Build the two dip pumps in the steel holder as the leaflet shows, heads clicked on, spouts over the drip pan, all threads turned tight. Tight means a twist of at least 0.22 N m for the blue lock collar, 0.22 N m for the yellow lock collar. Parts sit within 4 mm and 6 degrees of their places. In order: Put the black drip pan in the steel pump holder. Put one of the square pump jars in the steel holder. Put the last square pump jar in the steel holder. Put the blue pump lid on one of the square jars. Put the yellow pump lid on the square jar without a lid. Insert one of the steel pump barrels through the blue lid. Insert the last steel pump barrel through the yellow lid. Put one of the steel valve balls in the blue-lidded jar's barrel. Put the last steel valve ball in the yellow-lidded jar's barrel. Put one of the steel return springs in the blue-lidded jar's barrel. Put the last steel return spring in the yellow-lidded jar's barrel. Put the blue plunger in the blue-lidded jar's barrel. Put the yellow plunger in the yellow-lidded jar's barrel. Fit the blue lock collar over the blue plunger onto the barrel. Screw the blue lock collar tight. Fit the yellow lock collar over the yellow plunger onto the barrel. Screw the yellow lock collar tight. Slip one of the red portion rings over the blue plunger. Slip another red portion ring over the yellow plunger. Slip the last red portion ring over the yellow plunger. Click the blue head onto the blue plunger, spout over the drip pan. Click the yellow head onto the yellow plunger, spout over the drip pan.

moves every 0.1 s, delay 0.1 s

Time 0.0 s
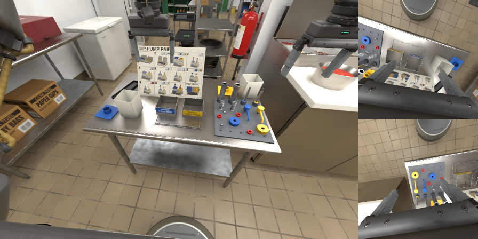C546 R594549342500600500400500507110e604482280 L477549366500600500400500507110e452488306 E504547

hold
R500498500 L500498500
R500493500e500493500 L500493500e500493500
R500485500e500485500 L500485500e499485500
R500478499e500478500 L500477499e500478500
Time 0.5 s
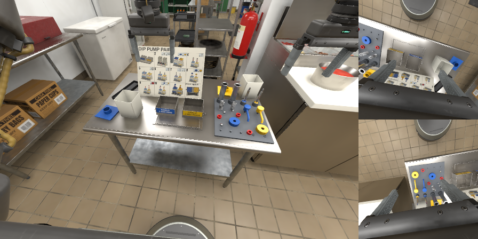C546 R594549342500600500400500507110e603482280 L477549366500600500400500507110e453488305 E504547

R500472499e498475500 L499472499e504476498
R500471500e496475500 L500471500e505476498
R500473500e498475500 L500474500e503476499
R500477500e500477500 L500478500e500477500
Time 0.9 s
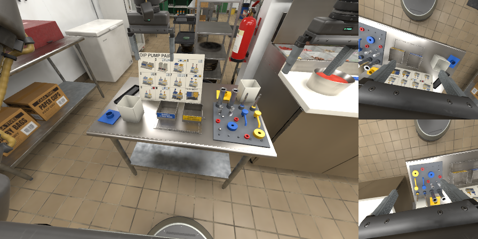C546 R594547343500600500400500507110e603482280 L477547366500600500400500507110e454488305 E504547

R499479500e501478500 L500479500e499478500
R499478500e500478500 L500478500e500478500
R500479499e501478500 L500478500e500478500
R500478499e501478500 L500478500e500478500
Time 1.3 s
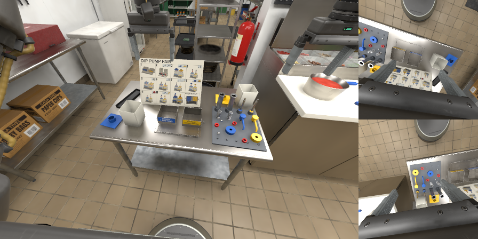C546 R594547342500600500400500507110e603482280 L477548366500600500400500507110e454488305 E504547

R500478500e500478500 L500477500e500478500
R500477500e499477500 L500477500e500477500
R500479500e501478500 L499480500e498478501
R499484500e505481501 L499485500e494479503
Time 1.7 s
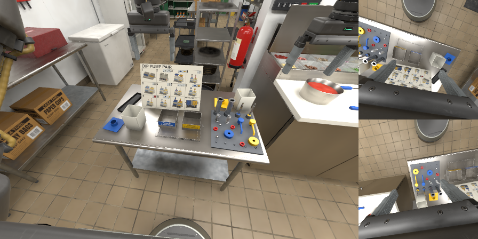C546 R594548342500600500400500507110e603482280 L477548366500600500400500507110e454488305 E504547

R500491500e505488501 L500491500e494486503
Le497495502
hold
L500499500
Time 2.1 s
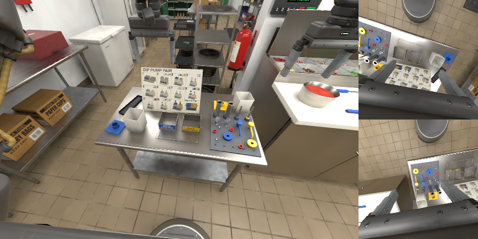C546 R594550342500600500400500507110e604482280 L477550366500600500400500507110e452488306 E504547

R499499500
hold
B500500497
B500500486
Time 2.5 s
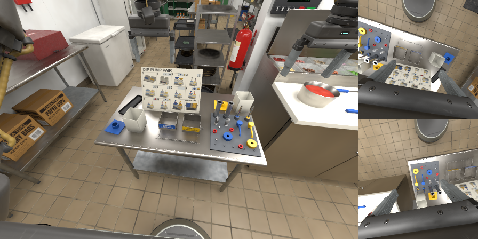C546 R594549342500600500400500507110e604482280 L477550366500600500400500507110e452488306 E504547

B500500468
R503500499 B500500454
L505499499 B500500452
B500500462
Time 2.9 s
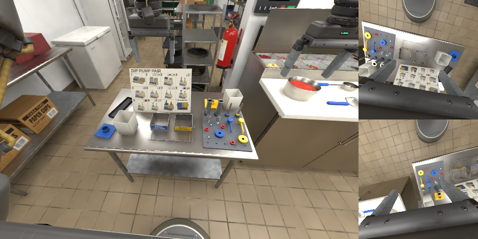C546 R594549342500600500400500507110e603482281 L477550366500600500400500507110e451488305 E504547

B501500481
L495500500 B507500496
R492498502 L492501501 B519500502
B534500502
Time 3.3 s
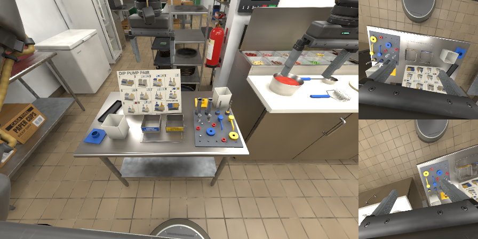C546 R594549342500600500400500507110e604482280 L477549366500600500400500507110e452488306 E504547

B547500501
B555500501
B558500500
L500500501 B557500500
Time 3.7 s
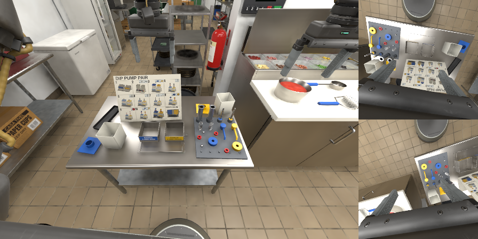C546 R593550342500600500400500507110e603482276 L477550366500600500400500507110e451488302 E504547

B552500500
B544500501
B531500501
B515500500
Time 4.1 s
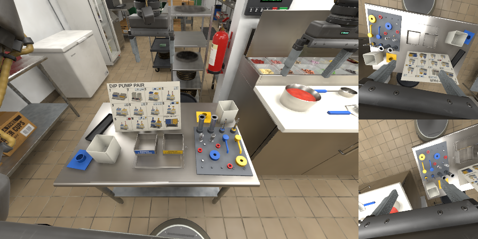C547 R594549342500600500400500507110e604482277 L477550366500600500400500507110e453488303 E504547

B504500493
B500500479
R500497494 L500497494 B499500461
R503500498 L502499499 B500500445
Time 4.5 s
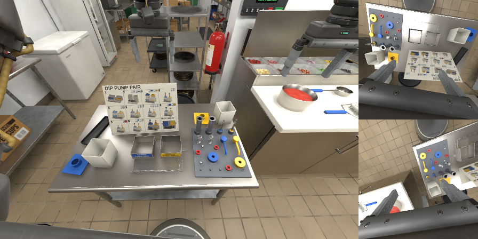C546 R594549342500600500400500507110e604482282 L477549366500600500400500507110e452488306 E504547

L505502503 B500500436
B500500435
B500500439
B500500450
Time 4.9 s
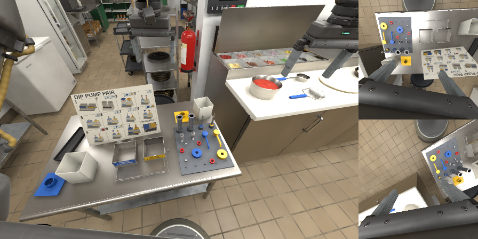C547 R594550342500600500400500507110e602482281 L478550366500600499400500507110e450488304 E504547

L496498497 B500500467
B500500485
R496500503 L496501502
hold
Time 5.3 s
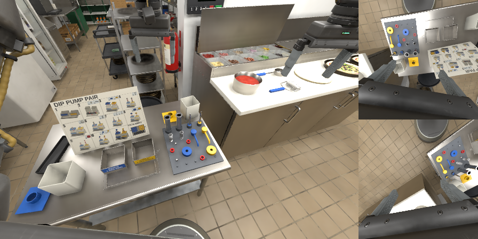C546 R594549342500600500400500507110e604482280 L477549366500600500400500507110e452488306 E504547

hold
hold
hold
hold
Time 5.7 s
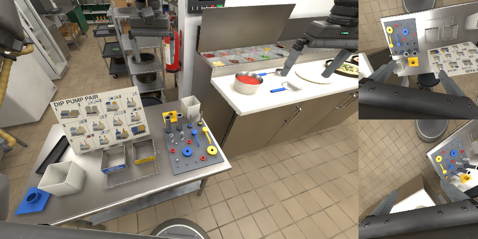C546 R594549342500600500400500507110e604482280 L477550366500600500400500507110e452488306 E504547

hold
hold
hold
hold
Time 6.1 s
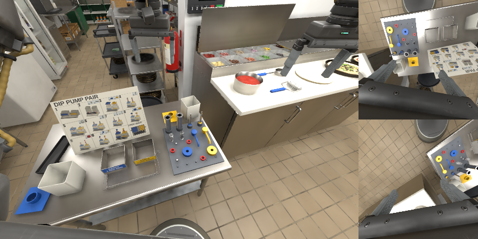C546 R594549342500600500400500507110e604482280 L477550366500600500400500507110e452488305 E504547

E502500
E519500
E548500
E580500
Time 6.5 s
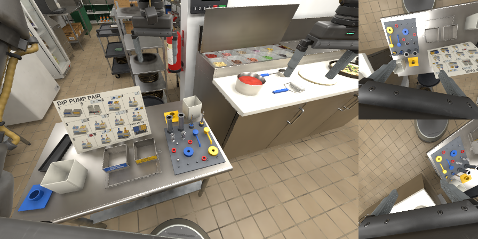C546 R598549339500600500401500511110e606482276 L482549367500600500401500510110e455488307 E506547

E600500
E602500
E583500
hold
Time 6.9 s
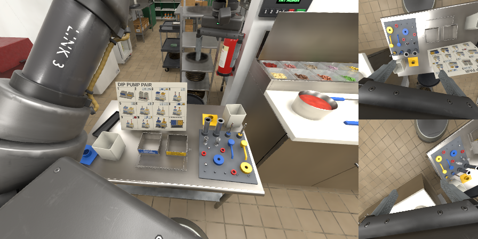C546 R632549293500600500412500547110e616482232 L536550363500600500412500547110e488488318 E529547

hold
hold
hold
hold
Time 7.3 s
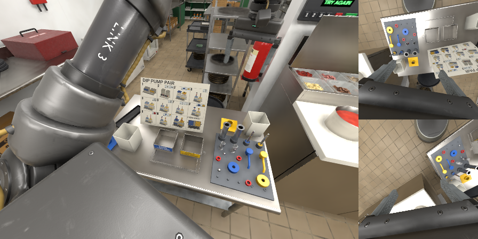C546 R639549277500600500419500558110e616482218 L552550358500600500418500558110e500488319 E536547

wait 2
L485510506e478495515
L469521512e458495530
L456529518e446499540
L452532520500499499500e448505538
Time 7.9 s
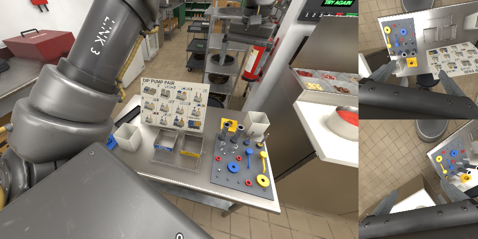C546 R639550277500600500419500558110e615482218 L547553360499600500418499558110e491486325 E536547

L452533520e449510536
L454532518500499500500e453515533
L455532518e455517529
L453533519500499500474e456517524
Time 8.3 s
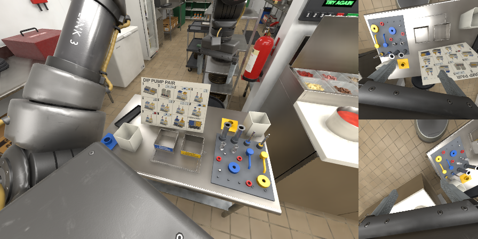C546 R639549276500600500419500558110e616482217 L529566367500600500418500557110e472490338 E536547

L452533520e458517520
L450533520e459518518
L452532519e462518515
L453533518e461524516
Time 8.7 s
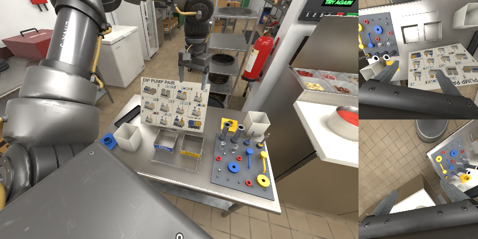C546 R639549276500600500419500558110e616482218 L510579375500600500417500556089e454497347 E536547

L454533518500499501500e461529516
L454532519e463527512
L452533520e465524508
L452533520500499500500e465527507
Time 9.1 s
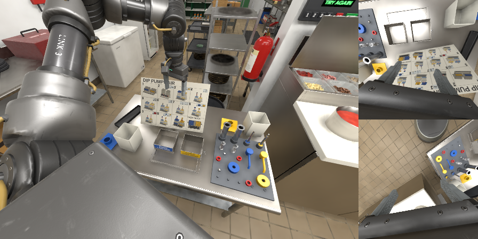C546 R639549277500600500419500558110e616482218 L491593382500600500417500556084e438507353 E536547

L452533519e464530506
L452533519
L453533519
L453533519501499500500e471530501
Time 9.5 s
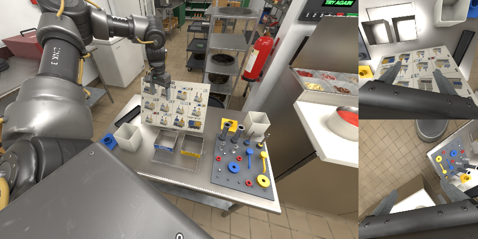C546 R639549277500600500419500558110e616482218 L472606389500600499417500555084e425518355 E536547

L454532519e473530500
L452533519e474532499
L452533520500499500500e480529499
L452533519e483530499
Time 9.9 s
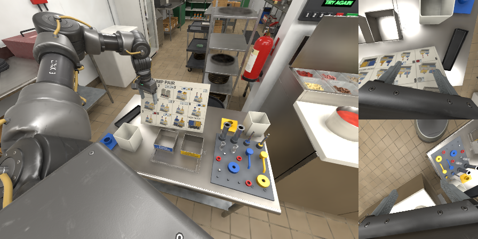C546 R639549277500600500419500558110e616482218 L454619397500600500416500555084e414530355 E536547

L454532519e485528498
L454533518e488526498
L453533519e494526500
L453533519501499500500e496526501
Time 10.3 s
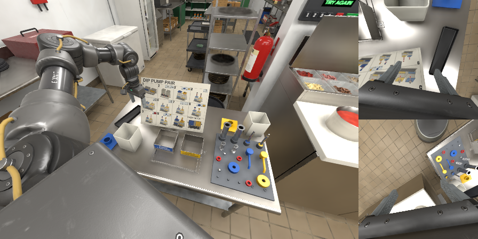C546 R639549276500600500419500558110e616482218 L435632404500600499416501554084e408541354 E536547

L455531518e501527501
L460528516
L469522513
L481513509
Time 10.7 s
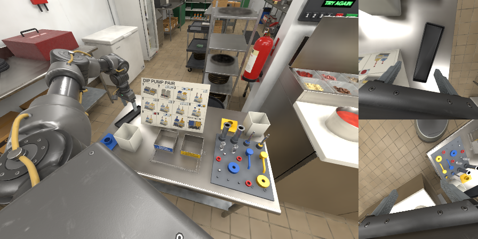C546 R639550276500600500419500558110e616482218 L417645411501600499415501553084e408552355 E536547

L491506504
hold
hold
hold
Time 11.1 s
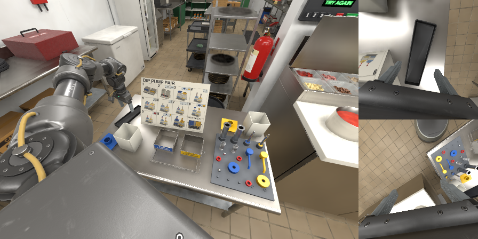C546 R639550276500600500419500558110e616482218 L411649414501600500415501553084e410555356 E536547

hold
L501511500
L501522499
L501532498500499501500
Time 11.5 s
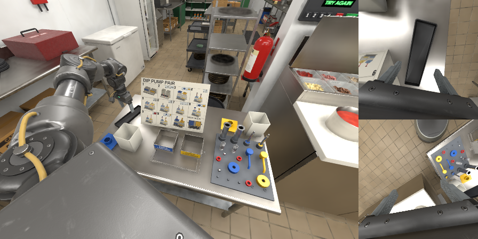C546 R639550277500600500419500558110e616482218 L412651414500600500415500553084e411555356 E536547

L501533499
L501531499
L500525500
L500515500
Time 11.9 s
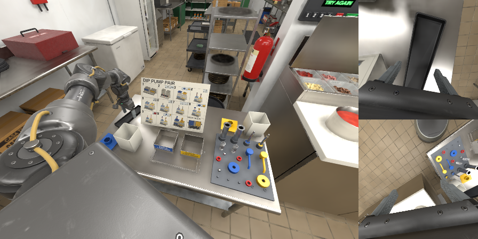C546 R639550276500600500419500558110e616482218 L412664413500600500415500552084e415564357 E536547

hold
hold
hold
hold
L500500500500500500476
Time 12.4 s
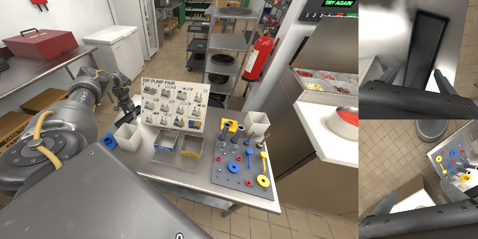C546 R639550277500600500419500558110e616482218 L412666413500600500415500552084e416567358 E536547

hold
hold
hold
L500499499500500500496
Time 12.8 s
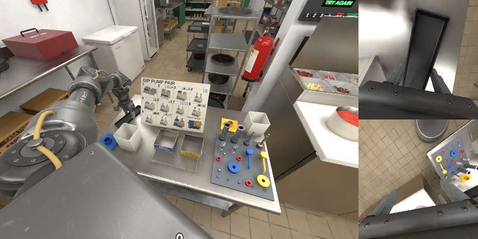C546 R639550277500600500419500558110e616482218 L412666413500600500415500552063e416567357 E536547

hold
hold
hold
L500486500
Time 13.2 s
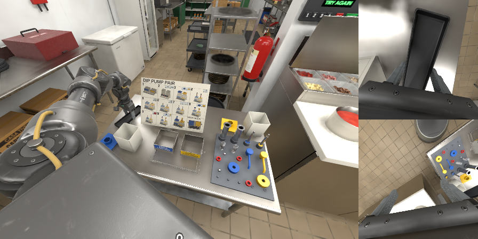C546 R639550277500600500419500558110e616482218 L412666413500600500415500552062e416566357 E536547

L499471499
L496454495
L493448488
L490446480
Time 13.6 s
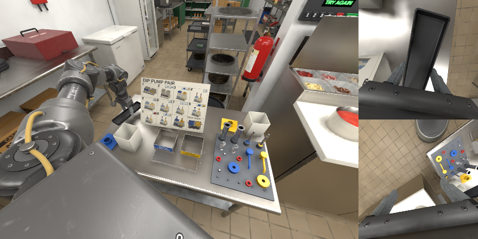C546 R639550276500600500419500558110e616482217 L411654412500600500415499552062e411560356 E536547

Re500501500 L489450472e458472476
L493457466
L501465463499501500500
L515473463499503500500
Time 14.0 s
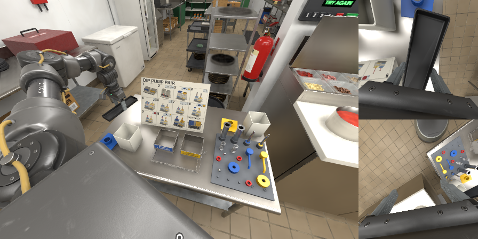C546 R639549276500600500419500558110e616482218 L408635401500600501415499552062e394548347 E536547

L530480464499507500500
L543488467499512500500
L550493469499517500500
L552497470499520500500
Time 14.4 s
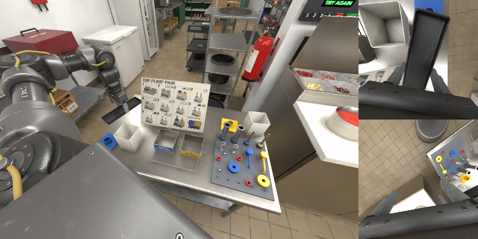C546 R639549277500600500419500558110e616482218 L420628388499600501422499562062e386548340 E536547

L551499469499521499500e514492510
L550500465499521499500
L548501462499521499500
L546503460499520500500
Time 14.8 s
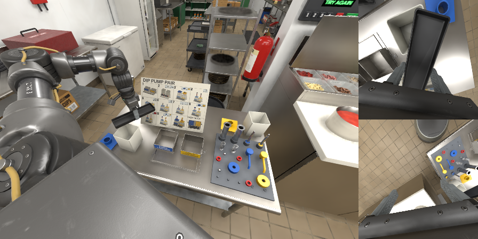C546 R639549277500600500419500558110e616482218 L440627375500600501442499581062e390545343 E536547

L545504459499521500500
L544505457499521500500
L544506456499521500500e535493521
L543507455499520500500e543491522
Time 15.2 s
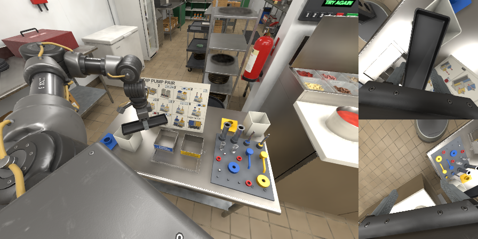C546 R639549277500600500419500558110e616482218 L457629360499600501467499594062e399543350 E536547

L543507455499521500500
L542507456499520500500e556492522
L543506458499520500500e563489521
L542507461499520500500e567491517
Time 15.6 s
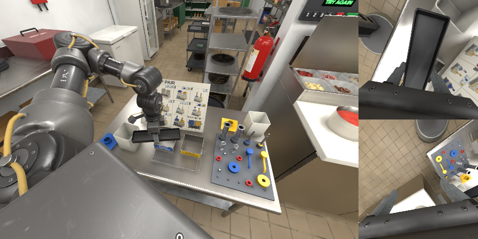C546 R639549277500600500419500558110e616482218 L474631343499600501494499600062e418540359 E536547

L541509466499519500500e567498512
L535518474499517500500
L527528483499513500500
L517542490499509499500
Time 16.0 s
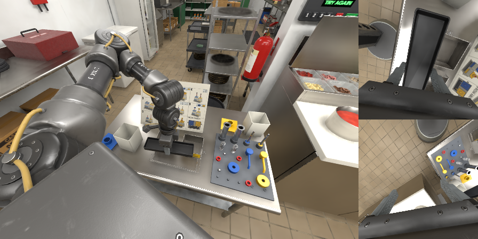C546 R639550277500600500419500558110e616482218 L488637331499600500519500598062e444539364 E536547

L509548496500505499500
L503544499
L501532500
L501520500
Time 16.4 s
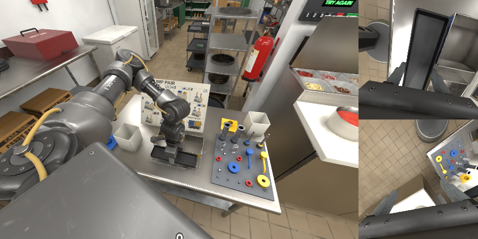C546 R639550276500600500419500558110e616482217 L492654329500600500525500597062e453555364 E536547

L500514499
L500508500
hold
hold
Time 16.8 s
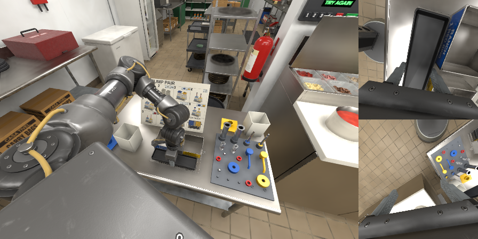C546 R639550277500600500419500558110e616482218 L492659329500600500525500597062e453560364 E536547

hold
hold
L500501503500500502500
L500503507501500504500
L500504509501500504500
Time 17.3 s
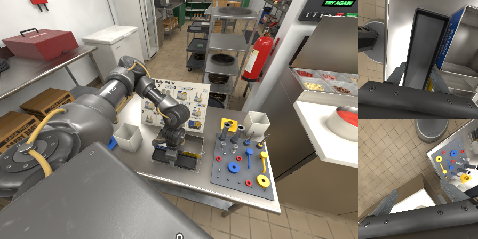C546 R639550277500600500419500558110e616482218 L492659330498600500525500597062e453560364 E536547

L500504507
L500507504
L501508502
L504507501
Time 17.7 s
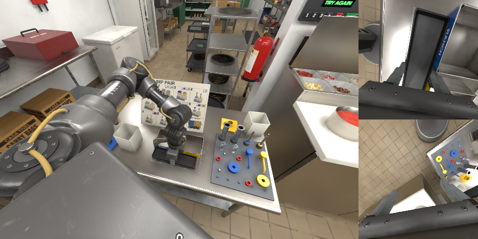C546 R639550277500600500419500558110e616482218 L492662332495600501525500597062e455561365 E536547

L507504500
L506505500500500498500
L503506501499500496500
L500505501
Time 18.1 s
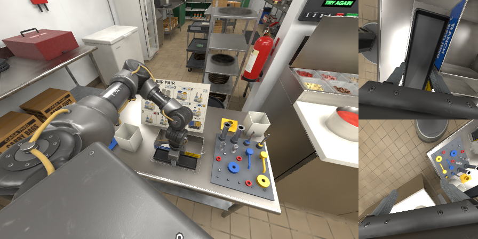C546 R639550277500600500419500558110e616482218 L494664332497600500525500597062e456563364 E536547

L498503500500500498500
hold
hold
hold
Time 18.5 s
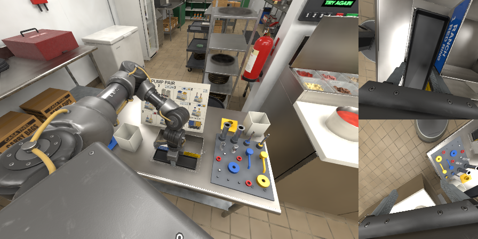C546 R639550277500600500419500558110e616482218 L493665332500600500525500597062e453564364 E536547

hold
hold
hold
L500501500500500500512
hold
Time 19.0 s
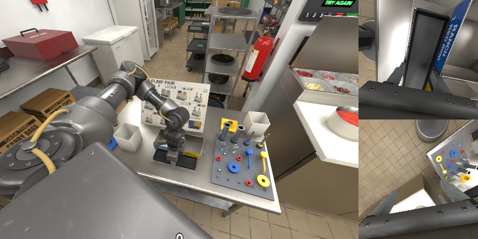C546 R639550277500600500419500558110e616482218 L493665332499600500525500597062e452564364 E536547

hold
hold
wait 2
L499490499
L499478499
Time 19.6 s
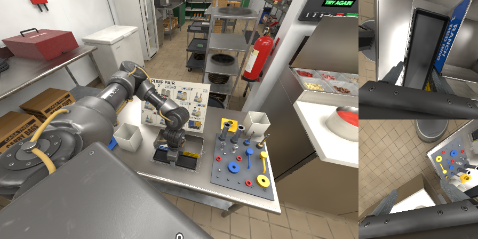C546 R639550277500600500419500558110e616482218 L493665332500600500525500597074e452564364 E536547

L501464500
L501458500
L500461500
L500470500
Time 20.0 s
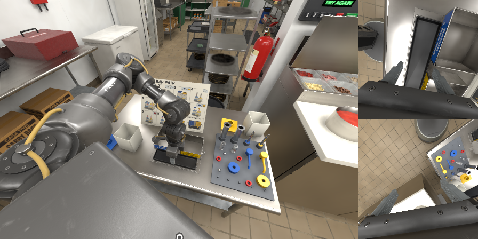C546 R639550277500600500419500558110e616482218 L494653331500600500525500597074e452556365 E536547

L500484500
hold
hold
hold
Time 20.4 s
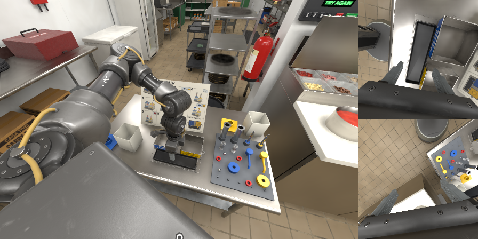C546 R639550277500600500419500558110e616482218 L493645332500600500525500597074e451550365 E536547

hold
B500500503
B500500511
B500500523
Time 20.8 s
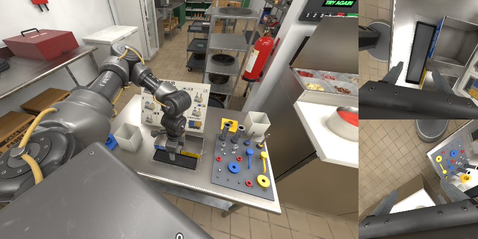C546 R639550277500600500419500558110e616482217 L493645332499600500525500597074e451550365 E536547

L498500500 B500500536
R498499502 B500500548
B500500558
R498500502 B500500566
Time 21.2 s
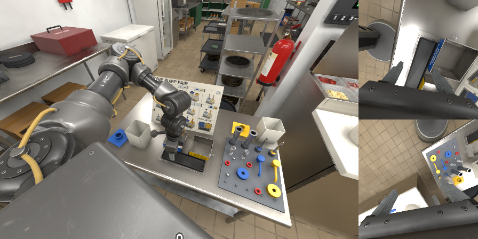C546 R639550277500600500419500558110e616482215 L493645331499600500525500597074e454550366 E536547

L499500500 B500500572
L499500500 B500500577
B500500580
R499499500 B500500581
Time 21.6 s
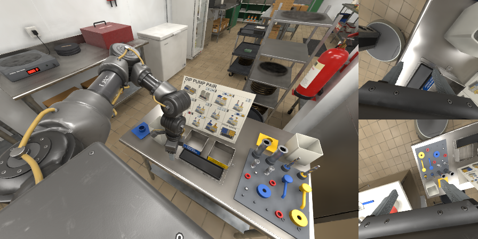C546 R639550277500600500419500558110e616482215 L493645331499600500525500597074e454550366 E536547

B500500580
B500500577
B500500571
B500500562
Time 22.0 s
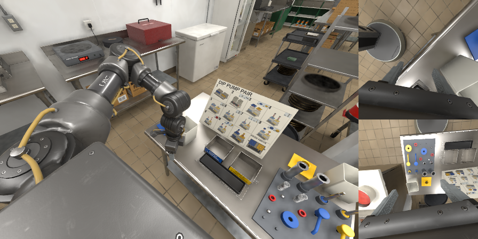C546 R639550277500600500419500558110e616482215 L493645331500600500525500597074e454550366 E536547

B500500552
B500500542
R501500498 B500500531
R501500498 L502500499 B500500519
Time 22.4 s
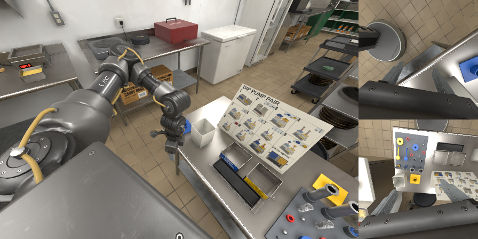C546 R639550277500600500419500558110e616482217 L493645331500600500525500597074e452550365 E536547

hold
R502500498
L501499500
hold
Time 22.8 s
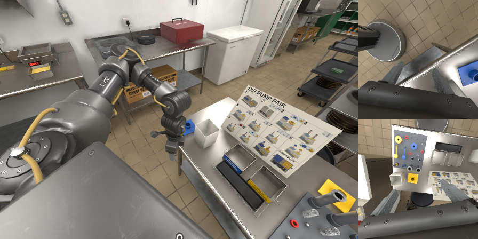C546 R639550277500600500419500558110e616482218 L493645331500600500525500597074e451550365 E536547

R499500500
hold
hold
hold
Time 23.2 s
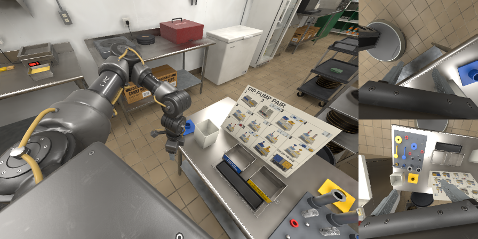C546 R639550276500600500419500558110e616482218 L493645331500600500525500597074e451550365 E536547

hold
E489500
E463500
E429500
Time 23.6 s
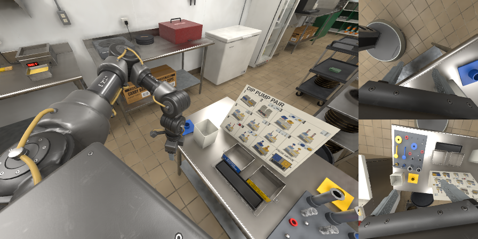C546 R638550279500600500417500556110e616482220 L491645331499600500523500597074e448550364 E535547

E396500
E374500
E367500
E378500
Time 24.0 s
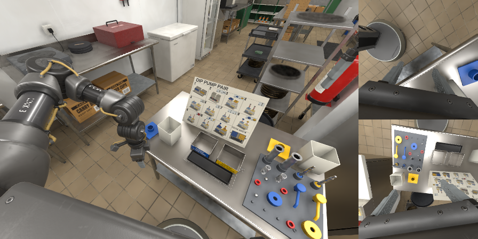C546 R605550332500600500402500518110e609482268 L450645319499600500481500598074e397550331 E511547

E404500
E440500
hold
hold
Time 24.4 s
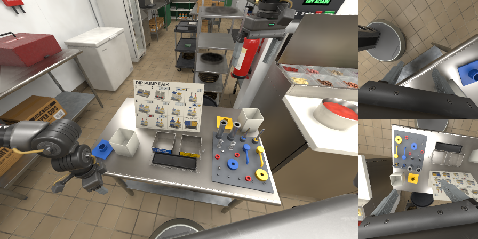C546 R558550364500600500402500479110e586482307 L419645293500600500445500584074e366550284 E488547

hold
hold
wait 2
L501496512500495500500
L501492525500490500500
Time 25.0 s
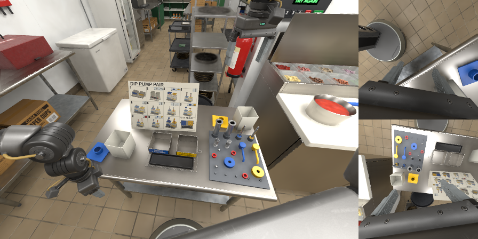C546 R555550365500600500403500477110e584482309 L418645291500600500443500582074e365550281 E487547

L502486538500486500500
L503483543500483500536
L503480546500482500500
L503480545500482500500e515482513
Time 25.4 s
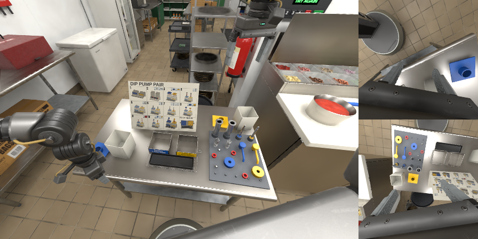C546 R555550365500600500403500477110e584482309 L418640304500600500430500571074e368546284 E487547

L503480546501481500500e520475515
L503481545501481500500e522476515
L503482548501481500500
L503485548500482500500
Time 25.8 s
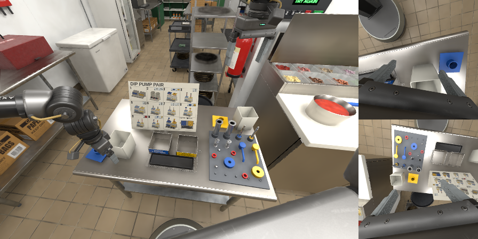C546 R555550365500600500403500477110e584482309 L419633322500600500414500551110e375538290 E487547

L503492547500483500500
L502499543500484500500
L502506533501487500500
L501509522501491500500
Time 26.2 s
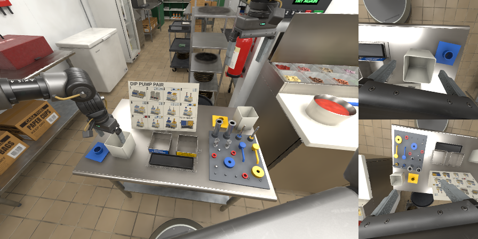C546 R555550365500600500403500477110e584482309 L420629341500600499404501529110e385537297 E487547

L500506511501495500500
hold
L500500500
hold
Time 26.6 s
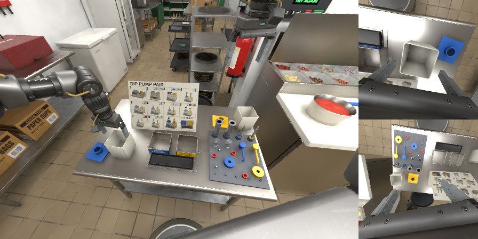C546 R555550365500600500403500477110e584482309 L420631347500600500402500520110e389540300 E487547

hold
L500510499
L500520499
L500529498e505515504
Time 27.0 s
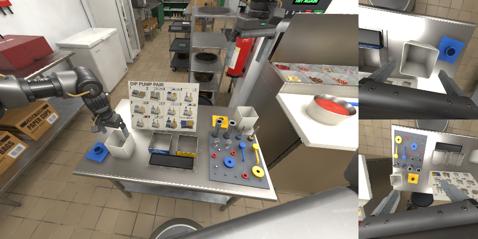C546 R555550365500600500403500477110e584482309 L420632347500600500402500520110e389541300 E487547

L501530500500500501500e507516505
L501528500
L501522500
L500513500
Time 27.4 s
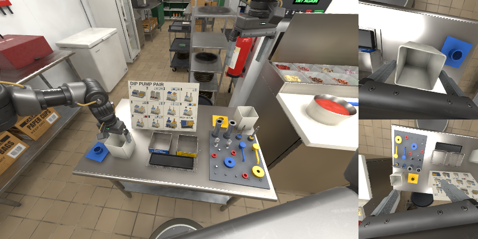C546 R555549365500600500403500477110e584482309 L421643347499600500402500520110e391547301 E487547

hold
hold
L500499499500500500487
hold
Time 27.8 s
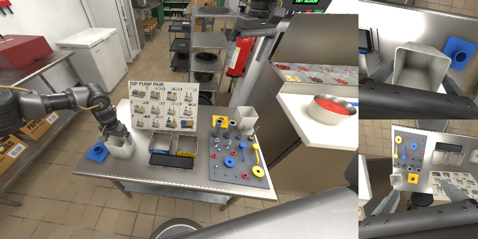C546 R555549365500600500403500477110e584482309 L421647347499600500402500520110e391549302 E487547

hold
hold
hold
hold
L500500500500500500496
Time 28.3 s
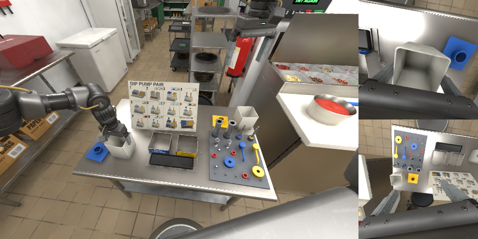C546 R555549365500600500403500477110e584482309 L421647347500600500402500520100e391549302 E487547

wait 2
L500489500500505500500
L501478500500510500500
L504468501500516500500
L508467500500519500500
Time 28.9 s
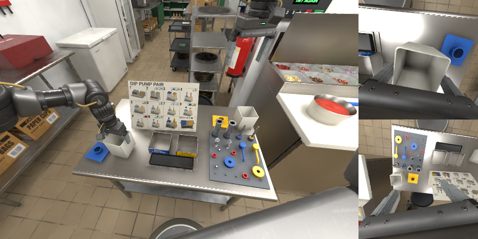C546 R555549365500600500403500477110e584482309 L421642347500600500404500529100e391547301 E487547

L514468501500521500500
L519473502500521500500
L524477503500522500500e517480505
L527482503500522500500e522482507
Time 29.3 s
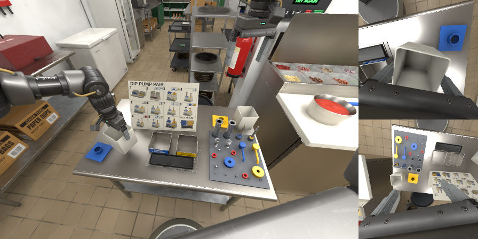C546 R555549365500600500403500477110e584482309 L427630347500600500416500555100e393538302 E487547

L530487503500522500500
L532491503500521500500
L533494504500521500500
L533496504500521500500
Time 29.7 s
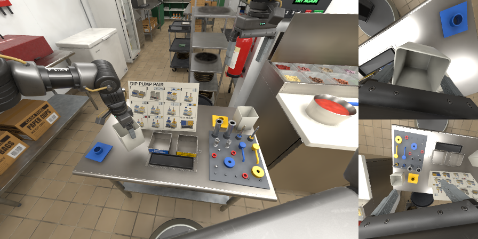C546 R555550365500600500403500477110e584482309 L439625349500600500436500577100e401532304 E487547

L533498503500521500500
L533499503500521500500
L534499503500522500500
L533500504500521500500e530496505
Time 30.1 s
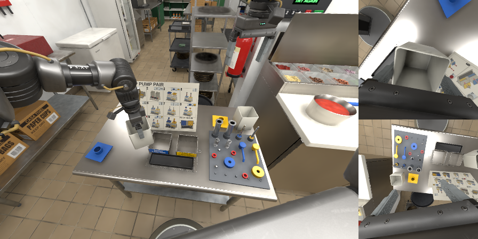C546 R555550365500600500403500477110e584482309 L452625350500600500461500592100e413531308 E487547

L533500504501522500500e532497505
L533500503500521500500e531496503
L532501503500521500500
L531502503500520500500
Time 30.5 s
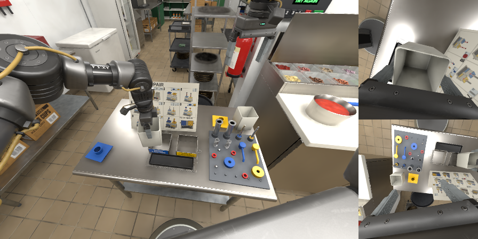C546 R555550365500600500403500477110e584482309 L465625352499600500490500599100e425530310 E487547

L523506503501517500500
L514508501500512500500
hold
L501502500500502499500
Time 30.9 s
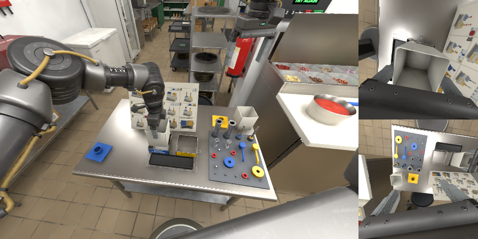C546 R555550365500600500403500477110e584482309 L473628353499600500511500599100e434532311 E487547

hold
hold
hold
L500507499
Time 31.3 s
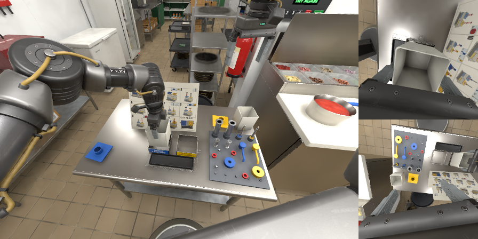C546 R555550365500600500403500477110e584482309 L473628353500600500512500599100e435532311 E487547

L500515499
L499520499
L499520500
L500524500
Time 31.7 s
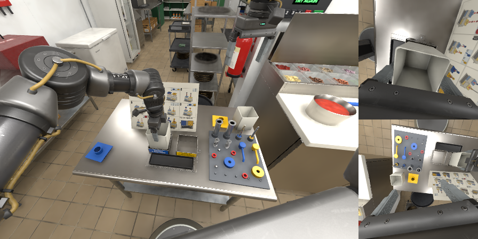C546 R555550365500600500403500477110e584482309 L473634353500600500512500599100e435536311 E487547

L501527500
L500525499e502525502
L499519500
L499510500
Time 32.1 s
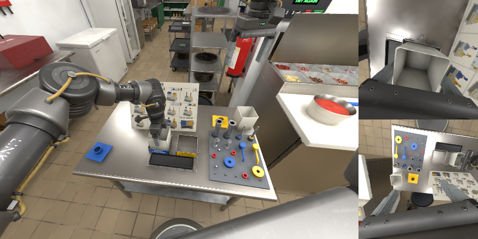C546 R555550365500600500403500477110e584482309 L473644353500600500512500599100e436544312 E487547

L500503500
hold
hold
hold
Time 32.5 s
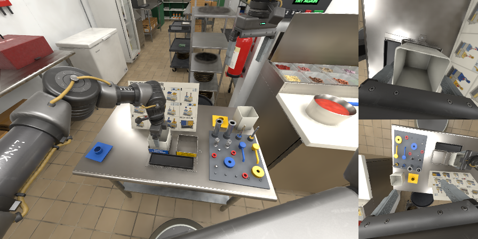C546 R555549365500600500403500477110e584482309 L473645353500600500512500599100e436546313 E487547

L500501500500500500510
hold
hold
hold
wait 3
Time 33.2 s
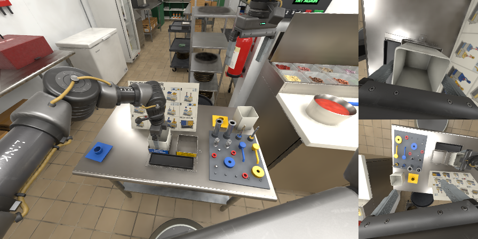C546 R555549365500600500403500477110e584482309 L473646353500600500512500599110e436546312 E487547

hold
R508512504500501500500e507504503 L500488499
R516526510500502500500e514511508 L499475499
R524539515500503500500e520519513 L496463500500498500500
R527543517500504500500e521524515 L492459500500497500500
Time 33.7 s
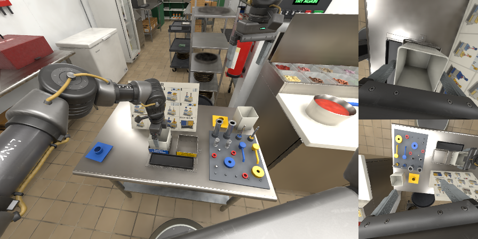C546 R558554367500600500402500478110e587484311 L473641353500600500512500599110e435543313 E487547

R528545518500504500500e520526516 L481462499500496500500
R527545517500504500500e519527515 L468471496499495500460
R526545517501504500500e519531516 L454484494499495500460
R526545517501504500500e518535517 L446495494500494500460
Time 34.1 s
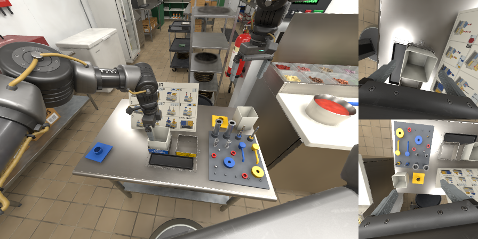C546 R568572374500600499401500483110e593494317 L466627352500600500507500600106e426533310 E487547

R527545518501504500500e516535516 L443505494500494500471
R528546518500504500500e514537516 L443511494500494500500
R527545518500504500500e511536515 L444515494499494500500
R527545517500504500500e509538515 L445517494499494500500
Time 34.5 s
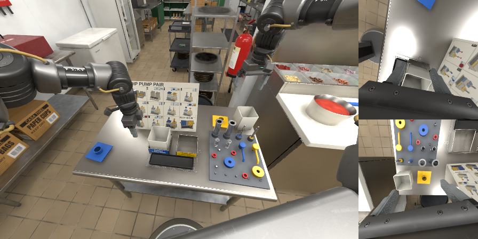C546 R579590381500600500401500489110e600508323 L444627350500600500499500600062e408531306 E487547

R527545517501504500500e507537513 L446519494500494501500
R528545517501503500500e505540513 L446521493500494501500
R527544518501503500500e500539513 L447522494500494500500
R528545518501504499500e496542514 L447523494500494500500
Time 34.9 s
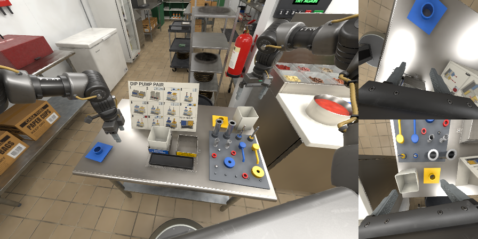C546 R590608388500600500400499494110e602523329 L423635347500600500490500600062e393536301 E487547

R526543517501504499500 L448524495500494500500e468522484
R524541516500504500500 L448525494500494500500e472525485
R518531512e484532511 L451524495500494500500
R513522509501502500500e488526507 L455522495500495501500
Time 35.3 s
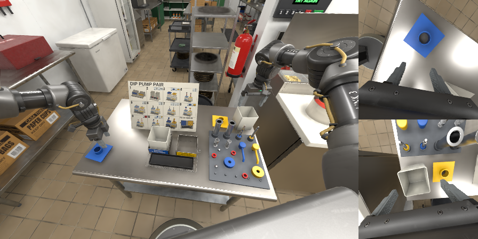C546 R601625395500600500400500499110e599539335 L402645345500600500482500598062e381544295 E487547

R507511504 L466517495500496501500e485520490
L476511496e488516492
L488505498501499500500e492508495
L495501500
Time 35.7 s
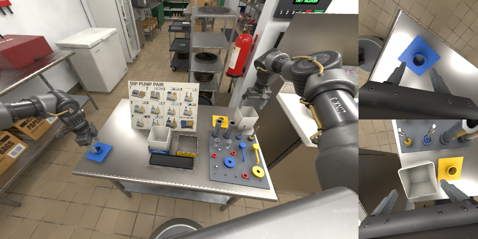C546 R604631397500600500400500501110e596546336 L388651343500600499477501597062e375550291 E487547

hold
hold
hold
hold
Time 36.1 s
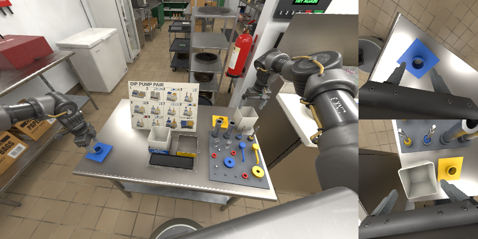C546 R604632397500600500400500501110e596546336 L386652343500600500476500597062e375551291 E487547

R499509499
R499519499
R499528499499500500500
R500530501e489525504
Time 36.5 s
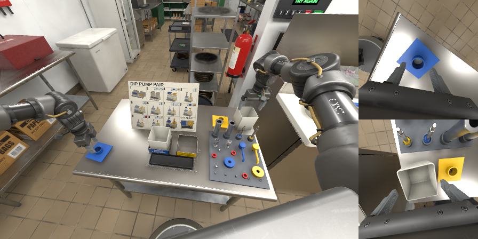C546 R604635397500600500400500501110e596548337 L386652343500600500476500597062e375551291 E487547

R500528500e491524503
R500522500e494519501 L500500500
R499512500e497510500
Re498504500
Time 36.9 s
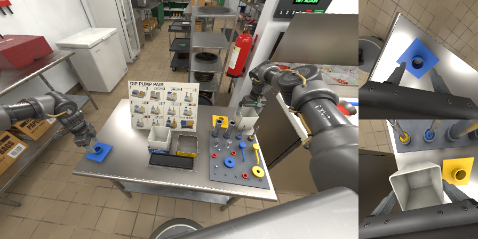C546 R604645397500600499400500501110e592557338 L386652343500600500476500597062e375551291 E487547

hold
R501499500500500500487
hold
hold
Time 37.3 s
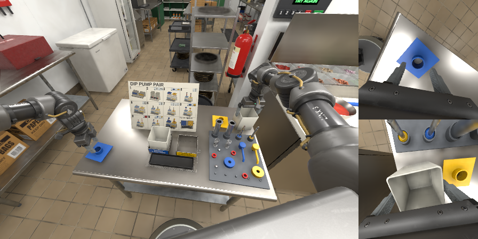C546 R604647397500600500400500501110e592558338 L386652343500600500476500597062e375551291 E487547

R500500499
hold
R500500499500500500496
R500500500
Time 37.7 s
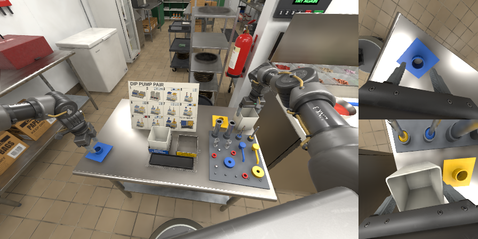C546 R604647397500600500400500501100e592558338 L386652343500600500476500597062e375551291 E487547

hold
hold
R500487500
R500473500500499500500
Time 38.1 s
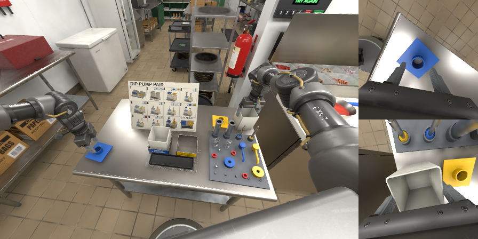C546 R604647397500600500400500501100e592558338 L386652343500600500476500597062e375551291 E487547

R497455499500493500500
R494445496500487500500
R487439492500483500500
R479442489500481500500
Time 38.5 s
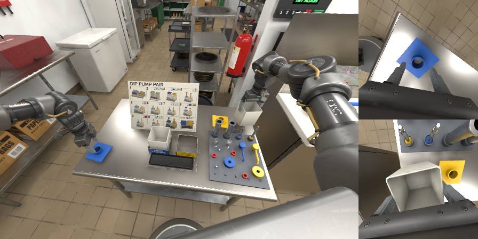C546 R603632397500600500400500492100e596547336 L386652343500600500476500597062e375551291 E487547

R470448484500481500500
R463454481500481500500e511462487
R457462478500481500500e506464488
R452470475499480500500e499467490
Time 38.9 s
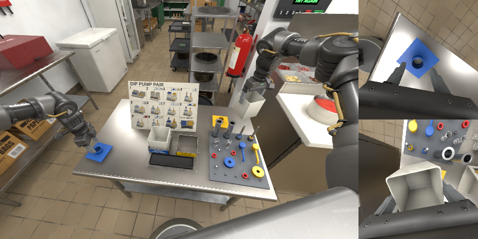C546 R592611391500600500406500467100e602530331 L386652343500600500476500597062e375551291 E487547

R448479473499480500500e496475493
R446486472499481500500e493483497
R444493472500481500500e491489500
R444498472500481501500e487492503
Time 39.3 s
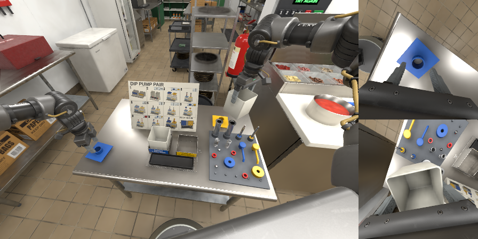C546 R573602381501600500418501443100e601520328 L386652343500600500476500597062e375551291 E487547

R444503472499481501500
R443508471499481501500
R445513472499481500500
R446517472499480500500
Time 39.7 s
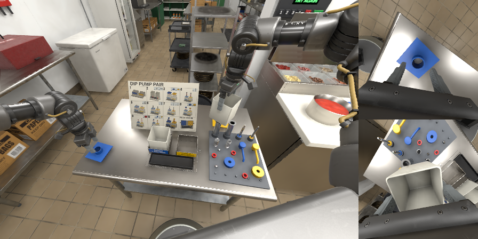C546 R551602370501600500435501424100e595517330 L386652343500600500476500597062e375551291 E487547

R447521473499480500500e467505513
R449525474500481501500e465508513
R451528475500481501500e463512513
R454531476500481501500e462518513
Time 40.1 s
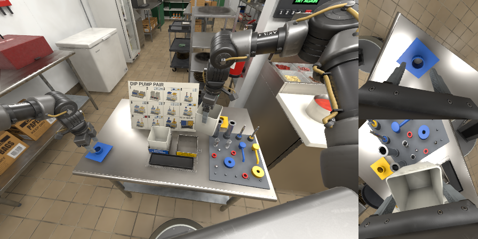C546 R531611359501600500458500409100e582520335 L386652343500600500476500597062e375551291 E487547

R459533478500482500500e462518511
R466532482500484500500e468523510
R476525487500488500500e477521507
R486516492500493500500
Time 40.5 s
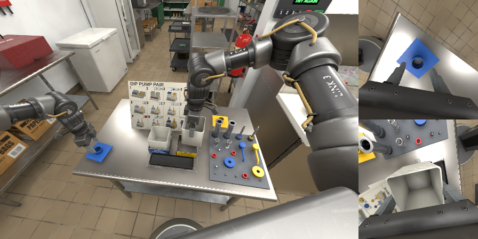C546 R514623351501600500482501402100e568527340 L386652343500600500476500597062e375551291 E487547

R494507496
hold
R500499500500500501500
hold
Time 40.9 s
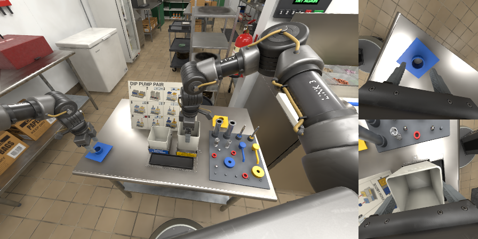C546 R510628348501600500488501401100e564531341 L386652343500600500476500597062e375551291 E487547

hold
R499507500
R498515500499500500500
R499521499
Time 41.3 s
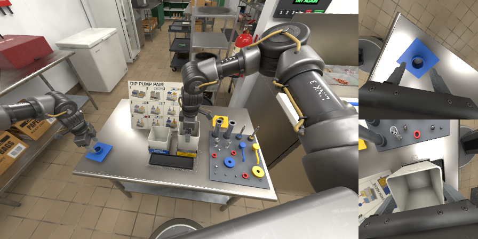C546 R510628349500600500488500401100e564532341 L386652343500600500476500597062e375551291 E487547

R500521500
R500525500
R500527500
R500526499
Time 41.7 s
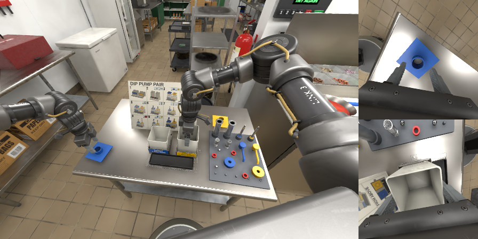C546 R510637349500600499488499401100e563539342 L386652343500600500476500597062e375551291 E487547

R500519499
R500510500
hold
hold
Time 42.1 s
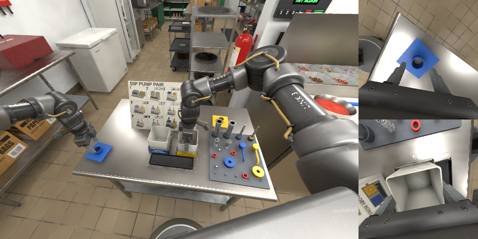C546 R510645348500600499488499401100e562545343 L386652343500600500476500597062e375551291 E487547

hold
R500502500500500500510
hold
hold
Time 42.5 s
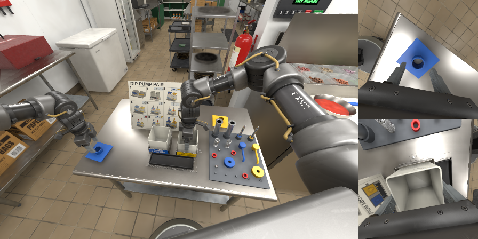C546 R510645349500600500488500401100e562545343 L386652343500600500476500597062e375551291 E487547

hold
hold
hold
hold
R500488500e500488499 L501507500
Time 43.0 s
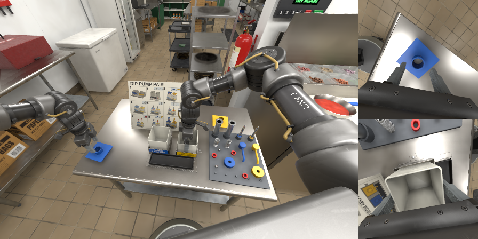C546 R510646349500600500488500401110e562545343 L386652343500600500476500597062e375551291 E487547

R501476500 L501516499
R501462501500502500500 L501523499
R504459502500504500500 L501525499
R511461509500504500500 L501521500
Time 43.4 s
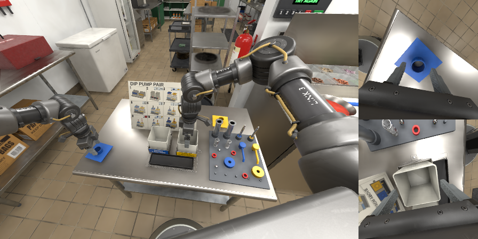C546 R510635349500600500487500401110e563539342 L387659343500600500476500597062e376555292 E487547

R521469518500505500460 L501518499500499500474
R532480528500506500460e525486495 L500510500
R539489535500507500460e528492495 L500504500500500500500
R543496538500507500460e528496495
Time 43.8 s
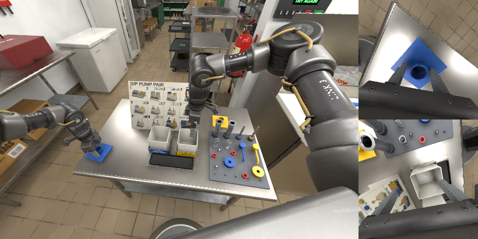C546 R519625357500600500479500402102e571531340 L387665342500600500476500597051e377560292 E487547

R544499538500506500468
R544500538500506500500
R543500539500507500500
R543501538500507499500 L500499500500500500493
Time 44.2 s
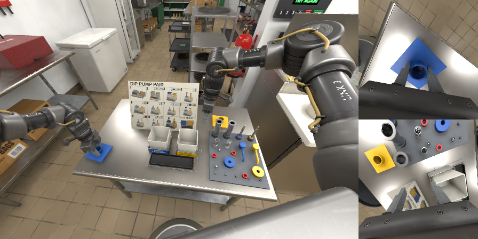C546 R536624372499600499471499404062e581530339 L387665342500600500476500597041e377560292 E487547

R543503538500507499500
R543507538501507499500
R542512537501507500500 L500500500500500500504
R539520535501506500500
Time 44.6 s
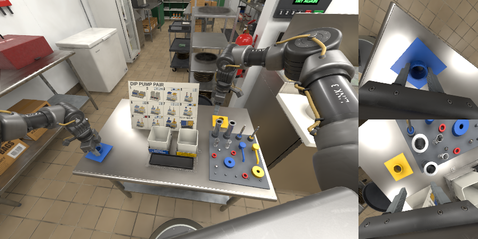C546 R553626387500600499462499408062e584534339 L387665342500600500476500597041e377560292 E487547

R535529531500506500500
R528539526501507499500e482544507
R521545519501507499500e480548506
R513543511501506500500
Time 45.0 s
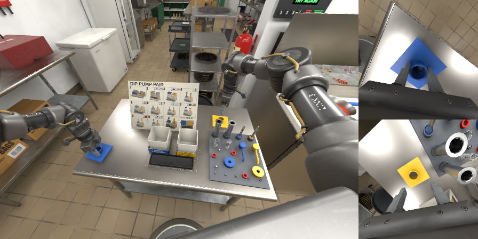C546 R566638399500600499453499412062e579545341 L387664342500600500476500597041e377560292 E487547

R506535507501504500500
R502524502
R500516500500502499500
R500508500500501500500
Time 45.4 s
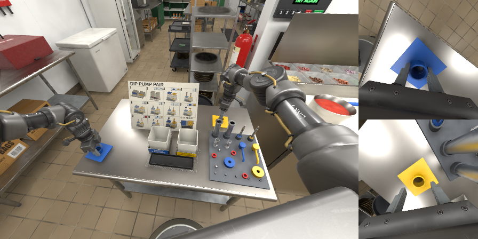C546 R569651401500600500449500414062e573559342 L387665342500600500476500597041e377560292 E487547

hold
hold
hold
L503487500500504500500
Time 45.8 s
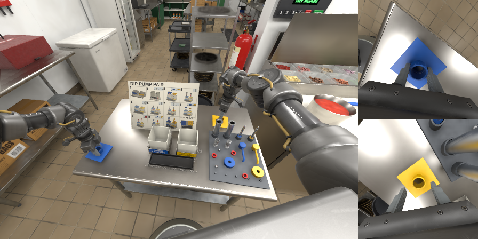C546 R569652402500600500448500414062e571561342 L387665342500600500476500597041e377560292 E487547

L507475501500508500500
L518464503500514500500
L529463502500518500500
R500500500 L538465504500521500500
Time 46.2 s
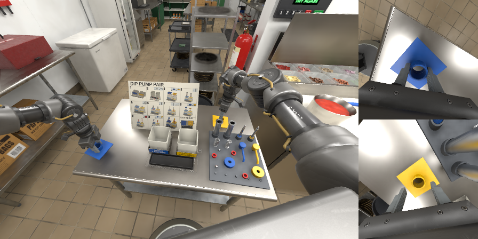C546 R569652402500600500448500414062e572561342 L391655343500600500489500599041e377554292 E487547

L541469504500521500500e517474511
L544473505499521500500e523476514
L545474505500521500500e525478514
L547477505500521500500e527482514
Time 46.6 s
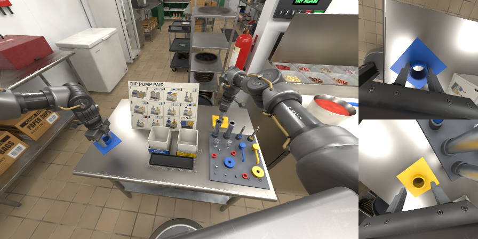C546 R569652402500600500448500414062e571561342 L408643345500600500518500598041e383544296 E487547

L547478505500521500500
L548480505500521500500
L547482505500521500500
L548484505500521500500
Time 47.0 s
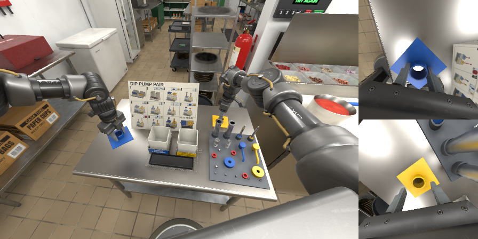C546 R569652402500600500448500414062e571561342 L426635347499600500545500589041e394537302 E487547

L550485506500521500500
L550488506500521500500
L550490505500521500500e541491510
L550493505500521499500e544492509
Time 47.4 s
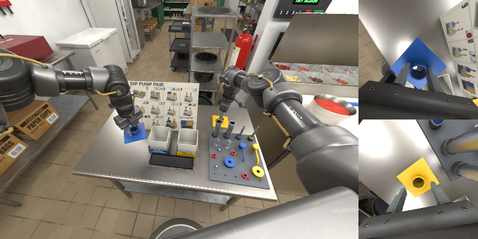C546 R569652402500600500448500414062e571561342 L446630350499600500569500572041e408533307 E487547

L551495506500521499500
L548500505500520500500
L544503505501518500500
L534505503500514500500
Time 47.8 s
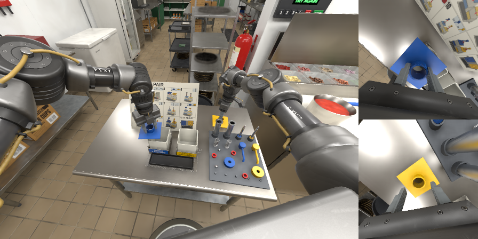C546 R569652402500600500448500414062e571561342 L465628352500600500587500550041e425531310 E487547

L522505502500509500500
L510503501500505500500
hold
hold
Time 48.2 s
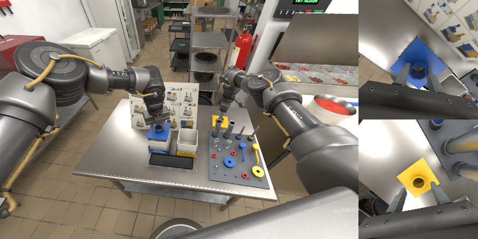C546 R569652402500600500448500414062e571561342 L473630353499600500592500539041e435533311 E487547

hold
hold
L500505500
L499510500
L499513499
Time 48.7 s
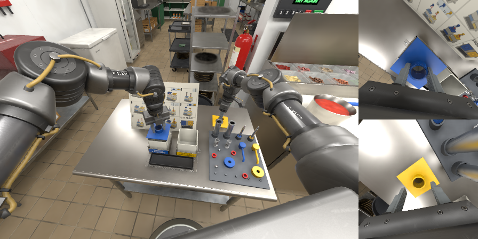C546 R569652402500600500448500414062e571561342 L473631353500600500592500539041e435534311 E487547

L499511500
L500507500
L500502500
hold
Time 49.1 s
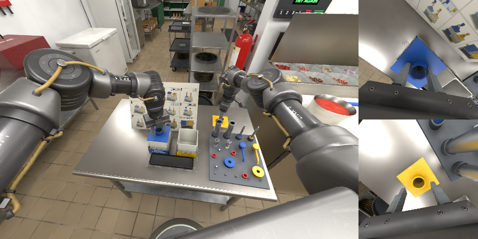C546 R569652402500600500448500414062e571561342 L473635353500600500592500539041e436537312 E487547

hold
hold
L500501500501500500513
hold
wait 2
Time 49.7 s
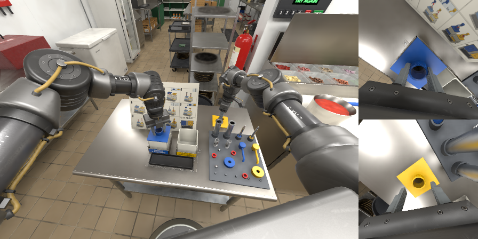C546 R569652402500600500448500414062e571561342 L473635353500600501592500539046e435537312 E487547

hold
hold
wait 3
R500507500 L499487500
R500515499 L499475499
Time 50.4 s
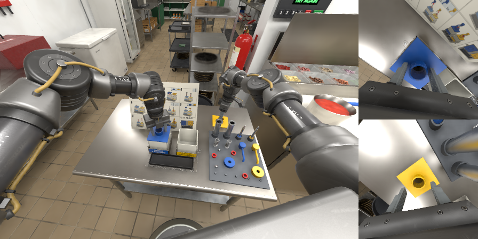C546 R569652402500600500448500414062e571561342 L473635353500600501592500539054e435537312 E487547

R500523498 L494466499500498500500
R499524500 L488466496499496500500
R499523500 L472466494500494500500
R499517501501500500474 L458468491500493500500
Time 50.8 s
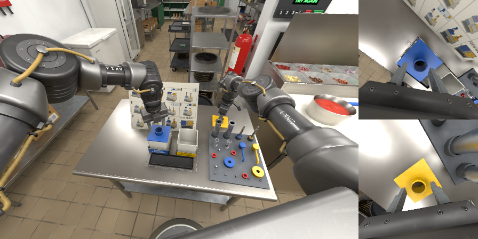C546 R569660401500600499448499414062e567568341 L470624353500600501591500542054e432529310 E487547

R499509500 L447473490500492500500e452475486
L444476488499492500500e452478483
L443480487499492500500e452482481
L444482488499492500500e453487480
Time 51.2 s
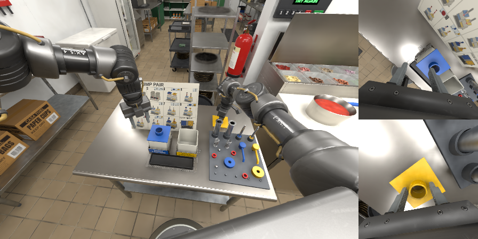C546 R569664401500600500448500414048e566572341 L452613349500600501586500551054e415519305 E487547

L443484489500492500500e455488478
L441486488500491500500e457489476
R500500500500500500493 L442487487500491500500
R500500500500500500504 L442486487499492500500
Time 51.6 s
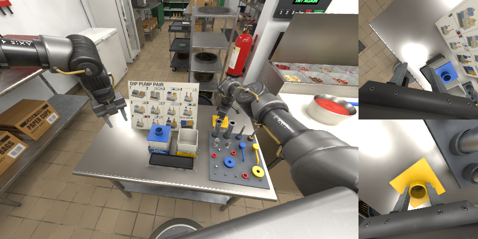C546 R569664401500600500448500414041e566572341 L430606344500600501580500560054e396514296 E487547

L441487488499492500500
L441488488500492500500
L441489488500491500500
L442489488500492501500e474495474
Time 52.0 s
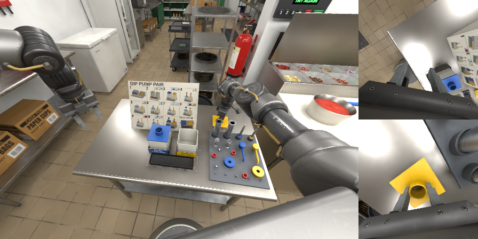C546 R569664402500600500448500414041e565572341 L407601339500600500572499569054e381512285 E487547

L444489489500492501500e479495477
L449491489500493501500e482496480
L460493491500494500500
L472496494499496500500
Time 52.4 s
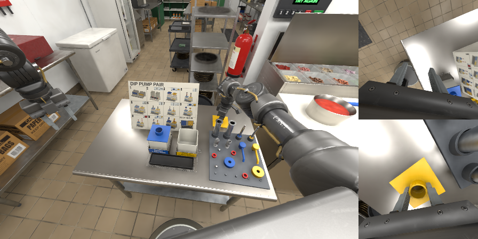C546 R569664402500600500448500414041e565573341 L384597334500600501564500576054e372511275 E487547

L487498497
hold
L501499500
hold
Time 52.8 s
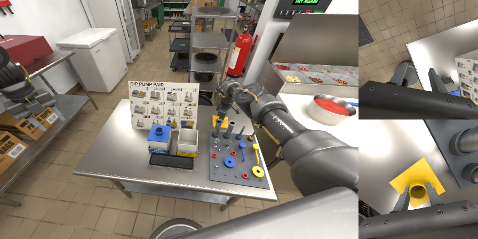C546 R569665401500600500448500414041e565573341 L377596332500600500562500579054e369511273 E487547

hold
R500487499500496500500
R499473499500492500500
R497458499500487500500
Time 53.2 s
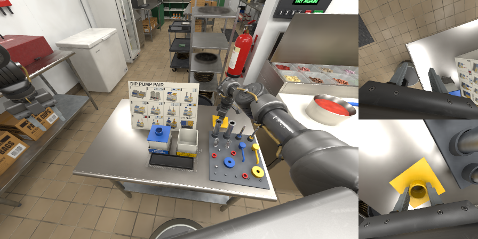C546 R569664401500600500450500413041e566572341 L377596332500600500562500579054e370511273 E487547

R493454496499483500500
R488452495499480500500
R483454494499479500500
R478458492500480500500
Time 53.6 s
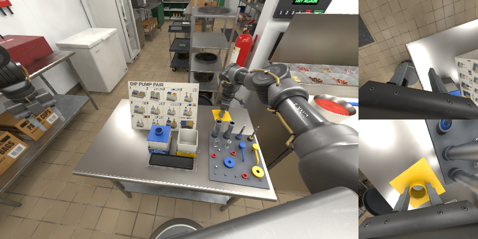C546 R566647401500600500470500405041e574555342 L377596332500600500562500579054e369511273 E487547

R473461490500480500500
R469465487500480500500
R466469485499480500500
R463475483499480500500
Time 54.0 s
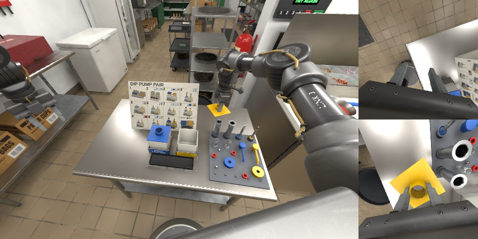C546 R556631397500600500498500400041e576542341 L377596332500600500562500579054e369511273 E487547

R460479481500480500500
R459484479500480500500
R460488476500480501500
R460492474499480501500
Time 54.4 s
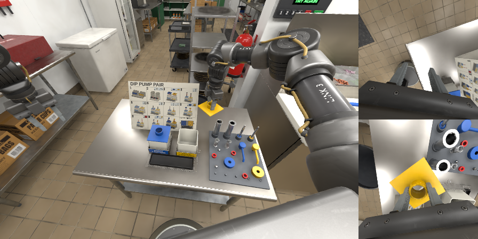C546 R541623389501600500525500403041e574534341 L377596332500600500562500579054e370511273 E487547

R461496472499480500500
R462500469500480500500
R465503468500480500500e489494499
R469506465500480501500e491494499
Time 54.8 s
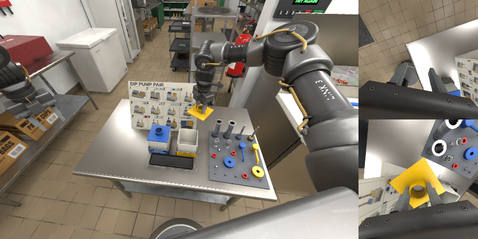C546 R525621379500600500551500414041e569531340 L377596332500600500562500579054e369511273 E487547

R472509462499480500500e490498500
R477511460499480500500e493502501
R480514459500480500500e493503501
R487514461500482500500
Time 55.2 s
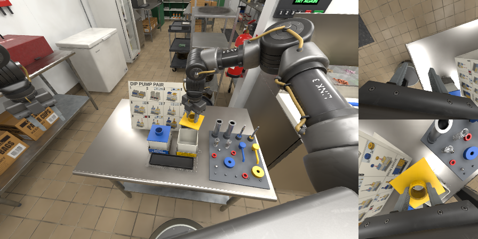C546 R514624364500600500572500431041e565530340 L377596332500600500562500579054e370511273 E487547

R492513464500484500500
R497509474499488501500
R499506483499492501500
R500503493
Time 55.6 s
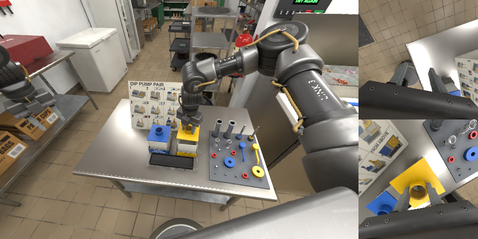C546 R510629350500600500586500449041e564531341 L377596332500600500562500579054e370511273 E487547

hold
hold
hold
hold
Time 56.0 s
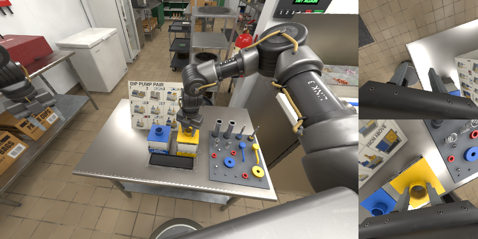C546 R510630348500600499587500451041e564532341 L377596332500600500562500579054e370511273 E487547

R501504499
R500510499501500499500
R500513500
R499511500
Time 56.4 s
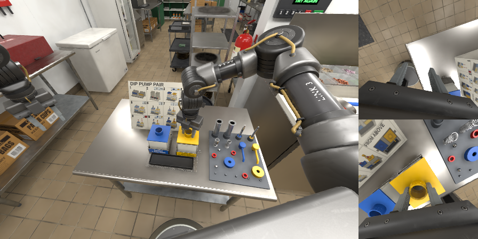C546 R510632348500600500587500451041e563533341 L377596332500600500562500579054e369511273 E487547

R500506500
hold
hold
hold
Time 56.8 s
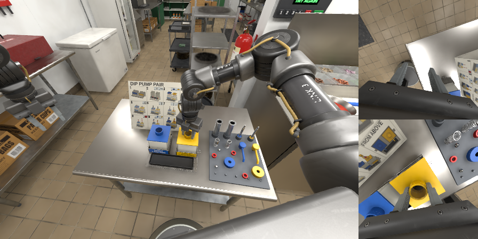C546 R510635348500600500587500451041e563535342 L377596332500600500562500579054e370511273 E487547

hold
R500500500500500500513
hold
hold
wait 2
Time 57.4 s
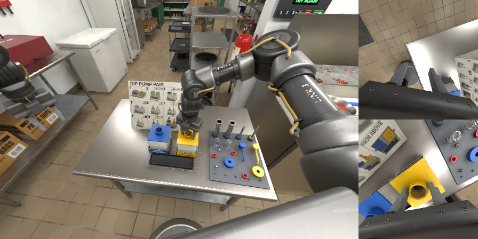C546 R510635348500600500587500451054e563535342 L377596332500600500562500579054e370511273 E487547

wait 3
R501489500
R504478501500501500500
R512469506500502500500
R522469512500504500504
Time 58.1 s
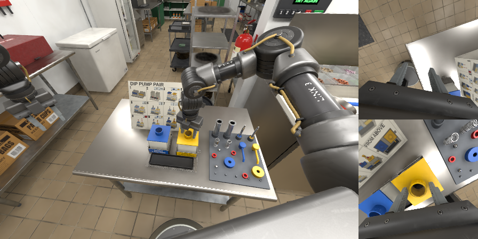C546 R511631348500600500587500451054e564532341 L377596332500600500562500579054e370511273 E487547

R534473518500504500500e532480492
R542481522500504500500e536484491
R547488525500505500500
R548495525500505500500
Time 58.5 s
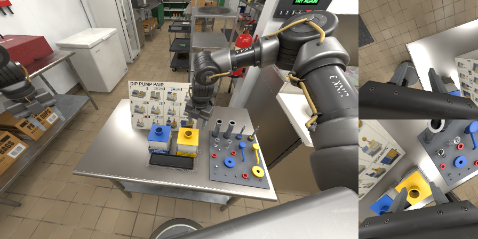C546 R522620355500600500585500447058e575525338 L377596332500600500562500579054e370511273 E487547

R548501525500505500500
R547506525500504500500
R544512524500504500500
R540516521500504499500
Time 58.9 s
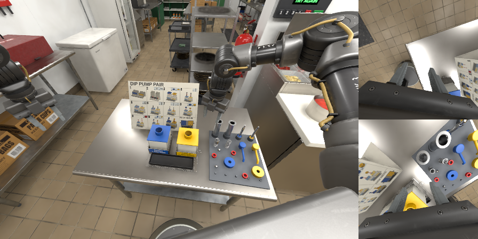C546 R541620365500600500581500441058e589526335 L377596332500600500562500579054e369511273 E487547

R529516515500503499500e512509498
R520513510500502500500e507506499
R509507505
hold
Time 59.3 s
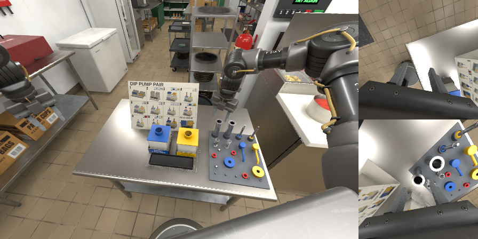C546 R553626371500600500578500438058e594530334 L377596332500600500562500579054e369511273 E487547

hold
hold
hold
R500509500e500509502
R500518501e500519504
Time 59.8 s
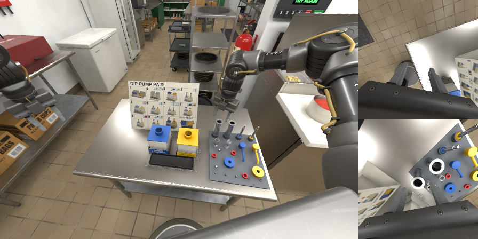C546 R554627372500600500578500438058e595530334 L377596332500600500562500579054e370511273 E487547

R500523500500501499500e501521504
R500520501
R500512500
R500505500
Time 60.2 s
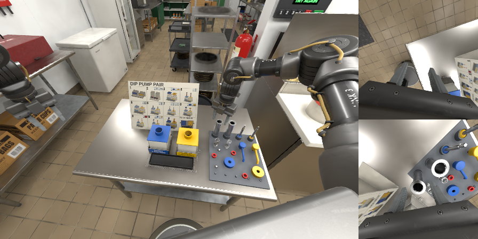C546 R554634372501600500578499437058e595537336 L377596332500600500562500579054e369511273 E487547

hold
hold
R500500500500500500471
hold
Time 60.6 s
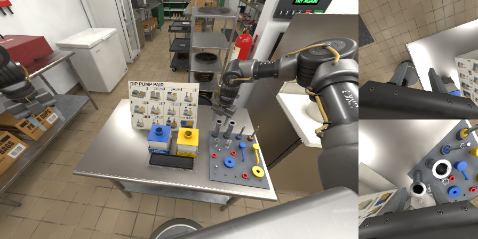C546 R554636372501600500578499437058e595538336 L377596332500600500562500579054e370511273 E487547

hold
hold
hold
hold
hold
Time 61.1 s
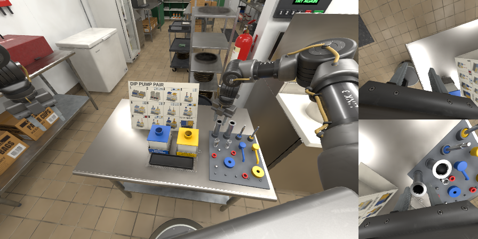C546 R554636372501600500578499437040e594538336 L377596332500600500562500579054e369511273 E487547

hold
R500489499
R500478499
R497466499501498501500
R494459498500496500500
R485454497500494500500
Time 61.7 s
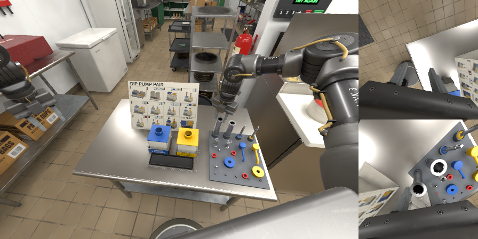C546 R554629372500600500578500438040e596534335 L377596332500600500562500579054e369511273 E487547

R475453495500493500500
R465457492500492500500e478471499
R460462491500493500500e472470499
R455467489500493500500e465469499
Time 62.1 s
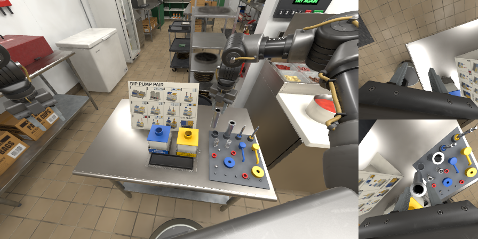C546 R545611370500600500583500445040e591523334 L377596332500600500562500579054e369511273 E487547

R452472489500493500500e462473499
R450477488500493500500e460480500
R448481488500493500500e459486500
R448484488500493500500
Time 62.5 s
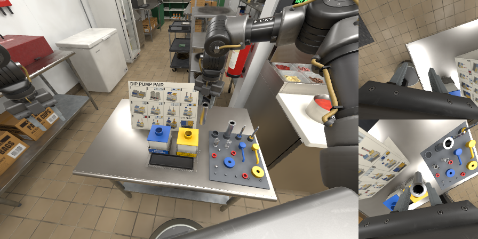C546 R527600366500600500588500453040e576513334 L377596332500600500562500579054e369511273 E487547

R447487488500492500500
R446490488500492500500
R445493487500492500500
R445497487500493500500
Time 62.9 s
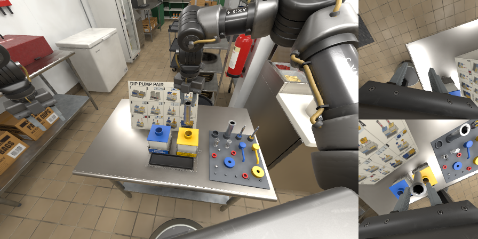C546 R506594361501600500593499463040e559509333 L377596332500600500562500579054e369511273 E487547

R446500487500493501500
R448504488501493501500e453503491
R452506489501494501500
R463507491500495500500
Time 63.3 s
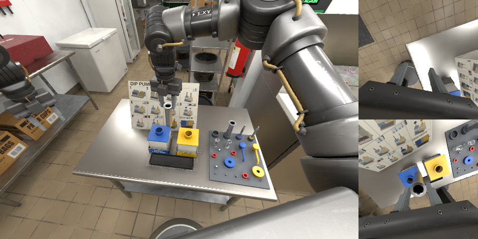C546 R484594356500600500596500472040e540510331 L377596332500600500562500579054e370511273 E487547

R476506494500497500500
R489504498500498500500
hold
R501499500
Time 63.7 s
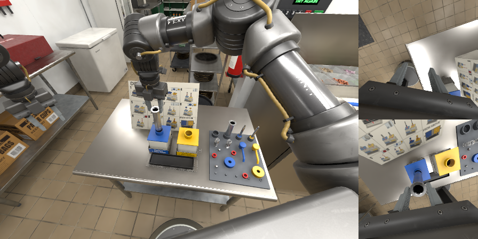C546 R473597353501600501597499477040e529512328 L377596332500600500562500579054e370511273 E487547

hold
hold
hold
R501507500
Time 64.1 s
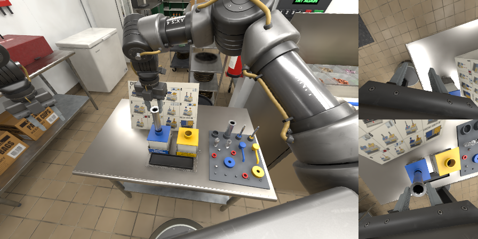C546 R473596353500600501597500477040e528512328 L377596332500600500562500579054e370511273 E487547

R501514500
R501520500
R501521501
R500527500
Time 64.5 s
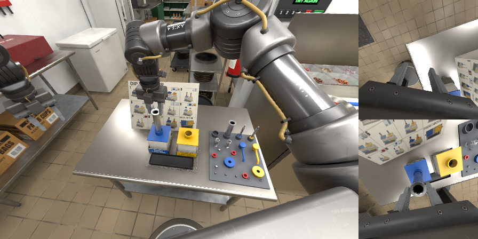C546 R473601353500600501597500477041e528515329 L377596332500600500562500579054e370511273 E487547

R500532500
R500536499
R501537499
R500535500
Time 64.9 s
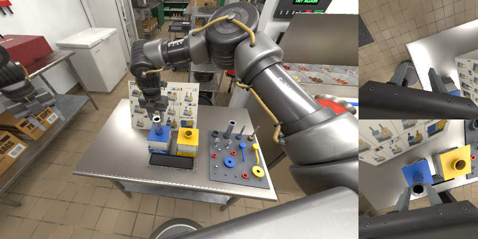C546 R473614353501600501597500477040e528523332 L377596332500600500562500579054e370511273 E487547

R500533500
R500527500
R500519499
R500510500
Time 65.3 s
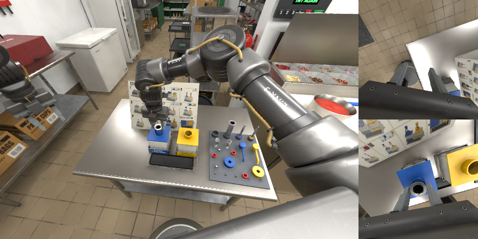C546 R473627353501600500597500477040e527533334 L377596332500600500562500579054e370511273 E487547

R501503500
hold
hold
hold
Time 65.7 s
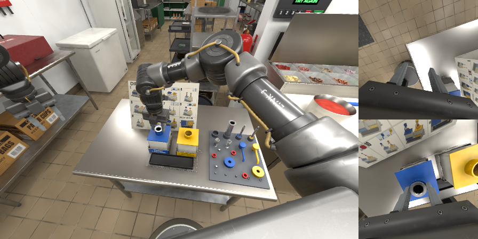C546 R473629354501600501597500477040e526534335 L377596332500600500562500579054e370511273 E487547

R501500500500500500510
R501499500
R500493500e499492498
R500488500
R500490500
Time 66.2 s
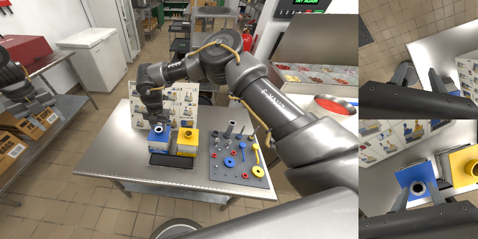C546 R473628353501600500597500477050e526533334 L377596332500600500562500579054e370511273 E487547

R500495499
hold
R500500500500500500473
hold
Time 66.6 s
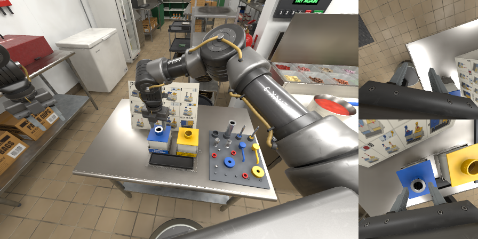C546 R473626353501600501597500477050e527531334 L377596332500600500562500579054e370511273 E487547

hold
hold
hold
hold
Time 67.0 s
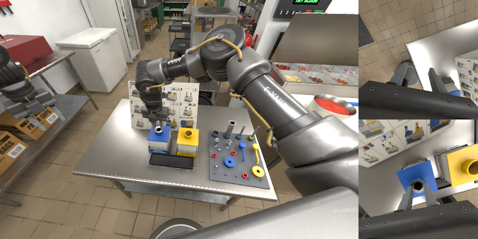C546 R473626353501600501597500477023e527531334 L377596332500600500562500579054e370511273 E487547

hold
R500505500
R500510500
R500513500
R500512500
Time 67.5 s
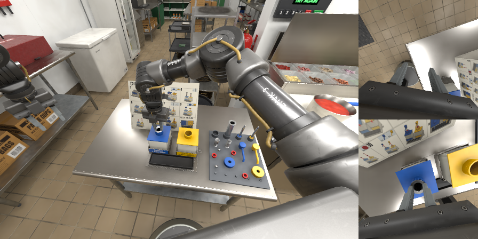C546 R473628353501600501597499477023e526533334 L377596332500600500562500579054e370511273 E487547

hold
hold
L499501502500500500500
hold
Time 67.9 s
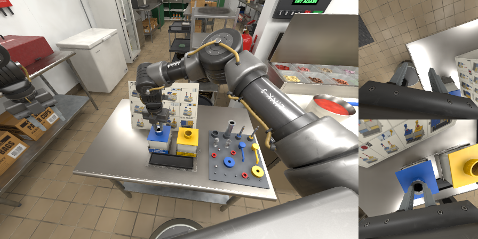C546 R473628354500600501597500477023e526533335 L377596333500600500562500579054e369511274 E487547

hold
R502499500
R505488501
R517483503500502500500
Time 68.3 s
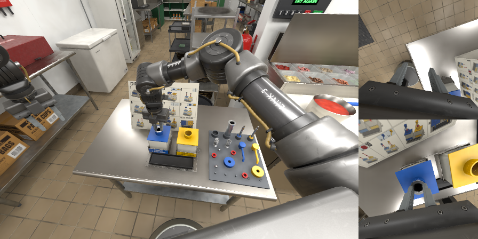C546 R473628354501600501597500477023e526533335 L377596332500600500562500579054e369511273 E487547

R531485505500504500500 L501499500
R546492506500505500500
R553495508500505500535
R556498509500505500500e552492508
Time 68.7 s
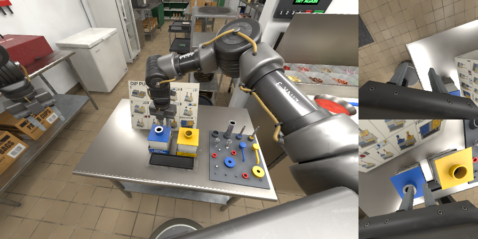C546 R484623355501600501596500473023e538529337 L377596333500600500562500579054e370511273 E487547

R556500510500505500500e551493505
R555501509500505500500e550496503
R557501508499505500500e550498501
R556501508499505500500e549498498
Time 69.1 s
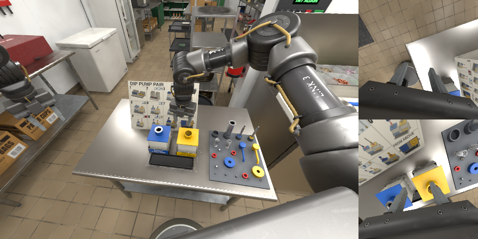C546 R506623359500600501594500467058e558526339 L377596332500600500562500579054e370511273 E487547

R557502509500505500500
R556503509500505500500
R556503509500505499500
R555503509500505499500
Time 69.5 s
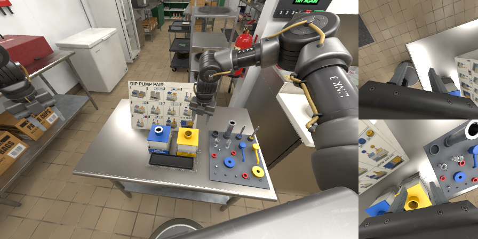C546 R528624362500600500592500460058e578526338 L377596332500600500562500579054e369511273 E487547

R555503509500505500500e544509489
R556504509500505500500e545511487
R555504509500505500500
R552503508500505500500
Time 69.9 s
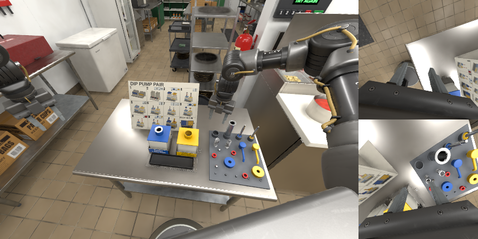C546 R550625366500600500589500454058e596529334 L377596332500600500562500579054e370511273 E487547

R547503507500505500500
R536502506
R524502504500502499500
R512501502
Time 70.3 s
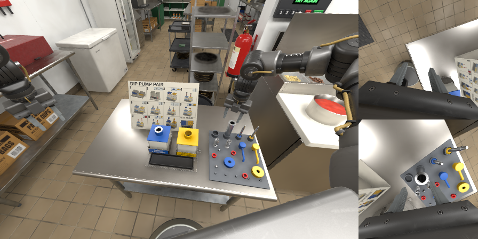C546 R569626369500600500586500449058e607532329 L377596332500600500562500579054e369511273 E487547

hold
hold
hold
hold
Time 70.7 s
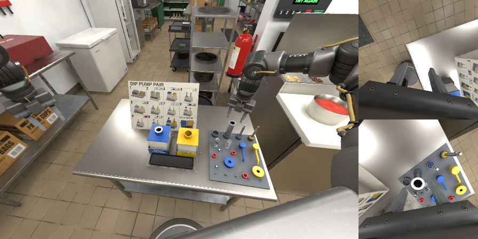C546 R572627370500600500585500448058e609532328 L377596332500600500562500579054e369511273 E487547

R499509500
R499518500
R499522499e502519503
R500519500e502516502
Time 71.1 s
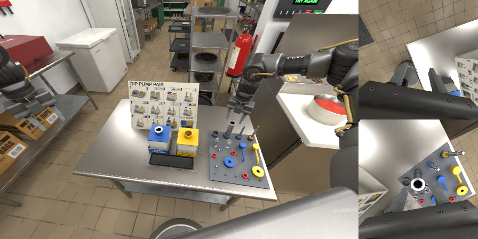C546 R572630370501600500586499448058e608534329 L377596332500600500562500579054e369511273 E487547

R501512500
R500505500
hold
R500500499500501500471
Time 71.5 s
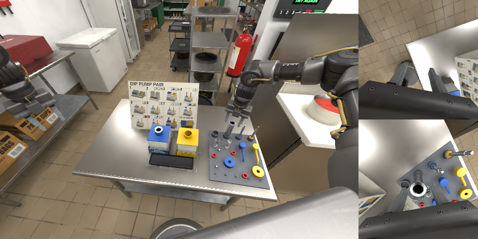C546 R571635370501600500586500448058e608538330 L377596332500600500562500579054e369511273 E487547

R500500500
hold
hold
hold
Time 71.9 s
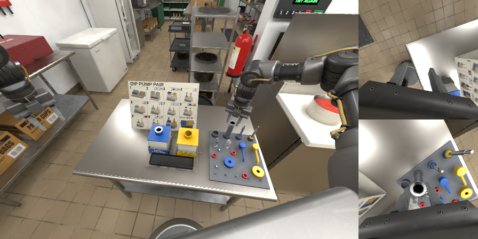C546 R572635370501600500585499447040e608538330 L377596332500600500562500579054e369511273 E487547

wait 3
R500489500
R500477499500499501500
R497464499501496501500
R494456497501492500500
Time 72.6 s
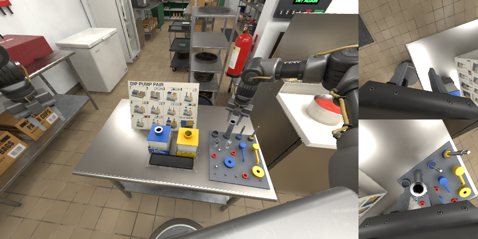C546 R571631369500600500585500448040e609536329 L377596332500600500562500579054e369511272 E487547

R485450495500489500500
R476448492500487500500
R466453489500487500500e481464499
R460458487500487500500e474461500
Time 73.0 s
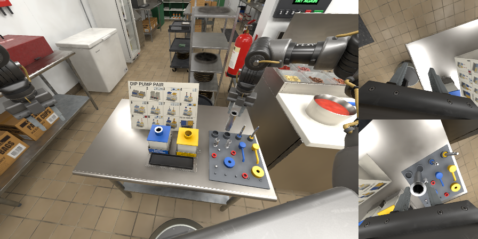C546 R566613368500600501591500460040e608526327 L377596332500600500562500579054e369511273 E487547

R455464484499486500500e470466502
R452470483500486500500e470475503
R448476482500486500500e466479505
R446481482500487500500e460475503
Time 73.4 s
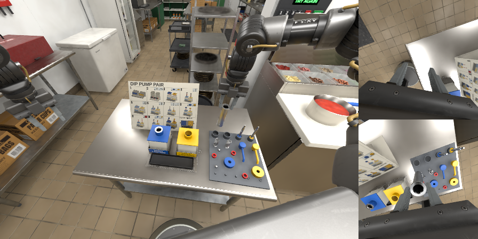C546 R550599362500600500597500477040e598513327 L377596332500600500562500579054e369511273 E487547

R445488481500487500500e457478503
R444492480500487500500e456485504
R445499481500487500500e458495507
R449505482500488500500e459499507
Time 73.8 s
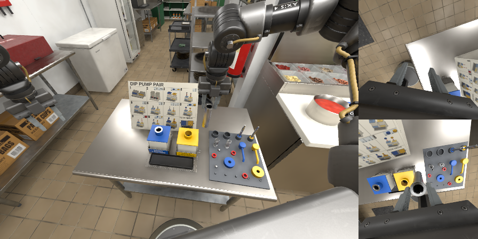C546 R528593355500600501600500495040e581505329 L377596332500600500562500579054e369511273 E487547

R460509486500490501500e467502506
R473508491500493501500
R488504496
hold
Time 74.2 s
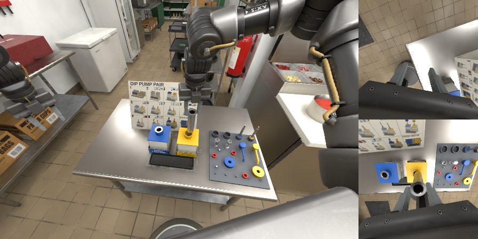C546 R512596349500600501600500509040e568506331 L377596332500600500562500579054e370511273 E487547

R501499500500500500500
hold
hold
R499507500
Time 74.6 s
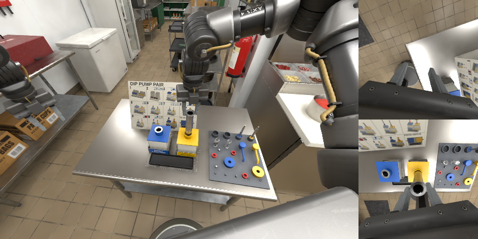C546 R510596348500600501599500510040e566506331 L377596332500600500562500579054e369511273 E487547

R499514500499500500500
R500520500
R501522500
R501527500
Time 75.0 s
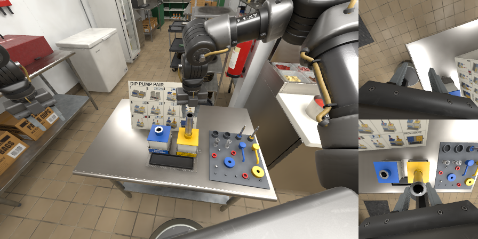C546 R510601349500600500599500510040e566509333 L377596332500600500562500579054e369511273 E487547

R500533499
R500536499
R500536500
R500535500e493522508
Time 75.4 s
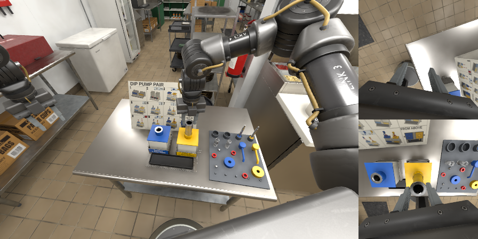C546 R510613348500600500599500510040e565517337 L377596332500600500562500579054e369511273 E487547

R500534500e494521507
R500528499e494517505
R500520499e497515504
R500510500e498507502
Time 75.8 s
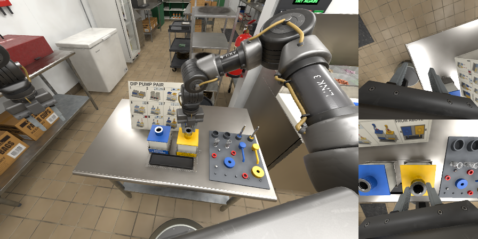C546 R510627348500600499599500510040e563526339 L377596332500600500562500579054e369511273 E487547

hold
hold
hold
hold
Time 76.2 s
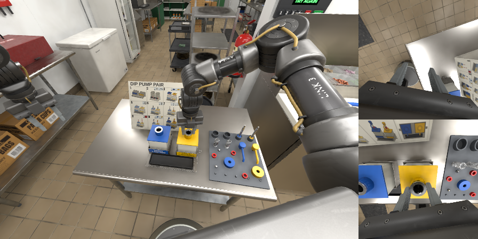C546 R510630349500600500599500510040e562528340 L377596332500600500562500579054e369511273 E487547

R500500500500500500510
hold
hold
hold
R500496500
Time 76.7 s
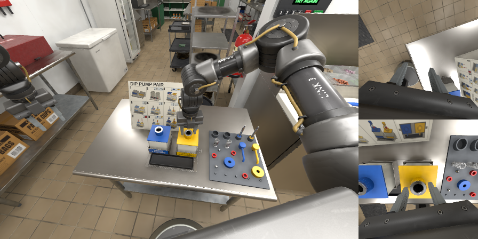C546 R510630349500600500599500510050e562528340 L377596332500600500562500579054e369511273 E487547

R500490500
R500488500
R501493499
hold
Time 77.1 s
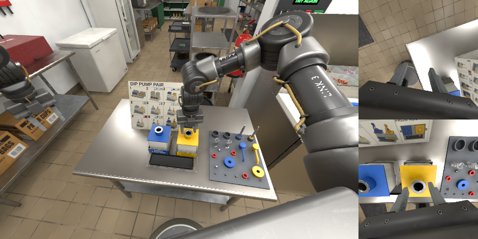C546 R510627349500600500599500510050e563526340 L377596332500600500562500579054e369511273 E487547

hold
R500500500500500500473
hold
hold
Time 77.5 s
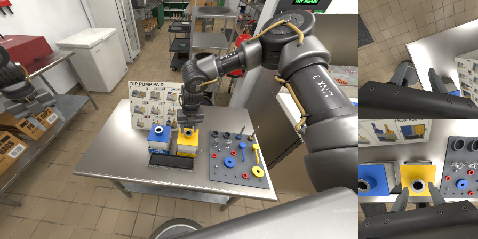C546 R510626348500600500599500510046e563526339 L377596332500600500562500579054e369511273 E487547

hold
R500501500
R500505500
R500509500
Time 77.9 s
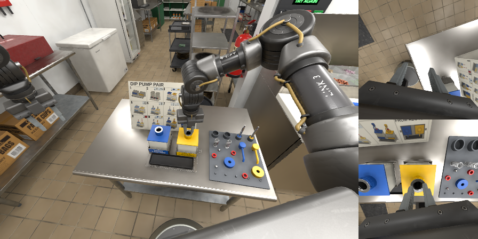C546 R510626348500600500599500510023e563526340 L377596332500600500562500579054e369511273 E487547

R500512500
R500511500
R500510500
hold
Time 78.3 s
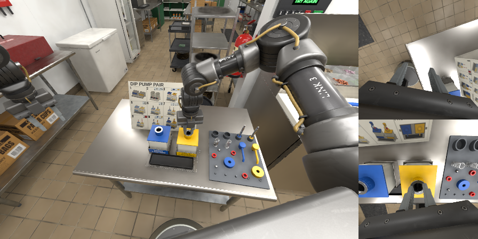C546 R510629349500600500599500510023e562528341 L377596333500600500562500579054e369511273 E487547

hold
R502497499
R505485496
R516481488500501500500
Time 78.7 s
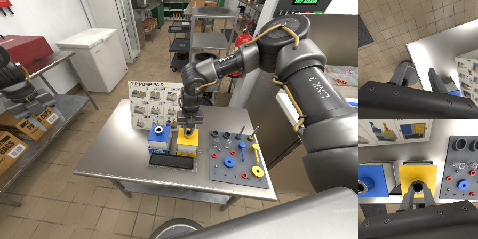C546 R510628349500600500599500510023e562528340 L377596333500600500562500579054e369511273 E487547

R529486478500501500506
R540500470500502500500
R545511467500502500500e538502495
R545523468500502500500
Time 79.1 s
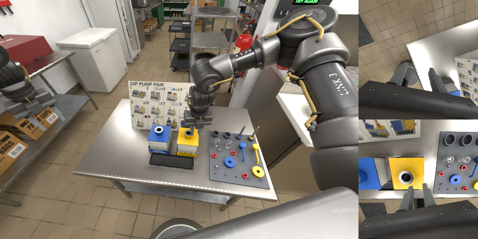C546 R520624341500600500600500509027e574524338 L377596333500600500562500579054e370511273 E487547

R541531470500502500500
R537539472e532538501
R533542475500502500500e530548500
R528545479e526549499
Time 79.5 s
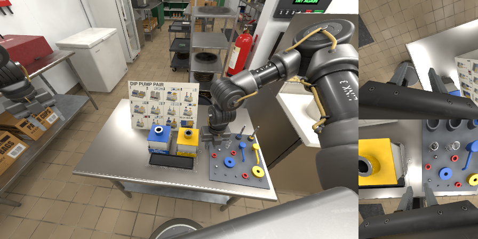C546 R537635329500600500600500506029e587532337 L377596332500600500562500579054e369511273 E487547

R523544483500502500500e519546498
R515535489e515538497
R509524494e512529496
R504512497
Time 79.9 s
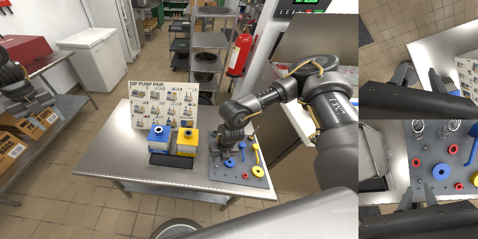C546 R546652322500600500600500504029e595550337 L377596332500600500562500579054e369511273 E487547

hold
hold
hold
hold
R499511499
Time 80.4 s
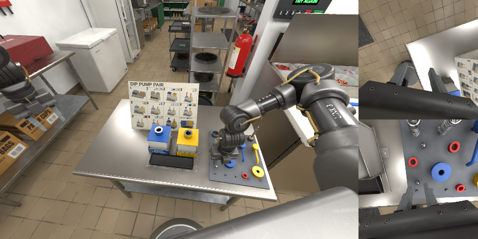C546 R547655321500600500600500504029e597554336 L377596332500600500562500579054e369511273 E487547

R498521499
R499527498
R500524499
R500515499
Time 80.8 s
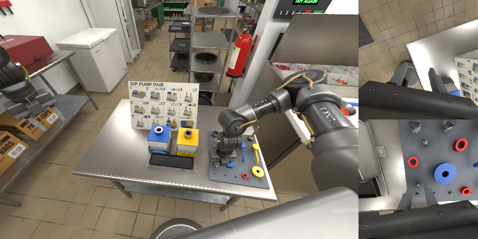C546 R547661321500600500600500504029e596559336 L377596332500600500562500579054e369511273 E487547

hold
hold
hold
R500500500500500500483
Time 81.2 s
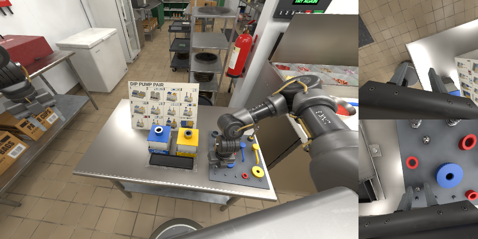C546 R547665321500600500600500504029e596563336 L377596332500600500562500579054e369511273 E487547

hold
hold
hold
hold
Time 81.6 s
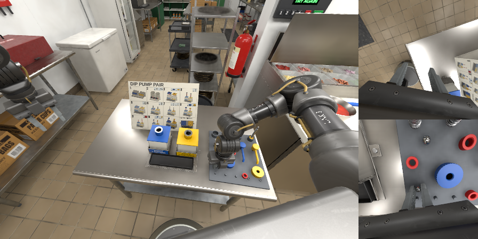C546 R547665321500600500600500504015e596563336 L377596332500600500562500579054e369511273 E487547

hold
R500500500500500500496
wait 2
R499486501
R496470502500501500500
R489457505e491464506
R481452507e483459507 Le500501500
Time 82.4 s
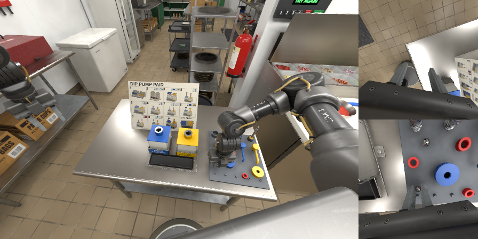C546 R546660321500600500600500504015e596559336 L377596332500600500562500579054e369511273 E487547

R472452512e475458508
R466456515499501499500
R462462517
R458465519500501500500
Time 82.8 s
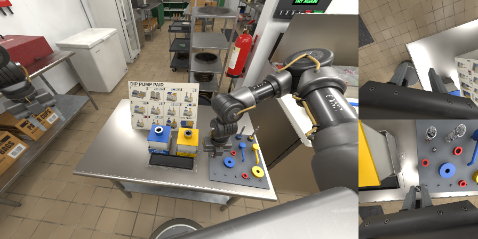C546 R536642326500600500600500503015e588543339 L377596332500600500562500579054e369511273 E487547

R455469520
R454473520500501500500
R452477521
R451480521500501501500e457485499
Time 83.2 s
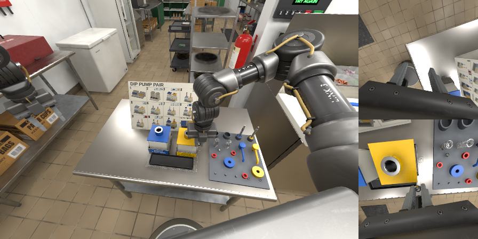C546 R519629333500600500600500502015e573534341 L377596332500600500562500579054e369511273 E487547

R449483523
R449486523501501500500
R449490522500501500500
R449495522
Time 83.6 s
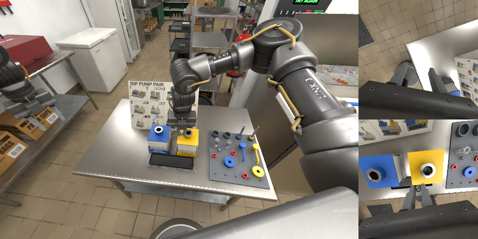C546 R499622342500600500600500500015e555529340 L377596332500600500562500579054e369511273 E487547

R450500522500501501500
R454504521501501501500
R465506516
R477507511
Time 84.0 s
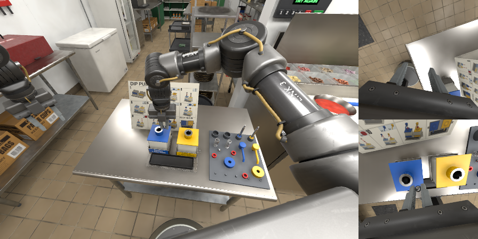C546 R479621350500600499600500499015e536530337 L377596332500600500562500579054e369511273 E487547

R489504505
R497502502
hold
hold
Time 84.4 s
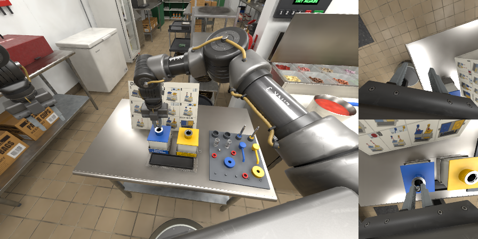C546 R473623353500600500600500499015e529533335 L377596332500600500562500579054e370511273 E487547

hold
R500505500
R501510500
R501513500
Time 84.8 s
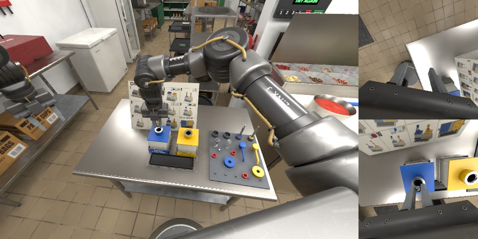C546 R473623353500600500600500499015e529533335 L377596332500600500562500579054e369511273 E487547

R501512501
R500507500
hold
hold
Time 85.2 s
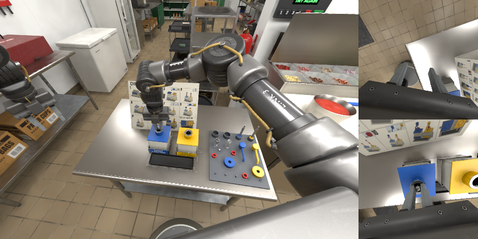C546 R473628353500600500600500499015e528536335 L377596332500600500562500579054e369511273 E487547

hold
hold
R501500500500500499510
hold
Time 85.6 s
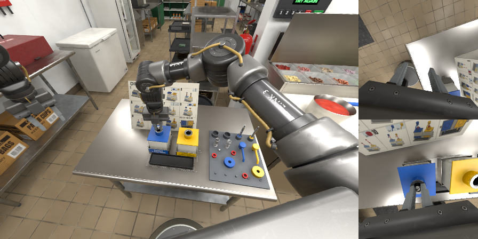C546 R473628353500600500600500499015e528536336 L377596332500600500562500579054e369511273 E487547

R500500500500500500500
hold
hold
hold
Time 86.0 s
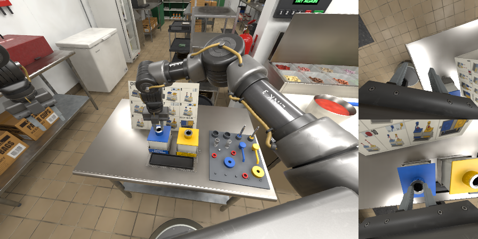C546 R473628353500600500600500499025e528536336 L377596332500600500562500579054e369511273 E487547

hold
hold
R502492500
R506484499
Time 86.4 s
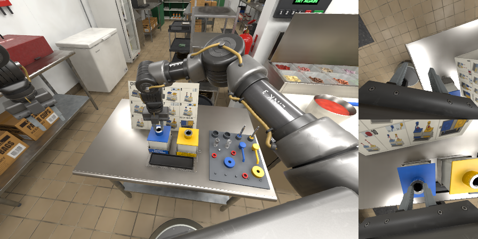C546 R473628353500600500600500499025e528536335 L377596332500600500562500579054e369511273 E487547

R519477498
R534477497e536477506
R547480496500499500500
R554484495500499500505
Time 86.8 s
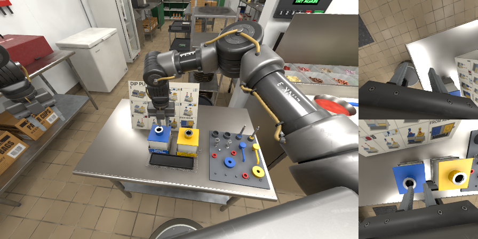C546 R483620353500600500600500499025e536530337 L377596332500600500562500579054e370511273 E487547

R557490494
R557495494
R557501494499499499500
R557506494
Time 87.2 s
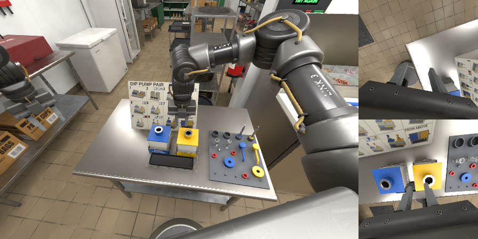C546 R505616350500600501600500500030e558525339 L377596332500600500562500579054e369511273 E487547

R556513494500499500500e551505496
R556519494500499500500e551507494
R553525495e547514494
R549529495e543520494
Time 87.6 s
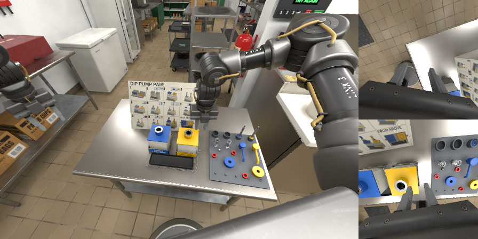C546 R527621348500600500600500501030e579527338 L377596332500600500562500579054e369511273 E487547

R545535495500499500500e537525494
R542539496e534526493
R537543497500499500500
R533546497
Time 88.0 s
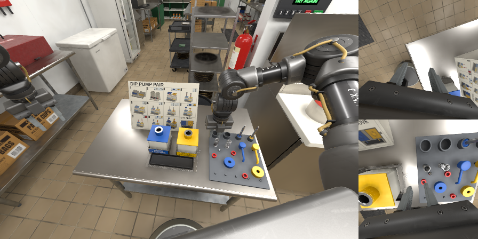C546 R544636347500600500600500502030e595536336 L377596332500600500562500579054e369511273 E487547

R526542497500499500500
R520535497
R513524499
R508516499
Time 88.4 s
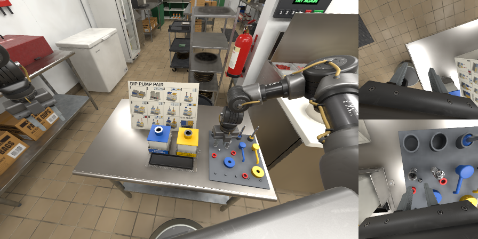C546 R554652346500600500600500504030e603547333 L377596332500600500562500579054e369511273 E487547

hold
R501502500
hold
hold
R499511499
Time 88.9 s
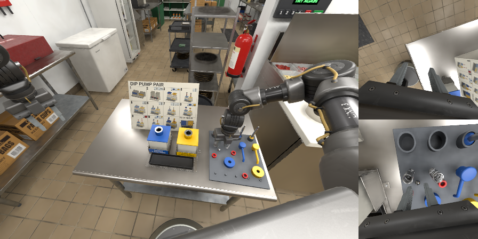C546 R556654346500600500600500504030e604550333 L377596332500600500562500579054e369511273 E487547

R498521498
R499527498e496525501
R500524500e497523500
R500515500
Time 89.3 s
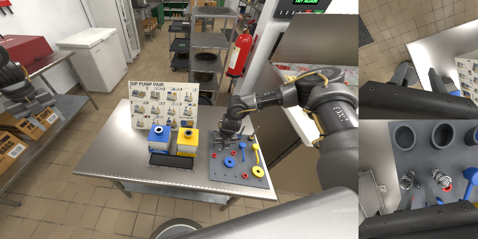C546 R555662345500600500600500504030e603555334 L377596332500600500562500579054e369511273 E487547

hold
hold
hold
R500500500500500500483
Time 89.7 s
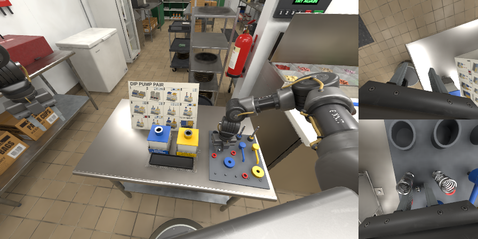C546 R555665345500600500600500504030e603559334 L377596332500600500562500579054e369511273 E487547

R500500500
hold
hold
R500500500500500500496
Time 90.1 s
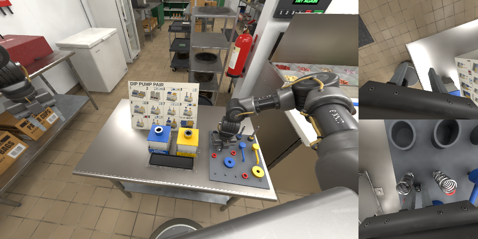C546 R555665345500600500600500504015e603559333 L377596332500600500562500579054e369511273 E487547

hold
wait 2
R497488500500498500500
R492475500500496500500
R482462501500494500500
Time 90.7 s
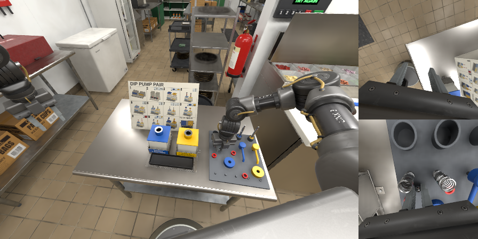C546 R554662345500600500600500505015e603558333 L377596332500600500562500579054e369511273 E487547

R475457501500492500500
R469454502500491499500
R466454503500491499500
R463455503500491500500e471468508
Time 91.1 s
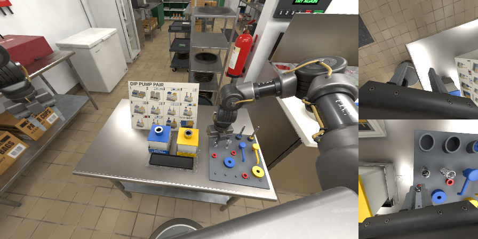C546 R544645346500600500599500516015e598548336 L377596332500600500562500579054e369511273 E487547

R462458503499491500500e469469507
R460460503499491500500e465470506
R457463504500491500500
R455472503500491500500
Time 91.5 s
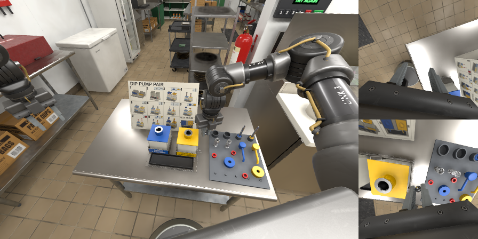C546 R529629347500600500596500528015e585536339 L377596332500600500562500579054e369511273 E487547

R455480503500492500500
R462492503500493500500
R473501503500495500500
R486504501
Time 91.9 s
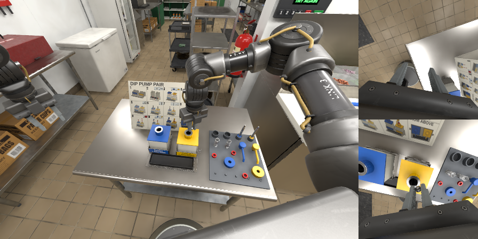C546 R513622348501600500592499538015e570530340 L377596332500600500562500579054e370511273 E487547

hold
hold
hold
hold
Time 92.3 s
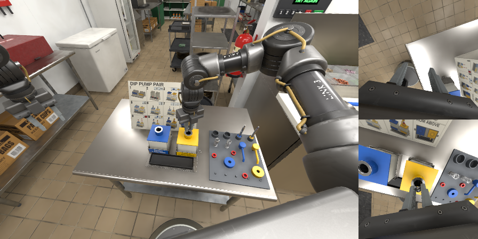C546 R510623349500600500592500539015e566531341 L377596332500600500562500579054e369511273 E487547

R500506500
R500511500
R501513500
R500510500
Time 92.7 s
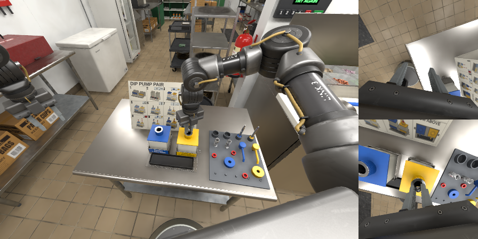C546 R510626348500600500592500539015e566532341 L377596332500600500562500579054e369511273 E487547

R500507500
hold
hold
hold
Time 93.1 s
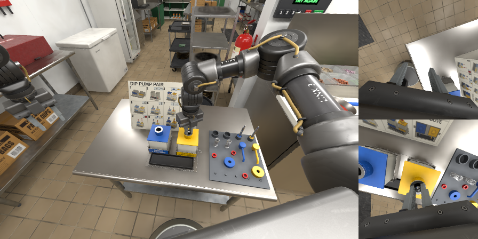C546 R510628349500600500592500539015e566535341 L377596332500600500562500579054e369511273 E487547

R500499499500500500510
hold
hold
R500500500
hold
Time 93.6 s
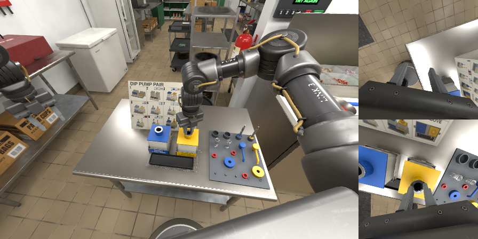C546 R510628348500600500592500539025e565535341 L377596332500600500562500579054e369511273 E487547

hold
hold
hold
hold
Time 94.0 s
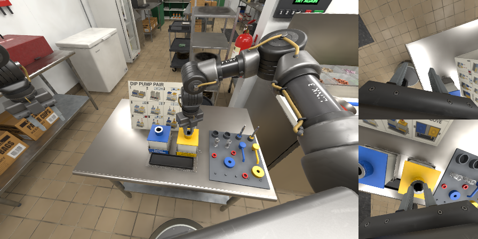C546 R510628348500600500592500539025e565535341 L377596332500600500562500579054e369511273 E487547

R502492500
R505486501500501500500
R518486502500504501500
R533495504500506500516
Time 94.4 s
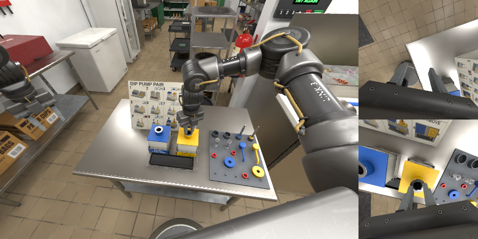C546 R511625349500600500592500539025e567533341 L377596332500600500562500579054e369511273 E487547

R547505505500508500500e542500494
R553514507500509500500
R554522507500510500500
R553527506500511500500
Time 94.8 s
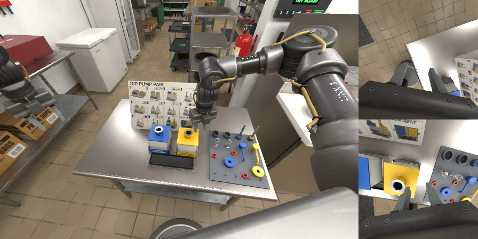C546 R527626351500600500596500529041e581533339 L377596332500600500562500579054e369511273 E487547

R548531505500510500500
R542532505500509500500
R532529504500507500500
R521522502500506499500
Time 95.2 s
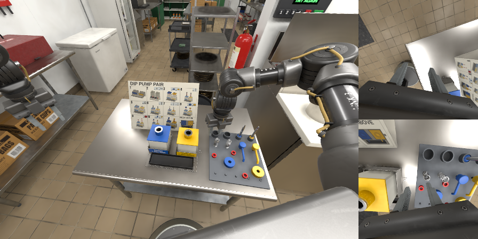C546 R546638353500600500599500516041e598541335 L377596332500600500562500579054e369511273 E487547

R509511502
hold
R500500500
hold
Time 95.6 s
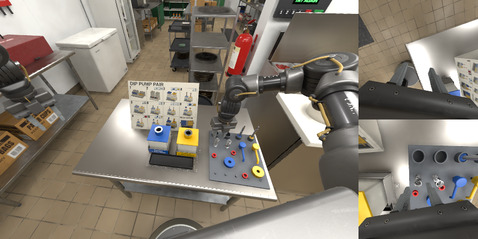C546 R552643354500600500599500511041e601545334 L377596332500600500562500579054e369511273 E487547

hold
hold
R500510500
R500520500e498511502
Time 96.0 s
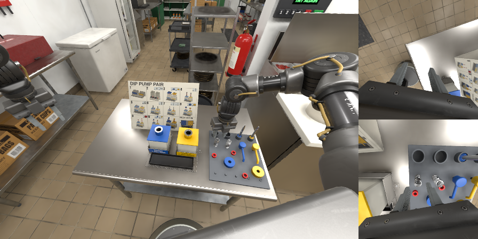C546 R552644354500600500599500511041e601545334 L377596332500600500562500579054e369511273 E487547

R500527499500500501500e497515502
R500523500e498511502
R500514500e498507501
R500506500e499503501
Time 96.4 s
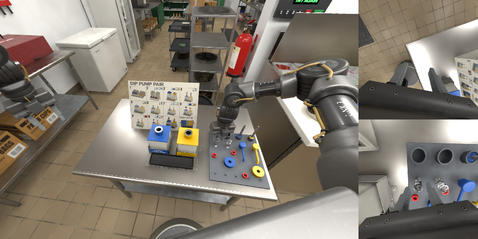C546 R552652354500600500599501511041e600550335 L377596332500600500562500579054e369511273 E487547

Re501502501
R499499499500500500479
hold
hold
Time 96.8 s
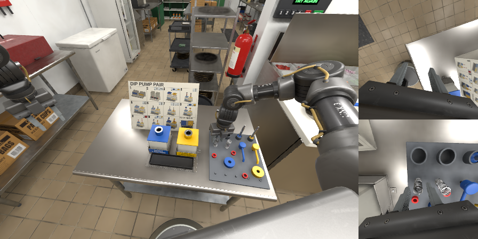C546 R552654354500600500599501511041e600551335 L377596332500600500562500579054e369511273 E487547

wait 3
R500500500500500500496
hold
hold
R500490500
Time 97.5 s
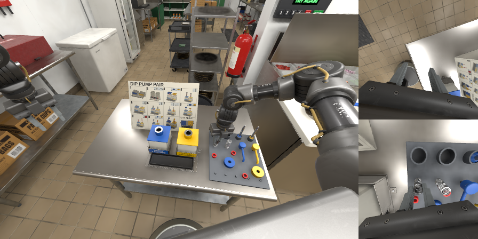C546 R552654354500600500599501511022e600551335 L377596332500600500562500579054e369511273 E487547

R500480500
R500469500
R500464500
R495456500500498499500
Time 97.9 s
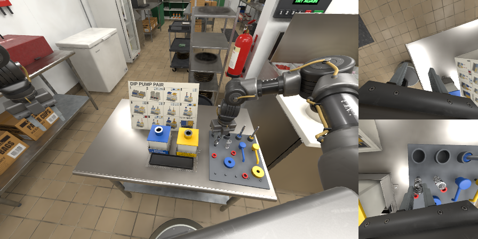C546 R552646354499600500599501511022e601547334 L377596332500600500562500579054e369511273 E487547

R488450500500497499500
R477450500500496500500e486466501
R467454499500496500500
R458462499500495500500e463468507
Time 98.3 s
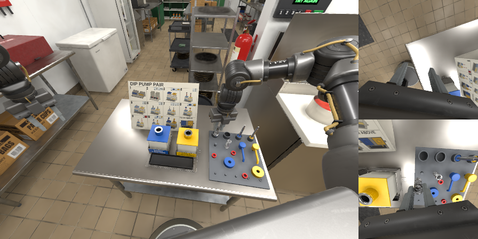C546 R545627354500600500599500515022e599536334 L377596332500600500562500579054e369511273 E487547

R453468500499495500500e457468507
R449474500499496500500e451474507
R447479500500496500500e452483506
R445484500500496500500e451489505
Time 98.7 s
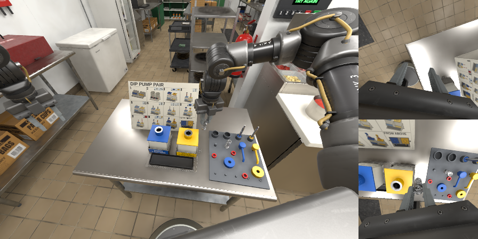C546 R527615354500600500598500521022e584524336 L377596332500600500562500579054e369511273 E487547

R444487500500496500500
R444491499500496500500
R443495499501495501500
R442499499500495501500
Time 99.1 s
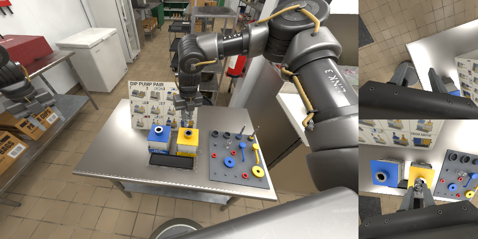C546 R505609353500600500596500526022e563520338 L377596332500600500562500579054e369511273 E487547

R443502500500496500500
R446506500500496500500
R451509500501496500500
R463509500501497501500
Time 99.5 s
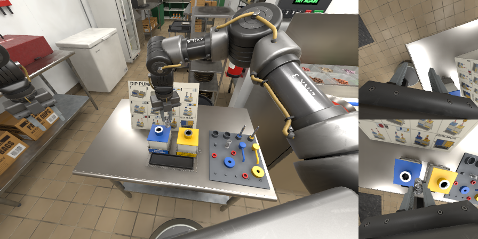C546 R482611353500600499595500532022e541522336 L377596332500600500562500579054e370511273 E487547

R475507500501498501500
R488504500
hold
hold
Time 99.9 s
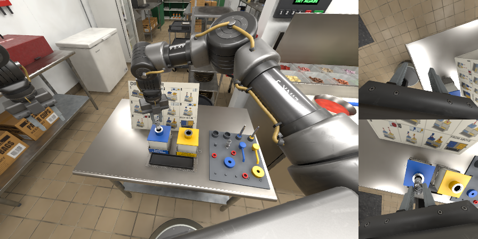C546 R473613353500600500594500535022e529526333 L377596332500600500562500579054e369511273 E487547

R501500500
hold
R500504500
R501510500
R501515500
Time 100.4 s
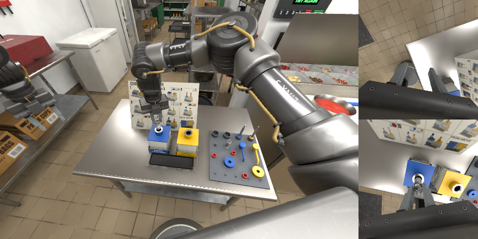C546 R473614353500600500594500535022e529526334 L377596332500600500562500579054e369511273 E487547

R501517500
R500518500e496509501
R500520499
R500520499500500500500
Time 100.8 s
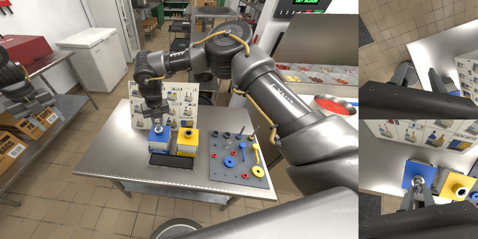C546 R473620353500600500594500535022e529530334 L377596332500600500562500579054e369511273 E487547

R501518499
R500513500
hold
hold
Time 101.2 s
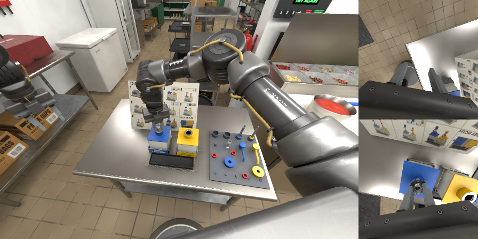C546 R473627353500600500594500535022e528534335 L377596332500600500562500579054e369511273 E487547

hold
hold
hold
R501500500500500500512
hold
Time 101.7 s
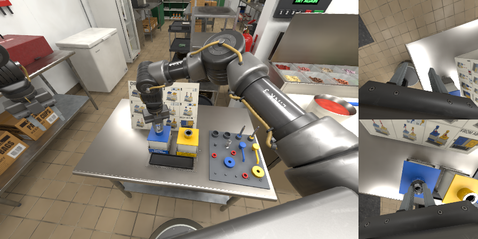C546 R473628353500600500594500535022e528535335 L377596332500600500562500579054e369511273 E487547

hold
hold
hold
hold
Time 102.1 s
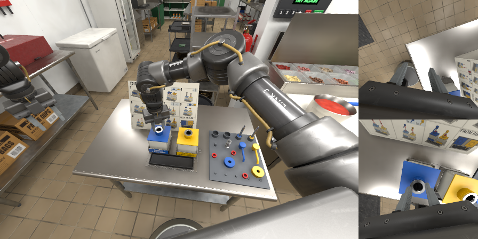C546 R474628353500600500594500535034e528535335 L377596332500600500562500579054e369511273 E487547

R502489500
R507479500500501500500
R521476500500502500500
R538481499500503500500
R553490499500504500500
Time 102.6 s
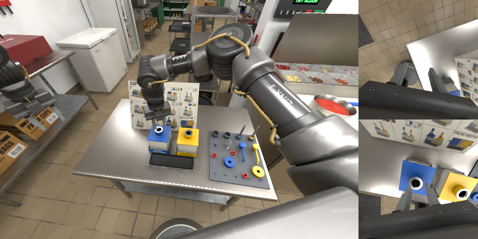C546 R477622353500600500594500533034e532530336 L377596332500600500562500579054e370511273 E487547

R560497499500504500506
R562504498499504500500e558497507
R561507498499504500500e558500504
R561510498499505500500e557503501
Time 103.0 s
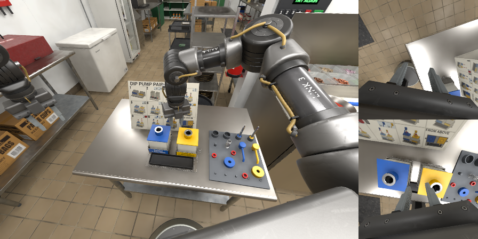C546 R498620353500600500596500529040e554527339 L377596332500600500562500579054e369511273 E487547

R560512498500505499500e555506498
R561515499500504499500e554507495
R561516499500504500500
R560518499500504500500
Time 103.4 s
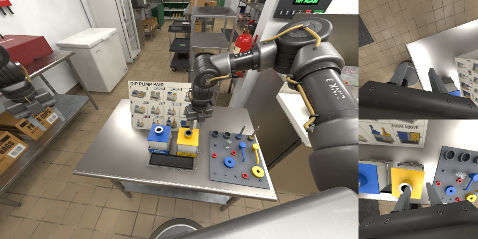C546 R523624352500600500597500522040e576529339 L377596332500600500562500579054e369511273 E487547

R559520498500505500500
R558523498500505500500
R557524499499504500500e544516484
R554525499500504499500e540513483
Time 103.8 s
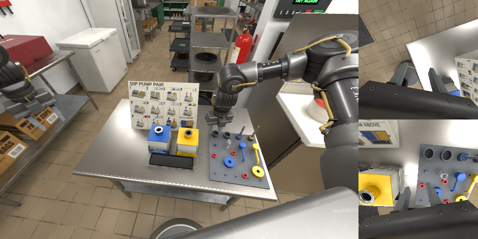C546 R546632352499600500599501516040e598535334 L377596332500600500562500579054e369511273 E487547

R548525499500504499500e537519483
R536521498500503500500e530523485
R523514500
R511507500
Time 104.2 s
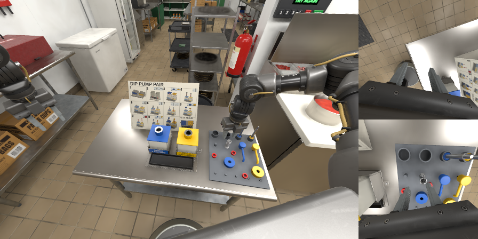C546 R565642351500600500599500511040e612542328 L377596332500600500562500579054e369511273 E487547

hold
hold
hold
hold
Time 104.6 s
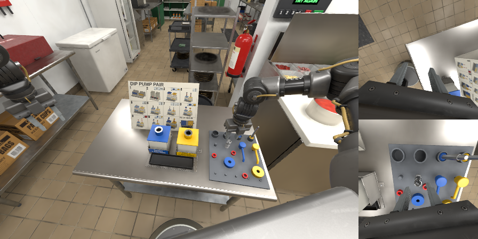C546 R568644351500600500599500511040e615544327 L377596332500600500562500579054e369511273 E487547

R501510500
R500521500500501500500
R500526500
R499523500
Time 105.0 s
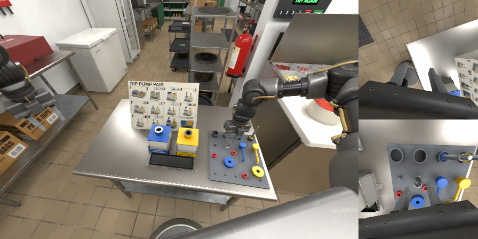C546 R568647352500600500599500511040e614546327 L377596332500600500562500579054e369511273 E487547

R500514500
R500506499
hold
R500499499500500500480
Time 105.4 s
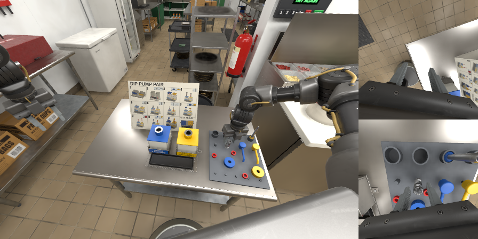C546 R568654351500600500599500510040e613550328 L377596332500600500562500579054e369511273 E487547

R500499500
hold
hold
R500500500501500500496
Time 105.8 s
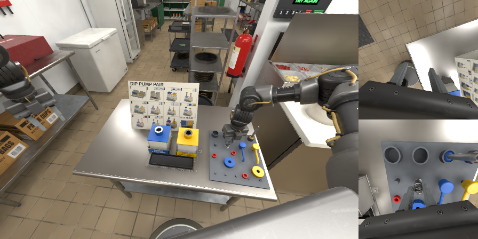C546 R568654351500600500599500510022e613550328 L377596332500600500562500579054e369511273 E487547

hold
R500500500500500500500
hold
hold
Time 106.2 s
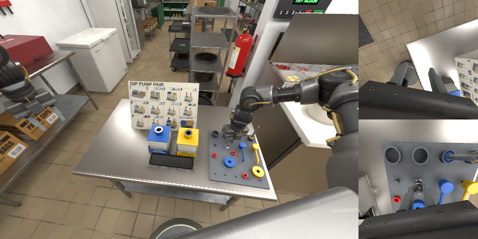C546 R568654351500600500599500510022e613550328 L377596332500600500562500579054e369511273 E487547

hold
R500490500
R500479500
R498467500500498500500
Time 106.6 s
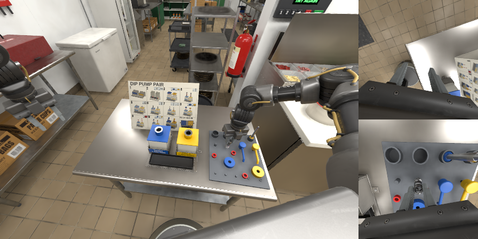C546 R568652351500600500599500510022e613550328 L377596332500600500562500579054e369511273 E487547

R496462499500495500500
R490455499500493500500e496472499
R482451499500492499500e490467502
R473451499499491499500
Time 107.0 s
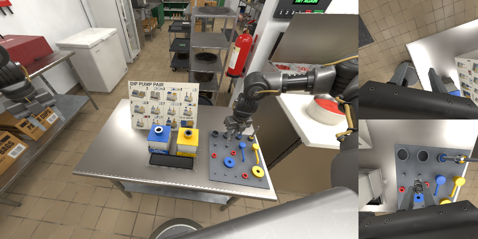C546 R565636351500600500599500517022e614542326 L377596332500600500562500579054e369511273 E487547

R465455498499490500500
R459461498499490500500
R455467497500490500500e463470511
R451473497500491500500e455467511
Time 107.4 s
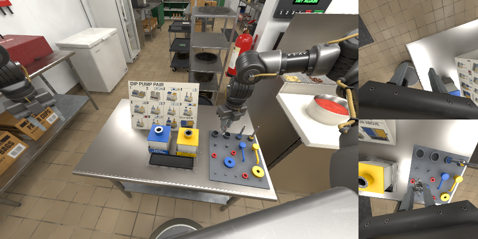C546 R551619351500600500595500530022e606530329 L377596332500600500562500579054e369511273 E487547

R448478498500491500500
R445484498500491500500
R445491497500490500500
R447499497500491501500
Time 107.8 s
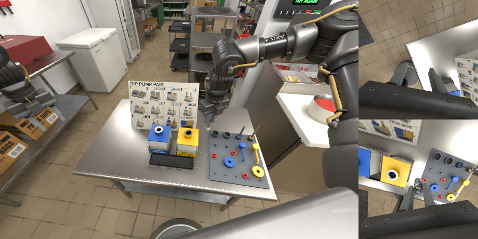C546 R531611350501600500591499542022e588520334 L377596332500600500562500579054e369511273 E487547

R450504498500491501500
R460508498500493500500e461502506
R472508498500495500500
R487505499
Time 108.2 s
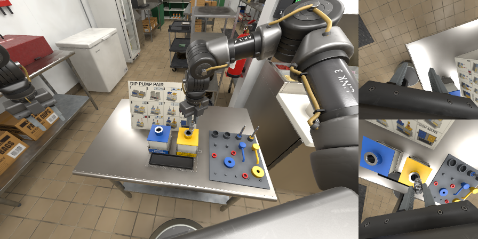C546 R513613348501600500586499552022e569520337 L377596332500600500562500579054e369511273 E487547

hold
hold
hold
hold
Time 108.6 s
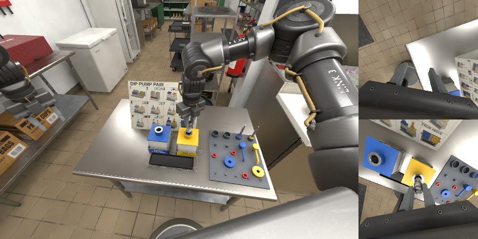C546 R510613348500600500585500552022e566520338 L377596332500600500562500579054e369511273 E487547

R500507500
R500513499
R501517499
R501517500
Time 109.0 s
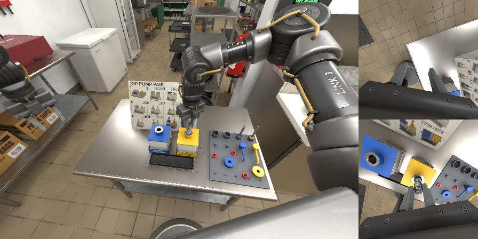C546 R511617348500600500585500552022e566522338 L377596332500600500562500579054e370511273 E487547

R500520500
R500522500
R500520500
R500516500
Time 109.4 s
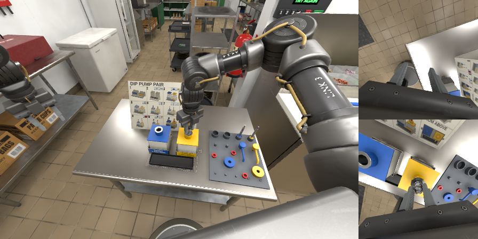C546 R511625348500600500585500552022e565528340 L377596332500600500562500579054e369511273 E487547

R500509500
hold
hold
hold
R500500499500500500512
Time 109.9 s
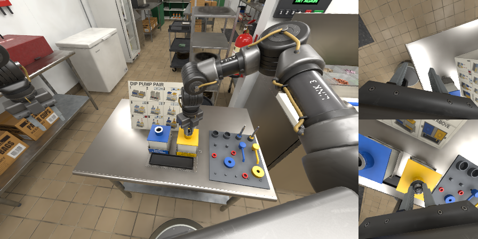C546 R510628348500600500585500552022e564531341 L377596332500600500562500579054e369511273 E487547

hold
hold
hold
hold
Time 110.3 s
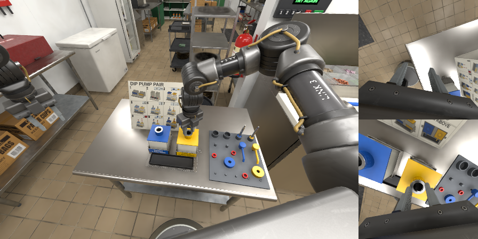C546 R510628348500600500585500552034e564531341 L377596332500600500562500579054e369511273 E487547

hold
R502493501
R506486502500501500500
R518486504500504500500
R532491507500507500500
R546497510500510500500e542496494
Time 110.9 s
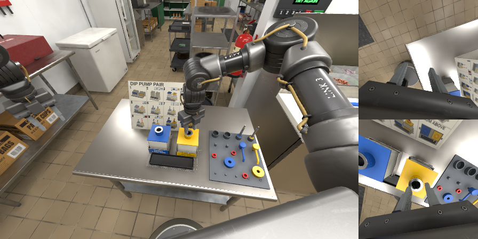C546 R513624349500600500586500551034e568528340 L377596332500600500562500579054e370511273 E487547

R554501513500511500496e546499492
R557504513500512500500e547503490
R557505514500512500500e548506488
R557506513500512500500e546506486
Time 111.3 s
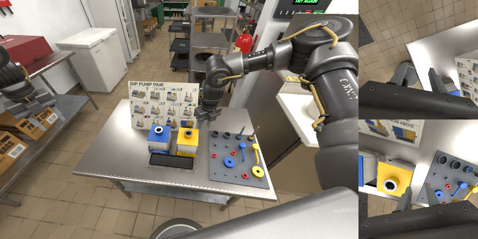C546 R533624354500600500593500538030e585528337 L377596332500600500562500579054e369511273 E487547

R556507513500511500500e542506485
R556507513500512500500
R557507513500512500500
R556508513500512500500
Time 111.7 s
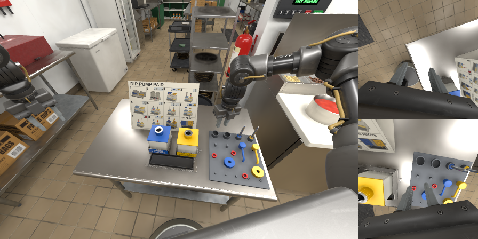C546 R555627359500600500597500522030e603531331 L377596332500600500562500579054e369511273 E487547

R556509513501511499500
R553508513501511499500
R549507512500510500500
R538506509500508500500
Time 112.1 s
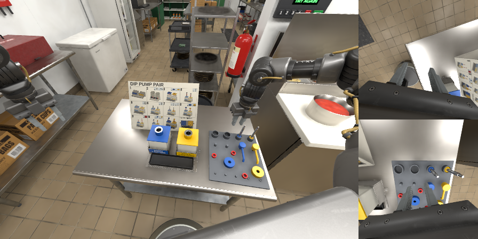C546 R577630365500600500600500507030e615535325 L377596332500600500562500579054e369511273 E487547

R527504506500506500500e511509493
R514502503
hold
hold
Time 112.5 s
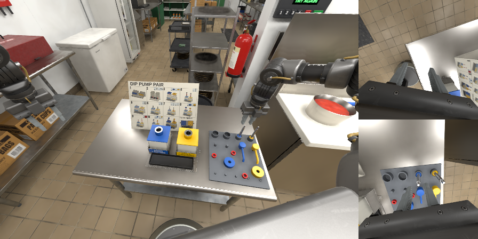C546 R589632367499600500600501498030e621538321 L377596332500600500562500579054e369511273 E487547

hold
hold
hold
R499499500
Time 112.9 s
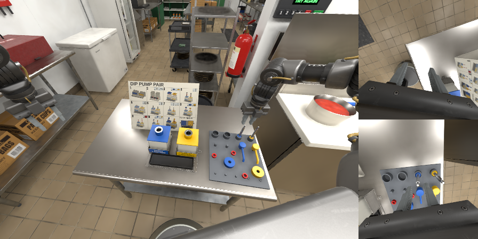C546 R589632367500600500600500498030e621538321 L377596332500600500562500579054e369511273 E487547

hold
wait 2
R500509500
R500518499500500499500
R500525499
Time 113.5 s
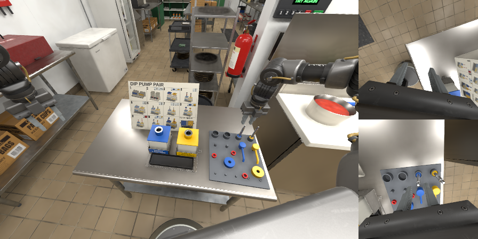C546 R589633368499600500600500498030e621539322 L377596332500600500562500579054e369511273 E487547

R500527500
R500525500
R500519500
R500510500
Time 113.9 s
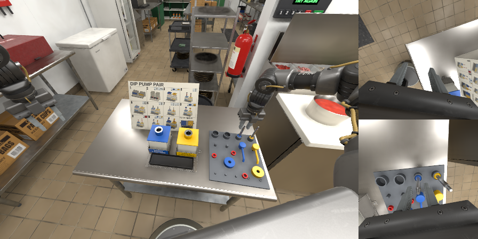C546 R589643367501600500600499498030e619544323 L377596332500600500562500579054e369511273 E487547

hold
hold
R500500500500500500470
hold
hold
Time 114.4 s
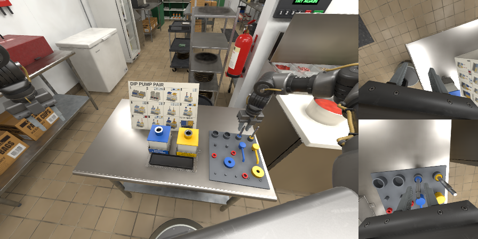C546 R589646367500600500600500498030e619546324 L377596332500600500562500579054e369511273 E487547

hold
hold
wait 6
R500499499
hold
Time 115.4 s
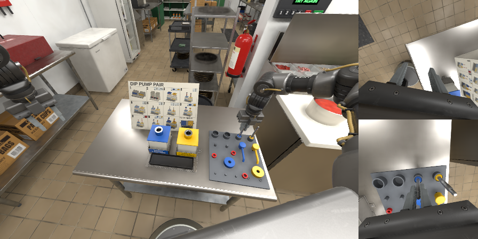C546 R589646367500600500600500498011e619546324 L377596332500600500562500579054e369511273 E487547

hold
hold
R500489500
R500477500
R495464500501498500500
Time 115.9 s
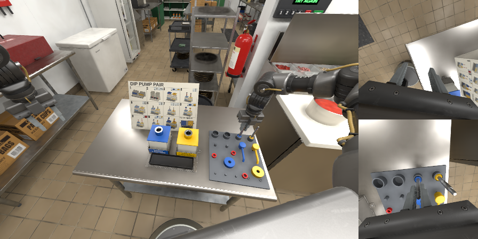C546 R589645367500600500600500498011e619545323 L377596332500600500562500579054e369511273 E487547

R489457498500495500500
R477454496500492500500e494474500
R466456495499492500500e486472505
R456460495499491500500e480475509
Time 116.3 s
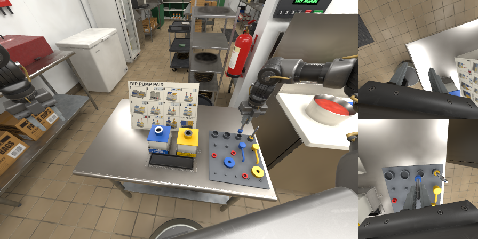C546 R585629367500600500600500504011e619537322 L377596332500600500562500579054e369511273 E487547

R451466495500491500500e474478512
R447472494500491500500e470480514
R445475493500491500500e464476514
R444479493499491500500e458474514
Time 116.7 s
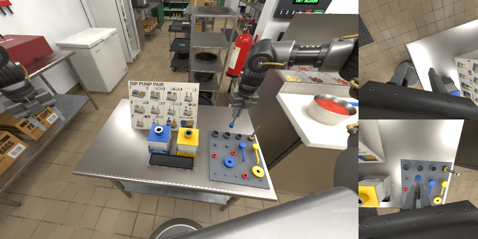C546 R566615364500600501599500516011e610527326 L377596332500600500562500579054e369511273 E487547

R443482493500491500500e457478513
R442484493500492500500e457484512
R441486493500491501500e455489512
R441488493499491501500e453489510
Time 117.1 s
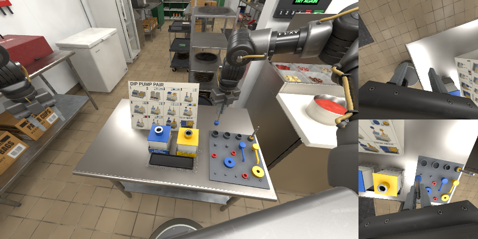C546 R544607362501600500596499528011e593519332 L377596332500600500562500579054e369511273 E487547

R441490493500491500500
R441492493500491500500
R441494493500491500500
R440496493500492501500
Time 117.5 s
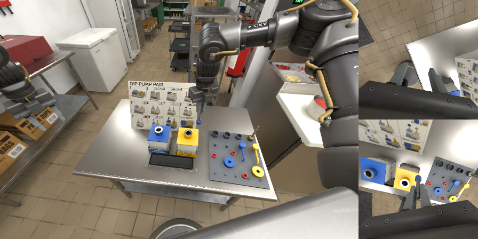C546 R520603359501600500592499539011e573515335 L377596332500600500562500579054e369511273 E487547

R440498493500492501500
R441500493500491500500
R441502493500491500500
R444504493501492500500
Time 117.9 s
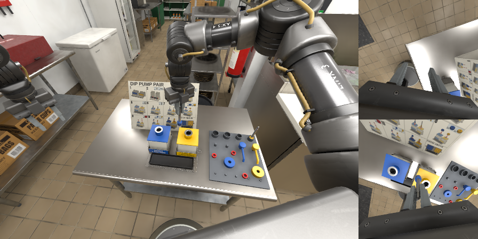C546 R496602356500600499587500550011e552516335 L377596332500600500562500579054e369511273 E487547

R449506493500493501500
R462506495500494500500
R476505497500496500500
R489503499
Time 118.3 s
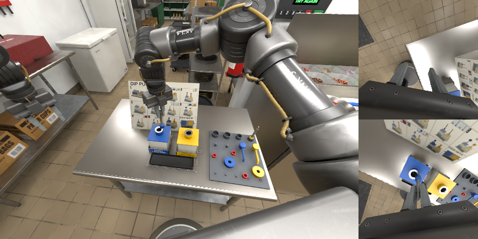C546 R477605353501600499581500558011e532518332 L377596332500600500562500579054e370511273 E487547

hold
hold
hold
hold
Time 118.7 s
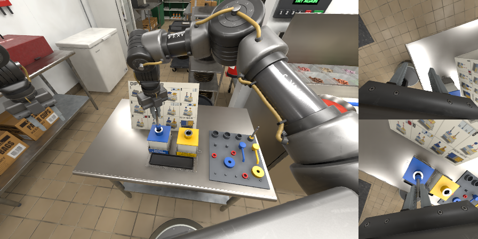C546 R473605353501600500580500560011e529519331 L377596332500600500562500579054e369511273 E487547

R500508500
R500516501501500501500
R500524501e499512504
R500525501
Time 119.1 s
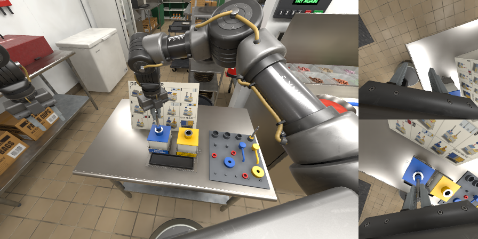C546 R473608353500600500580500560011e529521332 L377596332500600500562500579054e369511273 E487547

R500526500
R500527500
R500525500
R500522500
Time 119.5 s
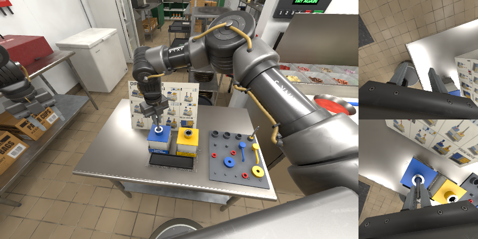C546 R473617354500600501580500560011e528526334 L377596333500600500562500579054e369511273 E487547

R501509500
R501501500
R501500500
hold
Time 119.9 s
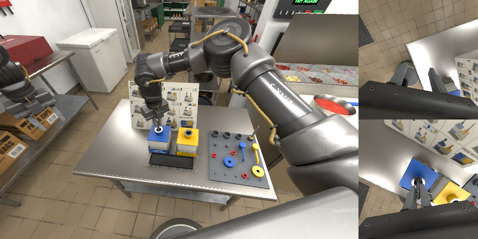C546 R473621354499600501580500560011e528529334 L377596333500600500562500579054e369511273 E487547

hold
hold
R501500500500500499517
hold
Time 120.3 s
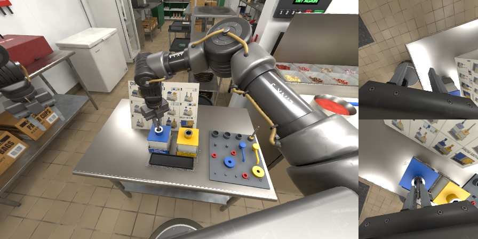C546 R473621353500600501580500560011e528528334 L377596332500600500562500579054e369511273 E487547

R500500500
hold
hold
hold
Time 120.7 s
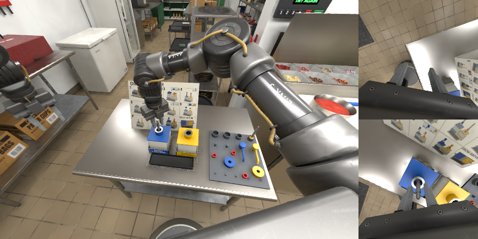C546 R473621353501600500580499560028e528528334 L377596332500600500562500579054e369511273 E487547

R500487500
R501473500
R503456500500503501500
R508449500500507501500
R519447501500509500500e521461492
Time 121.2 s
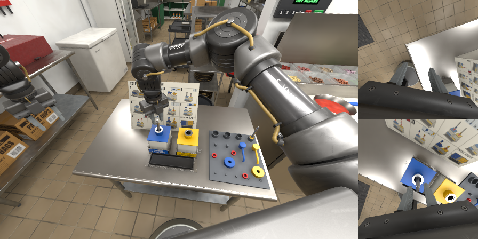C546 R474612353500600501581500559028e529523332 L377596332500600500562500579054e370511273 E487547

R532455502500510500500e529460492
R545466504499510500500
R555478505499511500503
R559491505499510500500
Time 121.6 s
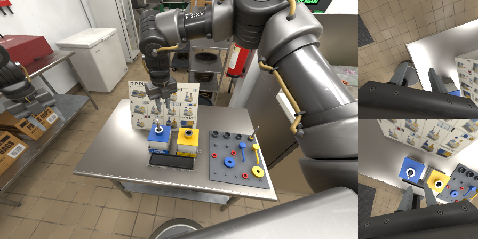C546 R485594354500600501588500547028e541508330 L377596332500600500562500579054e370511273 E487547

R561499505500511500500
R560506505500510499500
R559509504500510499500
R559513504500510499500
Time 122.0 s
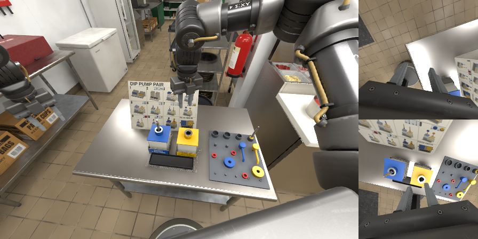C546 R508592356500600501594500534031e563507332 L377596332500600500562500579054e369511273 E487547

R559516504500511500500e551509496
R559518505499511500500
R558519505500510500500
R556521504500510500500
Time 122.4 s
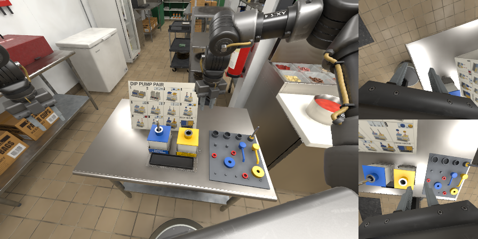C546 R532598358500600500598500520031e584511331 L377596332500600500562500579054e369511273 E487547

R556522504500510500500
R556522504500510500500
R556523505500511499500e538516487
R556525504500511499500e535516486
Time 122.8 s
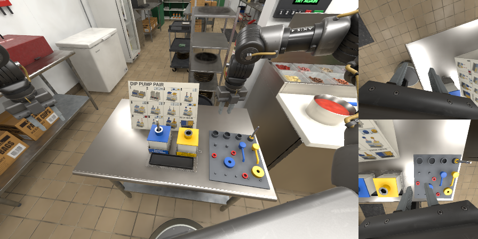C546 R554606360500600500600500507031e602518327 L377596332500600500562500579054e369511273 E487547

R555525505500510500500e534518485
R555526504500510500500e533520484
R554525504500510500500
R554526504500510499500
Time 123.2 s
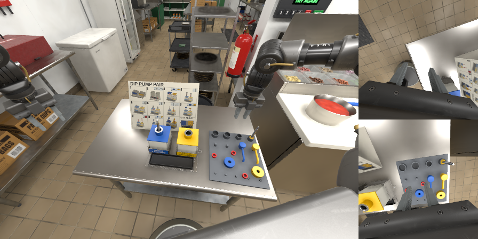C546 R576617362500600500600500492031e616526321 L377596332500600500562500579054e369511273 E487547

R553526505501510500500
R550526504501510500500e523526486
R544522503500509500500e517521489
R533516502500507499500
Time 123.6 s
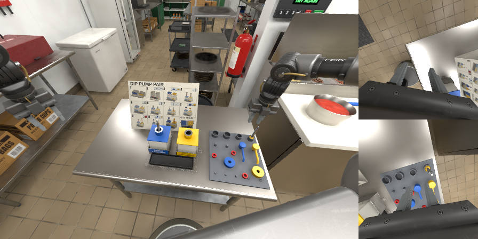C546 R597627364499600500598501479031e626534316 L377596332500600500562500579054e369511273 E487547

R521510502
R509504501
R502501500500501500500
hold
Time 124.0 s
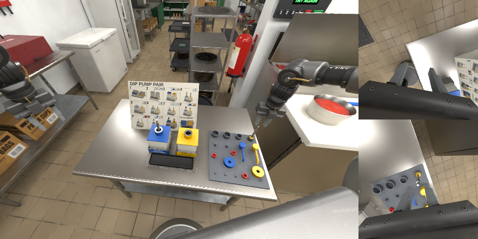C546 R606632365500600500596500473031e629538313 L377596332500600500562500579054e369511273 E487547

hold
hold
R500508500
R499517500e500513502
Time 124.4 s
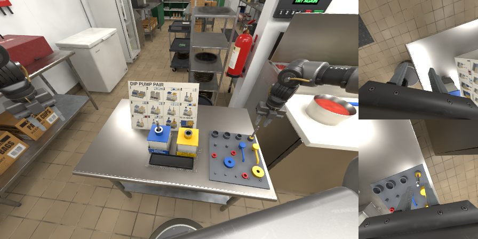C546 R606632365500600500596500472031e629538314 L377596332500600500562500579054e369511273 E487547

R500526499e500518503
R500527499e500517503
R500525500e498515504
R500519500e499515502
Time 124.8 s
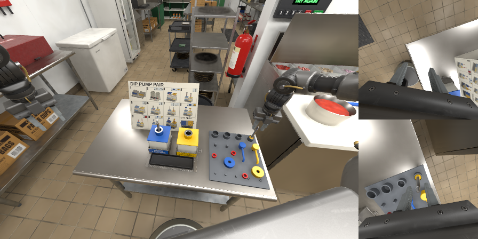C546 R606642365500600500596500472031e629544315 L377596332500600500562500579054e369511273 E487547

R500511500e501511500
hold
R500500500
R500500499500500500469
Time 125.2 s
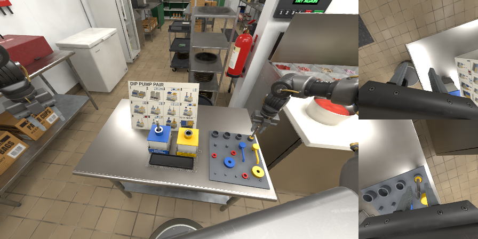C546 R606646365500600500596500472031e629548315 L377596332500600500562500579054e369511273 E487547

hold
hold
hold
hold
hold
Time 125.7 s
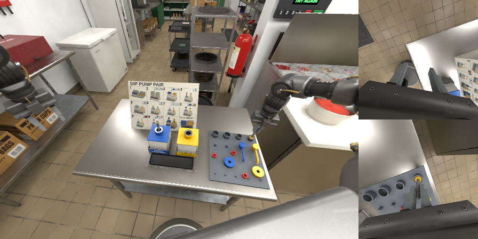C546 R606646365500600500596500472011e629548315 L377596332500600500562500579054e369511273 E487547

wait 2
R500489500
R500478500500499500500
R497466500500495500500
R492459498500491500500
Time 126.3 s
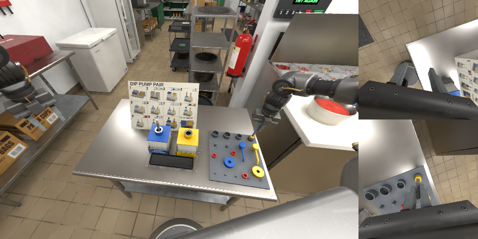C546 R606642365500600500596500472011e629546314 L377596332500600500562500579054e369511273 E487547

R481454497500488500500
R472455495500486500500e494476502
R462458494500484500500e487470507
R457463493500484499500e482469510
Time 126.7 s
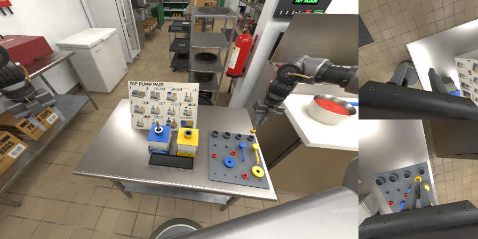C546 R600625364500600501599500487011e629539313 L377596332500600500562500579054e369511273 E487547

R451469492499484500500e478470512
R449473491499484500500e475472513
R448477491500484500500e473475514
R447480491500484500500
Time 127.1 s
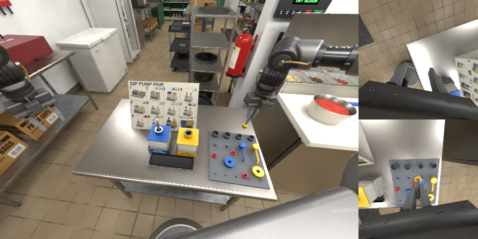C546 R582612361500600500600500509011e621527318 L377596332500600500562500579054e369511273 E487547

R445483491500484501500
R444486491499484501500
R444489490500484500500
R443491490500484500500e458486517
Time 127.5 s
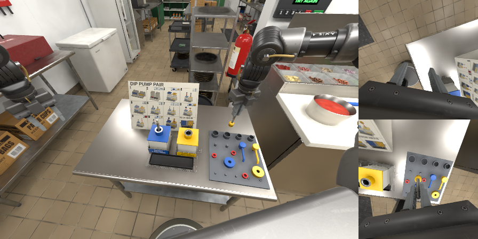C546 R561605357500600500595500530011e609520324 L377596332500600500562500579054e369511273 E487547

R443493490500484500500e457488516
R444495491500485500500e455490515
R443498491500484501500e453494514
R444502491500484501500e452496512
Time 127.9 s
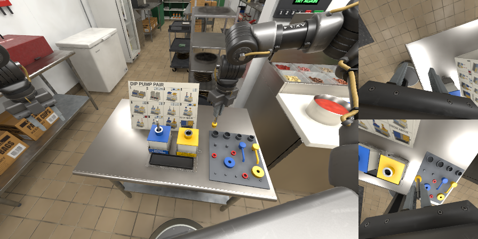C546 R538602353501600501586499550011e592515331 L377596332500600500562500579054e369511273 E487547

R446505491500485501500
R452506492500487500500
R464506494500490500500
R476505495500493500500
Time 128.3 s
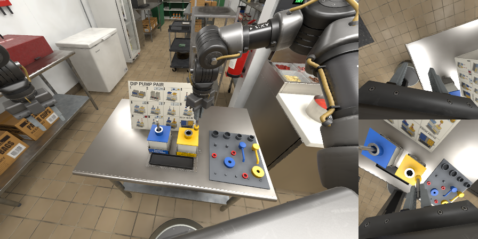C546 R517604349500600500574500567011e573514335 L377596332500600500562500579054e369511273 E487547

R489503498
R497501499
R500500500500500501500
hold
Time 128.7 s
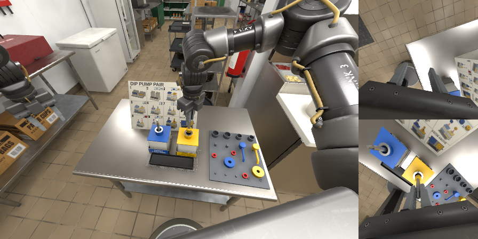C546 R511605348500600500570500571011e567515336 L377596332500600500562500579054e369511273 E487547

hold
R500508500
R500516500
R500523500
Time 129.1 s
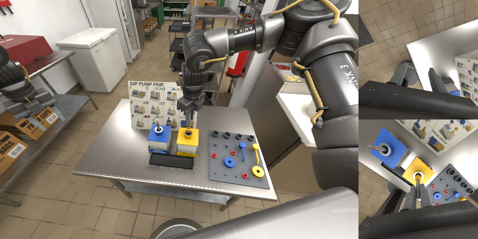C546 R510606348500600500570500571011e567516336 L377596332500600500562500579054e369511273 E487547

R500525501
R500527500
R500529500
R500527500
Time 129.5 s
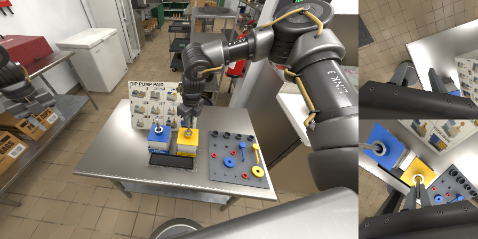C546 R510615349500600501570500571011e566522339 L377596333500600500562500579054e369511273 E487547

R500523500
R500511500
R501502500e498497499
R501501500e499497499
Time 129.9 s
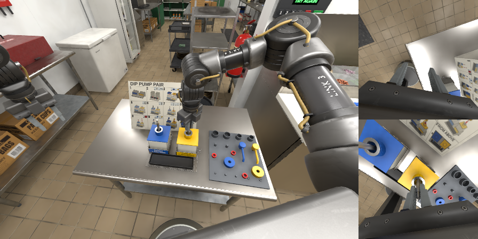C546 R510621349500600501570500571011e565526340 L377596333500600500562500579054e369511273 E487547

hold
hold
hold
R501501500500500500517
hold
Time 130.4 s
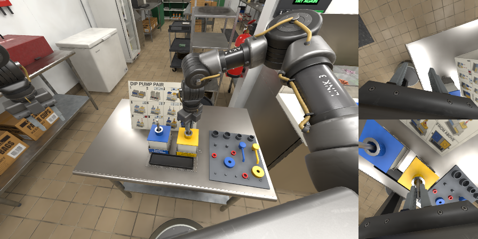C546 R510621348500600501570500571011e565525339 L377596332500600500562500579054e369511273 E487547

hold
hold
hold
hold
hold
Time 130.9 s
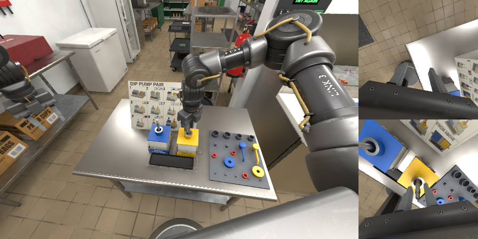C546 R510621348500600500570500571028e565525339 L377596332500600500562500579054e369511273 E487547

hold
R500488500
R500475500
R502463499500499500500
R506460496500498500500
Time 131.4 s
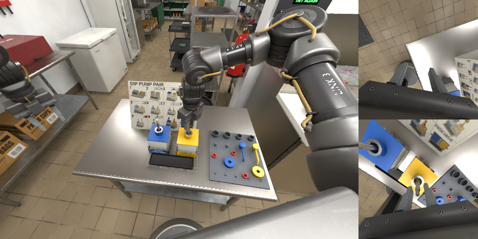C546 R510617348500600501570500571028e566522338 L377596332500600500562500579054e369511272 E487547

R514468493500497500500
R522483491499497500540
R533503487499497499540
R540519484499497500540
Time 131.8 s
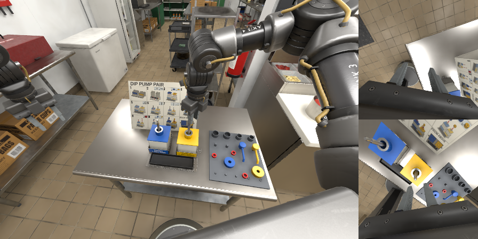C546 R515604346500600501567500574028e573515335 L377596333500600500562500579054e370511273 E487547

R543531482500497500538e538517498
R544537482500496500500e537521498
R541539483500496500500
R539541484500496500500
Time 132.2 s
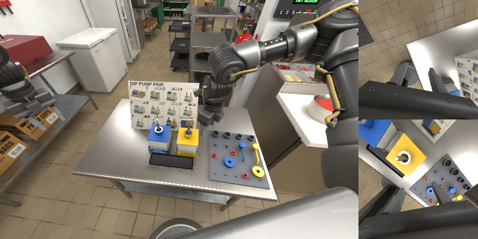C546 R531615340500600500564500577070e587520334 L377596332500600500562500579054e369511273 E487547

R538543484500496500500
R537544485500496500500
R536543485500496500500
R536544485500496500500
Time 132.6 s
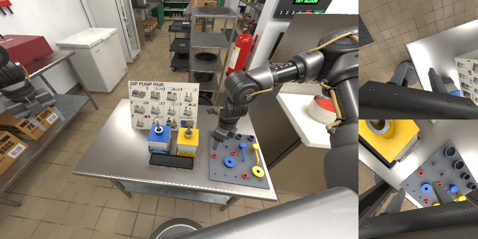C546 R547631334499600500560500580070e600533333 L377596332500600500562500579054e369511273 E487547

R535543485500496500500e533540486
R532540487500496500500
R525531490
R516521493500498500500
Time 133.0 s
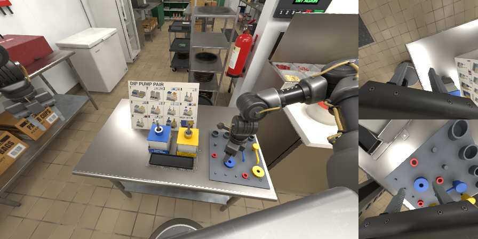C546 R560648328500600500555500583070e613548328 L377596332500600500562500579054e369511273 E487547

R507510497
R502503499
hold
hold
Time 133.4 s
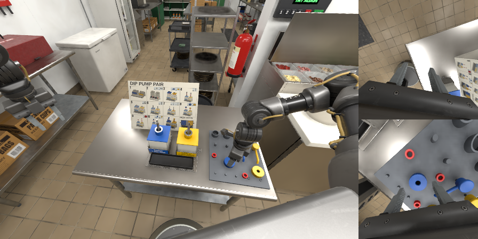C546 R565654327500600500554500584070e616552326 L377596332500600500562500579054e369511273 E487547

hold
R500510500
R500520500
R500526500500501499500
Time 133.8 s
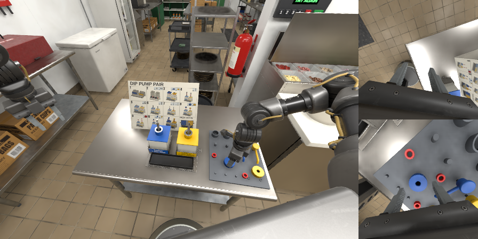C546 R565656326500600500554500584070e616552326 L377596332500600500562500579054e369511273 E487547

R500523500
R500514500
R500505500
R500500500
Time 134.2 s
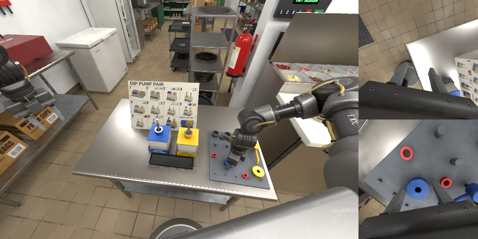C546 R565664326501600500554500584070e614559327 L377596332500600500562500579054e369511272 E487547

R500500499500500500471
R500500500
hold
hold
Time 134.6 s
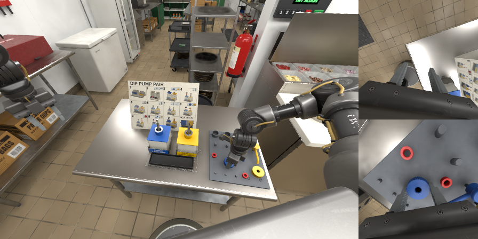C546 R565664326501600500554500584053e614559327 L377596332500600500562500579054e369511273 E487547

hold
hold
R500486500500497500500
R499472500500494501500
R495456501500488500500e503469499 Le499500500
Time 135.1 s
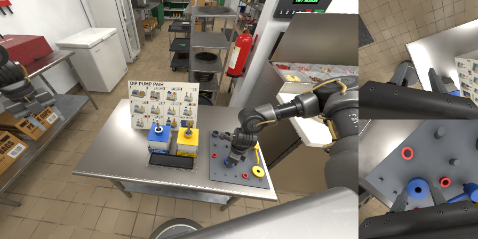C546 R564660327500600500552500585052e615558327 L377596332500600500562500579054e369511272 E487547

R491448502500483500500e496463502
R484444504500480499500e489459506
R479444506500480500500e486459505
R472448508500480500500
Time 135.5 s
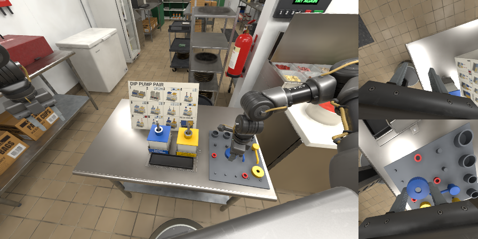C546 R560641328500600500532500595052e614545327 L377596332500600500562500579054e369511273 E487547

R467452510500479500500
R461457512500479499500
R456460513500479499500
R452465514499480500500
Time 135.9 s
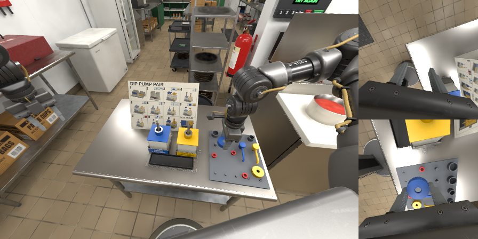C546 R547622332500600501504499600052e604530330 L377596332500600500562500579054e369511273 E487547

R450469515499479500500e455475510
R449474515500479500500e452477508
R448478516501480500500e450479506
R446481516500480501500
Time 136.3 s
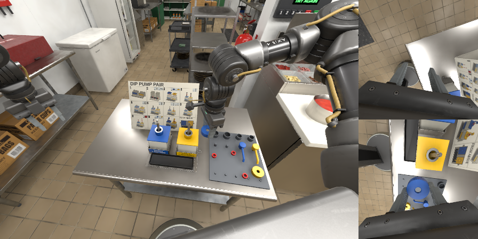C546 R527610337501600500475500597052e586520334 L377596332500600500562500579054e369511273 E487547

R444484517500480501500
R443488517500479500500
R443492517501479500500
R442496517501479500500
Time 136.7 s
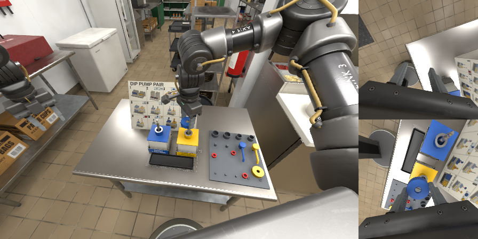C546 R505604344501600500449501586052e565515336 L377596332500600500562500579054e369511273 E487547

R443499517501480501500
R446503516500480501500
R451506515500482500500
R462507512501486500500
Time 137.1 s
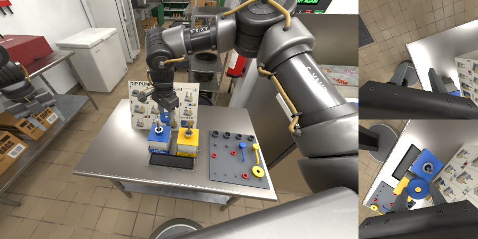C546 R483604350500600500427500569052e542516334 L377596332500600500562500579054e369511273 E487547

R475506508501491500500
R489504504501495501500
hold
hold
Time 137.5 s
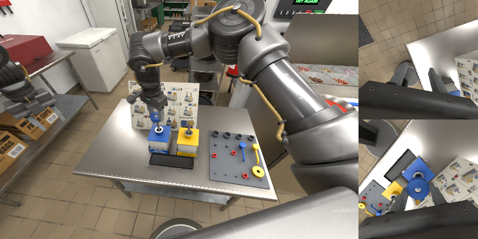C546 R473607353500600501420500560052e529518331 L377596332500600500562500579054e370511273 E487547

hold
hold
R500508501
R500516501
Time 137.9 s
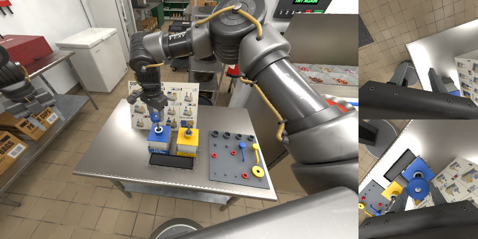C546 R473607353500600501420499560052e529518331 L377596332500600500562500579054e369511273 E487547

R501524501
R501527501
R501533500
R500536499
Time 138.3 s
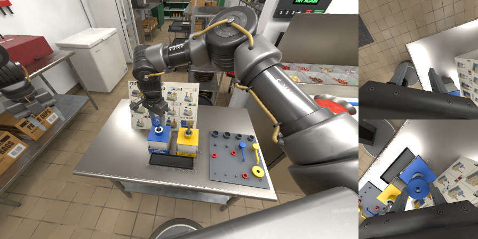C546 R474616354500600501420500560052e528524332 L377596332500600500562500579054e369511273 E487547

R499532500500500500500
R500523500
R501512500
hold
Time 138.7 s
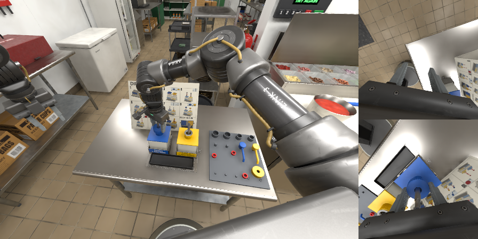C546 R474628353500600500420500560052e527532334 L377596332500600500562500579054e369511273 E487547

hold
R500501500500512500500
R500501500500526500500
R500501500500542500500
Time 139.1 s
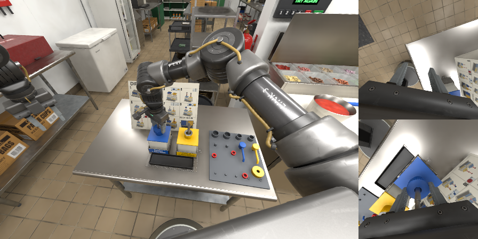C546 R474628354500600500426500567052e527533335 L377596332500600500562500579054e369511273 E487547

R500502500500552500500
R500502500500558500500
R500502500500558500500e500506501
R499502500500559500500
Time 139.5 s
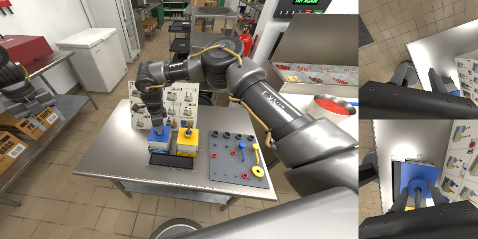C546 R474628354501600500486500599052e528538336 L377596332500600500562500579054e369511273 E487547

R499502500500559500500e500500500
R499502500500559501500e500499500
R500502500500559500500
R500502500500559500500e500500500
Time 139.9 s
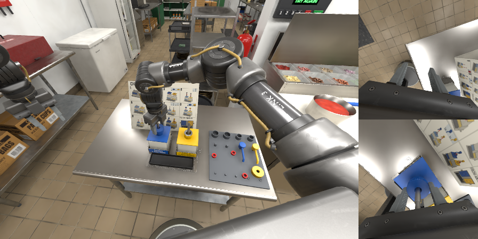C546 R473628353500600500561500580052e528538336 L377596333500600500562500579054e369511273 E487547

R500502500500559500500
R500502500500559500500e500500500
R500502500500559500500e501499500
R500502500500559500500
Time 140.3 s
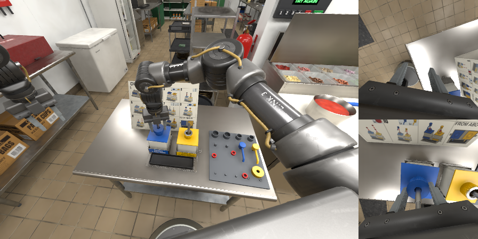C546 R473628353500600500599500513052e528539336 L377596332500600500562500579054e369511273 E487547

R500502500500560500500e500500500
R500502500500559501500e502501501
R500502500500559500500e501499500
R500502500500558500500e500501500
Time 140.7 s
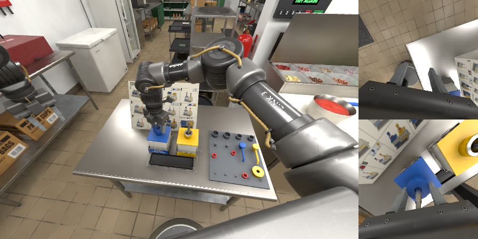C546 R473629353500600500578500438052e528538336 L377596332500600500562500579054e369511273 E487547

R500502500500559500500e502503501
R500502500500558500500e500500500
R500502499500559500500e502502501
R500502499500559500500e500500500
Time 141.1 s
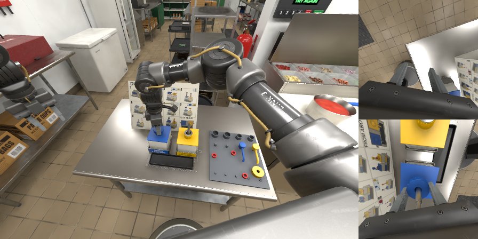C546 R473629353500600500510500401052e528539336 L377596332500600500562500579054e369511273 E487547

R500502499500558500500e501499500
R500502499500558500500
R500502499500558500500e503507502
R500502499500550500500
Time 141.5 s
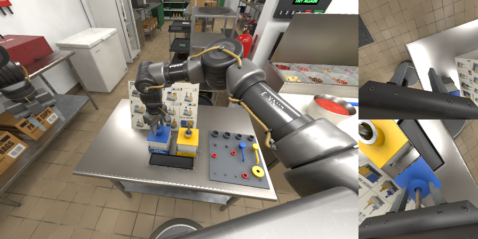C546 R473629353500600500437500423052e528539336 L377596332500600500562500579054e369511273 E487547

R500502500500537500500e500500500
R500501499500522500500
hold
hold
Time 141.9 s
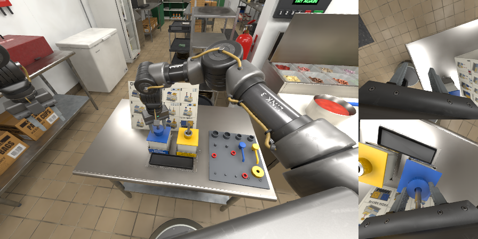C546 R473629353500600501410500457052e528540336 L377596332500600500562500579054e369511273 E487547

hold
hold
R500501499500500500512
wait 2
R500501500
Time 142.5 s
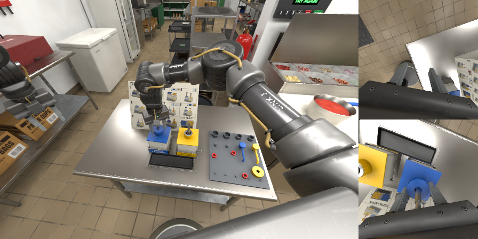C546 R473629353500600501409500458057e528540336 L377596332500600500562500579054e369511273 E487547

hold
hold
R500500500500494500500
R500500500500482500500
R500500500500467500500e499490498
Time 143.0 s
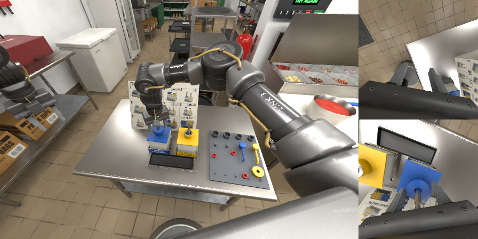C546 R473629353500600501410500456064e528540336 L377596332500600500562500579054e369511273 E487547

R501499500500454500500
R500499499500445500500
R500499499500442500500
R500500499500441500500e494483494
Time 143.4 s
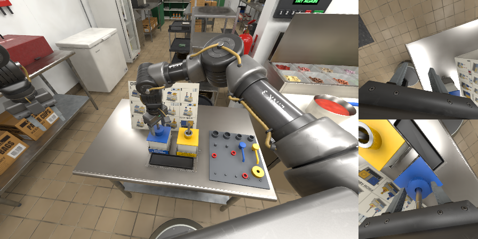C546 R473629353500600500448500415064e527536335 L377596332500600500562500579054e369511273 E487547

R500500500500442500500
R500500500500442500500
R500500500500441500500e496494497
R501500500500442500500
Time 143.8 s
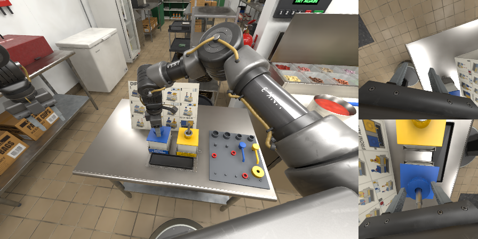C546 R473629353500600500525500403064e525530333 L377596332500600500562500579054e369511273 E487547

R501500500500442500500e499498499
R500499500500441500500e500500500
R500500500500442500500e502502501
R500500500500441500500e502502501
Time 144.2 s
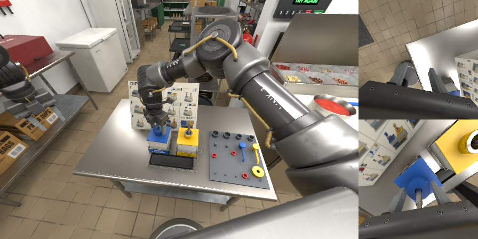C546 R473629353500600499587500451064e524529332 L377596332500600500562500579054e369511273 E487547

R501500500500442500500
R500499500500441500500e500500500
R500500500500442500500e500500500
R500500500500442500500e502502501
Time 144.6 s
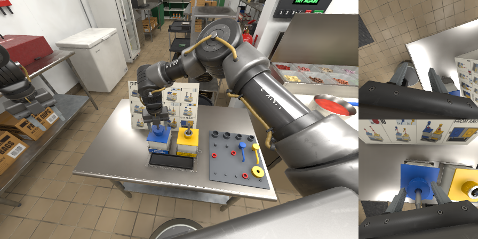C546 R473629353500600500596500528064e524529332 L377596332500600500562500579054e369511273 E487547

R501500500500441500500e501500500
R500500500500442500500e502502501
R500500500500441500500
R500500500500441500500e499498499
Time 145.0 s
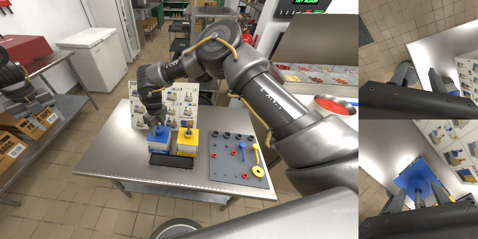C546 R473629353501600500547500588064e524529332 L377596332500600500562500579054e369511273 E487547

R500500500500442500500e501500500
R500500499500443500500e502501501
R500500500500442500500e502501501
R500499500500447500500e501501501
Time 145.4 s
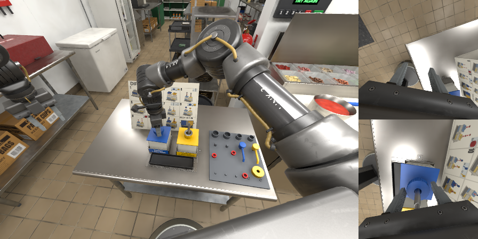C546 R473629353501600500469500595064e524529332 L377596332500600500562500579054e369511273 E487547

R500500500500456500500
R501500500500471500500
R501500500500486500500
hold
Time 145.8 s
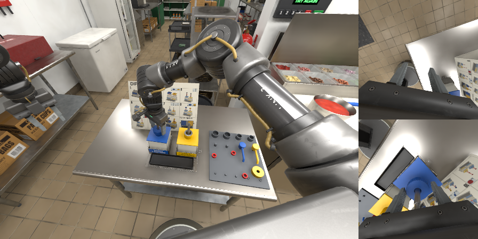C546 R473629353500600501421500561064e524529332 L377596332500600500562500579054e369511273 E487547

hold
R500500500500500500477
hold
hold
hold
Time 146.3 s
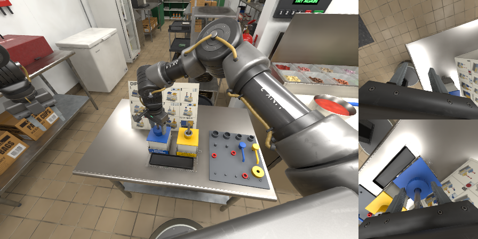C546 R473629353500600501418500557059e524528332 L377596332500600500562500579054e369511273 E487547

hold
hold
R500500500500507500500
R500500500500518500500
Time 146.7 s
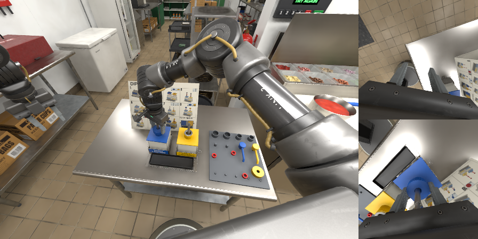C546 R473629353500600501418500558052e524528332 L377596332500600500562500579054e369511273 E487547

R500500500500533500500
R500500500500547500500
R500500500500557500500
R500500500500559500500
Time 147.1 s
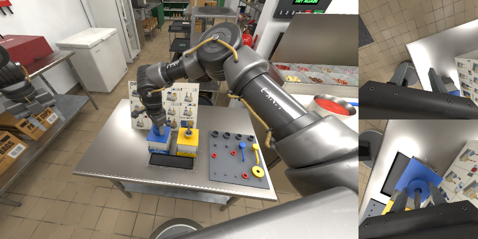C546 R473629353500600500448500585052e525531333 L377596332500600500562500579054e369511273 E487547

R500500499500559500500
R500500499500559500500
R500500499500560500500
R500500499500559500500e503507502
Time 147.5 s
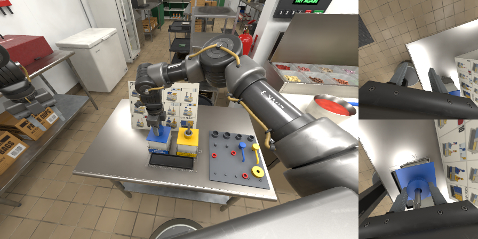C546 R473629353501600500526500597052e527537335 L377596332500600500562500579054e369511273 E487547

R499500500500560501500e500500500
R499500500500560500500e501499500
R500500500500560500500e500500500
R500500500500560500500e503500501
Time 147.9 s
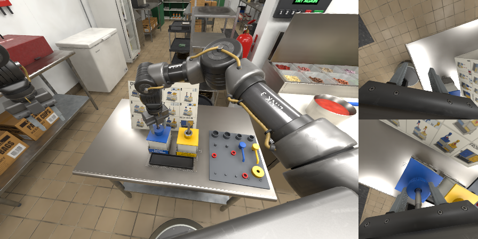C546 R473629353501600500588500548052e527539336 L377596332500600500562500579054e369511273 E487547

R500500500500560500500e500500500
R500500500500559500500e500499500
R500500500500559500500
R500500500500559500500e502502501
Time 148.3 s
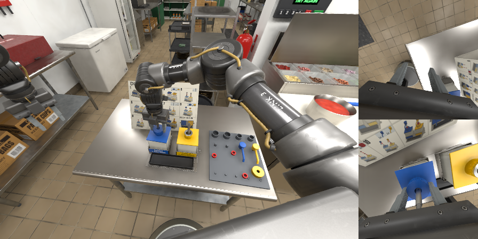C546 R473629353500600499595500469052e528539336 L377596332500600500562500579054e369511273 E487547

R500500500500560500500e501499500
R500500500500560500500e501498500
R500500500500560500500e500499500
R500500500500560500500e499501500
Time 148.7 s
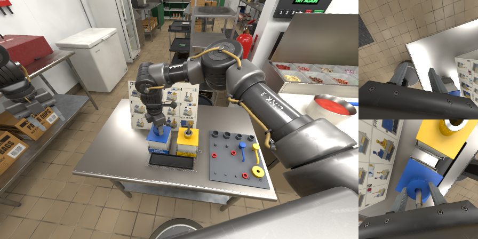C546 R473629353500600500543500410052e528539336 L377596332500600500562500579054e369511273 E487547

R500500500500559500500e500500500
R500500500500560500500e500501500
R500500500500559500500e500501500
R500500499500559500500e499502500
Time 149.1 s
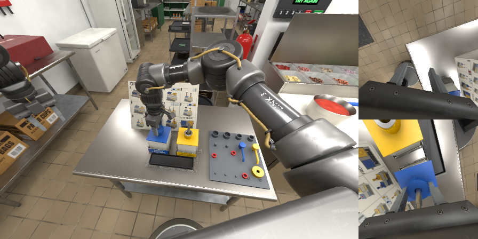C546 R473630353500600500464500407052e528539336 L377596332500600500562500579054e369511273 E487547

R500500499500553500500e499501500
R500500499500545500500
R500500499500530500500
R500500499500515500500
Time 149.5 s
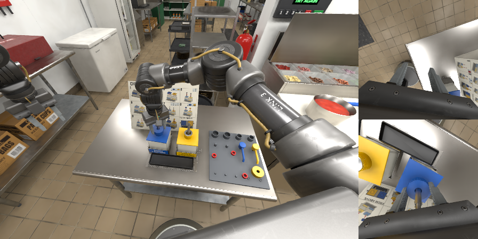C546 R473630353500600500411500454052e528540336 L377596332500600500562500579054e369511273 E487547

hold
hold
R500500499500500500512
hold
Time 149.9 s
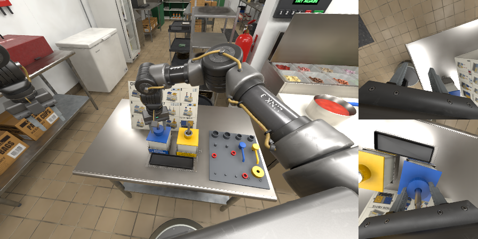C546 R473630353500600501406500466052e529541336 L377596332500600500562500579054e369511273 E487547

hold
hold
R500500500500498500500
R500500501500488500500
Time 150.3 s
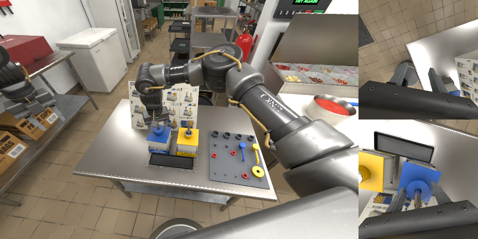C546 R473630353500600501406500466064e529542337 L377596332500600500562500579054e369511273 E487547

R500499501500475500500
R501499500500459500500e497486497
R500499499500448500500
R500500500500443500500
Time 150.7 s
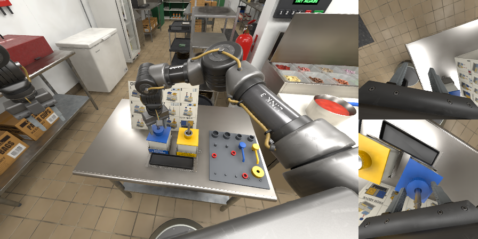C546 R473630353500600500421500439064e528539336 L377596332500600500562500579054e369511273 E487547

R500500500500442500500
R501500500500442500500
R500499500500442500500e494484494
R500500500500441500500
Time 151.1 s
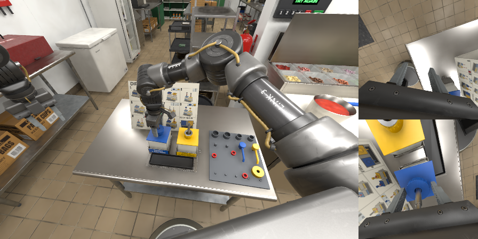C546 R473630353500600500486500401064e527534334 L377596332500600500562500579054e369511273 E487547

R500499499500441500500e494489495
R500499499500441500500e499497499
R501500500500442500500
R501501501500442500500e501500500
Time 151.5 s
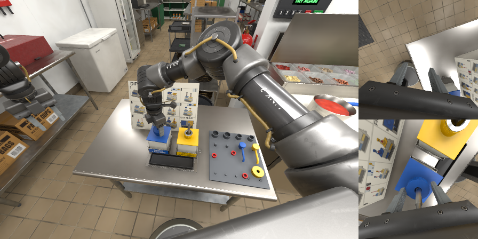C546 R473630353500600500562500422064e524530333 L377596332500600500562500579054e369511273 E487547

R501500500500442500500e501500500
R500500500500442501500e502501501
R500499500500441501500e499500500
R500500500500441500500e502502501
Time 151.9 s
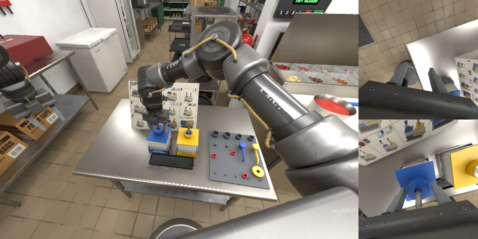C546 R473630353500600499599500490064e524530332 L377596332500600500562500579054e369511273 E487547

R500500499500442500500
R500500500500443500500e499499499
R500499500500441500500e500500500
R500500500500442500500e501502501
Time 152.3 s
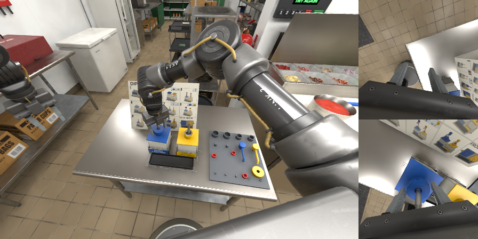C546 R473630353500600499576500564064e524529332 L377596332500600500562500579054e369511273 E487547

R501500500500441500500e501499500
R501500500500442500500e501500500
R500500500500442500500e502499500
R500500500500442500500e500500500
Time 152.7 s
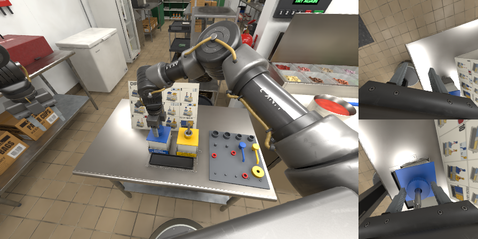C546 R473630353501600500507500600064e524530332 L377596332500600500562500579054e369511273 E487547

R500500500500444500500e501499500
R500500500500451500500
R500500500500462500500e501502501
R500500500500478500500
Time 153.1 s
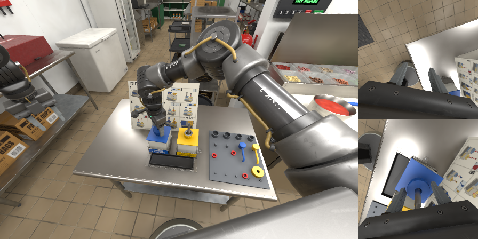C546 R473630353500600500438500578064e524529332 L377596332500600500562500579054e369511273 E487547

hold
hold
R500499500500500500477
hold
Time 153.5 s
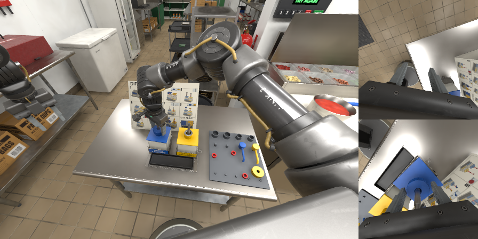C546 R473630353500600500424500564064e524530333 L377596332500600500562500579054e369511273 E487547

hold
hold
R500500499500502500500
R500500499500513500500
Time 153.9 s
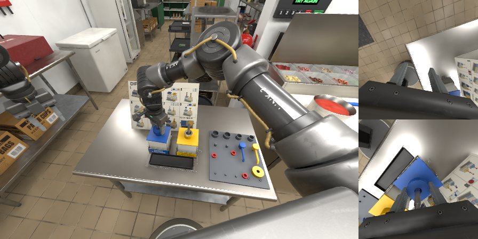C546 R473630353500600500423500564052e524530333 L377596332500600500562500579054e369511273 E487547

R500500499500526500500
R500500500500541500500
R500500500500551500500
R500500500500557500500
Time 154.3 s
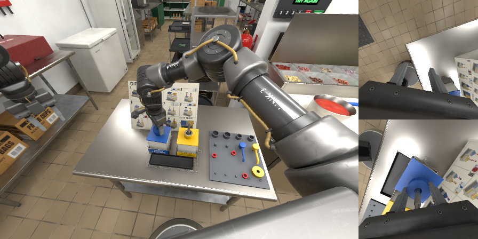C546 R473630353501600500447500585052e525532333 L377596332500600500562500579054e369511273 E487547

R500500499500558500500
R500500499500559500500
R500500500500558500500
R500500499500559500500e503507502
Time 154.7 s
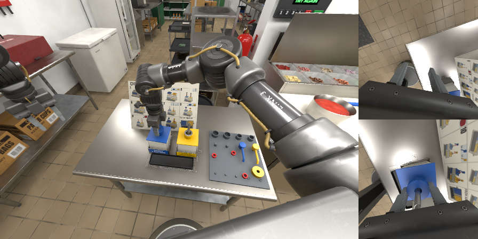C546 R473630353501600500523500597052e527538335 L377596332500600500562500579054e369511273 E487547

R500500499500559500500e500500500
R500500499500558500500e500499500
R500500499500558500500e500499500
R500500499500559500500e500500500
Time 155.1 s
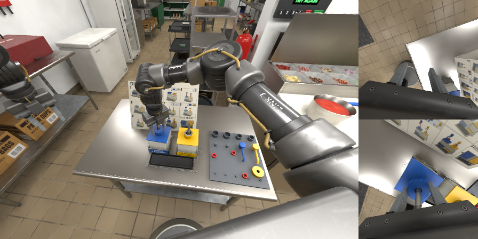C546 R473630353500600500586500552052e528540336 L377596332500600500562500579054e369511273 E487547

R500500500500558500500e500500500
R500500500500558500500e500500500
R500500500500559500500e500500500
R500500500500559500500e500500500
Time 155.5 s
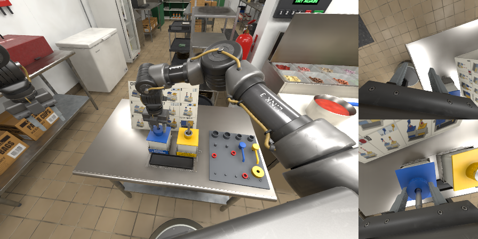C546 R473630353500600500597500475052e528540336 L377596332500600500562500579054e369511273 E487547

R500500500500559500500e500500500
R500500500500559500500e500500500
R500500500500558500500e500500500
R500500500500559500500e499502500
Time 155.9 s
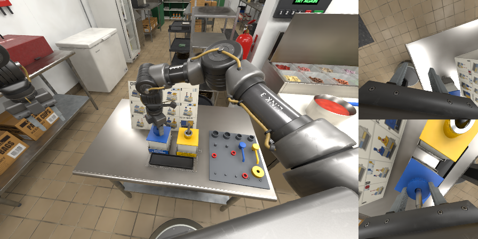C546 R473630353500600500549500413052e528540336 L377596332500600500562500579054e369511273 E487547

R500500500500559500500e500500500
R500500500500559500500e500501500
R500500500500558500500e500500500
R500500500500559500500e500501500
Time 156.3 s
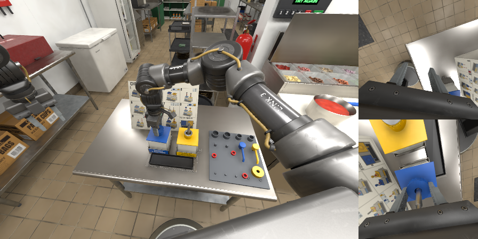C546 R473630353500600500472500404052e528540336 L377596332500600500562500579054e369511273 E487547

R500500500500557500500e500501500
R500500500500549500500
R500500500500538500500
R500500500500521500500
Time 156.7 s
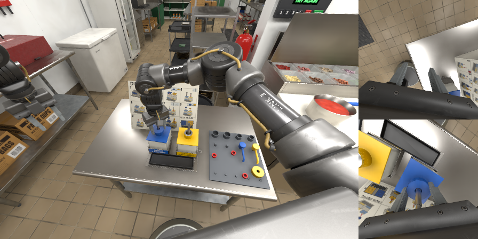C546 R473630353500600500414500450052e528541336 L377596332500600500562500579054e369511273 E487547

R500500500500508500500
hold
hold
R500500499500500500512
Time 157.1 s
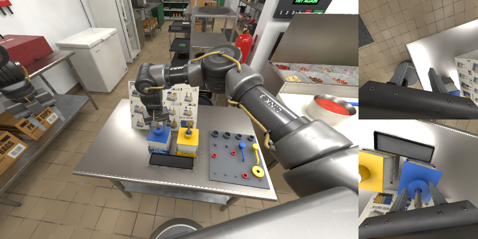C546 R473630353500600500406500467052e528542337 L377596332500600500562500579054e369511273 E487547

hold
hold
hold
R500500500500498500500
R500500500500488500500
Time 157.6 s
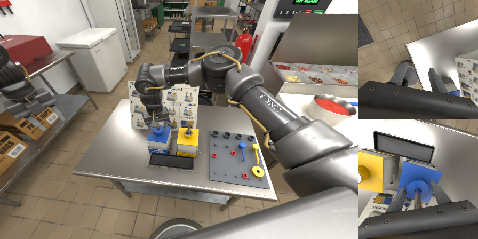C546 R473630353500600500406500467064e528542337 L377596332500600500562500579054e369511273 E487547

R500500500500475500500e497491498
R500500500500460500500
R501499500500449500500
R500499500500443500500
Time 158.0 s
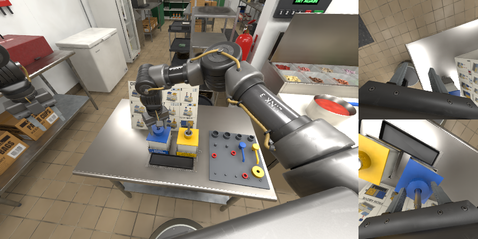C546 R473631353500600500420500439064e528540336 L377596332500600500562500579054e369511273 E487547

R500500500500441500500e495483495
R500500500500441500500
R501500500500441500500
R500499499500442500500
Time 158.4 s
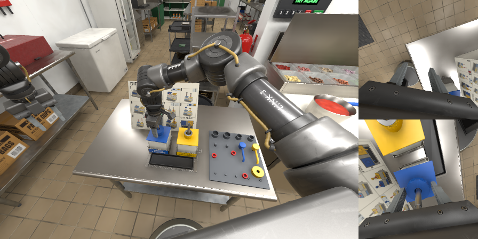C546 R473631353500600500486500401064e526534334 L377596332500600500562500579054e369511273 E487547

R500499500500442500500
R500500500500441500500e497494497
R501500500500442500500e500500500
R500500500500443500500e502502501
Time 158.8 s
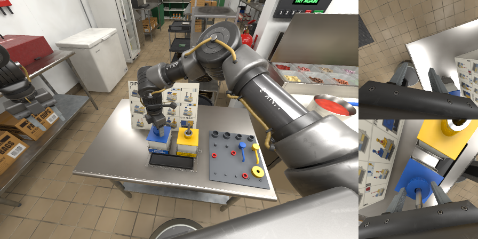C546 R473630353500600500562500422064e524530333 L377596332500600500562500579054e369511273 E487547

R500500500500442500500
R500500500500441500500e499498499
R500499500500441500500e501502501
R500500500500442500500e503503502
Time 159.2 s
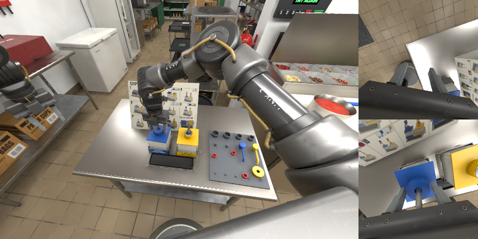C546 R473630353500600500599500489064e524529332 L377596332500600500562500579054e369511273 E487547

R501500500500442500500e501500500
R501500500500441500500e500500500
R500500500500441500500
R500499500500442500500e501499500
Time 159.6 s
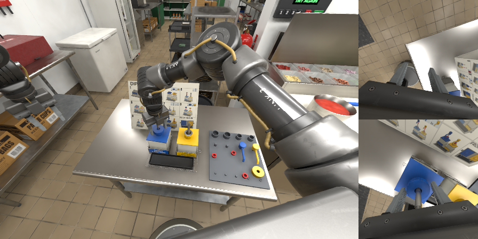C546 R473630353501600500577500564064e524530332 L377596332500600500562500579054e369511273 E487547

R500499500500441500500e501500500
R500500500500441500500e502504502
R500500500500442500500e502501501
R500500500500442500500
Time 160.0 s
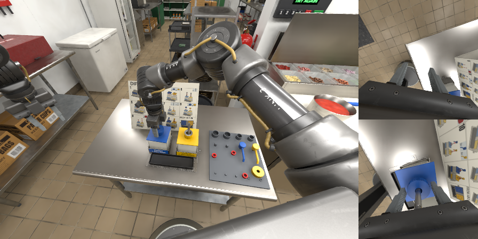C546 R473630353501600500508500600064e524530333 L377596332500600500562500579054e369511273 E487547

R500500500500443500500e500497499
R500500500500451500500e500500500
R501500499499463500500e503506503
R501500500499479500500
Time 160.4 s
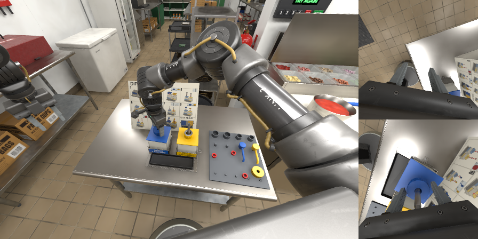C546 R473630353500600501438500578064e524530333 L377596332500600500562500579054e369511273 E487547

R501500500500492500500
R500500500
R500499499500500500477
hold
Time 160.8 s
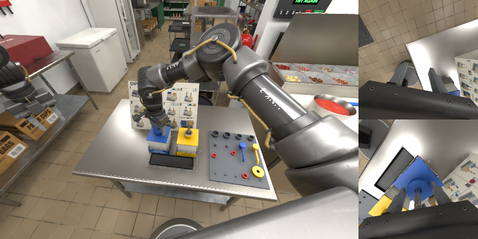C546 R473631353500600500424500565064e524531333 L377596332500600500562500579054e369511273 E487547

R500500500
hold
R500500501500502500500
R500500501500512500500
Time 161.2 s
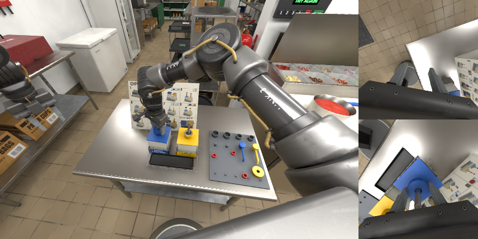C546 R473630353500600500424500565052e524531333 L377596332500600500562500579054e369511273 E487547

R500500500500525500500
R500500500500539500500
R500500500500548500500
R500500500500553500500
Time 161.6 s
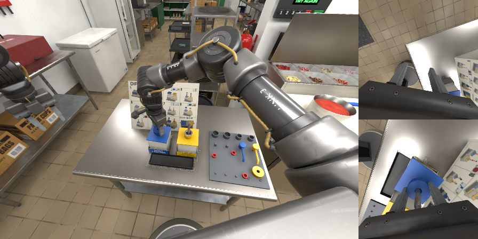C546 R473630353500600500447500585052e525533334 L377596332500600500562500579054e369511273 E487547

R500501500500554500500
R501501500500554500500
R501501499500554500500
R501501499500553500500e503506502
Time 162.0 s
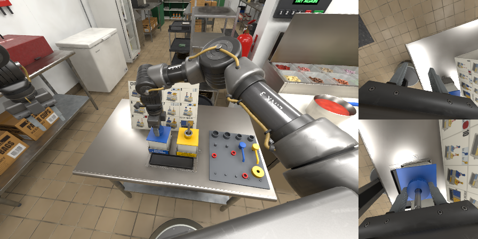C546 R473631353500600500517500599052e527538335 L377596332500600500562500579054e369511273 E487547

R500501499500553500500e499503500
R500500500500554500500e500500500
R500500500500554500500e501498500
R500500500500554500500
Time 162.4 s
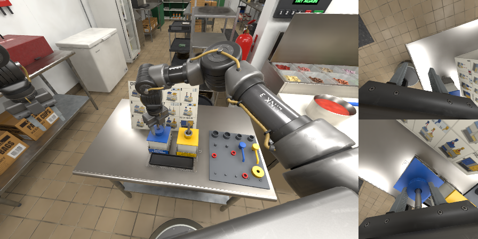C546 R473631353500600500579500562052e528540336 L377596332500600500562500579054e369511273 E487547

R500500499500554500500e500500500
R500500500500554500500e500501500
R500500499500553500500e499496499
R500500499500546500500
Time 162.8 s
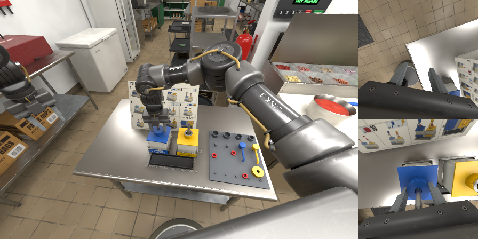C546 R473631353500600500600500493052e528540336 L377596332500600500562500579054e369511273 E487547

R500500499500536500500
R499500500500521500500
R500500500500509500500
hold
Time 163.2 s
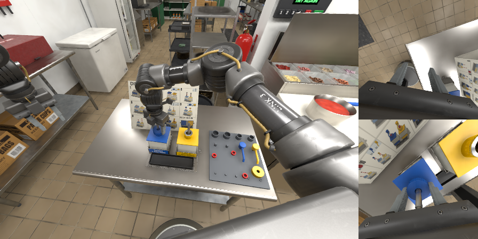C546 R473631353500600500584500445052e528541336 L377596332500600500562500579054e369511273 E487547

hold
R500500500500507500500e499495499
R500500500500513500500e500493499
R500500500500511500500
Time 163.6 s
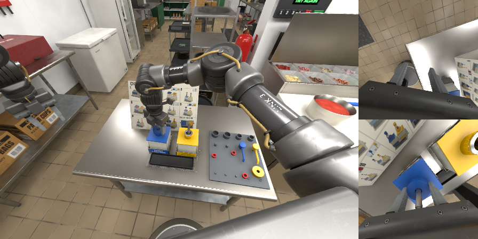C546 R473631353500600500581500442052e528541336 L377596332500600500562500579054e369511273 E487547

hold
hold
R500500500500504500500
R500500500500507500500
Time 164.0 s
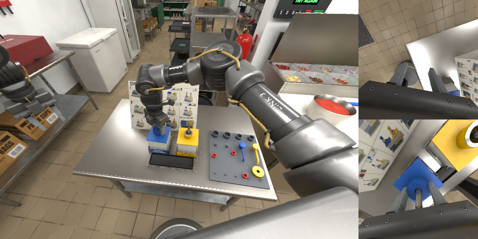C546 R473631353500600500576500434052e528540336 L377596332500600500562500579054e369511273 E487547

hold
R499500499500503500500
hold
hold
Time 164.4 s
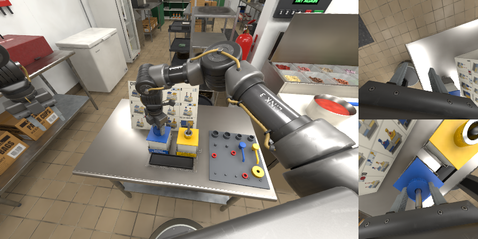C546 R473631353500600500572500430052e528540336 L377596332500600500562500579054e369511273 E487547

R499500499500505500500
R499500499500507500500
R499500499500506500500
hold
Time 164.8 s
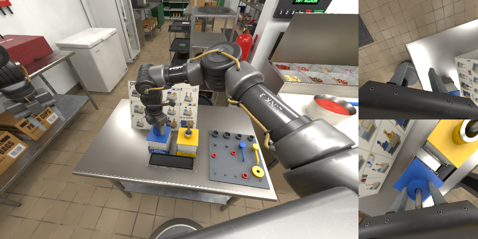C546 R473631353500600500569500427052e528540336 L377596332500600500562500579054e369511273 E487547

hold
R499500499500503500512
hold
hold
hold
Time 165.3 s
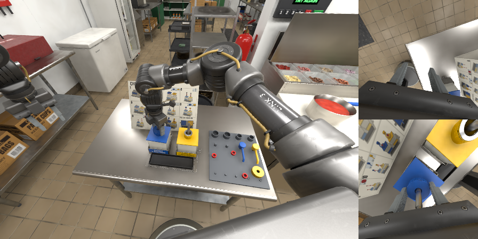C546 R473631353500600500568500426063e528541336 L377596332500600500562500579054e369511273 E487547

hold
hold
R501500500
hold
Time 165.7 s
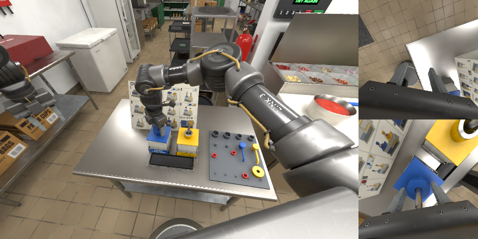C546 R473631353500600500566500425064e528541336 L377596332500600500562500579054e369511273 E487547

R501500500
hold
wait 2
R500487500e503487499
R501473500500499501500e501471496
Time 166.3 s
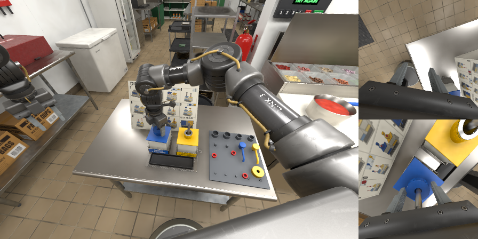C546 R473631353500600500566500425064e528541336 L377596332500600500562500579054e369511273 E487547

R504456499500497500500
R509447496500494500500
R519447493500492500500e523453494
R531454491500492500500e534455495
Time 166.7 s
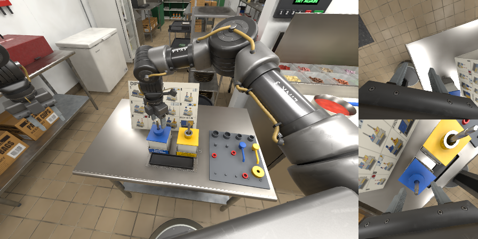C546 R475613352500600500570501429064e531528335 L377596332500600500562500579054e370511273 E487547

R544468487499492500500e546465499
R553480483499491500506
R558493482499491500500
R559502482500491500500
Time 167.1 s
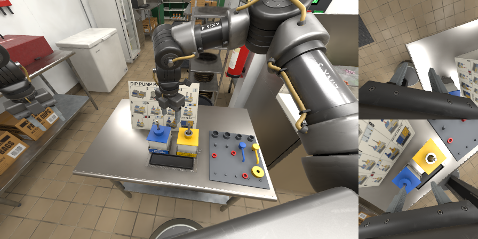C546 R493602347499600500578501438064e548513334 L377596332500600500562500579054e369511273 E487547

R559509481500491500500
R557513481500491499500
R556518482499491499500e550507497
R556520482499491499500
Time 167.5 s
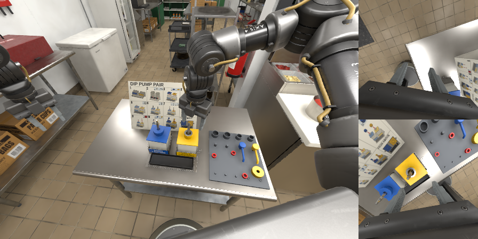C546 R516605340500600501585501448070e571514335 L377596332500600500562500579054e369511273 E487547

R555522482499491500500
R555524482500491500500
R554526483500491500500
R553527483500491500500
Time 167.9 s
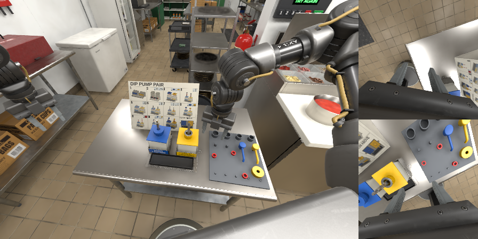C546 R537614333499600500591501459070e591519332 L377596332500600500562500579054e369511273 E487547

R552529483500491499500e548522484
R551529483500491499500e546523481
R550530484500491499500e546526478
R550531484500491500500e546530473
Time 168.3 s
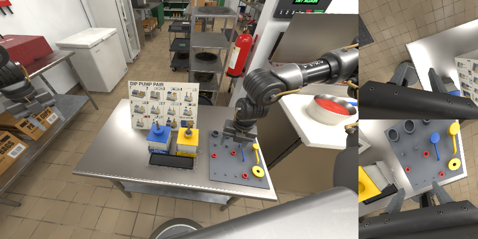C546 R558626326500600500596500471070e610528326 L377596332500600500562500579054e369511273 E487547

R550533484500491500500
R549534484500492500500
R548535484500492500500e542536459
R546535485500491500500e540537455
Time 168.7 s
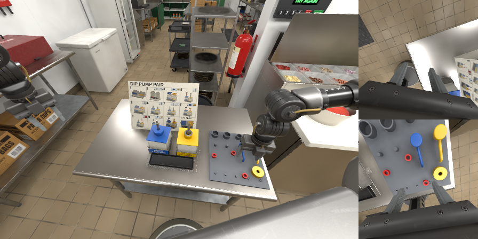C546 R578639320499600500598501482070e629541314 L377596332500600500562500579054e369511273 E487547

R543533487501492499500e534531456
R538530488501493499500
R527522491500495500500
R516514495500496500500
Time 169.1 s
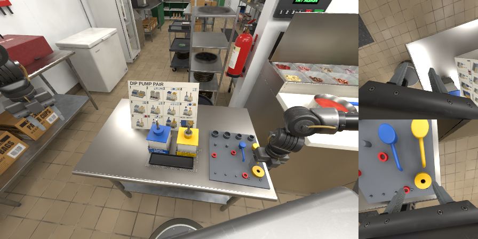C546 R594651315500600500600500493070e643552297 L377595332500600500562500579054e369511273 E487547

R507506499
hold
hold
hold
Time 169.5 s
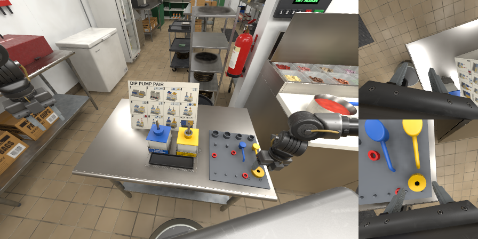C546 R597654314500600500600500495070e646554293 L377596332500600500562500579054e369511273 E487547

hold
hold
R499500500
R498500500
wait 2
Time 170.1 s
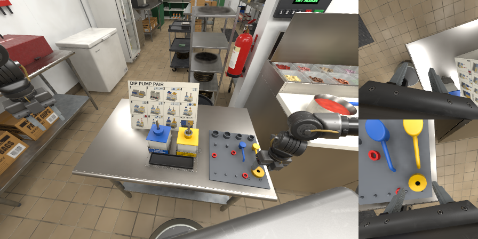C546 R597654314500600500600500495070e645554293 L377595332500600500562500579054e369511273 E487547

hold
R499510499
R499520499e496510505
R500525500e495513506
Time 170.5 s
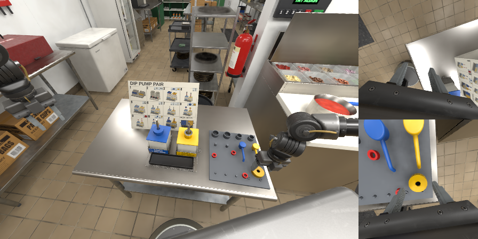C546 R596656314500600500600500495070e645554294 L377595332500600500562500579054e369511273 E487547

R500522500e495512505
R500514500
hold
R500500500
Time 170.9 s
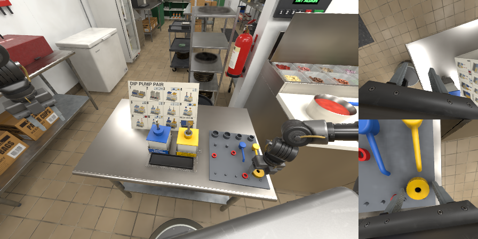C546 R596664314500600500600500495070e643559296 L377596332500600500562500579054e369511273 E487547

R500500500500500500471
R500500500
hold
hold
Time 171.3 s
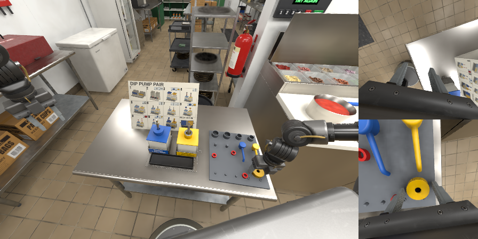C546 R596664314500600500600500495062e643559296 L377596332500600500562500579054e369511273 E487547

hold
hold
hold
hold
R499490500500498500500
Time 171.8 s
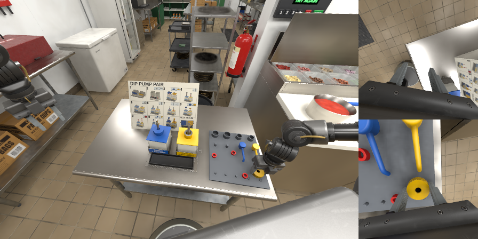C546 R596664314500600500600500495052e643559296 L377596332500600500562500579054e369511273 E487547

R498480501500494500500
R494473503500488500500
R489471504500483500500
R484472506500480500500
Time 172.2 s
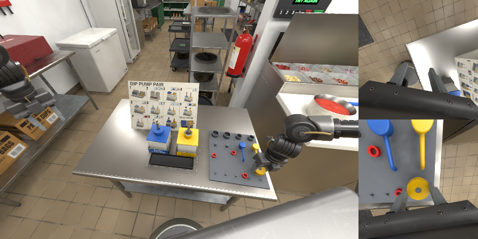C546 R595656315500600500600500506052e644557295 L377596332500600500562500579054e369511273 E487547

R481473508500478500500
R480475508500478499500
R479476508500479499500
R478477509500479500500
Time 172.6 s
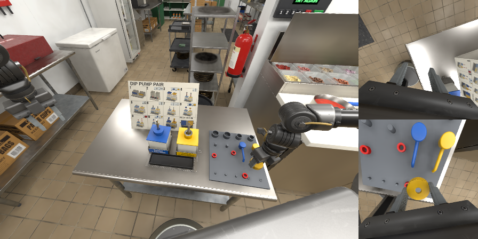C546 R588646317500600500594500535052e641553300 L377596332500600500562500579054e369511273 E487547

R478477509499479500500e484485522
R477478509500479500500e481481523
R477479509500479500500e479478523
R476480509500478500500e478478522
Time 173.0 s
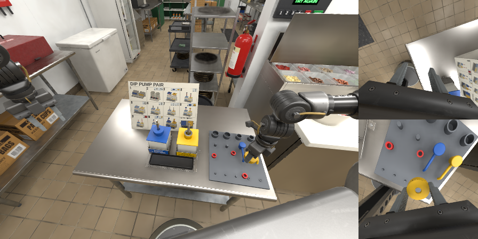C546 R579637321500600500580500560052e635548309 L377596332500600500562500579054e369511273 E487547

R475479510499478500500e478475521
R475480510500478500500e476476520
R475480510500479500500
R475481510500479500500
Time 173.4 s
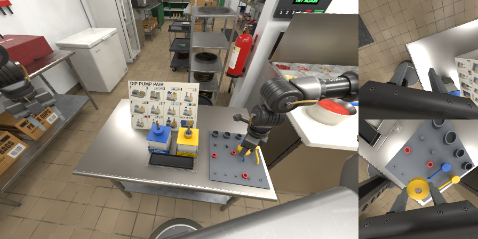C546 R569629325500600500558500581052e626539317 L377596332500600500562500579054e369511273 E487547

R475482510500479500500
R474482510500479500500e476481514
R474482510500479500500e473476513
R474483511500479500500e473475511
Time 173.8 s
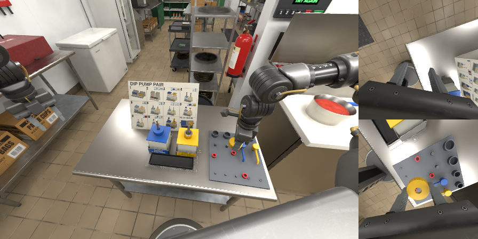C546 R559622329500600500532500595052e616532323 L377596332500600500562500579054e369511273 E487547

R474483511500479501500
R473485510500479501500
R473485511500479500500
R473486511500479500500
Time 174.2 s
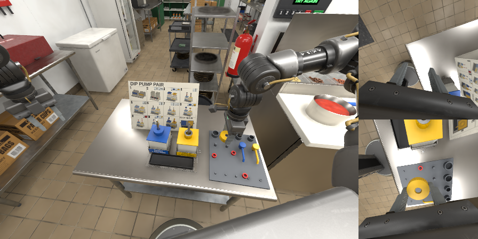C546 R548615333500600500503500600052e606524328 L377596332500600500562500579054e369511273 E487547

R472486511500479500500
R472487511500479500500
R472488511500479500500
R471489512500479500500e471488506
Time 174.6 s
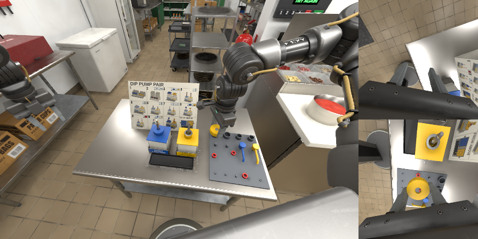C546 R537610338500600500475500597052e595520331 L377596332500600500562500579054e369511273 E487547

R471490512500479500500
R470492512500478500500
R470494512500479501500
R469496512500479501500
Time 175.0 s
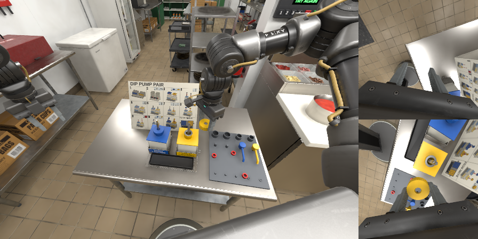C546 R526606342500600500447500585052e584516333 L377596332500600500562500579054e369511273 E487547

R470498512501479500500
R473500511501481500500
R476502510500483500500
R483503507500488500500
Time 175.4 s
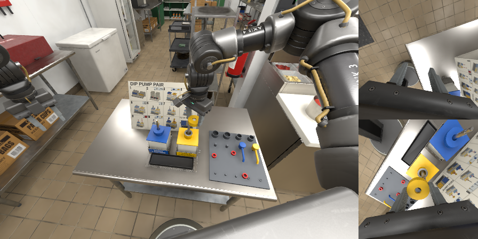C546 R514606347500600500426500568052e572515335 L377596332500600500562500579054e369511273 E487547

R491503504500493500500
R497502501
R499500500500499501500
hold
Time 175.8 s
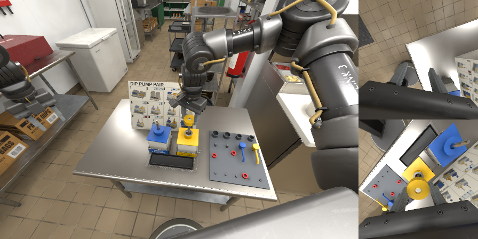C546 R510607348500600500420500561052e567516336 L377596332500600500562500579054e369511273 E487547

hold
R500500500
R500504500
R500512500
R500520500500500499500
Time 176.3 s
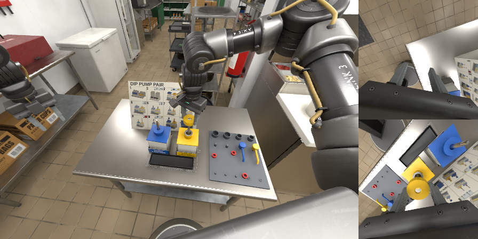C546 R510607349500600500420500560052e567516336 L377596332500600500562500579054e369511273 E487547

R500526500
R500530500
R501535500
R501534500e496520506
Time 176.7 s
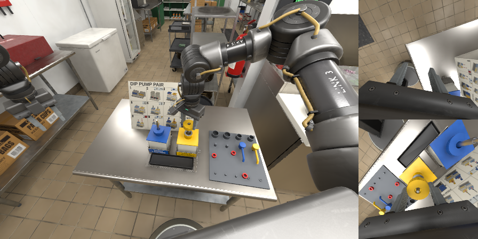C546 R510617349501600500420501560052e565523338 L377596332500600500562500579054e369511273 E487547

R501529500
R500518500
R500508499
R500502499
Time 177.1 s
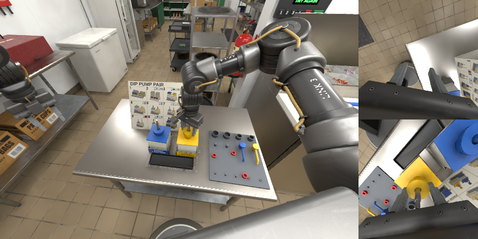C546 R510628349501600500420501560052e563529340 L377596332500600500562500579054e369511273 E487547

hold
hold
hold
R500501499500512500500
R500501499500526500500
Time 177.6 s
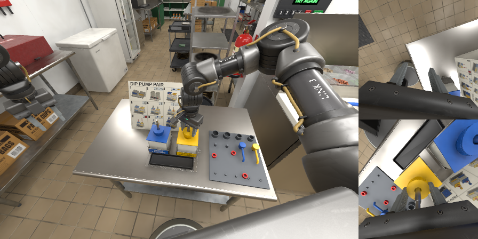C546 R510628349500600500420500560052e563530341 L377596332500600500562500579054e369511273 E487547

R500501500500542500500
R500502500500551500500
R500502500500557500500
R500502500500558500500
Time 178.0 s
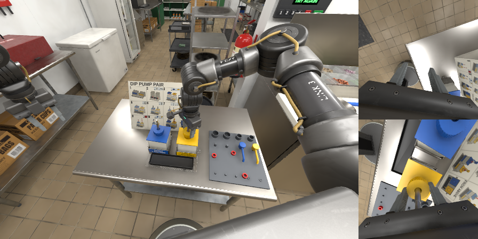C546 R510628349501600500458500591052e564532341 L377596332500600500562500579054e369511273 E487547

R500502500500559500500e502507501
R500502500500559500500e500500500
R500502500500559500500e501499500
R500502500500558500500
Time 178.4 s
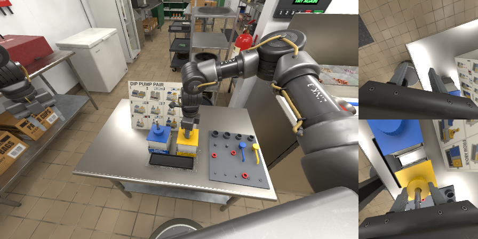C546 R510628349500600500534500594052e565535342 L377596332500600500562500579054e369511273 E487547

R500502500500558500500e502505501
R500502500500558500500e500499500
R500502500500558500500
R500502500500558500500e500502500
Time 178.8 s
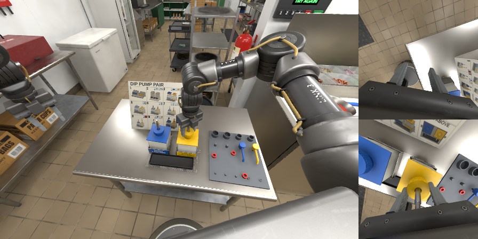C546 R510629349500600500591500542052e565535342 L377596332500600500562500579054e369511273 E487547

R500502500500559500500e500500500
R500502500500559500500e500499500
R500502500500558500500
R500502500500558500500e500501500
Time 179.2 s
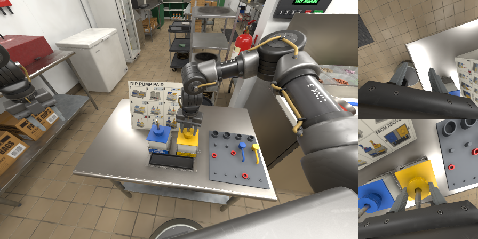C546 R510629349500600500594500465052e565535342 L377596332500600500562500579054e369511273 E487547

R500502500500558500500e497496499
R500502500500558500500
R500502500500559500500e502506501
R500502500500558500500e499500500
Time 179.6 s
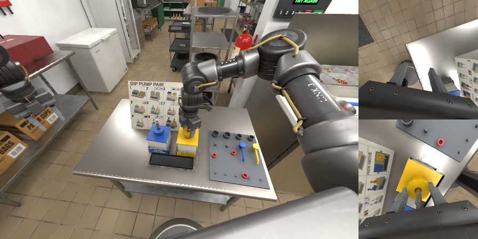C546 R510628349500600500542500409052e566535342 L377596332500600500562500579054e369511273 E487547

R500502500500558500500
R500502500500559500500e501504501
R500502500500558500500e499499500
R500502500500557500500
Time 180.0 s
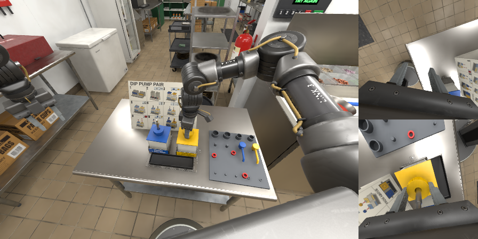C546 R510629349500600500466500406052e566536342 L377596332500600500562500579054e369511273 E487547

R500502500500549500500e499501500
R499502500500538500500
R499502500500522500500
hold
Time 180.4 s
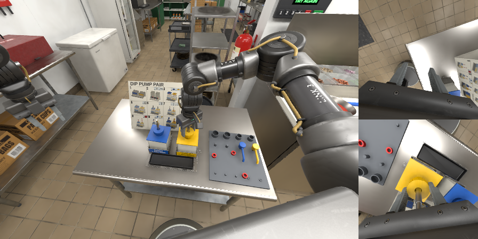C546 R510629349500600500415500447052e565536342 L377596332500600500562500579054e369511273 E487547

R500501500500502500500
hold
hold
R500501500500500500513
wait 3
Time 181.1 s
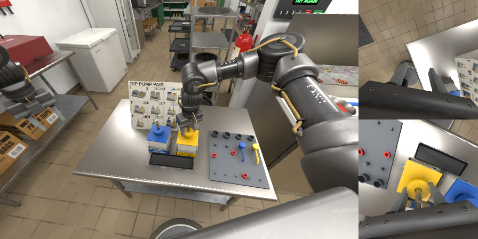C546 R510629349500600500411500454052e566536342 L377596332500600500562500579054e369511273 E487547

hold
hold
hold
hold
R500500499500494500500
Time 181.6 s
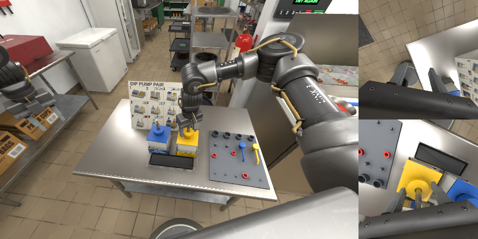C546 R510629349500600500411500454065e566536342 L377596332500600500562500579054e369511273 E487547

R500500500500482500500
R500500500500467500500
R500500500500453500500e498492499
R500500500500445500500
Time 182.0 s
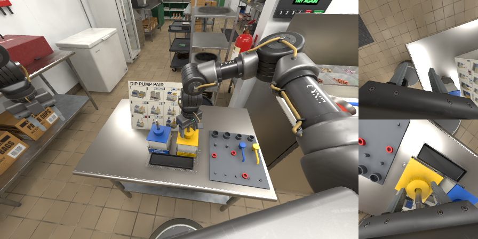C546 R510629349500600500424500436065e565536342 L377596332500600500562500579054e369511273 E487547

R500499500500442500500e496488498
R500500499500442500500
R500500500500442500500
R500500500500442500500e497491498
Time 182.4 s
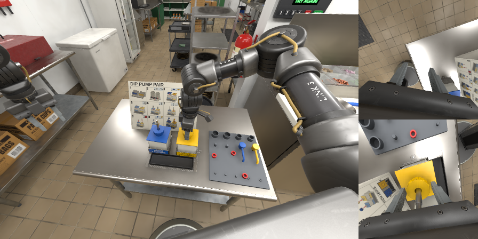C546 R510630348500600500490500400065e564532341 L377596332500600500562500579054e369511273 E487547

R501500500500442500500
R500499500500442500500e494488497
R500499500500442500500
R500500500500442500500
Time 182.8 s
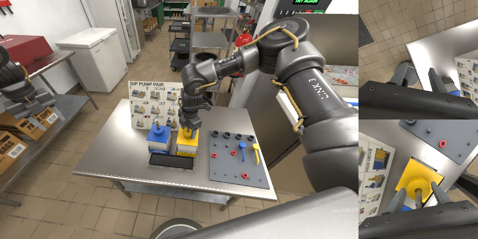C546 R510629348500600500564500423065e562528340 L377596332500600500562500579054e369511273 E487547

R500500499500441500500e494489497
R500500500500441500500
R500499500500441500500e498497499
R501500500500442500500
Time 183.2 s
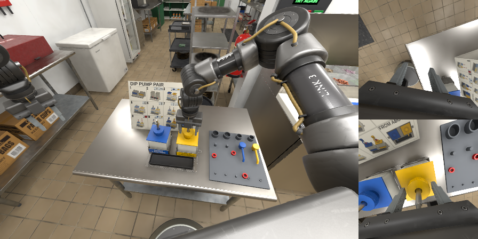C546 R510629348500600500600500493065e560524339 L377596332500600500562500579054e369511273 E487547

R501500500500442500500e503503501
R500500500500442501500
R500500500500441501500
R500500500500442500500e501503501
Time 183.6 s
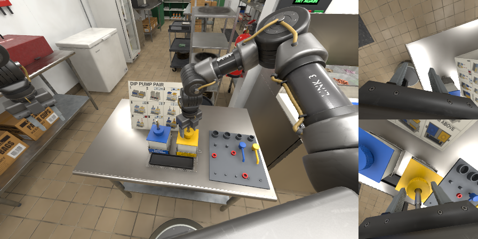C546 R510629348500600500575500566065e560525339 L377596332500600500562500579054e369511273 E487547

R500500499500442500500
R500500500500442500500
R501500501500442500500e500500500
R500500500500441500500
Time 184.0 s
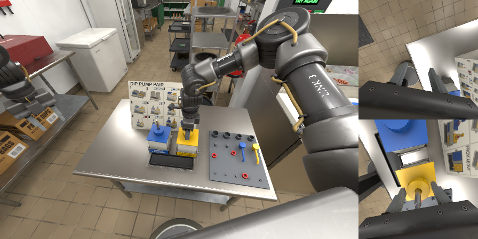C546 R510629348500600500505500600065e560524339 L377596332500600500562500579054e369511273 E487547

R500500499500442500500e500500500
R500499500500447500500e501500500
R500500500500456500500
R500500500500471500500
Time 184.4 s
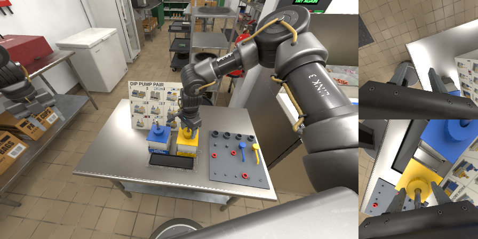C546 R510629348500600500433500575065e560524339 L377596332500600500562500579054e369511273 E487547

R500500500500486500500
hold
hold
R501500500500500500477
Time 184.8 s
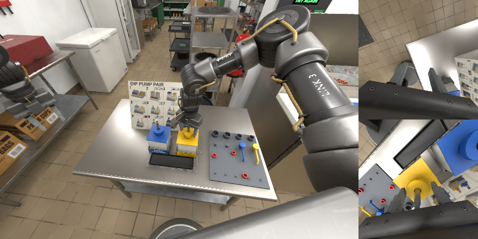C546 R510629349500600500416500554065e560524339 L377596332500600500562500579054e369511273 E487547

hold
hold
hold
hold
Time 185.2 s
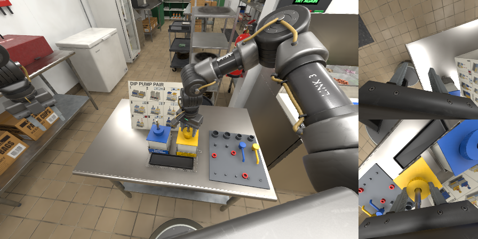C546 R510629349500600500416500554052e560524339 L377596332500600500562500579054e369511273 E487547

hold
R500500499500507500500
R500500499500518500500
R500500499500533500500
R499500500500547500500
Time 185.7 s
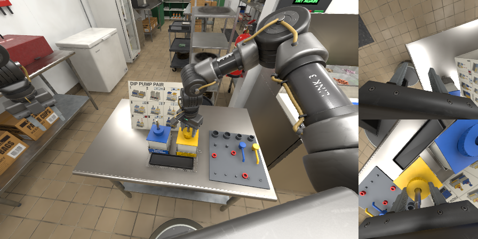C546 R510629348500600500422500563052e560525339 L377596332500600500562500579054e369511273 E487547

R499500500500556500500
R500500500500559500500
R500500500500558500500e504508502
R500500500500559500500
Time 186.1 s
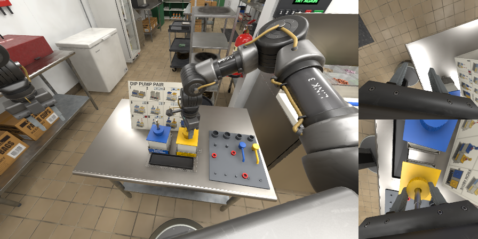C546 R510629348500600500480500598052e562529340 L377596332500600500562500579054e369511273 E487547

R499500500500559500500
R499500500500559500500
R499500500500559500500
R500500500500559500500e502507501
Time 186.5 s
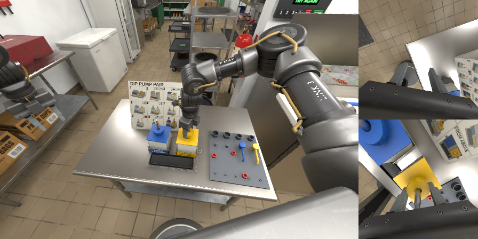C546 R510629349500600500557500582052e564533341 L377596332500600500562500579054e369511273 E487547

R500500500500558500500
R500500500500559500500
R500500499500559500500e502504501
R500500500500559500500e499499500
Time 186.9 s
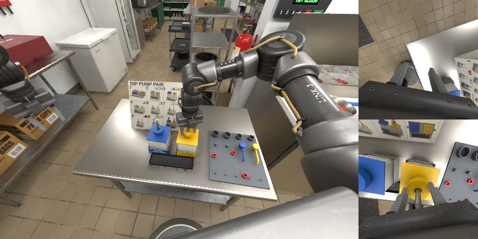C546 R510629349500600500599500516052e566536342 L377596332500600500562500579054e369511273 E487547

R500500499500559500500
R500500500500559500500e500501500
R500500500500559500500e500498500
R500500500500560500500
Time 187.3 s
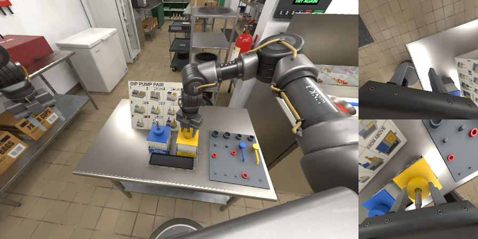C546 R510630348500600500580500440052e566537342 L377596332500600500562500579054e369511273 E487547

R500500500500560500500e500500500
R500500500500559500500e498495499
R500500500500559500500
R500500500500558500500e503505501
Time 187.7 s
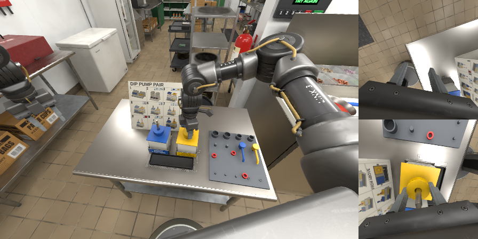C546 R510630349500600500511500401052e565536342 L377596332500600500562500579054e369511273 E487547

R500500500500559500500e500499500
R500500500500559500500
R500500499500553500500e500501500
R500500499500544500500
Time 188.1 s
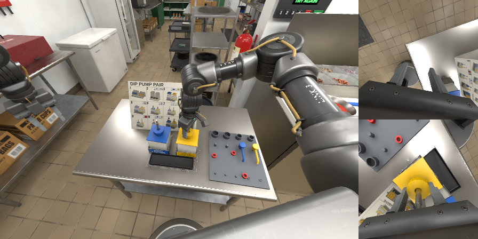C546 R510630349500600500437500423052e565536342 L377596332500600500562500579054e369511273 E487547

R500500499500529500500
R499500499500515500500
hold
hold
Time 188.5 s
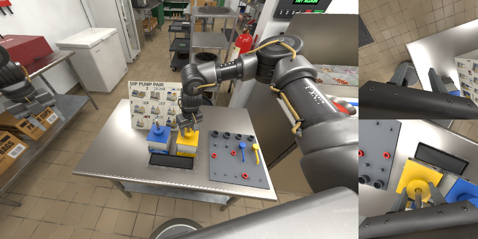C546 R510630349500600500410500457052e565538342 L377596332500600500562500579054e369511273 E487547

hold
R499500499500499500513
hold
hold
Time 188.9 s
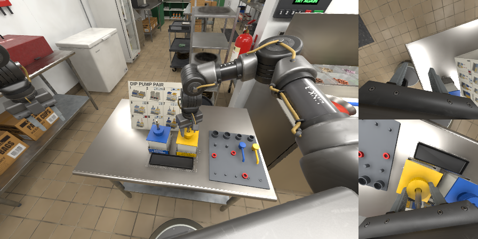C546 R510630349500600500409500458052e565538342 L377596332500600500562500579054e369511273 E487547

R500500500
hold
hold
R501500500500494500500
R500500500500482500500
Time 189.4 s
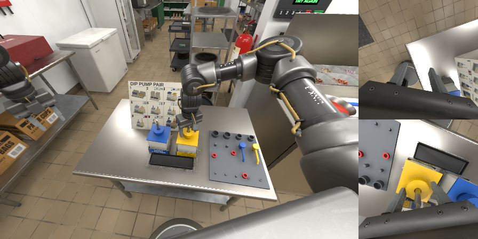C546 R510630349500600500410500457065e565538342 L377596332500600500562500579054e369511273 E487547

R500499500500467500500
R500499500500454500500e499492499
R500500500500447500500
R500500499500444500500e497489498
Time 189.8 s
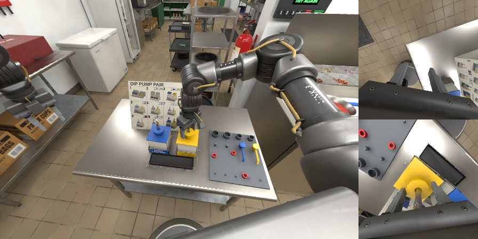C546 R510630349500600500433500426065e565537342 L377596332500600500562500579054e369511273 E487547

R500500499500443500500
R500499500500443500500
R500500500500444500500e496489498
R500500501500444500500
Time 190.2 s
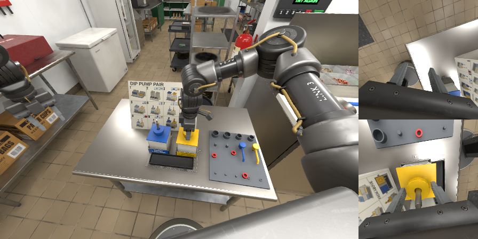C546 R510630348500600500504500400065e564533341 L377596332500600500562500579054e369511273 E487547

R501500500500443500500
R500499500500443500500
R500499499500443500500e493488497
R500500499500443500500
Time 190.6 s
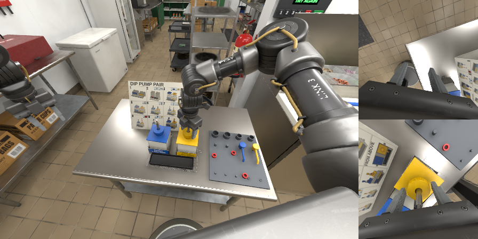C546 R510630349500600500573500431065e562529340 L377596332500600500562500579054e369511273 E487547

R500500500500444500500
R500500500500443500500
R500500500500443500500e498497499
R501500500500444500500
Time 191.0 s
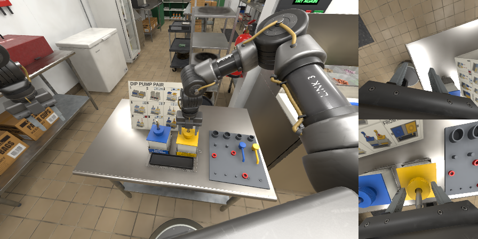C546 R510630348500600500600500502065e560525339 L377596332500600500562500579054e369511273 E487547

R501500500500444500500e501500500
R500499500500443500500e502502501
R500500500500443500500
R500500500500443500500
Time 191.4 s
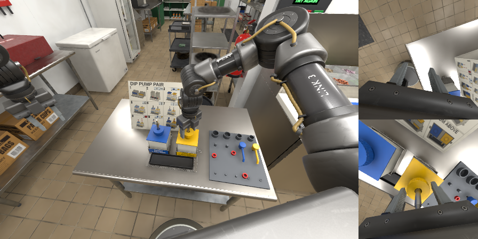C546 R510630348500600500570500571065e560525339 L377596332500600500562500579054e369511273 E487547

R500500500500443500500e501500500
R500500500500443500500
R501500500500448500500
R500499500500456500500e500500500
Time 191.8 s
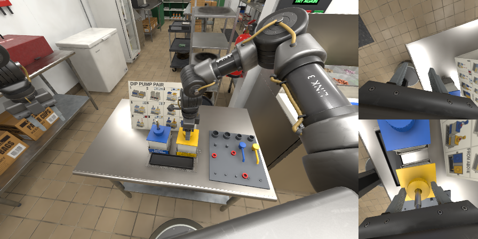C546 R510630349501600500501500600065e560525339 L377596332500600500562500579054e369511273 E487547

R500500499500471500500
R500501500500486500500
R500500500
hold
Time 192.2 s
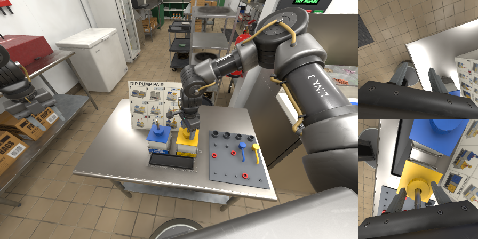C546 R510630349500600500458500591065e560525339 L377596332500600500562500579054e369511273 E487547

R500499499500500500477
hold
hold
hold
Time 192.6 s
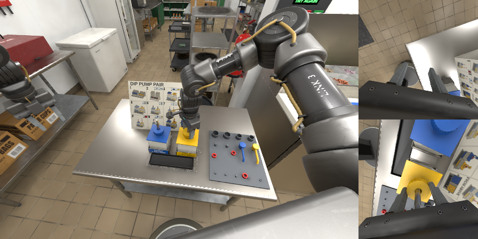C546 R510630348501600500457500590052e559525339 L377596332500600500562500579054e369511273 E487547

hold
hold
R500500500500507500500
R500500500500519500500
R500500500500533500500
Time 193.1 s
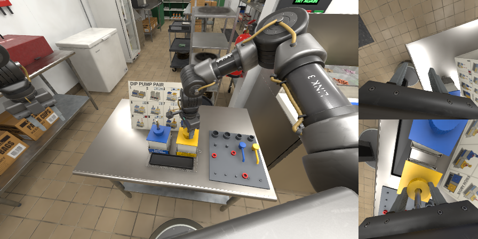C546 R510630348501600500463500593052e560525339 L377596332500600500562500579054e369511273 E487547

R500500500500546500500
R500501500500553500500
R500501500500557500500
R500501500500557501500
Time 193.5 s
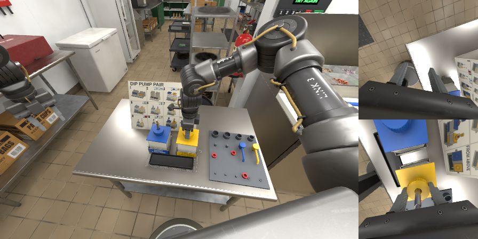C546 R510630348501600500524500597052e561528340 L377596332500600500562500579054e369511273 E487547

R500501500500556501500
R500501499500556500500e505509502
R500501499500557500500
R500501499500557500500
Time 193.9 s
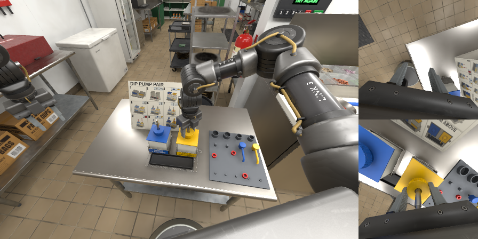C546 R510630349501600500585500553052e564533341 L377596332500600500562500579054e369511273 E487547

R500501499500558500500e503508501
R500501499500557500500
R499501499500557500500
R499501499500556500500e499499500
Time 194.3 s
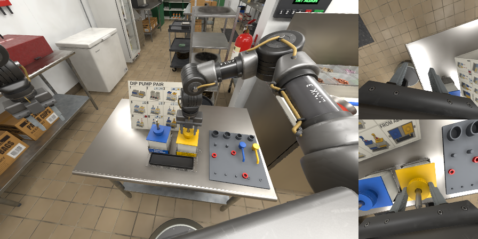C546 R510630349500600500597500478052e565535342 L377596332500600500562500579054e369511273 E487547

R499501499500557500500
R499501499500557500500
R499501499500557500500e499500500
R499501500500556500500
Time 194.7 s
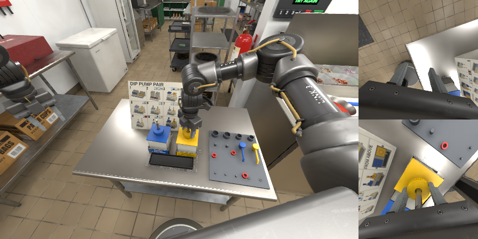C546 R510630349500600500554500416052e566537342 L377596332500600500562500579054e369511273 E487547

R499501500500557500500e499500500
R499501500500558500500e499501500
R499501500500558500500e499498500
R499501500500557500500
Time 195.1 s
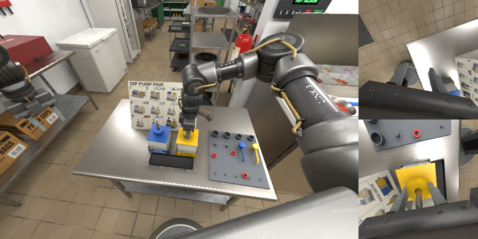C546 R510630349500600500479500402052e565537342 L377596332500600500562500579054e369511273 E487547

R499501501500557500500e501506501
R499501501500551500500
R500501501500543500500
R500501500500529500500
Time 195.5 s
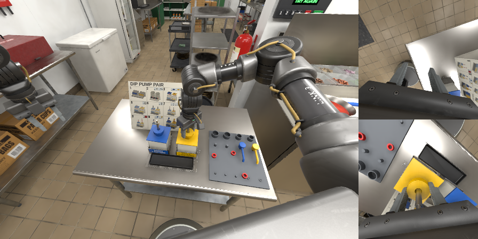C546 R510631349500600500419500441052e566538342 L377596332500600500562500579054e369511273 E487547

R500501500500514500500
hold
hold
R500500500500500500513
hold
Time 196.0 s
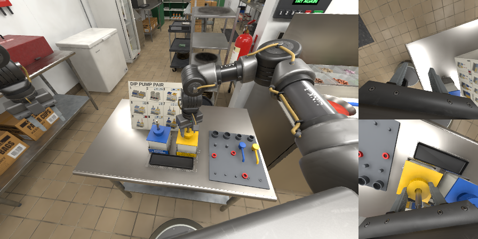C546 R510631349500600500409500458052e566540342 L377596332500600500562500579054e369511273 E487547

hold
hold
R500500500500498500500
R500500500500487500500
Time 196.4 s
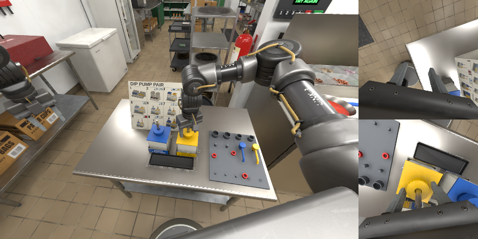C546 R510631348500600500409500458065e566540342 L377596332500600500562500579054e369511273 E487547

R500500500500474500500e497493499
R500500500500460500500
R500500499500450500500
R500499499500444500500
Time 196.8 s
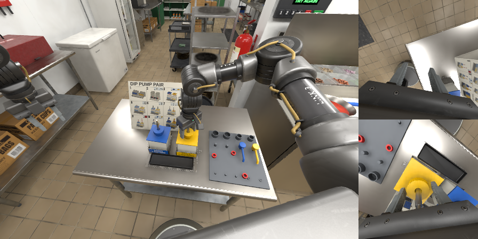C546 R510631349500600500426500432065e566538342 L377596332500600500562500579054e369511273 E487547

R500499500500443500500e495488498
R500500500500443500500
R500500500500444500500
R500500500500443500500
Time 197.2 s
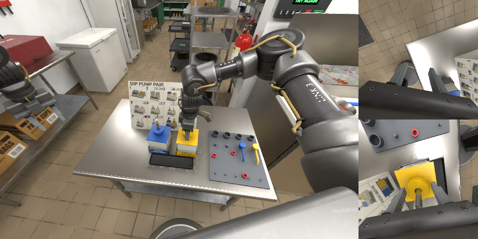C546 R510630349500600500494500400065e564534341 L377596332500600500562500579054e369511273 E487547

R501500500501443500500
R501500500500443500500e496489498
R500500500500443500500
R499499500500444500500
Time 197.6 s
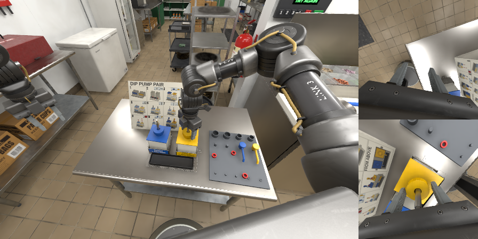C546 R510631348500600500566500425065e563531341 L377596332500600500562500579054e369511273 E487547

R500500500500444500500e494489497
R501500500500444500500
R501500500500444500500
R500499499500443500500
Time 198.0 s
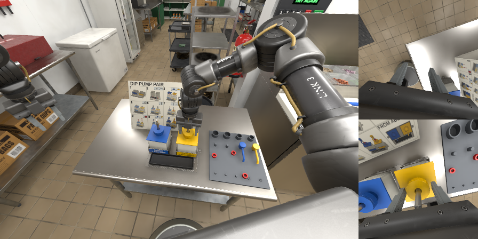C546 R510630349500600500600500492065e561527340 L377596332500600500562500579054e369511273 E487547

R500499500500443500500e499498500
R500500500500444501500
R500501500500444501500e501500500
R500500500500443500500e500500500
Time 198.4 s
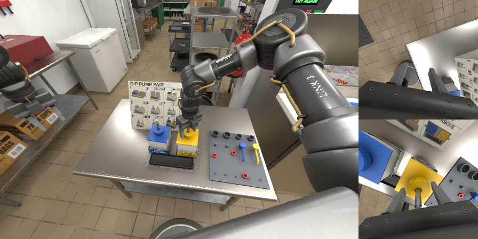C546 R510631349500600500577500564065e560526339 L377596332500600500562500579054e369511273 E487547

R500499500500443500500
R500499500500443500500e502503501
R500500500500445500500
R500500500500453500500
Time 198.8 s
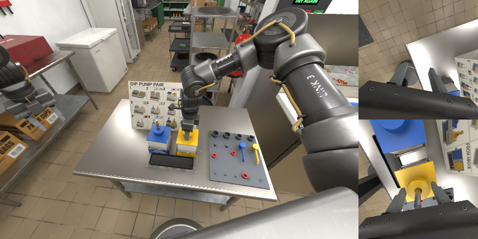C546 R510631349500600500509500600065e560525339 L377596332500600500562500579054e369511273 E487547

R501500500500463500500
R500500499500479500500
R500500499500492500500
hold
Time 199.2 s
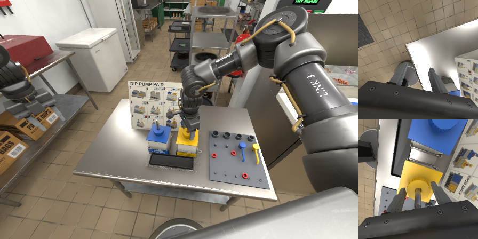C546 R510631349500600500459500591065e559524339 L377596332500600500562500579054e369511273 E487547

R501500500500500500477
hold
R500500500
hold
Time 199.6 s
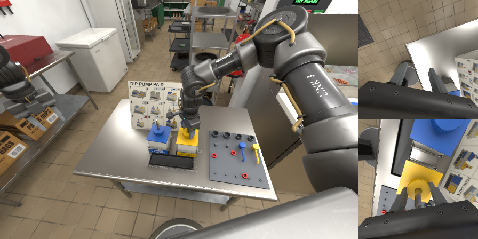C546 R510631348500600500457500590052e559524339 L377596332500600500562500579054e369511273 E487547

R500500500500502500500
R500500500500512500500
R500500500500526500500
R500500500500541500500
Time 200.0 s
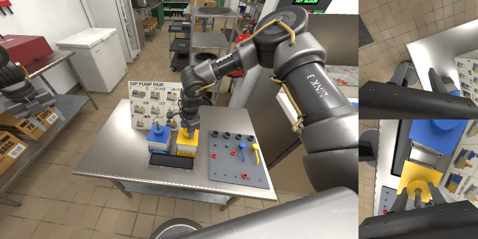C546 R510631349500600500462500593052e559525339 L377596332500600500562500579054e369511273 E487547

R500500500500552500500
R500500500500557500500e504508502
R500500500500558500500
R499500500500558500500
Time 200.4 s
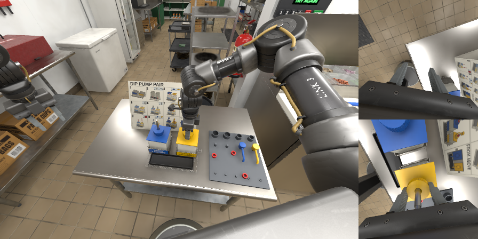C546 R510631348500600500526500597052e561528340 L377596332500600500562500579054e369511273 E487547

R499500500500559500500
R499500500500559500500
R500500500500559500500e505510502
R500500499500559500500
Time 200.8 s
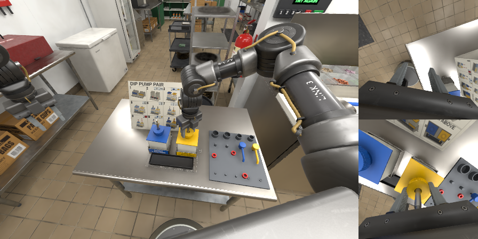C546 R510631349500600500587500549052e563532341 L377596332500600500562500579054e369511273 E487547

R500500499500559500500
R500500499500559500500e502507501
R499500500500559500500
R499500500500559500500
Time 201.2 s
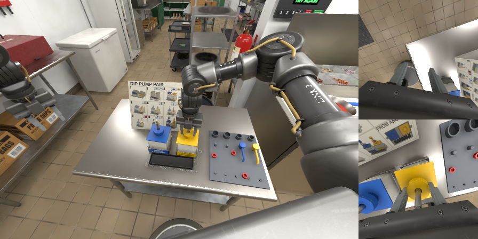C546 R510631348500600500596500471052e565536342 L377596332500600500562500579054e369511273 E487547

R499500500500559500500e499500500
R500500500500559500500
R500500500500556500500
R500500499500549500500e500500500
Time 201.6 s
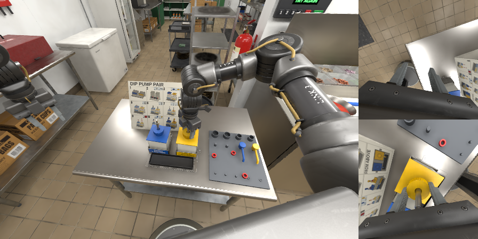C546 R510631349500600500545500411052e565537342 L377596332500600500562500579054e369511273 E487547

R500500500500538500500e497493499
R500500500500521500500
R500500500500508500500
hold
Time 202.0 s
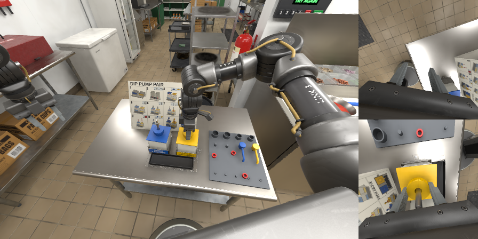C546 R510631349500600500494500400052e565537342 L377596332500600500562500579054e369511273 E487547

hold
R500500500500507500500
R500500500500513500500
R500500500500512500500
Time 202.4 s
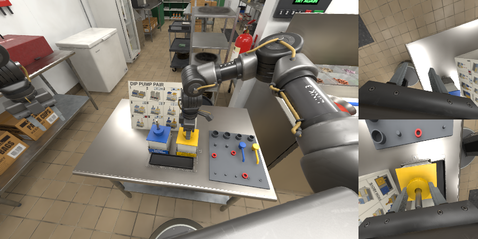C546 R510631349500600500490500401052e565537342 L377596332500600500562500579054e369511273 E487547

hold
hold
hold
R499500500500507500500
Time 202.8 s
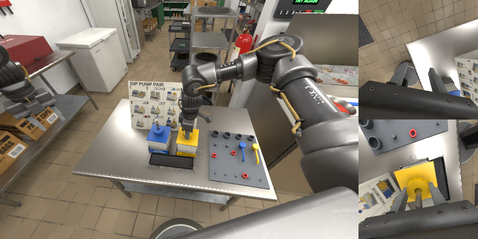C546 R510631349500600500480500402052e565537342 L377596332500600500562500579054e369511273 E487547

R499500500500513500500
R499500500500512500500
R499500500
R499500500500503500500
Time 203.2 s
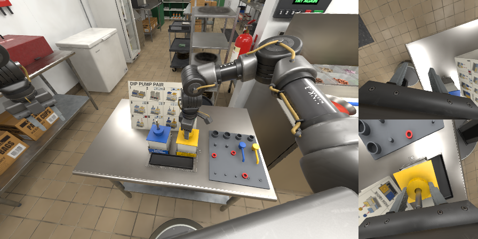C546 R510631349500600500470500405052e565538342 L377596332500600500562500579054e369511273 E487547

hold
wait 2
R499500500500502500513
hold
hold
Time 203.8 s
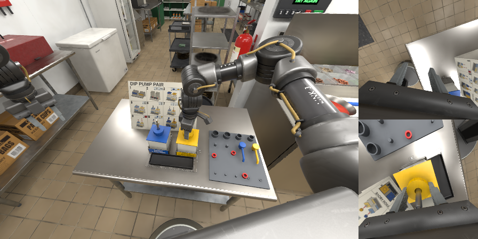C546 R510631349500600500469500405052e566538342 L377596332500600500562500579054e369511273 E487547

hold
hold
hold
hold
hold
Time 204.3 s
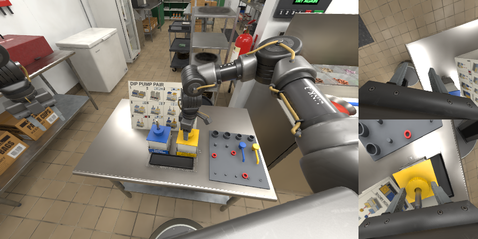C546 R510631349500600500467500406065e565538342 L377596332500600500562500579054e369511273 E487547

R501492499500499500500
R505485498500497500500e505485497
R516483495500493500500e516483496
R530489490500488500476
R541501486500484500500
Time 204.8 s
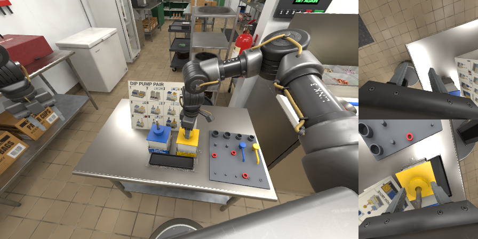C546 R512626348500600500471500404065e568534341 L377596332500600500562500579054e370511273 E487547

R548512485500482500500
R548524485500481500500
R543531486500480500500
R537539488500480500500
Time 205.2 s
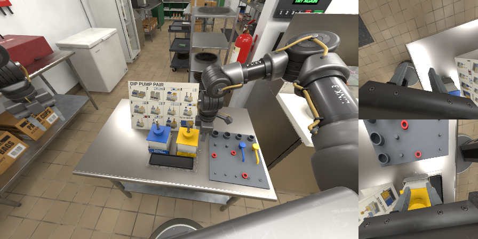C546 R529630342499600501495501400041e585536339 L377596332500600500562500579054e369511273 E487547

R532543489500480500500e526527494
R526543491500482500500e518527495
R521540493500484499500e512525497 Le501497500
R514532496500488500500
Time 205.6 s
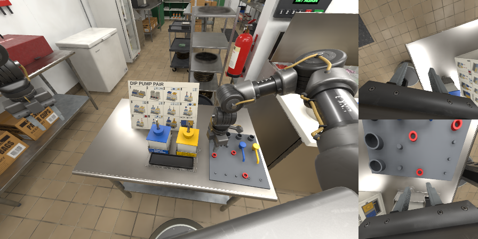C546 R543645338499600500521500402041e595545337 L377595332500600500562500579054e369511273 E487547

R508521498500492500500
R503511499500496500500
hold
hold
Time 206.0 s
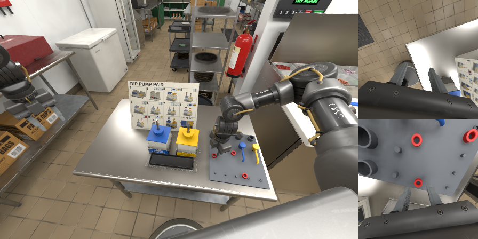C546 R547656337500600500534500406041e598553336 L377596332500600500562500579054e369511273 E487547

hold
hold
R500509500
R500519500
R500524499
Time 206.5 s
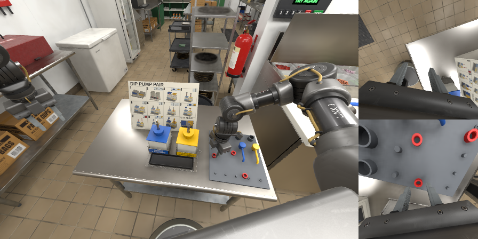C546 R546657337500600500534500406041e598554336 L377596332500600500562500579054e369511273 E487547

R500521500
R500513500
hold
hold
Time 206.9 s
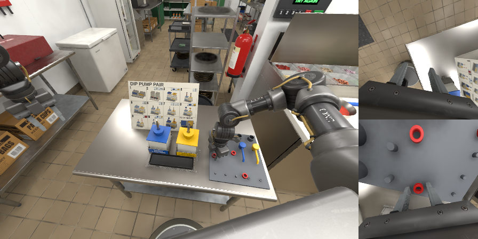C546 R546665337500600500534500406041e596560336 L377596332500600500562500579054e369511273 E487547

hold
R500500500500500500481
hold
hold
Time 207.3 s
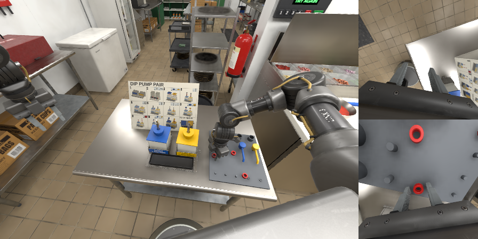C546 R547665337500600500534500406038e596560336 L377596332500600500562500579054e370511273 E487547

hold
R500499499500500500496
hold
hold
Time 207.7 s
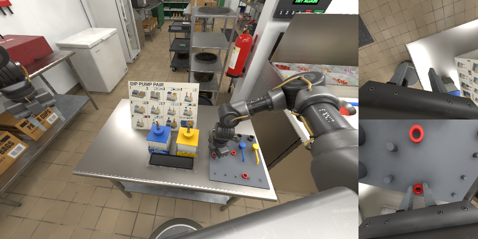C546 R546665337500600500534500406024e596560336 L377596332500600500562500579054e369511273 E487547

hold
R501489500
R500477500
R497465500500499500500e501473501
R491459498500498500500
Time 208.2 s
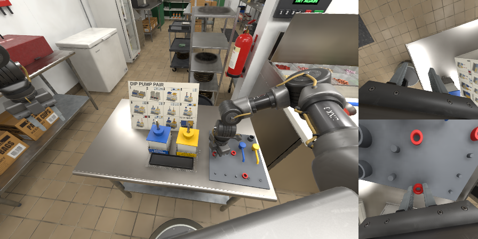C546 R546659337500600500534500406024e597557336 L377596332500600500562500579054e369511273 E487547

R481455496500497500500
R470455494500497500500
R463456493500496499500
R459458494499496499500e462467508
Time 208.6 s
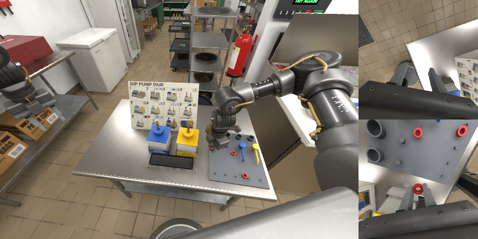C546 R538642335499600501537501407024e593545337 L377596332500600500562500579054e369511273 E487547

R456460495499496500500e461468506
R455462496500496500500e461470504
R454464498500496500500e458471501
R454466500500496500500
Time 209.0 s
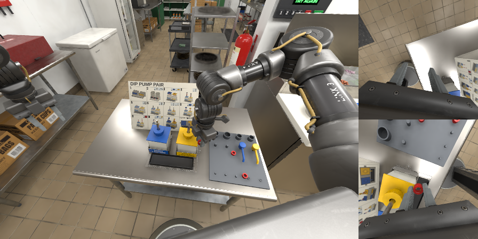C546 R521626333500600500543500409024e578533340 L377596332500600500562500579054e370511273 E487547

R452468503500496500500
R450470505500496501500
R449473509500496501500
R449475513500496501500
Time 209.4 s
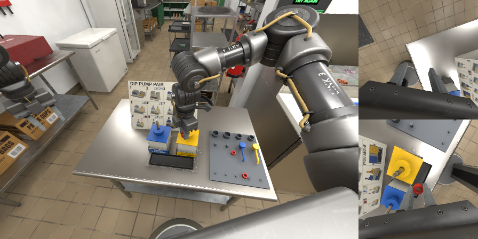C546 R502614334500600500547500412024e561523339 L377596332500600500562500579054e370511273 E487547

R450480519500496500500e452482488
R452486525500496500500e451482485
R457493532501496500500e454491486
R464499534501496501500e460503490
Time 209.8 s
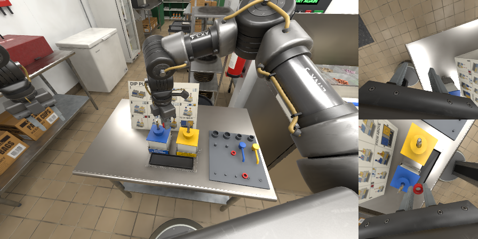C546 R482606342500600499552499415024e542517334 L377596332500600500562500579054e370511273 E487547

R476503529
R488504521
R496503511500499500500
hold
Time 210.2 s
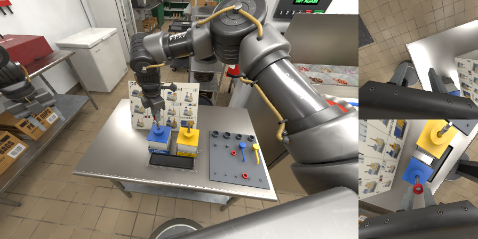C546 R473607352500600500555500416024e530518331 L377596332500600500562500579054e370511273 E487547

hold
hold
hold
hold
hold
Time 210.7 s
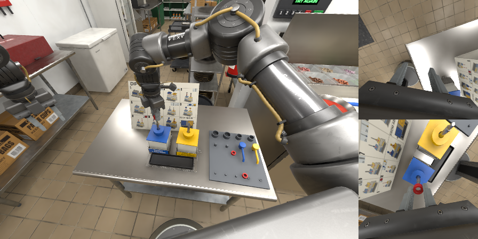C546 R473607353500600499555500417024e529519331 L377596332500600500562500579054e370511273 E487547

R502501500
hold
hold
hold
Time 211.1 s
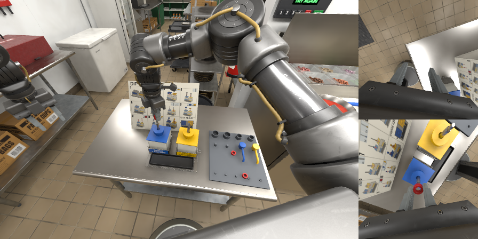C546 R473608353500600499555500417024e529519331 L377596332500600500562500579054e370511273 E487547

R500507500
R500515500
R500522499
R500524500
R500529500
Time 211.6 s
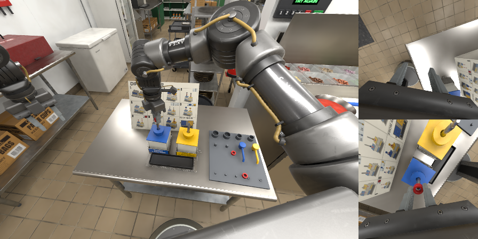C546 R473612353500600499555500417024e529522332 L377596332500600500562500579054e370511273 E487547

R500531500
R500528500
R500521500
R501512500
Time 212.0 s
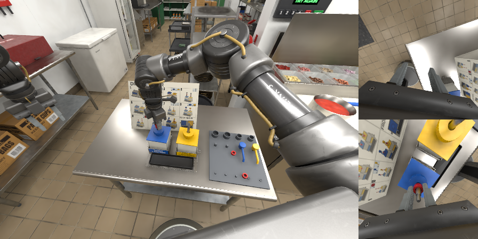C546 R473624353500600499555499417024e527530334 L377596332500600500562500579054e370511273 E487547

hold
hold
hold
R500500500
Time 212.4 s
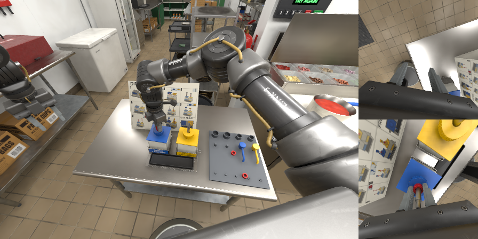C546 R473627353500600499555500417024e527532335 L377596332500600500562500579054e370511273 E487547

R500500500500500500512
hold
hold
hold
hold
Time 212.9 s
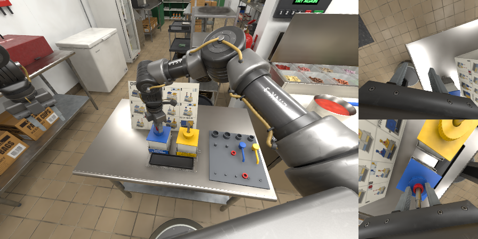C546 R473627353500600499555500417036e527532334 L377596332500600500562500579054e370511273 E487547

hold
R502491501
R506482503
R518480510501501500500
R532485517e527484505
R544493523500502500500
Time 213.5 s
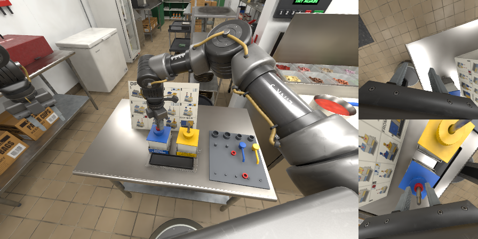C546 R476622355500600500555500417036e531529335 L377596332500600500562500579054e370511273 E487547

R552499525
R555506524
R555509522500501500504
R556512519500502500500
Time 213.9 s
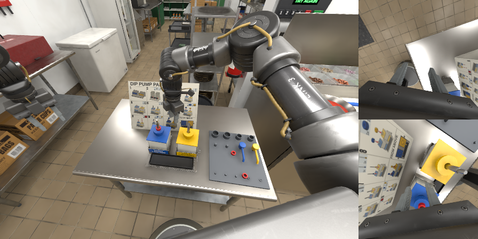C546 R495621364500600500554500416036e546526338 L377596332500600500562500579054e369511273 E487547

R556513516500502500500e544503503
R557516513e543506502
R555517509500501500500e546513501
R557520505500502500500e548518500
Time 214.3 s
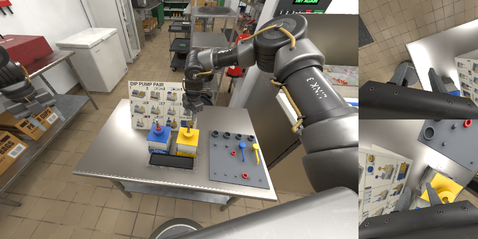C546 R517626371499600500552500414040e563528340 L377596332500600500562500579054e369511273 E487547

R555521501500502500500e547517497
R556522495e549520494
R554523490500502499500e550521491
R552524483e548518488
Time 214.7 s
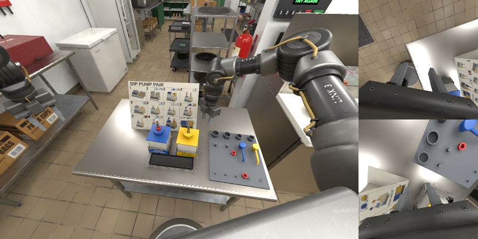C546 R539634372499600500550500413040e583535339 L377596332500600500562500579054e369511273 E487547

R549525478500502500500e546514485
R544525471e544514483
R541525465500501500500e545520480
R535523460500501500500e543522478
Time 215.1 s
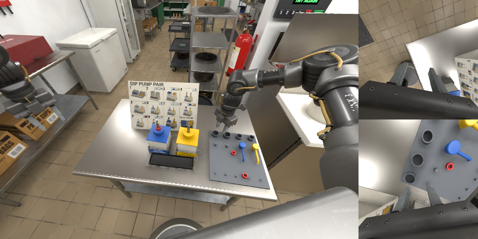C546 R559644363499600500548500412040e602542334 L377596332500600500562500579054e370511273 E487547

R531522457500502500500e539519477
R524518461e530514480
R517515467e524516483
R510509477e516514487
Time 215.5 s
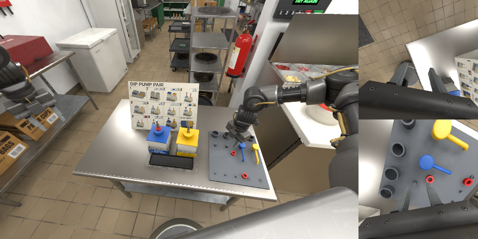C546 R571653348499600500546501411040e617550325 L377596332500600500562500579054e369511273 E487547

R506506485500501500500
R502503493
hold
hold
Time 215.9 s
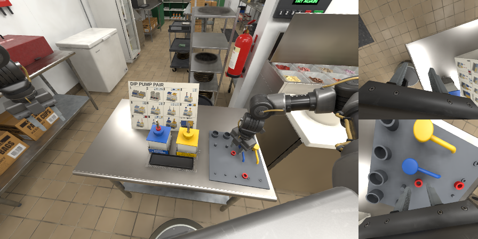C546 R574656341499600501546501411040e622554321 L377596332500600500562500579054e369511273 E487547

R500499500
hold
hold
R500510499
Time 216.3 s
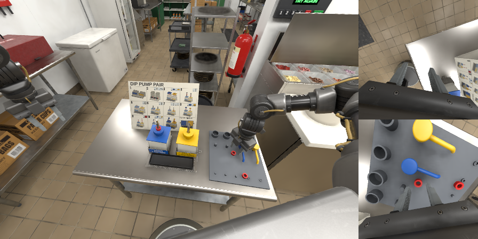C546 R574656341499600500546501411040e622553321 L377596332500600500562500579054e369511273 E487547

R499519500500500499500
R500524500
R500521501
R500514500
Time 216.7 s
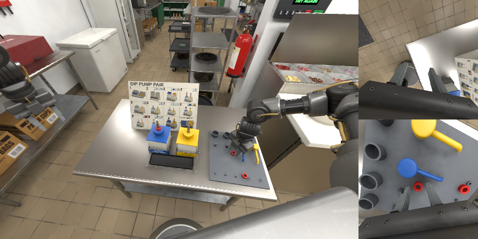C546 R574663341500600500546500411040e620557322 L377596332500600500562500579054e369511273 E487547

hold
hold
hold
R500499500500500500481
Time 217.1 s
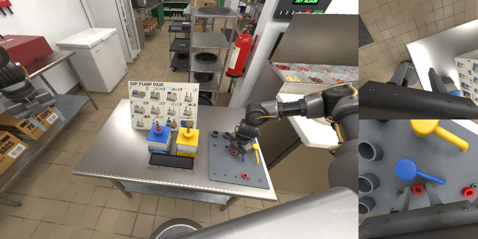C546 R574665341500600500546500411040e620559323 L377596332500600500562500579054e369511273 E487547

hold
R500500500
hold
hold
R500500500500500500496
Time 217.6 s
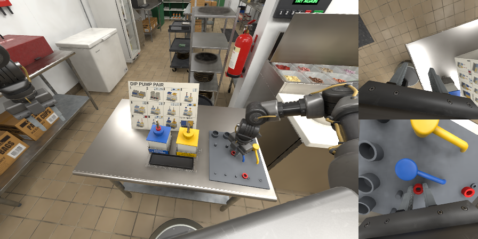C546 R574665341500600500546500411024e620559323 L377596332500600500562500579054e369511273 E487547

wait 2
R499487500500498500500
R498472500500496500500
R493456501500493500500
R487448501500490500500e499469501
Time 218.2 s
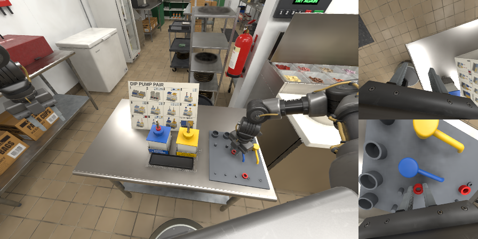C546 R574660341500600500548500412024e621556322 L377596332500600500562500579054e369511273 E487547

R479443502500488500500e491465506
R472444503499487500500e484464510
R466448504499487500500
R462452505499488499500
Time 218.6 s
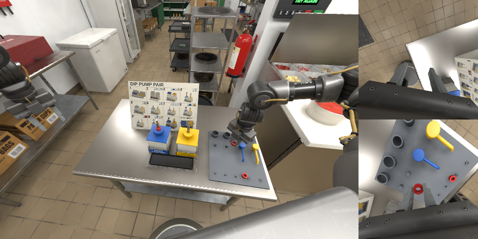C546 R566639342500600501560501420024e618544324 L377596332500600500562500579054e369511273 E487547

R458455506500488499500e462460516
R455458506500487500500e459459514
R453461506500487500500e458464512
R450465506500488500500e457472511
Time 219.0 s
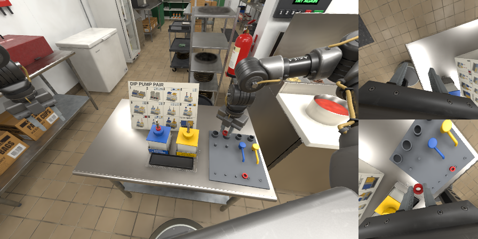C546 R550621344501600501573500432024e605529330 L377596332500600500562500579054e369511273 E487547

R446469507500488500500e450472510
R444475507500487500500e446471507
R443483508500487500500e444478506
R445491507500488500500e447489506
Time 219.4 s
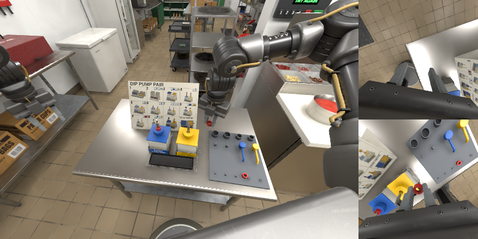C546 R530608346501600501584500445024e585517333 L377596332500600500562500579054e369511273 E487547

R456500505500491501500e459499506
R469504504500494501500
R486505503
hold
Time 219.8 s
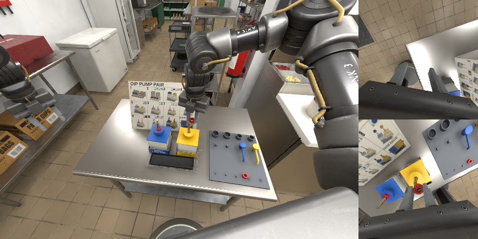C546 R512607348501600500590500457024e568515336 L377596332500600500562500579054e370511273 E487547

hold
hold
hold
R499508500
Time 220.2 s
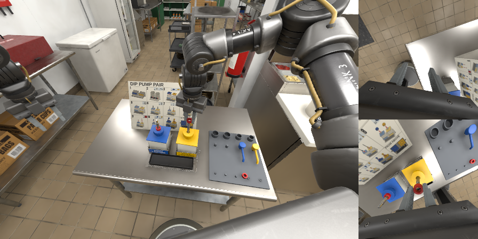C546 R511607349500600500590500457024e566515336 L377596332500600500562500579054e369511273 E487547

R499516500
R500522499
R500523500
R500528500
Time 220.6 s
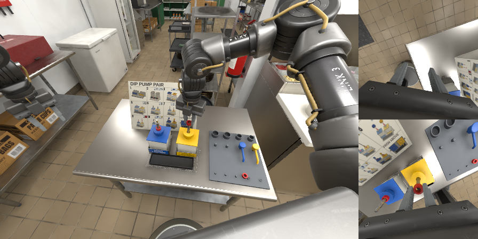C546 R510612349500600500590500457024e566519337 L377596332500600500562500579054e370511273 E487547

R500531500
R500529500
R501522500
R500511500
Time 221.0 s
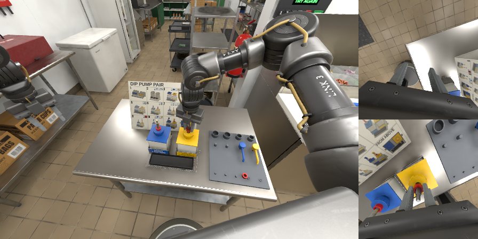C546 R510624349500600500590500457024e564527340 L377596332500600500562500579054e370511273 E487547

R500504499
hold
hold
hold
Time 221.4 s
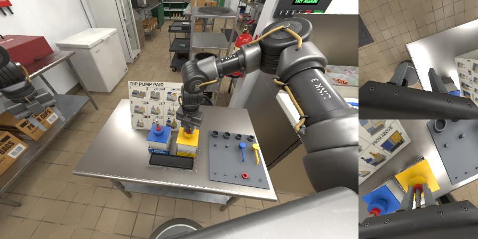C546 R510627349500600501590500457024e564529341 L377596332500600500562500579054e369511273 E487547

R500501500500500500512
hold
hold
hold
hold
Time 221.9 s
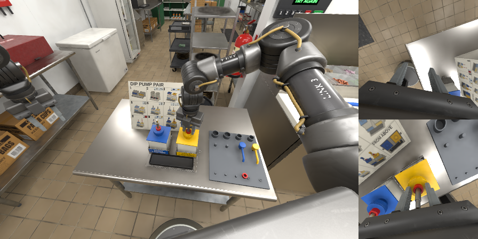C546 R510627349500600501590500457036e564529340 L377596332500600500562500579054e369511273 E487547

hold
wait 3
R500489500
R500478500e502482495
R500464500500504500500e504473492
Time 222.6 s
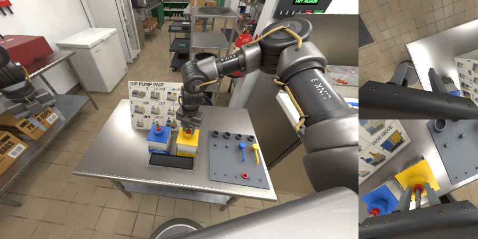C546 R510626349500600500590500457036e564529340 L377596332500600500562500579054e370511273 E487547

R501458499500509500500e506471490
R504461497500511500500
R509472495500511500500
R521487488499513500500
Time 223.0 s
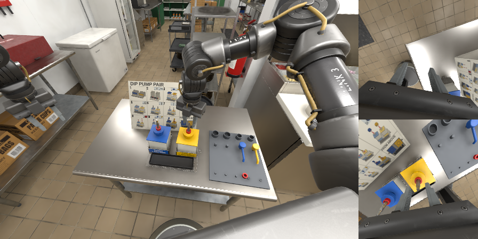C546 R511611349500600501586500449036e567518337 L377596332500600500562500579054e370511273 E487547

R534498482500516500504
R544511476500518500500
R548518473500520500500
R548524473499521500500
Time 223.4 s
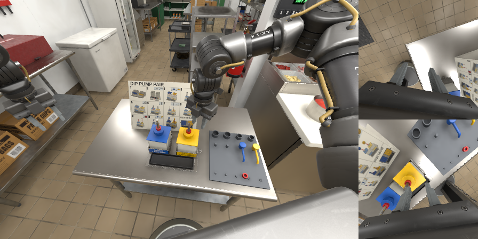C546 R522609342500600501574501433040e579517335 L377596332500600500562500579054e370511273 E487547

R546527473499521500500e541518493
R544530475499521500500e538520492
R544531475500521500500
R543532475500521500500
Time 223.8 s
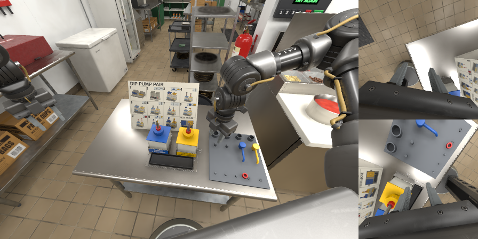C546 R541619332500600501552501414040e596524332 L377596332500600500562500579054e370511273 E487547

R543533475500521500500
R542535476499521500500
R541536477499521500500
R540538477500521499500
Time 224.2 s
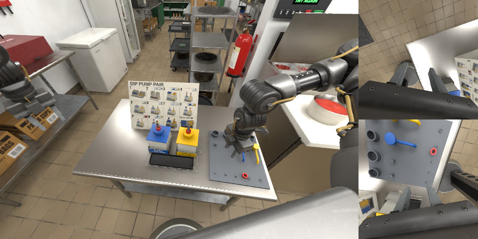C546 R557632322500600500525500403040e611536327 L377596332500600500562500579054e369511273 E487547

R538538478500521499500
R535537479500520500500e536534472
R532534482500518500500e533532469
R524527487500513500500e524526474
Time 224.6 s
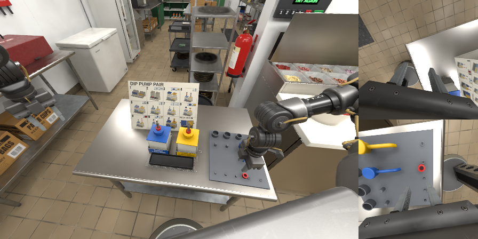C546 R573647314500600500496500400040e626549318 L377596332500600500562500579054e370511273 E487547

R515518492500509500500e516517482
R506509496e508510490
hold
hold
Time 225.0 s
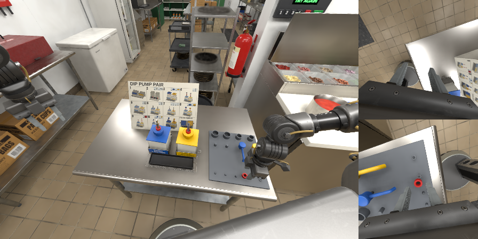C546 R580656310500600500482500402040e633557310 L377596332500600500562500579054e369511273 E487547

hold
hold
hold
hold
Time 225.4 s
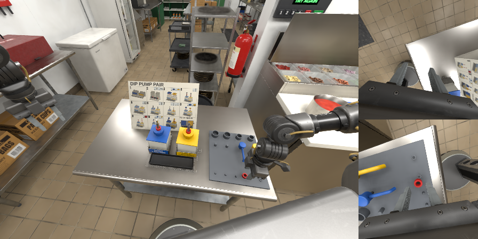C546 R580656310500600500482500402040e633558310 L377596332500600500562500579054e369511273 E487547

hold
R499499500
hold
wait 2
R500510500
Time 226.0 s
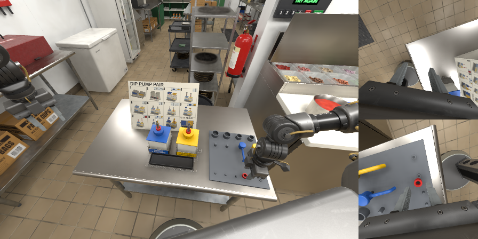C546 R579656310500600500482500402040e633558310 L377596332500600500562500579054e369511273 E487547

R500519500
R500524500
R500521501
R501514500
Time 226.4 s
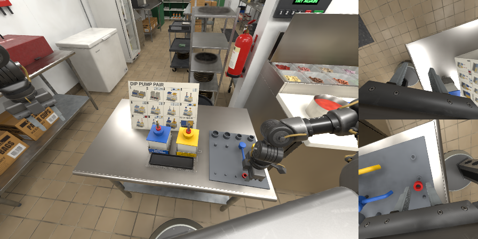C546 R579663310500600500482500402040e632561311 L377596332500600500562500579054e369511273 E487547

hold
hold
hold
R499499500500500500481
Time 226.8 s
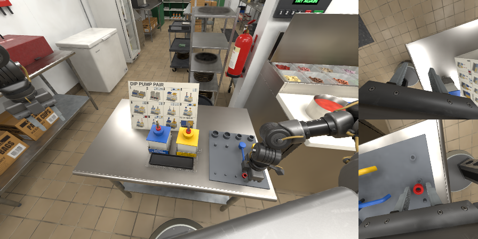C546 R580665310500600500482500402040e632563311 L377596332500600500562500579054e369511273 E487547

hold
R500500500
hold
hold
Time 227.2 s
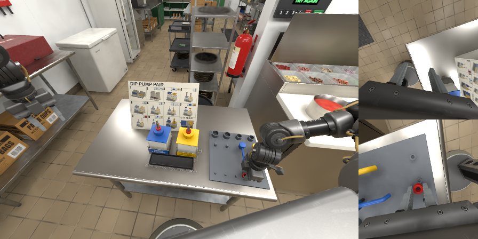C546 R580665310500600500483500402024e632563311 L377596332500600500562500579054e370511273 E487547

hold
R500500500500500500495
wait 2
R500490500
R500478500
R497467501500499500500
R493463503500498500500
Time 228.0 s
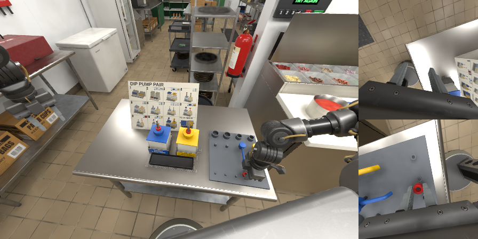C546 R580661310500600500483500402024e633561310 L377596332500600500562500579054e369511273 E487547

R484461509500495499500e485475518
R474460515500493499500
R465462520500492500500
R461464522500493500500
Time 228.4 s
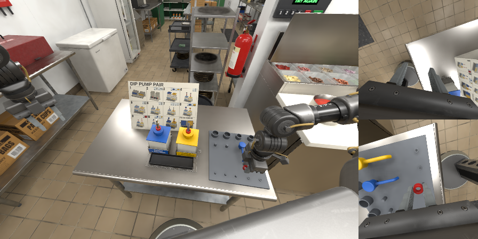C546 R574646313500600500488500401024e628552316 L377596332500600500562500579054e369511273 E487547

R459467522499493500500e459467530
R459469523500492500500e455462527
R458471523500492500500e457465522
R457472523500492500500e459472518
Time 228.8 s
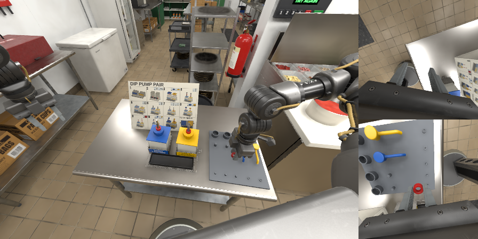C546 R558633322500600500499500400024e613539327 L377596332500600500562500579054e369511273 E487547

R457473524500493500500
R457473525500492500500
R456474525500492501500
R456474525500492501500e460478507
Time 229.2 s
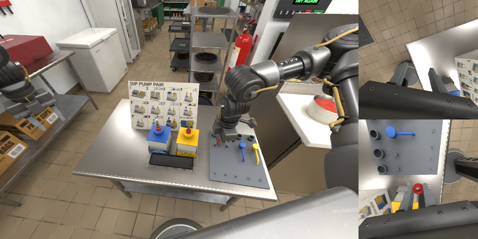C546 R541622331501600500509500400024e596529334 L377596332500600500562500579054e370511273 E487547

R456475524500493500500e457471504
R456475525501493500500e456471501
R458476523501493500500e459480501
R462479521500493500500e464486500
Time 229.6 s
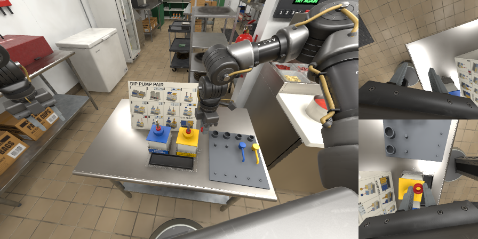C546 R523611341501600500519500402024e579519335 L377596332500600500562500579054e369511273 E487547

R470484517500495501500
R480490512500497501500
R491495506501498500500
hold
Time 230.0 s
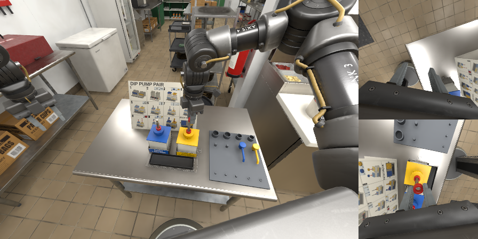C546 R511605348500600500526500404024e568514335 L377596332500600500562500579054e370511273 E487547

hold
R500500500
hold
R500505500
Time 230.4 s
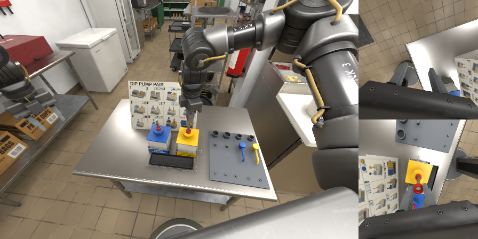C546 R510604349500600500527500404024e566514335 L377596332500600500562500579054e370511273 E487547

R500514500
R500521500499500501500
R500522500
R500524500
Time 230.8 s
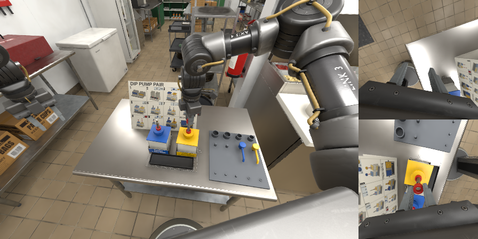C546 R510610349500600500527500404024e566517337 L377596332500600500562500579054e370511273 E487547

R500528500
R500529499
R500524500
R500517500
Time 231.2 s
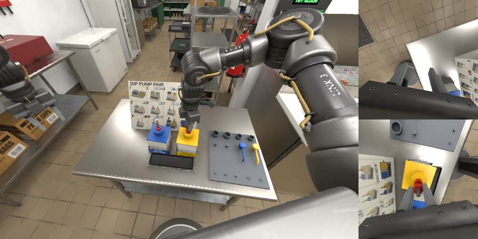C546 R510620349500600499527500404024e565525339 L377596332500600500562500579054e370511273 E487547

hold
hold
hold
R501500500500500500512
Re498496499
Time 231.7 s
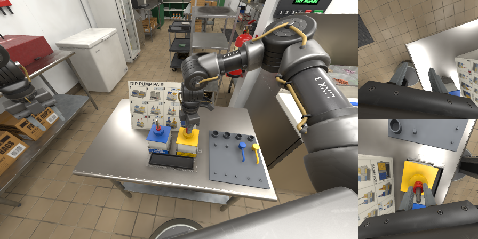C546 R510623349500600500527500404024e565528340 L377596332500600500562500579054e370511273 E487547

hold
hold
hold
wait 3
R501491499500498500500
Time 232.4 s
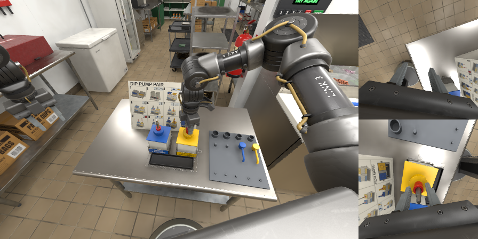C546 R510624349500600500528500404036e565527340 L377596332500600500562500579054e370511273 E487547

R504482499500496500500
R515480500500492500500
R528488500500488500500
R541499500500483500500
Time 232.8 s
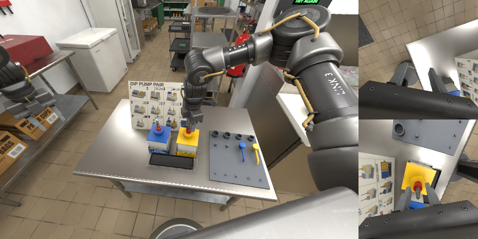C546 R514618349500600500535500406036e568523339 L377596332500600500562500579054e370511273 E487547

R549508500500481500516
R551514500500480500500
R550517500500480500500e541507491
R548519499500480500500
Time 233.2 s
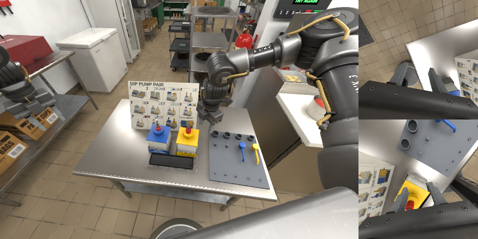C546 R532621349499600500558500418052e583524336 L377596332500600500562500579054e369511273 E487547

R548520499500480500500
R548522499500479500500e544522488
R549523499500479499500e542524487
R548523500501480499500e539526485
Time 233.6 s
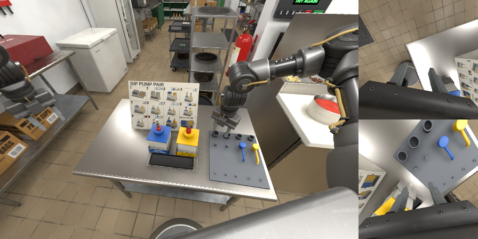C546 R551629349499600499578500438052e600529332 L377596332500600500562500579054e370511273 E487547

R547523500501480500500e540525481
R546523500500480500500e537524480
R546523500500479500500e536525478
R545523500500480499500e531522479
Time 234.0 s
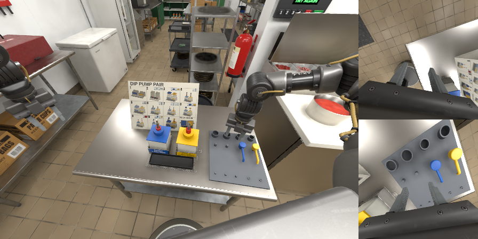C546 R570639349500600500592500461052e616539325 L377596332500600500562500579054e370511273 E487547

R541522499500482500500e524517481
R531517500500486500500
R521511499501491500500
R510505500501495500500
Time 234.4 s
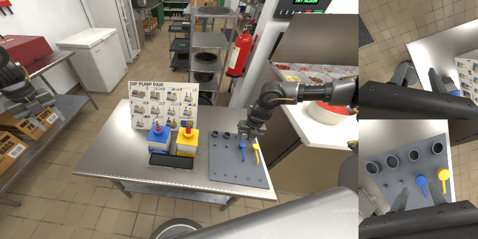C546 R584647349500600499599500483052e626546318 L377596332500600500562500579054e369511273 E487547

hold
hold
hold
R500511500
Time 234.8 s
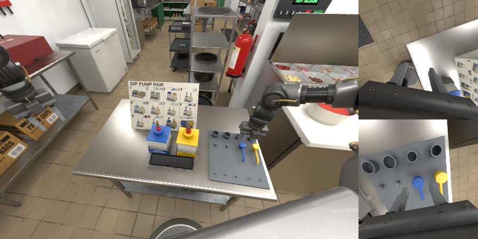C546 R586647349500600500599500486052e628547316 L377596332500600500562500579054e370511273 E487547

R499521500
R500527500
R500524500
R500515500
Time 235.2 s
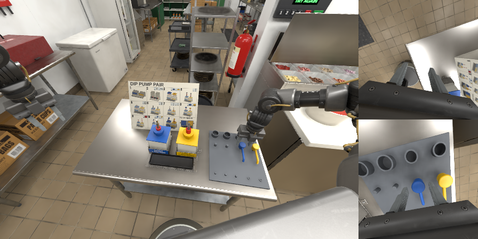C546 R586655349500600500599500486052e626550318 L377596332500600500562500579054e369511273 E487547

hold
hold
R500499499500501499471
R500500500
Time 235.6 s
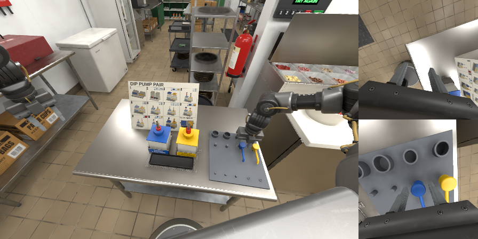C546 R586658349500600500599500485052e626553318 L377596332500600500562500579054e369511273 E487547

R500500500500500500500
hold
hold
hold
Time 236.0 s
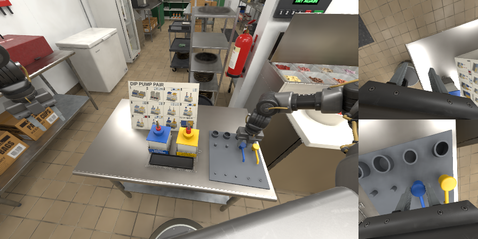C546 R586658349500600500599500485034e625553318 L377596332500600500562500579054e369511273 E487547

hold
R500500500
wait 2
R500489500
R500477500
R498461500
R494452500
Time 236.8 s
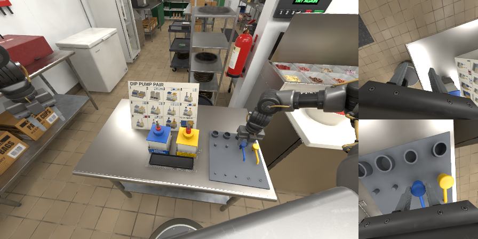C546 R586654348500600500599500485034e626551317 L377596332500600500562500579054e369511273 E487547

R483447501
R473449501
R462453502499499500500
R455457502e468466520
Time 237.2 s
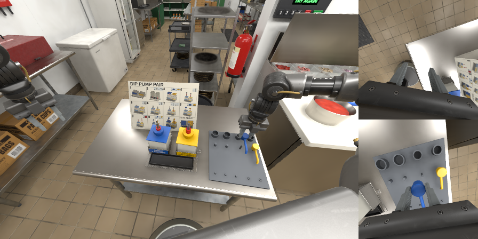C546 R580635349500600501599500485034e626542317 L377596332500600500562500579054e369511273 E487547

R450463502e462464522
R448466502e457469522
R445471502499500500500e456474521
R443473502e452469518
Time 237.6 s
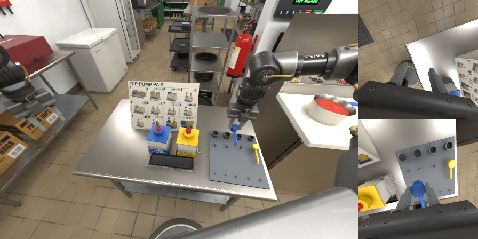C546 R562619350500600500599500486034e613529325 L377596332500600500562500579054e370511273 E487547

R443476503e449471516
R442478503500499500500e449477514
R441481503e448485513
R440483502e447488511
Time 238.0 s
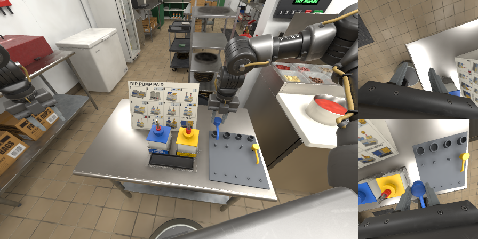C546 R539609350501600499599499486034e593519332 L377596332500600500562500579054e370511273 E487547

R440485502e446491508
R440487502499499501500e445493506
R439489503e443495503
R438491503e442497501
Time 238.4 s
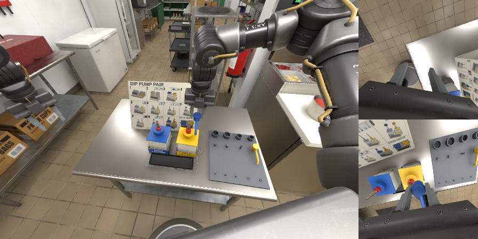C546 R516603351501600498599499487034e571514335 L377596332500600500562500579054e369511273 E487547

R439495502e441501498
R439498502e440503495
R442502502
R447504502
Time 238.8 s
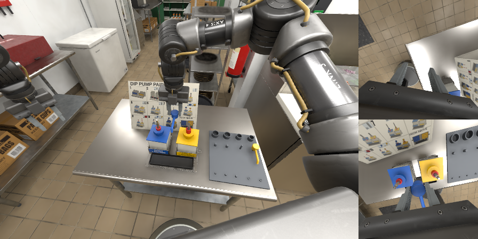C546 R491601352500600498599499487034e547514334 L377596332500600500562500579054e370511273 E487547

R459505502
R474505501
R488503501
hold
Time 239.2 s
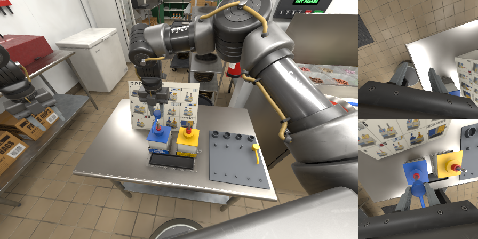C546 R474603353500600498599499487034e530518331 L377596332500600500562500579054e370511273 E487547

hold
hold
hold
R500507500499499500500
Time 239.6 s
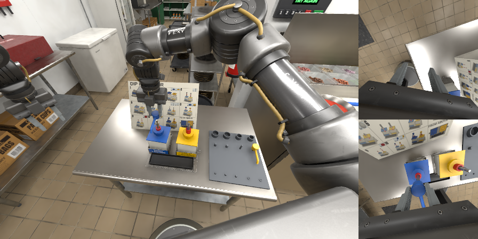C546 R473603353500600498599500487034e529518331 L377596332500600500562500579054e369511273 E487547

R501514500
R501518500
R500517500
R500517500
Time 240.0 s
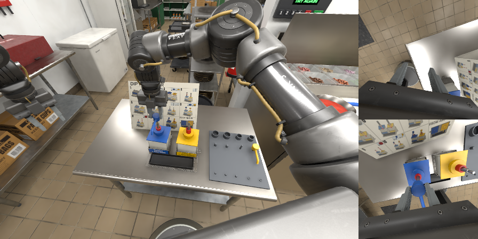C546 R473607353500600497599500488034e529521332 L377596332500600500562500579054e370511273 E487547

R500516499
R500515499
R500516500
R500517500
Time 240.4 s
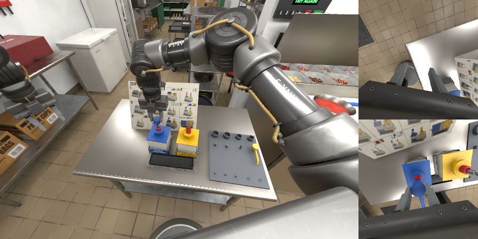C546 R473612353500600497599500488034e528524333 L377596333500600500562500579054e369511273 E487547

R500517501
hold
hold
hold
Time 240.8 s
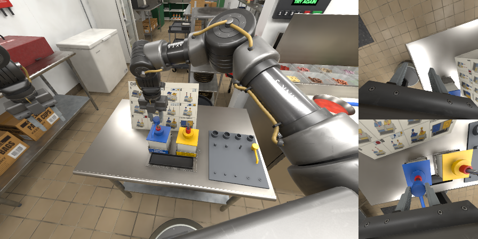C546 R473612354500600498599500488034e528525334 L377596333500600500562500579054e369511274 E487547

R500509500
R500502500
R500500500
R500500500500500500516
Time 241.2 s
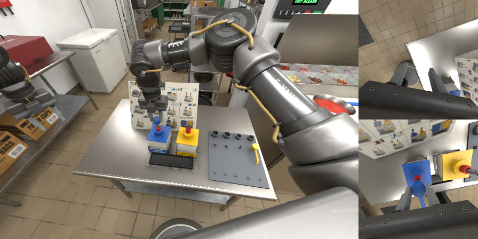C546 R473612353500600498599500488034e528524333 L377596333500600500562500579054e369511273 E487547

hold
hold
hold
hold
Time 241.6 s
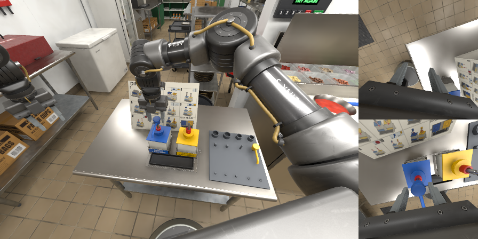C546 R473612353500600498599500488050e528524333 L377596332500600500562500579054e370511273 E487547

hold
hold
R502486499
R505473499
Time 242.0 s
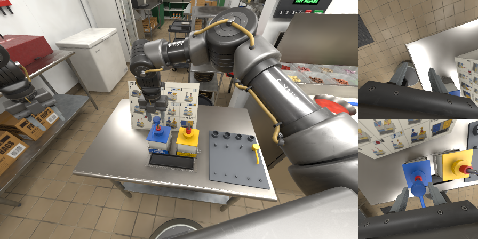C546 R473612352500600498599500488050e528524332 L377596332500600500562500579054e370511273 E487547

R516467499
R530472498e531471498
R546481498e545471500
R557490497500501500500e555479503
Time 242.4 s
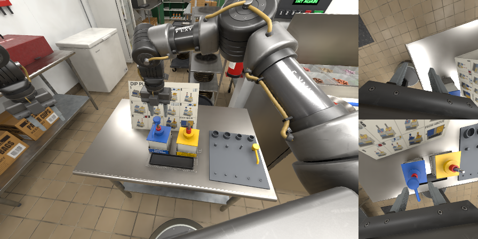C546 R479601352500600498599500488050e535516332 L377596332500600500562500579054e370511273 E487547

R562501497e560492506
R562507497500501500503
R561512497
R559514496
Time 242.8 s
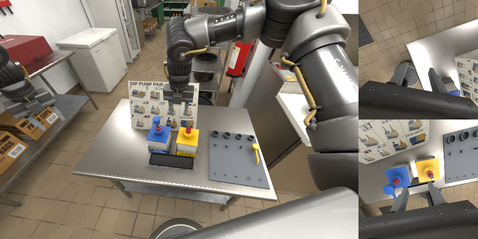C546 R501600351499600498599500487050e558510334 L377596332500600500562500579054e369511273 E487547

R559517496
R559519496e551509496
R558520497
R558521497
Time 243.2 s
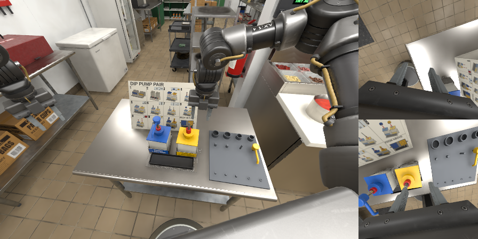C546 R525606350500600498599500487053e580514333 L377596332500600500562500579054e370511273 E487547

R557523497
R556524497
R556526497501501499500
R556527496
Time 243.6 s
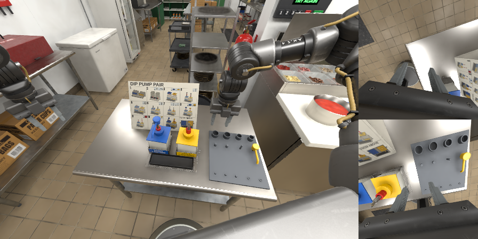C546 R547615349499600498599500487053e600520329 L377596332500600500562500579054e369511273 E487547

R555527496e546527480
R554527497
R554529497
R553529498
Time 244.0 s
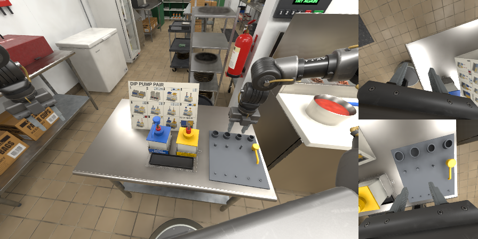C546 R569626348500600499599500486053e618531322 L377596332500600500562500579054e369511273 E487547

R553531497e536530473
R550531497501501500500e532532473
R547531497e526530475
R541528498
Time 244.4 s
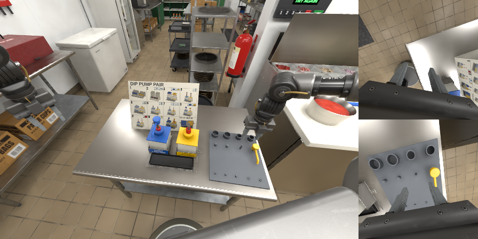C546 R590638347500600499599500486053e632542312 L377596332500600500562500579054e369511273 E487547

R530520499
R518512499
R507505499
R502502499
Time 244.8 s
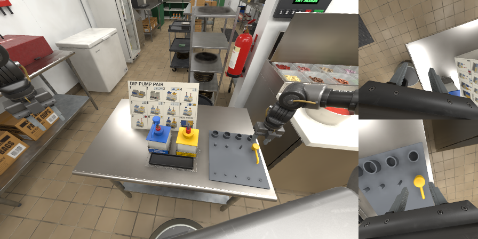C546 R603646346500600500599500485053e637548306 L377596332500600500562500579054e369510273 E487547

R500500500
hold
hold
R499510500
R499521500
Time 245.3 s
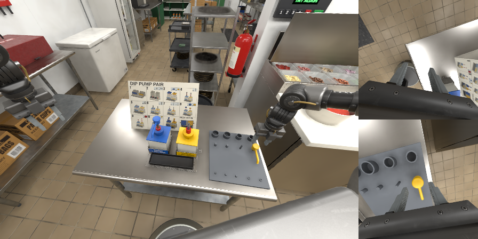C546 R604647346500600500599500485053e637548305 L377596332500600500562500579054e369510273 E487547

R499527500e496516505 Le500499500
R500524501e497517503
R501516500
hold
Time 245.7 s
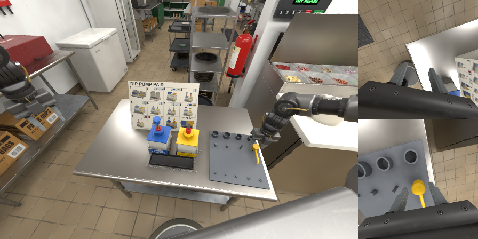C546 R603658346500600499599500485053e636554307 L377597332500600500562500579054e370511273 E487547

hold
R499499499500500500470
hold
R500500500
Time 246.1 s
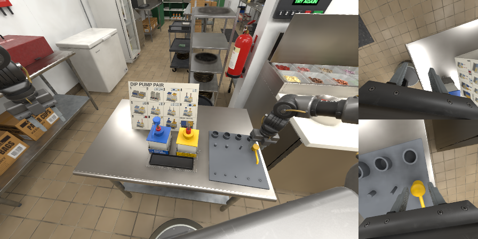C546 R604658346500600499599500485042e636555307 L377597332500600500562500579054e369511273 E487547

hold
hold
hold
R500489500
R499476500
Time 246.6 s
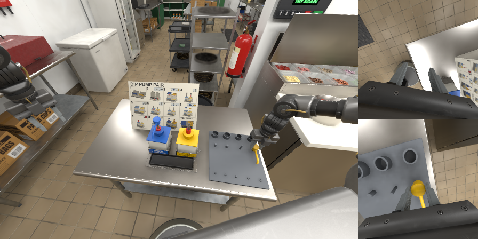C546 R604658346500600499599500485034e636555307 L377597332500600500562500579054e369511273 E487547

R493461501
R485453501
R473449501
R464453500499499500500e486476515
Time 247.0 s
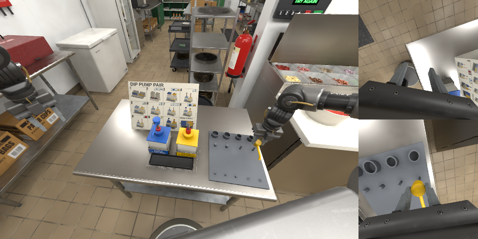C546 R601645346500600500599500485034e637551305 L377597332500600500562500579054e369511273 E487547

R455459501e479471522
R451464501e472467526
R448468501e466468528
R446471502499499500500e462471529
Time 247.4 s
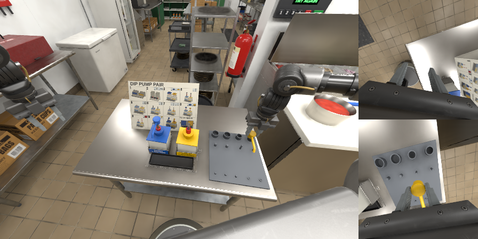C546 R585628346500600500599500486034e630539313 L377596332500600500562500579054e370510273 E487547

R445475501e458473528
R444477502e457471525
R443479502e452474524
R443480502499500501500e453479521
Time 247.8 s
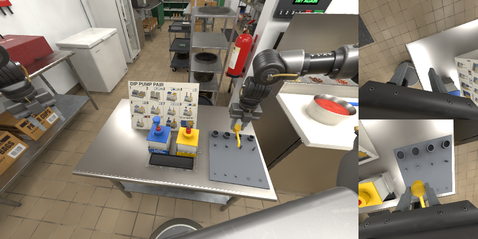C546 R563617347500600499599499487034e614527323 L377596332500600500562500579054e370510273 E487547

R441482501499499501500
R440483501
R441485501
R442485502499500500500
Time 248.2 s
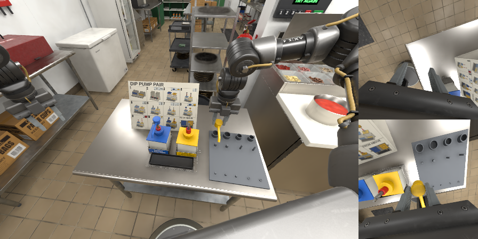C546 R540610348500600498599500488034e595520331 L377596332500600500562500579054e370510273 E487547

R443486502
R447487502e451489505
R459491501500499501500e461486500
R473493500e472485497
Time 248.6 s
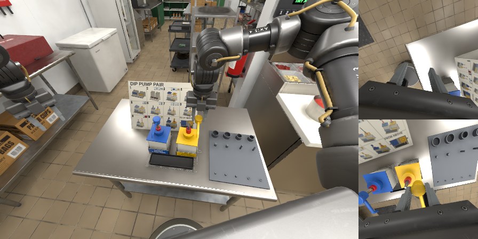C546 R518605348500600497599499488034e574516335 L377596332500600500562500579054e370510273 E487547

R487497500e486492498
Re495497499
hold
hold
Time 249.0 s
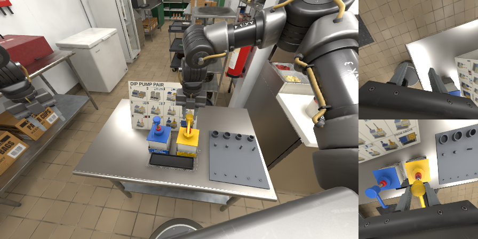C546 R510603348500600497599500488034e566513335 L377596332500600500562500579054e370511273 E487547

hold
R500506499
R500513499
R501518500
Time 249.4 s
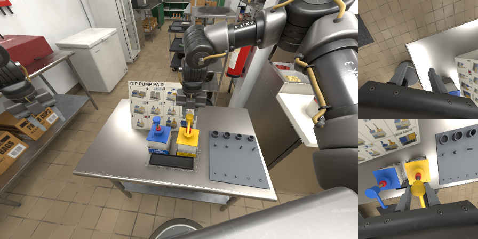C546 R510604348499600497599500488034e567513335 L377596332500600500562500579054e370511273 E487547

R501518501500501500500
R501517500
R500515500
R500515499
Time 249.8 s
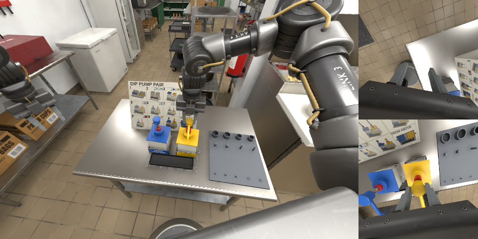C546 R510611348500600497599500487034e566518337 L377596332500600500562500579054e370511273 E487547

R500516500
R500517500
hold
hold
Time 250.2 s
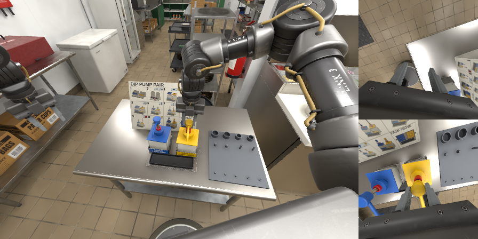C546 R510612349500600498599500487034e565519339 L377596333500600500562500579054e369511274 E487547

hold
hold
R501508500
R500501500
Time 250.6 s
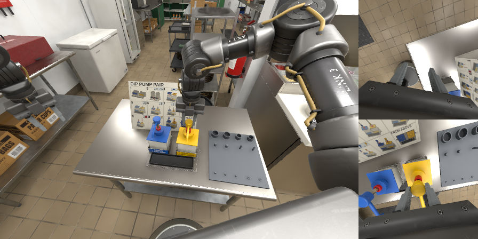C546 R510612349500600498599500487034e565519339 L377596333500600500562500579054e370511274 E487547

R500500500
R500500499499499500516
hold
R500500499500500500500
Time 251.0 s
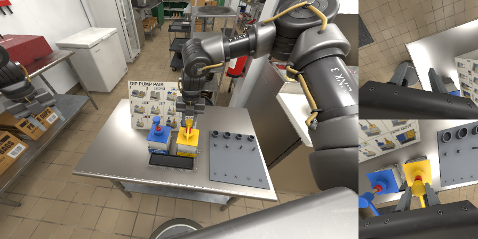C546 R510612348500600497599500488037e566519337 L377596332500600500562500579054e370510272 E487547

hold
hold
hold
hold
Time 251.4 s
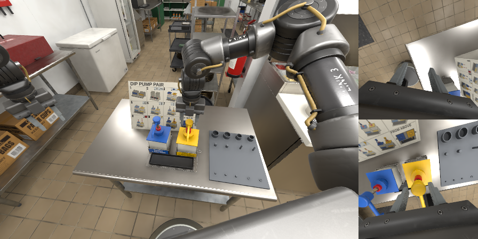C546 R510612348500600497599500488050e566519337 L377596332500600500562500579054e370510273 E487547

hold
R500490499
R501481499
R505475497
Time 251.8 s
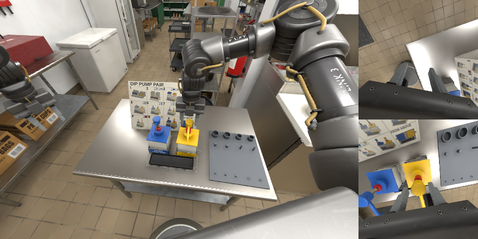C546 R510611348500600497599500488050e566518337 L377596332500600500562500579054e370510273 E487547

R512477493500500500530e513482491
R524479487
R536481482
R545483478
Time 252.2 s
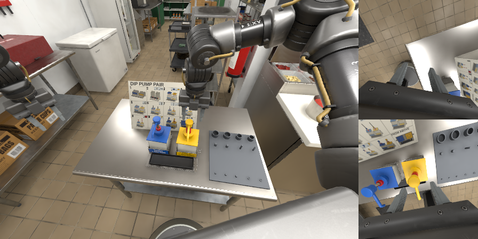C546 R514601346500600497599500488068e572511334 L377596332500600500562500579054e370510273 E487547

R548485476
R546488476
R543489477e543493480
R535492481
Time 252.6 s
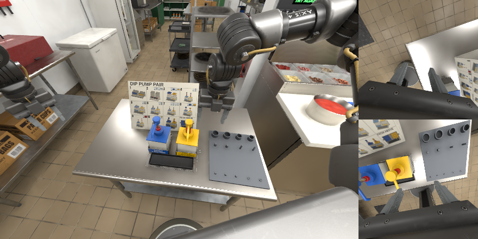C546 R532595337499600497599501488080e590508327 L377596332500600500562500579054e369510273 E487547

R525495487
R514498493
hold
hold
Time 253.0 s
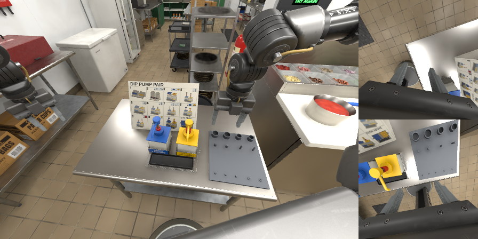C546 R543593331499600497599501488080e602507322 L377596332500600500562500579054e369511273 E487547

R499500500
hold
hold
hold
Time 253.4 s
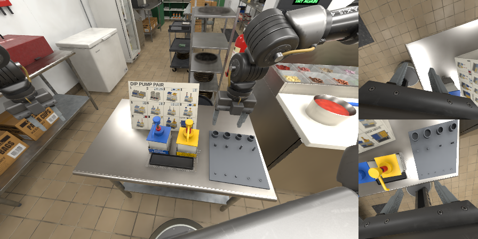C546 R543593331500600497599500488080e602507322 L377596332500600500562500579054e370511273 E487547

hold
hold
hold
hold
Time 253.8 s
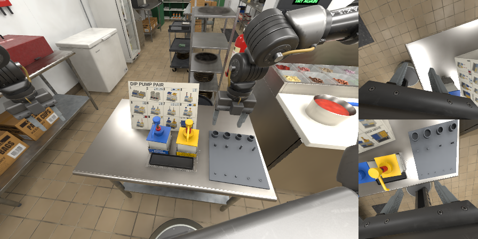C546 R543593331499600497599500488080e602507322 L377596332500600500562500579054e370511273 E487547

hold
hold
hold
hold
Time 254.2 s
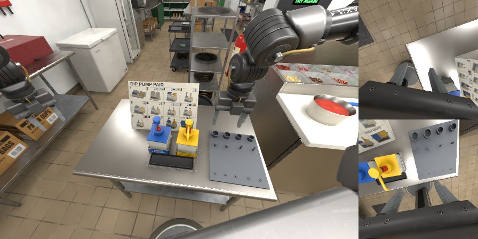C546 R543593331499600497599500488080e602507322 L377596332500600500562500579054e370511273 E487547

done
